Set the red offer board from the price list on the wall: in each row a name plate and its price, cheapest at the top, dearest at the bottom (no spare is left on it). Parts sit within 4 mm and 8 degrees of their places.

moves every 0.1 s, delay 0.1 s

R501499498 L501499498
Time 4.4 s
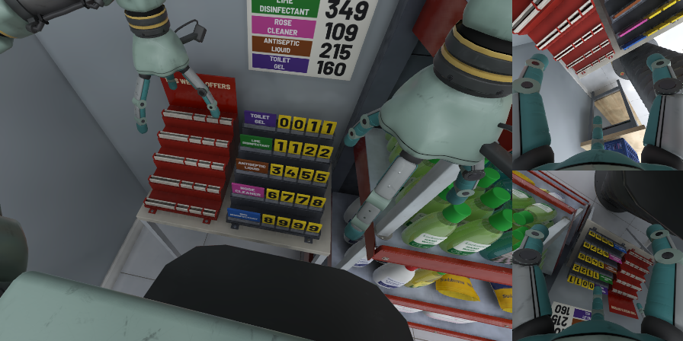C553 R540568292500600500402500521142t500418647i571541647m429541647e598484261 L458585351500600500598500480142t500582647i571459647m429459647e396541322

B500502495
B500507483
R500499499 L500498499 B499514467
B499521451
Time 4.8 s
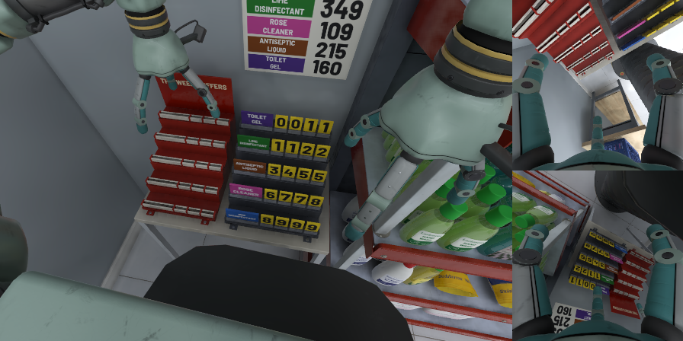C553 R540568292500600500402500521142t500418647i571541647m429541647e598484262 L458585351500600500598500480142t500582647i571459647m429459647e395541320

B500526438
B500530430
B500531428
B500530429
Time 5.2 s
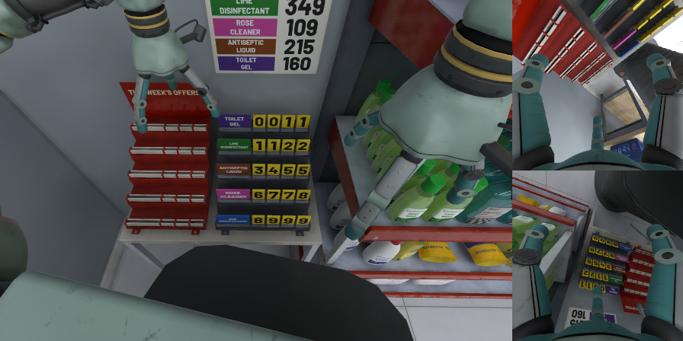C553 R540568292500600500402500521142t500418647i571541647m429541647e599484264 L458585351500600500598500480142t500582647i571459647m429459647e395541319

B500527435
B500523445
B499517460
B500509477
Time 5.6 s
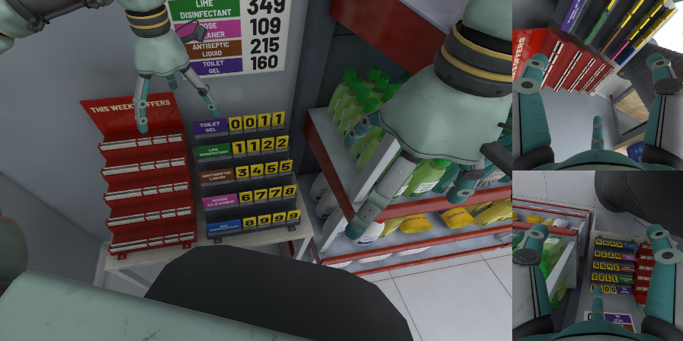C553 R540568292500600500402500521142t500418647i571541647m429541647e600484262 L458585351500600499598500480142t500582647i571459647m429459647e396541320

hold
hold
hold
hold
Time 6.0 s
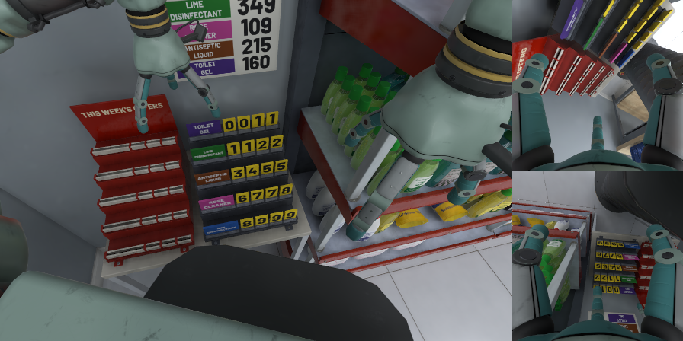C553 R540568292500600500402500521142t500418647i571541647m429541647e599484261 L458585351500600500598500480142t500582647i571459647m429459647e396541322

hold
hold
hold
hold
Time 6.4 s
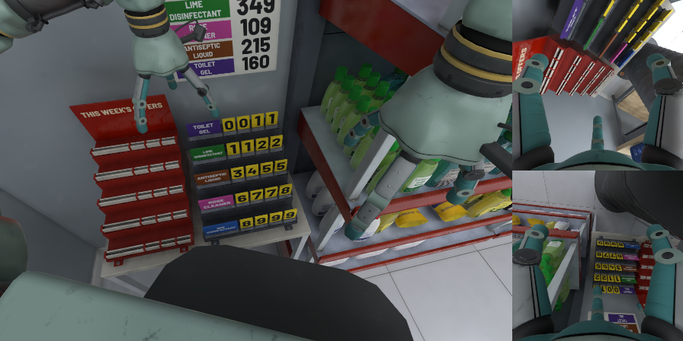C553 R540568292500600500402500521142t500418647i571541647m429541647e598484261 L458585351500600500598500480142t500582647i571459647m429459647e396541322

hold
R506497494 L500499497500496500500t500497500i497502500m503502500
R511496489 L499499496500491500500t500488500i490506500m510506500
R519493482 L497500493500485500500t500488500i490506500m510506500
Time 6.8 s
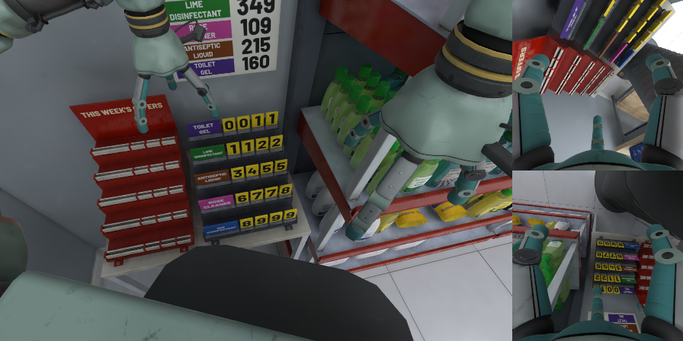C553 R540568292500600500402500521142t500418647i571541647m429541647e599484261 L458585351500600500598500480142t500581647i570460647m430460647e396541321

R525493478 L496500491500480500500t500490500i491505500m509505500
R530493475e534515475 L496500490500477500500t500494500i490505500m510505500
R533494475e538522476 L496500490500475500500t500495500i490505500m510505500
R535496476e541529480 L496500491500475500500t500495500i491506500m509506500
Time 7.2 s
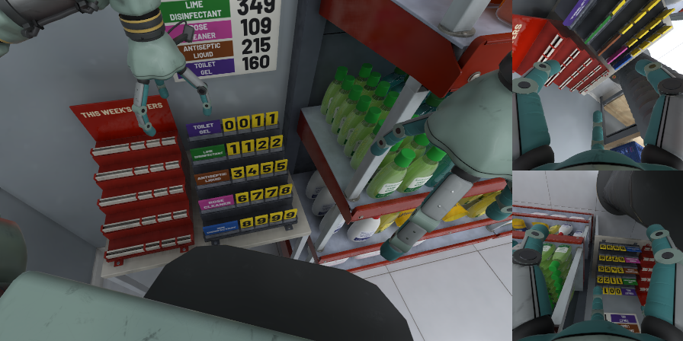C553 R549565285500600500402500521142t500418647i571541647m429541647e606486253 L456585349500600500600500504114t500566647i555468647m445468647e394543321

R535497478e540531479 L495501491500475501500t500494500i491506500m509506500
R536498478e539534480 L495501491500475501500t500493500i490506500m510506500
R535499479e536535477 L495501491500475500500t500492500i490506500m510505500
R535500479e534538478 L494500491500475500500t500491500i490506500m510506500
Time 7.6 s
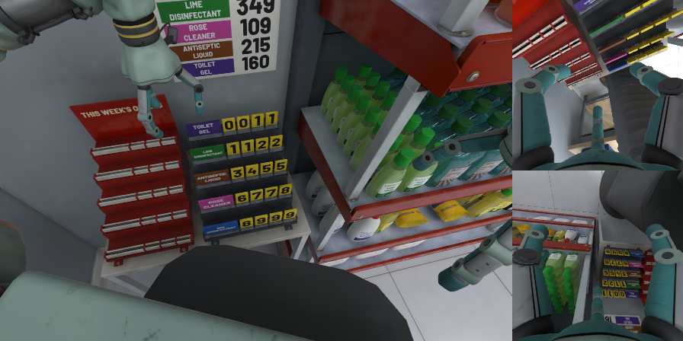C553 R560565278500600500402500521142t500418647i571541647m429541647e620496245 L455586346500600500595500533090t500558647i544475647m456475647e392545320

R536501480e531538476 L494500491500475500500t500491500i490506500m510506500
R536501481e529541477 L494500491500475500500t500492500i489506500m511506500
R537502482e526540475 L495501491500475500500t500490500i489506500m511506500
R536503482e523540474 L495501490500475500500t500488500i489506500m511506500
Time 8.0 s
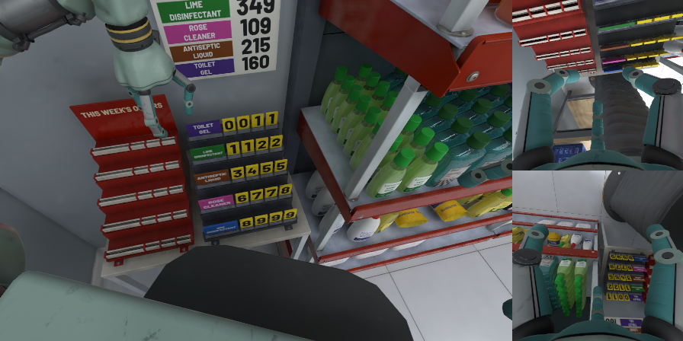C553 R572565272499600500402499521142t500418647i571541647m429541647e631509236 L453586344500600500581500558064t500547647i532482647m468482647e390547319

R536503483e521541474 L495501491500476500500t500488500i489506500m511506500
R536503483e517541475 L494500491500475500500t500487500i495503500m505503500
R535504484e515542477 L494501491500475500500t500487499i496503499m504503499
R531503486 L494501491500475500500t500495499i497502499m503502499
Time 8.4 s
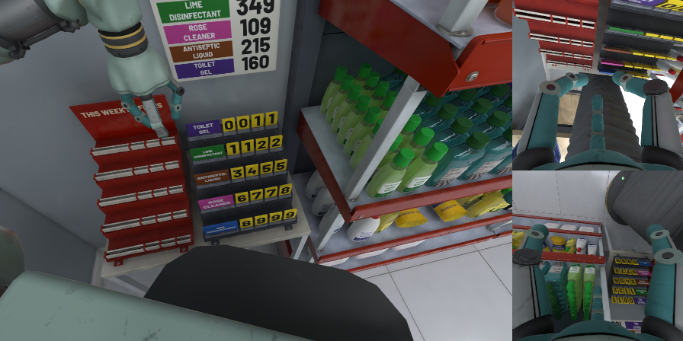C553 R585567267499600500402499521142t500418647i571541647m429541647e639523227 L451587341500600500561500579038t500531647i521488647m479488647e388549317

R524503489 L494501491500476500500t500494497i489506495m512507495
R514501493 L494501491500476500500t500497500i499500500m501500500
L494501491500475500500m498499501
L494501491500475500500t500498501
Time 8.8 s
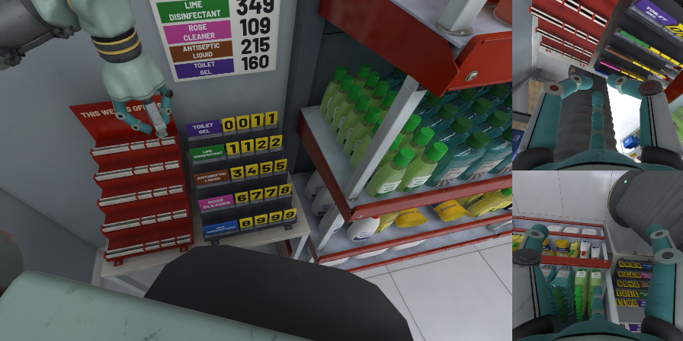C553 R592568264499600500402499521142t500418647i571541647m429541647e642534221 L449588339500600500536500593025t500524646i516491645m484491645e386551316

L493501491499475500500t500498499i496502499m503502499
L494501491500475500500t500491496i487507494m512507494
L494500491500475500500t500499500i498501499m502501499
L494501490500475500500t500501502i506497502m495497502e495503495
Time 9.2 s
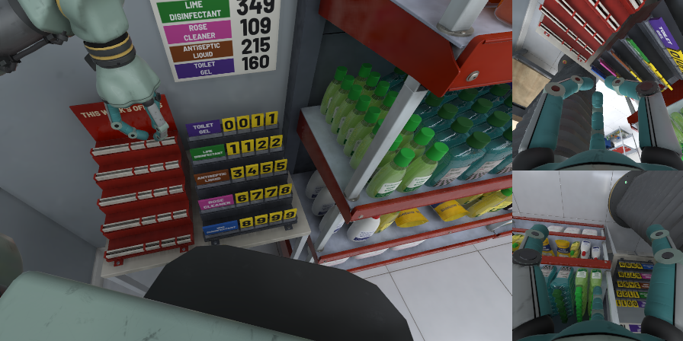C553 R593568263500600500402500521142t500418647i571541647m429541647e642534220 L448588336500600500512500599019t500521645i513492644m486492644e385553315

L494500491500475500500
L494501491500475500500
L494501491500476500500
L494501491500476500500e494502496
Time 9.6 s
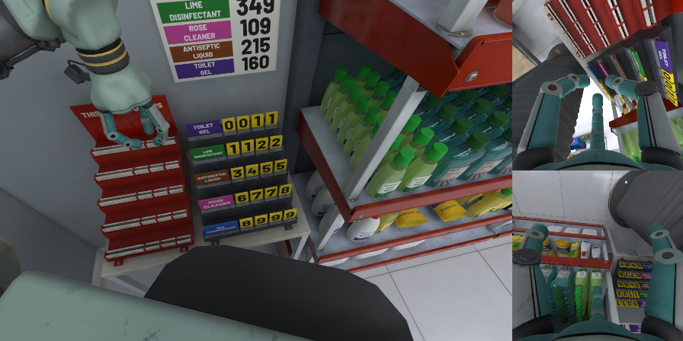C553 R593568264500600500402500521142t500418647i571541647m429541647e642534221 L446589333500600500479500598027t500522647i519489646m482490646e383555313

L494501491500475500500e495499495
L494500491500475500500
L494500491500475500500
L494501491500475500500
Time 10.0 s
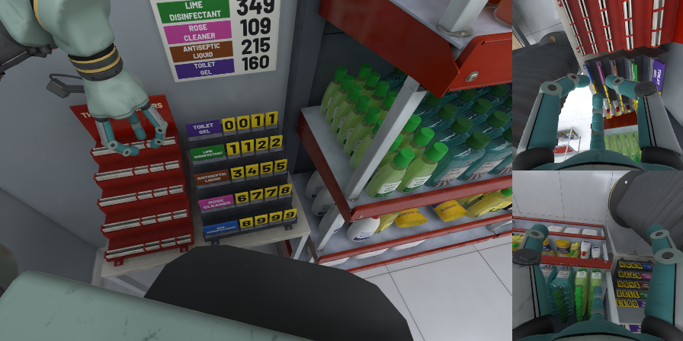C553 R593568264500600500402500521142t500418647i571541647m429541647e642534221 L444590331500600500452500588027t500522647i519489646m481489646e381555311

L494501491500475500500
L494501491499475500500e495502495
L495500491500475500500e495501495
L495501490500475500500e494502494
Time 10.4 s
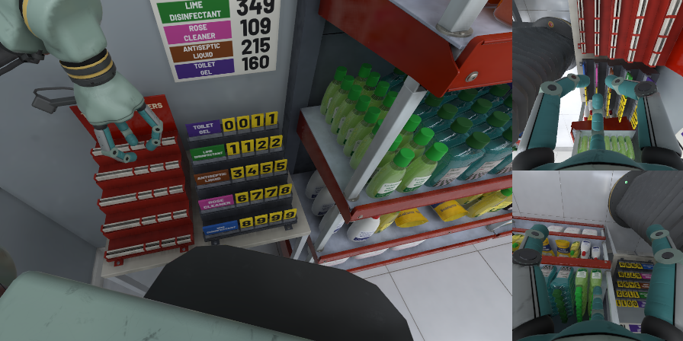C553 R593568264500600500402500521142t500418647i571541647m429541647e642534221 L442590328500600500432500573027t500522647i519489646m481489646e379557309

L494501490500475500500
L494501490500475500500
L494501491500476500500
L495500492500480500500
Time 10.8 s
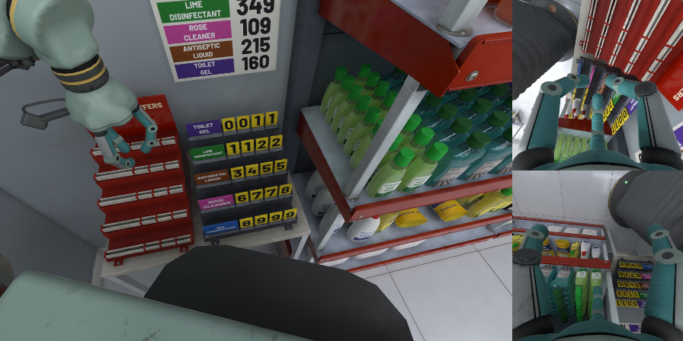C553 R593568264500600500402500521142t500418647i571541647m429541647e642534221 L440591325500600500412500547027t500522647i519489646m481489646e378557307

L496500494500484500500
L498499496500490500500
hold
hold
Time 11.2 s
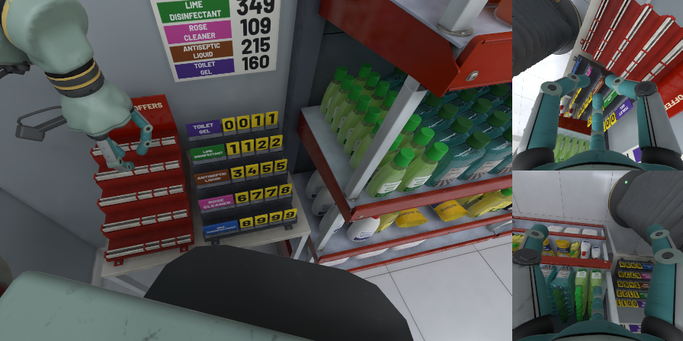C553 R593568264500600500402500521142t500418647i571541647m429541647e642534221 L439591324500600500405500531027t500522647i519489646m481489646e377558306

hold
hold
L499499499
R500498498
hold
hold
R499498498
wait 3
R500499499 L500509499
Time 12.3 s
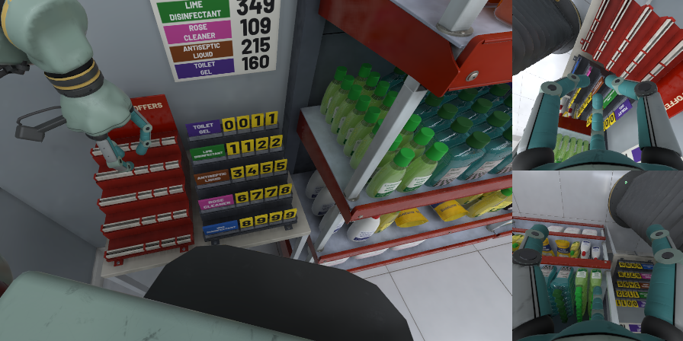C553 R593567263500600500402500521142t500418647i571541647m429541647e642534221 L439591324500600500405500530027t500522647i519489646m481489646e376558306

L502519499
L513528503
L526531508
L537537512
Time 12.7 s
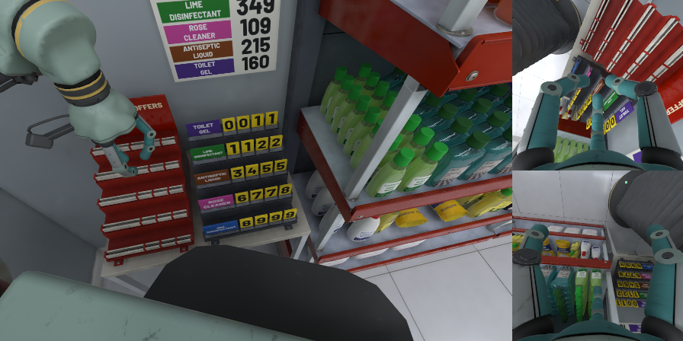C553 R593567263500600500402500521142t500418647i571541647m429541647e642534221 L440596324500600500405500530027t500522647i519489646m481489646e377561306

L541544514e531526527
L542550514e532530524
L540553513e532532520
L539555512
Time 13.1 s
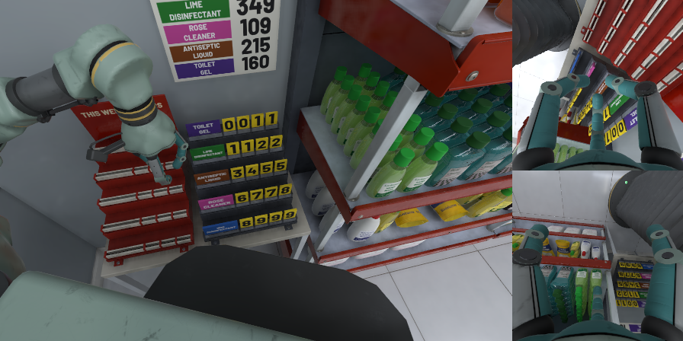C553 R593568263500600500402500521142t500418647i571541647m429541647e642534220 L453610329500600500405500530027t500522647i519489646m481489646e386570314

L536556511
L534558510
L529559510e527531506
L520558506e518528500
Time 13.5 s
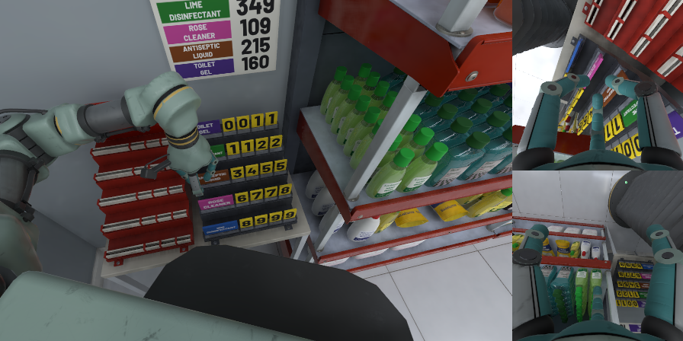C553 R593568263500600500402500521142t500418647i571541647m429541647e642534220 L464627332500600500405500530028t500522647i519489646m481489646e397582319

L510554503
L503543500
L500531499
L499517499
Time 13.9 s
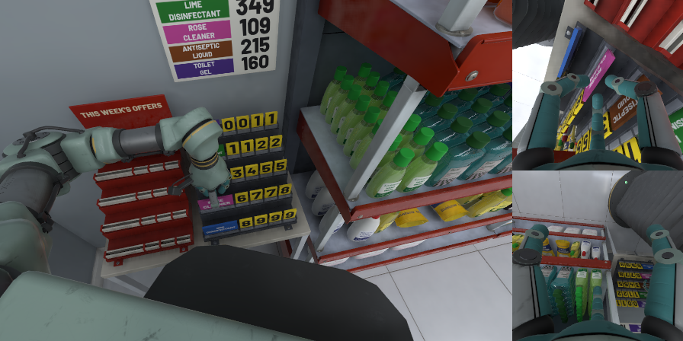C553 R593568263500600500402500521142t500418647i571541647m429541647e642534220 L470646335500600499405500530028t500522647i519489646m481489646e402591318

hold
hold
hold
hold
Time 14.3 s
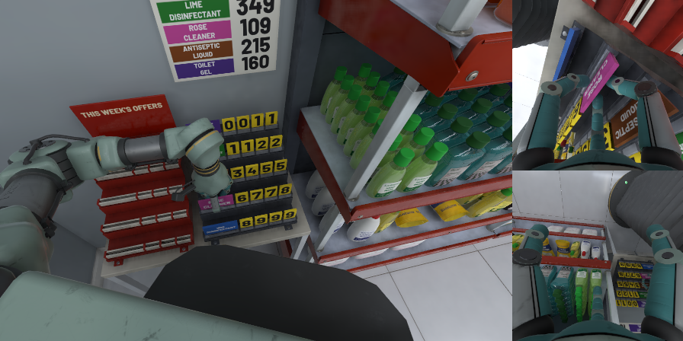C553 R593567263500600500402500521142t500418647i571541647m429541647e642534220 L471652335500600500405500530028t500522647i519489646m481489646e402594317

L499499499
hold
L498498498
hold
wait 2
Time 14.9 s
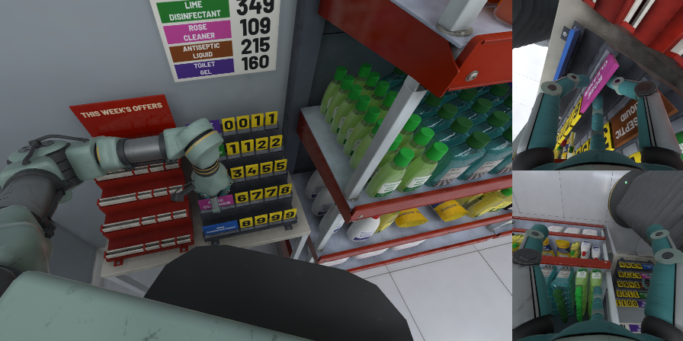C553 R593567263500600500402500521142t500418647i571541647m429541647e642534220 L470652334500600500405500530028t500522647i519489646m481489646e402594317

hold
L499499500
L499499501t500496500i497502500m503502500
Lt500495500i496502500m504502500
Lt500495500i496502500m504502500
Lt500495500i496502500m504502500
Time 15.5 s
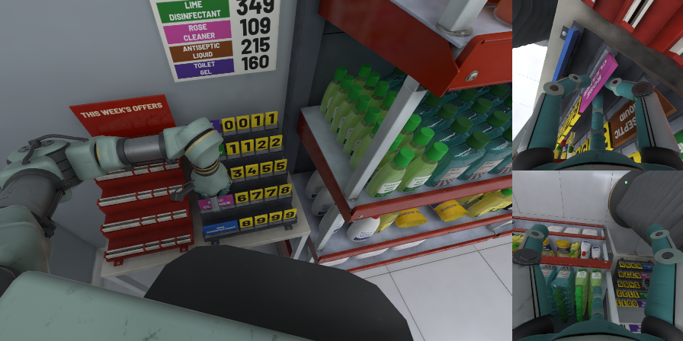C553 R593567263500600500402500521142t500418647i571541647m429541647e642534220 L470652335500600500405500530022t500519647i517490646m483490646e402594317

L499499499t500495500i496502500m504502500
Lt500495500i496502500m504502500
Lt500495500i496503500m504502500
Lt500495500i496503500m504503500
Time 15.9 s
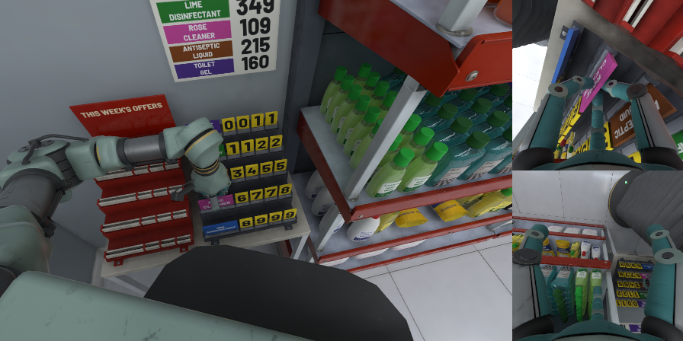C553 R593567263500600500402500521142t500418647i571541647m429541647e642534220 L470652335500600500405500530011t500512647i512493647m488493647e402594317

Lt500500499i500500499m504503500
Lt500501499i500500499m505503500
Lm505503499
Lt500499500i498501499m502501499
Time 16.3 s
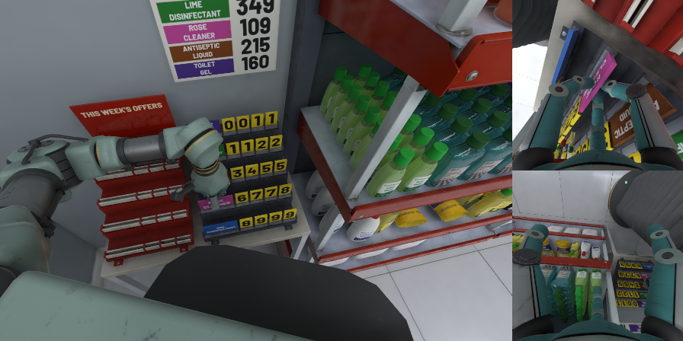C553 R593567263500600500402500521142t500418647i571541647m429541647e642534220 L470652335500600500405500530008t500511647i513492647m491496647e402594317

Lt500491495i487507493m511506492
Lt500483490i478513485m521511484
L499497499t500479487i473516480m526514479
L499488499m525513480
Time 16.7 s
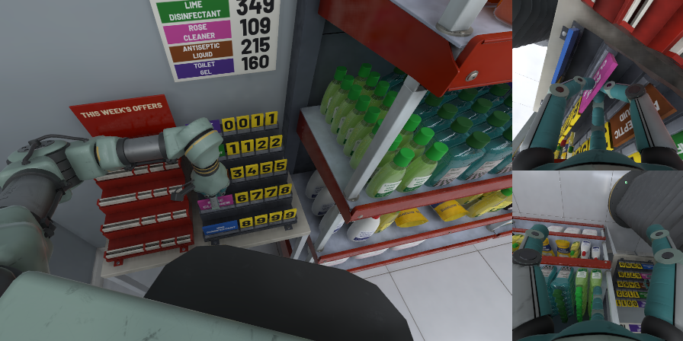C553 R593567263500600500402500521142t500418647i571541647m429541647e642534220 L470652335500600500405500530002t500508645i511494646m494498645e402594317

L499475499
L497456500i474515481
L493443502
L477442509499501500500
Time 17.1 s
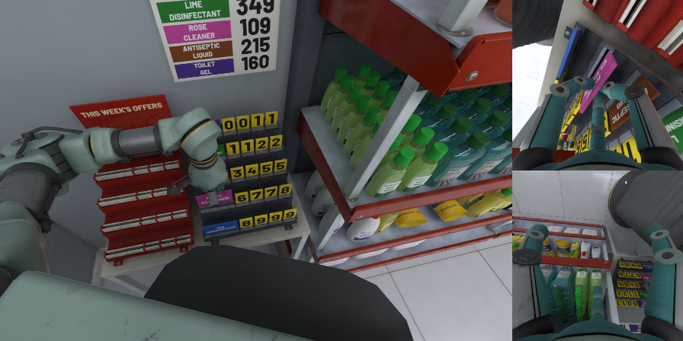C553 R593567263500600500402500521142t500418647i571541647m429541647e642534220 L470644335500600500405500530001t500507645i511494646m495498645e402590319

L460451515
L444463521
L436471525
L433477526499500499500
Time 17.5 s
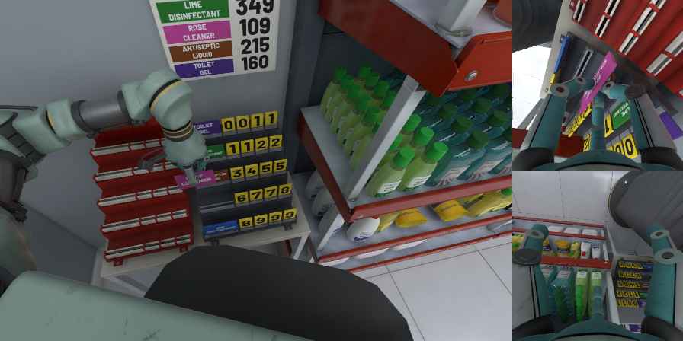C553 R593568263500600500402500521142t500418647i571541647m429541647e642534220 L457628340500600499405500531001t500507645i511494646m495498645e393578318

L433479527499501499500
L433481527498501500500
L433481527
L433481527499501500500
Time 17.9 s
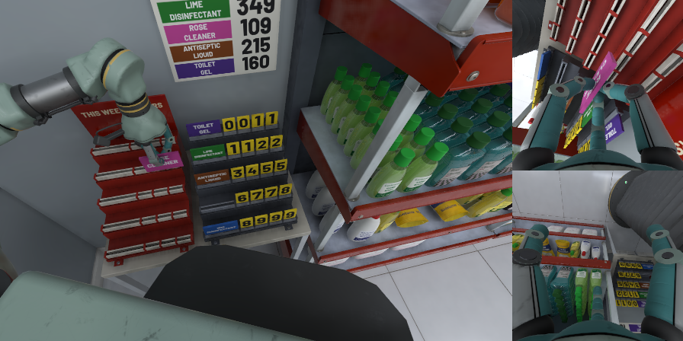C553 R593567263500600500402500521142t500418647i571541647m429541647e642534220 L435621350501600497405502532001t500507645i511494646m495498645e381570309

L433481526499501500500
L433483526
L433486526
L438492525
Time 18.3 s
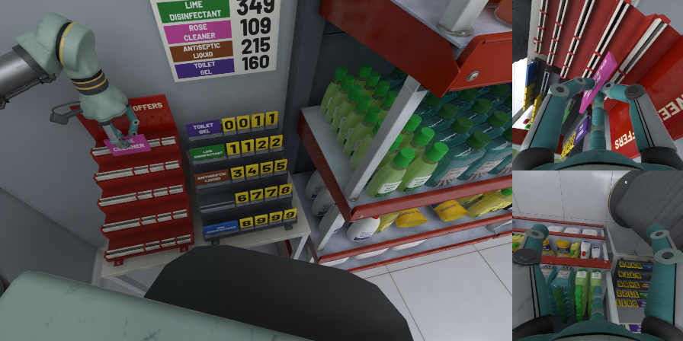C553 R593567263500600500402500521142t500418647i571541647m429541647e642534220 L413616359501600496406503533001t500507645i511494646m495498645e374563302

L446500521500500500500
L463509514
L479514507
L492512502500500501500
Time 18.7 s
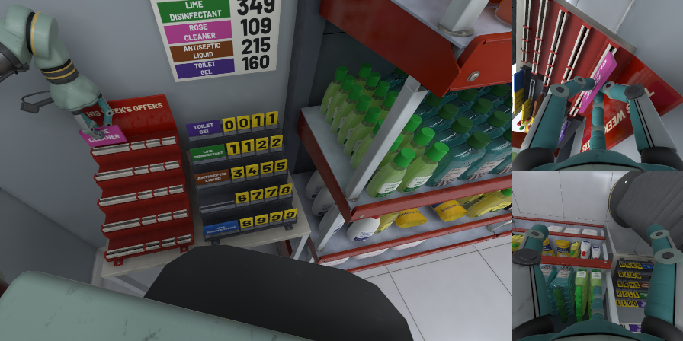C553 R593567263500600500402500521142t500418647i571541647m429541647e642534220 L397616365502600495406503533001t500507645i511494646m495498645e373561301

hold
hold
hold
hold
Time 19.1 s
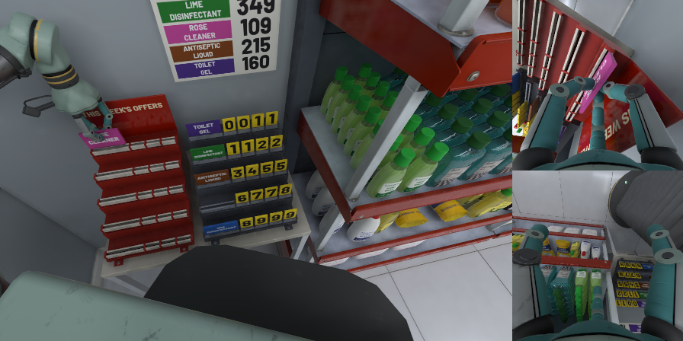C553 R593567263500600500402500521142t500418647i571541647m429541647e642534220 L395619366501600495406503533001t500507645i511494646m495498645e374563301

hold
L501499499
L502498499
hold
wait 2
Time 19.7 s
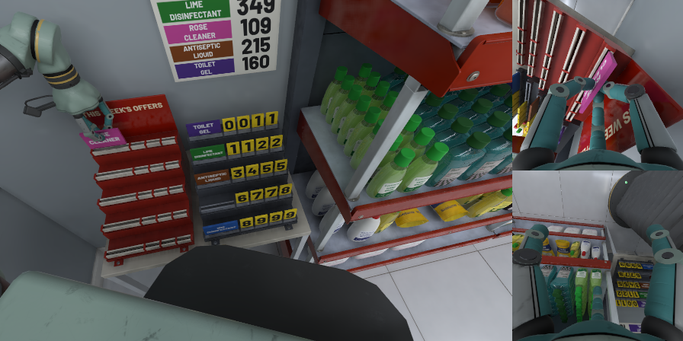C553 R593567263500600500402500521142t500418647i571541647m429541647e642534220 L395619366501600495406503533001t500507645i511494646m495498645e374563301

hold
L500501498501500500500
L500504498502499500500
L500507498
L501508499
L501510499
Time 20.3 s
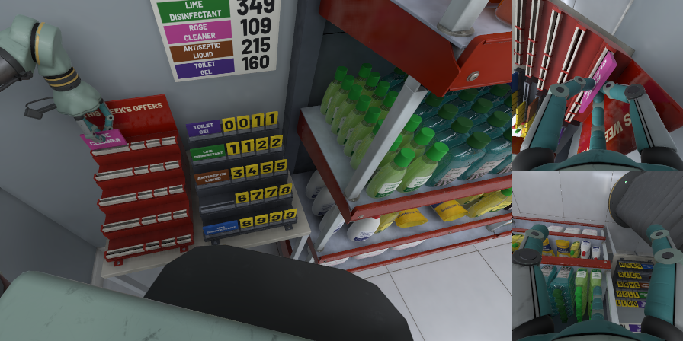C553 R593567263500600500402500521142t500418647i571541647m429541647e642534220 L395620366501600497405502532001t500507645i511494646m495498645e373563300

L501510499
L500508499
hold
hold
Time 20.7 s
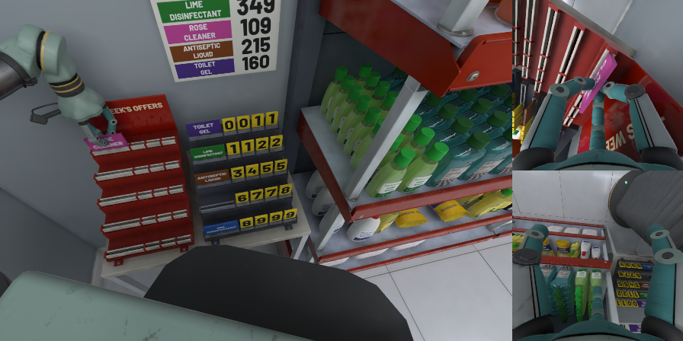C553 R593567263500600500402500521142t500418647i571541647m429541647e642534220 L395624366501600497405502532001t500507645i511494646m495498645e373565300

hold
Lt500486492i480512487m519510486
Lt500495497i493504496m507504496
Lt500501500i501500500m499500500
Lt500502500i502499500m498499500
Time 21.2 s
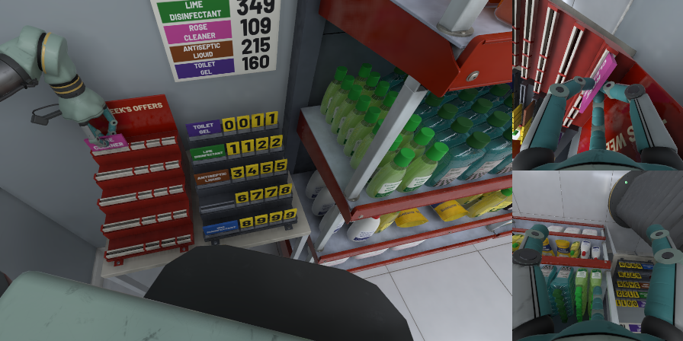C553 R593567263500600500402500521142t500418647i571541647m429541647e642534220 L395624366501600497405502532003t500508645i512493646m494498645e373565301

Lt500503500i502499500m498498500
Lt500504500i503498500m497498500
Lt500510501i508495500m489493501
Lt500509501i507496500m490493501
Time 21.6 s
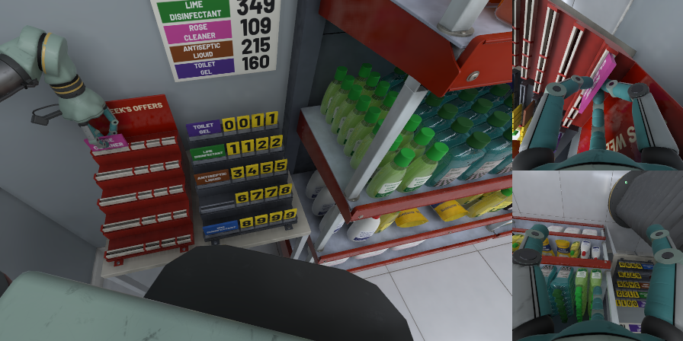C553 R593567263500600500402500521142t500418647i571541647m429541647e642534220 L395624366501600497405502532011t500513645i515491646m491496645e373565300

Lt500507501i503498500m492494501
hold
L500497499
L500489499
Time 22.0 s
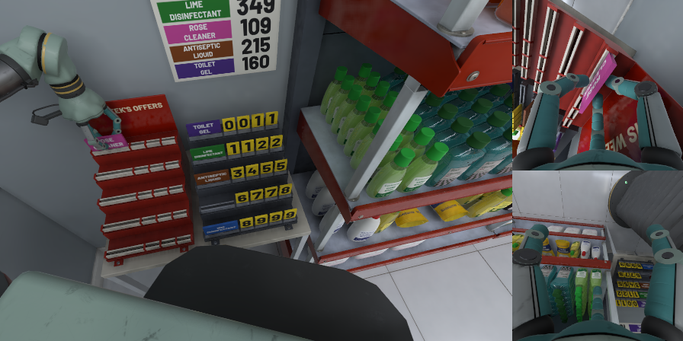C553 R593567263500600500402500521142t500418647i571541647m429541647e642534220 L395624366501600497405502532028t500521646i520489646m481490647e373565300

L501477499
L502460499
L508448499
L525453499
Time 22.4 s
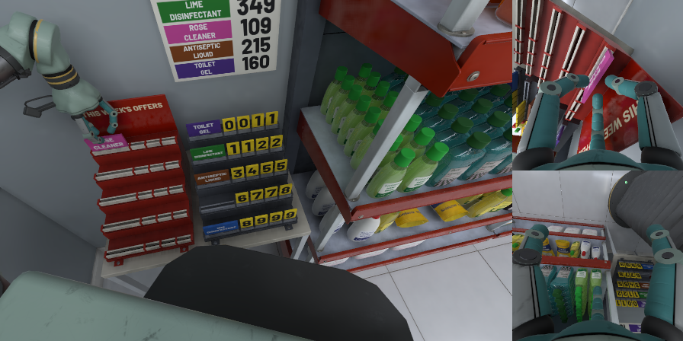C553 R593567263500600500402500521142t500418647i571541647m429541647e642534220 L396616366501600497405502532028t500522646i519489646m481489647e373563301

L545467500
L560484500
L567494501
L568500501501500500500
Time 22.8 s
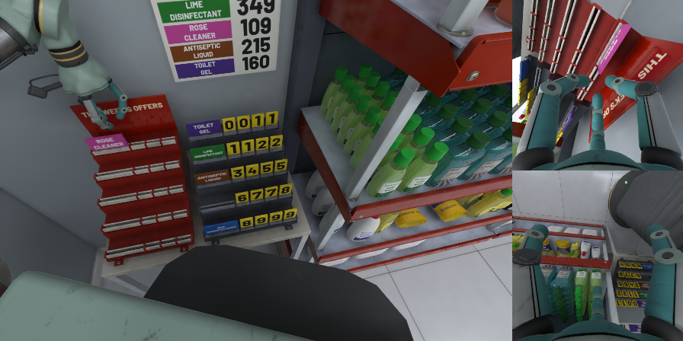C553 R593567263500600500402500521142t500418647i571541647m429541647e642534221 L410606367501600497405502532028t500522646i519489646m481489647e376559305

L568504501
L567505500
L568505500
L568505500501499500500
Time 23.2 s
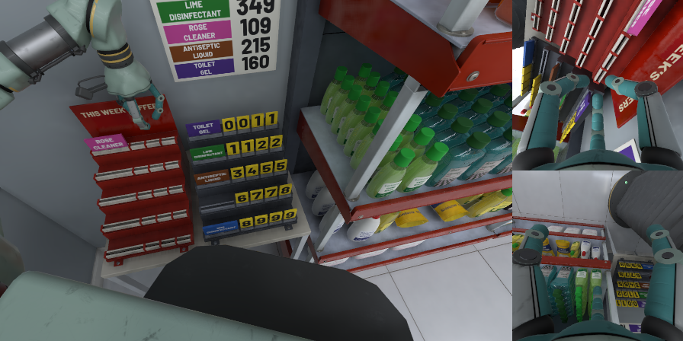C553 R593567263500600500402500521142t500418647i571541647m429541647e642534220 L432608367501600498405501532028t500522646i519489646m481489647e385561314

L568505500
L568506500
L567507500
L567509501501500500500
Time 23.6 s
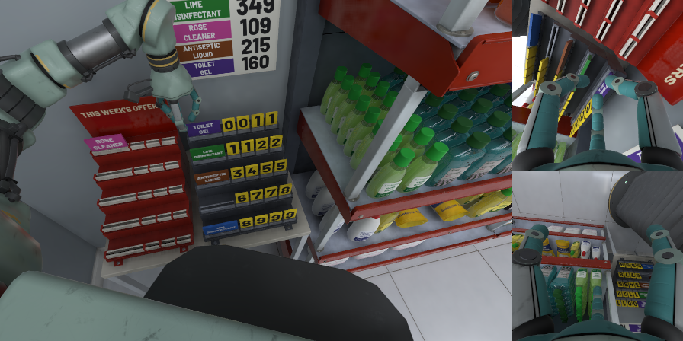C553 R593567263500600500402500521142t500418647i571541647m429541647e642534220 L452609368500600499405501531028t500522646i519489646m481489647e398564324

L565512501
L558522500e548512518
L548532500e540516512
L530542499e527523505
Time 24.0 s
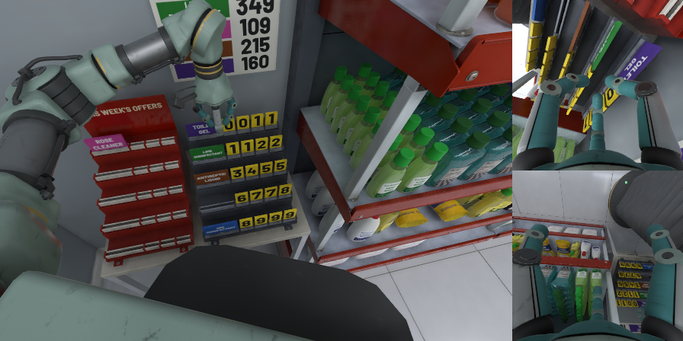C553 R593567263500600500402500521142t500418647i571541647m429541647e642534220 L474614368500600499405500531028t500522646i519489646m481489647e415567332

L515545500e516530499
L503541499e507528496
L499531499
L498517499
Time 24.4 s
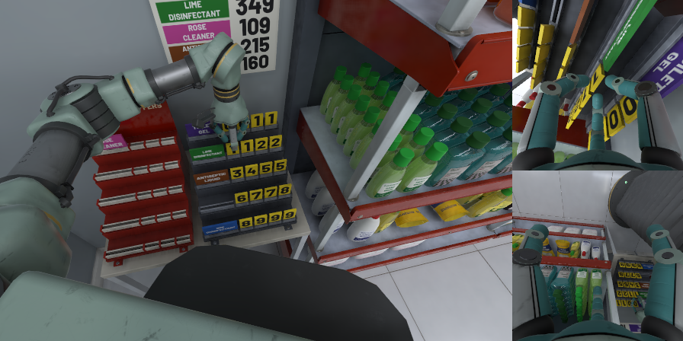C553 R592568263500600500402500521142t500418647i571541647m429541647e641534220 L482630368500600499405500531028t500522646i519489646m481489647e421575333

hold
L499501499
hold
hold
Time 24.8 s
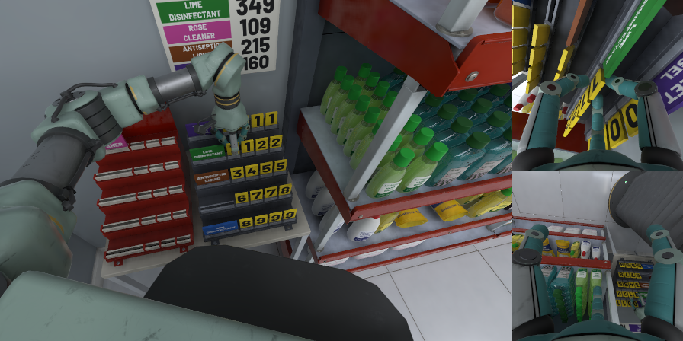C553 R593568263500600500402500521142t500418647i571541647m429541647e642534220 L482633369500600500405500531028t500522646i519489646m481489647e422578332

hold
hold
hold
L497499499
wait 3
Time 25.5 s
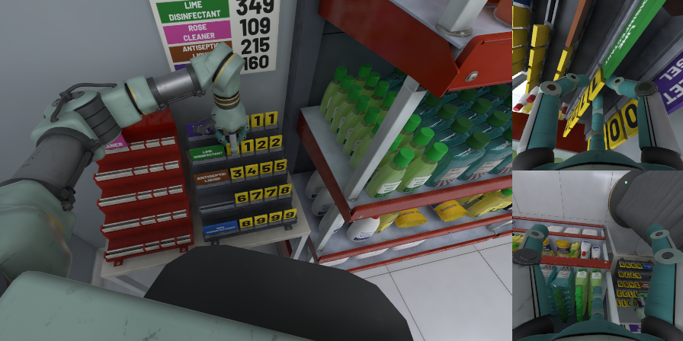C553 R593568263500600500402500521142t500418647i571541647m429541647e642534220 L482633369500600500405500531028t500522646i519489646m481489647e421578332

hold
Lt500495500i497502500m505502500
L499499500
Lt500495500i497502500m505503500
Lt500495500i497502500m505503500
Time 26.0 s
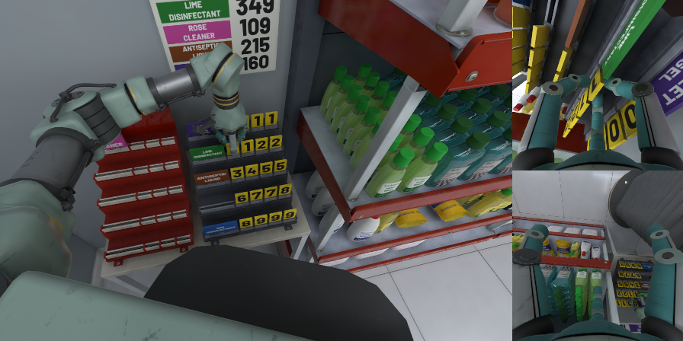C553 R593568263500600500402500521142t500418647i571541647m429541647e642534220 L482633369500600500405500531021t500517646i517490646m485491647e421578332

Lt500495500i497502500m505503500
Lt500495500i497502500m505503500
Lt500495500i496502500m505503499
Lt500495500i496502500m505503499
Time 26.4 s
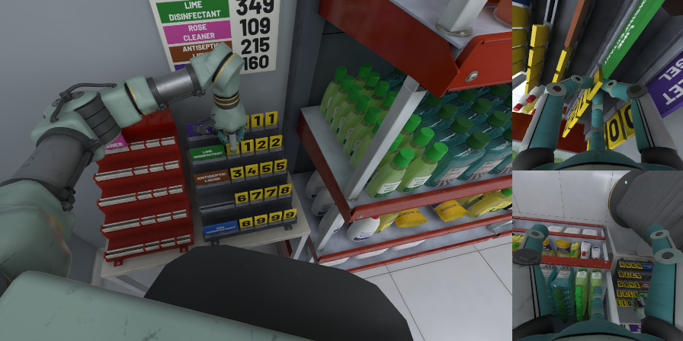C553 R593568263500600500402500521142t500418647i571541647m429541647e642534220 L482633369500600500405500531011t500512646i514492646m490494647e421578332

Lt500495500i501500500m505503500
Lt500501500i501500500
Lt500496497i493504496m506503496
Lt500487492i482510490m515509488
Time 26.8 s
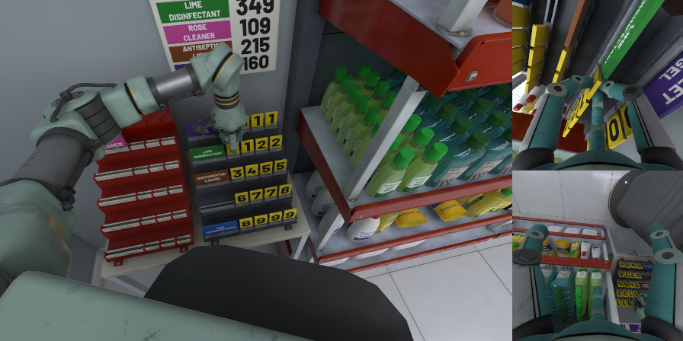C553 R593568263500600500402500521142t500418647i571541647m429541647e642534220 L482633369500600500405500531006t500509647i514492647m493497648e421578332

Lt500480488i475514483m522512481
Lm522512482
L499493499i476514484
L499484499t500482489i476514483m522513482
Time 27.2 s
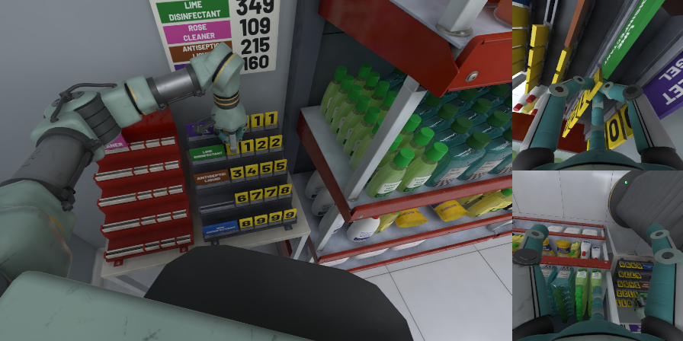C553 R593568263500600500402500521142t500418647i571541647m429541647e642534220 L482633369500600500405500531001t500506645i512493646m495497645e421578332

L499468499t500481488i475514482m523513481
L498451499
L494440499m524513480
L486438499t500480487i474515481
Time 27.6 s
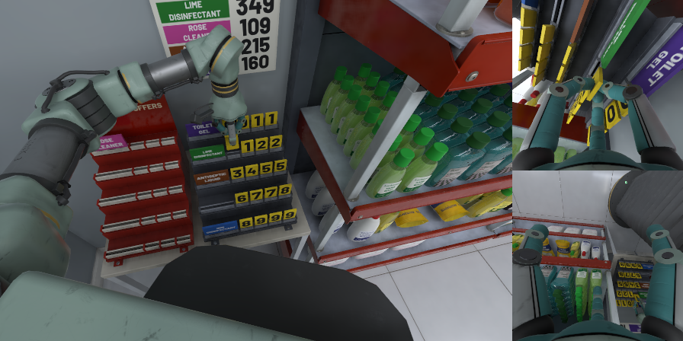C553 R593568263500600500402500521142t500418647i571541647m429541647e642534220 L481622369500600500405500531001t500506645i511493646m495497645e421573333

L471447499m524514480
L454461499
L441474500499500500500
L433484500
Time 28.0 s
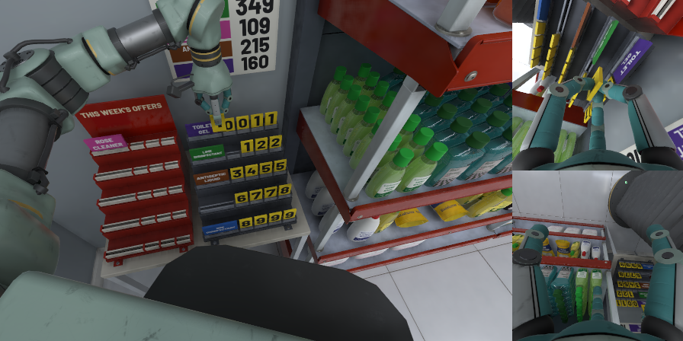C553 R592568263500600500402500521142t500418647i571541647m429541647e641534220 L472606369500600500405500531001t500506645i511493646m495497645e414561333

L431488500
L431490500499501500500
L431491500498501500500
L432493500
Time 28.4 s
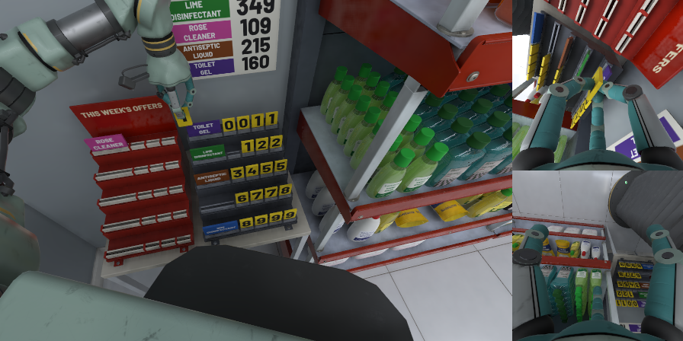C553 R593567263500600500402500521142t500418647i571541647m429541647e642534220 L450602369500600499405501532001t500506645i511494646m495497645e399557325

L432494500
L432496500499500500500
L435504500
L441515500
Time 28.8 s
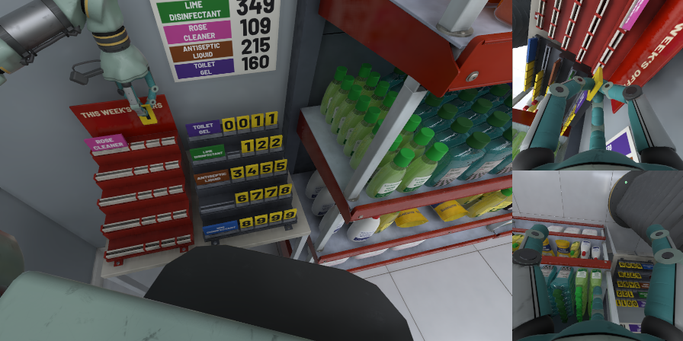C553 R593568263500600500402500521142t500418647i571541647m429541647e642534220 L427601370501600497405502532001t500506645i511494646m495497645e387554316

L455529500
L474540499499500500500
L489542499
L498536499
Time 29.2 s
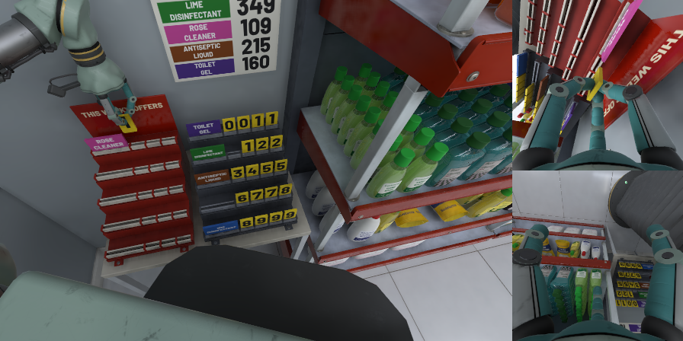C553 R593567263500600500402500521142t500418647i571541647m429541647e642534220 L413610370501600496405502532001t500506645i511494646m495497645e381557310

L500524499
hold
L501503498
L501499498501500500500
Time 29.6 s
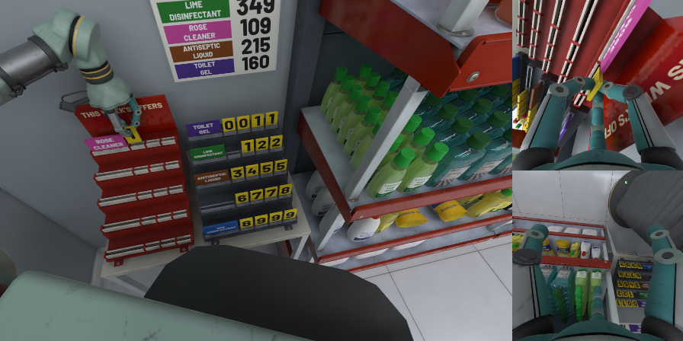C553 R593568263500600500402500521142t500418647i571541647m429541647e642534220 L413619370501600495405502532001t500506645i511494646m495497645e380562309

hold
L500499499
hold
L500501499500499501500
L501503499
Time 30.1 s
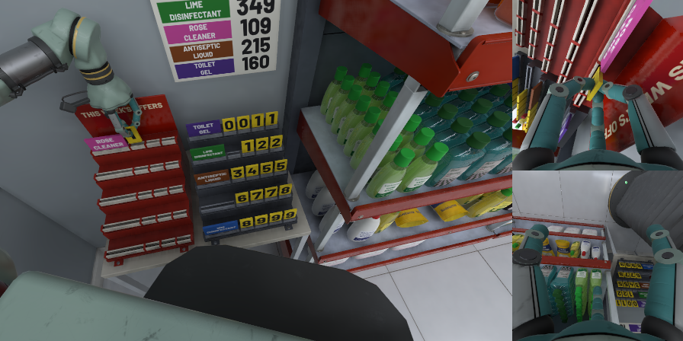C553 R593568263500600500402500521142t500418647i571541647m429541647e642534220 L413619370501600496405502532001t500506645i511494646m495497645e380562309

L501506499501498502500
L500508499501499501500
L500510499
L500510499
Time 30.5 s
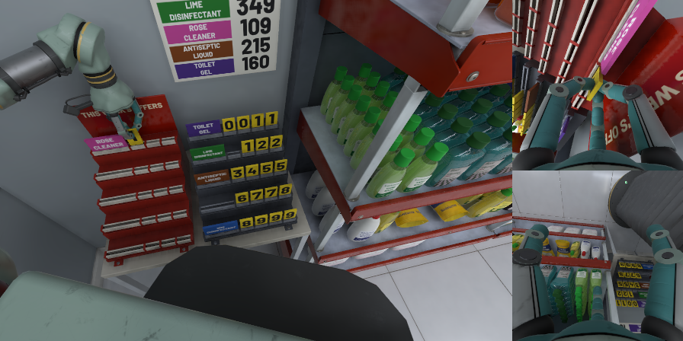C553 R593568263500600500402500521142t500418647i571541647m429541647e642534220 L413621370499600497405500530001t500506645i511494646m495497645e380563309

L500508499
hold
hold
hold
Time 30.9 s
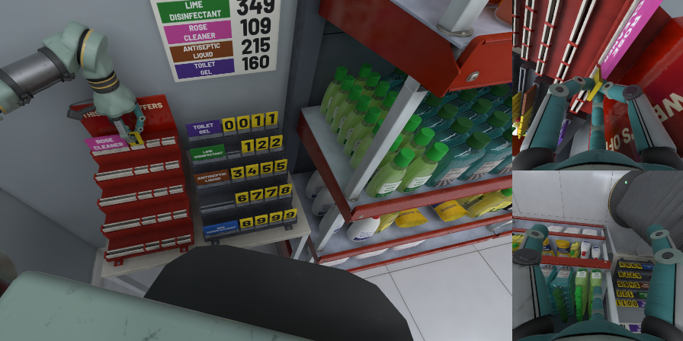C553 R593568263500600500402500521142t500418647i571541647m429541647e642534220 L413624370499600497405500531001t500506645i511493646m495497645e380564309

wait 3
L501499499
hold
hold
Lt500490494i486508492m513507491
Lt500499500i499500500m501500500
Lt500501500i501499500m499499500
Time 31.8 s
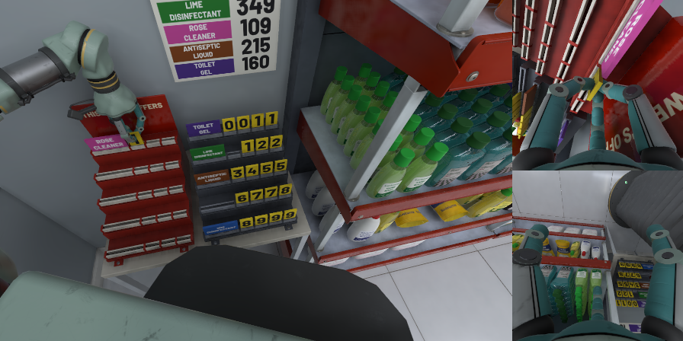C553 R593568263500600500402500521142t500418647i571541647m429541647e642534220 L413624370499600497405500531002t500507646i512493646m494497646e380564309

L500500499t500503500i502499500m498499500
Lt500504499i502499499m497498499
Lt500509500i506497500m492495500
Lt500511501i509495500m489493501
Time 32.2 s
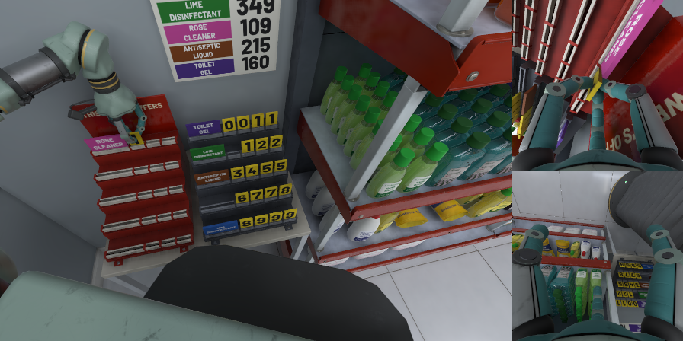C553 R593568263500600500402500521142t500418647i571541647m429541647e642534220 L413624370499600497405500531009t500511645i515492646m491496645e380564309

Lt500509501i506496501
Li501499501
Lt500502500i498501500
L500493499
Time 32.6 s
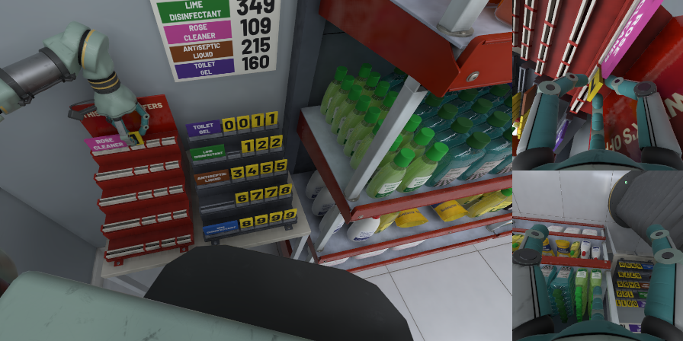C553 R593567263500600500402500521142t500418647i571541647m429541647e642534220 L413624370499600497405500531028t500521647i521488647m482489647e380564309

L500483499
L501468499
L503452499
L516448502
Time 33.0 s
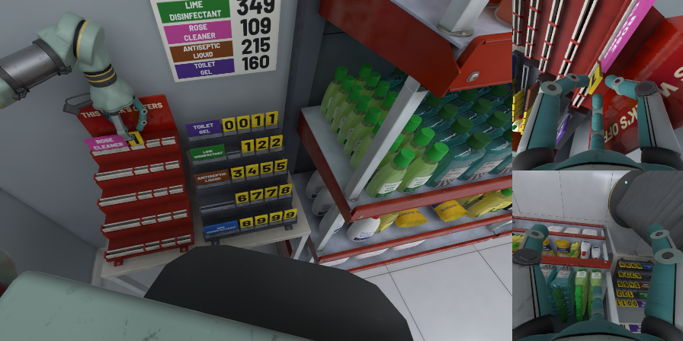C553 R593567263500600500402500521142t500418647i571541647m429541647e642534220 L413618370499600497405500530028t500522646i519489646m481489647e380563309

L535455506
L554470510
L564483512
L568491513501500500500
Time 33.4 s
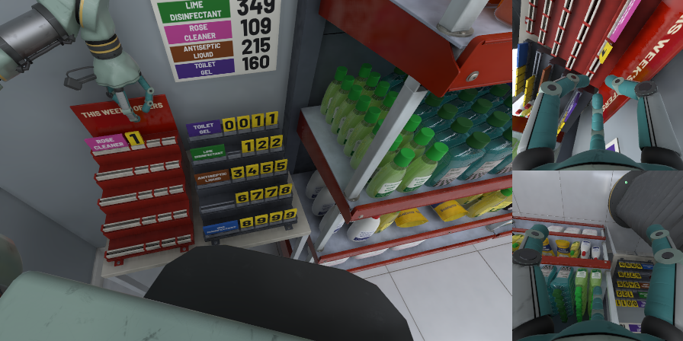C553 R593567263500600500402500521142t500418647i571541647m429541647e642534221 L425605373499600497405500531028t500522646i519489646m481489647e385556315

L568495513
L568497512
L567498512501500499500
L568500512502500499500
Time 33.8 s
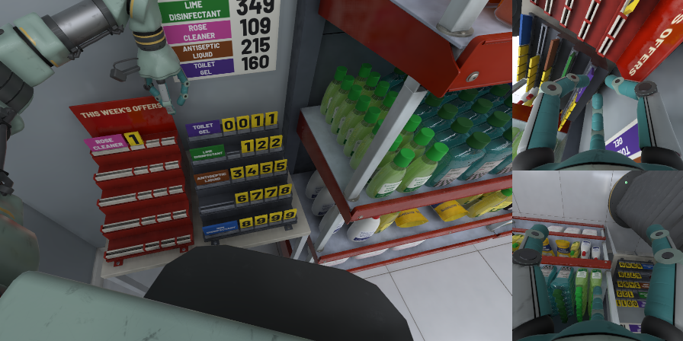C553 R593568263500600500402500521142t500418647i571541647m429541647e642534220 L448603377499600498405500531028t500522646i519489646m481489647e399555325

L568502513e557508524
L565510512
L558521511
L543533508501500500500
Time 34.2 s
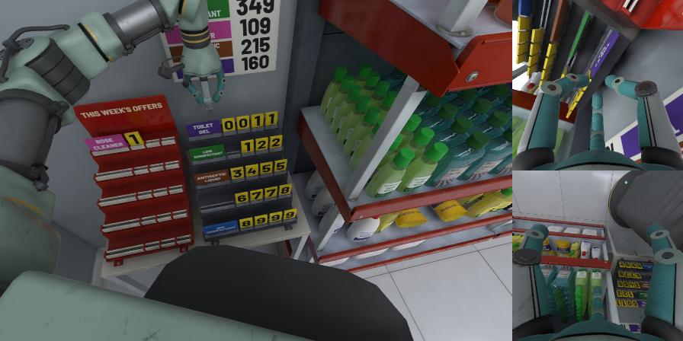C553 R593568263500600500402500521142t500418647i571541647m429541647e642534220 L470605382500600499405500531028t500522646i519489646m481489647e417557334

L524543504
L509543501
L500537499
L498524499
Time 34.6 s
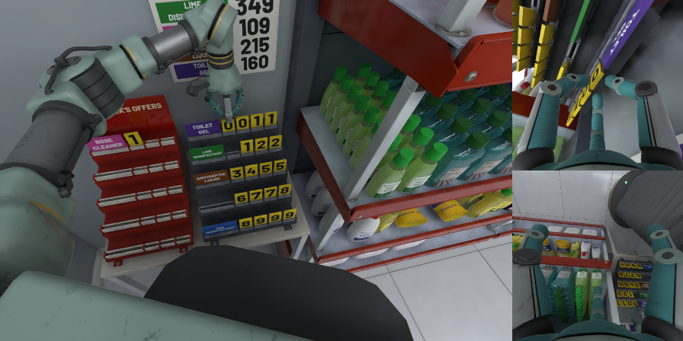C553 R592568263500600500402500521142t500418647i571541647m429541647e641534220 L479619384500600500405500531028t500522646i519489646m481489647e427565336

L498512499
hold
hold
hold
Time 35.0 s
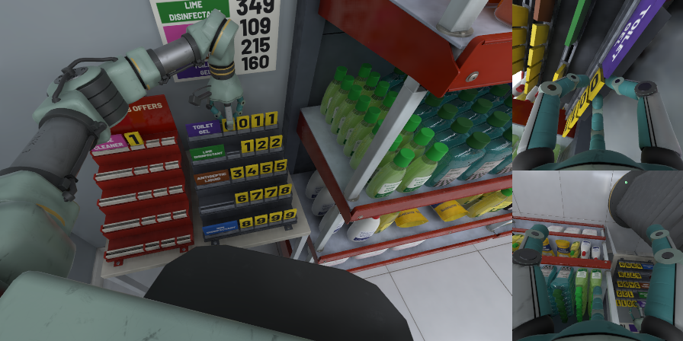C553 R593568263500600500402500521142t500418647i571541647m429541647e642534220 L479624384500600500405500531028t500522646i519489646m481489647e427569335

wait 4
L498498498
hold
hold
L498499499
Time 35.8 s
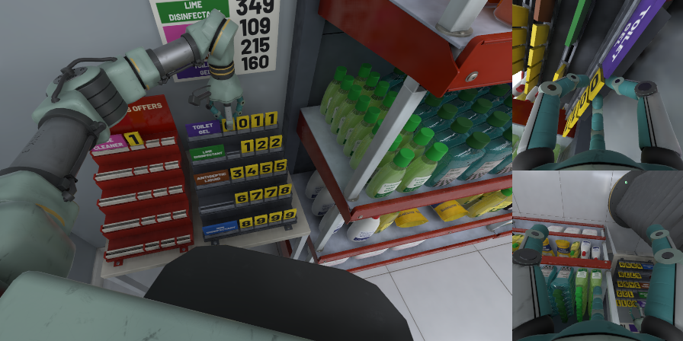C553 R593568263500600500402500521142t500418647i571541647m429541647e642534220 L479624384500600500405500531028t500522646i519489646m481489647e427569335

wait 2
Lt500495500i496502500m504503500
hold
Lt500495500i496502500m505503500
Lt500495500i496503500m505502500
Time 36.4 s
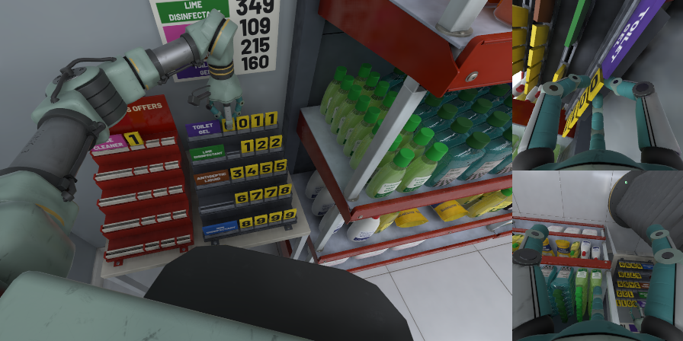C553 R593568263500600500402500521142t500418647i571541647m429541647e642534220 L478624384500600500405500531022t500518647i517490646m484491647e427569335

Lt500495500i496503500m505502500
Lt500495500i496503500m505503500
Lt500495500i496502500m505503500
Lt500495500i499500500m505503500
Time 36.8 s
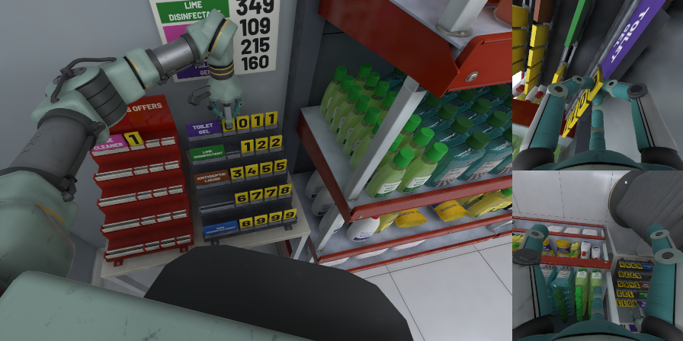C553 R593568263500600500402500521142t500418647i571541647m429541647e642534220 L478624384500600500405500531011t500512647i513493647m489493647e427569335

Lt500501500m506503500
Lt500498499i497502498m503501498
Lt500490495i486509492m511506492
Lt500482490i477513485m521512484
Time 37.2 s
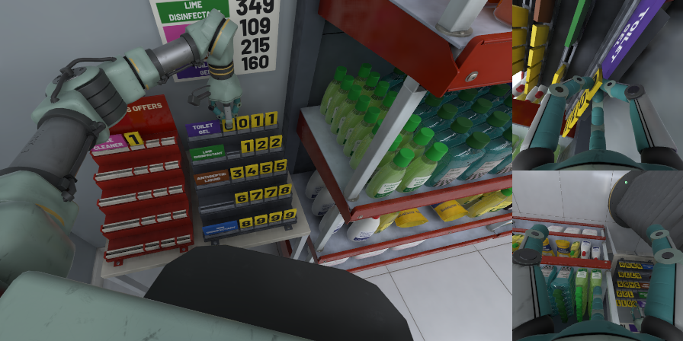C553 R593568263500600500402500521142t500418647i571541647m429541647e642534220 L478623384500600500405500531007t500511647i513493647m493496648e427569335

Lt500479486i471516479m526514478
hold
L499493499i473516479
L499484499t500481488m525513480
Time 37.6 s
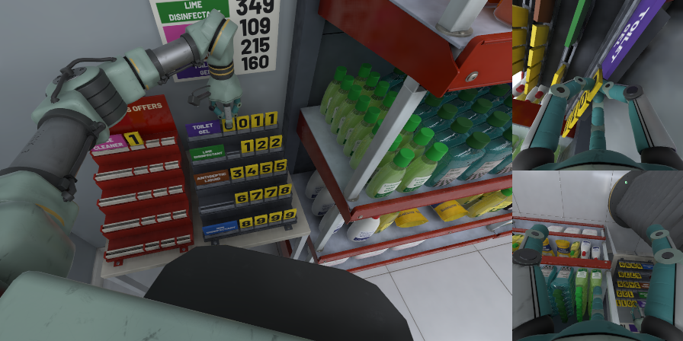C553 R593568263500600500402500521142t500418647i571541647m429541647e642534220 L478624384500600500405500531001t500507645i511494646m494498645e427569335

L499468499
L499452499
L494442498
L486440496
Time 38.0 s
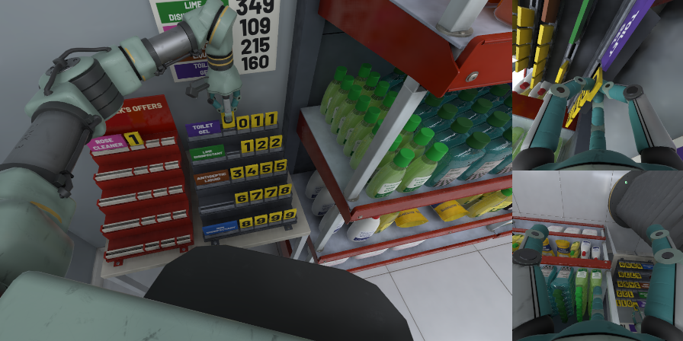C553 R593568263500600500402500521142t500418647i571541647m429541647e642534220 L478616384500600500405500531001t500507645i511494646m494498645e427564336

L471451493
L455467490499500499500
L441483487
L434492485498500499500
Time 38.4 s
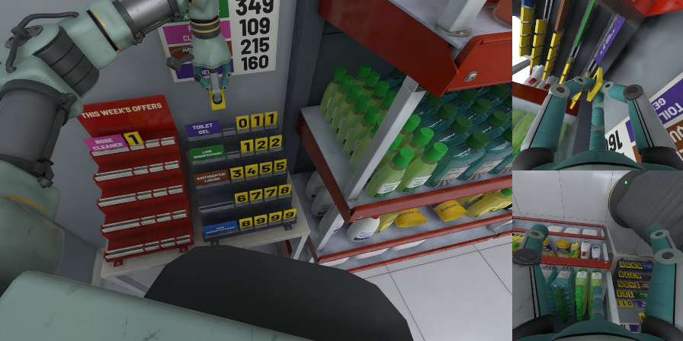C553 R592568263500600500402500521142t500418647i571541647m429541647e641534220 L471599382500600500405500531001t500507645i511494646m494498645e420553335

L432498485
L433500485498501500500
L434503485
L435506485
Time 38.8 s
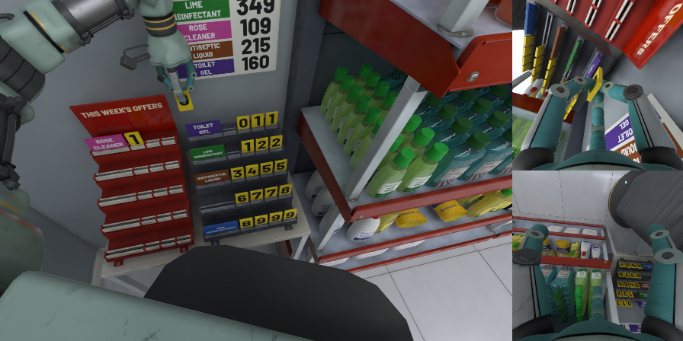C553 R593568263500600500402500521142t500418647i571541647m429541647e642534220 L450597378501600499405501531001t500507645i511494646m494498645e403552327

L439514485499500500500
L446525487498500500500
L460536490
L477544494
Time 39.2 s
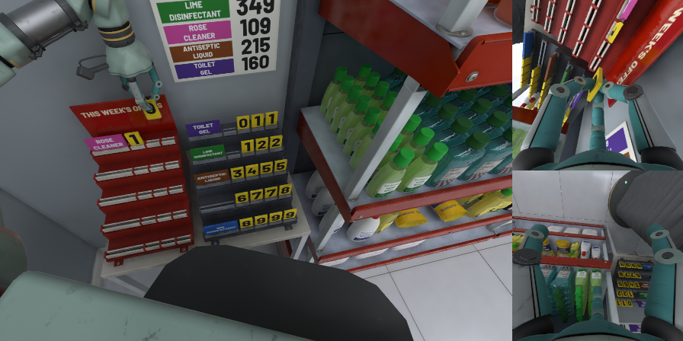C553 R593568263500600500402500521142t500418647i571541647m429541647e642534220 L429601373501600497405502531001t500507645i511494646m494498645e389554318

L491543497e497527496
L498535499
L500523499
L500511499
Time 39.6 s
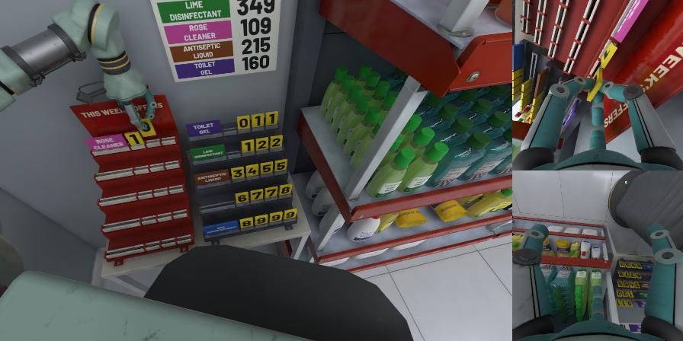C553 R593567263500600500402500521142t500418647i571541647m429541647e642534220 L424616372501600496405502532001t500507645i511494646m494498645e386562315

hold
hold
hold
hold
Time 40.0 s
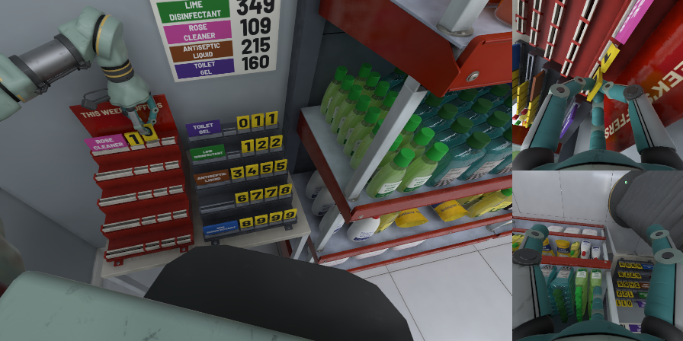C553 R593567263500600500402500521142t500418647i571541647m429541647e642534220 L423619372501600496405502532001t500507645i511494646m494498645e385564315

hold
hold
L501499499
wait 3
L501501499500501500500
L500503499
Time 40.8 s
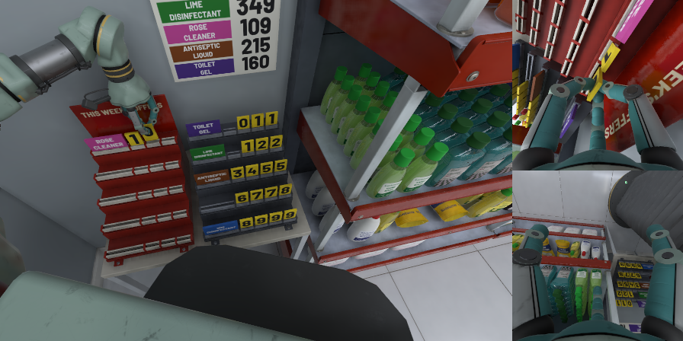C553 R593567263500600500402500521142t500418647i571541647m429541647e642534220 L424619372501600496405502532001t500507645i511494646m494498645e386564315

L500506499
L500508499
L500510499
L500511499
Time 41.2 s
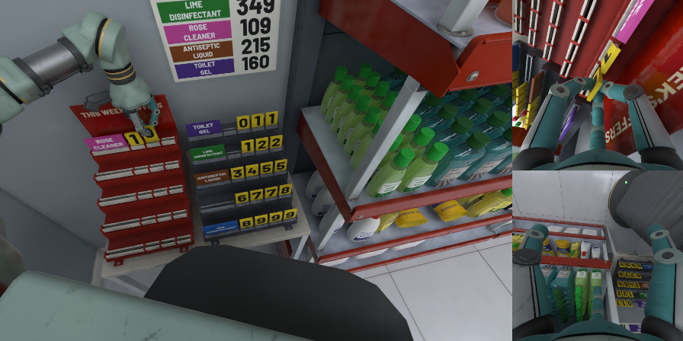C553 R593567263500600500402500521142t500418647i571541647m429541647e642534220 L424621372501600496405502532001t500507645i511494646m494498645e386565315

L500508499
hold
hold
hold
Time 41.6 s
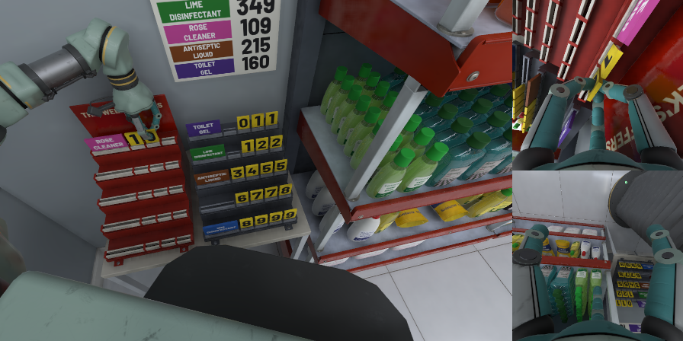C553 R593567263500600500402500521142t500418647i571541647m429541647e642534220 L424624372501600496405502532001t500507645i511494646m494498645e386566315

Lt500490494i485509491m513507491
Lt500499500i499500500m501500500
Lt500501500i501499500m499499500
Lt500502500i502499500m498499500
Lt500503499i502499499m497498499
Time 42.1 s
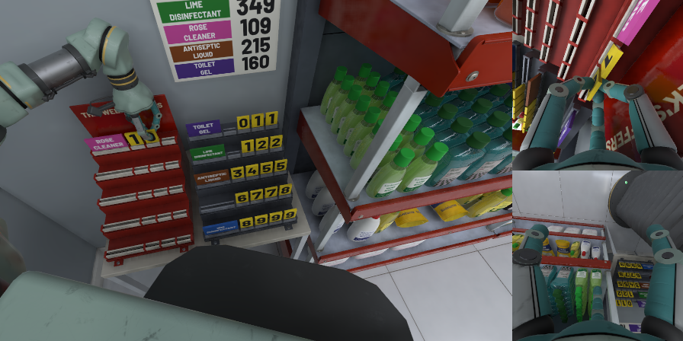C553 R593567263500600500402500521142t500418647i571541647m429541647e642534220 L424624373501600496405502532005t500509646i513492647m493497646e386566315

Lt500508500i506496499m492495500
Lt500512501i509495500m490493501
Li506497500m491494501
Li501499501
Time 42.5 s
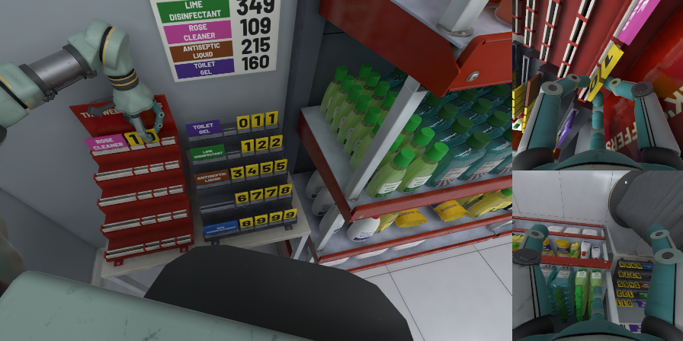C553 R593567263500600500402500521142t500418647i571541647m429541647e642534220 L424624372501600496405502532019t500517646i518489646m486493646e386566315

hold
L500494499
L500484499i499501500
L501469498
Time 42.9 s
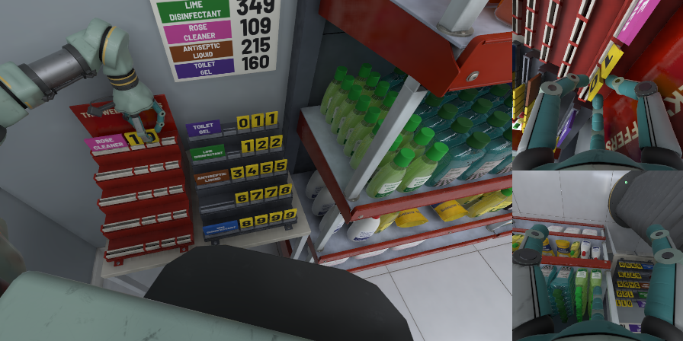C553 R593567263500600500402500521142t500418647i571541647m429541647e642534220 L424623372501600496405502532028t500522647i519488647m481490646e386566315

L502453497
L513454490
L530469480
L546492471
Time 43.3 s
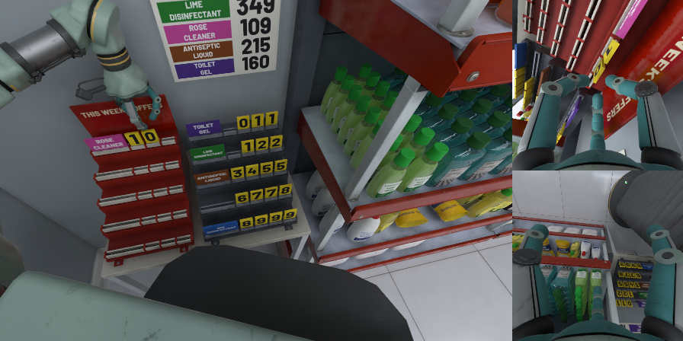C553 R593567263500600500402500521142t500418647i571541647m429541647e642534220 L425612372501600496405502532028t500522647i519489647m481490646e386560315

L554509467
L556518466500500500500
L555523466
L554524467501500500500
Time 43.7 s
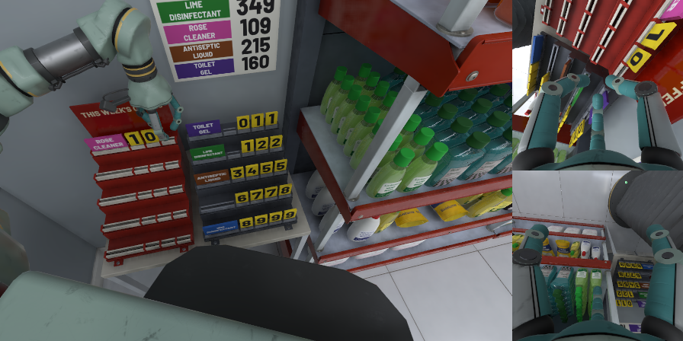C553 R593567263500600500402500521142t500418647i571541647m429541647e642534220 L443613361500600497405501532028t500522647i519489647m481490646e389562317

L553525467
L554524466501499500500
L554524466
L554524466501499499500
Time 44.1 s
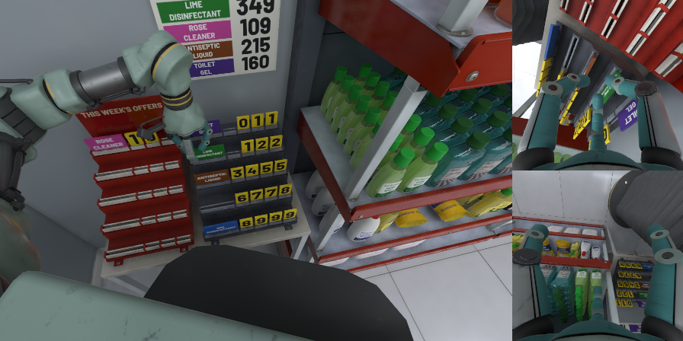C553 R593567263500600500402500521142t500418647i571541647m429541647e642534220 L461621350500600498405500532028t500522647i519489647m481490646e396570322

L553525467
L553525467501500499500
L553525467501500500500
L553527467e548522512
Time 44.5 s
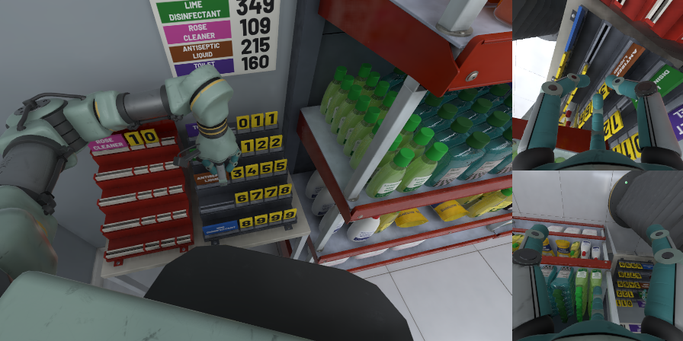C553 R593568263500600500402500521142t500418647i571541647m429541647e642534220 L479630339500600499405501531028t500522647i519489647m481490646e409579327

L552529467501499500500e549517511
L547534470e546517507
L540541474e540518503
L529547481e529521498
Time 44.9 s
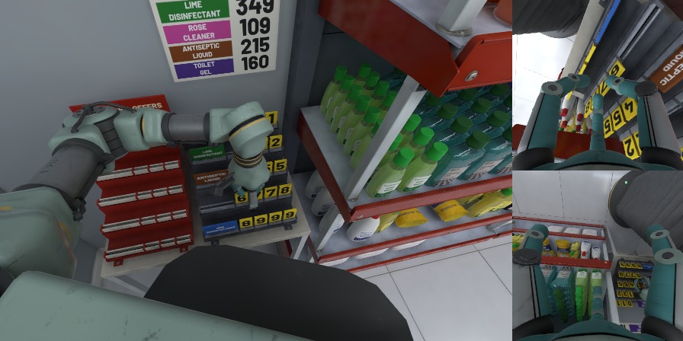C553 R593568263500600500402500521142t500418647i571541647m429541647e641534220 L496641329500600500405500531028t500522647i519489647m481490646e425585331

L515550489
L505546495
L500536498501500499500
L499524499
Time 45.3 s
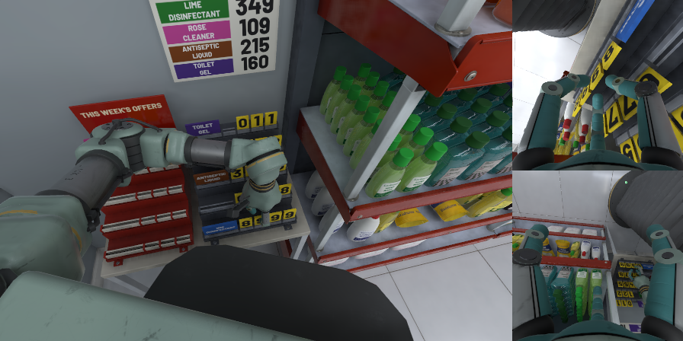C553 R592568263500600500402500521142t500418647i571541647m429541647e641534220 L502657326500600500405500530028t500522647i519489647m481490646e432593329

hold
hold
hold
hold
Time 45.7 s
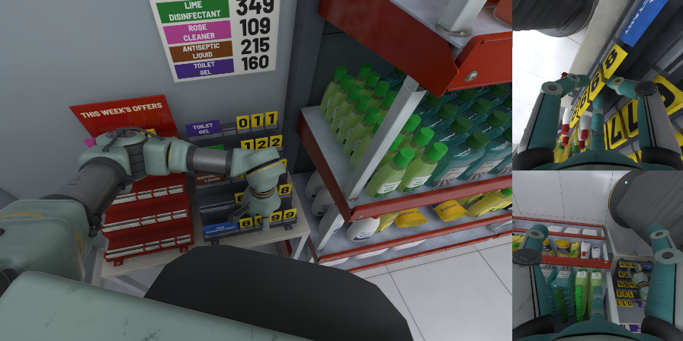C553 R593568263500600500402500521142t500418647i571541647m429541647e641534220 L502662326500600500405500530028t500522647i519489647m481490646e432597327

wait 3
L498499500
L497499500
hold
hold
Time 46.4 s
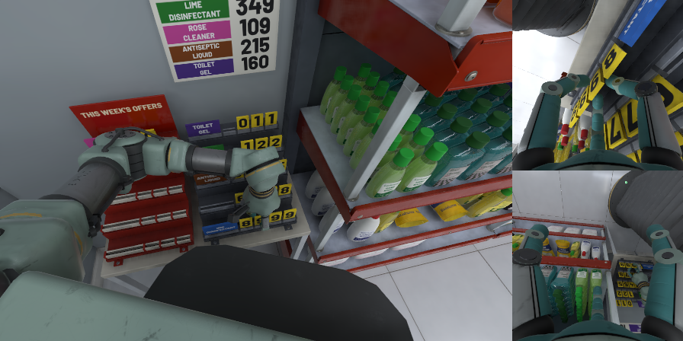C553 R592568263500600500402500521142t500418647i571541647m429541647e641534220 L502662326500600500405500530028t500522647i519489647m481490646e432597327

hold
Lt500496500i496502500m503501500
Lt500495500i495503500m504502500
Lt500495500i495503500
Lt500495500i495503500m504502500
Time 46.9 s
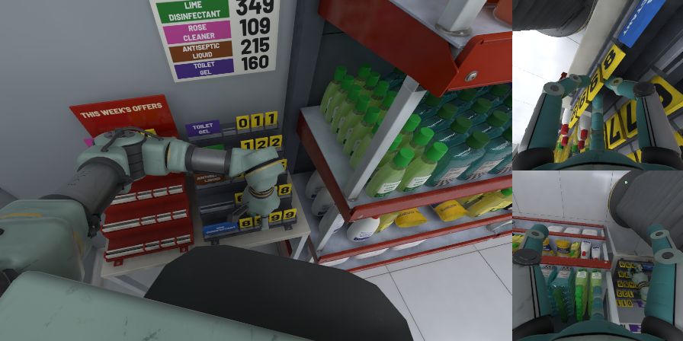C553 R593568263500600500402500521142t500418647i571541647m429541647e641534220 L502662326500600500405500530022t500519647i516491647m483490646e432597327

Lt500495500i495503500m504502500
Lt500495500i495503499m504502500
Lt500495500i495503499m504502500
Lt500500499i499501499m504502500
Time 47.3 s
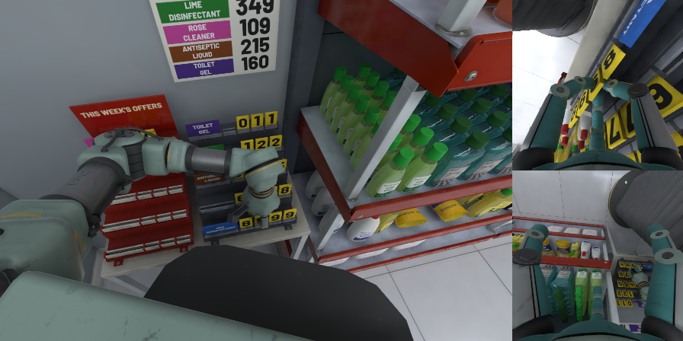C553 R592568263500600500402500521142t500418647i571541647m429541647e641534220 L502662326500600500405500530012t500513647i511493647m487493647e431597327

Lt500501499m505503500
Lm505503499
Lm506503499
Lt500495498i492504496m507503496
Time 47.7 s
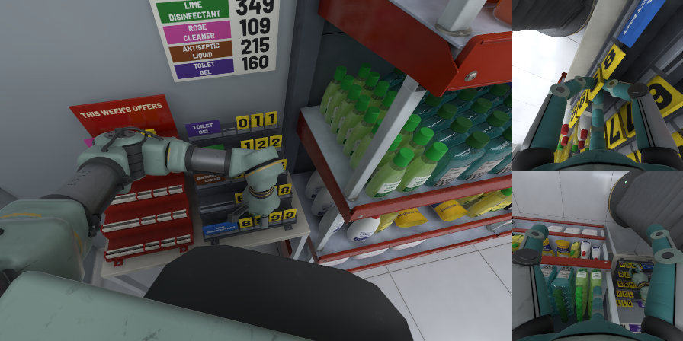C553 R593568263500600500402500521142t500418647i571541647m429541647e641534220 L502661326500600500405500530010t500513646i512494647m490495647e431597327

Lt500487494i482510489m516508489
Lt500480488i473514480m524513480
L499497499t500481488i472515479m525512480
L499488499t500483489m523511482
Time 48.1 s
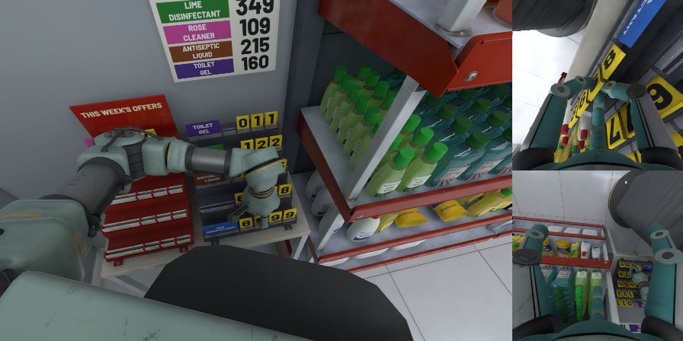C553 R592568263500600500402500521142t500418647i571541647m429541647e641534220 L502662326500600500405500530003t500509645i511495646m494498645e431597327

L499476499
L499457500
L497442500
L490434506
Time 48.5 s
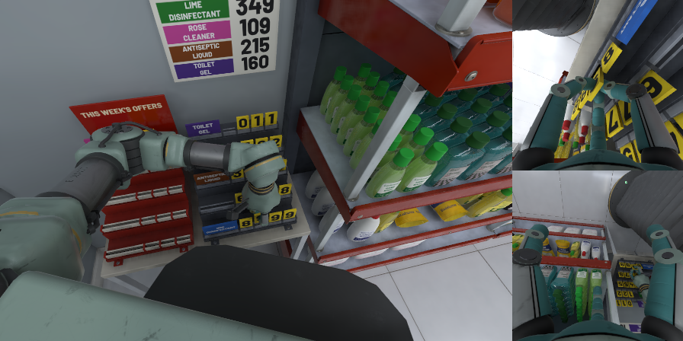C553 R593568263500600500402500521142t500418647i571541647m429541647e641534220 L502655326500600500405500530001t500508644i510495646m494499644e431593329

L480437512
L466448523499501500500
L454459531
L446468537498500500500
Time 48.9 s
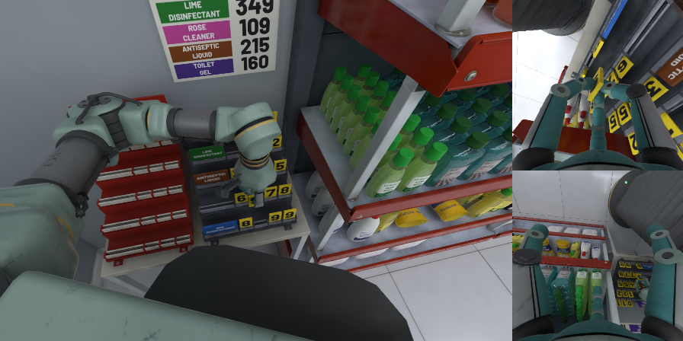C553 R592568263500600500402500521142t500418647i571541647m429541647e641534220 L497635329500600501405500531001t500508644i510495646m494499644e426580333

L443473539
L442475540499500500500
L442477540499501500500i473516479m524509483
L442477540499501500500
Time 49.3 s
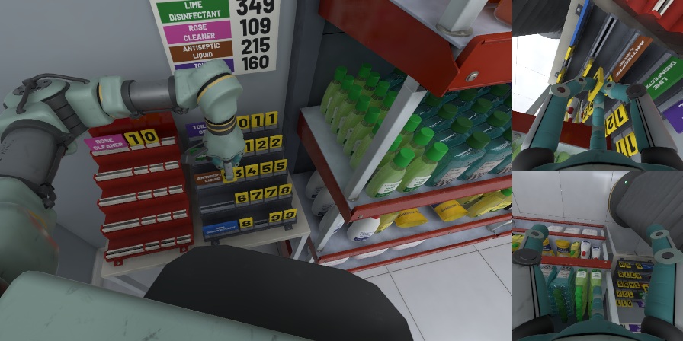C553 R593568263500600500402500521142t500418647i571541647m429541647e642534220 L479625342501600499405501531001t500508644i510495646m494499644e410570330

L442478540
L442478540499500500500
L442478541
L441480540
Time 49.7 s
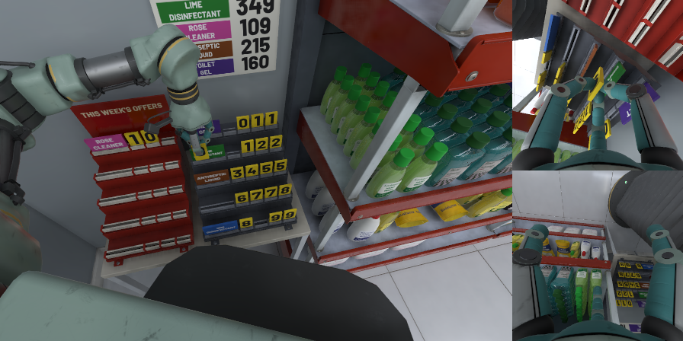C553 R593568263500600500402500521142t500418647i571541647m429541647e642534220 L463619354501600497405502532001t500508644i511495646m494499644e398563324

L442483540500500500500
L447494536
L456504530500501500500
L471514519
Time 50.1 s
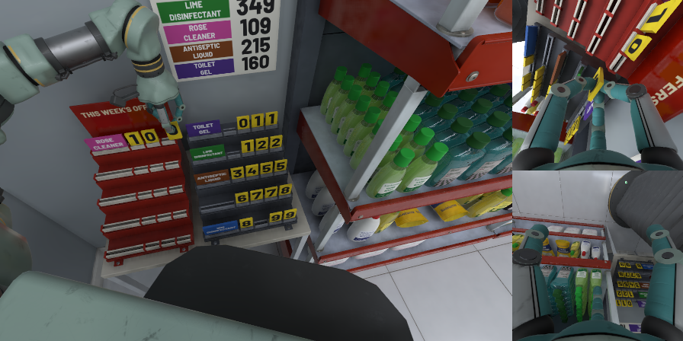C553 R593568263500600500402500521142t500418647i571541647m429541647e642534220 L441613370501600496405502532001t500508644i511495646m494499644e392557320

L485518509
L496515502
hold
hold
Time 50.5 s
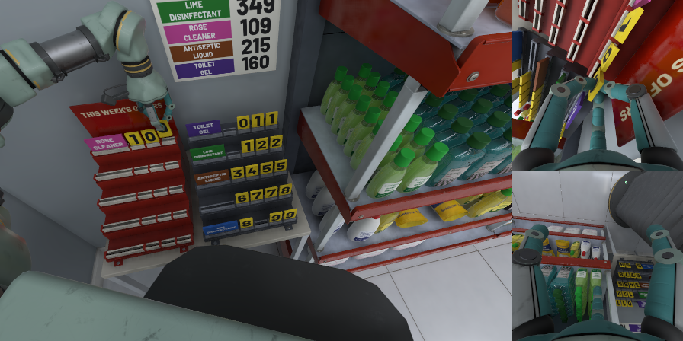C553 R593567263500600500402500521142t500418647i571541647m429541647e642534220 L434618375501600496405503532001t500508644i511495646m494499644e391559320

hold
hold
Li473517478m524508483
hold
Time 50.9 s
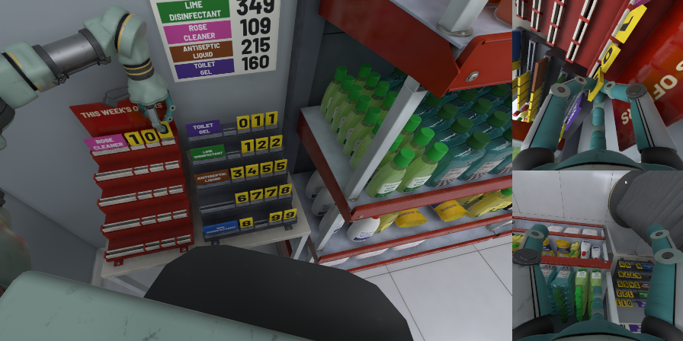C553 R593568263500600500402500521142t500418647i571541647m429541647e642534220 L434619375501600496405502532001t500508644i511495646m494499644e391560320

L500499498
Li472515480m523511482
hold
hold
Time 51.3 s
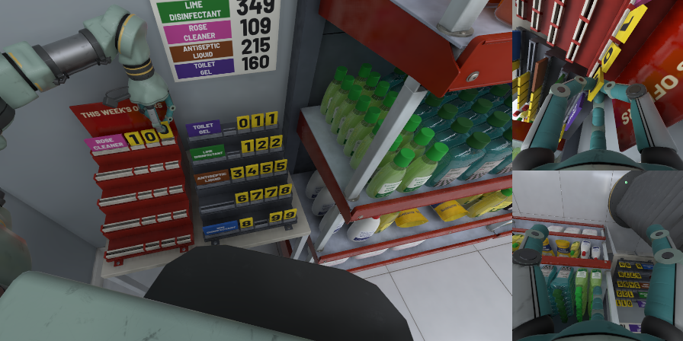C553 R593568263500600500402500521142t500418647i571541647m429541647e642534220 L434619374501600496405502532001t500508644i511495646m494499644e391560320

L501501498500499501500
L501504498500498501500
L501507498
L500508499
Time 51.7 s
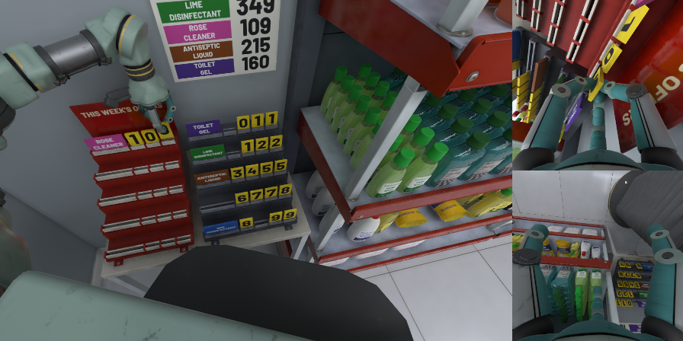C553 R593568263500600500402500521142t500418647i571541647m429541647e642534220 L434619374501600496405502532001t500509644i510495646m494499644e392560320

L499509499
L499510499
L499508499
L500504499
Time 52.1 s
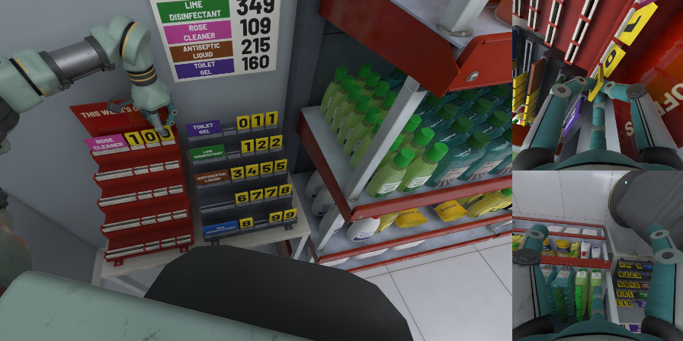C553 R593568263500600500402500521142t500418647i571541647m429541647e642534220 L434623374500600496405501531001t500509644i510495646m494499644e392562320

hold
hold
Lt500491495i485509491m513506492
Lt500499500i499500500m501500500
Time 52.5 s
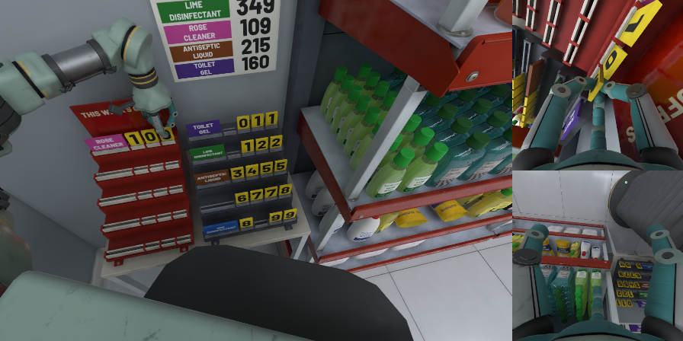C553 R593568263500600500402500521142t500418647i571541647m429541647e642534220 L435624374500600496405501531001t500509644i510495646m494499644e392563320

Lt500501500i501499500m499499500
Lt500502500i502499500m498499500
Lt500504499i502499499m497498499
Lt500509500i506496499m491494500
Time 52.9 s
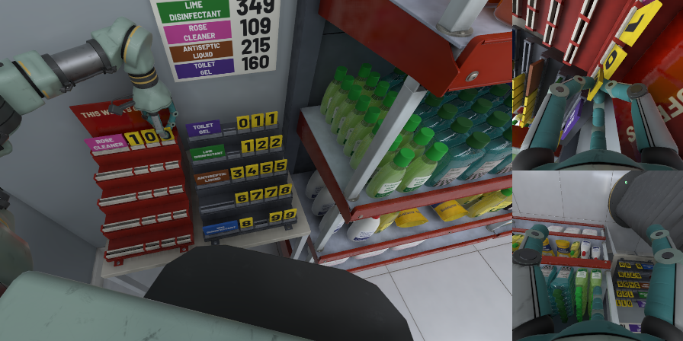C553 R593568263500600500402500521142t500418647i571541647m429541647e642534220 L435624374500600496405501531006t500511645i513493647m492498645e392563320

Lt500511501i507495499m490492501
Lt500507502i505496500m492493502
Li502498501m495496502
Lm498498501
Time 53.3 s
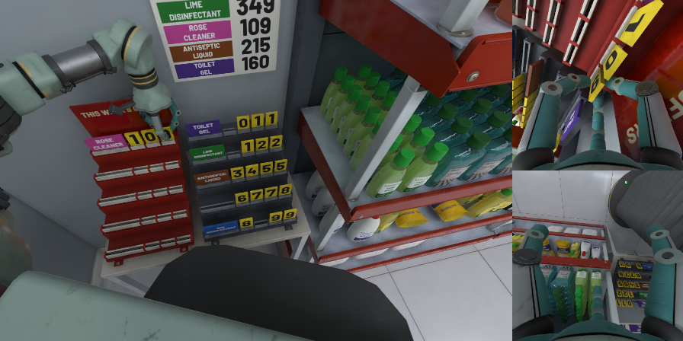C553 R593568263500600500402500521142t500418647i571541647m429541647e642534220 L435624374500600496405501531025t500521646i519489646m483491645e392563320

L499494499
L499485499m499499500
L500469499
L501453499
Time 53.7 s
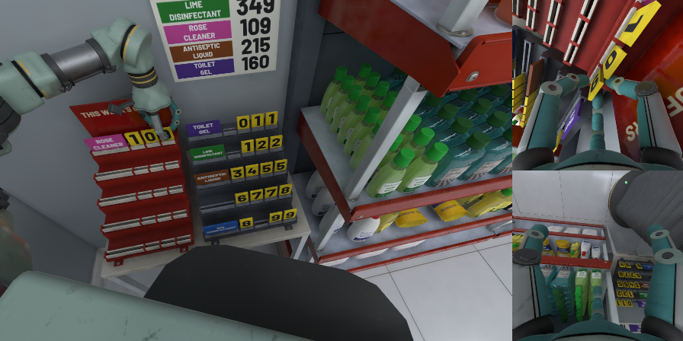C553 R593568263500600500402500521142t500418647i571541647m429541647e642534220 L434623374500600496405501531028t500522646i519489647m481490646e392562320

L511447501
L528453505501500500500
L546467508
L558483511502500501500
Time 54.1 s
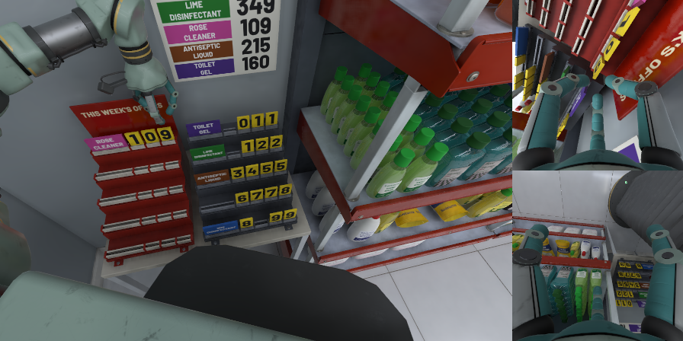C553 R593567263500600500402500521142t500418647i571541647m429541647e642534220 L438608375500600497405501531028t500522646i519489647m481489646e394554322

L558501511502500500500
L551520510502500500500
L535536506502500500500
L519544502
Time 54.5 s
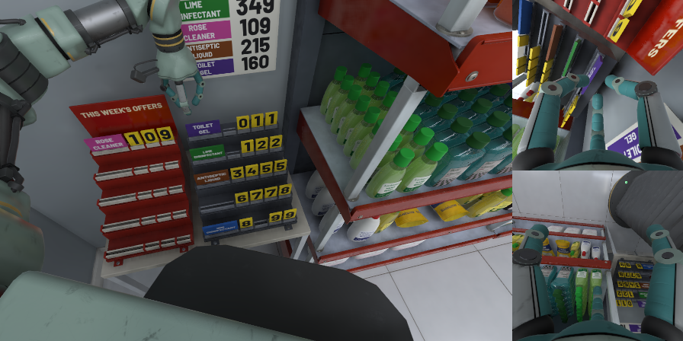C553 R593568263500600500402500521142t500418647i571541647m429541647e641534220 L456606379500600499405500531028t500522646i519489647m481489646e406553329

L506543500
L500535499501500499500
L499523499
L499512499
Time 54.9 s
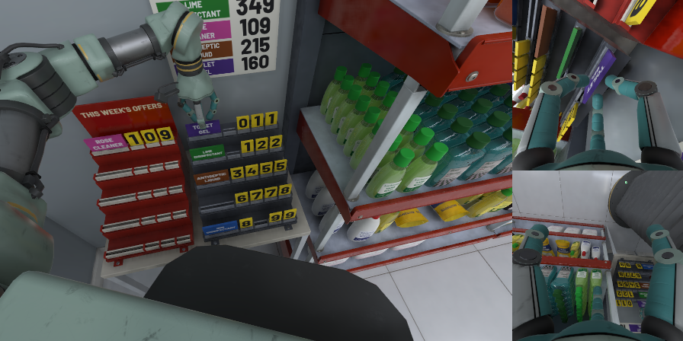C553 R593568263500600500402500521142t500418647i571541647m429541647e642534220 L461619380499600500405499531028t500522646i519489647m481489646e410562331

hold
hold
hold
hold
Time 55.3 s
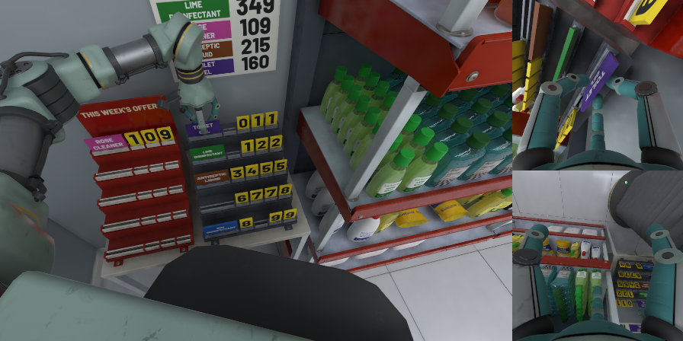C553 R593568263500600500402500521142t500418647i571541647m429541647e642534220 L461624380500600500405500531028t500522646i519489647m481489646e410564330

hold
hold
hold
L498498499
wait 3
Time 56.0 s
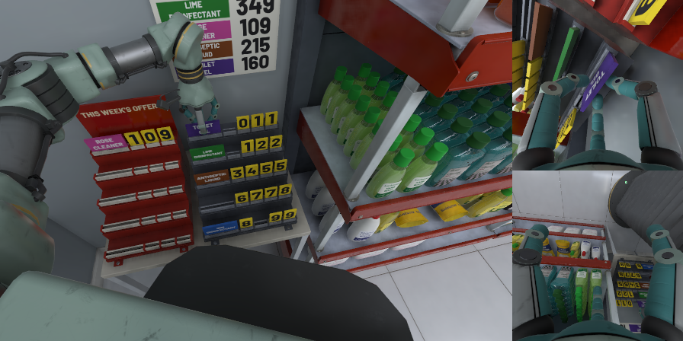C553 R593568263500600500402500521142t500418647i571541647m429541647e642534220 L461624380500600500405500531028t500522646i519489647m481489646e410564330

Lt500496500i496503500m503502500
Li495503500m504502500
Lt500495500m504502500
Lt500495500i495503499m504502500
Lt500495500i495503500m504502500
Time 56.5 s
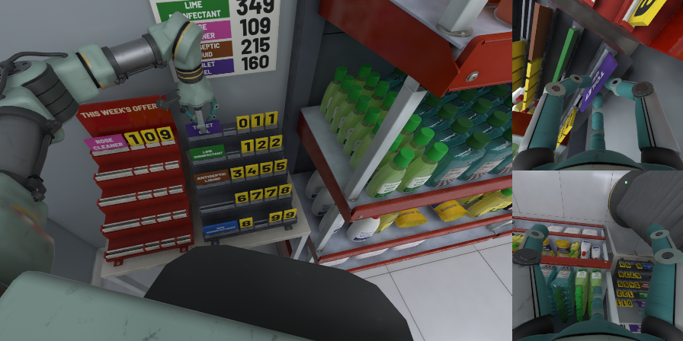C553 R593568263500600500402500521142t500418647i571541647m429541647e642534220 L461623380500600500405500531020t500518646i515491647m484491646e410564330

Lt500495500i495503500m504502500
Lt500495500i496502500m504502500
Lt500501500i500500499m504502500
Lt500501500i500500499m505503500
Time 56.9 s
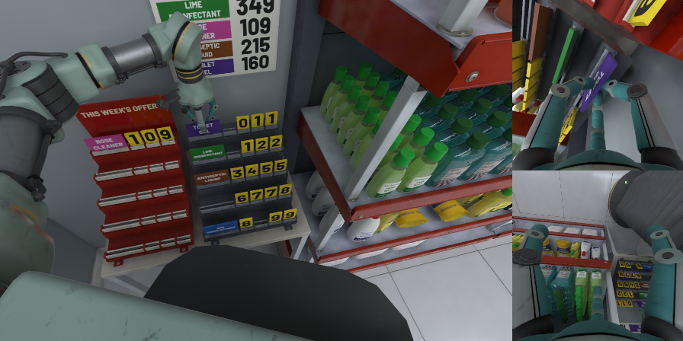C553 R593568263500600500402500521142t500418647i571541647m429541647e642534220 L461623380500600500405500531010t500512647i511493647m488493647e410564330

hold
Lm506503500
Lt500499499i498501499m502501499
Lt500491495i488507493m512506492
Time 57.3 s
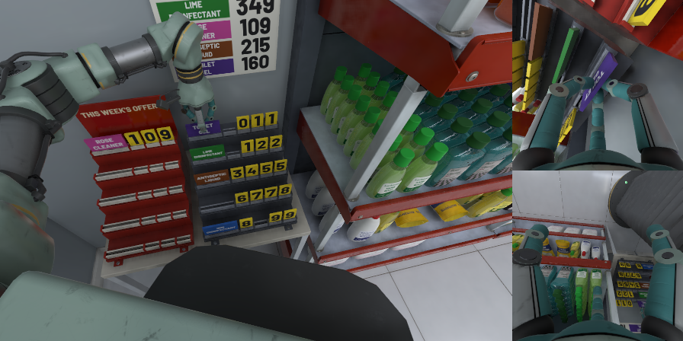C553 R593568263500600500402500521142t500418647i571541647m429541647e642534220 L461623380500600500405500531009t500513647i513493647m491496648e410564330

Lt500483491i478512486m521511484
Lt500480488i472515479m526514478
Lm525512480
L499497499
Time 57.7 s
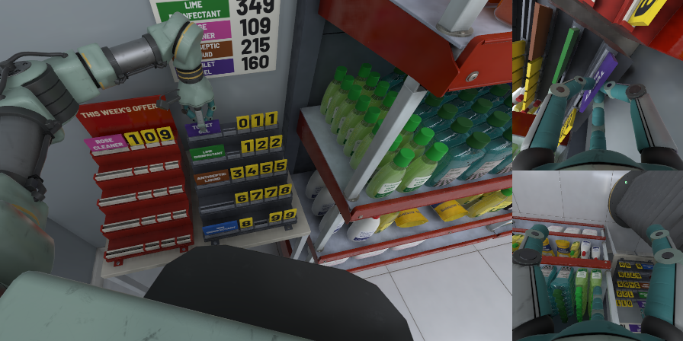C553 R593568263500600500402500521142t500418647i571541647m429541647e642534220 L461624380500600500405500531002t500509644i511494646m494498645e410564330

L499488499
L499476499
L497457498t500483490
L492446495
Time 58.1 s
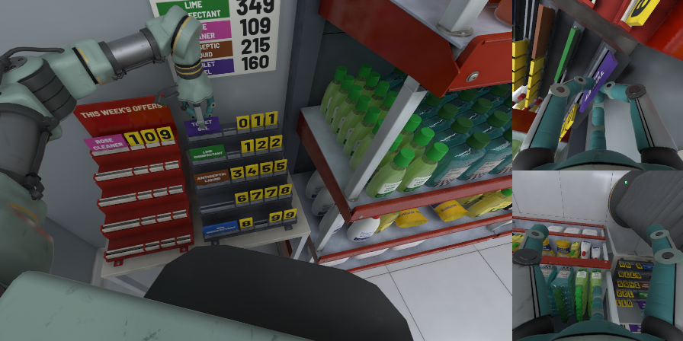C553 R593568263500600500402500521142t500418647i571541647m429541647e642534220 L461619380500600500405500531001t500508644i511494646m494499645e410562330

L474454486
L455474477499500500500
L440496471
L434508469
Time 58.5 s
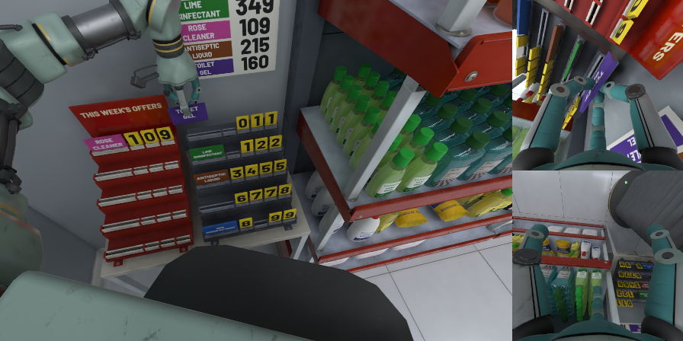C553 R592568263500600500402500521142t500418647i571541647m429541647e641534220 L451606376500600500405500531001t500508644i511494646m494499645e403554327

L433514469498500499500
L434516469
L435517469498501500500m524511481
L436518469
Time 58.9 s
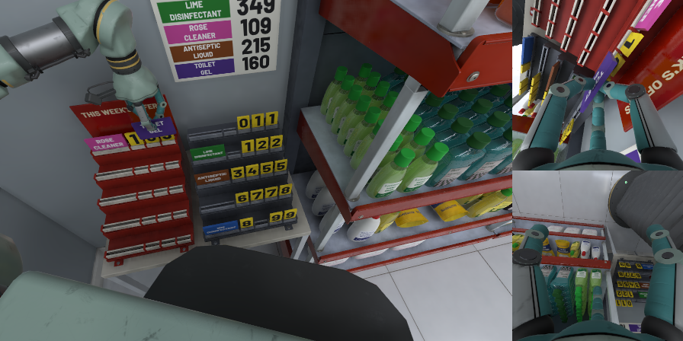C553 R593567263500600500402500521142t500418647i571541647m429541647e642534220 L430611366501600499405501531001t500508644i511494646m494499645e386556315

L437520469498500500500
L439522469
L444525472499500500500
L453528476
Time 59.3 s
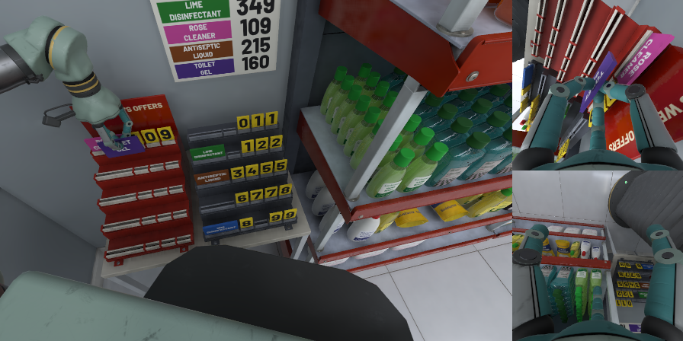C553 R593567263500600500402500521142t500418647i571541647m429541647e642534220 L411617357501600497405502531001t500508644i511494646m494499645e372558300

L469527484
L484524492i473516479m525510481
L495515497
L499507499
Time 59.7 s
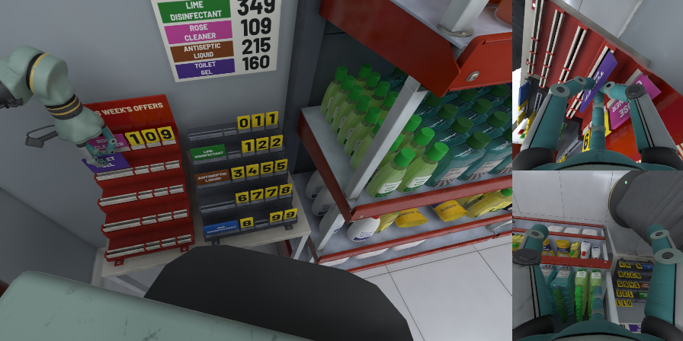C553 R593567263500600500402500521142t500418647i571541647m429541647e642534221 L399627351501600497405502532001t500508644i511494646m494498645e367560291

hold
hold
hold
hold
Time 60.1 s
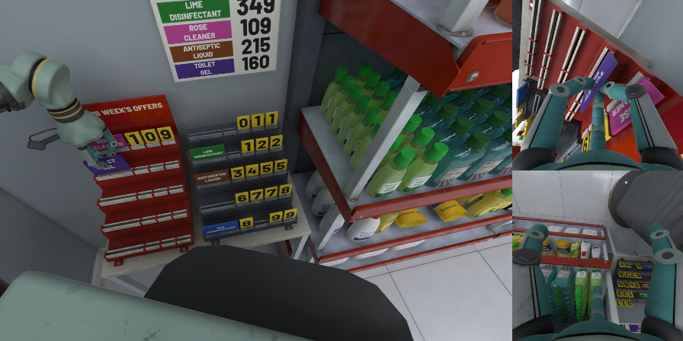C553 R593568263500600500402500521142t500418647i571541647m429541647e642534220 L399629351501600496405502531001t500508644i511494646m494498645e366560290

hold
L502498499
hold
hold
Lm525509482
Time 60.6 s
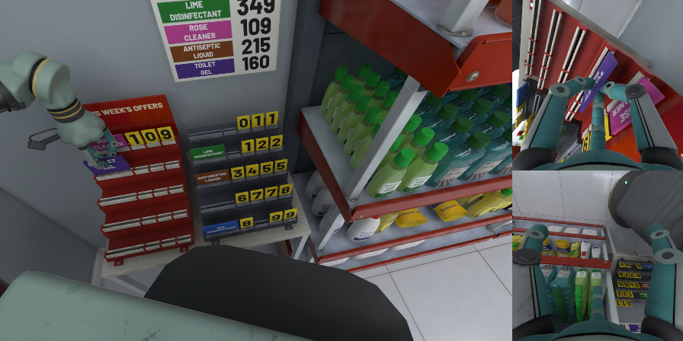C553 R593567263500600500402500521142t500418647i571541647m429541647e642534220 L399629351501600496405502531001t500508644i511494646m494498645e367560291

hold
hold
L500501499
L500503499500499501500
L500506499
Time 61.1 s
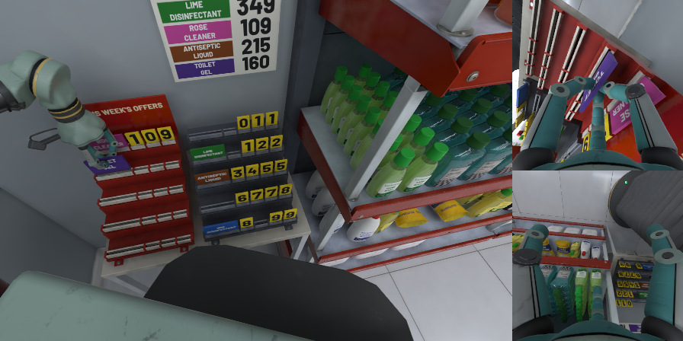C553 R593567263500600500402500521142t500418647i571541647m429541647e642534220 L399629351501600497405502531001t500508644i511494646m495498645e367560291

L501508499
L501510499
L500511499
L500508499
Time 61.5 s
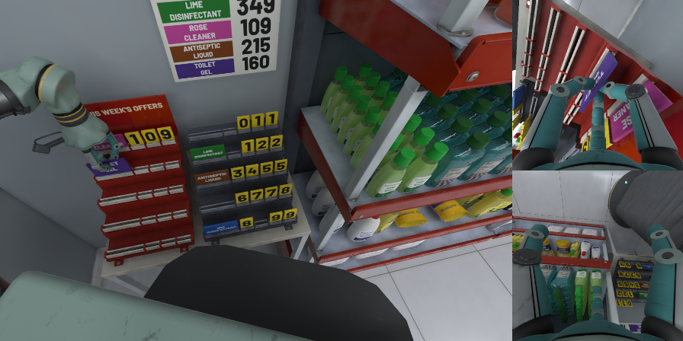C553 R593567263500600500402500521142t500418647i571541647m429541647e642534220 L399632351500600496405501531001t500508644i511494646m495498645e367561291

hold
hold
hold
Lt500492495i485508491m514504492
Lt500499500i499500500m501500500
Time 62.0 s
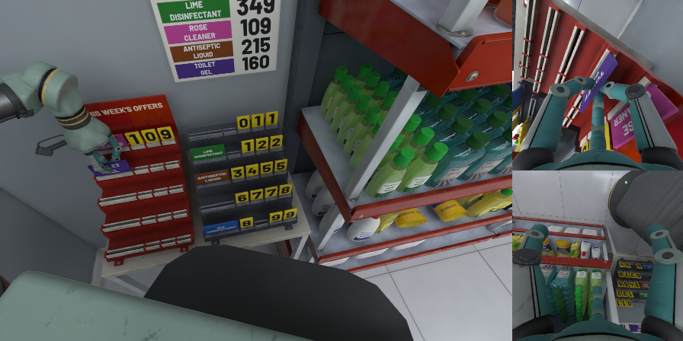C553 R593568263500600500402500521142t500418647i571541647m429541647e642534221 L399634351500600496405501531001t500508644i511494646m494498645e367562291

Lt500501500i501499500m499499500
Lt500503500i502499500m498499500
Lt500504499i502499499m497498499
Lt500509500i506496499m490494500
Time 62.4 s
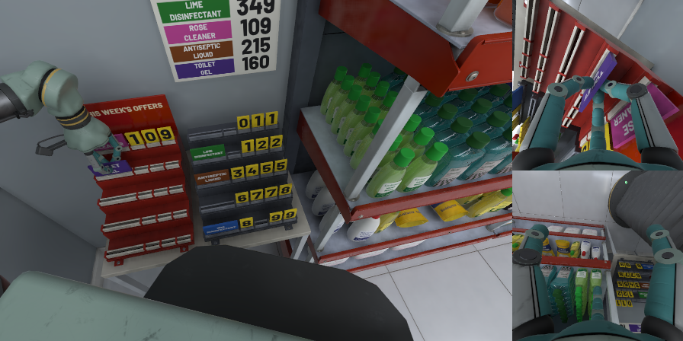C553 R593568263500600500402500521142t500418647i571541647m429541647e642534221 L399634351500600496405501531007t500511645i514493646m492497645e367562291

Lt500510501i507495500m488492501
Lt500507502i505497501m491494502
Lt500504502i501499501
Lt500502501
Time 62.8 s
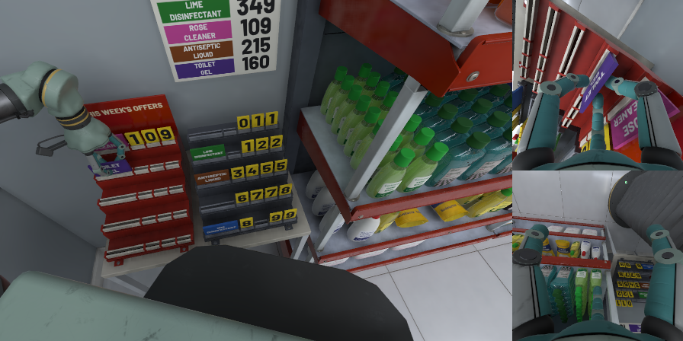C553 R593567263500600500402500521142t500418647i571541647m429541647e642534220 L399634351500600496405501531027t500520646i520489646m482490646e367562291

L500493499
L500483499m500499500
L502467499
L506450500
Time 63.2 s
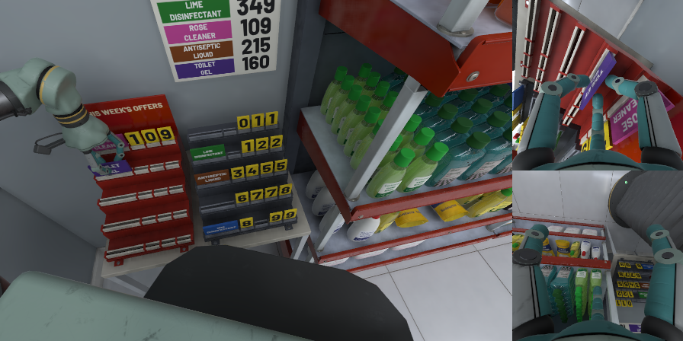C553 R593567263500600500402500521142t500418647i571541647m429541647e642534220 L399631351500600496405501531028t500522647i519489647m481489647e367561291

L519447503
L539456507
L557472511
L568484513e529497543
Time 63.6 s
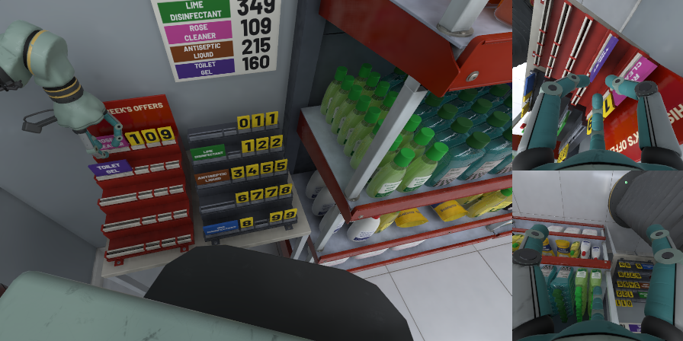C553 R593567263500600500402500521142t500418647i571541647m429541647e642534221 L407616353500600497405501531028t500522647i519489647m481489647e368558294

L571492514
L572495514501500500500
L571498513
L571498513
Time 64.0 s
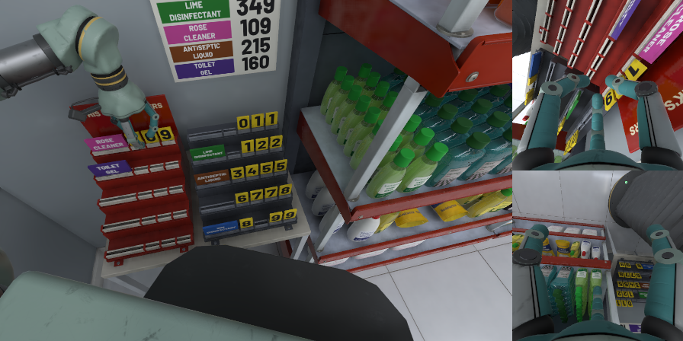C553 R593568263500600500402500521142t500418647i571541647m429541647e642534220 L430613358500600497405501531028t500522647i519489647m481489647e378557308

L571498513501500500500
L572498514501500499500
L572498514502500499500
L571499514
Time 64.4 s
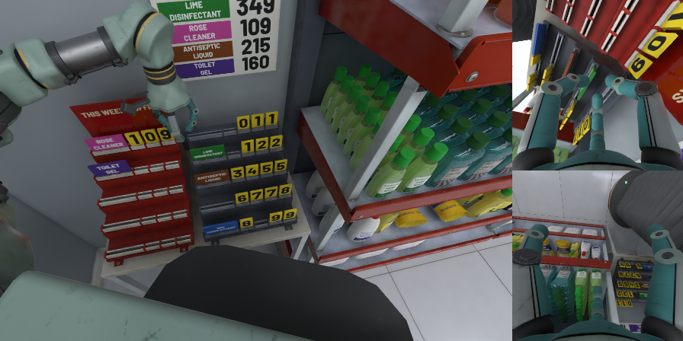C553 R593568263500600500402500521142t500418647i571541647m429541647e642534220 L454613363500600498405500531028t500522647i519489647m481489647e394559322

L571500514
L570501514
L568508513501500500500
L562519512
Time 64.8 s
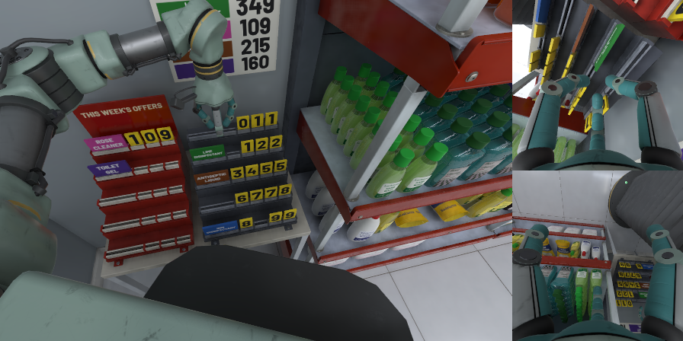C553 R593568263500600500402500521142t500418647i571541647m429541647e642534220 L474613367500600499405500531028t500522647i519489647m481489647e413560332

L548532509
L527543505501500499500
L510545501
L500538499
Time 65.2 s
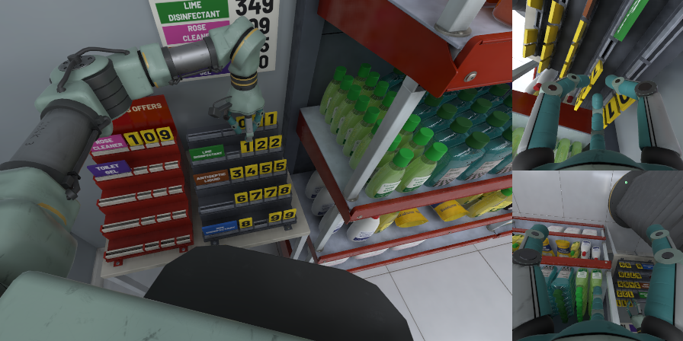C553 R592568263500600500402500521142t500418647i571541647m429541647e641534220 L492622371499600499405500531028t500522647i519489647m481489647e430565337

L498525499
L498513499
hold
hold
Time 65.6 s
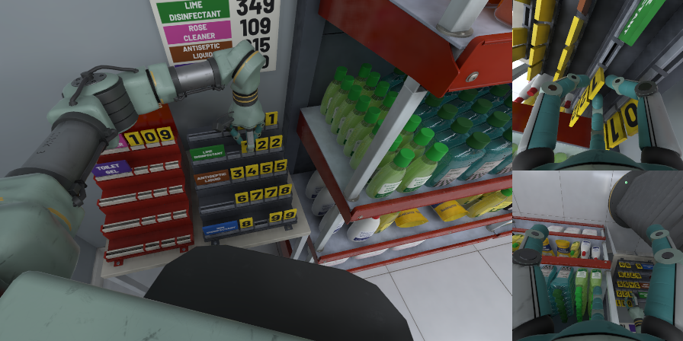C553 R593568263500600500402500521142t500418647i571541647m429541647e642534220 L493633371500600500405500531028t500522647i519489647m481489647e431572336

hold
hold
hold
hold
L498498499
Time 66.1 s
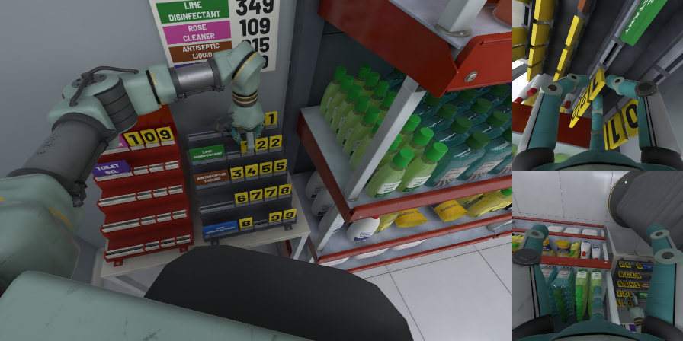C553 R592568263500600500402500521142t500418647i571541647m429541647e641534220 L493633371500600500405500531028t500522647i519489647m481489647e431572336

L497499499
hold
hold
hold
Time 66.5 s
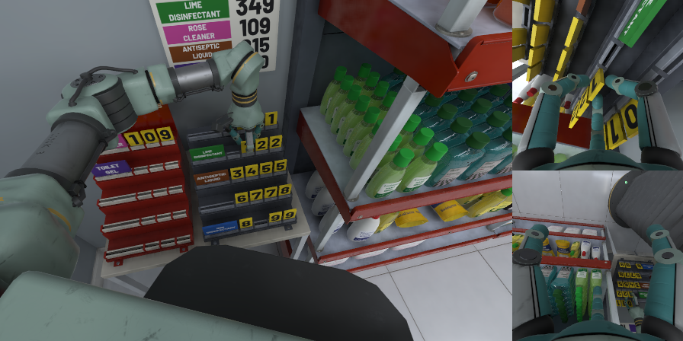C553 R593568263500600500402500521142t500418647i571541647m429541647e642534220 L492633371500600500405500531028t500522647i519489647m481489647e431572336

hold
Lt500495500i496503500m505503500
hold
Lt500495500i495503500m505503500
Lt500495500i495503500m505503500
Lt500495500i495503500m505503500
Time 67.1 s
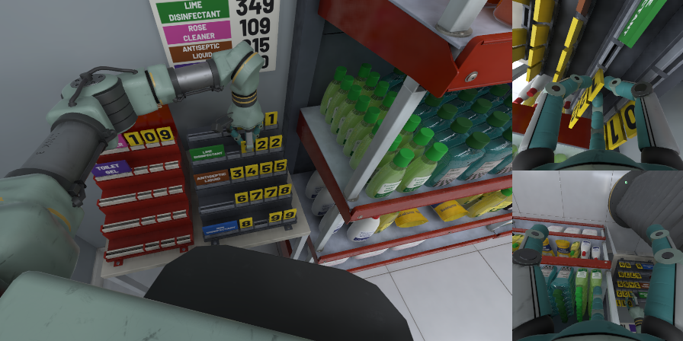C553 R593568263500600500402500521142t500418647i571541647m429541647e642534220 L492633371500600500405500531019t500518647i516491647m485491647e430572336

Lt500495500i495503500m505503500
Lt500495500i497501500m505503500
Lt500495500i499500499m501500499
Lt500494500
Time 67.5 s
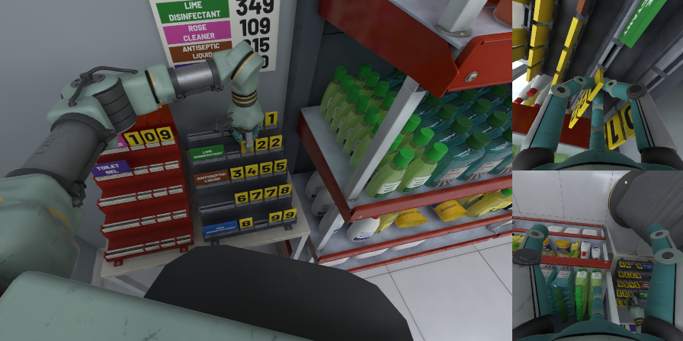C553 R593568263500600500402500521142t500418647i571541647m429541647e642534220 L492633371500600500405500531009t500512647i512493648m490495648e430572336

Lt500495498i491506496m508504496
Lt500489492i480512488m518510489
Lt500482487i471517479m526515481
L499493499t500480486i470518476m526513480
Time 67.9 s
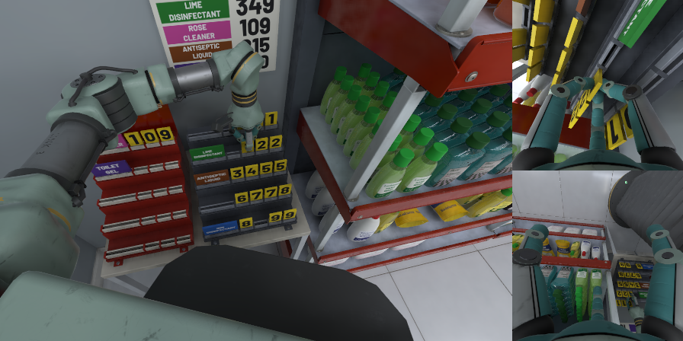C553 R593568263500600500402500521142t500418647i571541647m429541647e642534220 L492633371500600500405500531003t500508647i511493647m493497645e431572336

L499483499i471517477m524511482
L496468499t500481488i472517478m525512481
L492453498m525512480
L479450496
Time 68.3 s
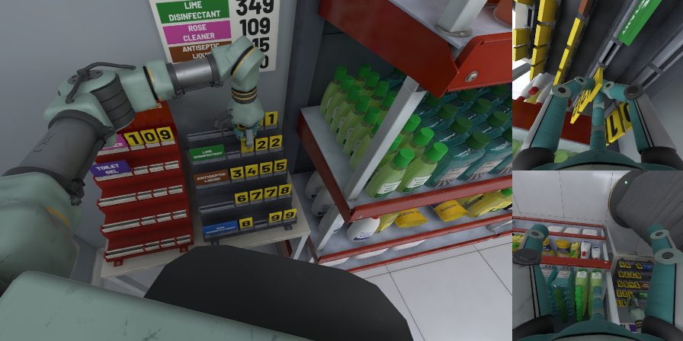C553 R593568263500600500402500521142t500418647i571541647m429541647e642534220 L492631371500600500405500531001t500508645i510494647m494499645e430570336

L461460491
L444477487
L434490485499500500500
L431497484
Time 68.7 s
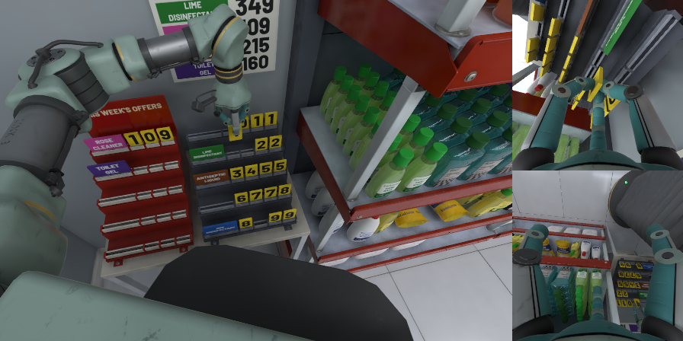C553 R592568263500600500402500521142t500418647i571541647m429541647e641534220 L482616369500600500405500531001t500508646i510494647m494499645e419561334

L430500484498500500500
L431502484
L431503484498500500500
L432503485
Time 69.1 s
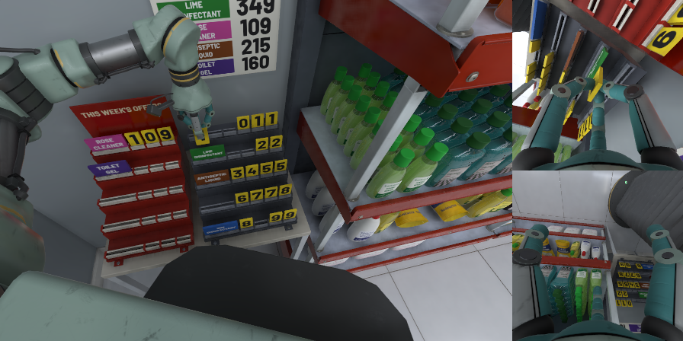C553 R593568263500600500402500521142t500418647i571541647m429541647e642534220 L460616364501600499405501531001t500508646i510494647m494499645e400560326

L431503485
L432505485499500500500
L432508484
L438514485499500500500
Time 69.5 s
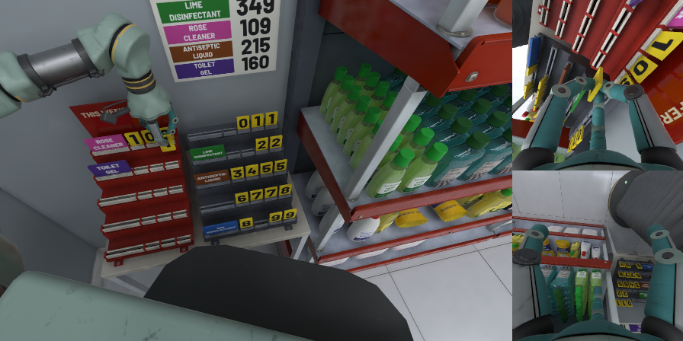C553 R593568263500600500402500521142t500418647i571541647m429541647e642534220 L437617359501600498405502531001t500508646i510494647m494499645e384560313

L447521487
L463525491i471516477
L479525494
L492519498
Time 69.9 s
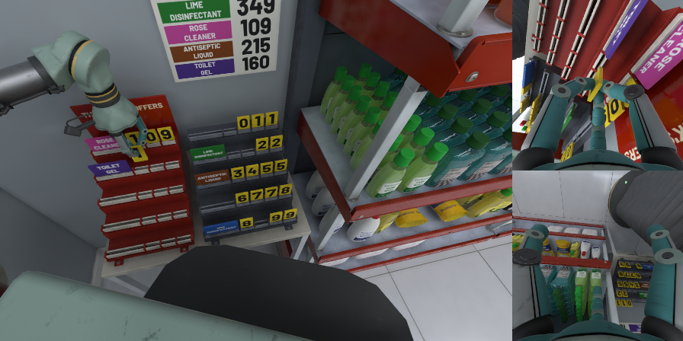C553 R593568263500600500402500521142t500418647i571541647m429541647e642534220 L418623355501600497405502531001t500508646i510494647m494499645e374561302

L498511499t500481487i472516478
hold
hold
hold
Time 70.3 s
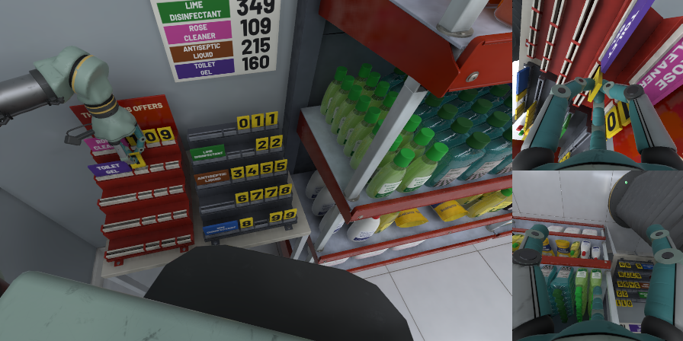C553 R593568263500600500402500521142t500418647i571541647m429541647e642534220 L416629355501600497405502531001t500508645i510494647m494499645e373563301

hold
hold
L501498499
L502498499
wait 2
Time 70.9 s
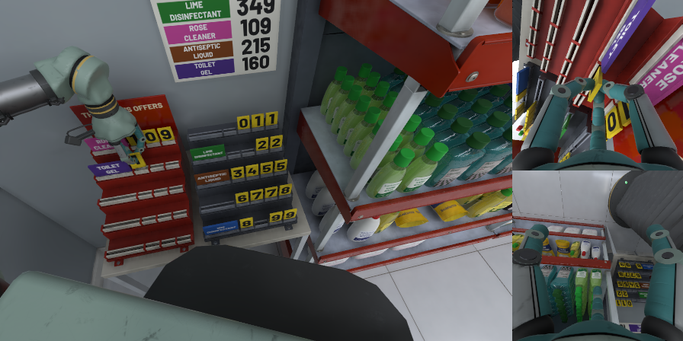C553 R593568263500600500402500521142t500418647i571541647m429541647e642534220 L416629355501600497405502531001t500508645i510494647m494499645e373563301

hold
hold
L500499499500504498500
L499500499499507497500
L499502498499507497500
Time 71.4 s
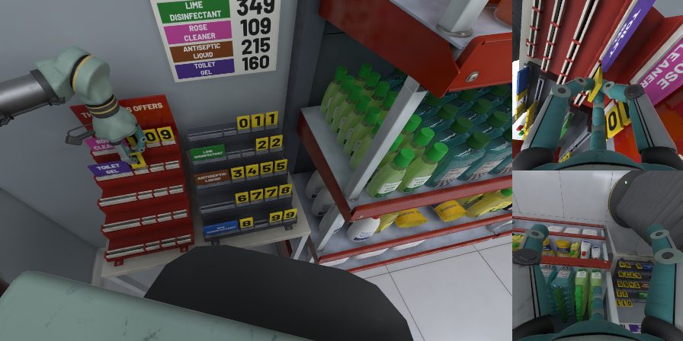C553 R593568263500600500402500521142t500418647i571541647m429541647e642534220 L417629355501600497405502532001t500508645i510494647m494499645e373563301

L499504498
L500506498
L500507499
L500509499
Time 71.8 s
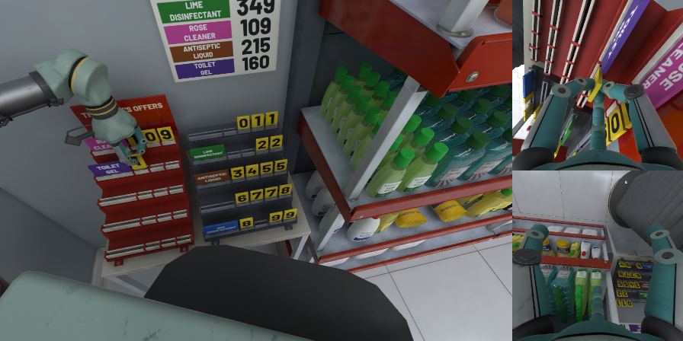C553 R593568263500600500402500521142t500418647i571541647m429541647e642534220 L416630355504600496407505537001t500508645i510494647m494499645e373564300

L500510500
L500508499
hold
hold
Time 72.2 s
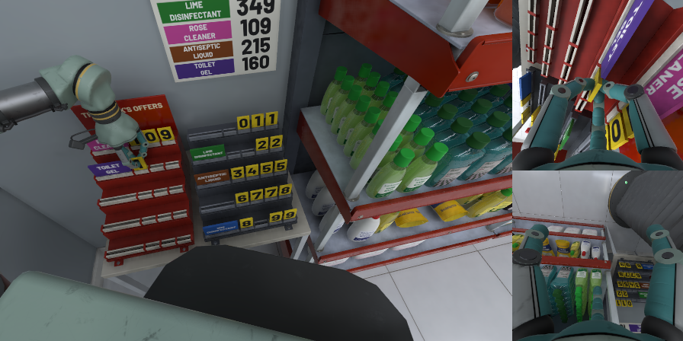C553 R593568263500600500402500521142t500418647i571541647m429541647e642534220 L417634355504600496407505537001t500508645i510493647m494499645e373565301

hold
Lt500490495i485509491m514506492
Lt500499500i499500500m501500500
Lt500501500i501499500m499499500
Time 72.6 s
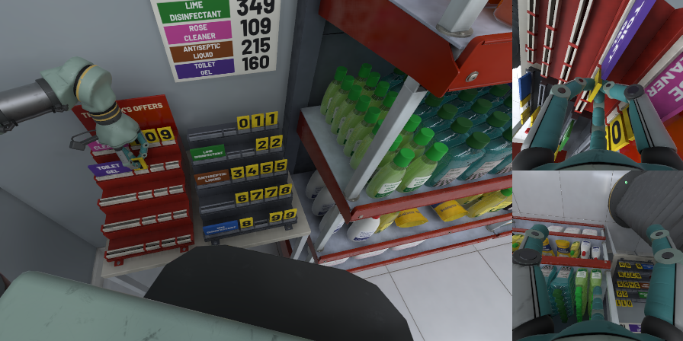C553 R593568263500600500402500521142t500418647i571541647m429541647e642534220 L417634355504600496407505537002t500508646i510493647m494499645e373565301

L500500499t500502499i502499499m498499499
Lt500503499i502499499m497498499
Lt500508500i506497500m492495501
Lt500510501i508496500m489491502
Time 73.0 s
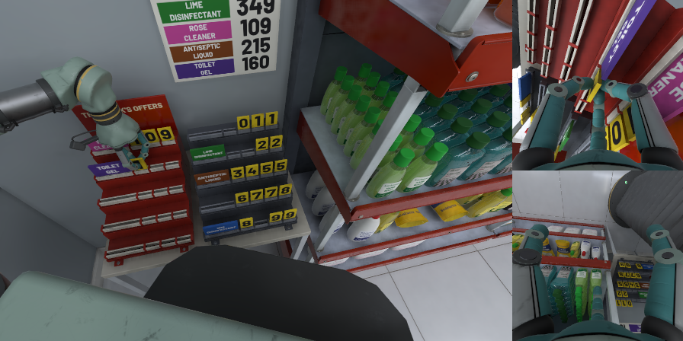C553 R593568263500600500402500521142t500418647i571541647m429541647e642534220 L417634355504600496407505537009t500512645i513492647m491498644e373565301

Lt500508501i505497500
Li502499500
Lt500502500
L500493499
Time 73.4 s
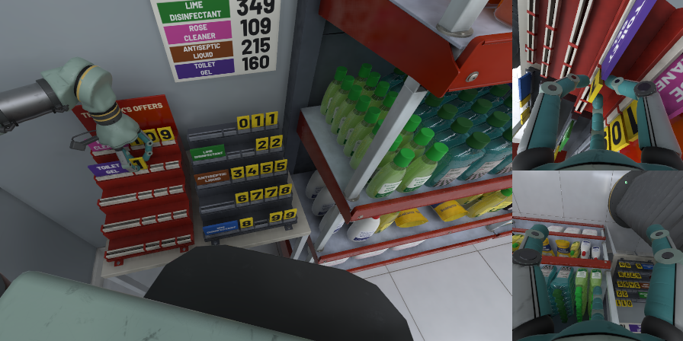C553 R593568263500600500402500521142t500418647i571541647m429541647e642534220 L417634355504600496407505537027t500521646i519489647m481490646e373565301

L500484499
L501469499
L503453498
L515451496
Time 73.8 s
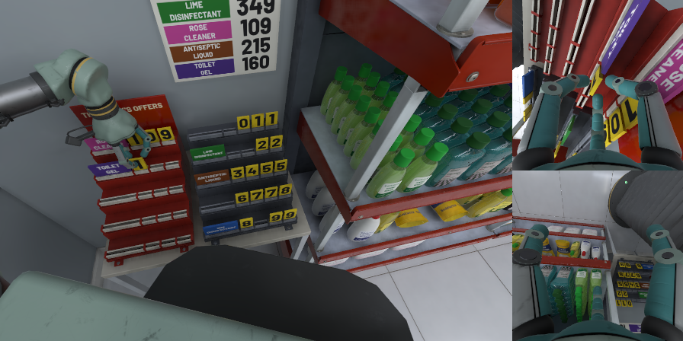C553 R593568263500600500402500521142t500418647i571541647m429541647e642534220 L417628355504600496407505537028t500522646i519489647m481489646e373564300

L535464491
L553484487500499501500
L563500485501499501500
L566508484501498501500
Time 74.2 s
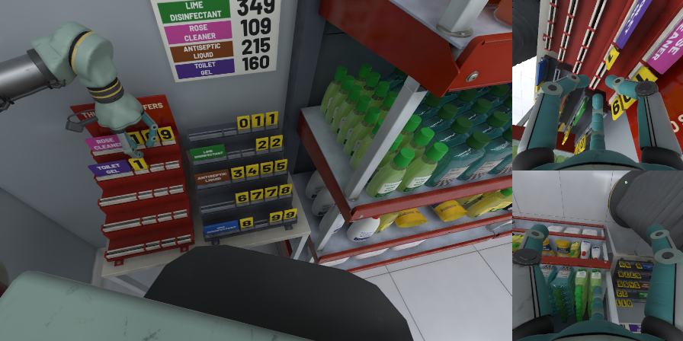C553 R593568263500600500402500521142t500418647i571541647m429541647e642534221 L426618353503600496407505537028t500522646i519489647m481489646e375560304

L566512484e532513532
L565514484501498500500e536513533
L564515483501498501500
L564515484501498501500
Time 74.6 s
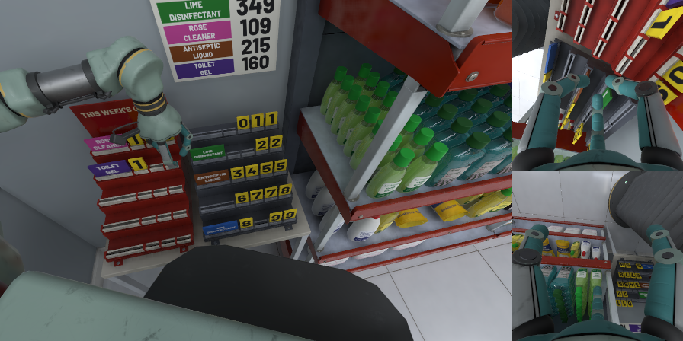C553 R593568263500600500402500521142t500418647i571541647m429541647e642534220 L450622347502600497406503535028t500522646i519489647m481489646e385564314

L564516484501498501500
L564518484501498500500
L563520484501498500500
L558525485501498500500
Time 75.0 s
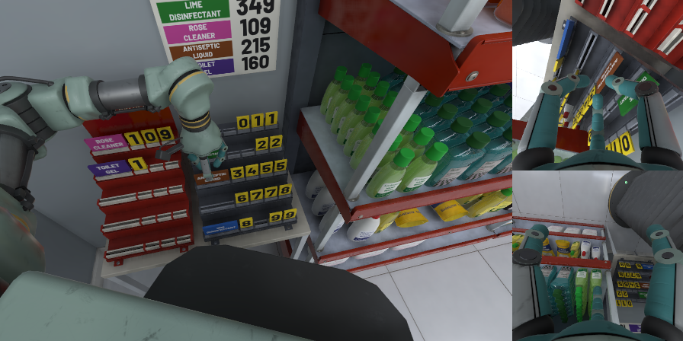C553 R593568263500600500402500521142t500418647i571541647m429541647e642534220 L471628342501600499406501533028t500522646i519489647m481489646e400569325

L550534487501498500500
L537543490
L520548494501499500500
L507545497
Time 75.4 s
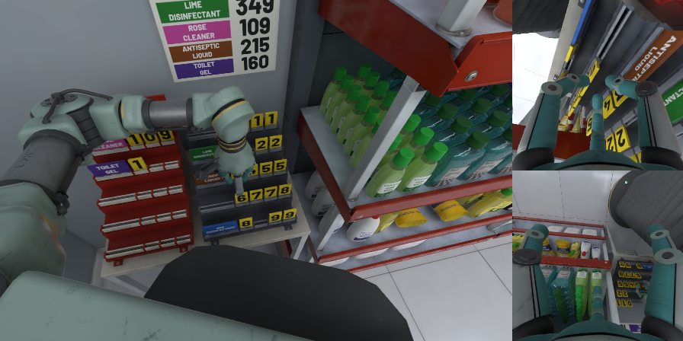C553 R593568263500600500402500521142t500418647i571541647m429541647e641534220 L487640339500600499405500531028t500522646i519489647m481489646e416578330

L500536499
L498524499
hold
hold
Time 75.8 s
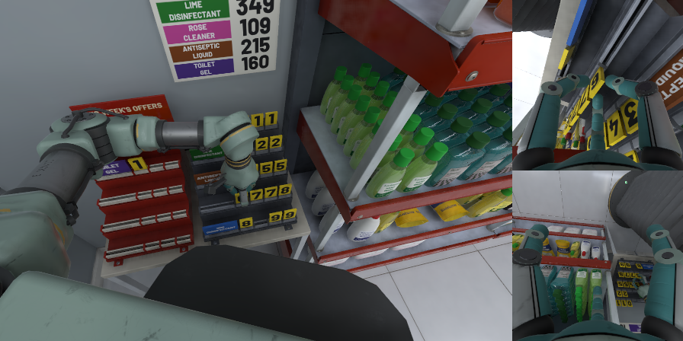C553 R593567263500600500402500521142t500418647i571541647m429541647e642534220 L489651338500600500405500530028t500522646i519489647m481489646e419587328

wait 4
L499499499
hold
L498500500
hold
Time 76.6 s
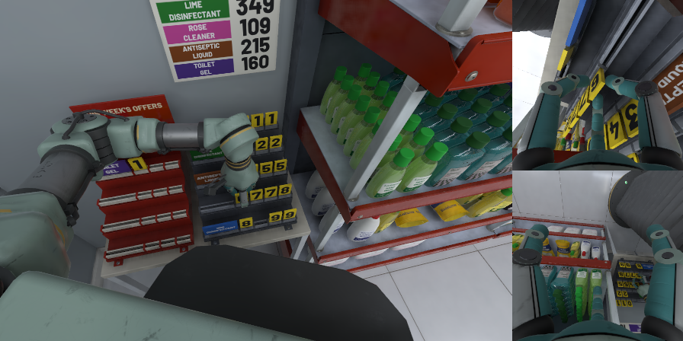C553 R593568263500600500402500521142t500418647i571541647m429541647e642534220 L489652338500600500405500531028t500522646i519489647m481489646e419588328

L498499500
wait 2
Lt500496500i496503500m504502500
L499499499
Lt500496500i495503500m504502500
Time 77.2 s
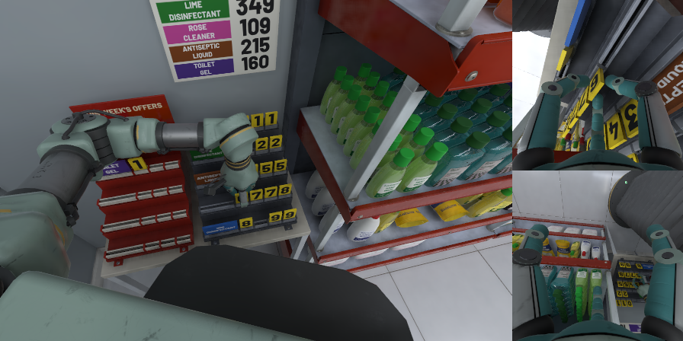C553 R593568263500600500402500521142t500418647i571541647m429541647e642534220 L488652339500600500405500531026t500521646i518489647m481489647e419588328

Lt500496500i495503500m504502500
Lt500496500i495503500m504502500
Lt500496500i495503500m504502500
Lt500496500i495503500m504503500
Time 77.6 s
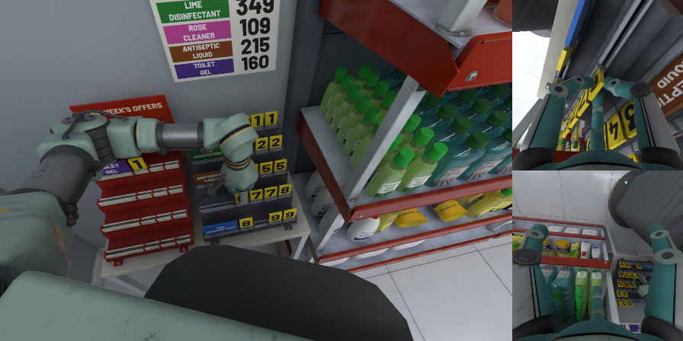C553 R593568263500600500402500521142t500418647i571541647m429541647e642534220 L488652339500600500405500531016t500516646i513493647m486492647e419588328

Lt500498500i499500499m505503500
Lt500501500m505503500
Lm506503499
Lm504502499
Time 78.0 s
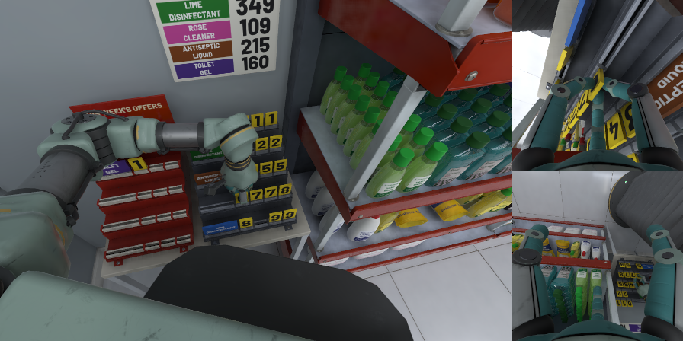C553 R593568263500600500402500521142t500418647i571541647m429541647e642534220 L488652339500600500405500531010t500513647i511493648m489494647e419588328

Lt500491496i488507494m511506493
Lt500483491i478512486m520511485
Lt500478487i472516478m527514478
L499493499t500481489m525511481
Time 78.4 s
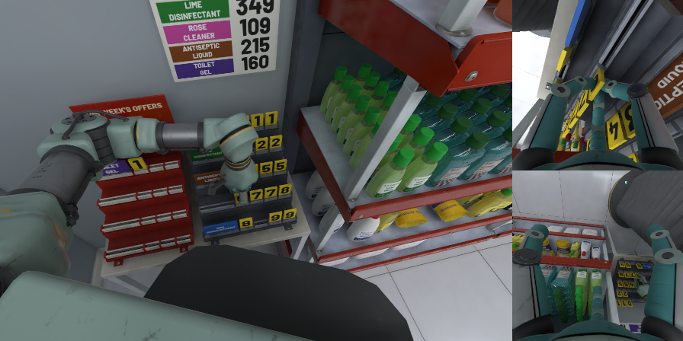C553 R593568263500600500402500521142t500418647i571541647m429541647e642534220 L488652339500600500405500531003t500510645i511494646m494499645e419588328

L499483499i473516479
L497467500
L493451501
L481446504m524510481
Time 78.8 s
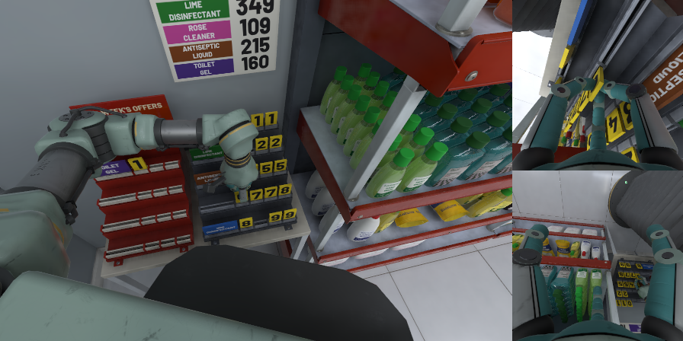C553 R593568263500600500402500521142t500418647i571541647m429541647e642534220 L488648339500600500405500531001t500509644i510494646m494499645e418585329

L465450509
L449461514499500500500
L438470517
L434475519498501500500
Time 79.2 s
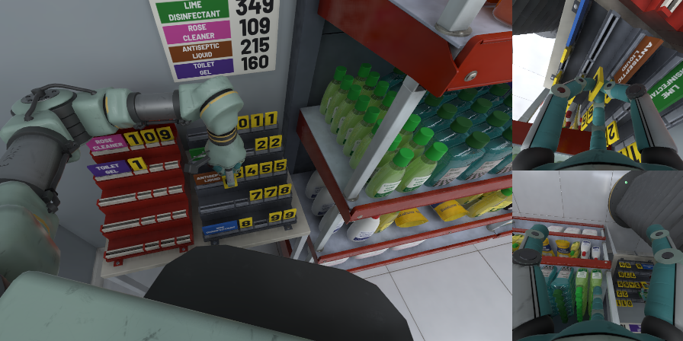C553 R592568263500600500402500521142t500418647i571541647m429541647e641534220 L479632341500600500405500531001t500509644i510494646m494499645e409574329

L433478519
L433481519498501500500
L433482519t500483490i473517479m525509482
L433484520498501500500
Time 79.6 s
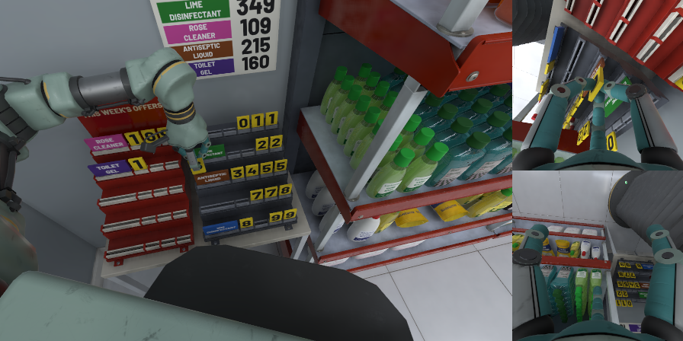C553 R593567263500600500402500521142t500418647i571541647m429541647e642534220 L461625347501600498405501531001t500509644i510494646m494499645e393567320

L432486520
L438496518
L449510514
L466521509500500500500
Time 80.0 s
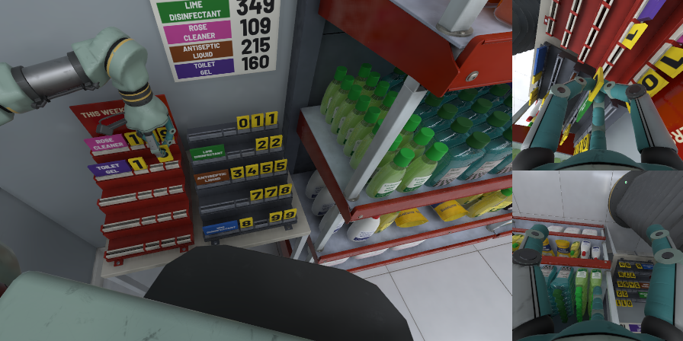C553 R593568263500600500402500521142t500418647i571541647m429541647e642534220 L436620355501600496405502532001t500509645i510494646m494499645e381562311

L482525504
L493519501
L499511499i473517478m525508482
hold
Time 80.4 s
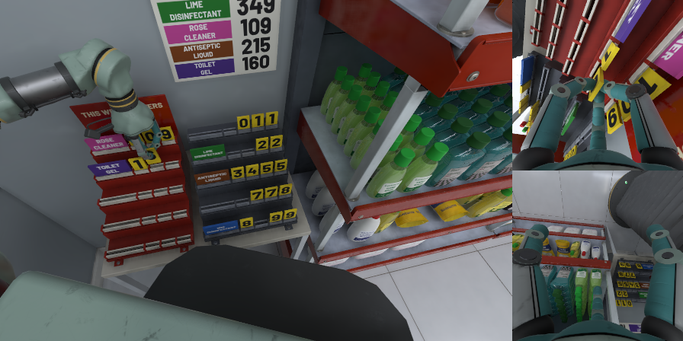C553 R593567263500600500402500521142t500418647i571541647m429541647e642534220 L427627357501600496405502532001t500509645i510494646m494499645e379564308

hold
hold
hold
hold
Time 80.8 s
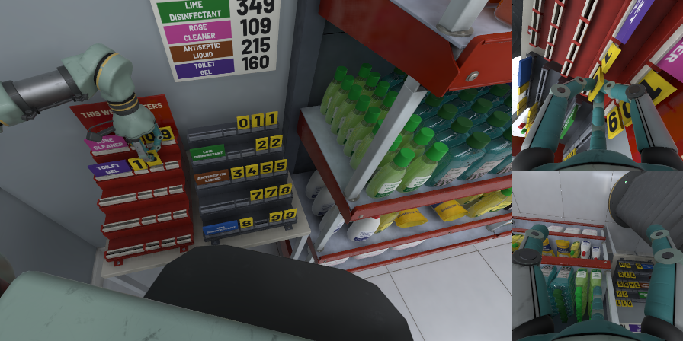C553 R593567263500600500402500521142t500418647i571541647m429541647e642534220 L427629357501600496405502532001t500509645i510494646m494499645e379565307

hold
Li474518478m525507482
L501498499
hold
hold
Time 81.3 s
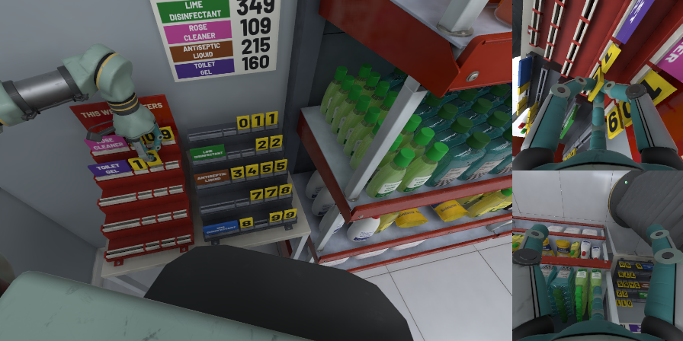C553 R593567263500600500402500521142t500418647i571541647m429541647e642534220 L427629357501600496405502532001t500509645i510494646m494499645e379565307

hold
L500501499501500501500
L501503499501501502500
L501506499m525506482
L501508499
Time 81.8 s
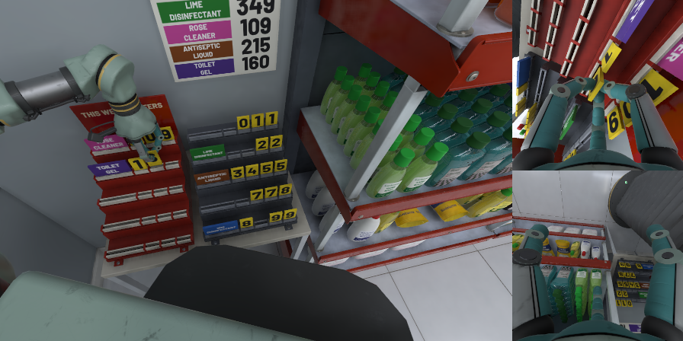C553 R593567263500600500402500521142t500418647i571541647m429541647e642534220 L427629357500600497405501533001t500508645i510494646m494499645e379565308

L500510499
L499511498
L499508499
hold
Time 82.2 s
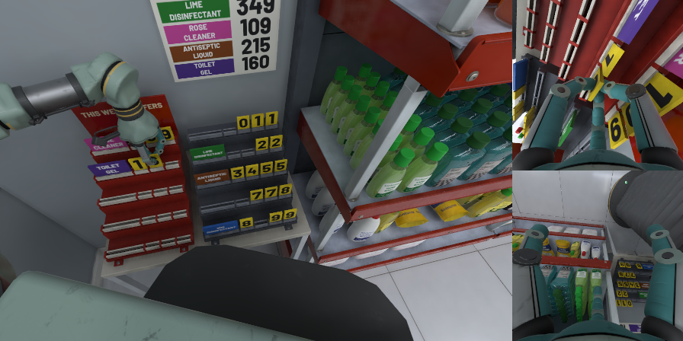C553 R593567263500600500402500521142t500418647i571541647m429541647e642534220 L427633357499600497406500533001t500508645i510494646m494499645e379566308

hold
hold
Lt500487493i479514485m518507488
Lt500496498i492505496m507501497
Lt500501500i501500500m499500500
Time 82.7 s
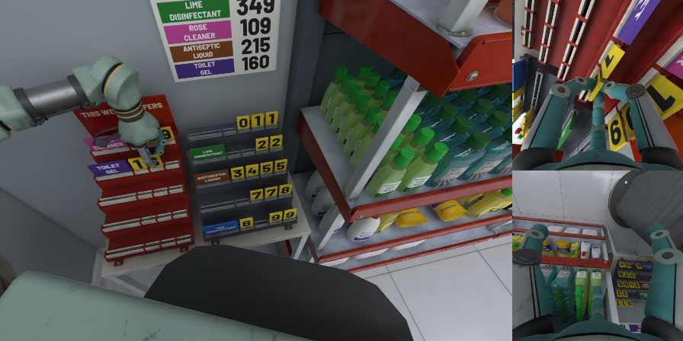C553 R593567263500600500402500521142t500418647i571541647m429541647e642534220 L427634357499600497406500533002t500509645i510494646m494499645e379567308

Lt500502500i502499500m498499500
Lt500503499i502499499m498498499
Lt500504500i503499500m497497500
Lt500510501i507496500m489492501
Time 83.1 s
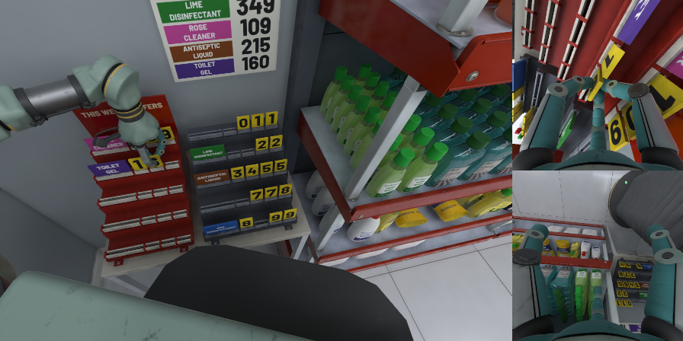C553 R593568263500600500402500521142t500418647i571541647m429541647e642534220 L427634357499600497406500533008t500512645i513493646m492498645e379567308

Lm489492501
Lt500506501i504497500m492494501
Li501499500
L500497499
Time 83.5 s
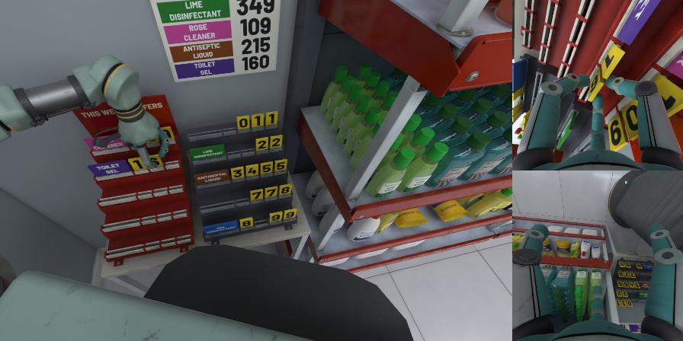C553 R593567263500600500402500521142t500418647i571541647m429541647e642534220 L427634357499600497406500533027t500521646i519489646m482490646e380567308

L500489499
L500477499
L502459500
L508446502
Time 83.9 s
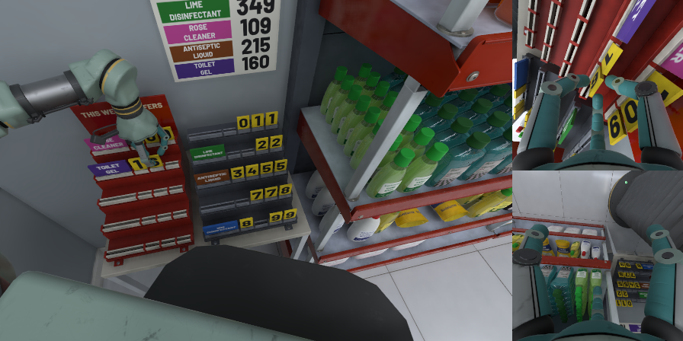C553 R593567263500600500402500521142t500418647i571541647m429541647e642534220 L427630357499600497406500533028t500521646i519489646m481490646e379566308

L524446510
L541456517
L555470525501499500500e543484540
L561479528e550487541
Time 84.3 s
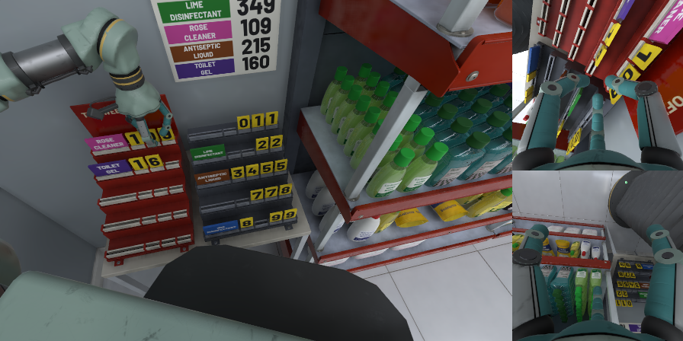C553 R593567263500600500402500521142t500418647i571541647m429541647e642534221 L434615360499600497406500533028t500521646i519489646m481490646e383559313

L563484529e556491540
L563486528
L563487528501499499500
L563488528502499499500
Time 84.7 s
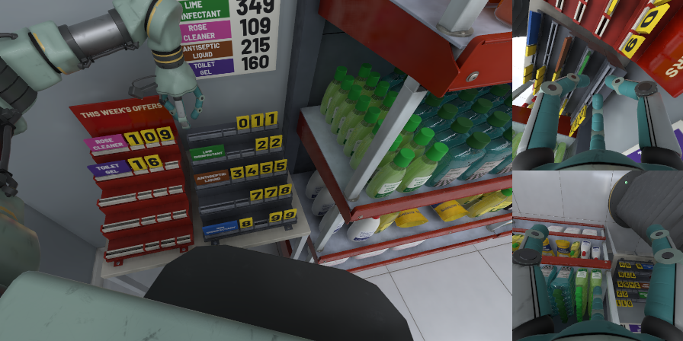C553 R593568263500600500402500521142t500418647i571541647m429541647e642534220 L456609371499600498405500532028t500521646i519489646m481490646e400555326

L564490528
L563494528
L559505527
L552518523502499500500
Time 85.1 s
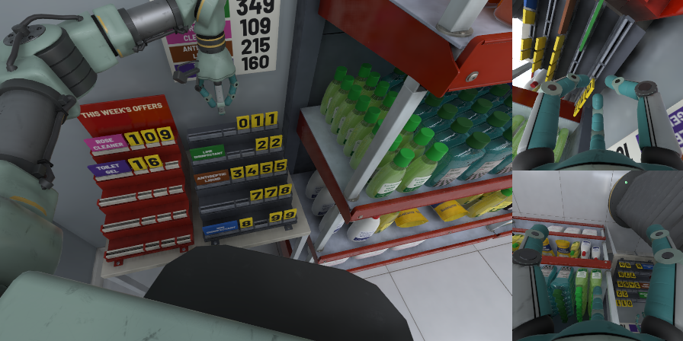C553 R593568263500600500402500521142t500418647i571541647m429541647e642534220 L478606381500600499405500531028t500521646i519489646m481490646e421553335

L534533515
L516543507
L503541502501500499500
L498532499
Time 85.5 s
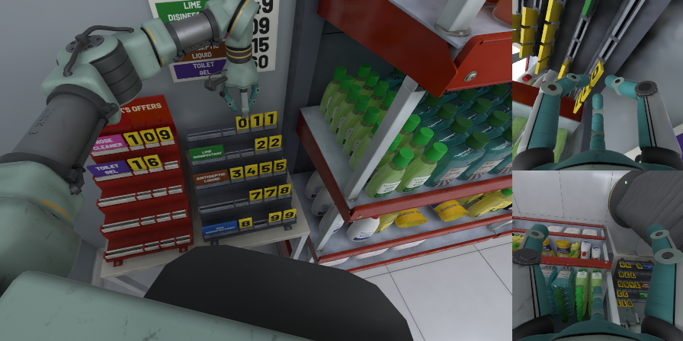C553 R592568263500600500402500521142t500418647i571541647m429541647e641534220 L489617386499600500405499530028t500521646i519489646m481490646e437558338

L498518499
hold
hold
hold
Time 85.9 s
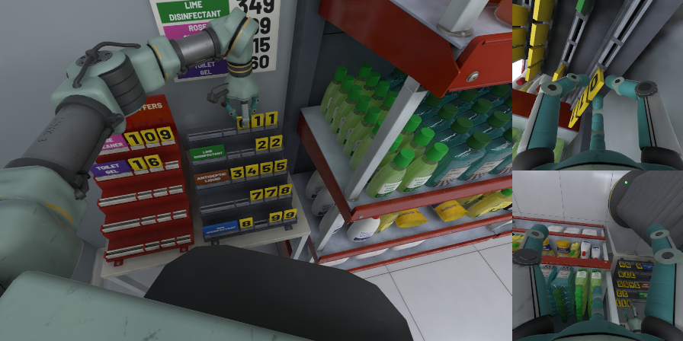C553 R593568263500600500402500521142t500418647i571541647m429541647e642534220 L489624386500600500405500531028t500521646i519489646m481490646e438564338

hold
hold
hold
hold
L497499498
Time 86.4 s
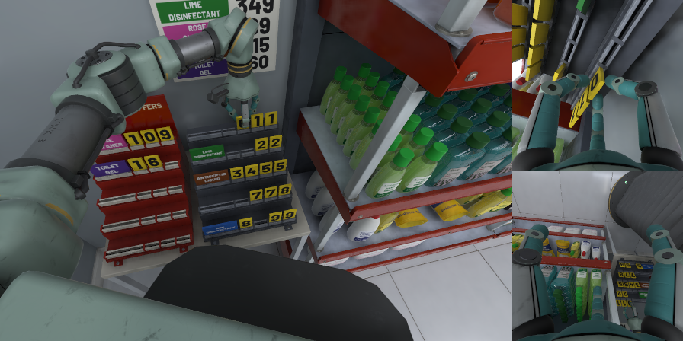C553 R592568263500600500402500521142t500418647i571541647m429541647e641534220 L489624386500600500405500531028t500521646i519489646m481490646e437564338

hold
hold
hold
Lt500497500i497502500m503501500
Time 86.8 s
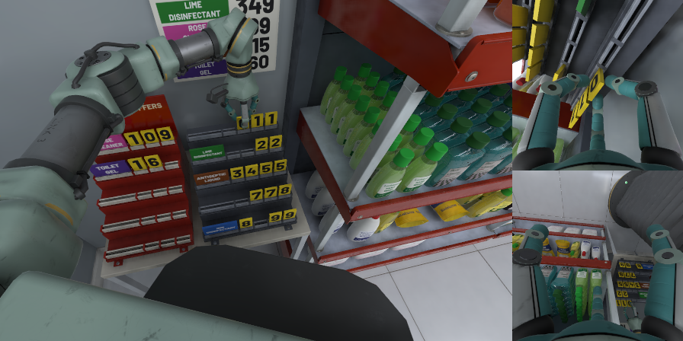C553 R593568263500600500402500521142t500418647i571541647m429541647e641534220 L489624386500600500405500531028t500521646i519489646m481490646e437564338

Lt500496500i496502500
Lt500496500i496502500m504502500
Lt500496500i496502500m503502500
Lt500496500i496502500m503502500
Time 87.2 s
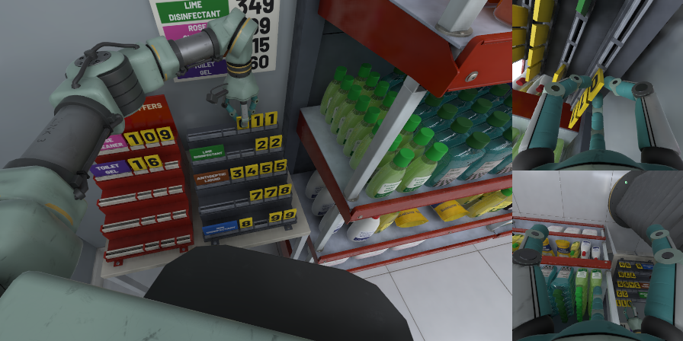C553 R593568263500600500402500521142t500418647i571541647m429541647e642534220 L489624386500600500405500531020t500517646i516491647m484491646e437564338

Lt500496500i496502500m504502500
Lt500496500i496503500
Lt500496500i496503500m504502500
Lt500496500i500500499m504502500
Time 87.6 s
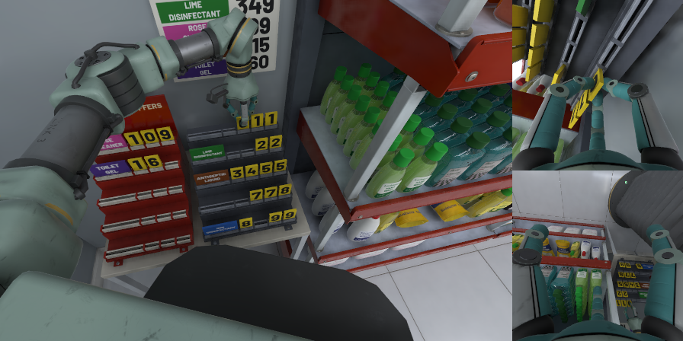C553 R593568263500600500402500521142t500418647i571541647m429541647e642534220 L489624386500600500405500531011t500513646i512493647m488493646e437564338

Lt500501500i500500499m504502500
Lm505503500
Lm505503500
Lt500496498i495503497m505503497
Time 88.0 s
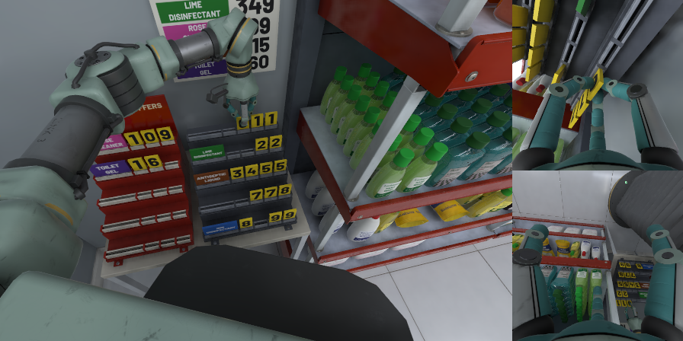C553 R593568263500600500402500521142t500418647i571541647m429541647e642534220 L489624386500600500405500531009t500513647i513493647m491495647e437564338

Lt500487494i484509491m514508490
Lt500480489i475513483m523512481
Lt500481488i473515480m524512480
L498497499m524512481
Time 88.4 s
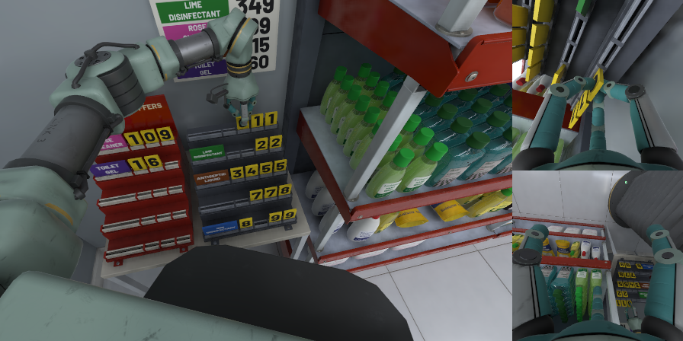C553 R593568263500600500402500521142t500418647i571541647m429541647e642534220 L489624386500600500405500531002t500508645i511494646m494498645e437564338

L498489499
L497478499
L493463496
L486455492
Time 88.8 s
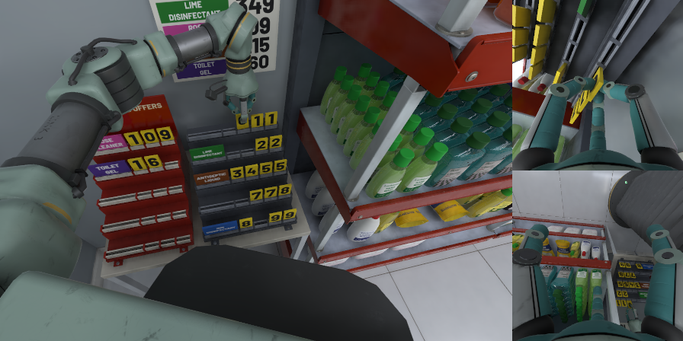C553 R593568263500600500402500521142t500418647i571541647m429541647e641534220 L488620386500600500405500531001t500508644i511494646m494498645e436562338

L471462484
L457476476499500500500
L445492471
L441500469498501499500
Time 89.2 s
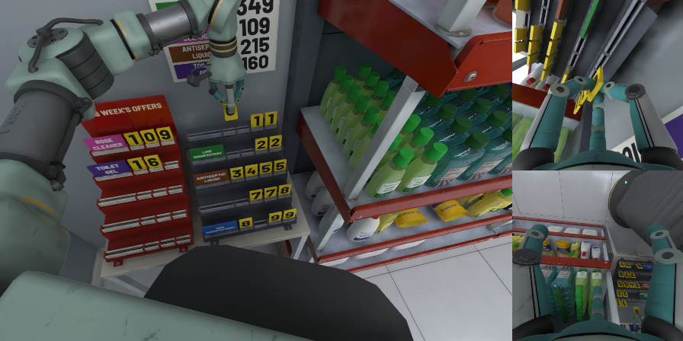C553 R592568263500600500402500521142t500418647i571541647m429541647e641534220 L479609381500600500405500530001t500508644i511494646m494498645e427555336

L441505469
L442507469498501500500
L443509469498501500500
L443511469
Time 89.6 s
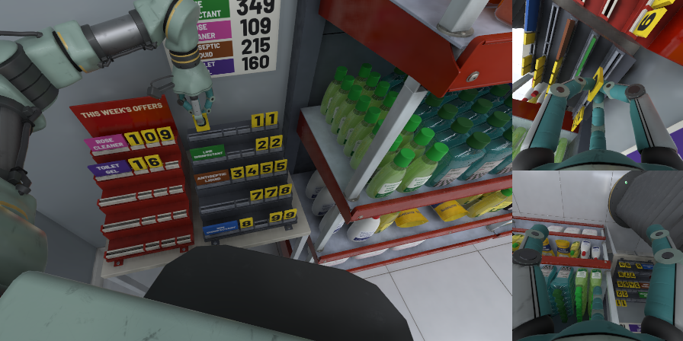C553 R593568263500600500402500521142t500418647i571541647m429541647e642534220 L460611371501600499405501531001t500508644i511494646m494498645e407556329

L444515470498501500500
L447520472
L459529478
L474536486499500500500
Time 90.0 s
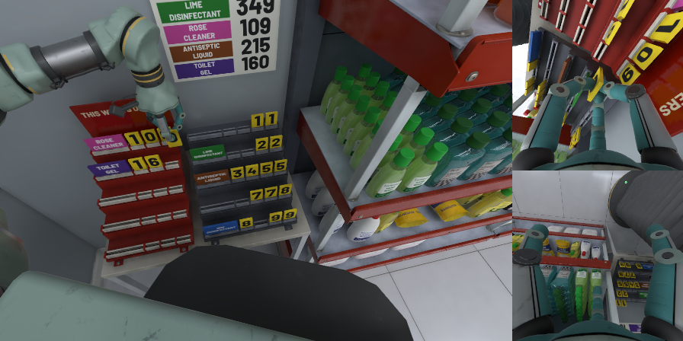C553 R593568263500600500402500521142t500418647i571541647m429541647e642534220 L442616362501600497405502532001t500508644i511494646m494498645e390559319

L488535493
L496528497
L499516499
hold
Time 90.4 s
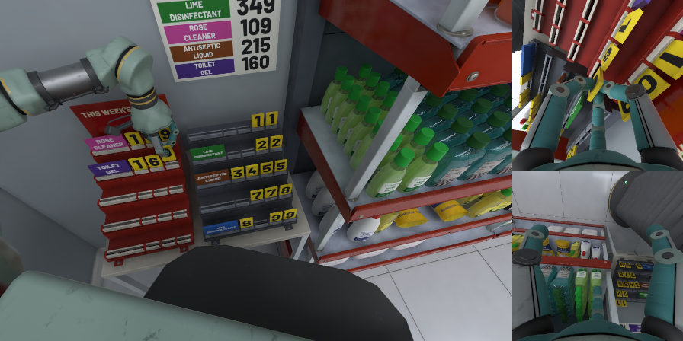C553 R593568263500600500402500521142t500418647i571541647m429541647e642534220 L437627359501600496405502532001t500508644i511494646m494498645e385564314

hold
hold
hold
hold
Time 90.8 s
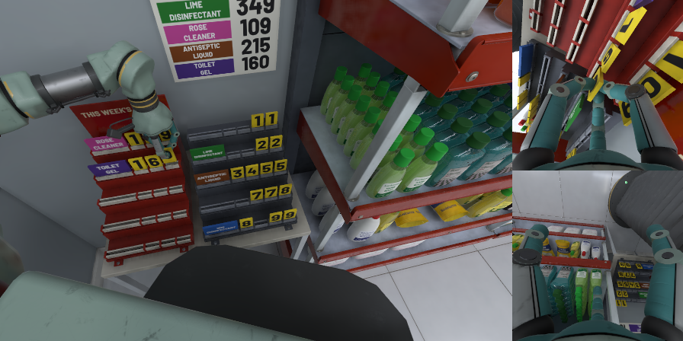C553 R593568263500600500402500521142t500418647i571541647m429541647e642534220 L437629359501600496405502532001t500508644i511494646m494498645e385565314

hold
hold
L502498499
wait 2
L500499499
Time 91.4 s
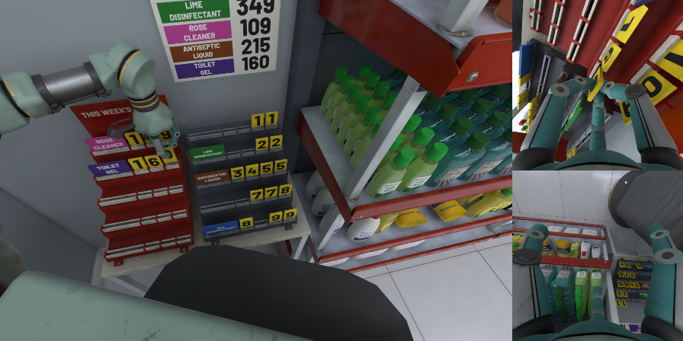C553 R593568263500600500402500521142t500418647i571541647m429541647e642534220 L438628359501600496405502532001t500508644i511494646m494498645e385565314

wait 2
L500502499
L500504499t500483490i473515479
L500507499
L499508499
L499510499
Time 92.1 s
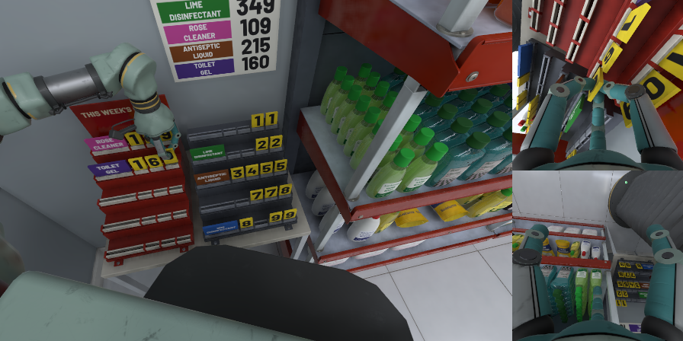C553 R593568263500600500402500521142t500418647i571541647m429541647e642534220 L438630359501600496405502532001t500508645i511494646m494498645e385566314

L499510499500499501500
L500508499
hold
hold
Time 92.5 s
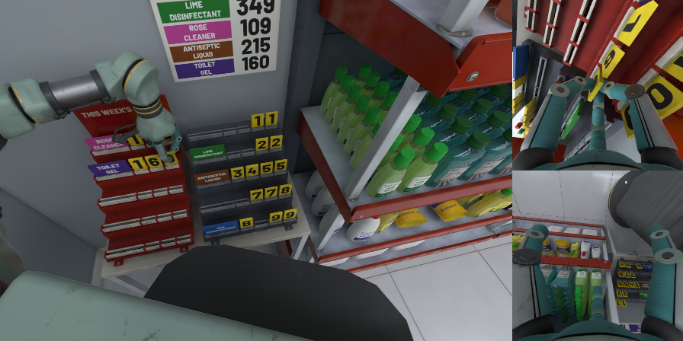C553 R593568263500600500402500521142t500418647i571541647m429541647e642534220 L438633359500600496405501532001t500508645i511494646m494498645e386568314

hold
Lt500487493i479512486m518509487
Lt500496498i493505496m507503496
Lt500501500i501500500m499500500
Lt500502500i501499500m498499500
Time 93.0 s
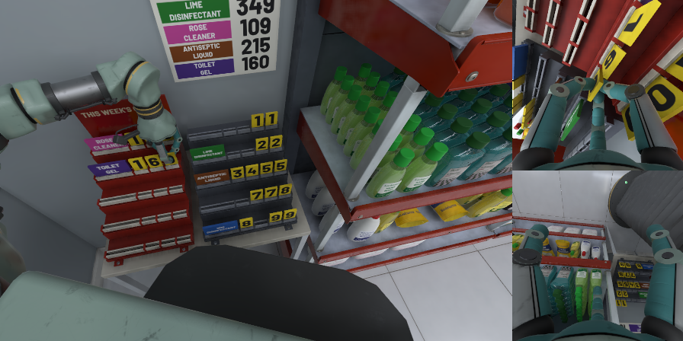C553 R593568263500600500402500521142t500418647i571541647m429541647e642534220 L438634359500600496405501532002t500508645i511494646m494498645e386568314

Lt500503500i502499500m498498500
Lt500504500i503498500m497498500
Lt500511501i508495500m489493501
Lm490493501
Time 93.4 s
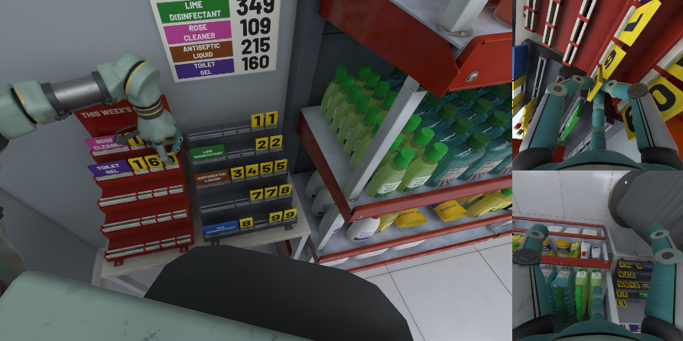C553 R593568263500600500402500521142t500418647i571541647m429541647e642534220 L438634359500600496405501532009t500512645i514492646m491497645e386568314

Li503498500
Lm497497501
L499497499
L499488499
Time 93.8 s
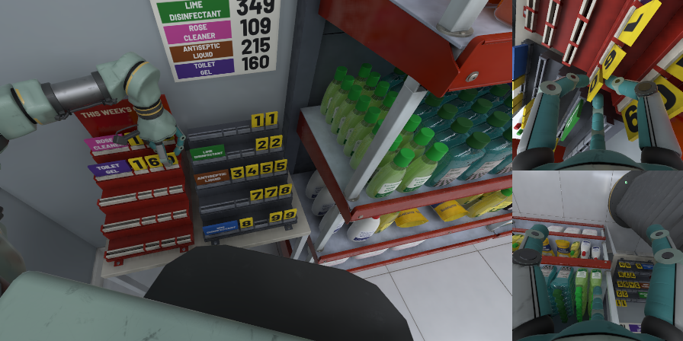C553 R593568263500600500402500521142t500418647i571541647m429541647e642534220 L438634359500600496405501532027t500521646i520489646m482490646e386568314

L500476499
L503459496
L509451490
L521465475
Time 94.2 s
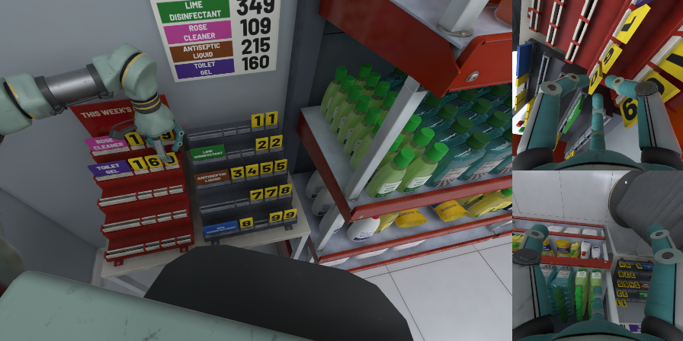C553 R593568263500600500402500521142t500418647i571541647m429541647e642534220 L438628359500600496405501532027t500521646i519489646m481490647e386565314

L534490461
L542514452501500500500
L545525449
L544530450
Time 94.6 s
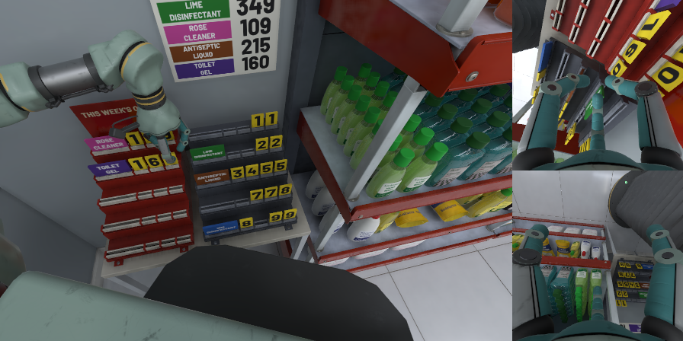C553 R593568263500600500402500521142t500418647i571541647m429541647e642534220 L447621349499600497405500531027t500521646i519489646m481490647e386563316

L544533450501500499500
L543535451501500499500
L542537452502499499500
L537543456
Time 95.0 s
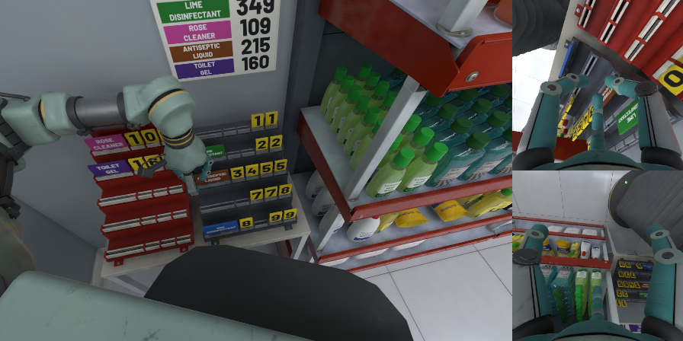C553 R593568263500600500402500521142t500418647i571541647m429541647e642534220 L462632333500600498405500531027t500521646i519489646m481490647e393573319

L531549463
L520554475
L510553487
L502545495
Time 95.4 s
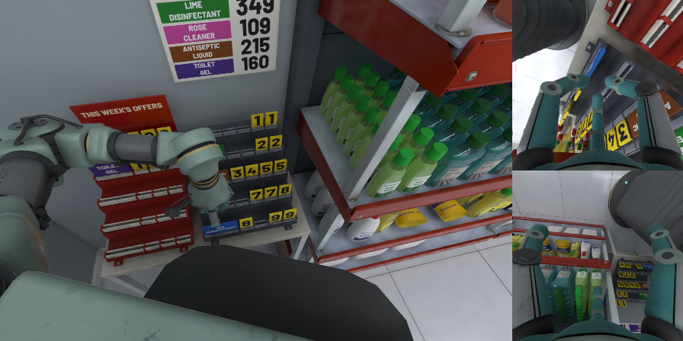C553 R593568263500600500402500521142t500418647i571541647m429541647e642534220 L472646322500600500405500530027t500521646i519489646m481490647e403586321

L499533499501500500500
L498519499
hold
hold
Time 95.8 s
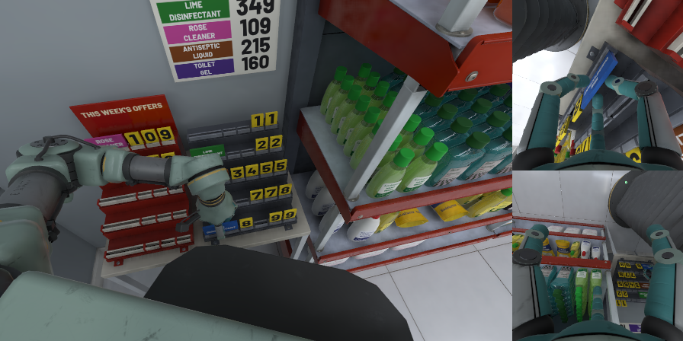C553 R593568263500600500402500521142t500418647i571541647m429541647e642534220 L474660320500600500405500530027t500521646i519489646m481490647e404594318

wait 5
L499499500
hold
hold
Lt500496500i497502500m504502500
hold
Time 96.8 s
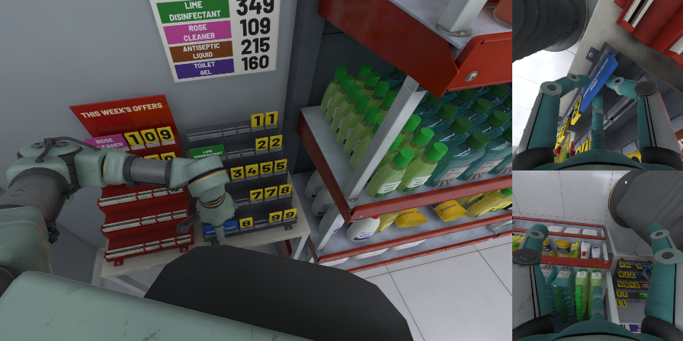C553 R593568263500600500402500521142t500418647i571541647m429541647e642534220 L474662320500600500405500530027t500521646i519489646m481490647e404594318

Lt500496501i496502501m505502500
Lt500496501i496502501m505503500
Lt500495500i496502500m505503500
Lt500494500i495503500m505503500
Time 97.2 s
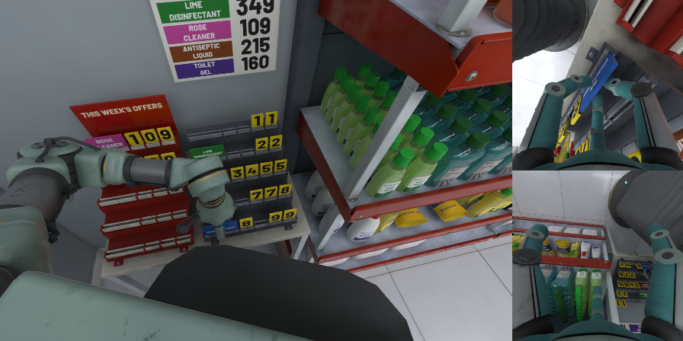C553 R593568263500600500402500521142t500418647i571541647m429541647e642534220 L474662320500600500405500530017t500516647i515491647m486492647e404594318

Lt500494500i495503500m505503500
Lt500495500i495503500m505503500
Lt500494499i499500499m501500499
L499499499t500497499i496502498m503501499
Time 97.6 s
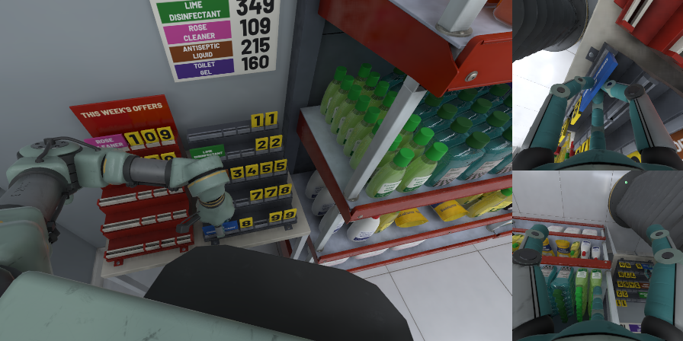C553 R593568263500600500402500521142t500418647i571541647m429541647e642534220 L474662320500600500405500530008t500511647i512493648m490495647e404594318

Lt500490494i486508491m513507492
Lt500483489i476515483m522512484
Lt500479486i470518477m526514479
hold
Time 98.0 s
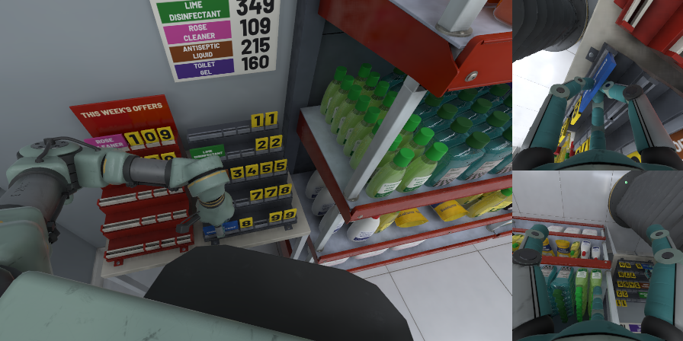C553 R593568263500600500402500521142t500418647i571541647m429541647e642534220 L474662320500600500405500530002t500507646i511493647m494497646e404594318

L499493499i472518478
L499483499
L495468501
L487453502
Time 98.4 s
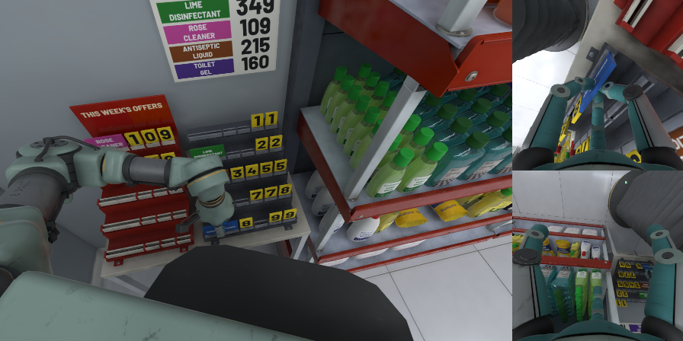C553 R593568263500600500402500521142t500418647i571541647m429541647e642534220 L474660320500600500405500531001t500507646i510493647m494498645e404594318

L473449505
L455455509499500500500
L441467512
L432476514498501499500
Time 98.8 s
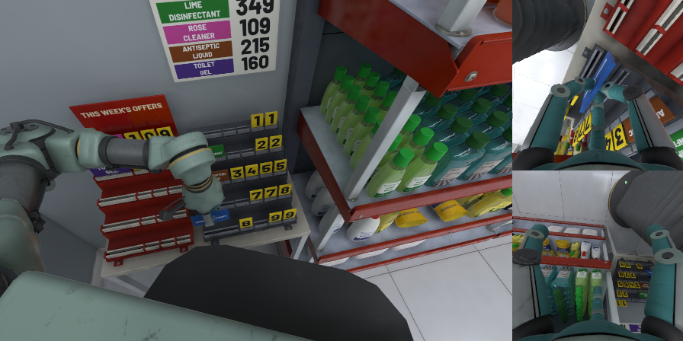C553 R593568263500600500402500521142t500418647i571541647m429541647e641534220 L469647321500600501405500530001t500507646i510493647m494498645e396584318

L429481515e444465457
L428483516
L429484515499501500500
L429484515
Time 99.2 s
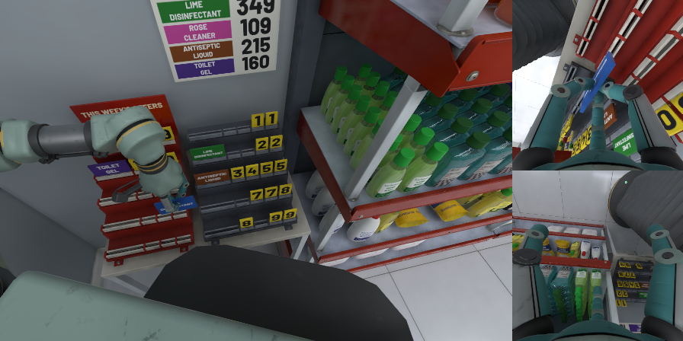C553 R593567263500600500402500521142t500418647i571541647m429541647e642534220 L444638326501600499405501531001t500507646i510493647m494498645e378572305

L429485515499501500500
L429487515499500500500
L432492514
L437499513
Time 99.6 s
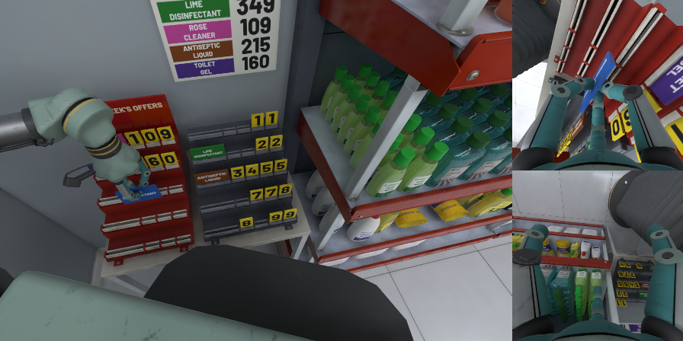C553 R593567263500600500402500521142t500418647i571541647m429541647e642534221 L421633332501600497405502532001t500507646i510493647m494498645e366564289

L451507510
L469515506500501501500
L486515502
L496510500
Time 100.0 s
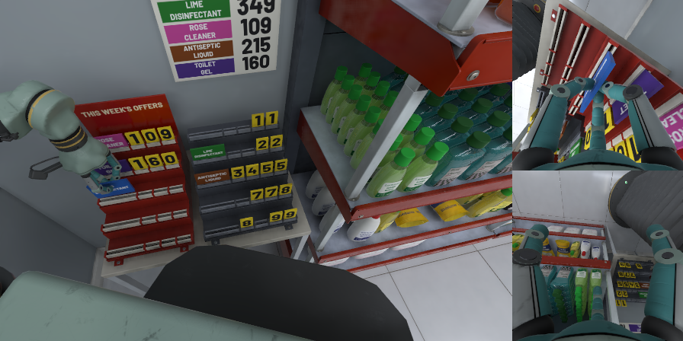C553 R593567263500600500402500521142t500418647i571541647m429541647e642534221 L403635336501600497405502532001t500507646i510493647m494498645e363561282

hold
hold
hold
hold
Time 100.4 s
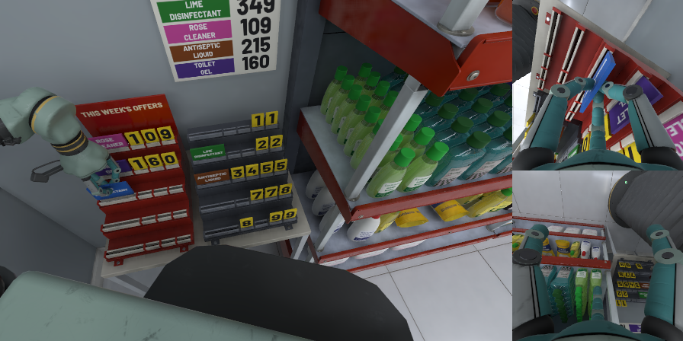C553 R593567263500600500402500521142t500418647i571541647m429541647e642534221 L402638336501600497405502533001t500507646i510493647m494498645e362561282

hold
hold
L501499498
hold
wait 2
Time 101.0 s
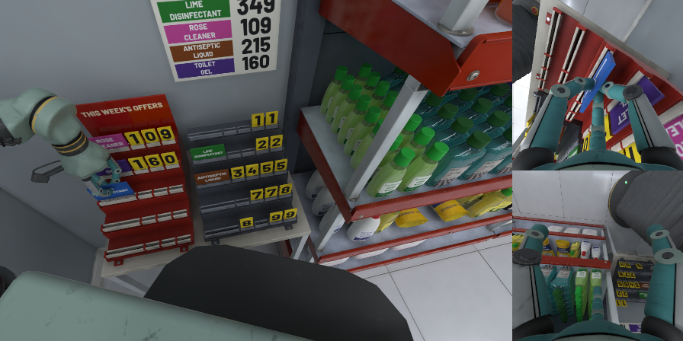C553 R593567263500600500402500521142t500418647i571541647m429541647e642534221 L402638336501600497405502533001t500507646i510493647m494498645e362561282

hold
L500500499500500499500
L500503500500501499500
L499506499
L500508499
L500510499
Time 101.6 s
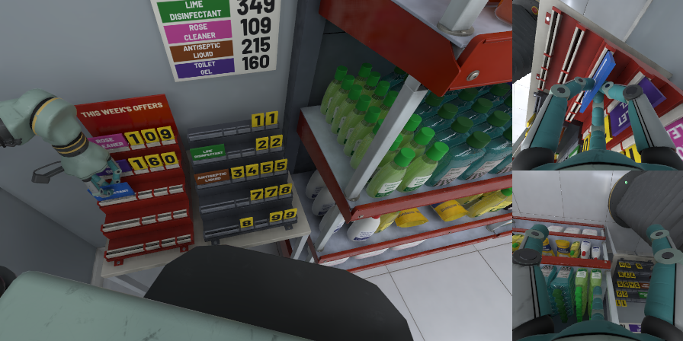C553 R593567263500600500402500521142t500418647i571541647m429541647e642534221 L402639336501600497406502533001t500507646i510493647m494498645e363562282

L500510499
L500508499
hold
hold
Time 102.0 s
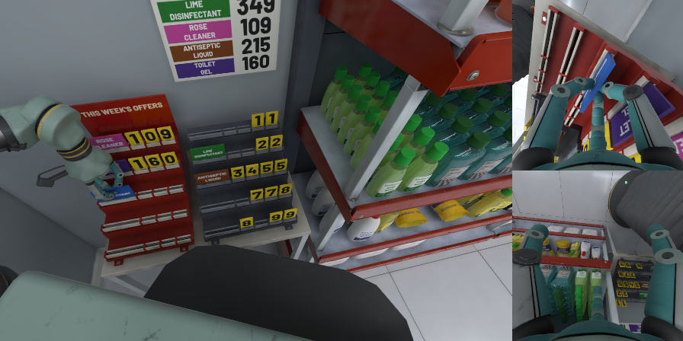C553 R593567263500600500402500521142t500418647i571541647m429541647e642534221 L402642336501600496406503533001t500507646i510493647m494498645e363563282

hold
Lt500490494i485510490m514507491
Lt500499500i499500500m501500500
Lt500501500i501499500m499499500
Lt500502500i502499500m498499500
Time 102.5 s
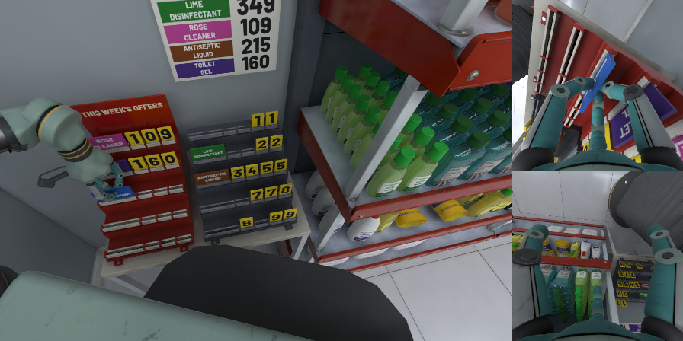C553 R593567263500600500402500521142t500418647i571541647m429541647e642534221 L402643336501600496406502533002t500507646i511493647m494498645e363563283

Lt500503499i502499499m497498499
Lt500508500i506497499m493495500
Lt500513500i509495499m490493500
Lt500510501i506497500m491494501
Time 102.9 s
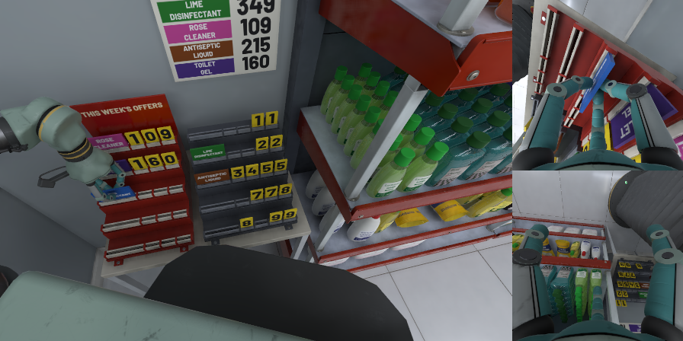C553 R593567263500600500402500521142t500418647i571541647m429541647e642534221 L402643336501600496406503533011t500512646i514491647m490495645e363563282

Li502500500
hold
L500493499
L500484499
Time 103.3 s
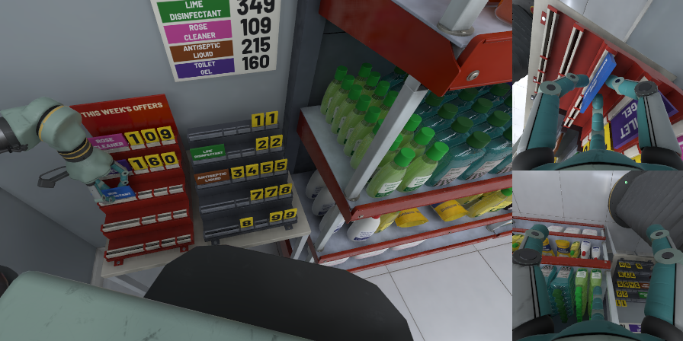C553 R593567263500600500402500521142t500418647i571541647m429541647e642534221 L402643336501600496406503533028t500522647i520489646m481490646e363563283

L501468500
L503451501
L513445506
L529451514
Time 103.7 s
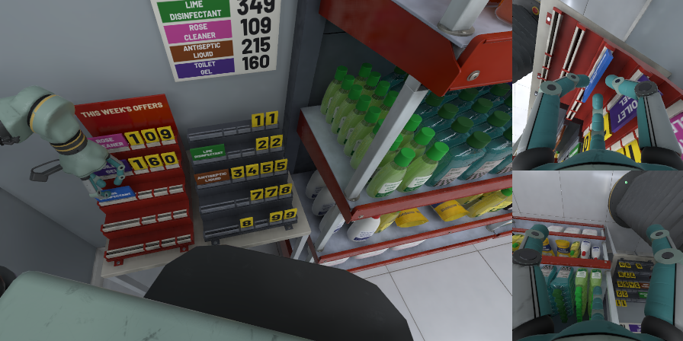C553 R593567263500600500402500521142t500418647i571541647m429541647e642534221 L402635336501600497406502533028t500522647i519489646m481490646e362561281

L545463522e520501542
L555473528
L559479531
L560483531
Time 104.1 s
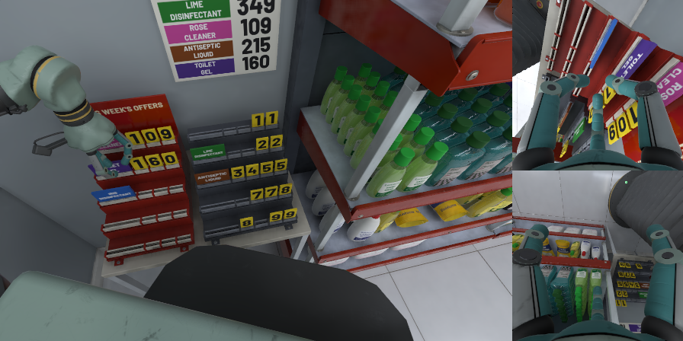C553 R593567264500600500402500521142t500418647i571541647m429541647e642534221 L412622342502600497406503533028t500522647i519489646m481490646e367560292

L561485531501499500500
L560486530
L561487530
L560487531501499500500
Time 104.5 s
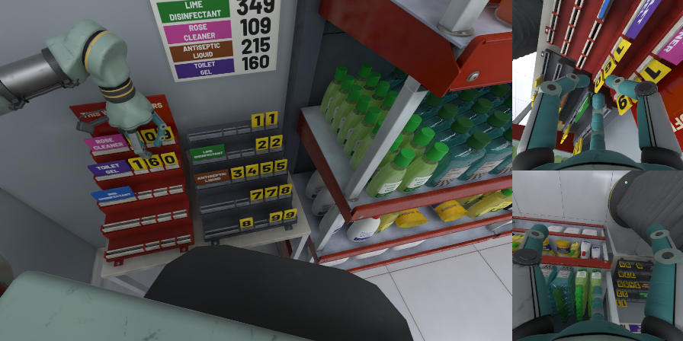C553 R593567263500600500402500521142t500418647i571541647m429541647e642534220 L434616353501600497406502533028t500522647i519489646m481490646e380562309

L561487531
L560487531502499500500
L560487531
L560487531
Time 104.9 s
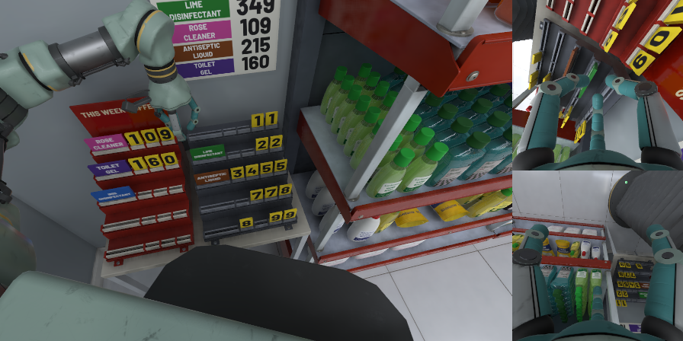C553 R593567263500600500402500521142t500418647i571541647m429541647e642534220 L454612364501600497405502532028t500522647i519489646m481490646e397561324

L560486531501499500500
L560487531
L560488531502499500500
L560490531
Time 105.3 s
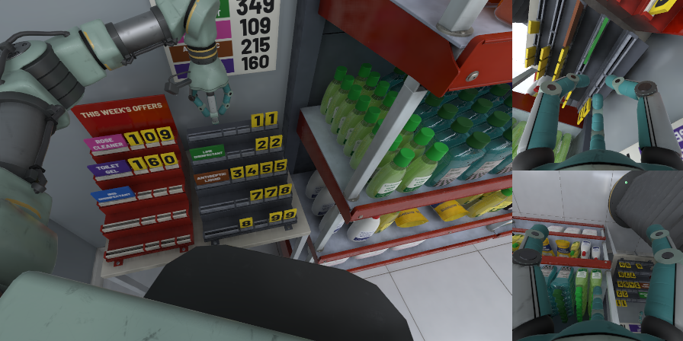C553 R593567263500600500402500521142t500418647i571541647m429541647e642534220 L474608375501600498405501531028t500522647i519489646m481490646e417557334

L557498529
L552510527
L539525520
L522539512501500500500
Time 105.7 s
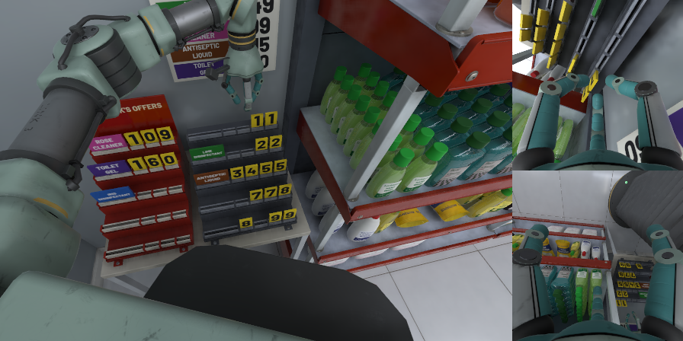C553 R593568263500600500402500521142t500418647i571541647m429541647e641534220 L494607385501600499405501531028t500522647i519489646m481490646e441555338

L507542504
L499537500
L498524499
hold
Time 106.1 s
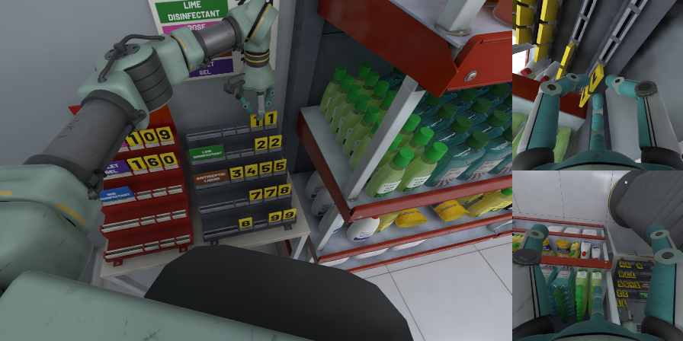C553 R592567263500600500402500521142t500418647i571541647m429541647e641534220 L499620388500600500405500531028t500522647i519489646m481490646e449562338

hold
hold
L499499498
hold
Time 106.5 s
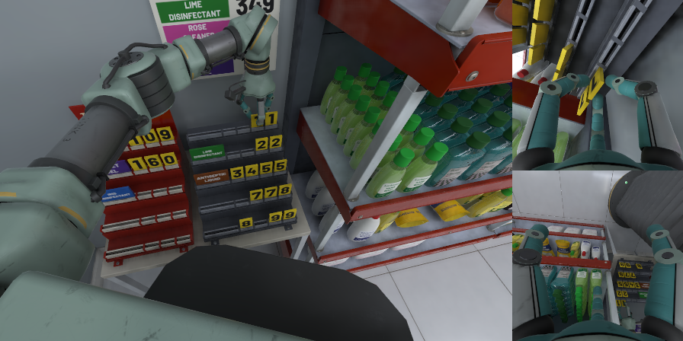C553 R592568263500600500402500521142t500418647i571541647m429541647e641534220 L500623389500600500405500531028t500522647i519489646m481490646e449564338

Lt500495500i497501501m503501501
Li496502501
Lt500495500i496502500m504502500
Lt500495500i495503500m505503500
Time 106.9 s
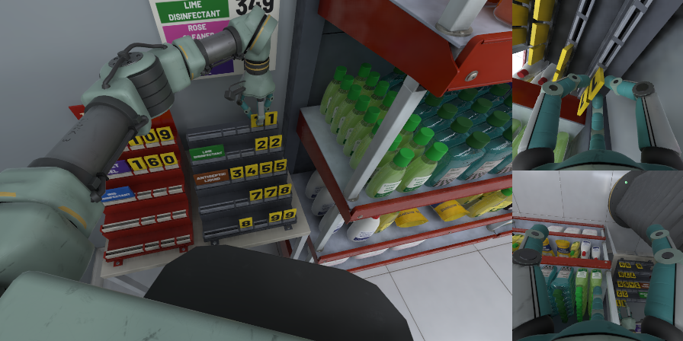C553 R592567263500600500402500521142t500418647i571541647m429541647e641534220 L500623389500600500405500531025t500520647i518489647m482490647e449564338

Lt500495500i495503500m505503500
Lt500495500i495503500m505503500
Lt500495500i495503500m505503500
Lt500494500i499501500m505503500
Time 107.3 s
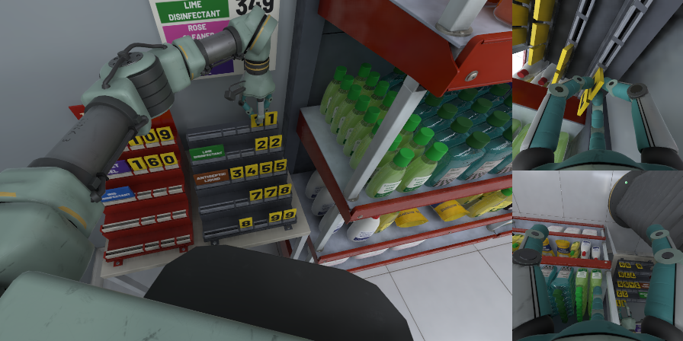C553 R592568263500600500402500521142t500418647i571541647m429541647e641534220 L500623388500600500405500531013t500513647i513493647m487493647e449564338

Lt500500499m506503499
Lt500501499i499501499m506503499
Lt500493497i490506495m507503496
Lt500484493i480511488m517509488
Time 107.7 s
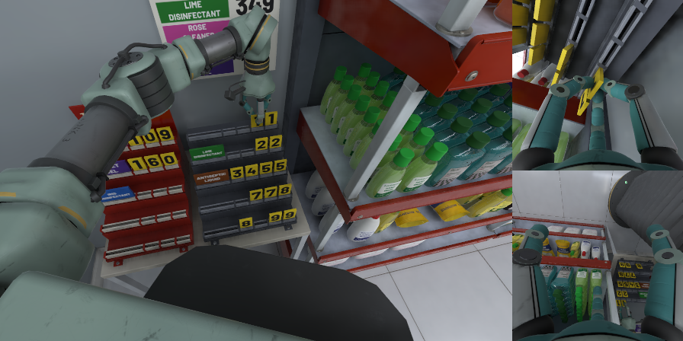C553 R592567263500600500402500521142t500418647i571541647m429541647e641534220 L500623389500600500405500531007t500511647i513493648m492496648e449564338

Lt500478487i471516479m525514479
Lt500478486i470517477m526514478
L498497499t500480487m525514479
L498489499
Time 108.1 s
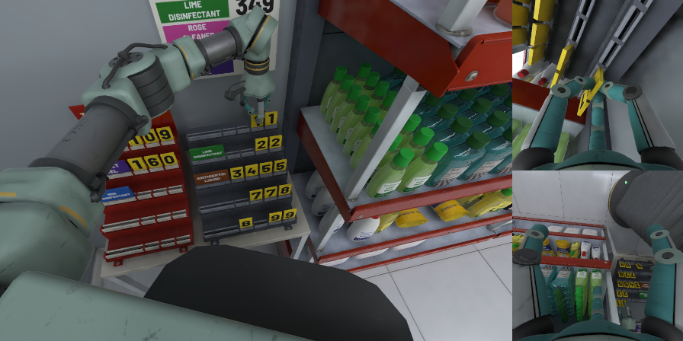C553 R592568263500600500402500521142t500418647i571541647m429541647e641534220 L500623388500600500405500531001t500506646i511494647m494497646e449564338

L498477498
L495460496
L489450493
L473458483
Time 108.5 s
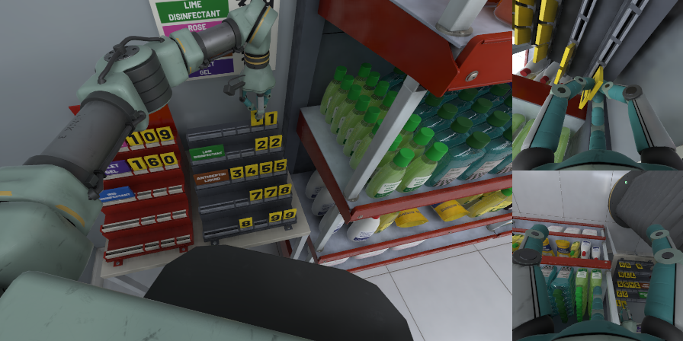C553 R592568263500600500402500521142t500418647i571541647m429541647e641534220 L499618388500600500405500531001t500506646i511494647m494497646e448561338

L457475474
L445494466
L441504464499500500500
L440510463
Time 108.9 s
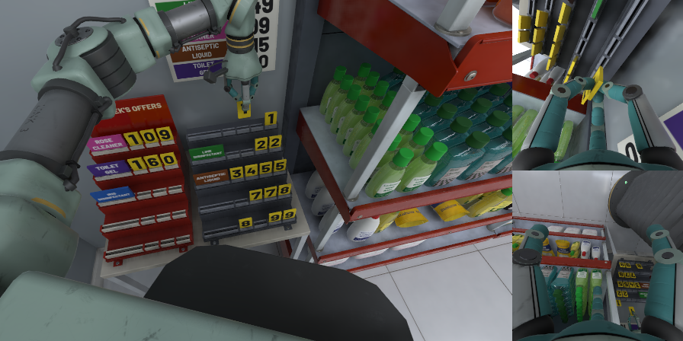C553 R592568263500600500402500521142t500418647i571541647m429541647e641534220 L488607382500600501405500531001t500506646i511494647m494497646e432555338

L441512463498500500500
L442512463
L442513463498501500500e442515472
L442513464
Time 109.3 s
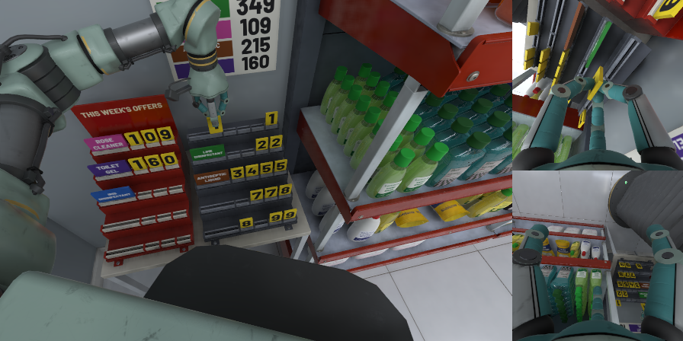C553 R593567263500600500402500521142t500418647i571541647m429541647e642534220 L469611370501600500405501531001t500506646i511494647m494497646e410559331

L441513464498501500500
L441513465
L442513464
L442514464499501500500
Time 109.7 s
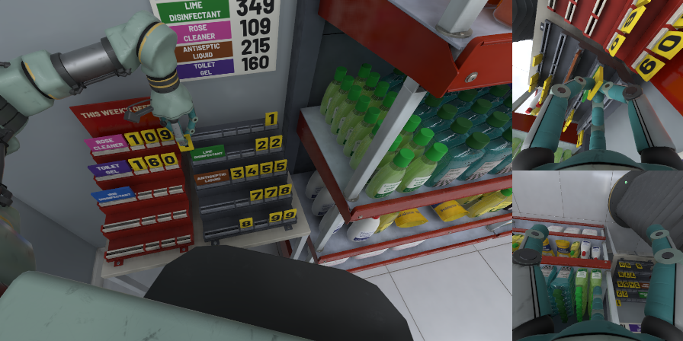C553 R593568263500600500402500521142t500418647i571541647m429541647e642534220 L450616358501600498405501532001t500506646i511494647m494497646e391563319

L443516464
L444519465
L448524467499500500500
L460532474
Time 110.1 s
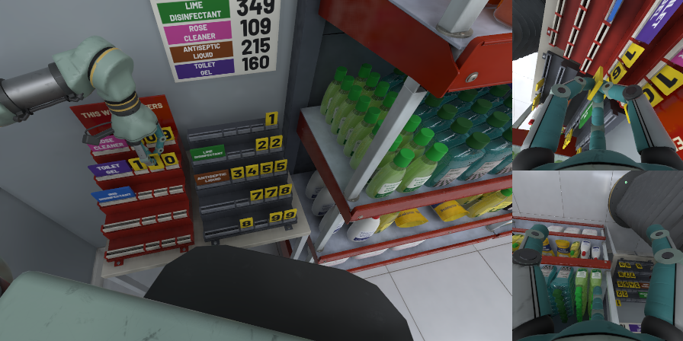C553 R593568263500600500402500521142t500418647i571541647m429541647e642534220 L433621348501600498405501532001t500506646i511494647m494497646e376564304

L473538483499500500500
L487536491
L495529496
L499517499
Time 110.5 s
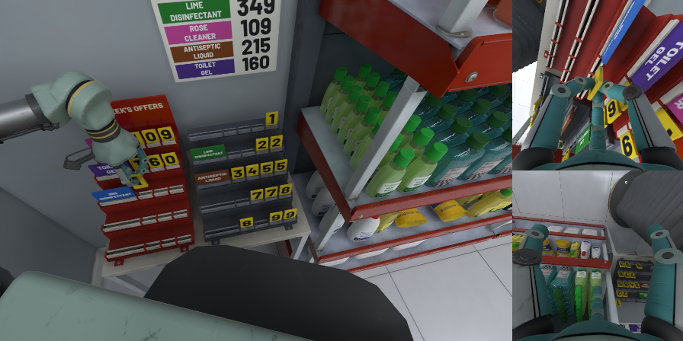C553 R593568263500600500402500521142t500418647i571541647m429541647e642534221 L421632340501600497405502532001t500506646i511494647m494498646e369566294

hold
hold
Li471518477
hold
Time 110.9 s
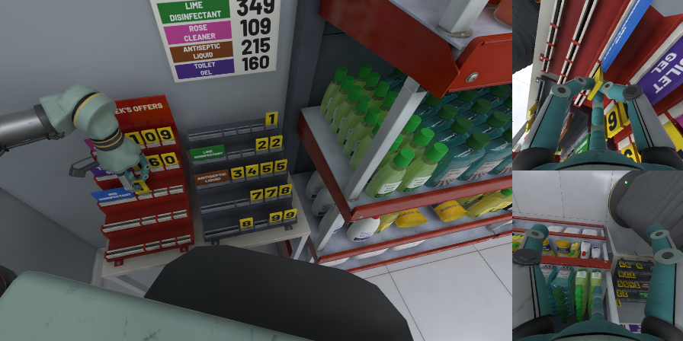C553 R593568263500600500402500521142t500418647i571541647m429541647e642534220 L420638340501600496405502532001t500506646i511494647m494498646e369568293

hold
L501500499499500500500
L501503500498500500500
L501505500
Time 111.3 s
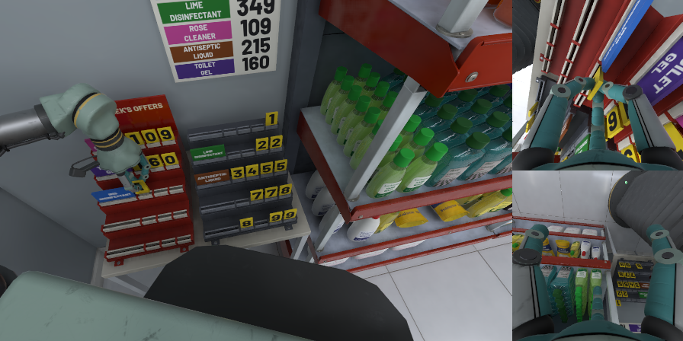C553 R593568263500600500402500521142t500418647i571541647m429541647e642534220 L420638340501600496405502532001t500506646i511494647m494498646e369568294

L500508499
L500510499
L500511499
L500508499
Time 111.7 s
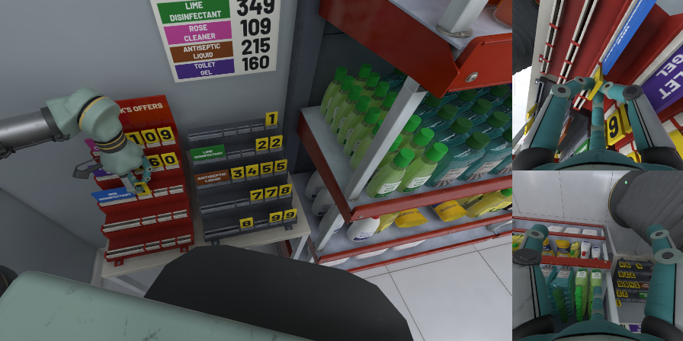C553 R593568263500600500402500521142t500418647i571541647m429541647e642534220 L420641340501600494405503532001t500506646i511494647m494498646e370569295

hold
hold
hold
Lt500490494i484510490m514507491
Lt500499500i499500500m501500500
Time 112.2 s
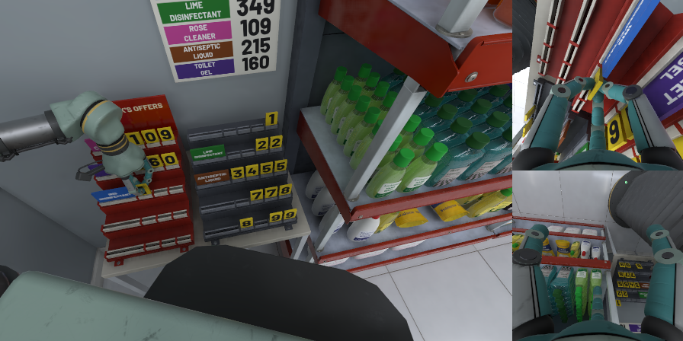C553 R593568263500600500402500521142t500418647i571541647m429541647e642534221 L420643340501600495405503532001t500507646i511494647m494498646e370570295

Lt500501500i501499500m499499500
Lt500502500i502499500m498499500
Lt500504499i502499499m497498499
Lt500508500i505497499m493496500
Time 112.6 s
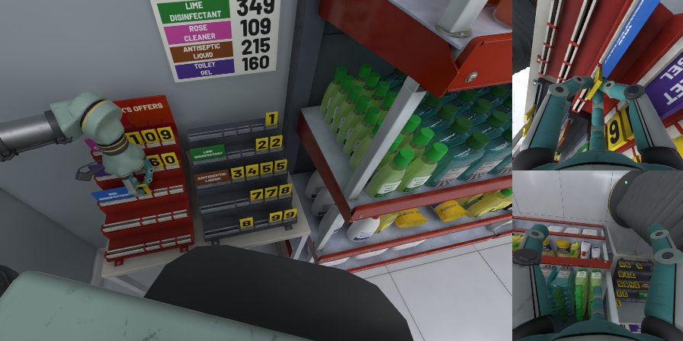C553 R593568263500600500402500521142t500418647i571541647m429541647e642534221 L420643340501600495405503532007t500509646i514492648m492496646e370570295

Lt500513501i509495499m489493501
Lt500510501i505497500m491494501
Li502499500
hold
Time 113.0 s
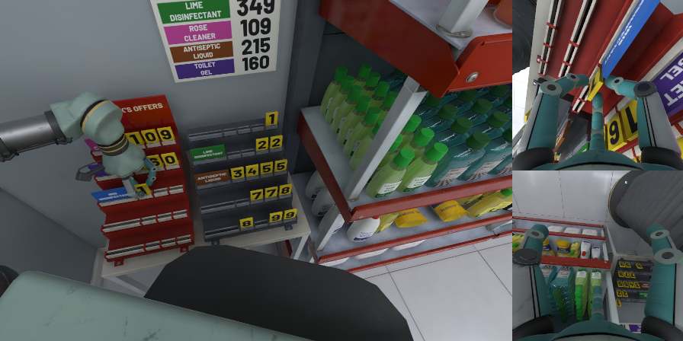C553 R593568263500600500402500521142t500418647i571541647m429541647e642534220 L420643340501600495405503532027t500521647i520488647m482490647e370570295

L500493499i499501500
L500484499
L501469499
L503453499
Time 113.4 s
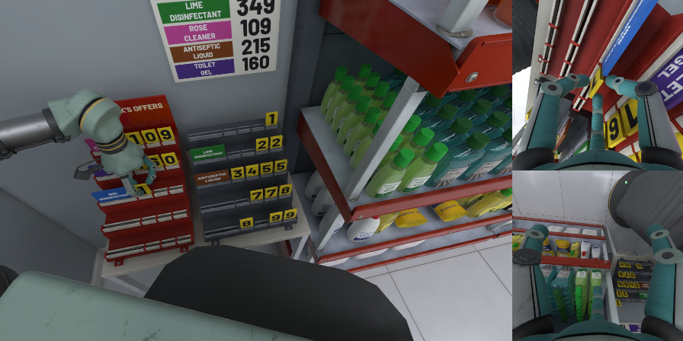C553 R593568263500600500402500521142t500418647i571541647m429541647e642534220 L420641340501600495405503532028t500522647i519489647m481489647e370569295

L515451496
L535464491
L553484486500500500500
L563500485501499500500e528513536
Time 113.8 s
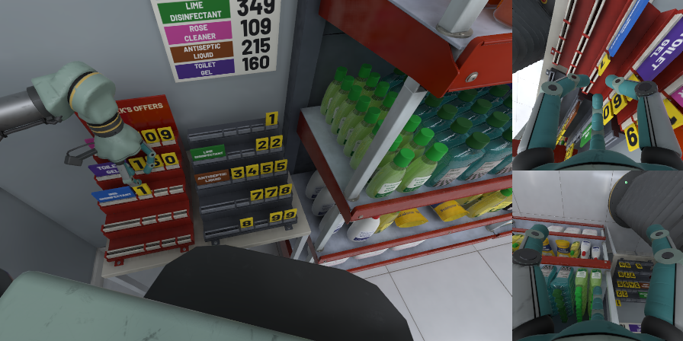C553 R593568263500600500402500521142t500418647i571541647m429541647e642534221 L427627339501600495405503532028t500522647i519489647m481489647e370565296

L565508484e533517538
L565513484e538519539
L564514483501500500500
L564515483502500500500
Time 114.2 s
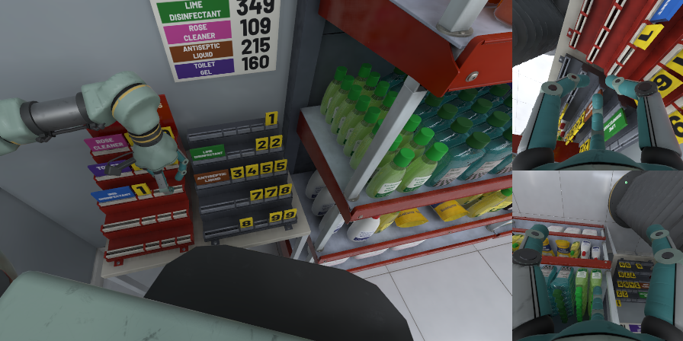C553 R593568263500600500402500521142t500418647i571541647m429541647e642534220 L448630334501600496405502531028t500522647i519489647m481489647e380570308

L564516484
L564517484502499500500
L564518484502499500500
L563520484
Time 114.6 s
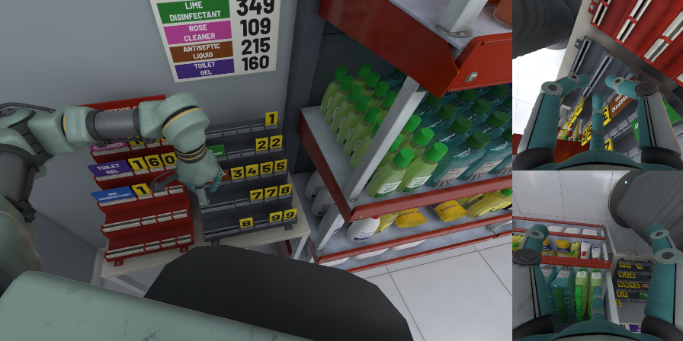C553 R593568263500600500402500521142t500418647i571541647m429541647e642534220 L469636329500600498405501531028t500522647i519489647m481489647e397578321

L558526485
L550534487501500499500
L536543490
L520548494e521529494
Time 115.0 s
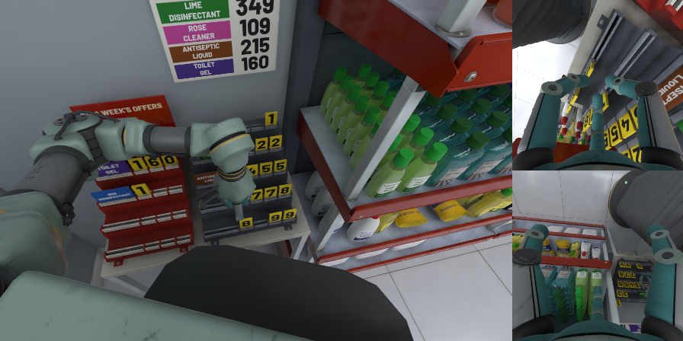C553 R593568263500600500402500521142t500418647i571541647m429541647e641534220 L486643325500600499405500531028t500522647i519489647m481489647e416587327

L506545497501500500500e509520494
L500536499e503513495
L498523499e501507497
L499511499
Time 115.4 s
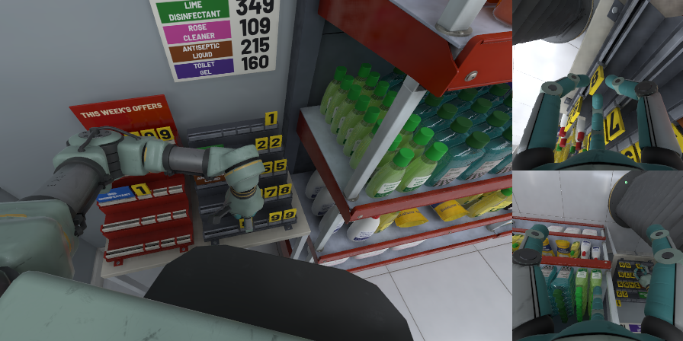C553 R592568263500600500402500521142t500418647i571541647m429541647e642534220 L492659323500600500405500531028t500522647i519489647m481489647e422595326

L499504499
hold
hold
hold
hold
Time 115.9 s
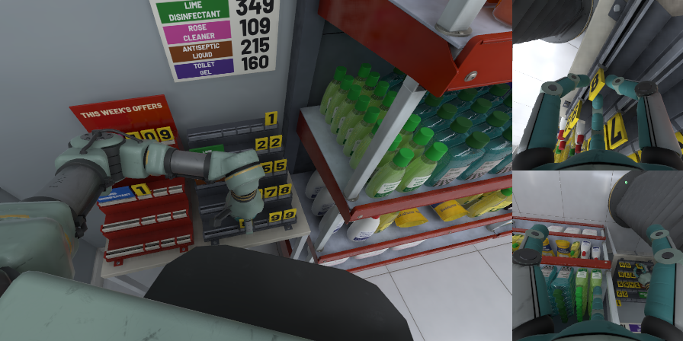C553 R593568263500600500402500521142t500418647i571541647m429541647e642534220 L492662323500600500405500531028t500522647i519489647m481489647e422596325

hold
L498499500
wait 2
Lt500495500i495503500m504503500
hold
Lt500495500i495503500m505503500
Lt500495500i495503500m505502500
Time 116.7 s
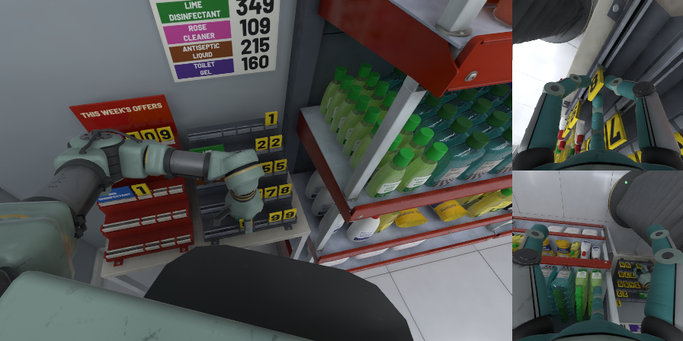C553 R593568263500600500402500521142t500418647i571541647m429541647e642534220 L491662324500600500405500531021t500518647i516491647m484491647e421596325

Lt500495500i495503500m505502500
Lt500495500i495503500m505503500
Lt500495500m505503500
Lt500500499i499500499m506503500
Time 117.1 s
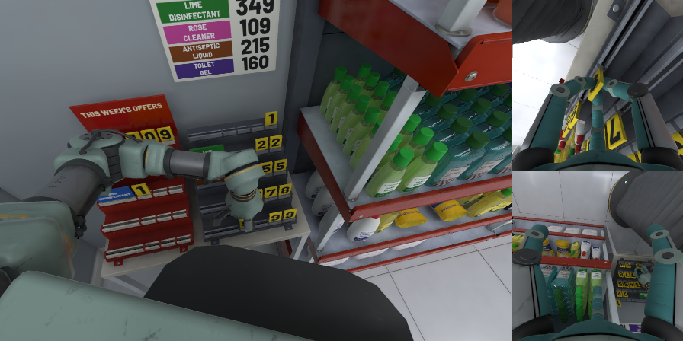C553 R593568263500600500402500521142t500418647i571541647m429541647e642534220 L491662324500600500405500531011t500513647i512493648m488493647e421596325

L498499500t500501499m506503499
Lt500497499i495503498m503501498
Lt500489496i485509492m512507492
Lt500481491i475514484m522512484
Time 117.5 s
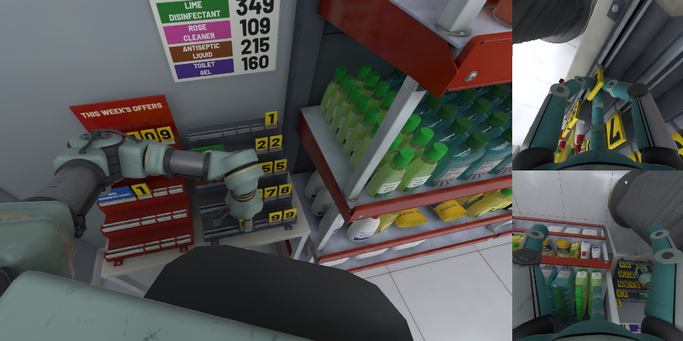C553 R593568263500600500402500521142t500418647i571541647m429541647e642534220 L491662324500600500405500531008t500512646i512493648m492496648e421596325

Lt500478487i470517477m527514478
Lt500480487i470518476m525512480
L499493499
L499484499i472518477
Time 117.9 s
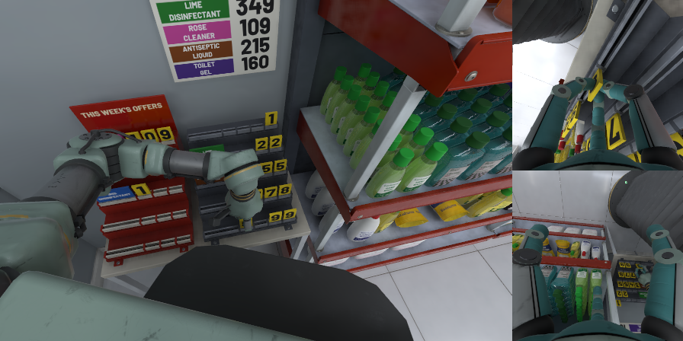C553 R593568263500600500402500521142t500418647i571541647m429541647e642534220 L491662324500600500405500531001t500508646i510494647m494499645e421596325

L497470500m525511481
L492456502
L480451505
L464456510
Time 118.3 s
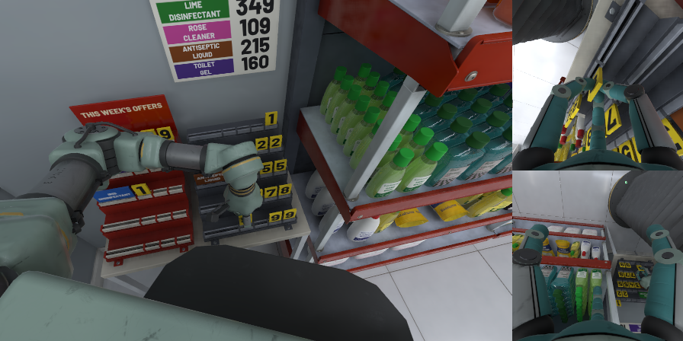C553 R593568263500600500402500521142t500418647i571541647m429541647e642534220 L491654324500600500405500531001t500508645i510494647m494499645e420592327

L450465514499500500500
L442474516
L438479517498501499500
L438482517i472519477m525510481
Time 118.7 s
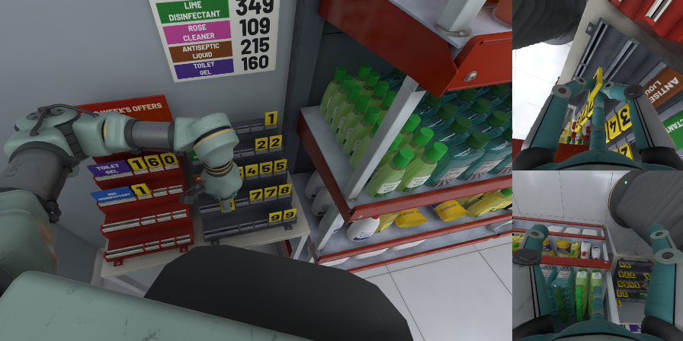C553 R592568263500600500402500521142t500418647i571541647m429541647e641534220 L477641328500600500405500531001t500508645i510494647m494499645e406582325

L437484518498501499500
L438485518
L437486518498501500500
L437487518m525509481
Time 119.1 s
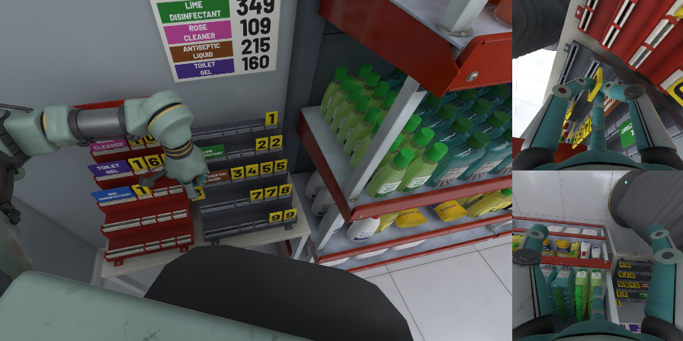C553 R593568263500600500402500521142t500418647i571541647m429541647e642534220 L459637333501600498405502532001t500508645i510494647m494499645e389574315

L439492517
L445500516
L458508512
L474514507
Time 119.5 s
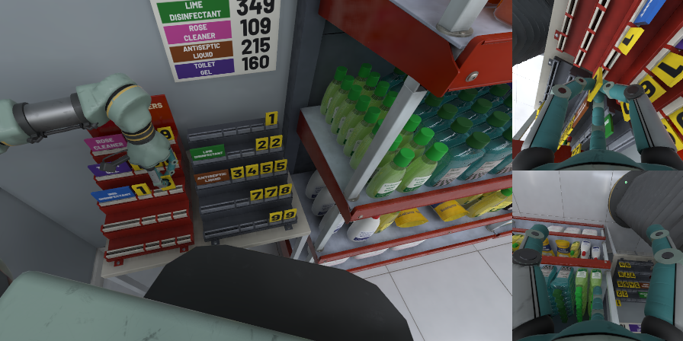C553 R593568263500600500402500521142t500418647i571541647m429541647e642534220 L437633340501600496405503532001t500508645i510494647m494498645e377568305

L488514502i472520476m526508482
hold
hold
hold
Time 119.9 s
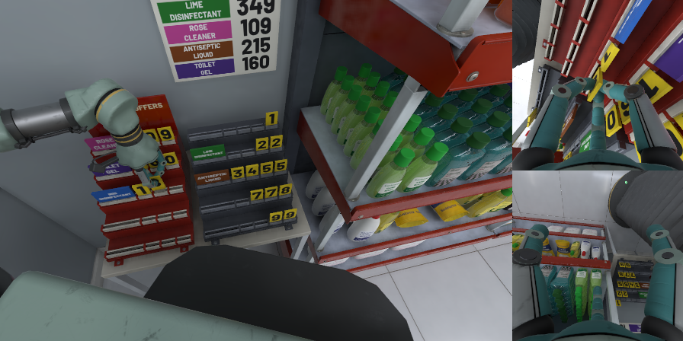C553 R593568263500600500402500521142t500418647i571541647m429541647e642534220 L430638342501600496405502532001t500508645i510494647m494498645e374569301

hold
L500499499
Lm526507482
L501499499
L501499499
L501499499
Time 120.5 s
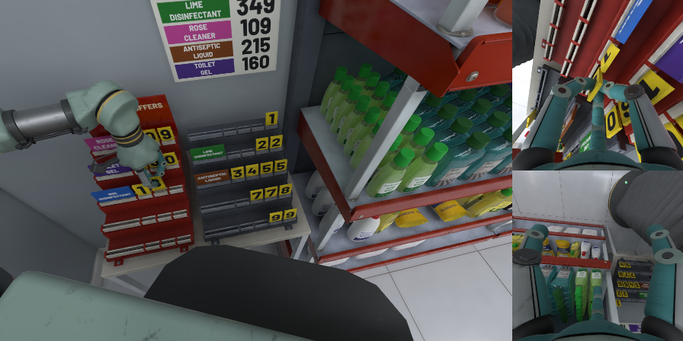C553 R593568263500600500402500521142t500418647i571541647m429541647e642534220 L430638342501600496405502532001t500507645i510494647m494498645e374569301

hold
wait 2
L500501499i472521475m526506482
L500503499501501500500
L499506499
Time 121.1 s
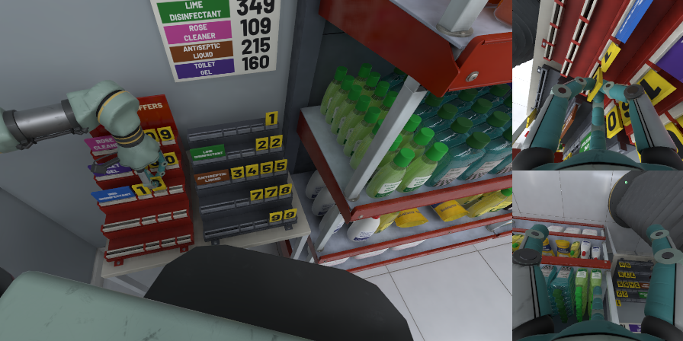C553 R593568263500600500402500521142t500418647i571541647m429541647e642534220 L430638342501600496405502532001t500507645i510494647m494498645e375569302

L499508499
L499510499500500500500
L500511499m526505483
L500508499
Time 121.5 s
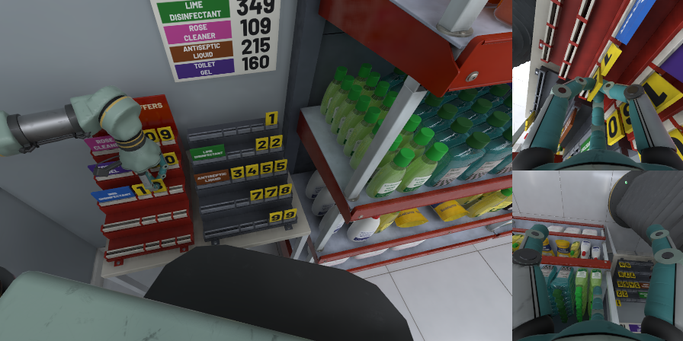C553 R593568263500600500402500521142t500418647i571541647m429541647e642534220 L430642342501600497406502533001t500507645i510494647m494498645e375570301

hold
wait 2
Lt500490495i484512490m513504493
Lt500499500i499500500m501500500
Lt500501500i501499500m499499500
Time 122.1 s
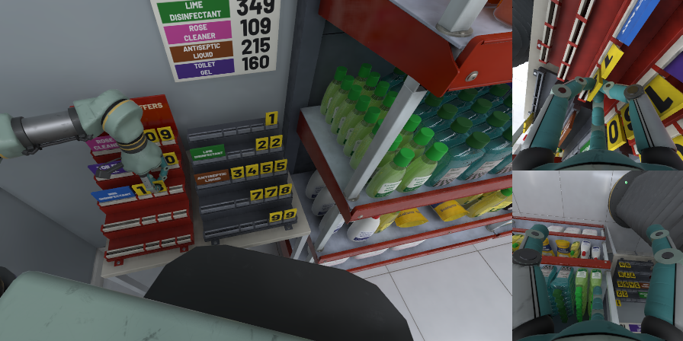C553 R593568263500600500402500521142t500418647i571541647m429541647e642534221 L430643342501600497406502533001t500508645i511494647m494498646e375571302

Lt500502499i502499499m498499499
Lt500503499i502499499m497498499
Lt500508500i505497499m492495500
Lt500512501i508496499m489492501
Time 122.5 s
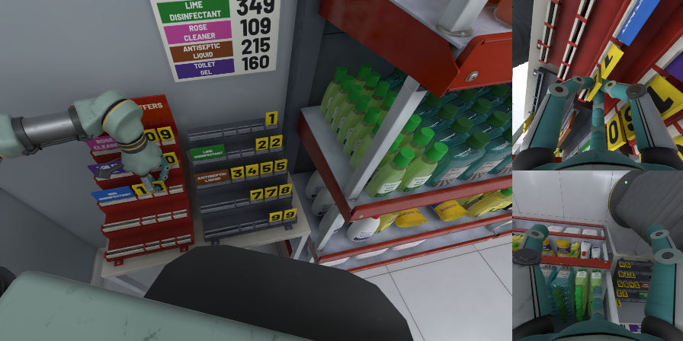C553 R593568263500600500402500521142t500418647i571541647m429541647e642534220 L430643342501600497406502533007t500510645i513492647m492497645e375571302

Lt500509501i505497500
hold
hold
L500494499
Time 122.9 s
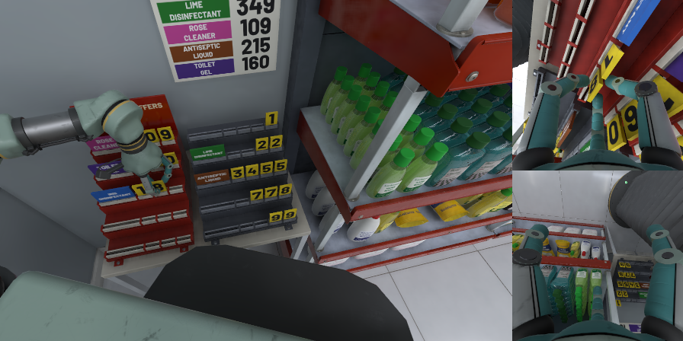C553 R593568263500600500402500521142t500418647i571541647m429541647e642534220 L430643342501600497406502533027t500521646i519489647m482490646e375571301

L500485499e500492502
L501469499i500501500e498484502
L502453499
L514451496
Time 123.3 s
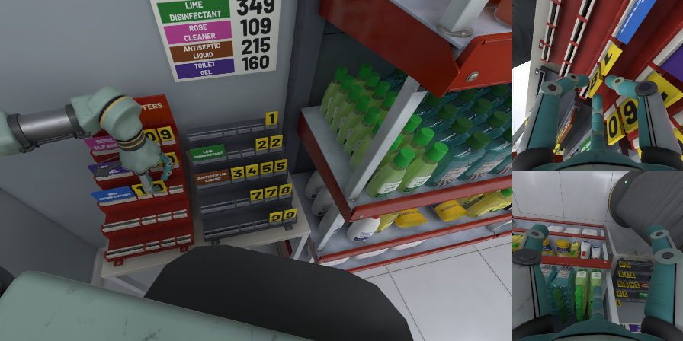C553 R593568263500600500402500521142t500418647i571541647m429541647e642534220 L430640342501600497406502533028t500522646i520489647m481489646e375569301

L534463493
L552482490
L562497489
L565506488500499500500
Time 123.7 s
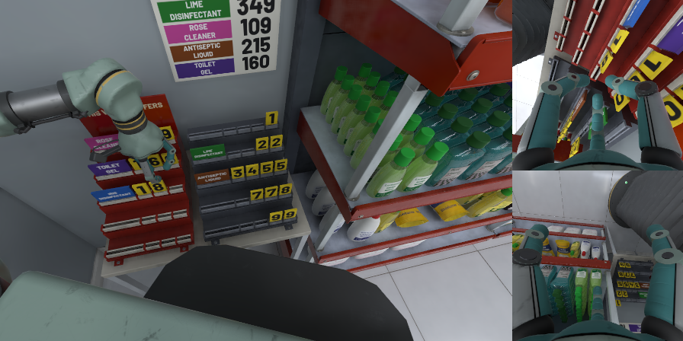C553 R593567263500600500402500521142t500418647i571541647m429541647e642534221 L439626341501600497406502533028t500522646i520489647m481489646e378565307

L566510487501499500500
L565512487
L564513487
L564514487501499500500
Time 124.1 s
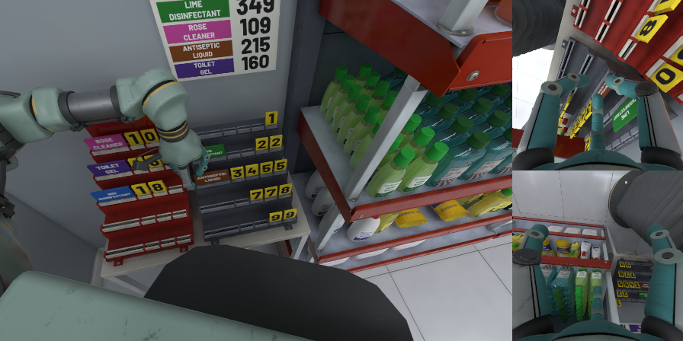C553 R593567263500600500402500521142t500418647i571541647m429541647e642534220 L461629337501600498405501532028t500522646i520489647m481489646e392571319

L564514488
L565513488501499500500
L564514488501499500500
L564515488
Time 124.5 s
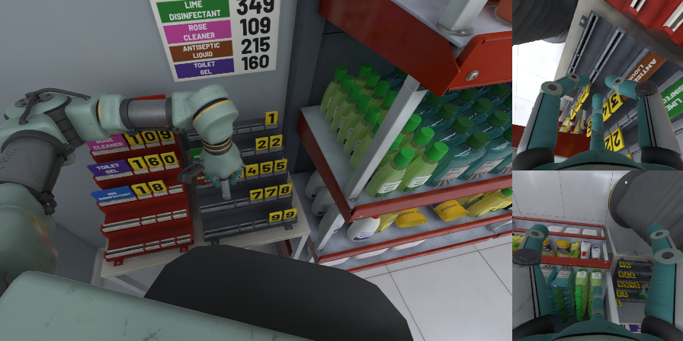C553 R593567263500600500402500521142t500418647i571541647m429541647e642534220 L482634333500600498405501532028t500522646i520489647m481489646e412577329

L562518488
L558524489501500499500
L549533490
L535542492501499499500
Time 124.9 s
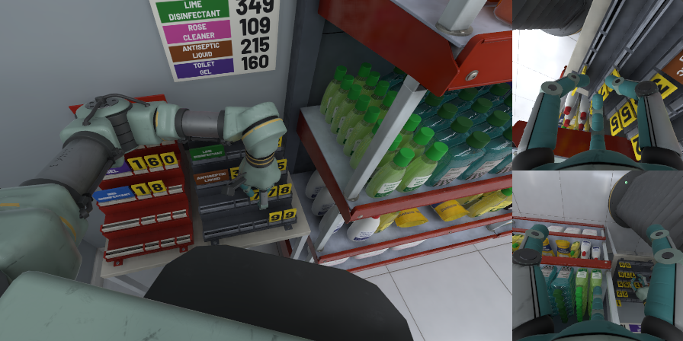C553 R593567263500600500402500521142t500418647i571541647m429541647e641534220 L503640330500600499405500531028t500522646i520489647m481489646e433583333

L519547496
L507544498e510524490
L500536499501500500500e504513494
L499523499e503504498
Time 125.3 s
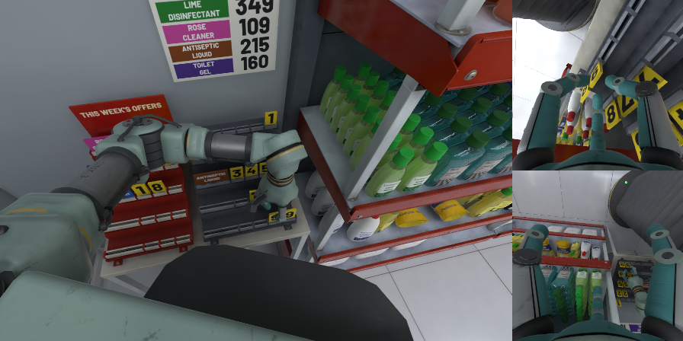C553 R592567263500600500402500521142t500418647i571541647m429541647e641534220 L512655328500600499405500530028t500522646i520489647m481489646e442593330

Le502500500
hold
hold
hold
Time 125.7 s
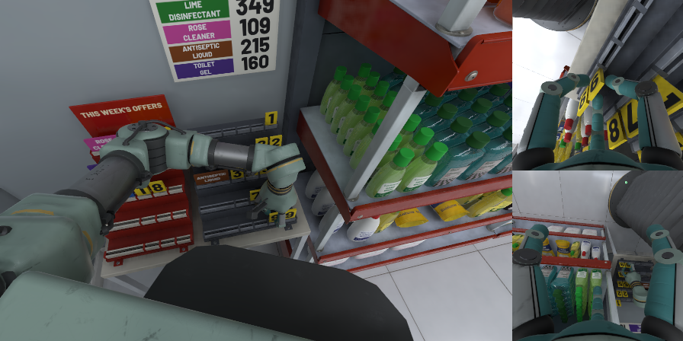C553 R592568263500600500402500521142t500418647i571541647m429541647e641534220 L513662328500600500405500530028t500522646i520489647m481489646e443594330

hold
hold
hold
L498498499
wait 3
Lt500497501i496502500m503502501
Lt500496501i495502500
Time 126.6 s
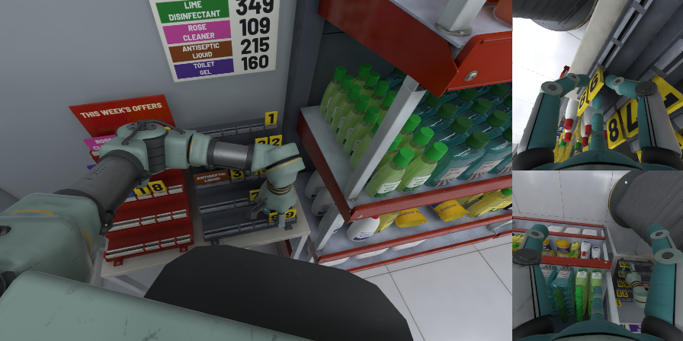C553 R592567263500600500402500521142t500418647i571541647m429541647e641534220 L512661328500600500405500530028t500522646i520489647m481489646e442594330

Lt500495500i495502500m504502500
Lt500494500i495503500m505503500
Lt500494500i495503500m505503500
Lt500494500i495503500m505503500
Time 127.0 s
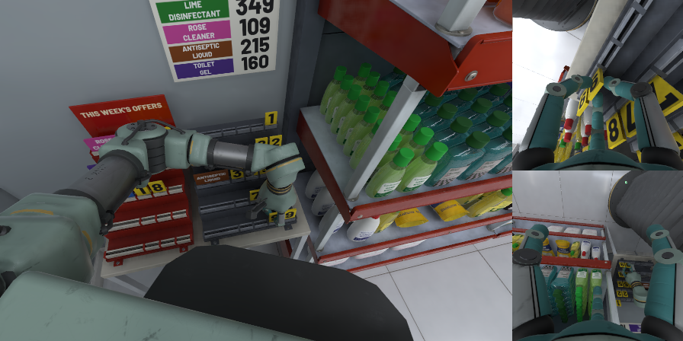C553 R592567263500600500402500521142t500418647i571541647m429541647e641534220 L512661328500600500405500530019t500517647i515491647m484491647e442594330

Lt500494499i495503499m506503499
Lt500499499i499501499m506503499
Lm506503499
hold
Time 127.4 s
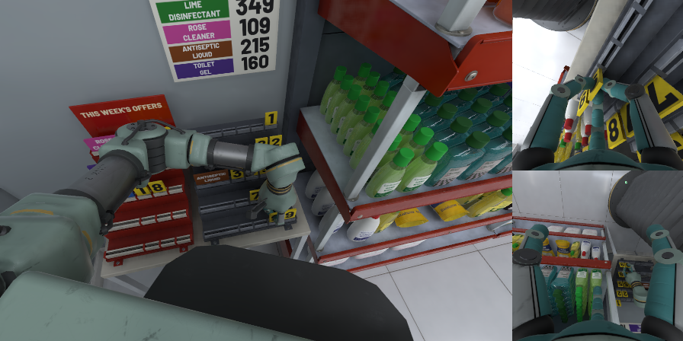C553 R592567263500600500402500521142t500418647i571541647m429541647e641534220 L512661328500600500405500530008t500511647i512493648m490495647e442594330

Lt500499500i497501499m502501499
Lt500491496i487507493m511506493
Lt500483491i477512485m521511485
Lt500479487i471516478m526514478
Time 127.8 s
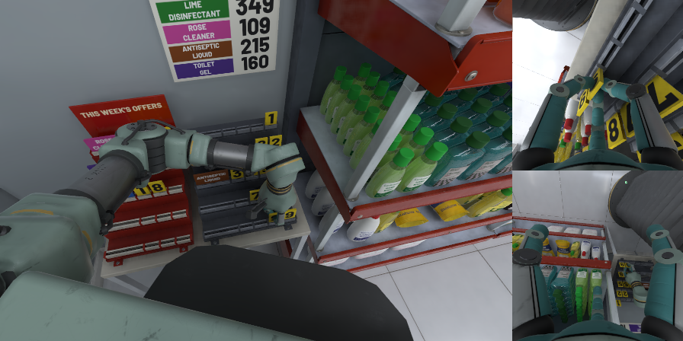C553 R592567263500600500402500521142t500418647i571541647m429541647e641534220 L512661328500600500405500530005t500510646i512494647m493497646e442594330

L499497500t500481488m525513480
L498489500
L497476500
L491460501
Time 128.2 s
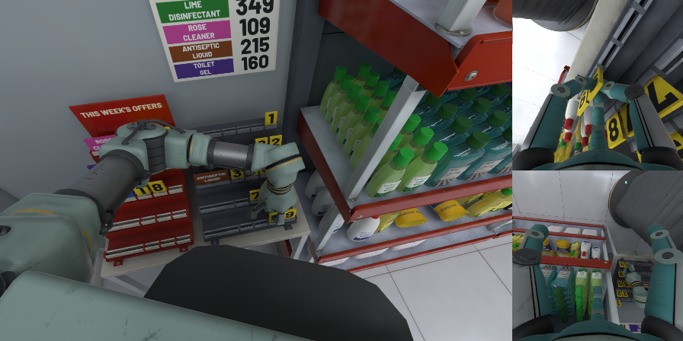C553 R592567263500600500402500521142t500418647i571541647m429541647e641534220 L512661328500600500405500530001t500508645i511494646m494499645e442594330

L481449503
L463451507
L447461511499501500500
L435472514
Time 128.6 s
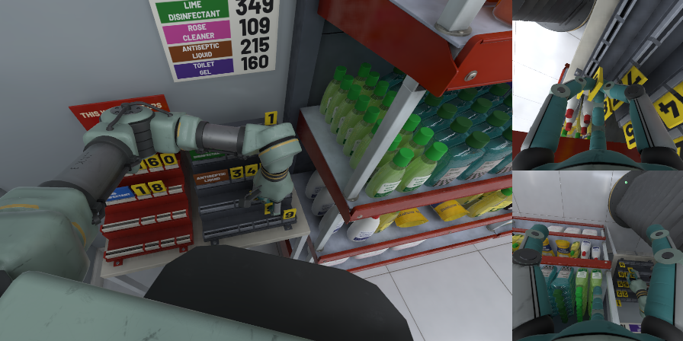C553 R592568263500600500402500521142t500418647i571541647m429541647e641534220 L507647329500600501405500530001t500508645i511494646m494499645e437585333

L430479515498501499500
L429482515m525511481
L429484515498501500500
L429484515498501500500
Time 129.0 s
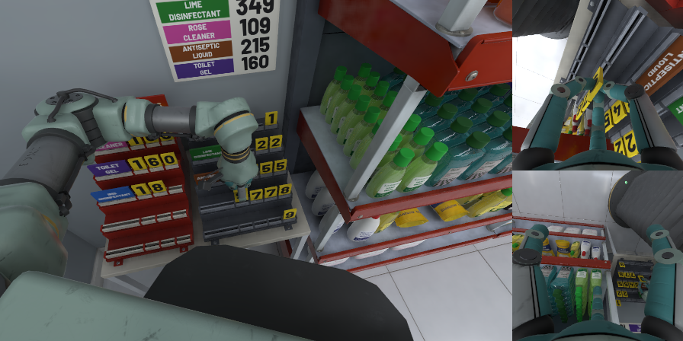C553 R592567263500600500402500521142t500418647i571541647m429541647e642534220 L486639334501600499405501531001t500508645i511494646m494499645e415577330

L429485515
L428487515
L429490515499501500500
L433496514
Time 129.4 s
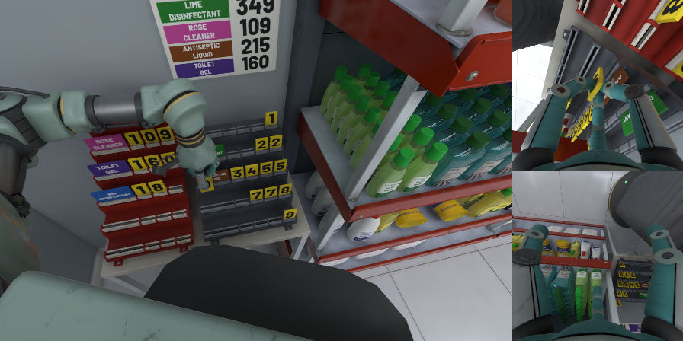C553 R593567263500600500402500521142t500418647i571541647m429541647e642534220 L462634339501600497405502532001t500508645i511494646m494499645e394571320

L442503512
L460511508
L478516504
L492513501
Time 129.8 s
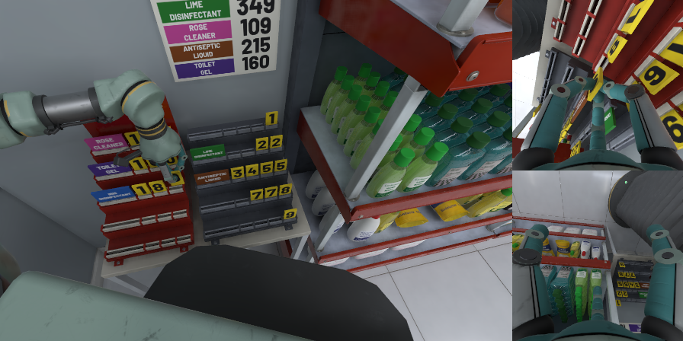C553 R593567263500600500402500521142t500418647i571541647m429541647e642534220 L443634344502600496406503533001t500508645i511494646m494499645e382568310

hold
hold
hold
hold
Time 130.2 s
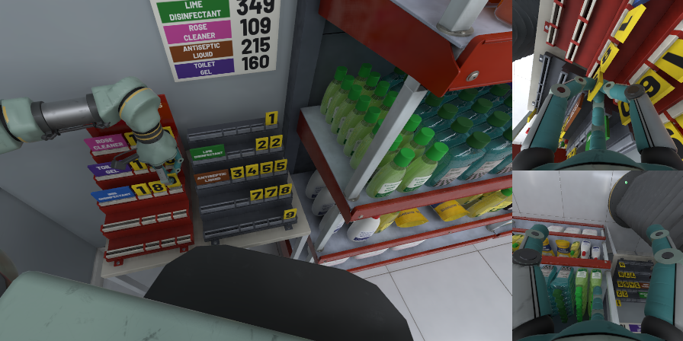C553 R593567263500600500402500521142t500418647i571541647m429541647e642534220 L440638345501600496406502533001t500508645i511494646m494499645e381569309

Li473517478m525510481
hold
L500499498
L501499498
hold
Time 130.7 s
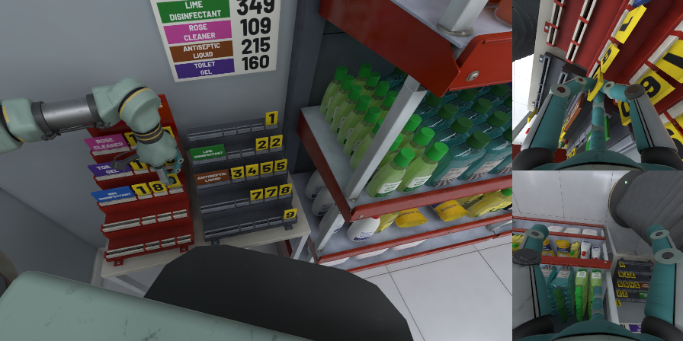C553 R593567263500600500402500521142t500418647i571541647m429541647e642534220 L441638344501600496406502533001t500508645i511495646m495498645e381569309

L500499499
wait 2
L500501499500499500500
L500504499500498501500
L500506499
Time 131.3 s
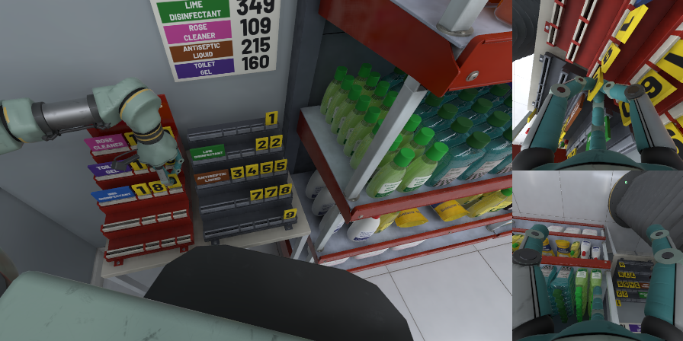C553 R593567263500600500402500521142t500418647i571541647m429541647e642534220 L441638344501600496405502532001t500508645i511495646m495498645e381569309

L500508499
L500510499
L500511499
L500508499
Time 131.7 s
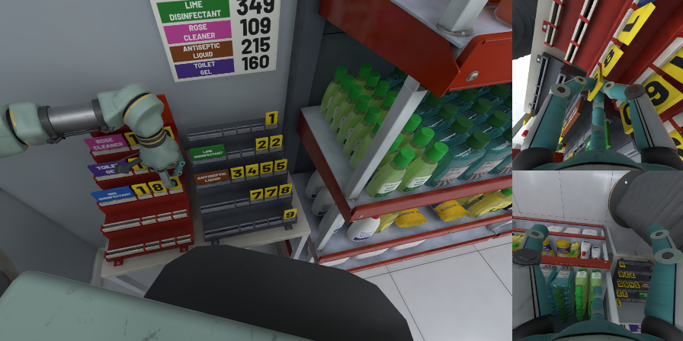C553 R593567263500600500402500521142t500418647i571541647m429541647e642534220 L441641344500600496405501531001t500508645i511495646m495498645e382571309

Li472517478m525509482
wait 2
Lt500491495i485509491m514505492
Lt500501500i499500500m501500500
Lt500501500i501499500m499499500
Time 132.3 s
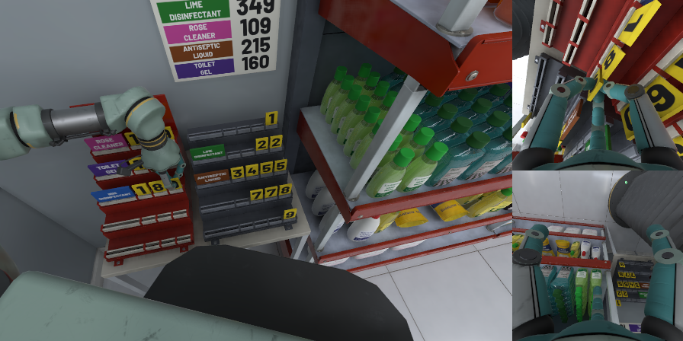C553 R593567263500600500402500521142t500418647i571541647m429541647e642534221 L441643344500600496405501531001t500508645i511494646m494498645e382572310

Lt500502500i502499500m498499500
Lt500503499i502499499m497498499
L499500499t500508500i506496499m491494500
Lt500511501i508495500m488491501
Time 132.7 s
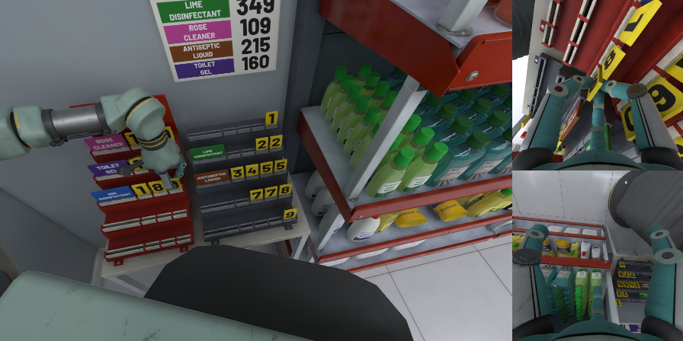C553 R593567263500600500402500521142t500418647i571541647m429541647e642534220 L441643344500600496405501531007t500511645i514493647m492498646e382572310

Li505497500m491493501
Li501499500m495496501
Li499500500
L500493499
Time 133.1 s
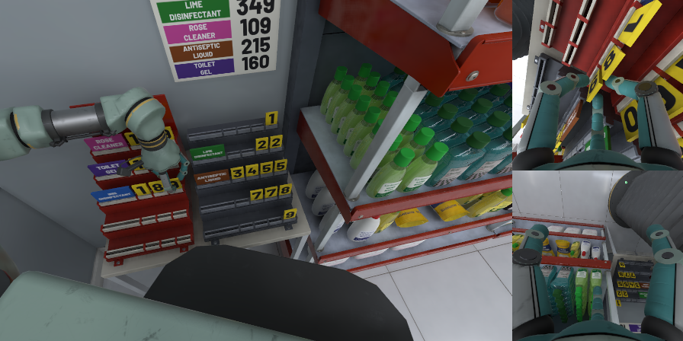C553 R593567263500600500402500521142t500418647i571541647m429541647e642534220 L441643344500600496405501531028t500522646i520489646m482489646e382572309

L500484499
L500469499e498483502
L501453500
L511448501
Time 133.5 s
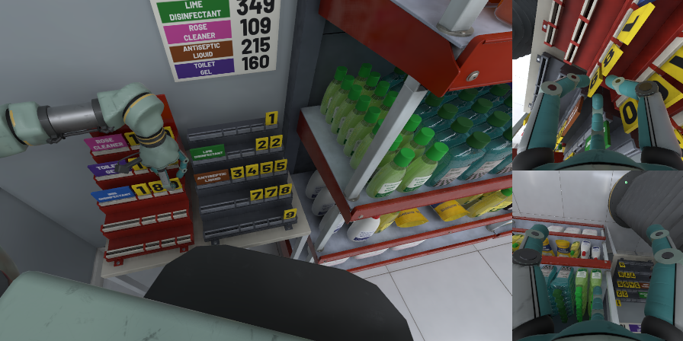C553 R593567263500600500402500521142t500418647i571541647m429541647e642534220 L441641344500600496405501531028t500522646i519489646m481489646e381570309

L528453505501499500500
L545468508
L557483511502500500500
L558501511502500500500
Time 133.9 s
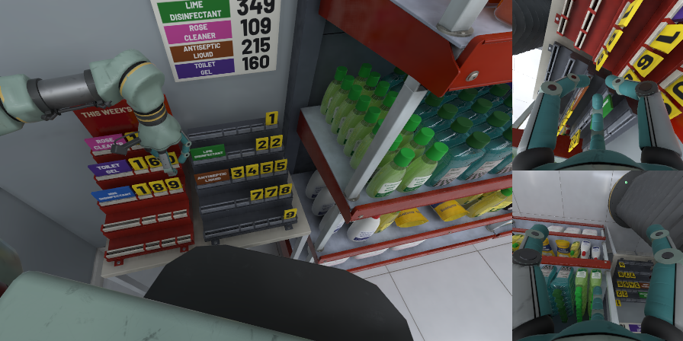C553 R593567263500600500402500521142t500418647i571541647m429541647e642534221 L448624346500600497405501531028t500522646i519489646m481489646e386563315

L551520509
L536536506502500500500
L519545502
L506544499
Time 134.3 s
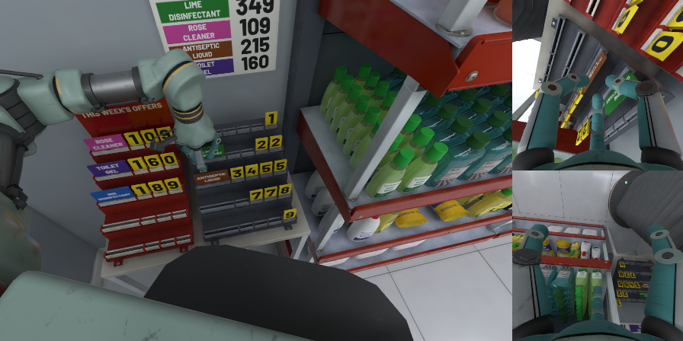C553 R593568263500600500402500521142t500418647i571541647m429541647e641534220 L465628349500600499405500531028t500522646i519489646m481489646e399567324

L500535499
L499523499
hold
L499504499
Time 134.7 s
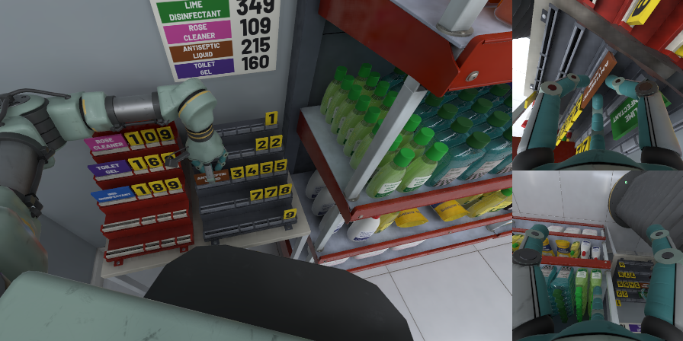C553 R593567263500600500402500521142t500418647i571541647m429541647e642534220 L467641350500600500405500531028t500522646i519489646m481489646e402575324

hold
L499499499
hold
Lt500497500i497502500m503502500
Lt500496500i496502500m504502500
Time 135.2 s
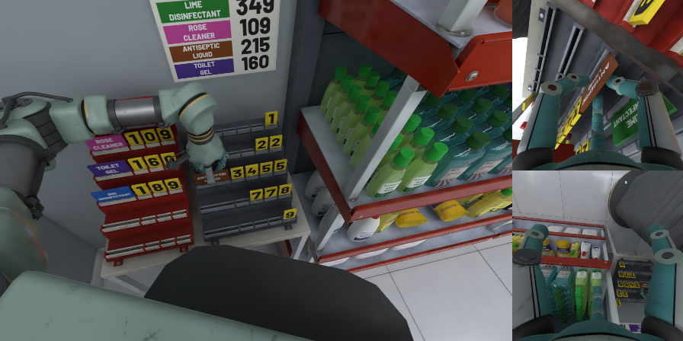C553 R593568263500600500402500521142t500418647i571541647m429541647e642534220 L467643350500600500405500531028t500522646i519489646m481489646e402576324

Lt500496500i496502500
Lt500496500i496502500m504502500
Lt500496500i496502500m504502500
Lt500496500i496502500m504502500
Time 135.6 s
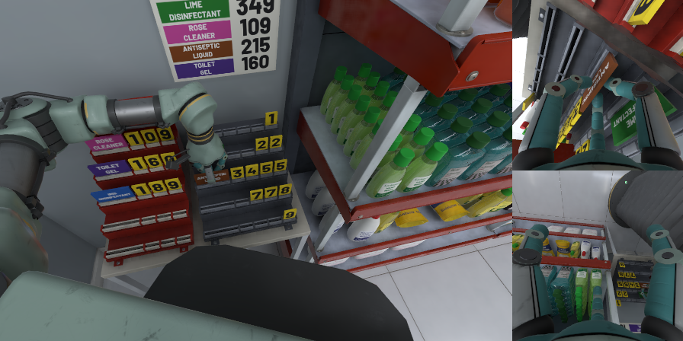C553 R593567263500600500402500521142t500418647i571541647m429541647e642534220 L467643350500600500405500531020t500518646i515491646m484491646e402576324

Lt500496500i496502500m504502500
Lt500496500i496503500m504502500
Lt500496500i500501500m504503500
Lt500501500i500500499m505503499
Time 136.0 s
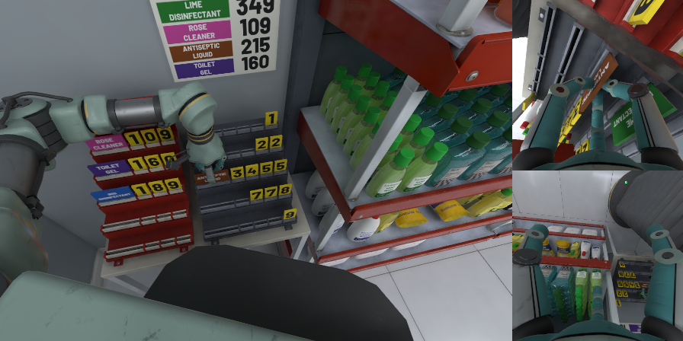C553 R593567263500600500402500521142t500418647i571541647m429541647e642534220 L467642350500600500405500531010t500513646i512493647m489493647e402576324

Li500500499m505503499
Lm505503500
Lt500495498i494504497m506503497
Lt500487494i483510490m515508489
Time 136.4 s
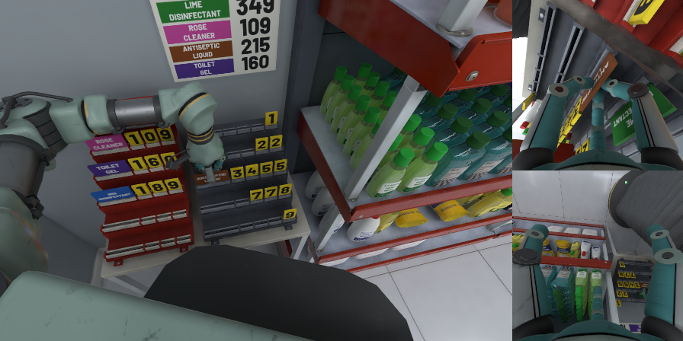C553 R593568263500600500402500521142t500418647i571541647m429541647e642534220 L467642350500600500405500531009t500513647i513493647m492496647e402576324

Lt500480489i474514482m524512480
Lt500481488i473515479m525512479
L499497499i473515480
L499488499
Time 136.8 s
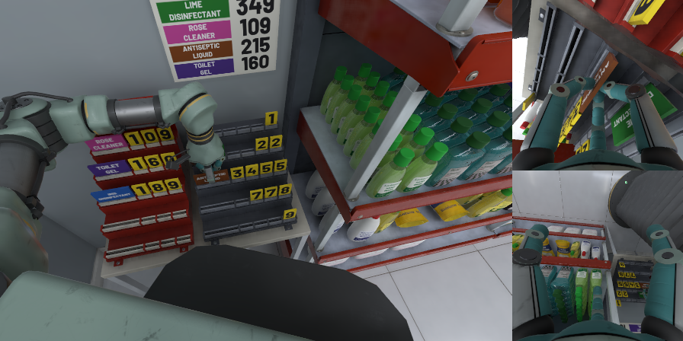C553 R593567263500600500402500521142t500418647i571541647m429541647e642534220 L467643350500600500405500531001t500508645i511495646m495499645e402576324

L499476499
L497457498
L492446495
L474454487i473514480m524512480
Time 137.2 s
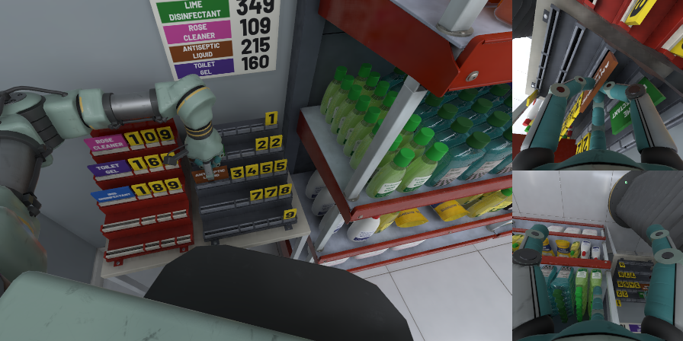C553 R593567263500600500402500521142t500418647i571541647m429541647e642534220 L467636350500600500405500531001t500508644i511495646m495499645e401572325

L455474478499500500500
L439495471
L434507469498500499500
L433514469
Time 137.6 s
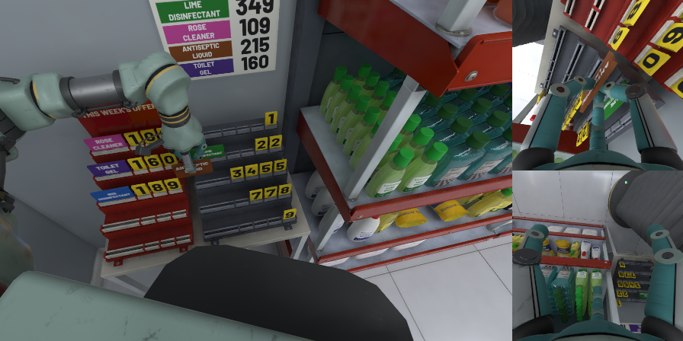C553 R593568263500600500402500521142t500418647i571541647m429541647e641534220 L455625344500600500405500531001t500508644i511494646m494499645e389566318

L434517469498501500500
L435518469
L436518469498501500500
L437519469
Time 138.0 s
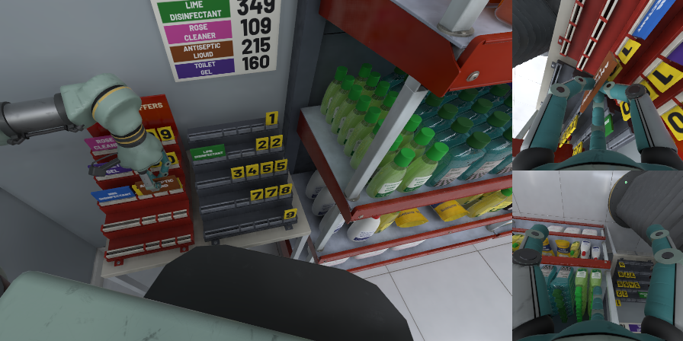C553 R593567263500600500402500521142t500418647i571541647m429541647e642534220 L434631334501600498405501531001t500508644i511494646m494499645e373565300

L438522470
L444525472499500500500
L453528477
L469527485
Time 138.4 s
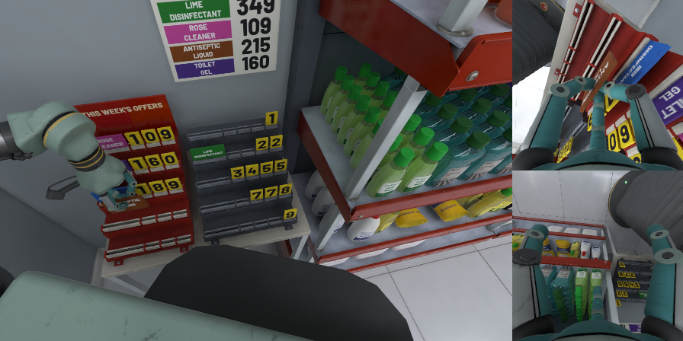C553 R593567263500600500402500521142t500418647i571541647m429541647e642534221 L413638325501600497405502532001t500508644i511494646m494499645e362561281

L483524491
L494515496
hold
L500501499
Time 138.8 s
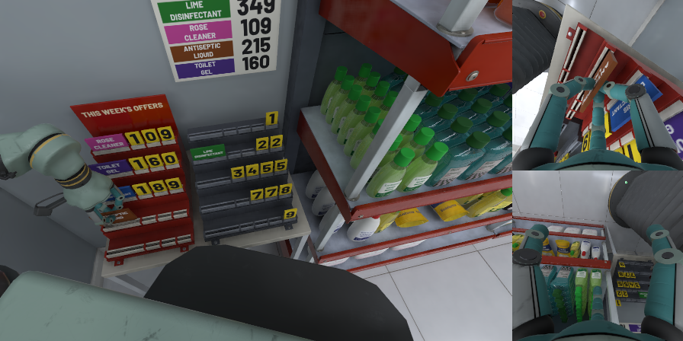C553 R593567264500600500402500521142t500418647i571541647m429541647e642534221 L405647321501600496405503532001t500508644i511494646m494499645e360560276

hold
L500499499
hold
L501500500500500501500
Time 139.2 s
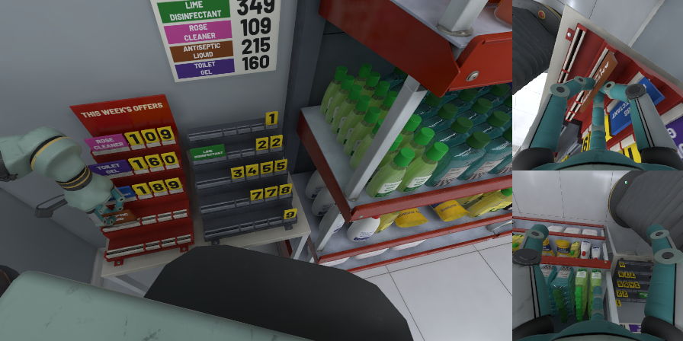C553 R593567263500600500402500521142t500418647i571541647m429541647e642534221 L405648321501600496405502532001t500508644i511494646m494499645e360560276

L502502500
L502505500500500502500
L501507499
L500509499
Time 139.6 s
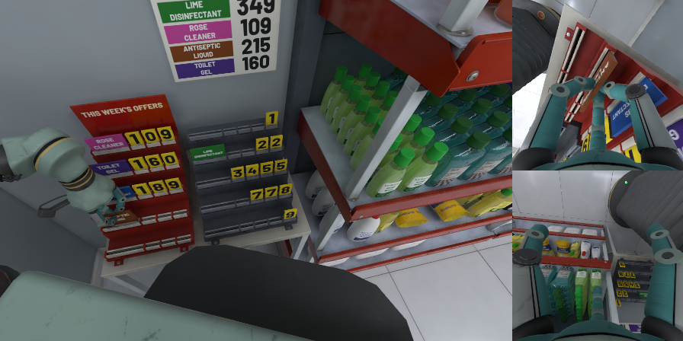C553 R593567264500600500402500521142t500418647i571541647m429541647e642534221 L405649321500600496405501532001t500508644i511494646m494499645e361561277

L500510498
L500510499
hold
hold
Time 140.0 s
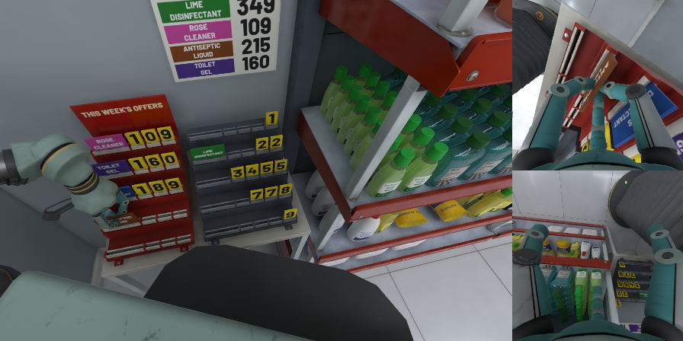C553 R593567263500600500402500521142t500418647i571541647m429541647e642534221 L405652321499600496405501532001t500508644i511494646m494499645e361562278

hold
Lt500487492i479511486m519509486
Lt500495498i492504496m507503496
Lt500501500i501500500m499500500
Lt500502500i502499500m498499500
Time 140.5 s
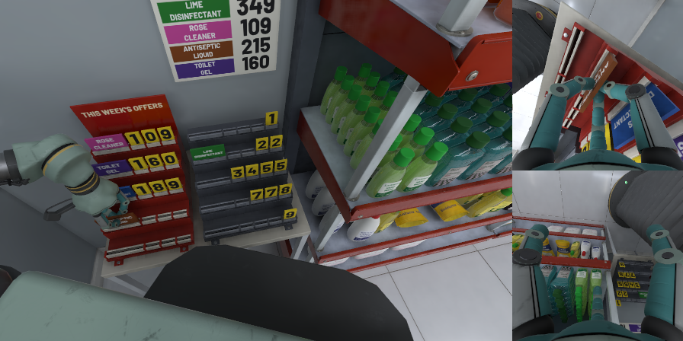C553 R593567264500600500402500521142t500418647i571541647m429541647e642534221 L405653321499600496405501532003t500509645i512494646m494498645e361563279

Lt500503500i502499500m498499500
Lt500504500i503498500m497498500
Lt500510501i507495500m489493501
Li506496500m490492501
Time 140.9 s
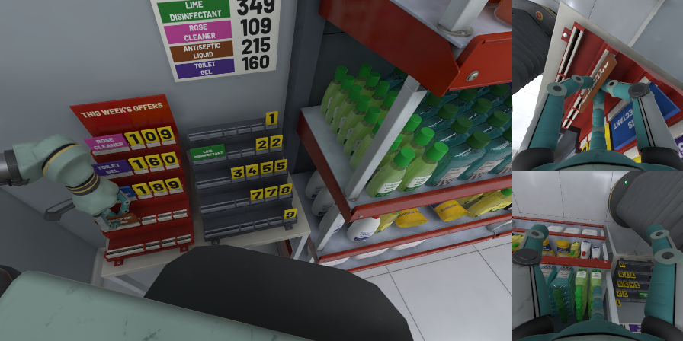C553 R593567264500600500402500521142t500418647i571541647m429541647e642534221 L405653321499600496405501532011t500513645i515492646m491497645e361563278

Lt500506501i503498500m492494501
Lt500503501
L500497499
L500489499m499499500
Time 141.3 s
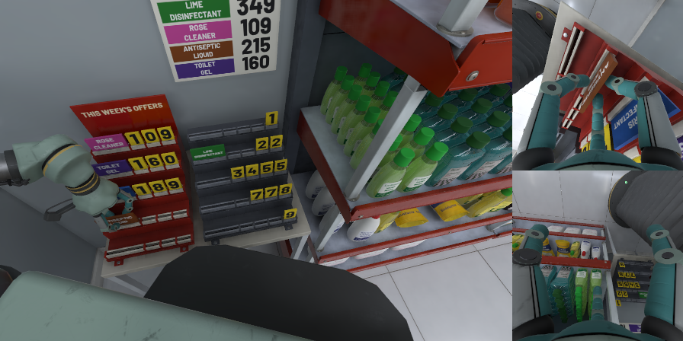C553 R593567263500600500402500521142t500418647i571541647m429541647e642534221 L405653321499600496405501532027t500521646i519489646m481490646e361563279

L501477499
L502459500
L506447502
L521447510
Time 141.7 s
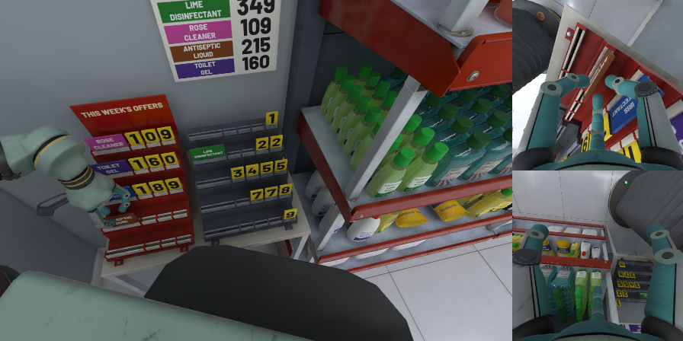C553 R593567263500600500402500521142t500418647i571541647m429541647e642534221 L406647321499600496405501532028t500522647i519489646m481489646e361561277

L537456518e512503532
L551468526e521508550
L557476530
L559482531
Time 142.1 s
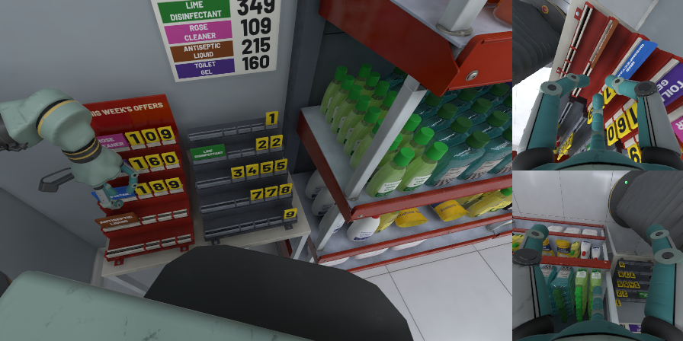C553 R593567264500600500402500521142t500418647i571541647m429541647e642534221 L415632326499600496405501532028t500522647i519489646m481489646e363560284

L560485531501500500500
L560486531
L560486530
L560486531501499499500
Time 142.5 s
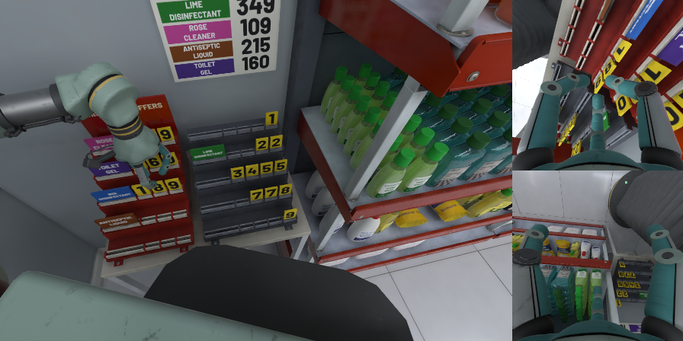C553 R593567263500600500402500521142t500418647i571541647m429541647e642534220 L437626338499600496405500532028t500522647i519489646m481489646e375563303

L560487531
L560487531502499499500
L560487531
L560487531
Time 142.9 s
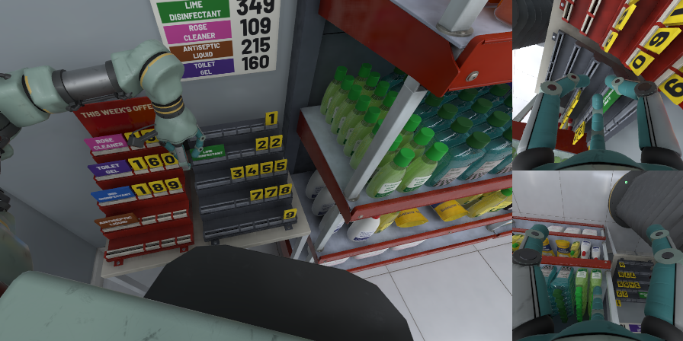C553 R593568263500600500402500521142t500418647i571541647m429541647e642534220 L457622349500600497405501531028t500522647i519489646m481489646e391564319

L560486531
L560487531502500500500
L559487531
L559489531
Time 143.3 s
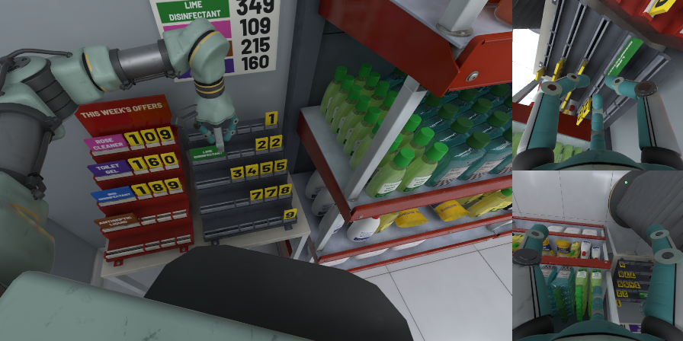C553 R593568263500600500402500521142t500418647i571541647m429541647e642534220 L478618360500600498405500531028t500522647i519489646m481489646e411562331

L558493531
L555504528
L547517524
L531532516
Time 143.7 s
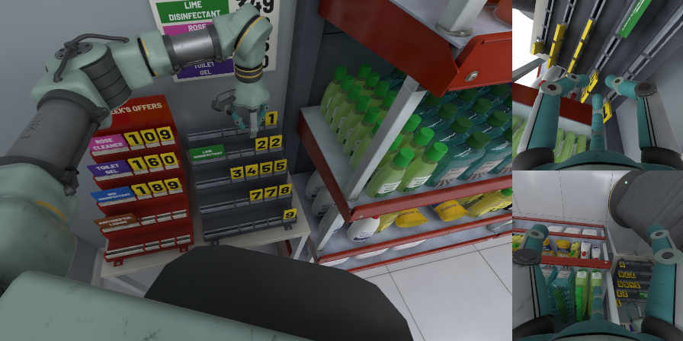C553 R593568263500600500402500521142t500418647i571541647m429541647e641534220 L497617370499600499405500531028t500522647i519489646m481489646e432560337

L514542508502500499500
L502540502
L498531499
L498517499
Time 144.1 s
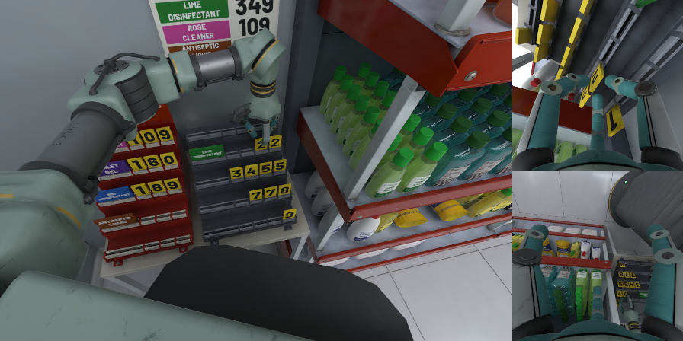C553 R592568263500600500402500521142t500418647i571541647m429541647e641534220 L503630373500600500405500531028t500522647i519489646m481489646e441567338

hold
L500501498500500500500
hold
hold
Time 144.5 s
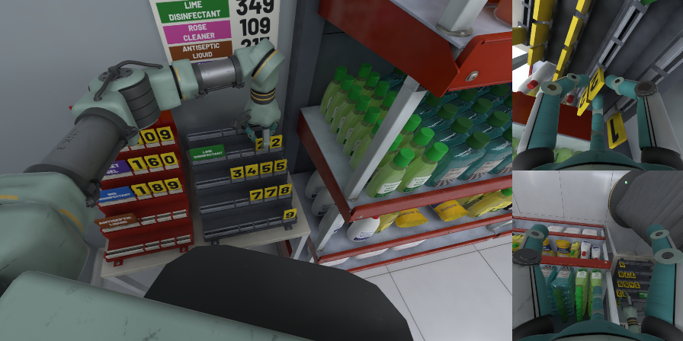C553 R593568263500600500402500521142t500418647i571541647m429541647e641534220 L503633373500600500405500531028t500522647i519489646m481489646e442570337

L498499499
hold
hold
L497499500
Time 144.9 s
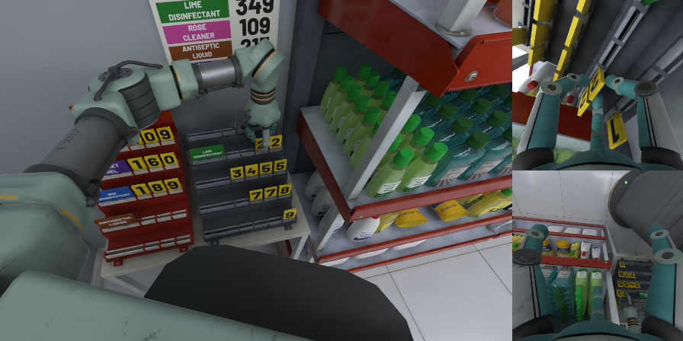C553 R592568263500600500402500521142t500418647i571541647m429541647e641534220 L503633373500600500405500531028t500522647i519489646m481489646e442571337

hold
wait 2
Lt500496500i497502500m504502500
Lt500495500i496502500
Lt500495500m504502500
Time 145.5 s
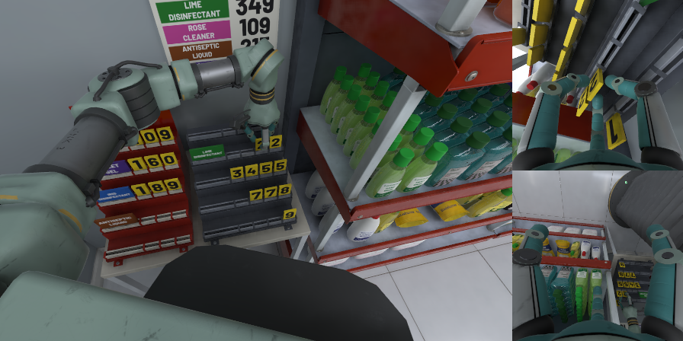C553 R592568263500600500402500521142t500418647i571541647m429541647e641534220 L502633373500600500405500531026t500521647i519489646m481489647e441571337

Lt500495500i496502500m504502500
Lt500495500i496502500m504502500
Lt500495500i496502500m504502500
Lt500495500i496502500m504503500
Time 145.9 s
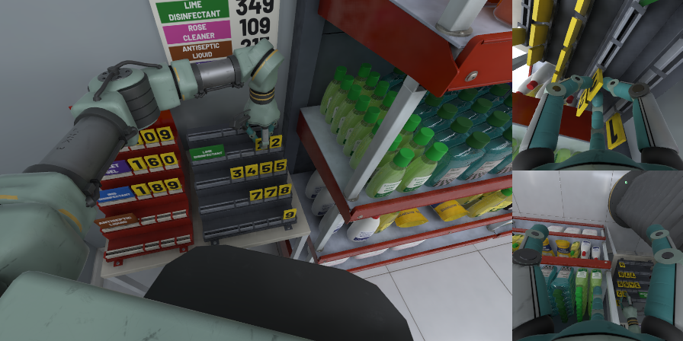C553 R592568263500600500402500521142t500418647i571541647m429541647e641534220 L502633373500600500405500531016t500515647i515492646m486492647e441571337

Lt500495500i496502500m504503500
Lt500500499i501500500m505503500
Lt500501500i501500500m505502500
Li500500499m506503499
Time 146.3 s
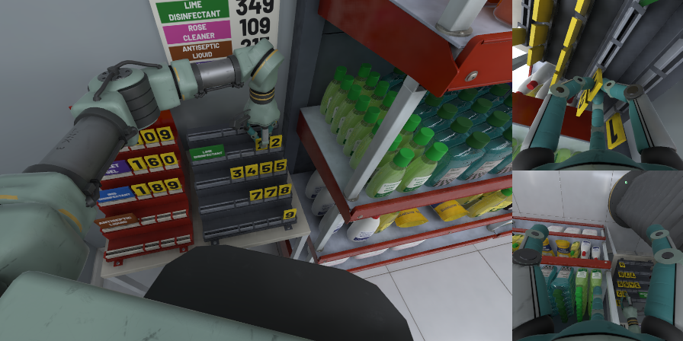C553 R592568263500600500402500521142t500418647i571541647m429541647e641534220 L502633374500600500405500531008t500510647i512493647m490495647e441570337

Lt500495498i493504497m506503496
Lt500487493i482510490m515508489
Lt500480488i474515482m523513481
L499497499t500480487i472515479m525513479
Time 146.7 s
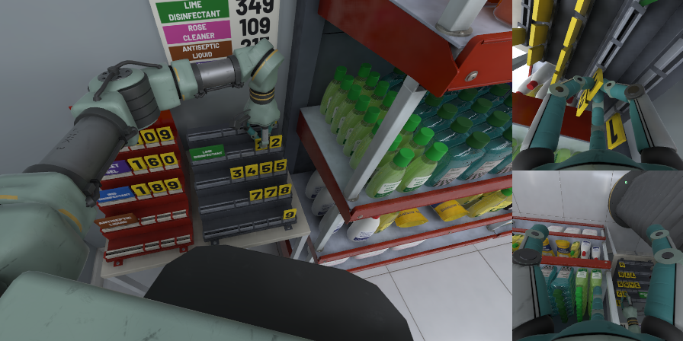C553 R592568263500600500402500521142t500418647i571541647m429541647e641534220 L502633373500600500405500531003t500509646i512494646m494498646e441571337

L498488499
L497477498
L491463494
L481457488
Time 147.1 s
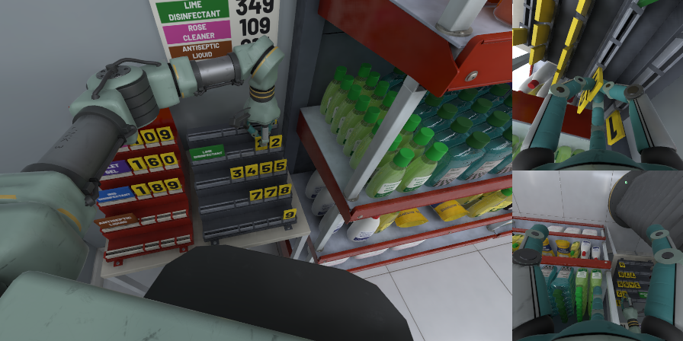C553 R592568263500600500402500521142t500418647i571541647m429541647e641534220 L502631373500600500405500531001t500507645i511494646m495498645e441569337

L465467478
L451484470
L442502464499500500500
L439510463
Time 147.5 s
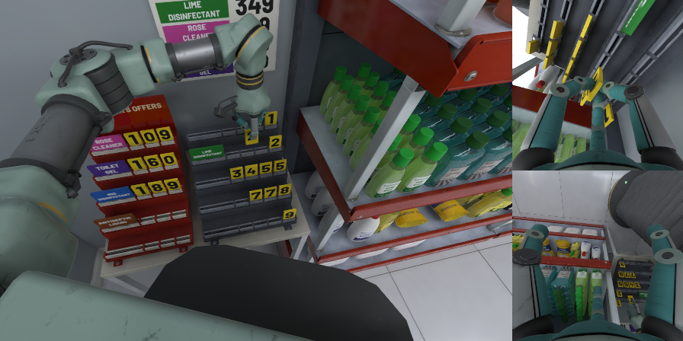C553 R592568263500600500402500521142t500418647i571541647m429541647e641534220 L493620368500600501405500531001t500507645i511494646m495498645e429563337

L439514463498500500500
L440516463498501500500
L440516463
L440517462498501500500
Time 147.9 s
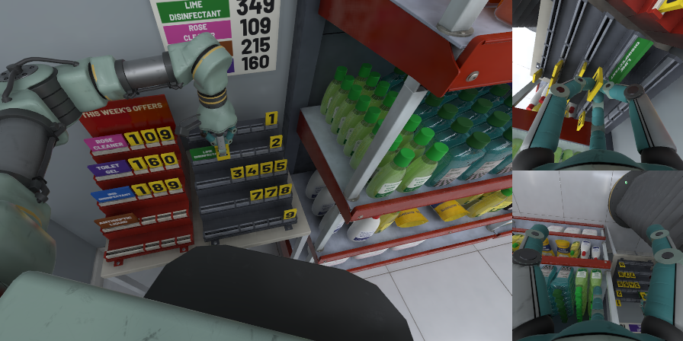C553 R593567263500600500402500521142t500418647i571541647m429541647e642534220 L474624356500600500405500531001t500507645i511494646m495498645e408566329

L439516462
L440516463498500499500
L440516463
L440517463
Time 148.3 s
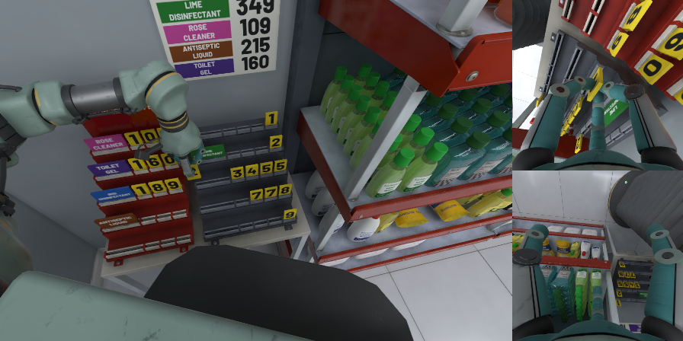C553 R593568263500600500402500521142t500418647i571541647m429541647e642534220 L456629345500600498405501531001t500507645i511494646m495498645e389568317

L441519463499501500500
L443521464
L449525468
L457527473499500501500
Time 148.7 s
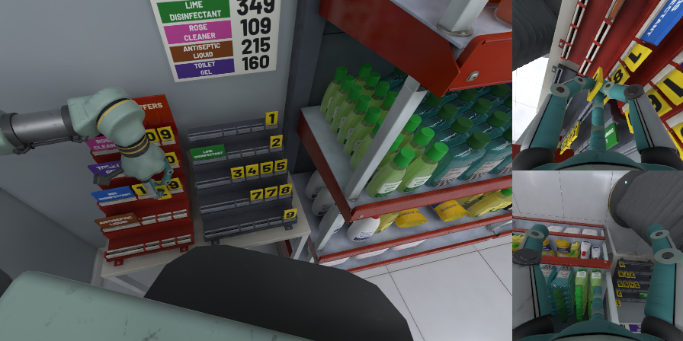C553 R593567263500600500402500521142t500418647i571541647m429541647e642534220 L434636332501600497405502532001t500507645i511494646m495498645e373568299

L471527481
L484523489
L494515496
L499507499
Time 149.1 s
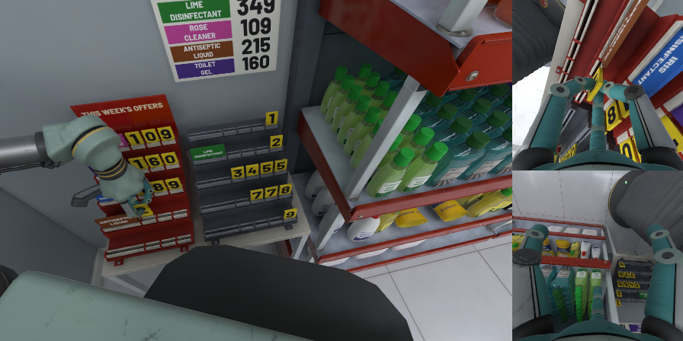C553 R593567264500600500402500521142t500418647i571541647m429541647e642534221 L423645325501600496405502532001t500507645i511494646m495498645e367567289

hold
hold
hold
hold
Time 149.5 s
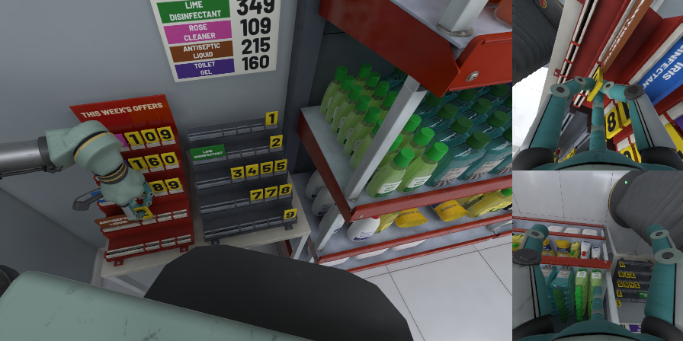C553 R593567263500600500402500521142t500418647i571541647m429541647e642534221 L423648325500600496405502532001t500507645i511494646m495498645e366568289

hold
L501499499
L502499499
hold
L501498499
hold
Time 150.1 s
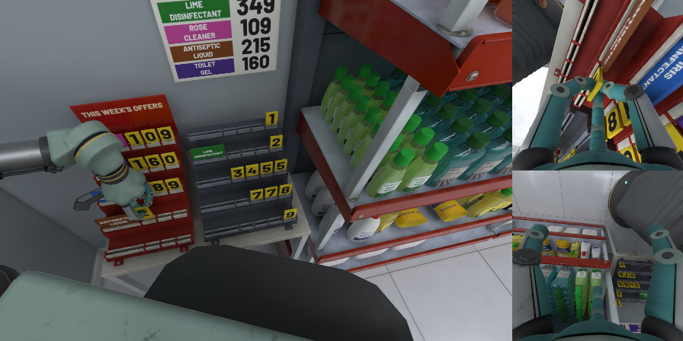C553 R593567263500600500402500521142t500418647i571541647m429541647e642534221 L423648325500600496405502532001t500507645i511494646m495498645e367568289

hold
L500501499
L500504499501499501500
L500507499
L500508499
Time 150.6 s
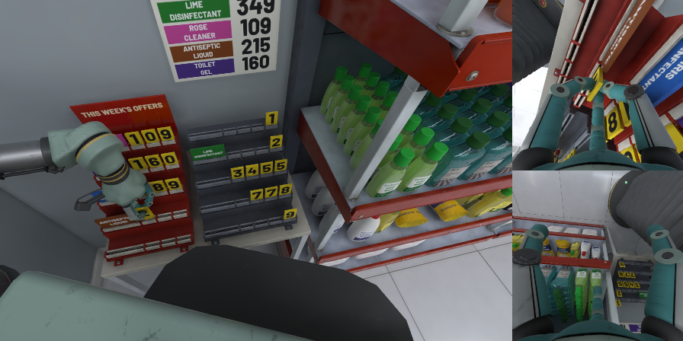C553 R593567263500600500402500521142t500418647i571541647m429541647e642534221 L423648325500600497405501532001t500507645i511494646m495498645e367568290

L500510499
L499511499
L500508499
L500504499
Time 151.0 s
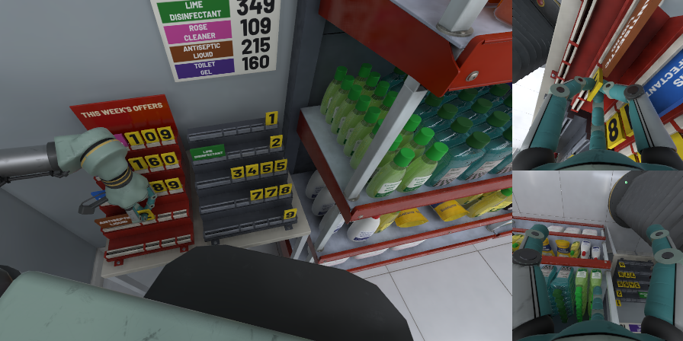C553 R593567263500600500402500521142t500418647i571541647m429541647e642534221 L423652325500600497405501531001t500507645i511494646m495498645e367570290

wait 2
Lt500486491i479512486m519510486
Lt500495497i492504496m507504496
Lt500501500i501500500m499500500
Lt500502500i502499500m498499500
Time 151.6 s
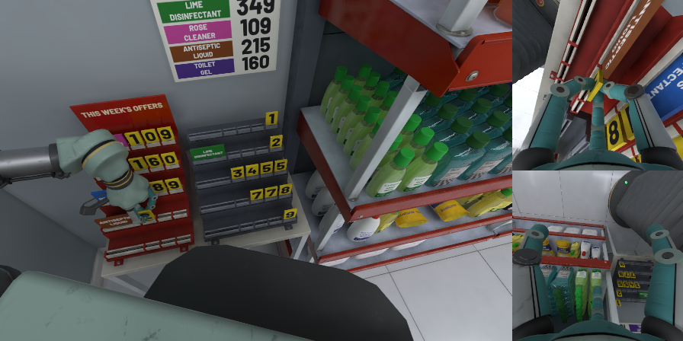C553 R593567263500600500402500521142t500418647i571541647m429541647e642534221 L423653325500600497405501531002t500508645i511494646m494498645e368570290

Lt500503500i502499500m498498500
Lt500504500i503498500m497498500
Lt500510501i508495500m489493501
Lt500509501m489493501
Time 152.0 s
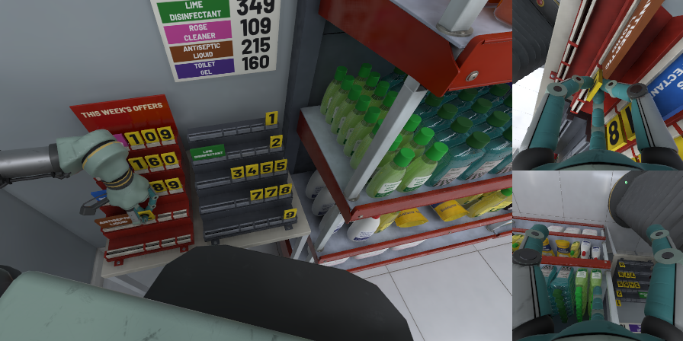C553 R593567263500600500402500521142t500418647i571541647m429541647e642534221 L423653325500600497405501531009t500512645i514492647m492497645e368570290

Lt500507501i503498500m492494501
hold
L500497499
L500489499t500501500
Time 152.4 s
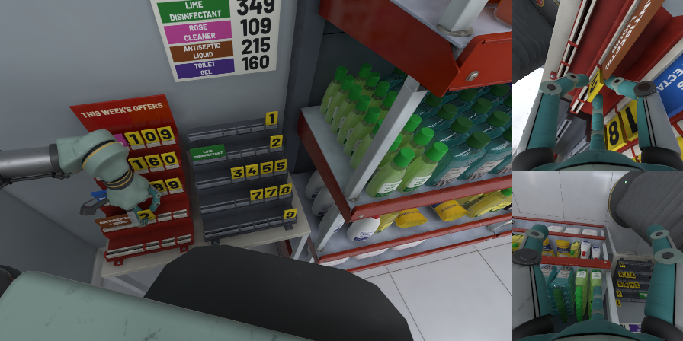C553 R593567263500600500402500521142t500418647i571541647m429541647e642534221 L423653325500600497405501531028t500521647i520489646m482490646e368570290

L500477500
L501459501
L505446504
L518445512e507484517
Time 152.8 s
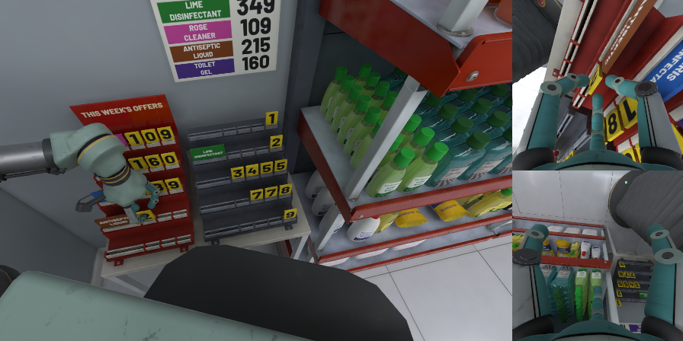C553 R593567263500600500402500521142t500418647i571541647m429541647e642534221 L423647325500600497405501531028t500522647i520489646m481489647e367568290

L532453523e518491534
L545464532500500500500e531498549
L550471538
L553476539
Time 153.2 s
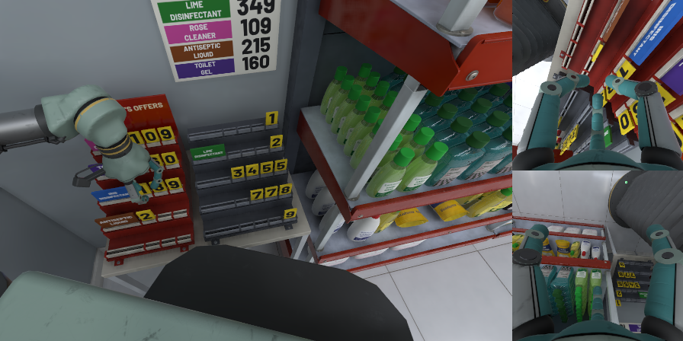C553 R593567264500600500402500521142t500418647i571541647m429541647e642534221 L432631332500600497405501531028t500522647i520489646m481489647e371564298

L553479539501500500500
L554480538
L554480539
L554480539
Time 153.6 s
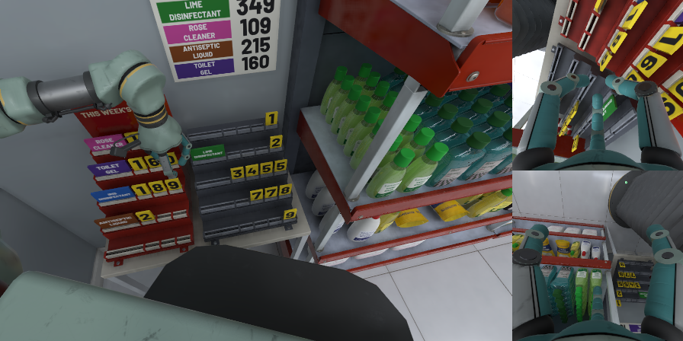C553 R593568263500600500402500521142t500418647i571541647m429541647e642534220 L449624344500600497405500531028t500522647i520489646m481489647e386565315

L553481539501500499500
L553481540
L553481539
L553481539502500500500
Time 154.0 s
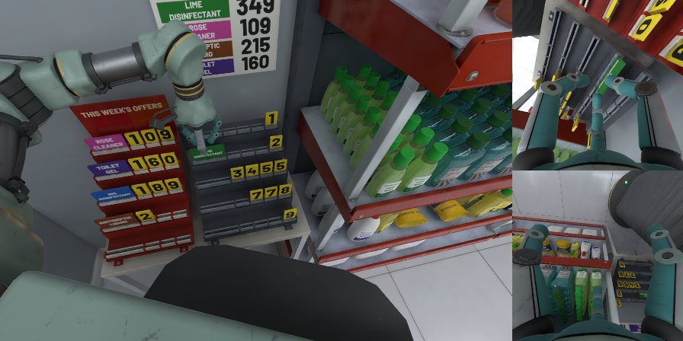C553 R593568263500600500402500521142t500418647i571541647m429541647e642534220 L467617358500600498405501531028t500522647i520489646m481489647e404562328

L553481539
L553481539
L553481539
L553482540
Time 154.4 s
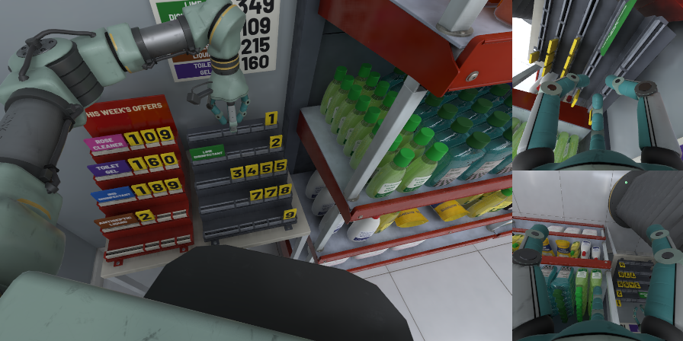C553 R593568263500600500402500521142t500418647i571541647m429541647e642534220 L483612370500600499405500531028t500522647i520489646m481489647e425557336

L552487539502499499500
L548497536
L542510532
L528526522
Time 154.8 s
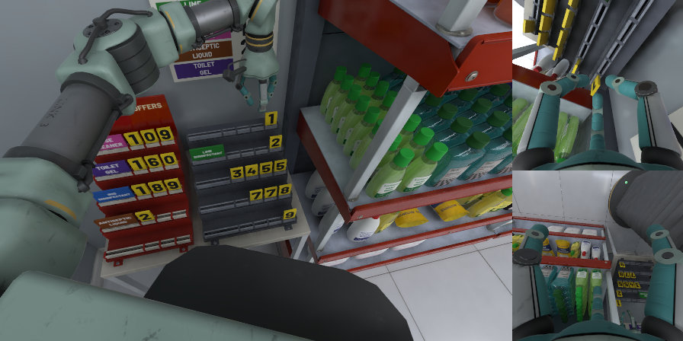C553 R593568263500600500402500521142t500418647i571541647m429541647e641534220 L503607385500600499405500531028t500522647i520489646m481489647e449553338

L513539511501500500500
L502541503
L497534500
L497520499
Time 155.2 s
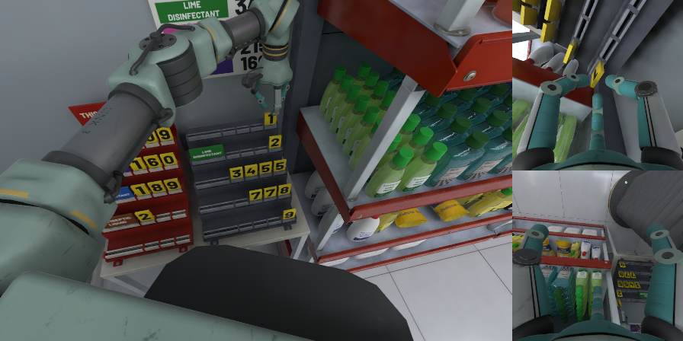C553 R592568263500600500402500521142t500418647i571541647m429541647e641534220 L510618391500600500405500530028t500522647i520489646m481489647e463558337

L498510498
hold
hold
hold
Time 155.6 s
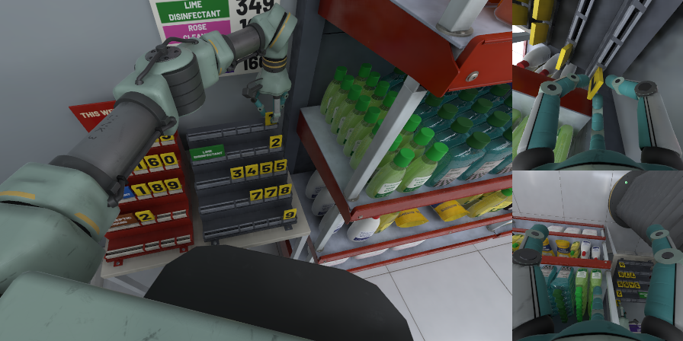C553 R592568263500600500402500521142t500418647i571541647m429541647e641534220 L510624391500600500405500530028t500522647i520489646m481489647e464561337

hold
hold
hold
L497498497
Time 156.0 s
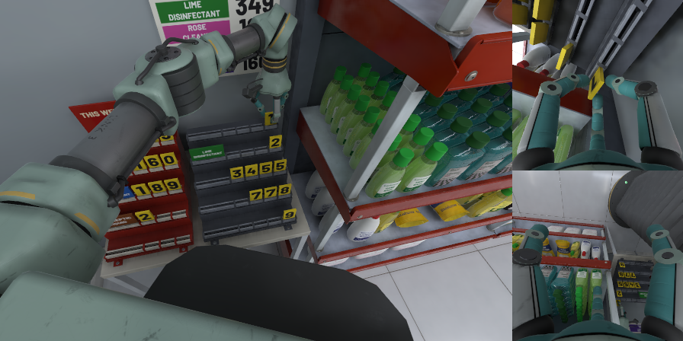C553 R592568263500600500402500521142t500418647i571541647m429541647e641534220 L510624391500600500405500530028t500522647i520489646m481489647e464562337

L496498497
hold
hold
hold
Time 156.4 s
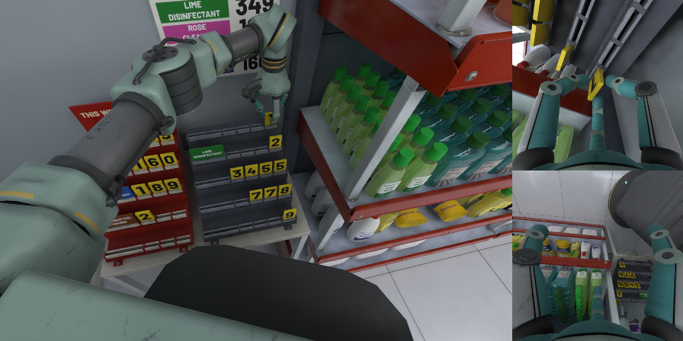C553 R592568263500600500402500521142t500418647i571541647m429541647e641534220 L510623391500600500405500530028t500522647i520489646m481489647e463562337

hold
Lt500495500i496502500m504502500
hold
Lt500495500i496502500m504502500
Lt500495500i496502500m504503500
Lt500495500i496502500m504503500
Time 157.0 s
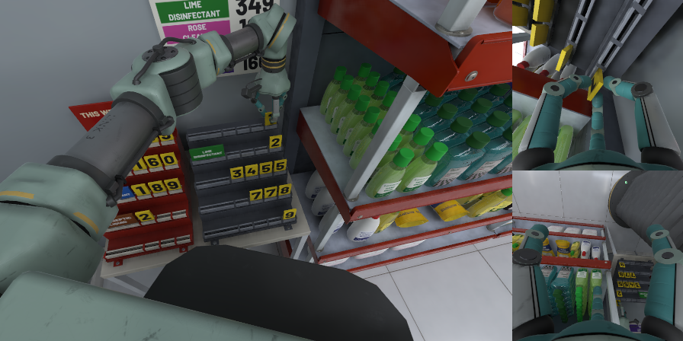C553 R592568263500600500402500521142t500418647i571541647m429541647e641534220 L509623391500600500405500530020t500517647i516491647m485491647e463562337

Lt500495500i496502500m505503500
Lt500495500i496503500m505502500
Lt500495500i496503500m505502500
Lt500499500i500500499m505503500
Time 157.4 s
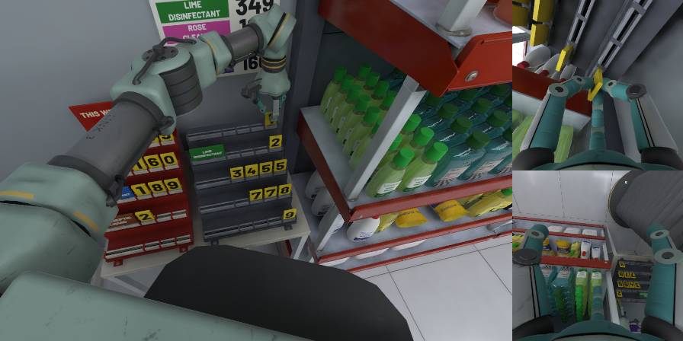C553 R592568263500600500402500521142t500418647i571541647m429541647e641534220 L509623391500600500405500530009t500511647i512493647m489494647e463562337

Li500500499m506503499
Lt500495498i493504497m506503497
Lt500486493i482510490m515508489
Lt500479488i473515482m523513481
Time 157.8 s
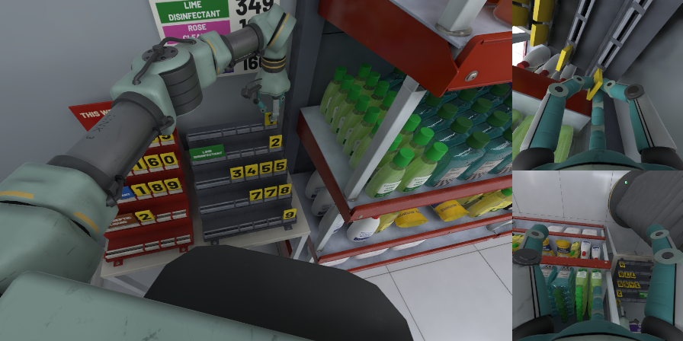C553 R592568263500600500402500521142t500418647i571541647m429541647e641534220 L509623391500600500405500530006t500510647i513493647m493497647e463561337

Lt500478486i471517478m526514478
L499493498
L499483498
L498466497t500480487
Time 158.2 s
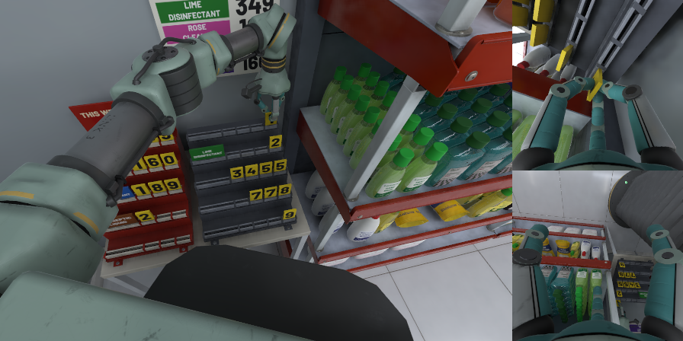C553 R592568263500600500402500521142t500418647i571541647m429541647e641534220 L509623391500600500405500530001t500507646i511494647m494498646e463561337

L495449496
L487450490
L476466480
L465488470
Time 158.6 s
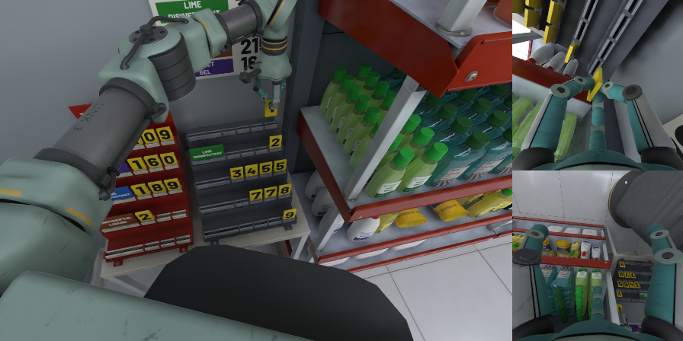C553 R592568263500600500402500521142t500418647i571541647m429541647e641534220 L509610390500600500405500530001t500507646i511494647m494498646e460553337

L455504463
L450514458499500500500
L447520456
L447522454498501500500e434525487
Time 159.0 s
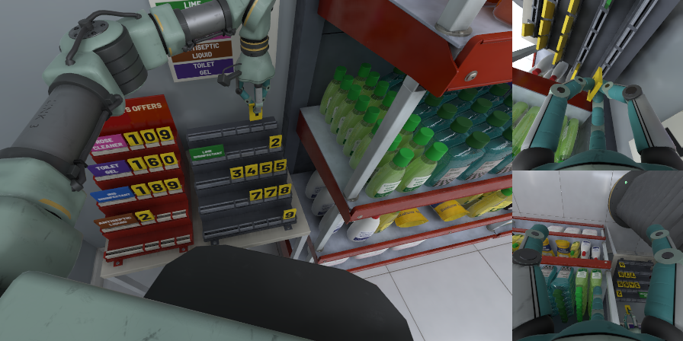C553 R592567263500600500402500521142t500418647i571541647m429541647e641534220 L496609380500600501405500530001t500507646i511494647m494498646e438554338

L447523454e437526483
L447524454e439523479
L446524455498500500500
L446525455
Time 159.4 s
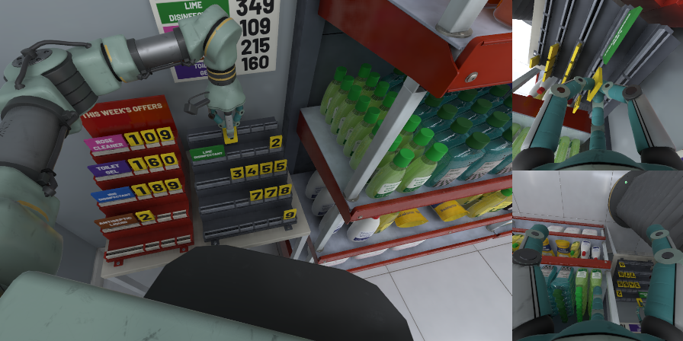C553 R593568263500600500402500521142t500418647i571541647m429541647e642534220 L481616367500600500405500531001t500507646i511494647m494498646e416562333

L446524456498500499500
L447524456
L447524456
L448524455499501500500
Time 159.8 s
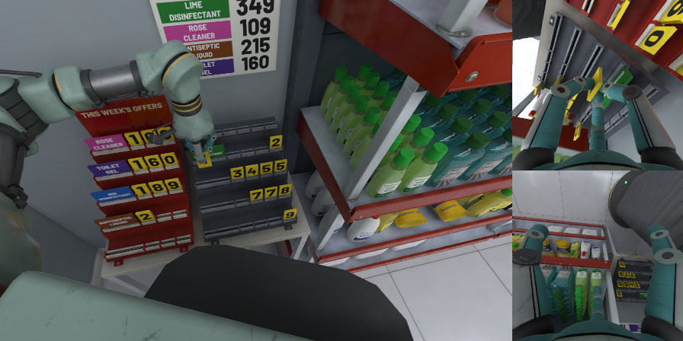C553 R593568263500600500402500521142t500418647i571541647m429541647e642534220 L461625350501600498405502531001t500507646i511494647m494498646e396567322

L448526455
L449528456
L454531461498500500500
L460532467
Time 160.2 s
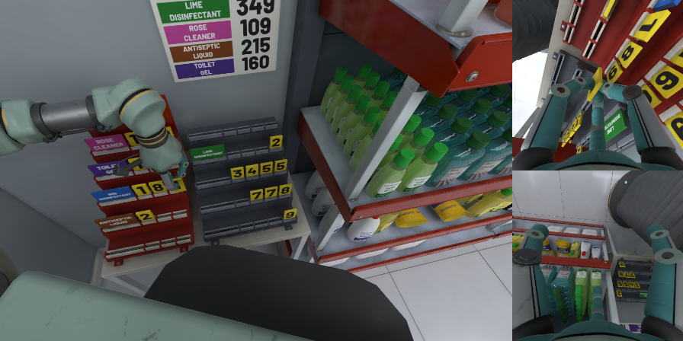C553 R593568263500600500402500521142t500418647i571541647m429541647e642534220 L444634336501600498405502532001t500507646i511494647m494498646e380570308

L473531477
L484527486
L494518494
hold
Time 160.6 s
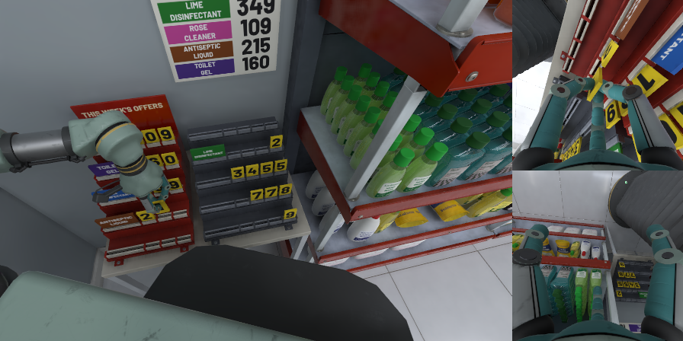C553 R593568263500600500402500521142t500418647i571541647m429541647e642534221 L434644328501600496405503532001t500507646i511494647m494498646e372572297

hold
hold
hold
hold
hold
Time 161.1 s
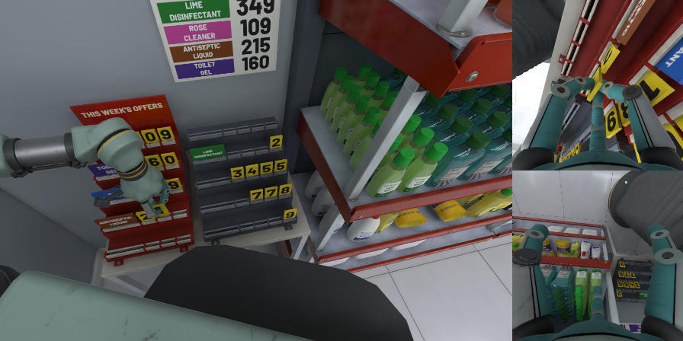C553 R593568263500600500402500521142t500418647i571541647m429541647e642534221 L433648327501600496405502532001t500507646i511494647m494498646e372573297

L502499500
hold
hold
hold
hold
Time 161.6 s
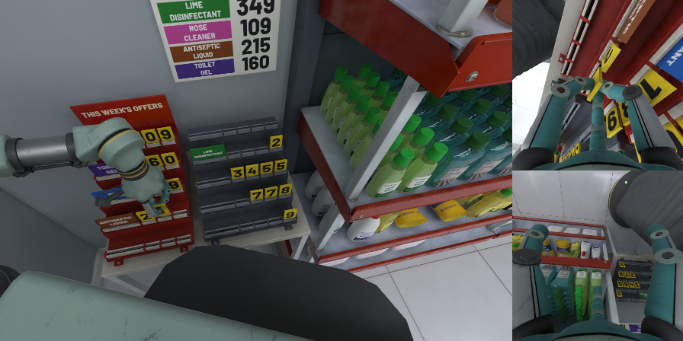C553 R593568263500600500402500521142t500418647i571541647m429541647e642534220 L434648327501600496405502532001t500507646i511494647m494498646e372573297

L500501499501500501500
L500503499501501502500
L500506499
L500508499
L499510499
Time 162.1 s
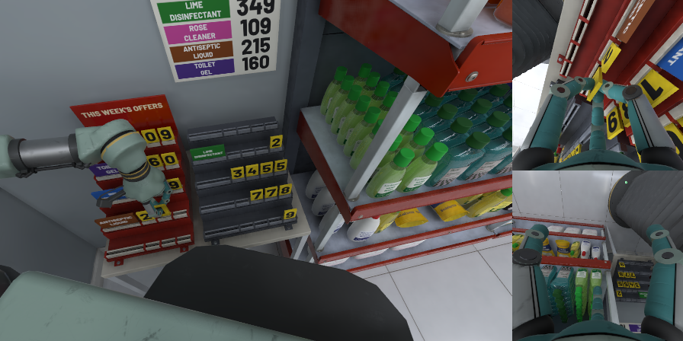C553 R593568263500600500402500521142t500418647i571541647m429541647e642534221 L434649327500600497405501532001t500507646i511494647m494498646e373573298

L499511499
L499508499
hold
hold
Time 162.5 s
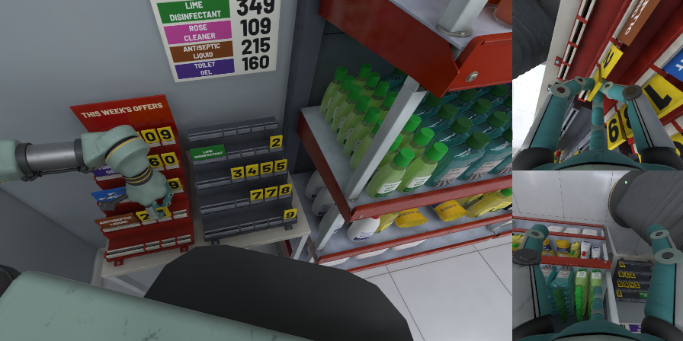C553 R593568263500600500402500521142t500418647i571541647m429541647e642534220 L433652327499600497405501532001t500507646i511494647m494498646e373575298

L500500499
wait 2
Lt500490494i485510491m513507491
Lt500499500i499500500m501500500
Lt500501500i501499500m499499500
Lt500502500i502499500m498499500
Lt500503499i502499499m497498499
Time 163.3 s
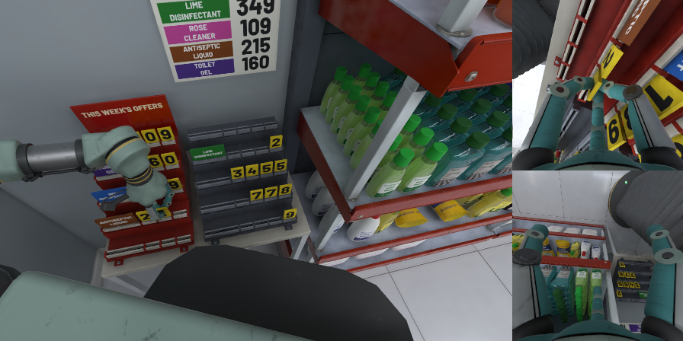C553 R593568263500600500402500521142t500418647i571541647m429541647e642534221 L433652327499600497405500532004t500508647i513492647m493497646e373575298

Lt500509500i506497499m493495500
Lt500513500i510494499m489493500
Li506496500m491494501
Lt500505500i501499500
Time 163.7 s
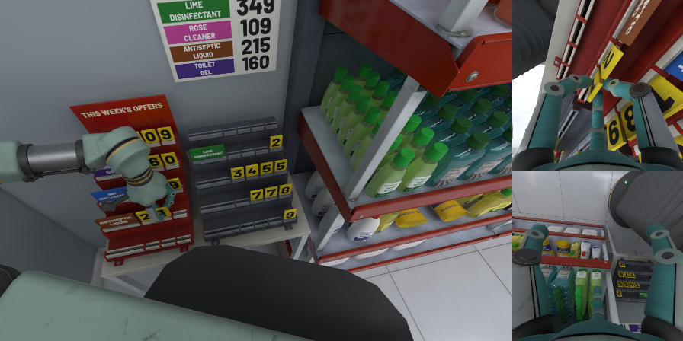C553 R593568263500600500402500521142t500418647i571541647m429541647e642534220 L434653327499600497405501532020t500517646i518490646m487493646e373575298

hold
L500493499
L500483499
L501467500
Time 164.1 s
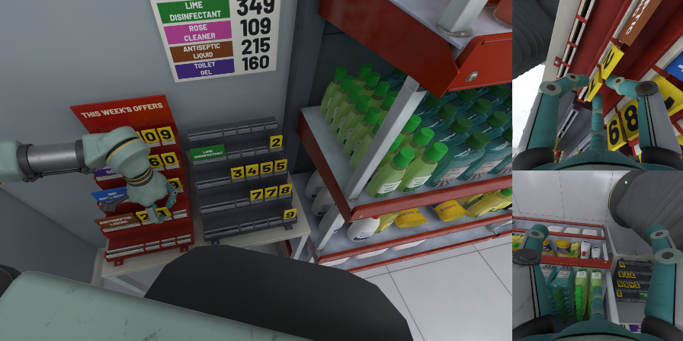C553 R593568263500600500402500521142t500418647i571541647m429541647e642534221 L434653327499600497405501532028t500522646i520488646m481489646e373575298

L503451501
L514446505
L532452513e522487532
L549465519
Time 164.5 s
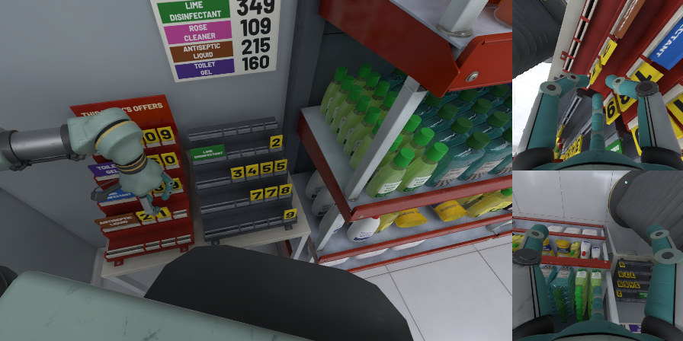C553 R593568263500600500402500521142t500418647i571541647m429541647e642534221 L435639328499600497405500532028t500522646i519489646m481489646e373570299

L559476525
L563483526500499500500
L564487527501499500500
L564489526
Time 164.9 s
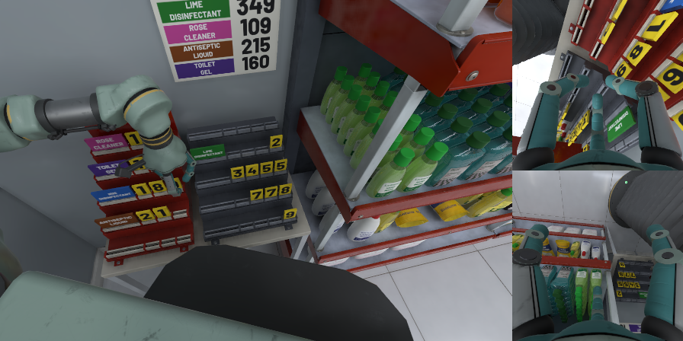C553 R593567264500600500402500521142t500418647i571541647m429541647e642534221 L450630334499600497405500532028t500522646i519489646m481489646e386569314

L564490525502500499500
L564490525
L564490526502499499500
L564491527
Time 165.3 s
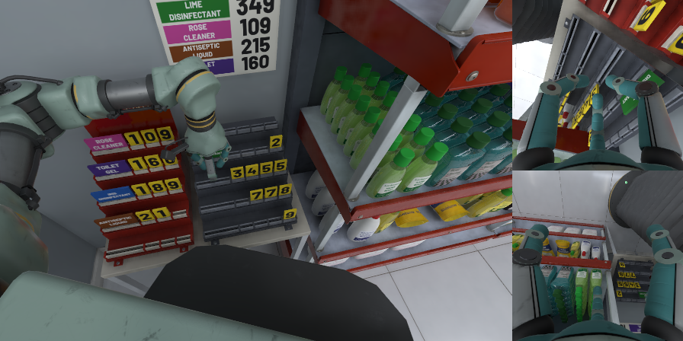C553 R593567263500600500402500521142t500418647i571541647m429541647e642534220 L471627343499600498405500532028t500522646i519489646m481489646e406570328

L564493527
L561501525502500500500
L556512523
L542527517
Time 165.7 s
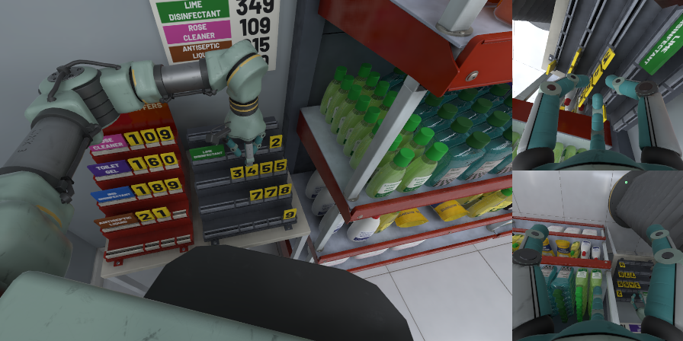C553 R593568263500600500402500521142t500418647i571541647m429541647e642534220 L492624352500600499405500531028t500522646i519489646m481489646e427569336

L524540510
L508543503501500499500
L500537500
L498524499
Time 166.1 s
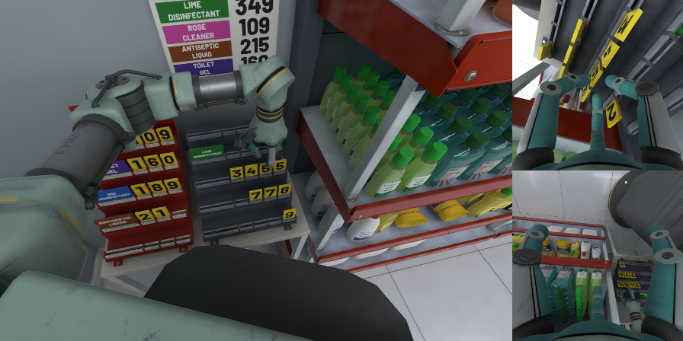C553 R592568263500600500402500521142t500418647i571541647m429541647e641534220 L506636358499600500405499531028t500522646i519489646m481489646e439575336

L498512499
hold
hold
hold
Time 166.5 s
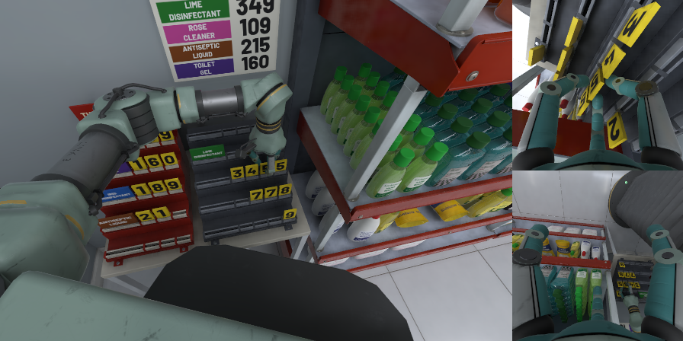C553 R592567263500600500402500521142t500418647i571541647m429541647e642534220 L506642358500600500405500531028t500522646i519489646m481489646e439579335

L499499499
hold
hold
hold
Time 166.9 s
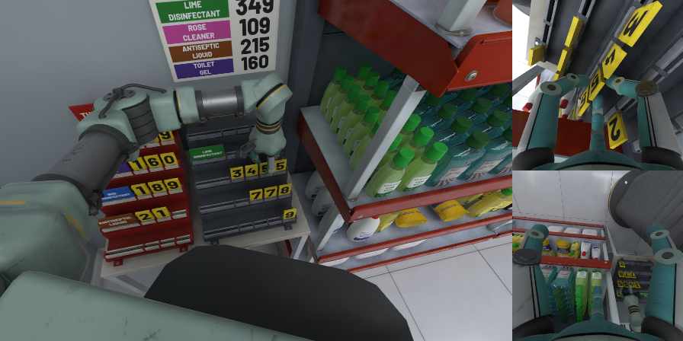C553 R592567263500600500402500521142t500418647i571541647m429541647e641534220 L506642358500600500405500531028t500522646i519489646m481489646e439580335

L498499499
hold
hold
hold
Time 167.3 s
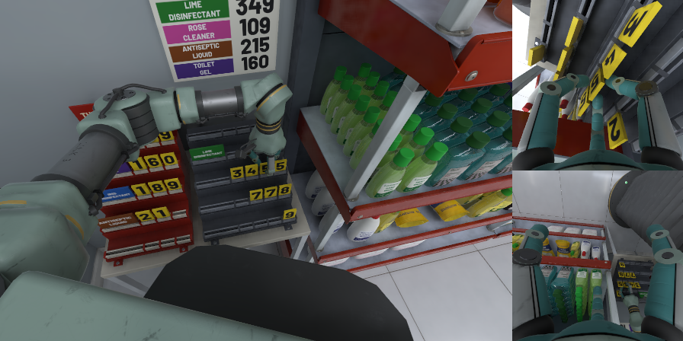C553 R592567263500600500402500521142t500418647i571541647m429541647e641534220 L506643358500600500405500531028t500522646i519489646m481489646e439580335

hold
Lt500496500i497502500m504502500
hold
Lt500496500i497502500m504502500
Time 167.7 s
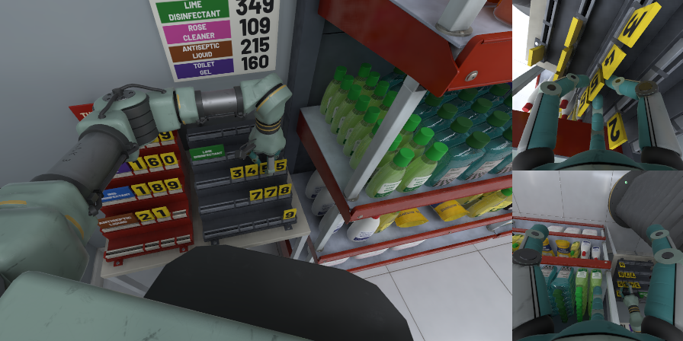C553 R592567263500600500402500521142t500418647i571541647m429541647e641534220 L506643358500600500405500531027t500521646i519489646m482490646e439580335

Lt500496500i497502500m504502500
Lt500496500i497502500m504502500
Lt500496500i497502500m504502500
Lt500496500i496502500m504503500
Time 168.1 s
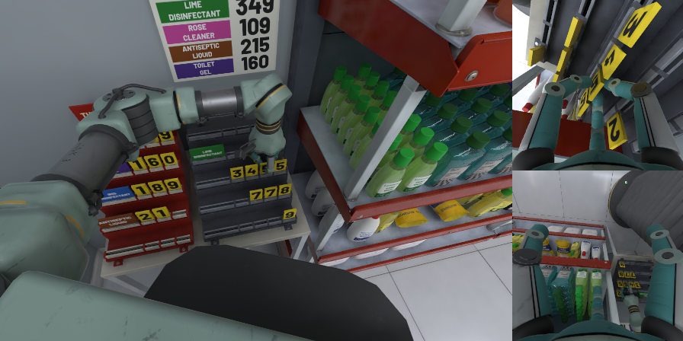C553 R592568263500600500402500521142t500418647i571541647m429541647e641534220 L506643358500600500405500531016t500516646i515491646m487492647e439580335

Lt500496500i496502500m504503500
Lt500496500i496502500m504503500
Lt500496500i501500500m505503500
Lt500495500i501500500m500499500
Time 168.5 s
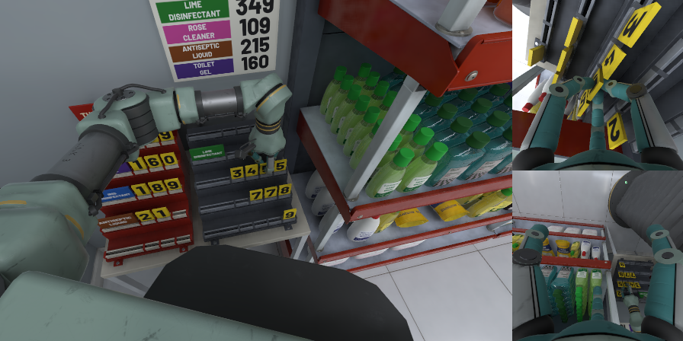C553 R592567263500600500402500521142t500418647i571541647m429541647e641534220 L506643358500600500405500531008t500511647i512493647m490495647e439580335

Lt500498500i498502499m503501499
Lt500492495i485509492m513507492
Lt500485490i475514484m523513484
L499496500t500480486i471516478m527515478
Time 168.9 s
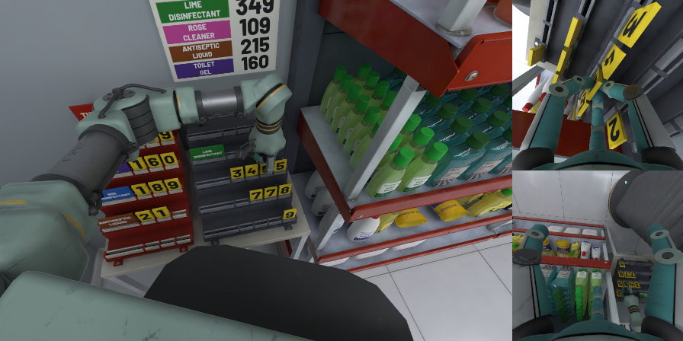C553 R592567263500600500402500521142t500418647i571541647m429541647e641534220 L506643358500600500405500531006t500509647i513493647m492496647e439580335

L499487499m526513479
L499473500
L499455499t500481488i473516479
L496444498i473515480m526514479
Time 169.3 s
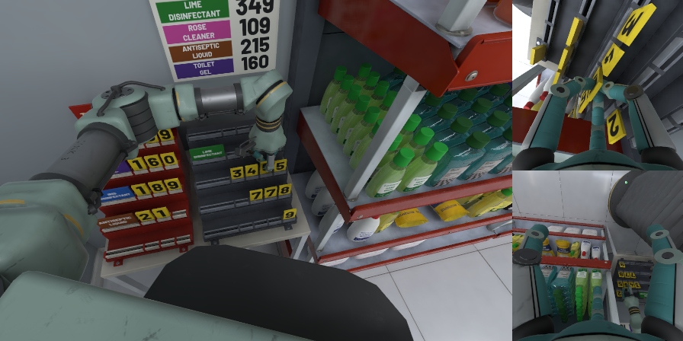C553 R592568263500600500402500521142t500418647i571541647m429541647e641534220 L506639358500600500405500531001t500507645i511494646m494498646e439578335

L487441494
L475450488
L459468480499500500500
L447486474
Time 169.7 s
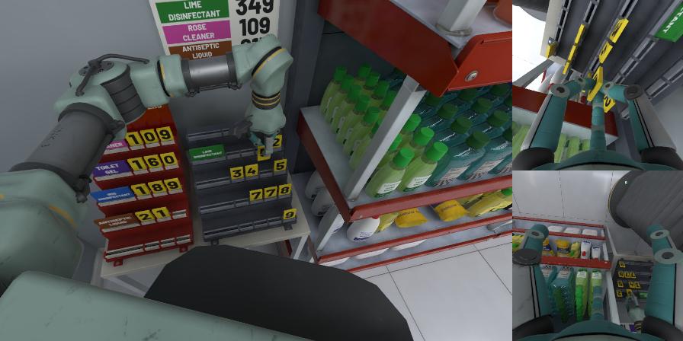C553 R592568263500600500402500521142t500418647i571541647m429541647e641534220 L503622357500600501405500531001t500507645i511494646m494498646e435566337

L439499471
L437506470498500500500
L437509471
L438511471498500500500
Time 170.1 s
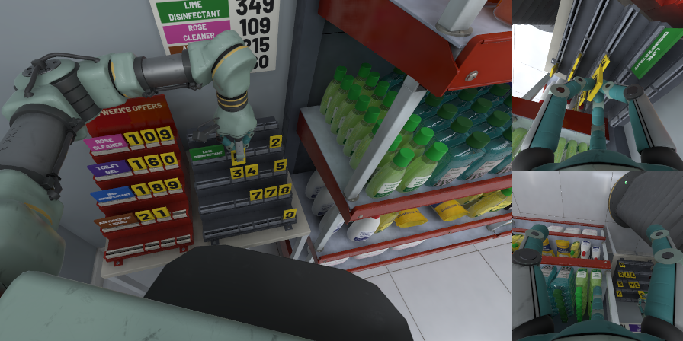C553 R592567263500600500402500521142t500418647i571541647m429541647e642534220 L485619348500600500405500531001t500507645i511494646m494498646e416565333

L439511470498501500500
L439512470
L439514470
L441519472499500500500
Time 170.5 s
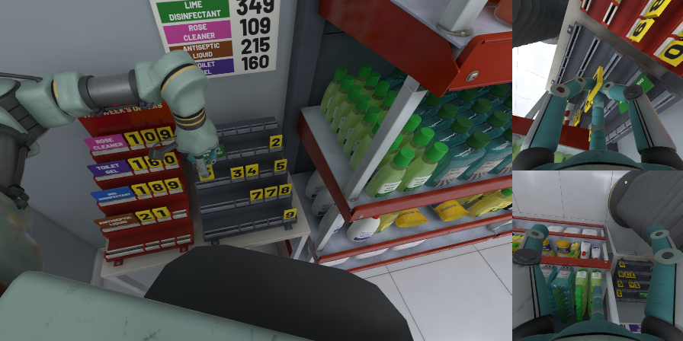C553 R593567263500600500402500521142t500418647i571541647m429541647e642534220 L465623339501600498405501531001t500507645i511494646m494498646e396568322

L447528475
L458537480499500500500
L474545487
L488546494
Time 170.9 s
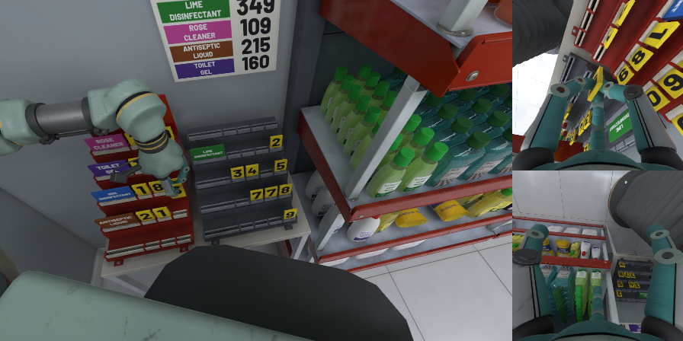C553 R593567263500600500402500521142t500418647i571541647m429541647e642534221 L447632331501600497405502531001t500507645i511494646m494498646e380570308

L497540498
L500529499
L500515499
hold
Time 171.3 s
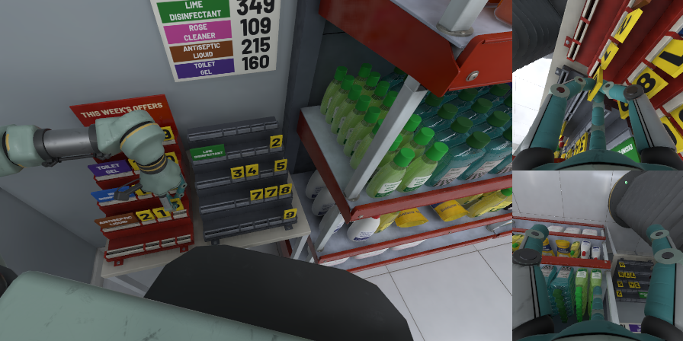C553 R593567263500600500402500521142t500418647i571541647m429541647e642534220 L444646329501600497405502532001t500507645i511494646m494498646e379576305

hold
hold
hold
hold
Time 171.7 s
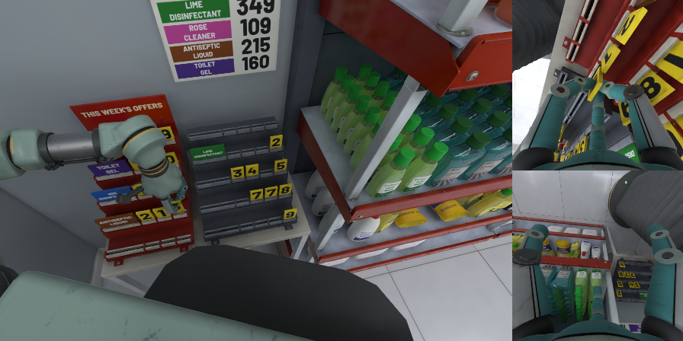C553 R593567263500600500402500521142t500418647i571541647m429541647e642534220 L444647329501600497405502532001t500507645i511494646m494498646e379577305

hold
hold
L501499499
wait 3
L500501500500502499500
L499503500500503498500
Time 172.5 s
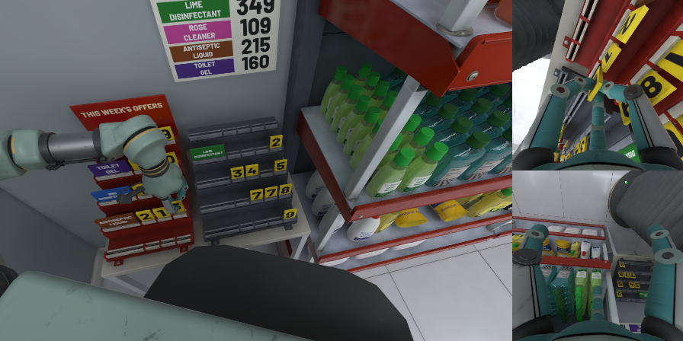C553 R593567263500600500402500521142t500418647i571541647m429541647e642534220 L444647329501600497405502532001t500507645i511494646m494498646e379577305

L499506499
L499507499
L500510499
L500511499
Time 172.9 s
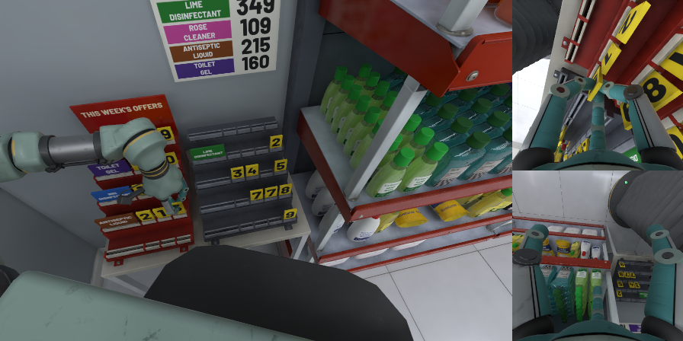C553 R593567263500600500402500521142t500418647i571541647m429541647e642534221 L444650329502600497406503534001t500507645i511494646m494498646e379578304

hold
L499504499
hold
hold
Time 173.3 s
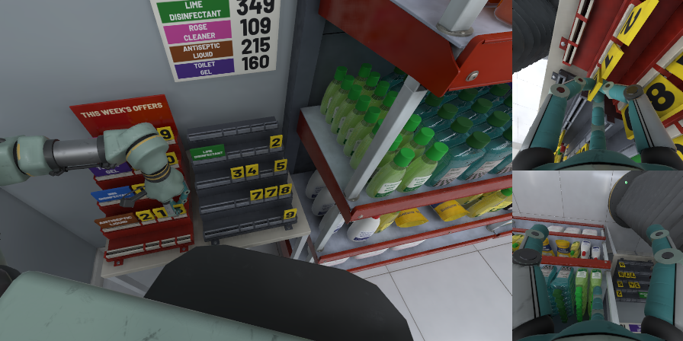C553 R593567263500600500402500521142t500418647i571541647m429541647e642534220 L444652329502600497406503534001t500507645i511494646m494498646e379579304

hold
Lt500490495i485508492m514507491
Lt500501500i499500500m501500500
Lt500501500i501499500m499499500
Lt500502500i502499500m498499500
Lt500503499i502499499m497498499
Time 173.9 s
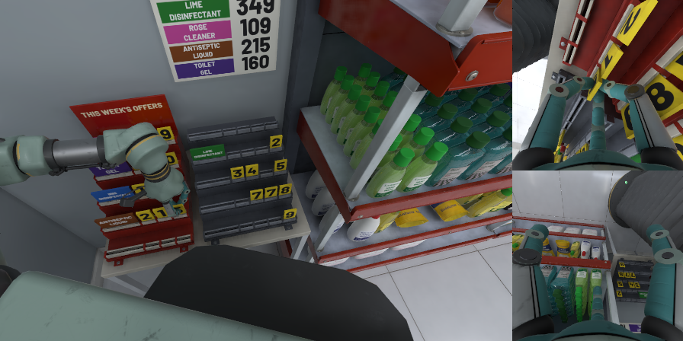C553 R593567263500600500402500521142t500418647i571541647m429541647e642534221 L444652329502600497406503534005t500509646i512493647m493498647e379579304

Lt500508500i506497499m491494500
Lt500511500i509495499m489492500
Lt500509501i506497500m491494501
Li502499501
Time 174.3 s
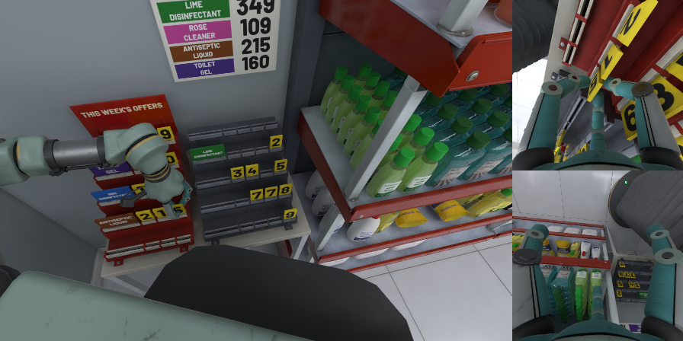C553 R593567263500600500402500521142t500418647i571541647m429541647e642534220 L444653329502600497406503534023t500519646i519489646m484491646e379579304

Li499501501
L500493499
L500483499m500499500
L500467500
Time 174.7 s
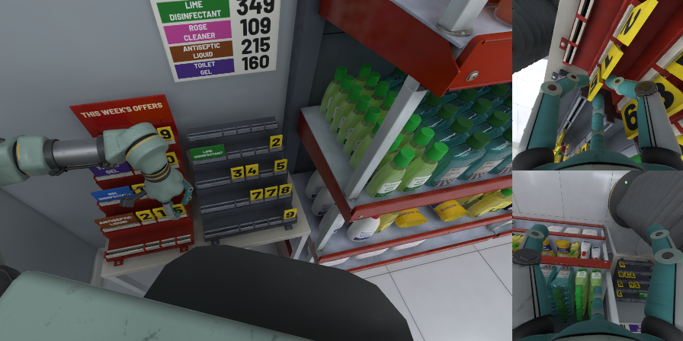C553 R593567263500600500402500521142t500418647i571541647m429541647e642534220 L444652329502600497406503534028t500522646i519489647m481490647e379579304

L501450502
L506441511
L514443524e514474523
L522450538501499501500
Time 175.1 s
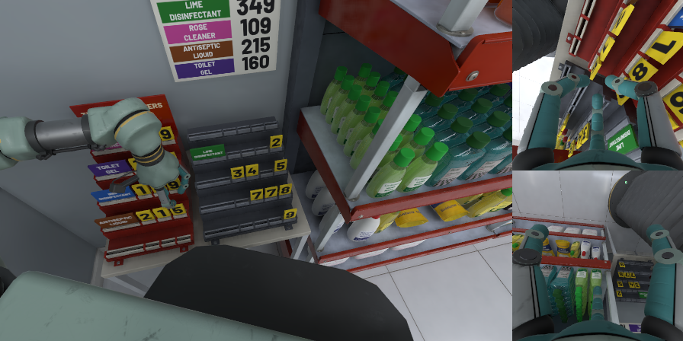C553 R593567263500600500402500521142t500418647i571541647m429541647e642534221 L445636331502600497406503534028t500522646i519489647m481489647e379573305

L528458548
L530463553502498501500
L532467555502498501500
L531476554502498501500
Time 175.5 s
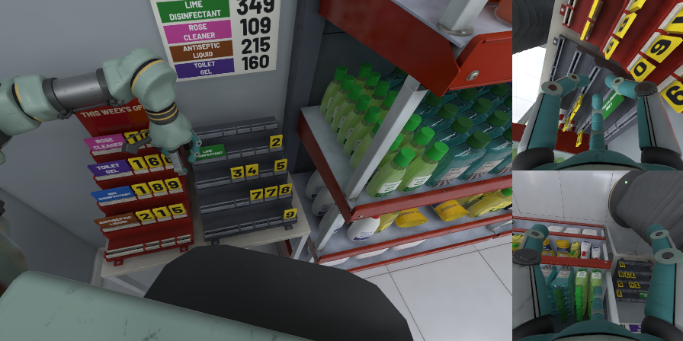C553 R593567263500600500402500521142t500418647i571541647m429541647e642534220 L454622347501600498406502533028t500522646i519489647m481489647e388566316

L529490551
L523511540501499501500
L513531524
L505540510502499500500
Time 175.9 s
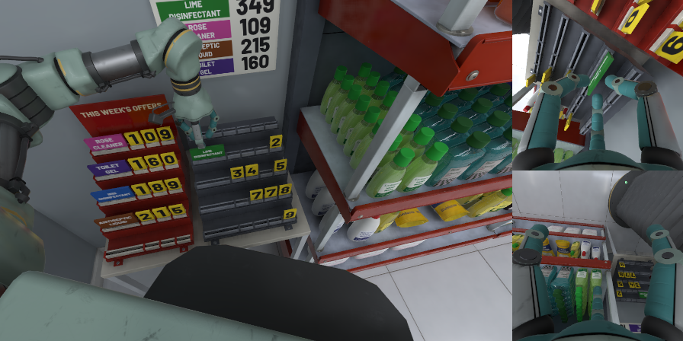C553 R593567263500600500402500521142t500418647i571541647m429541647e642534220 L463620363500600499405501531028t500522646i519489647m481489647e402563326

L500537502
L499525499
hold
hold
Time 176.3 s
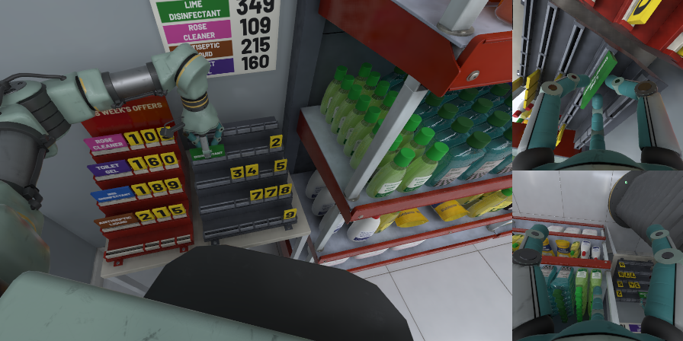C553 R593567263500600500402500521142t500418647i571541647m429541647e642534220 L464632365500600500405500530028t500522646i519489647m481489647e404570327

L499500499500500500500
L499499499
hold
hold
hold
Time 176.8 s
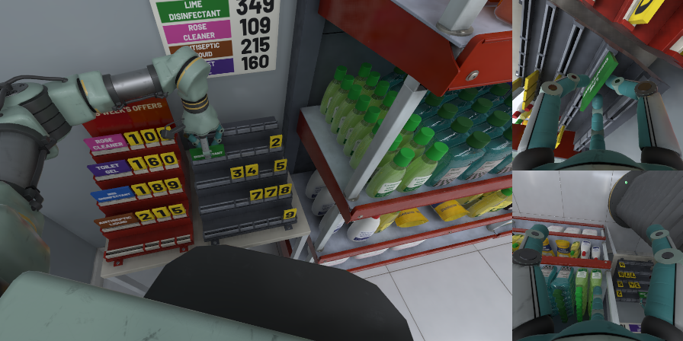C553 R593567263500600500402500521142t500418647i571541647m429541647e642534220 L464633365500600500405500531028t500522646i519489647m481489647e404571327

hold
L498498498
hold
hold
L499499499
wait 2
Lt500495500i495503500m504503500
hold
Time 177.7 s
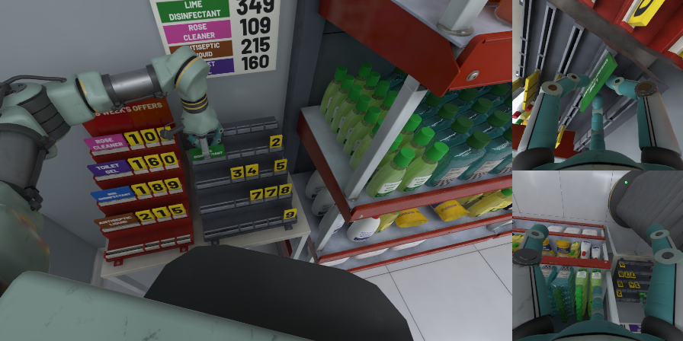C553 R593567263500600500402500521142t500418647i571541647m429541647e642534220 L464633365500600500405500530028t500522646i519489647m481489647e404571327

Lt500495500i495503500m504503500
Lt500495500i495503500m505503500
Lt500495500i495503500
Lt500495500i495503500m505502500
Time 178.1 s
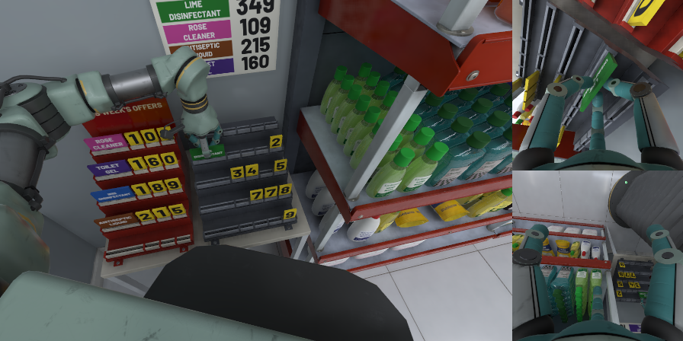C553 R593567263500600500402500521142t500418647i571541647m429541647e642534220 L464633365500600500405500530015t500515646i514492647m486492647e404571327

Lt500495500m505503500
Lt500501500i499500499m505503500
Lm506503499
Lm507503499
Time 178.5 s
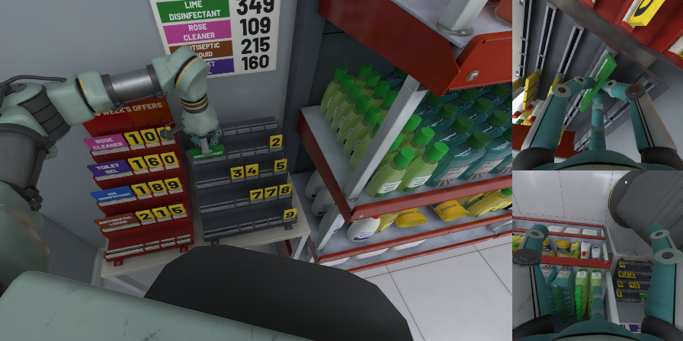C553 R593567263500600500402500521142t500418647i571541647m429541647e642534220 L464633365500600500405500531009t500512647i512493648m489494647e404571327

Lt500490496i487507493m511506493
Lt500482491i477513485m520511485
Lt500477487i470517478m526514477
Lt500480488m525512479
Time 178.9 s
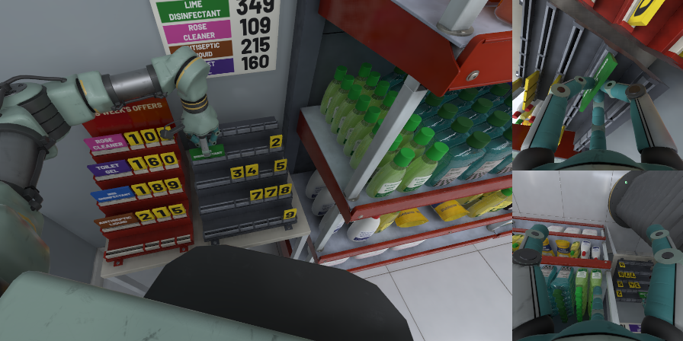C553 R593567263500600500402500521142t500418647i571541647m429541647e642534220 L464633365500600500405500530003t500509646i511494647m494499646e404571327

L499493499i471516478
L499483499
L498469497
L495454494
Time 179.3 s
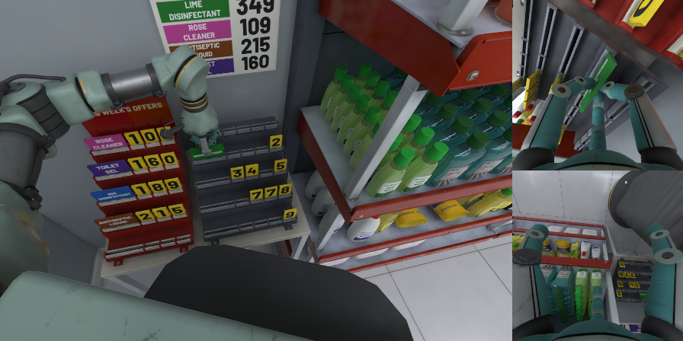C553 R593567263500600500402500521142t500418647i571541647m429541647e642534220 L464631365500600500405500531001t500508645i511494647m494499645e404570327

L485456483
L471472469
L460494457499500500500
L454510451
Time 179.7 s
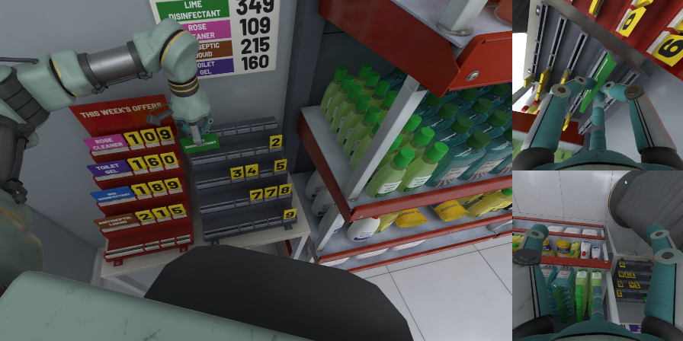C553 R593567263500600500402500521142t500418647i571541647m429541647e641534220 L460618360500600501405500531001t500508645i510494647m494499645e398563324

L453518450
L453521450499501500500
L454522451498501500500
L455522451i471517477m525511480
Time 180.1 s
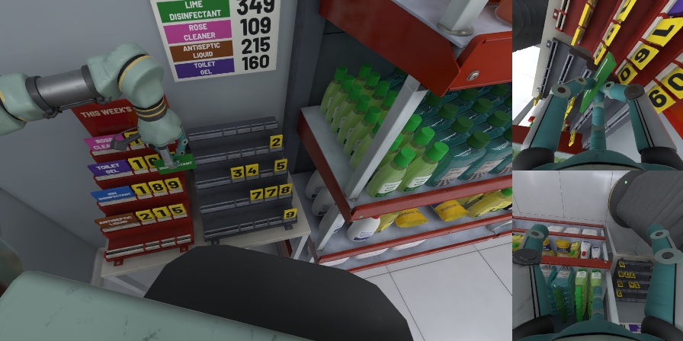C553 R593567263500600500402500521142t500418647i571541647m429541647e642534220 L445623345500600500405500531001t500508645i510494647m494499645e383565312

L455522451498501500500
L455522451
L454523451
L455524451499500500500
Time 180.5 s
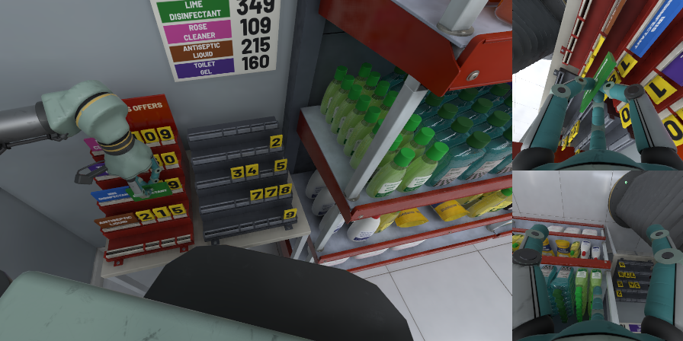C553 R593567263500600500402500521142t500418647i571541647m429541647e642534220 L430631329500600498405501532001t500508645i510494647m494499645e369565294

L456526452498500500500
L458529454
L464535461499501500500
L474541472m525510481
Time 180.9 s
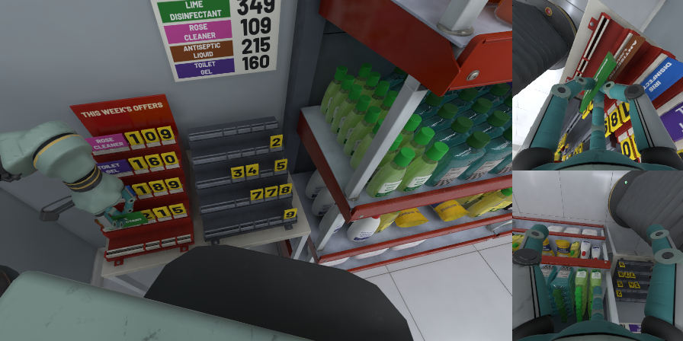C553 R593567263500600500402500521142t500418647i571541647m429541647e642534221 L415640313501600497405502532001t500508645i510494647m494499645e360560276

L485541483
L493534492
L498523497
L500512499
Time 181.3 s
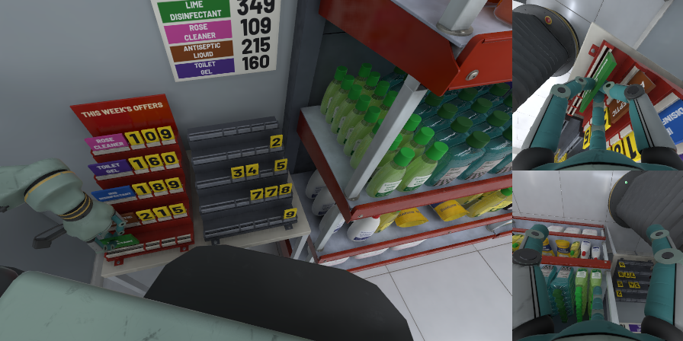C553 R593567264500600500402500521142t500418647i571541647m429541647e642534221 L408653306501600496406502533001t500508645i510494647m494498645e359559272

hold
hold
hold
hold
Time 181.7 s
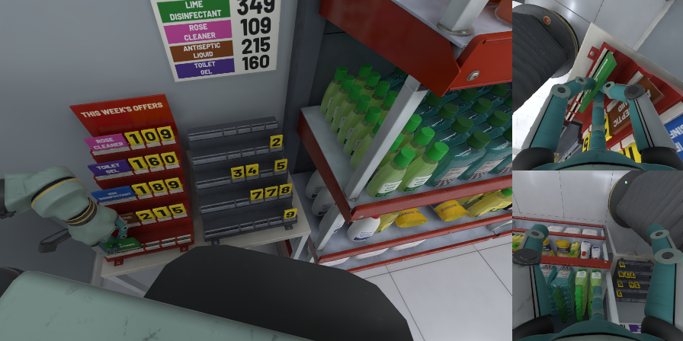C553 R593567264500600500402500521142t500418647i571541647m429541647e642534221 L408657306501600496406502533001t500508645i510494647m494498645e359561273

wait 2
L501498500
hold
Lm525509482
hold
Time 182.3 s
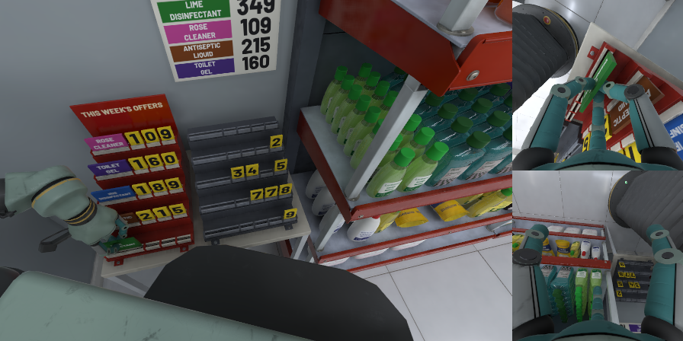C553 R593567264500600500402500521142t500418647i571541647m429541647e642534221 L408657306501600497406502533001t500508645i510494647m494498645e359561273

hold
L500502499500499500500
L500504499
L500507499
L500508499
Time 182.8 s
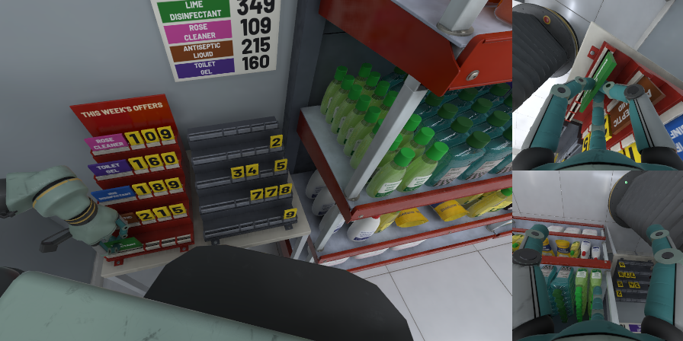C553 R593567264500600500402500521142t500418647i571541647m429541647e642534221 L409657306501600496405502532001t500508645i510494647m494498646e359561273

L501510499
L500511499
L500508499
hold
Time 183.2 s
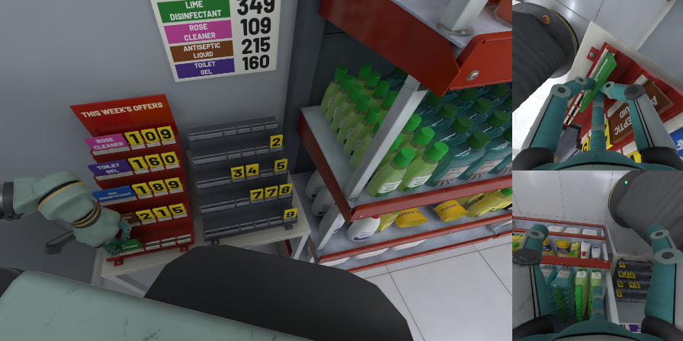C553 R593567264500600500402500521142t500418647i571541647m429541647e642534221 L409661306500600496405502532001t500508645i510494647m494498646e360563275

hold
hold
Lt500490495i484509490m513504492
Lt500499500i499500500m501500500
Lt500501500i501499500m499499500
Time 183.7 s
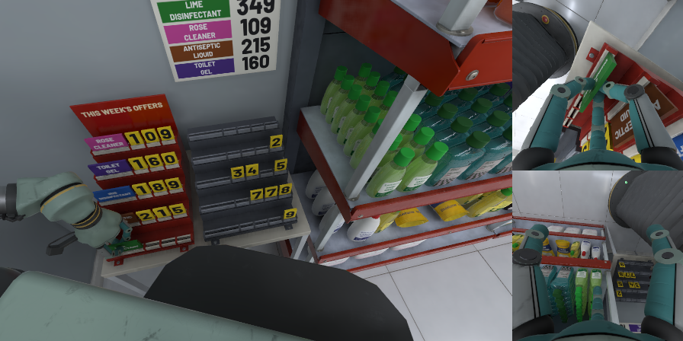C553 R593567264500600500402500521142t500418647i571541647m429541647e642534221 L408662306500600496405502532001t500508645i511494647m494498646e360563275

Lt500503500i502499500m498499500
Lt500504499i502499499m497498499
Lt500508500i506497499m491494500
Lt500511500i508495499m488492500
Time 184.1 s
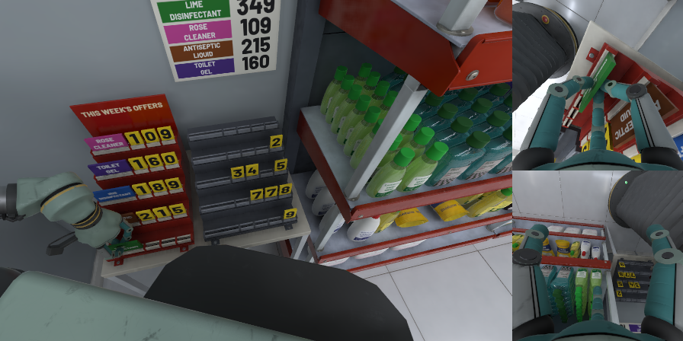C553 R593567264500600500402500521142t500418647i571541647m429541647e642534221 L409662306501600496405502532008t500511645i514492647m492497646e360563275

Lt500508501i505497500m491494501
hold
hold
L500493499
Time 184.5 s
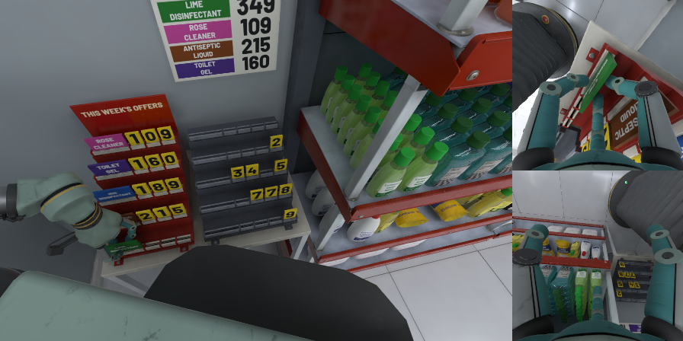C553 R593567264500600500402500521142t500418647i571541647m429541647e642534221 L409662306501600496405502532027t500521646i520489646m482490646e360563275

L500484499t500501500
L501468500m500499500
L503451502
L514444507
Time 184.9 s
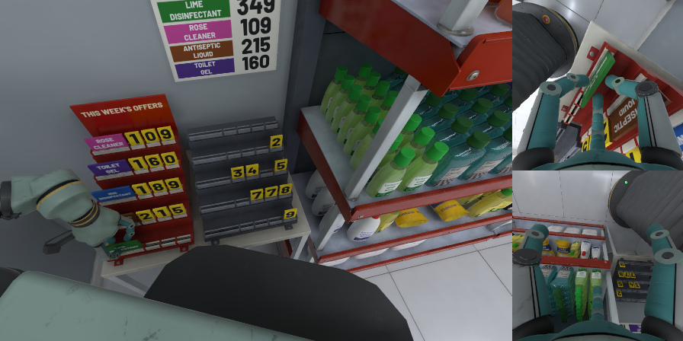C553 R593567264500600500402500521142t500418647i571541647m429541647e642534221 L409658306501600497405502532028t500522646i520488646m481490646e360561273

L529449517
L545461526
L554471533e523522557
L558478535
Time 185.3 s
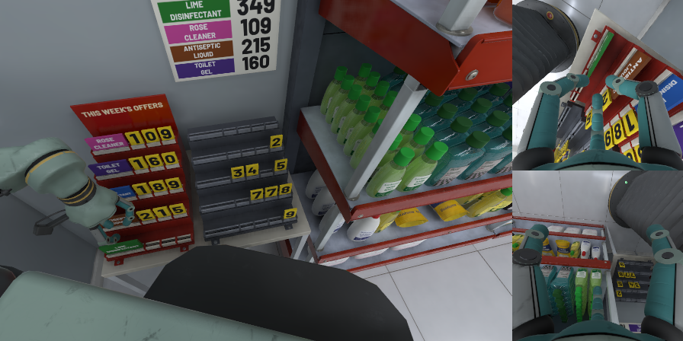C553 R593567264500600500402500521142t500418647i571541647m429541647e642534221 L416641311501600497405502532029t500522646i520488646m481489646e360560276

L558481536501499500500
L559483535
L559483535
L559483535501500500500
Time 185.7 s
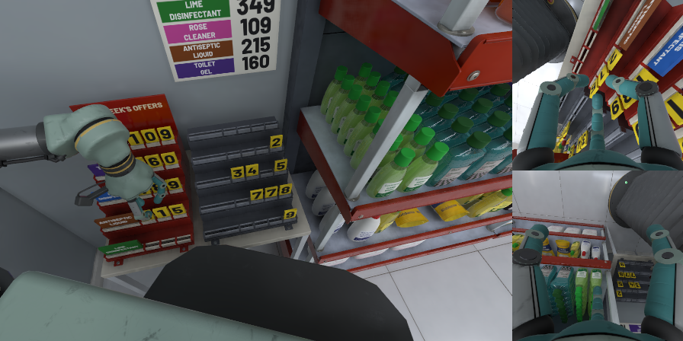C553 R593567264500600500402500521142t500418647i571541647m429541647e642534220 L433635321500600497405501531029t500522646i520488646m481489646e371567297

L559483535502500500500
L559484536
L559484536
L559486536
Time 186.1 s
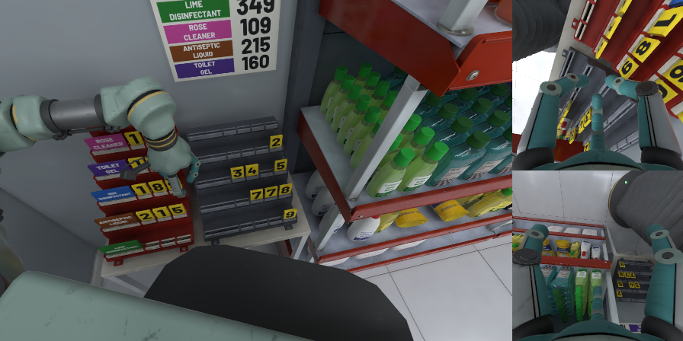C553 R593567263500600500402500521142t500418647i571541647m429541647e642534220 L455629335500600498405501531029t500522646i520488646m481489646e387570315

L559487536501500500500
L557495534
L553506532502499500500
L541523524
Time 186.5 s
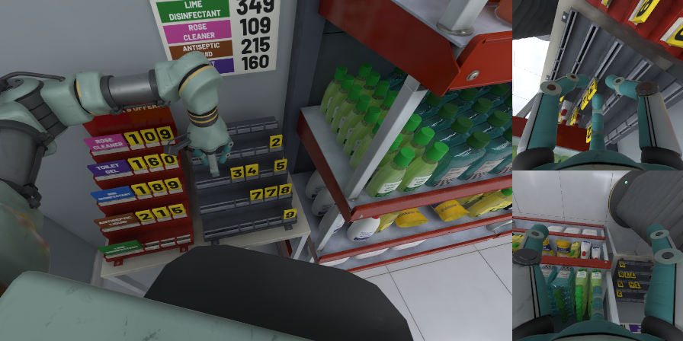C553 R593567263500600500402500521142t500418647i571541647m429541647e642534220 L472626346500600499405500531029t500522646i520488646m481489646e407569328

L524537514
L509542505
L500537501
L498525499
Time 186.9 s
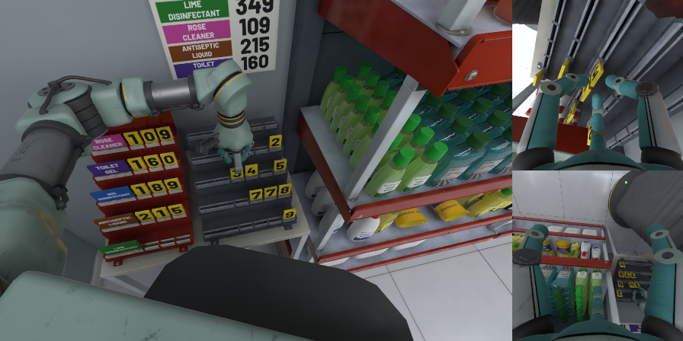C553 R592567263500600500402500521142t500418647i571541647m429541647e641534220 L485636354500600499405500530029t500522646i520488646m481489646e418575332

hold
L499504499
hold
hold
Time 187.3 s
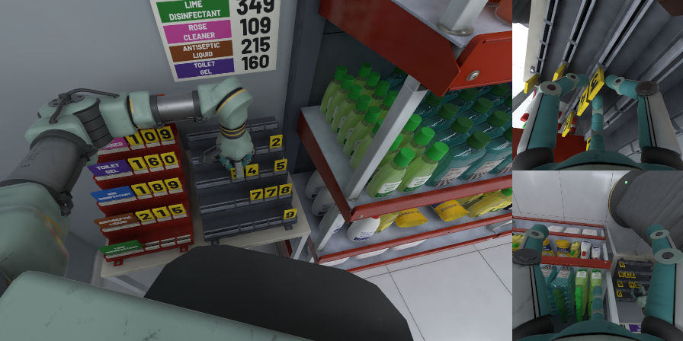C553 R593567263500600500402500521142t500418647i571541647m429541647e642534220 L485642354500600500405500530029t500522646i520488646m481489646e419579331

hold
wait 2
L498499499
L497498499
hold
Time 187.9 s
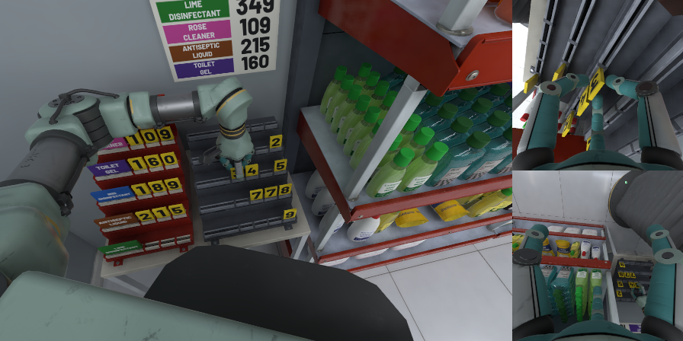C553 R593567263500600500402500521142t500418647i571541647m429541647e642534220 L485642354500600500405500530029t500522646i520488646m481489646e419579331

hold
L499499499
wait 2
Lt500496500i496502500m504502500
hold
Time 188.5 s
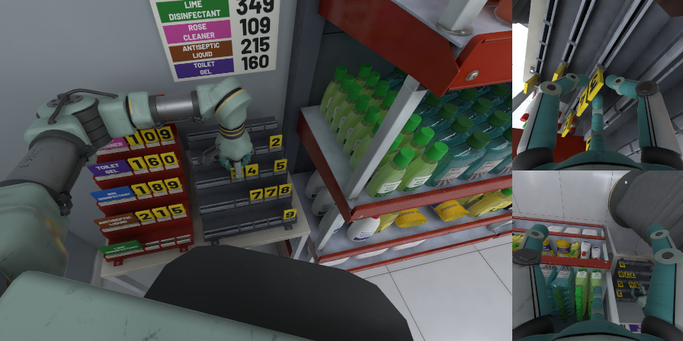C553 R593567263500600500402500521142t500418647i571541647m429541647e642534220 L485642354500600500405500530028t500522646i520489646m481489646e418579331

Lt500496500i496503500m504502500
Lt500496500i496503500m504503500
Lt500496500i496503500m504503500
Lt500496500i496502500m504503500
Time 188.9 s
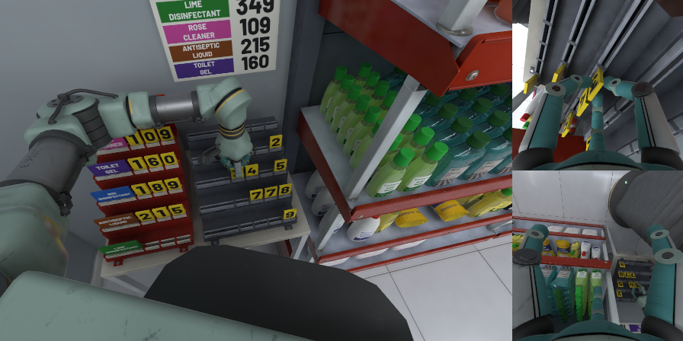C553 R593567263500600500402500521142t500418647i571541647m429541647e642534220 L485642354500600500405500530017t500516646i515492647m486492647e418579331

Lt500496500i495502500m504502500
Lt500496500i495502500m504502500
Lt500496501i499500500m505503500
Lt500495500i500500499m500500499
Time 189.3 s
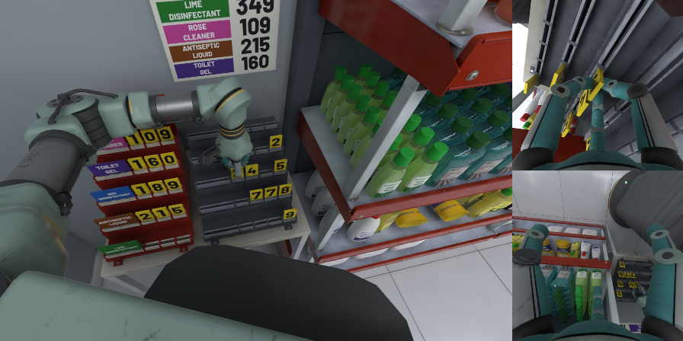C553 R593567263500600500402500521142t500418647i571541647m429541647e642534220 L485642354500600500405500530009t500512647i511493648m490494647e418579331

Lt500494500
Lt500498499i497502499m502501499
Lt500492495i486509493m513507494
Lt500484490i476514485m522512486
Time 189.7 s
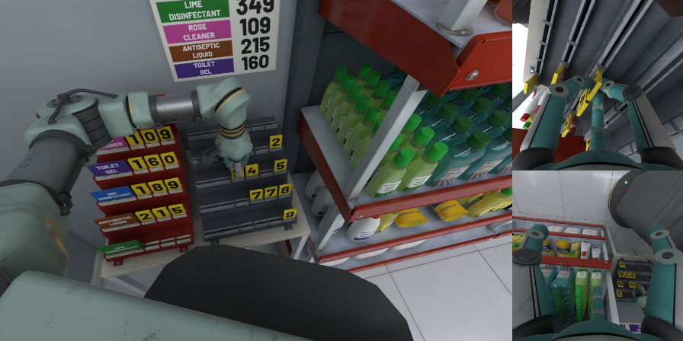C553 R593567263500600500402500521142t500418647i571541647m429541647e642534220 L485642354500600500405500530006t500509647i512492647m491495646e418579331

Lt500479486i471517477m527514479
Lm525512481
L499493499i472517478
L499483499m525513480
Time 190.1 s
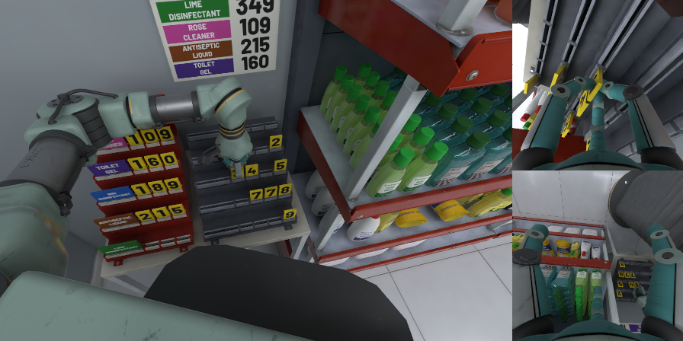C553 R593567263500600500402500521142t500418647i571541647m429541647e642534220 L485642354500600500405500530001t500507646i510494647m494498645e418579331

L495470497
L489458492
L477460482
L462475471
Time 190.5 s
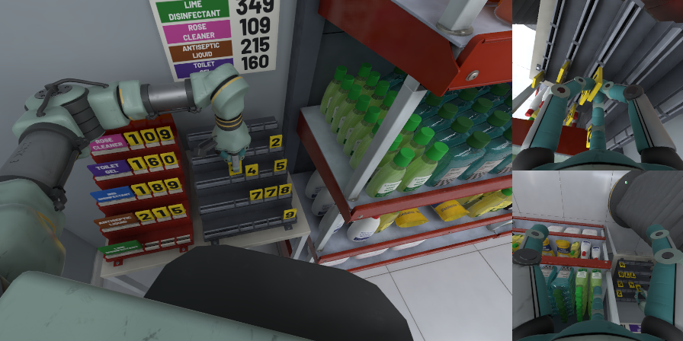C553 R593567263500600500402500521142t500418647i571541647m429541647e642534220 L484635353500600500405500530001t500507646i510494647m494498645e416575331

L451493462499501500500
L445505459
L444511458
L445514459498501500500
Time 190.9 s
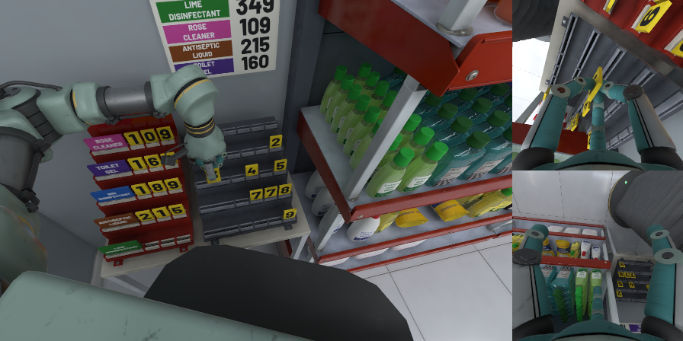C553 R593567263500600500402500521142t500418647i571541647m429541647e642534220 L470629343500600500405500531001t500507646i510494647m494498645e402572325

L445515459
L446515459
L446515458498500499500
L446516458
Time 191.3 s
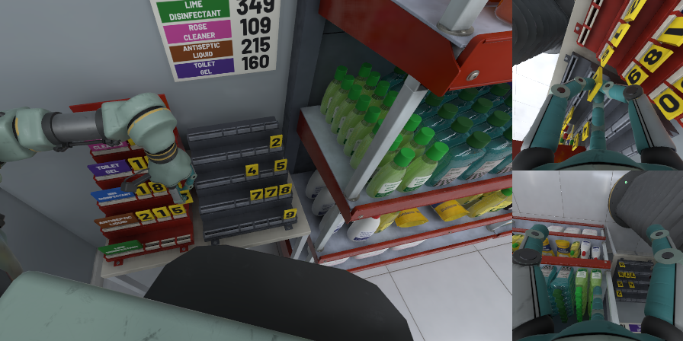C553 R593567263500600500402500521142t500418647i571541647m429541647e642534220 L450635328500600499405501532001t500507646i510494647m494498645e384573312

L446519459498501500500
L447523460
L456530466
L468537475499500500500
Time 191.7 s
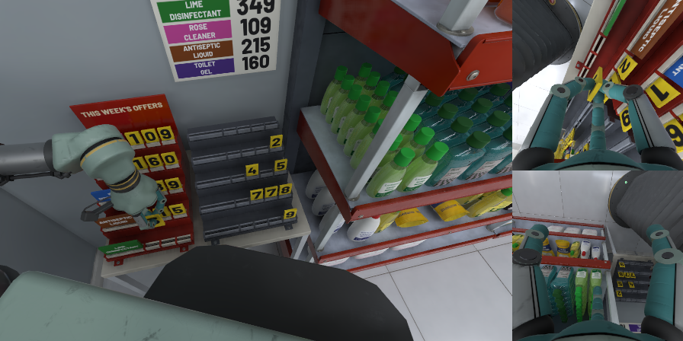C553 R593567263500600500402500521142t500418647i571541647m429541647e642534221 L433642314501600497405502532001t500507646i510494647m494498645e369570293

L482539486
L492534493t500481488i472516478e501507499
L498523498
L500512499t500480487
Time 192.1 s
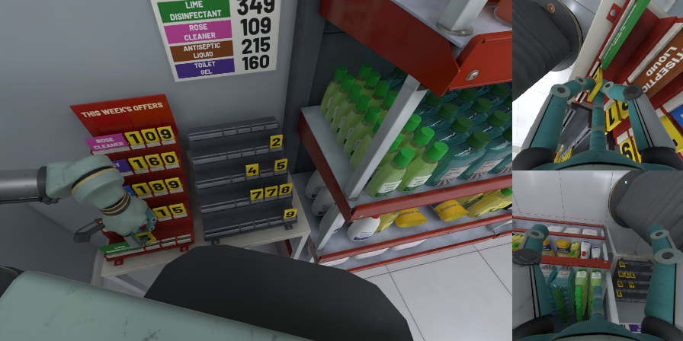C553 R593567264500600500402500521142t500418647i571541647m429541647e642534221 L426655310501600496405502532001t500507646i510493646m494498645e365570286

hold
hold
hold
hold
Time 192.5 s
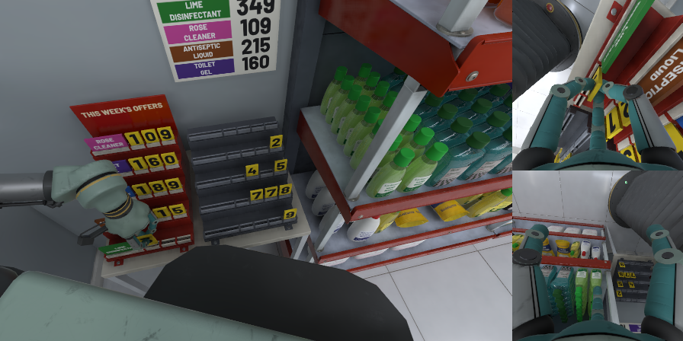C553 R593568263500600500402500521142t500418647i571541647m429541647e642534221 L426657309501600496405502532001t500507646i510493646m494498645e366571286

hold
hold
L501499500
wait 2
L501498499
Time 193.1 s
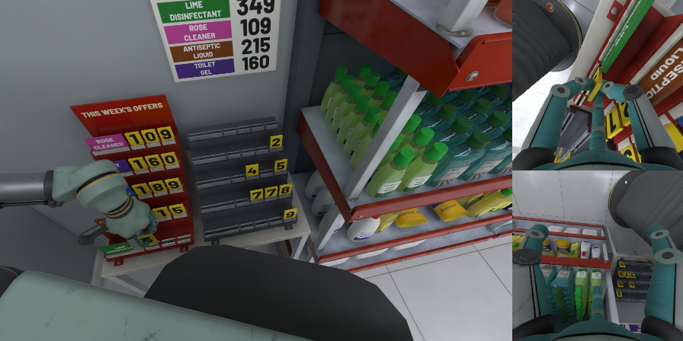C553 R593568263500600500402500521142t500418647i571541647m429541647e642534221 L426657310501600496405502532001t500507646i510493646m494498645e366571287

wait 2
L500499499
hold
L499501499501502499500
L499504499501504498500
L499506499501504499500
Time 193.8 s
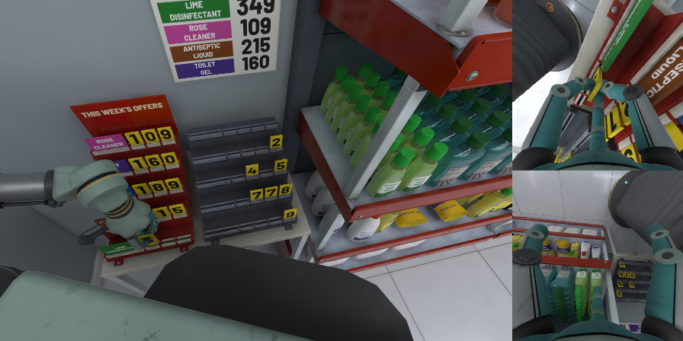C553 R593568263500600500402500521142t500418647i571541647m429541647e642534221 L427657310501600496406502533001t500507646i510493646m494498645e366572287

L499508499501503499500
L500510499
L500511499
L500508499
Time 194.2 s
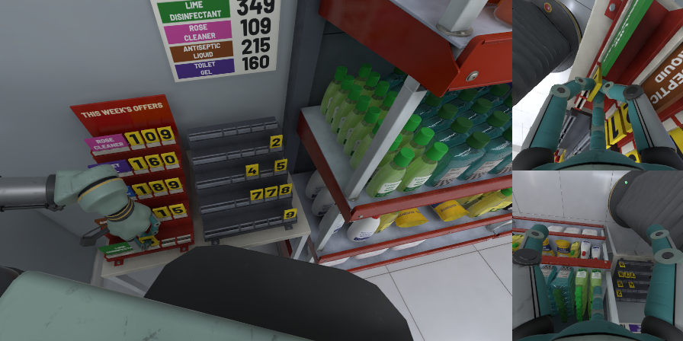C553 R593567263500600500402500521142t500418647i571541647m429541647e642534221 L426660310502600497407503536001t500507646i510493646m494498645e366572286

hold
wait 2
Lt500490494i485509491m513507491
Lt500499500i499500500m501500500
Lt500501500i501499500m499499500
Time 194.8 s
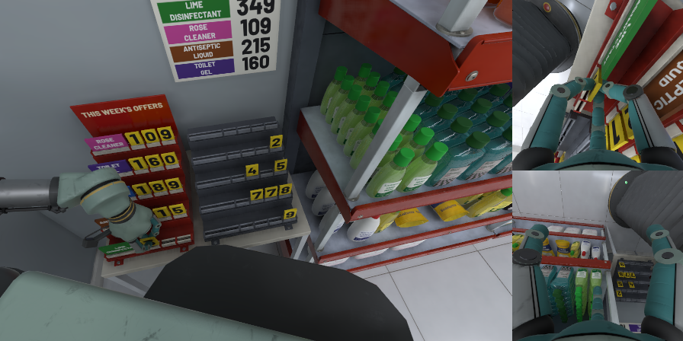C553 R593568264500600500402500521142t500418647i571541647m429541647e642534221 L426662310502600497407503536001t500507646i510493646m494498645e366573287

Lt500502500i502499500m498499500
Lt500503499i502499499m497498499
Lt500508499i506497499m493495500
Lt500511500i509495499m490492501
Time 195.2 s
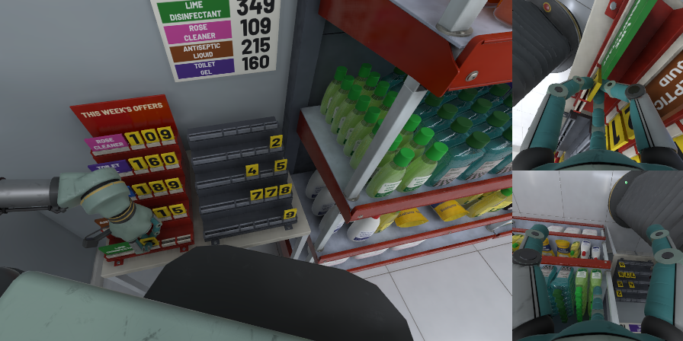C553 R593568264500600500402500521142t500418647i571541647m429541647e642534221 L426662310502600497407503536007t500510646i513492647m492497645e366573287

L500499499t500509501i506497500
Li502499500
Li499501501m497498501
L500494499t500501500
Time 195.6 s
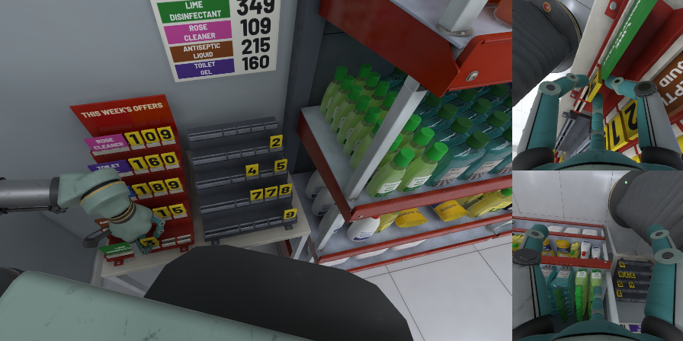C553 R593567263500600500402500521142t500418647i571541647m429541647e642534221 L426662310502600497407503536027t500521646i520488646m482490646e366573287

L500485499
L500469500
L502452501
L510446506
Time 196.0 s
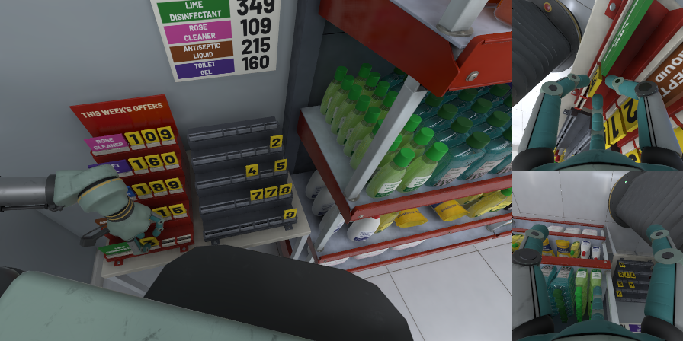C553 R593567263500600500402500521142t500418647i571541647m429541647e642534221 L426658310502600497407503536028t500522646i519489647m481489647e366572286

L524450515
L539460525500499500500
L549470531
L553476535500499501500e540512558
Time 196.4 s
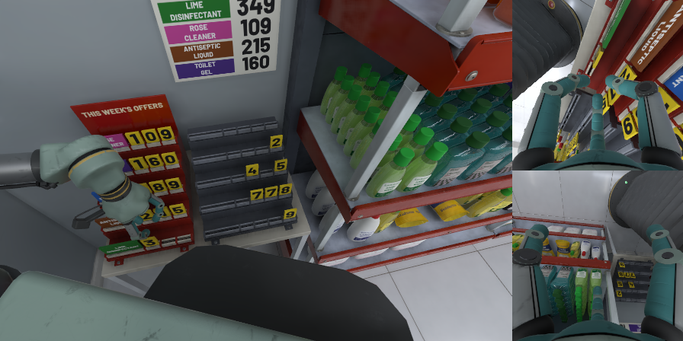C553 R593567264500600500402500521142t500418647i571541647m429541647e642534221 L433642314503600498407503536028t500522646i519489647m481489647e367569291

L554480535500499501500e546508558
L554482535501499501500
L554483534501498501500
L554483534
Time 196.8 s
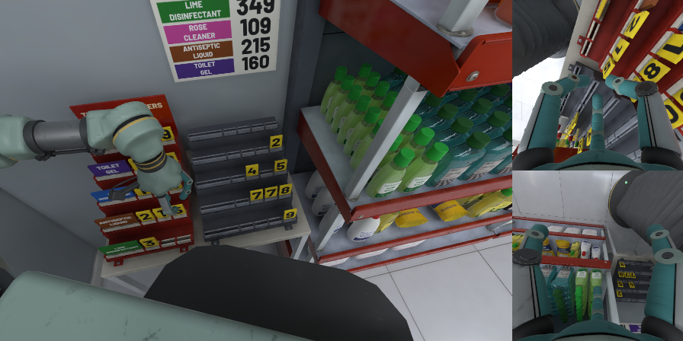C553 R593568263500600500402500521142t500418647i571541647m429541647e642534220 L450635326502600498406502535028t500522646i519489647m481489647e381572309

L554483535501498500500
L554484535501498500500
L554484535
L555485536502499500500
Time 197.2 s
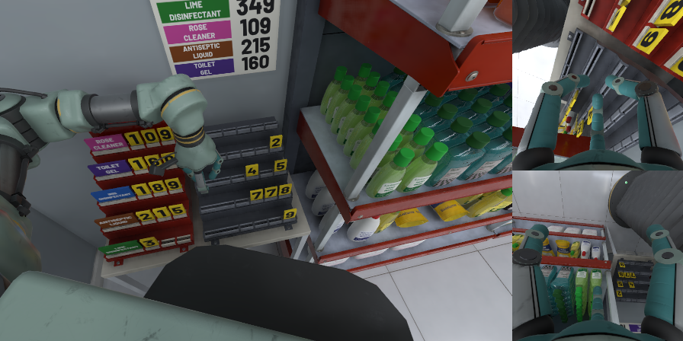C553 R593568263500600500402500521142t500418647i571541647m429541647e642534220 L468630338501600498406501533028t500522646i519489647m481489647e399572323

L555487536502499500500
L552496534
L547509530501499500500
L535524523501499500500
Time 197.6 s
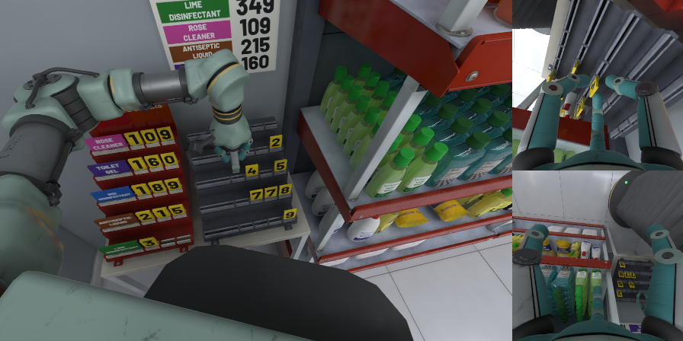C553 R593568263500600500402500521142t500418647i571541647m429541647e642534220 L487626350500600499405501532028t500522646i519489647m481489647e418570333

L520537513
L506541505
L499535500
L498523499
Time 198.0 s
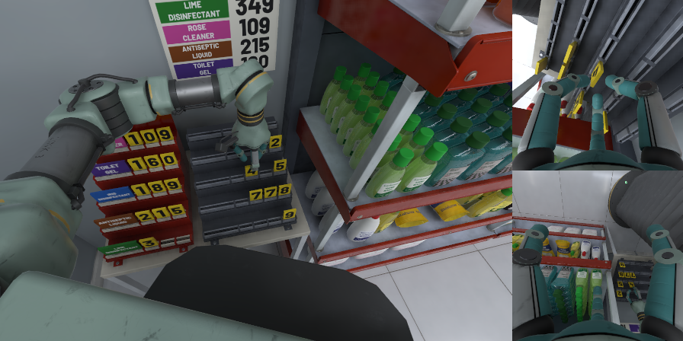C553 R592568263500600500402500521142t500418647i571541647m429541647e641534220 L496636356500600500405500531028t500522646i519489647m481489647e428576334

L499511499
hold
hold
hold
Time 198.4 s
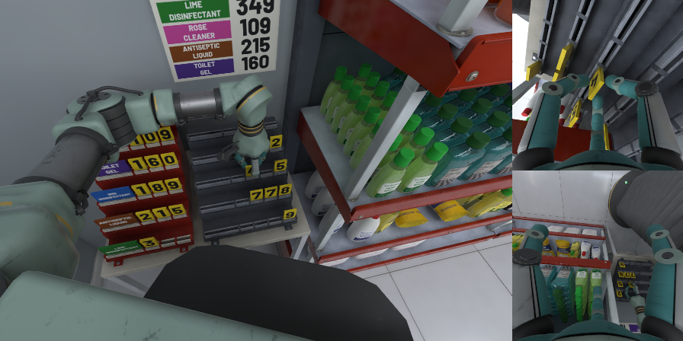C553 R593568263500600500402500521142t500418647i571541647m429541647e642534220 L496643356500600500405500531028t500522646i519489647m481489647e429580333

hold
L498499499
hold
L497499498
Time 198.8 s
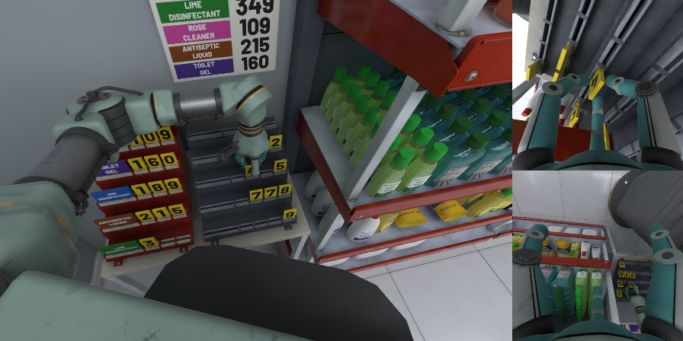C553 R593568263500600500402500521142t500418647i571541647m429541647e641534220 L496643356500600500405500531028t500522646i519489647m481489647e429580333

L497499498
hold
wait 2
Lt500496500i495503500m504502500
hold
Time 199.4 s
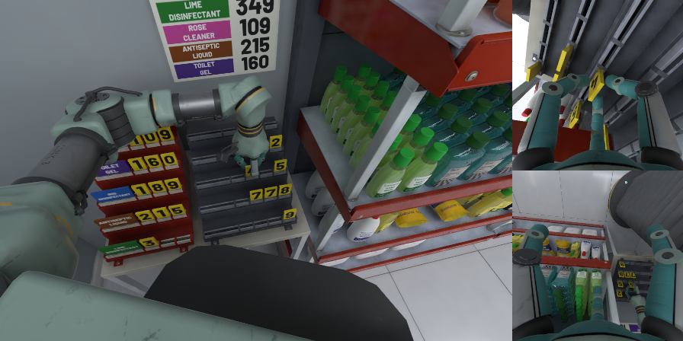C553 R593568263500600500402500521142t500418647i571541647m429541647e642534220 L495643356500600500405500531028t500522646i519489647m481489647e428580333

Lt500496500i495503499m505503500
Lt500496500i495503499m505503500
Lt500496500i495503500m505503500
Lt500496500m505503500
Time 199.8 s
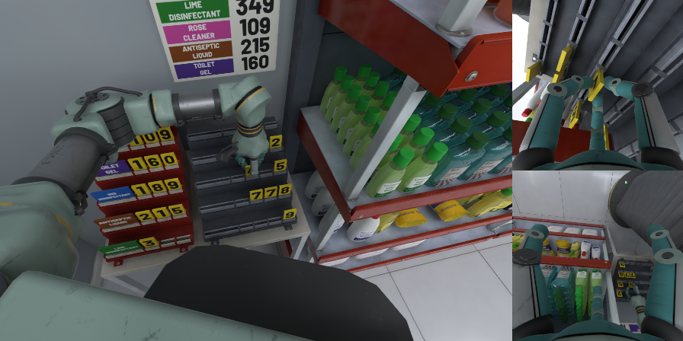C553 R593568263500600500402500521142t500418647i571541647m429541647e642534220 L495643356500600500405500531016t500517646i513492646m486492647e428580333

Lt500496500i498501500m505503500
Lt500495500i500500499m501500499
Lt500495500
Lt500494500
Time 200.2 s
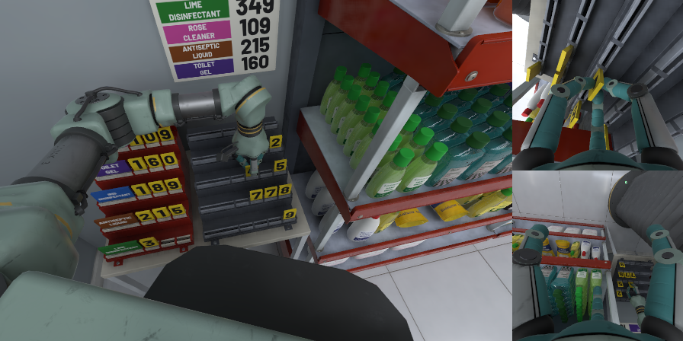C553 R593568263500600500402500521142t500418647i571541647m429541647e642534220 L495643356500600500405500531009t500513647i512493647m489494647e428580333

Lt500494497i489507495m511506495
Lt500487492i479513487m520511488
Lt500481486i471518477m527515480
Lm523511483
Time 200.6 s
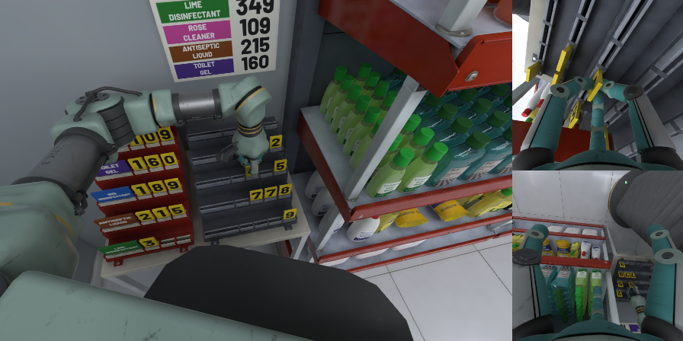C553 R593568263500600500402500521142t500418647i571541647m429541647e642534220 L495643356500600500405500531004t500509647i511493647m492497645e428580333

L499494499t500481488i472517478m523510484
L498485500m523509484
L497471499m524512482
L494456496
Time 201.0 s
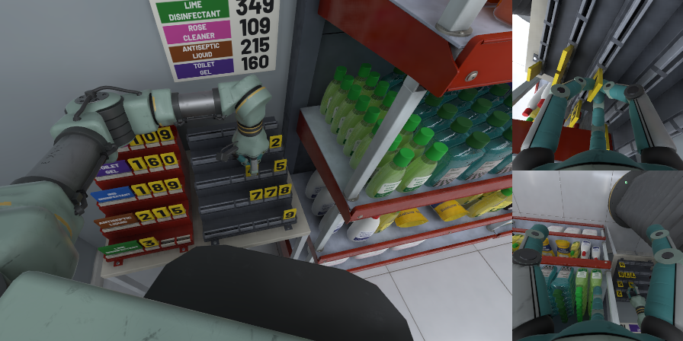C553 R593568263500600500402500521142t500418647i571541647m429541647e641534220 L495641356500600500405500531001t500508645i510494646m494499644e428579333

L485454489
L470469477
L456491466499500500500i473516480
L448507461
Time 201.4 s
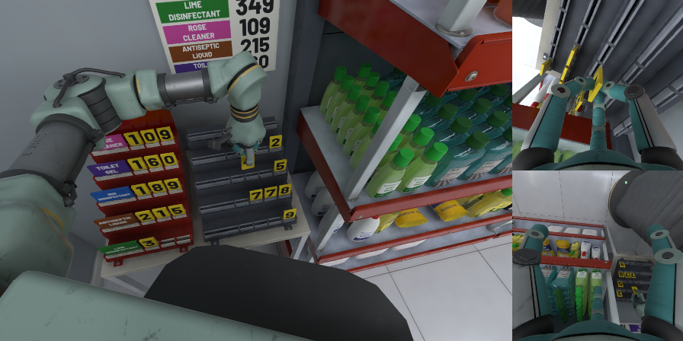C553 R592568263500600500402500521142t500418647i571541647m429541647e641534220 L491628353500600501405500531001t500508646i510494646m494499644e423571334

L445516459498501500500t500481487
L446519460i473516479
L447521460498501500500
L448521461
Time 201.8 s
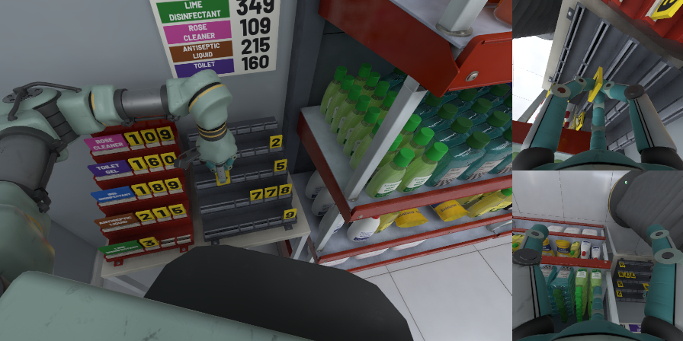C553 R593567263500600500402500521142t500418647i571541647m429541647e642534220 L474632340501600499405501531001t500508645i510494646m494499644e405574326

L448521461498501500500
L448522461t500481488
L448523460
L449525461499501500500
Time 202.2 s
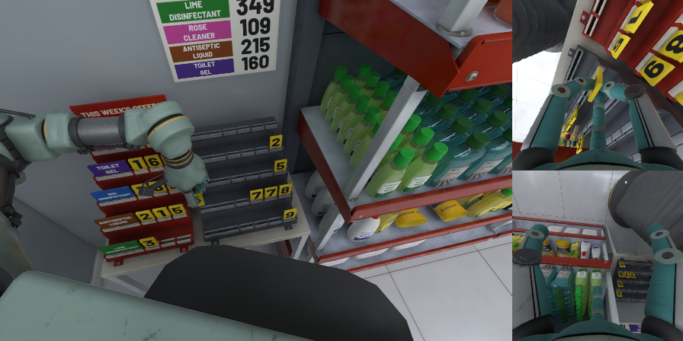C553 R593568263500600500402500521142t500418647i571541647m429541647e642534220 L457640328501600498405501532001t500508645i510494646m494499644e388577314

L453527463499501500500
L459530468
L468530476
L480527485
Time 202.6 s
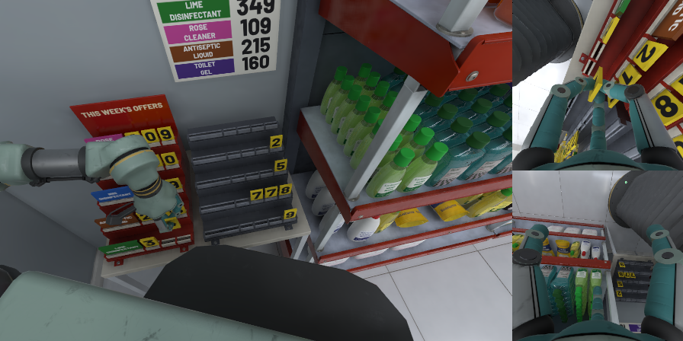C553 R593567263500600500402500521142t500418647i571541647m429541647e642534221 L443648317501600497406502533001t500508645i510494646m494499644e375577299

L491520493
hold
L500504499
hold
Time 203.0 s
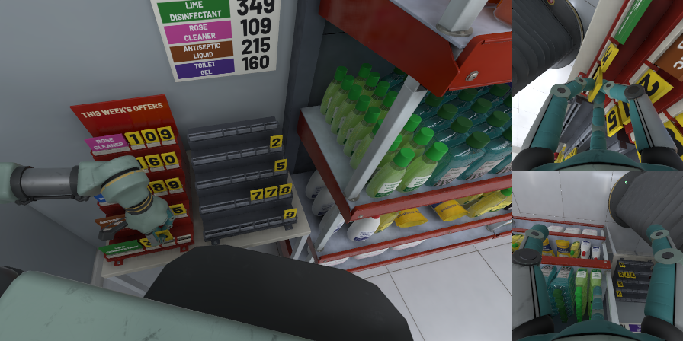C553 R593567264500600500402500521142t500418647i571541647m429541647e642534221 L437657312501600497406502533001t500508645i510494646m494499644e372578294

hold
hold
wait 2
L501499499
L502499499
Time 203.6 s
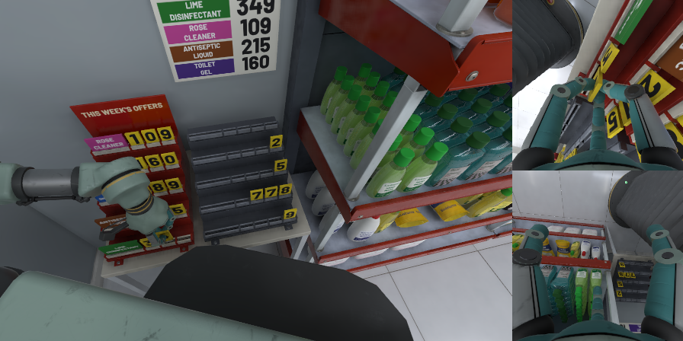C553 R593567263500600500402500521142t500418647i571541647m429541647e642534221 L437657312501600497406502533001t500508645i510494646m494499644e372578294

hold
hold
hold
L499501499500503499500
L499504499500505498500
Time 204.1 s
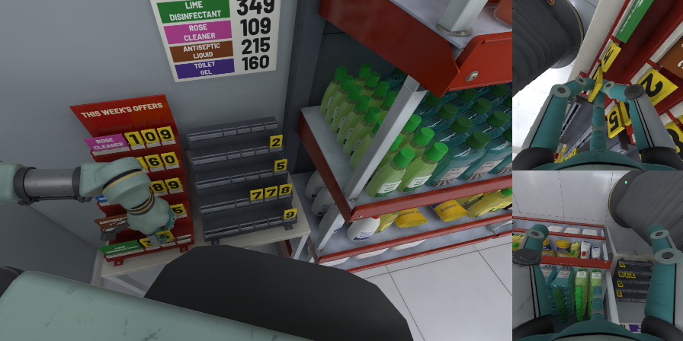C553 R593568263500600500402500521142t500418647i571541647m429541647e642534221 L437657312501600497406502533001t500508645i510494646m494499644e372579294

L498507499500505498500
L499508499
L499510499e502502502
L500511499
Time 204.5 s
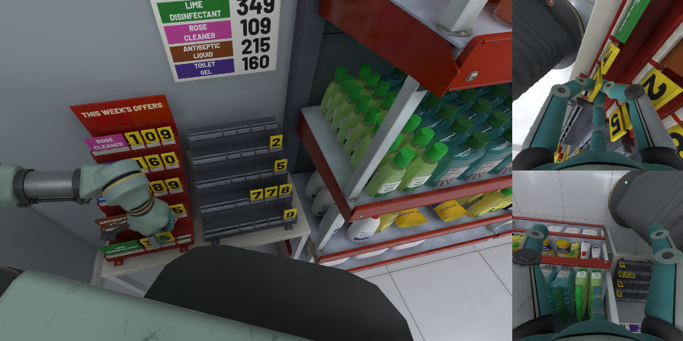C553 R593568263500600500402500521142t500418647i571541647m429541647e642534221 L437659312502600496407504538001t500508645i510494646m494499644e372579294

L500508499
L500504499
hold
hold
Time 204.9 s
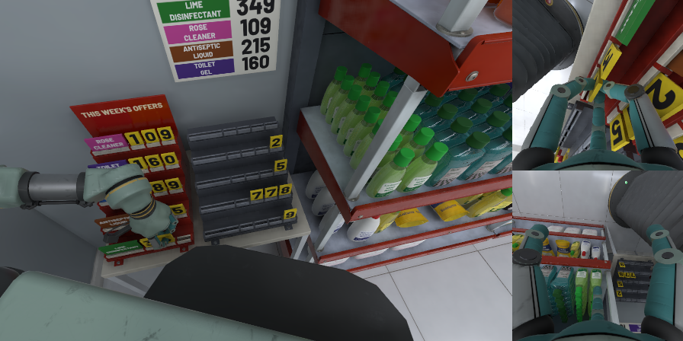C553 R593568263500600500402500521142t500418647i571541647m429541647e642534221 L437662312503600496408504538001t500508645i510494646m494500644e372580294

Lt500485491i479513486m519508487
Lt500495497i492505496m507503496
Lt500501500i501500500m499500500
Lt500502500i502499500m498499500
Lt500503500i502498500m498498500
Lt500503500i503498500m497498500
Lt500509500i508495499m490492501
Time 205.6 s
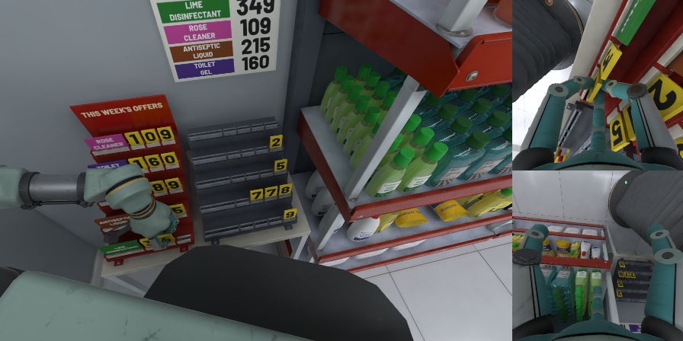C553 R593568263500600500402500521142t500418647i571541647m429541647e642534221 L437662312503600496408504538008t500512646i513492647m491499644e372580294

Lt500509501i507496500m490492502
Li504498500m492493502
hold
L500497499
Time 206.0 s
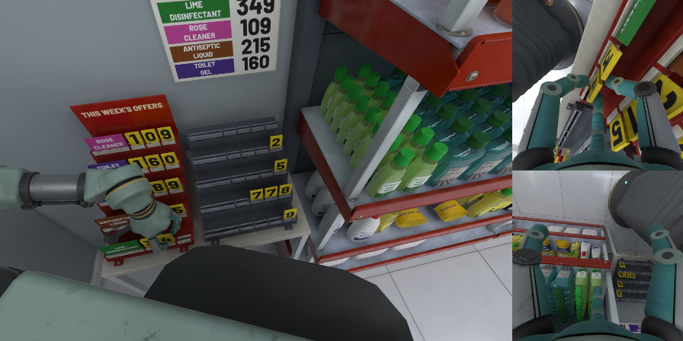C553 R593568263500600500402500521142t500418647i571541647m429541647e642534221 L437663312503600496408504538026t500521647i519489646m482491646e372580294

L500489499t500501500
L500477500
L502460500m500499500
L507448501
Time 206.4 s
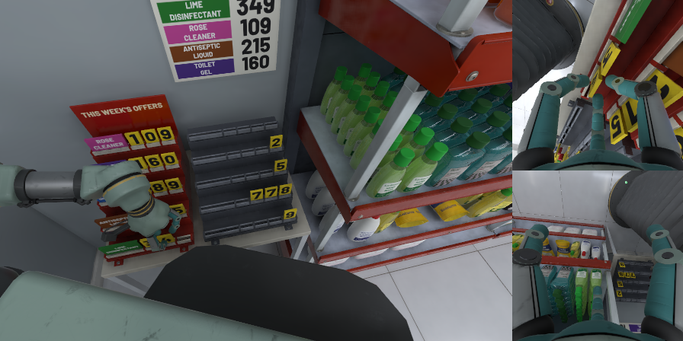C553 R593568263500600500402500521142t500418647i571541647m429541647e642534221 L437658312503600496407504538028t500522647i519489646m481490646e372579294

L524451504
L542463508
L558478511500499500500e546514553
L565488513
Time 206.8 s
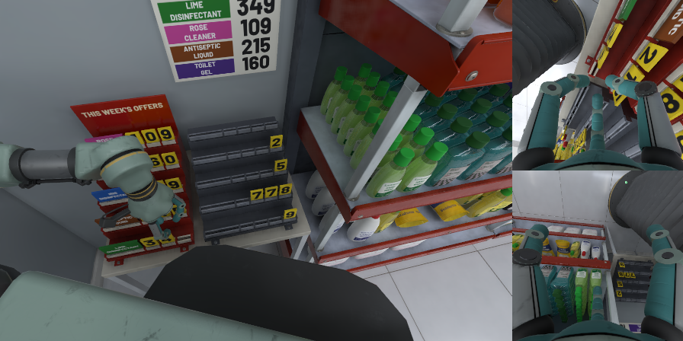C553 R593567264500600500402500521142t500418647i571541647m429541647e642534221 L446644314503600497408504538028t500522647i519489646m481489646e374575299

L567493514501498501500
L567496513501498501500
L567497513501498501500
L567498513501498500500
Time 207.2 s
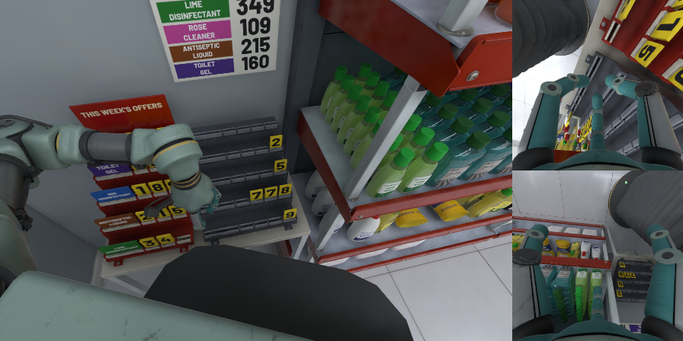C553 R593567263500600500402500521142t500418647i571541647m429541647e642534220 L465642318502600497407503536028t500522647i519489646m481489646e394581317

L567498513501498500500
L567498513502498500500
L567499513502498500500
L566500513501498500500
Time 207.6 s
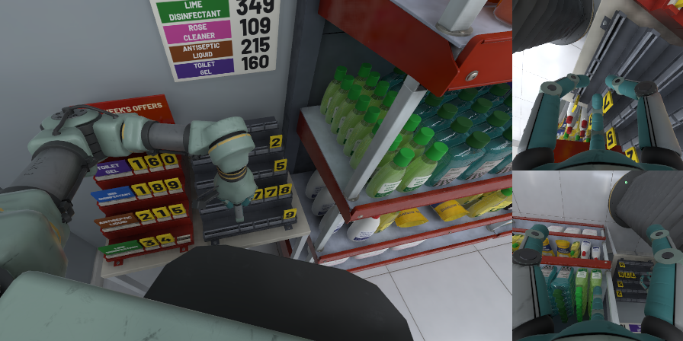C553 R593567263500600500402500521142t500418647i571541647m429541647e642534220 L490641323501600499406501534028t500522647i519489646m481489646e417585329

L566501513501498500500
L564505513501498500500
L559515512
L550527510501499500500e551509497
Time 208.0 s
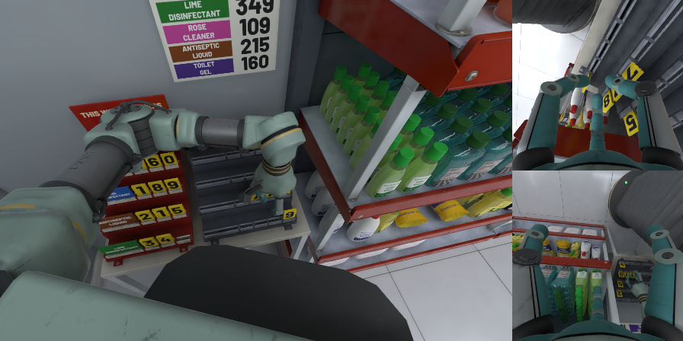C553 R592567263500600500402500521142t500418647i571541647m429541647e641534220 L512643328500600499405500531028t500522647i519489646m481489646e439586333

L532539506e534512494
L515544503
L503540500
L499530500
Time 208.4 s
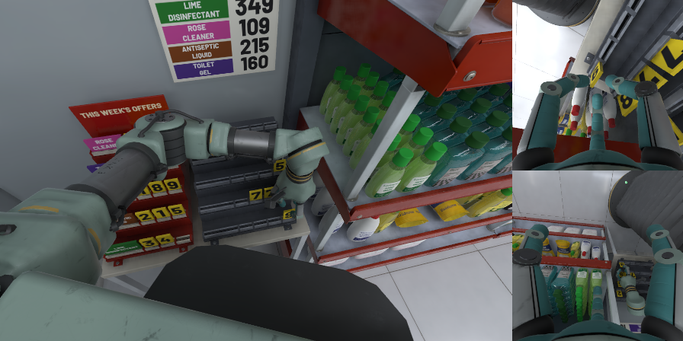C553 R592568263500600500402500521142t500418647i571541647m429541647e641534220 L523655330500600500405500531028t500522647i519489646m481489646e452590332

L498517499
hold
hold
L499499499
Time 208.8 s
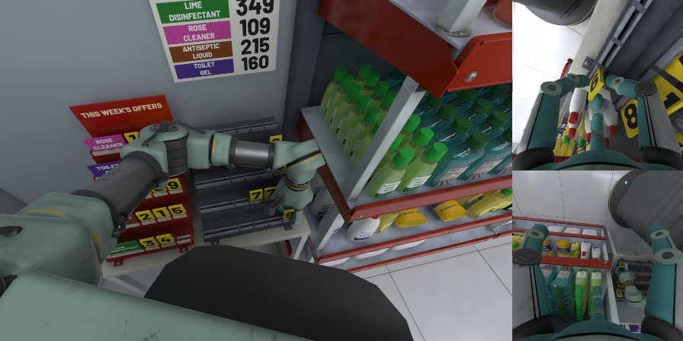C553 R592568263500600500402500521142t500418647i571541647m429541647e641534220 L523662330500600500405500531028t500522647i519489646m481489646e453595330

hold
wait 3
L498498500
hold
hold
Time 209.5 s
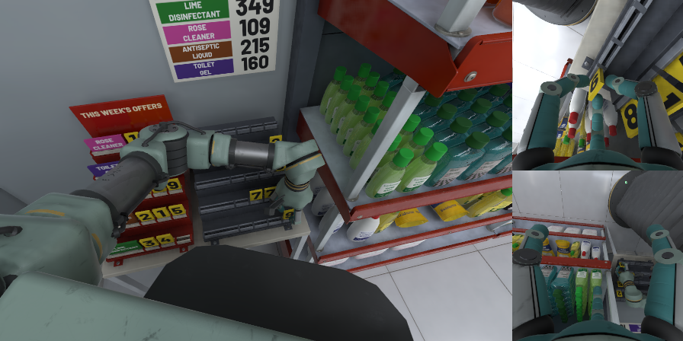C553 R592568263500600500402500521142t500418647i571541647m429541647e641534220 L523662330500600500405500531028t500522647i519489646m481489646e453595329

Lt500495500i496502500m504503500
hold
Lt500495500i496503500m504503500
L499499499t500495500i496503500m504502500
Lt500495500i496503500m504502500
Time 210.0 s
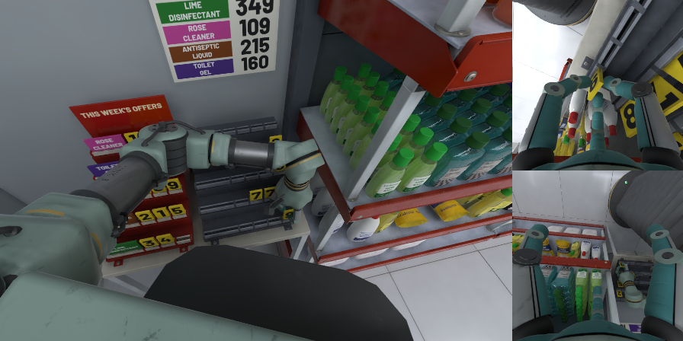C553 R592568263500600500402500521142t500418647i571541647m429541647e641534220 L523662331500600500405500531019t500517647i516491646m485491647e453595330

Lt500495500i496502500m505502500
Lt500495500i496502500m505503500
Lt500494500i499500500m505503500
Lt500500499m505503500
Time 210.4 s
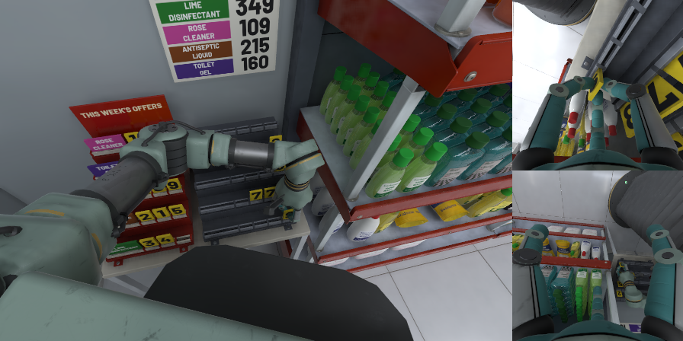C553 R592568263500600500402500521142t500418647i571541647m429541647e641534220 L523662331500600500405500531009t500511647i512493647m489494647e453595330

Lt500501499i500500499m506503499
Lt500494498i493504497m506503497
Lt500485493i483510490m515508489
Lt500478488i474515482m524513481
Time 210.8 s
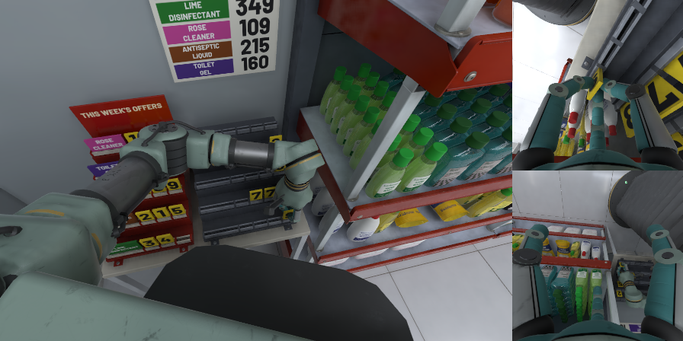C553 R592568263500600500402500521142t500418647i571541647m429541647e641534220 L523662331500600500405500531006t500510646i513493647m493497647e453595330

Lt500478486i472516479m526514478
L499493499t500480487m525514479
L499484499
L495470499t500480487
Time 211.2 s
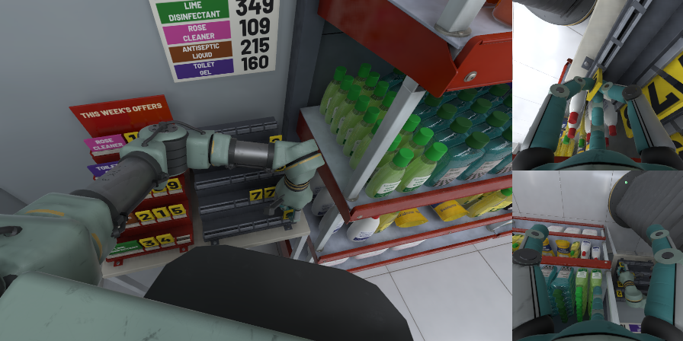C553 R592568263500600500402500521142t500418647i571541647m429541647e641534220 L523662330500600500405500531001t500506646i511493646m494497646e453595330

L489457498
L476456494
L459466490
L444481487
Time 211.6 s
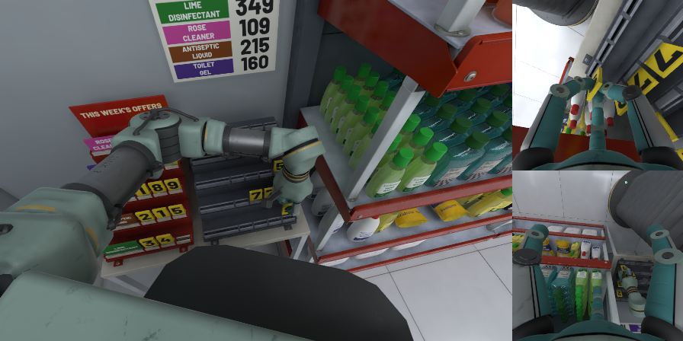C553 R592568263500600500402500521142t500418647i571541647m429541647e641534220 L520650330500600500405500531001t500506646i511493646m494497646e449588333

L435492486499500500500
L433497485499501500500
L433501485498501500500
L434502485498502500500
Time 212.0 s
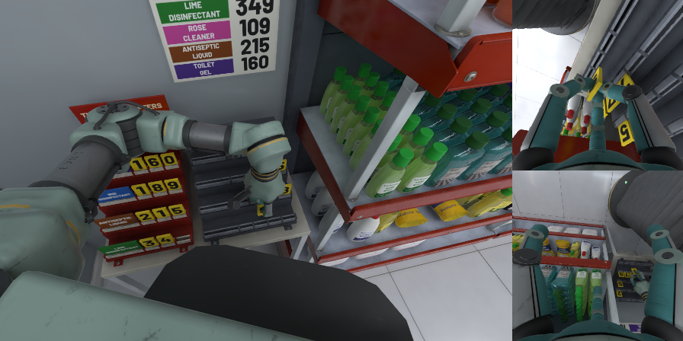C553 R592568263500600500402500521142t500418647i571541647m429541647e641534220 L501646326501600500405501531001t500506646i511493646m494497646e430585332

L434503485
L434503485
L434504485499501500500
L434505485
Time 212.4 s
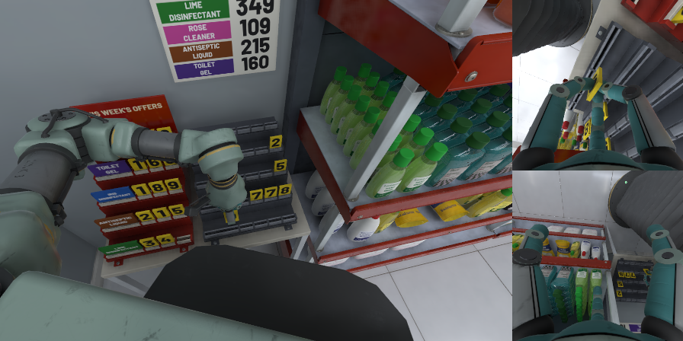C553 R593568263500600500402500521142t500418647i571541647m429541647e642534220 L479647321501600498405501533001t500506646i511493646m494497646e409584325

L434507486498501500500
L438511486
L445516488
L459519490e468494470
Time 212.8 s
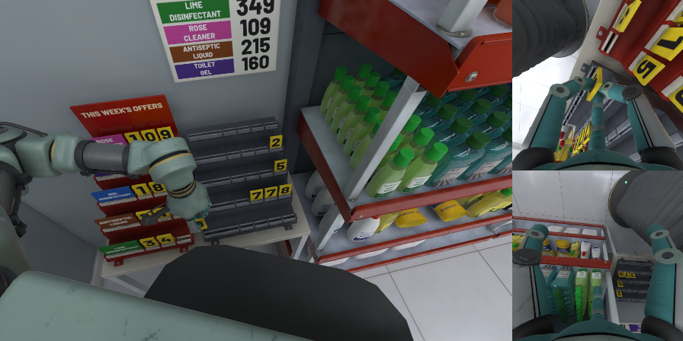C553 R593568263500600500402500521142t500418647i571541647m429541647e642534220 L458649317501600497406502534001t500506646i511493646m494497646e388581312

L475521494e483499482
L489517497
hold
hold
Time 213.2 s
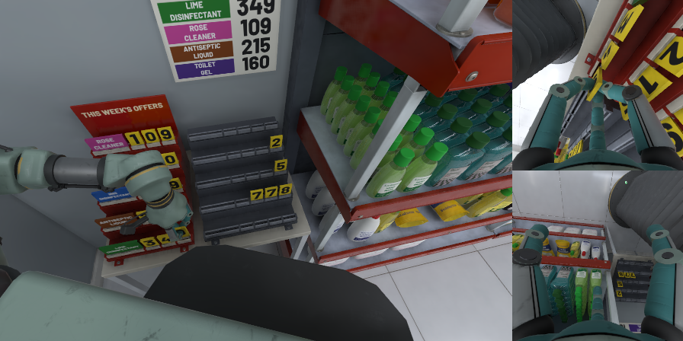C553 R593568263500600500402500521142t500418647i571541647m429541647e642534221 L448656314501600496406502534001t500506646i511493646m494497646e380580304

L500500499
hold
hold
hold
hold
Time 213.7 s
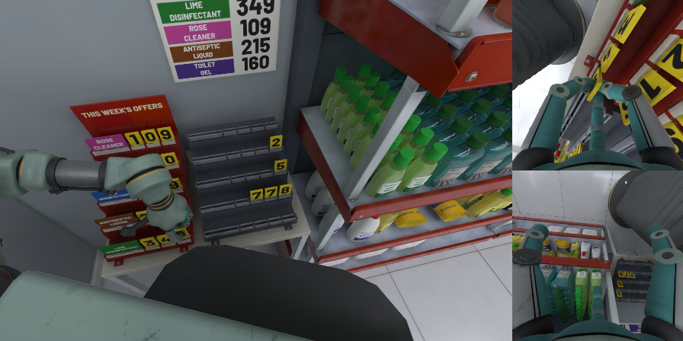C553 R593568263500600500402500521142t500418647i571541647m429541647e642534221 L447657314501600496406502534001t500506646i511493646m494497646e380581304

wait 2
L500501500
L500504500500498501500
L500506500
L500508499
L500510499
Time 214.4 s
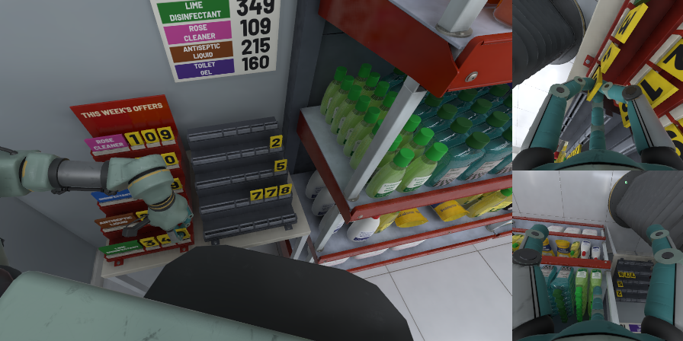C553 R593568263500600500402500521142t500418647i571541647m429541647e642534221 L447658314500600496406502533001t500506646i511493646m494497646e380582304

L499511499
L499508499
L499504499
hold
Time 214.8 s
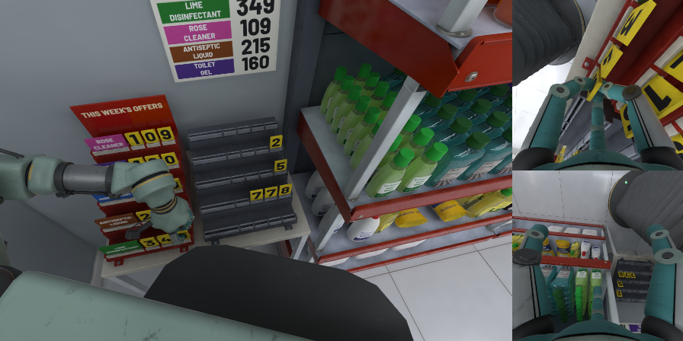C553 R593568263500600500402500521142t500418647i571541647m429541647e642534221 L447662314500600496405501532001t500506646i511493646m494497646e381584304

hold
Lt500489494i485509491m513508491
Lt500499500i499500500m501500500
Lt500501500i501499500m499499500
Lt500503500i502499500m498499500
Lt500504499i502499499m497498499
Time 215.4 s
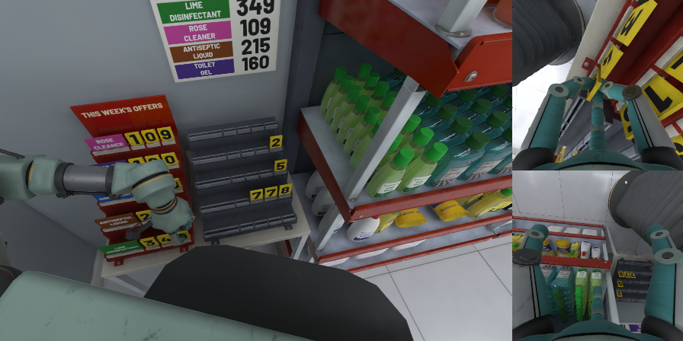C553 R593568263500600500402500521142t500418647i571541647m429541647e642534221 L447662315500600496405501532004t500507646i513492647m493496646e381584304

Lt500509500i506497500m492496500
Lt500512500i510495499m489493500
Lt500510501i506497500
Li501500500m495497501
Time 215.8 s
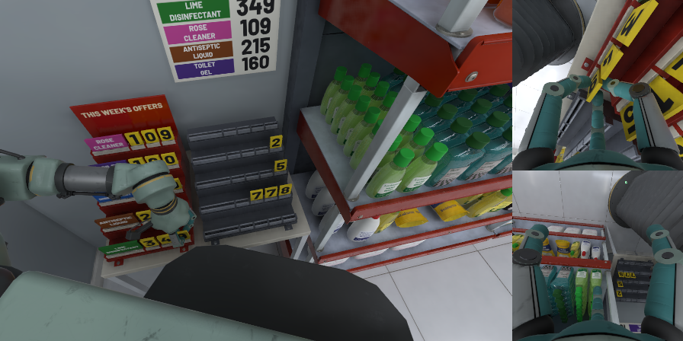C553 R593568263500600500402500521142t500418647i571541647m429541647e642534220 L447663314500600496405501532020t500516646i518489646m486492646e381584304

hold
L500493500
L500484500
L500467500
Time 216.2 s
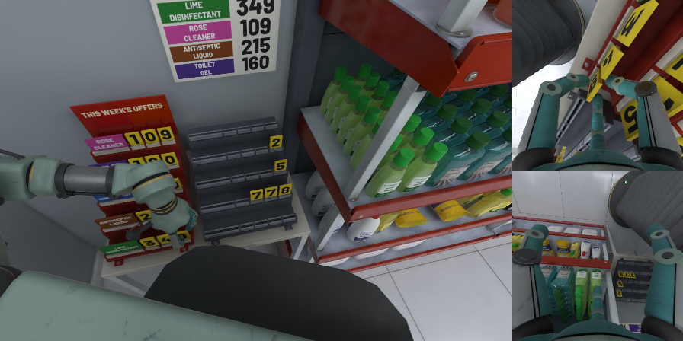C553 R593568263500600500402500521142t500418647i571541647m429541647e642534221 L447662314500600496405501532028t500522647i520489646m481489647e381584304

L499450499
L499436498
L498430497
L497429496e494463504
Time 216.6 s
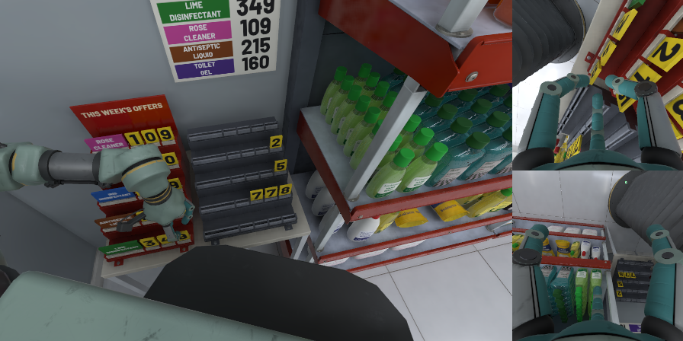C553 R593568263500600500402500521142t500418647i571541647m429541647e642534220 L447649315500600496405501532028t500522647i519489646m481489647e379577304

L496429495
L494432494
L495451494
L496473496
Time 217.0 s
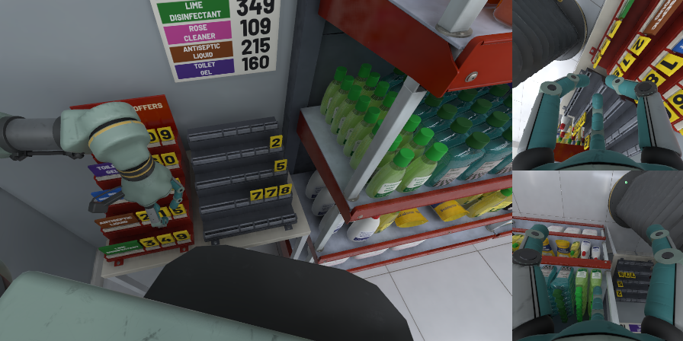C553 R593568263500600500402500521142t500418647i571541647m429541647e642534221 L446628314500600497405501532028t500522647i519489646m481489647e377565305

hold
hold
hold
hold
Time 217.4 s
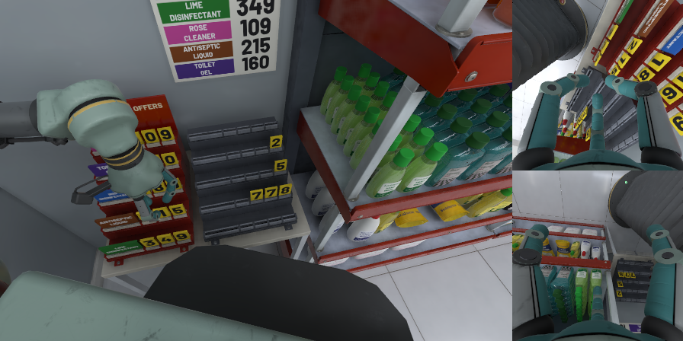C553 R593568263500600500402500521142t500418647i571541647m429541647e642534221 L445618313500600496405501532028t500522647i519489646m481489647e376562305

L500499499
hold
hold
hold
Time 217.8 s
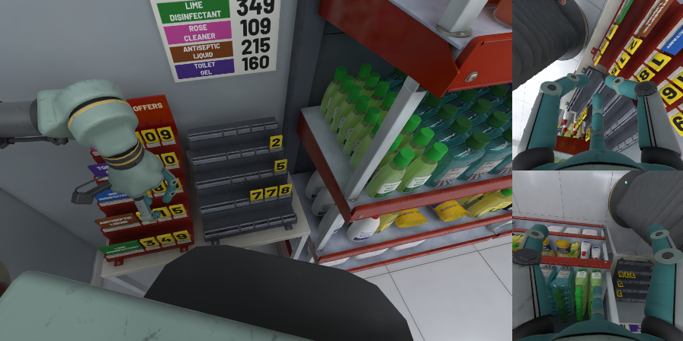C553 R593568263500600500402500521142t500418647i571541647m429541647e642534221 L445619313500600496405501532028t500522647i519489646m481489647e376562305

hold
hold
hold
hold
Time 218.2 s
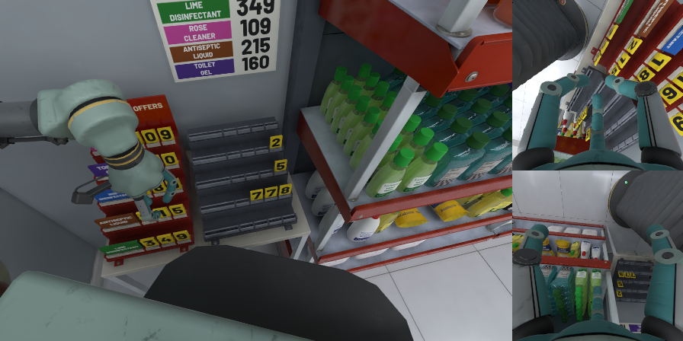C553 R593568263500600500402500521142t500418647i571541647m429541647e642534221 L445619313500600496405501532028t500522647i519489646m481489647e376562305

done
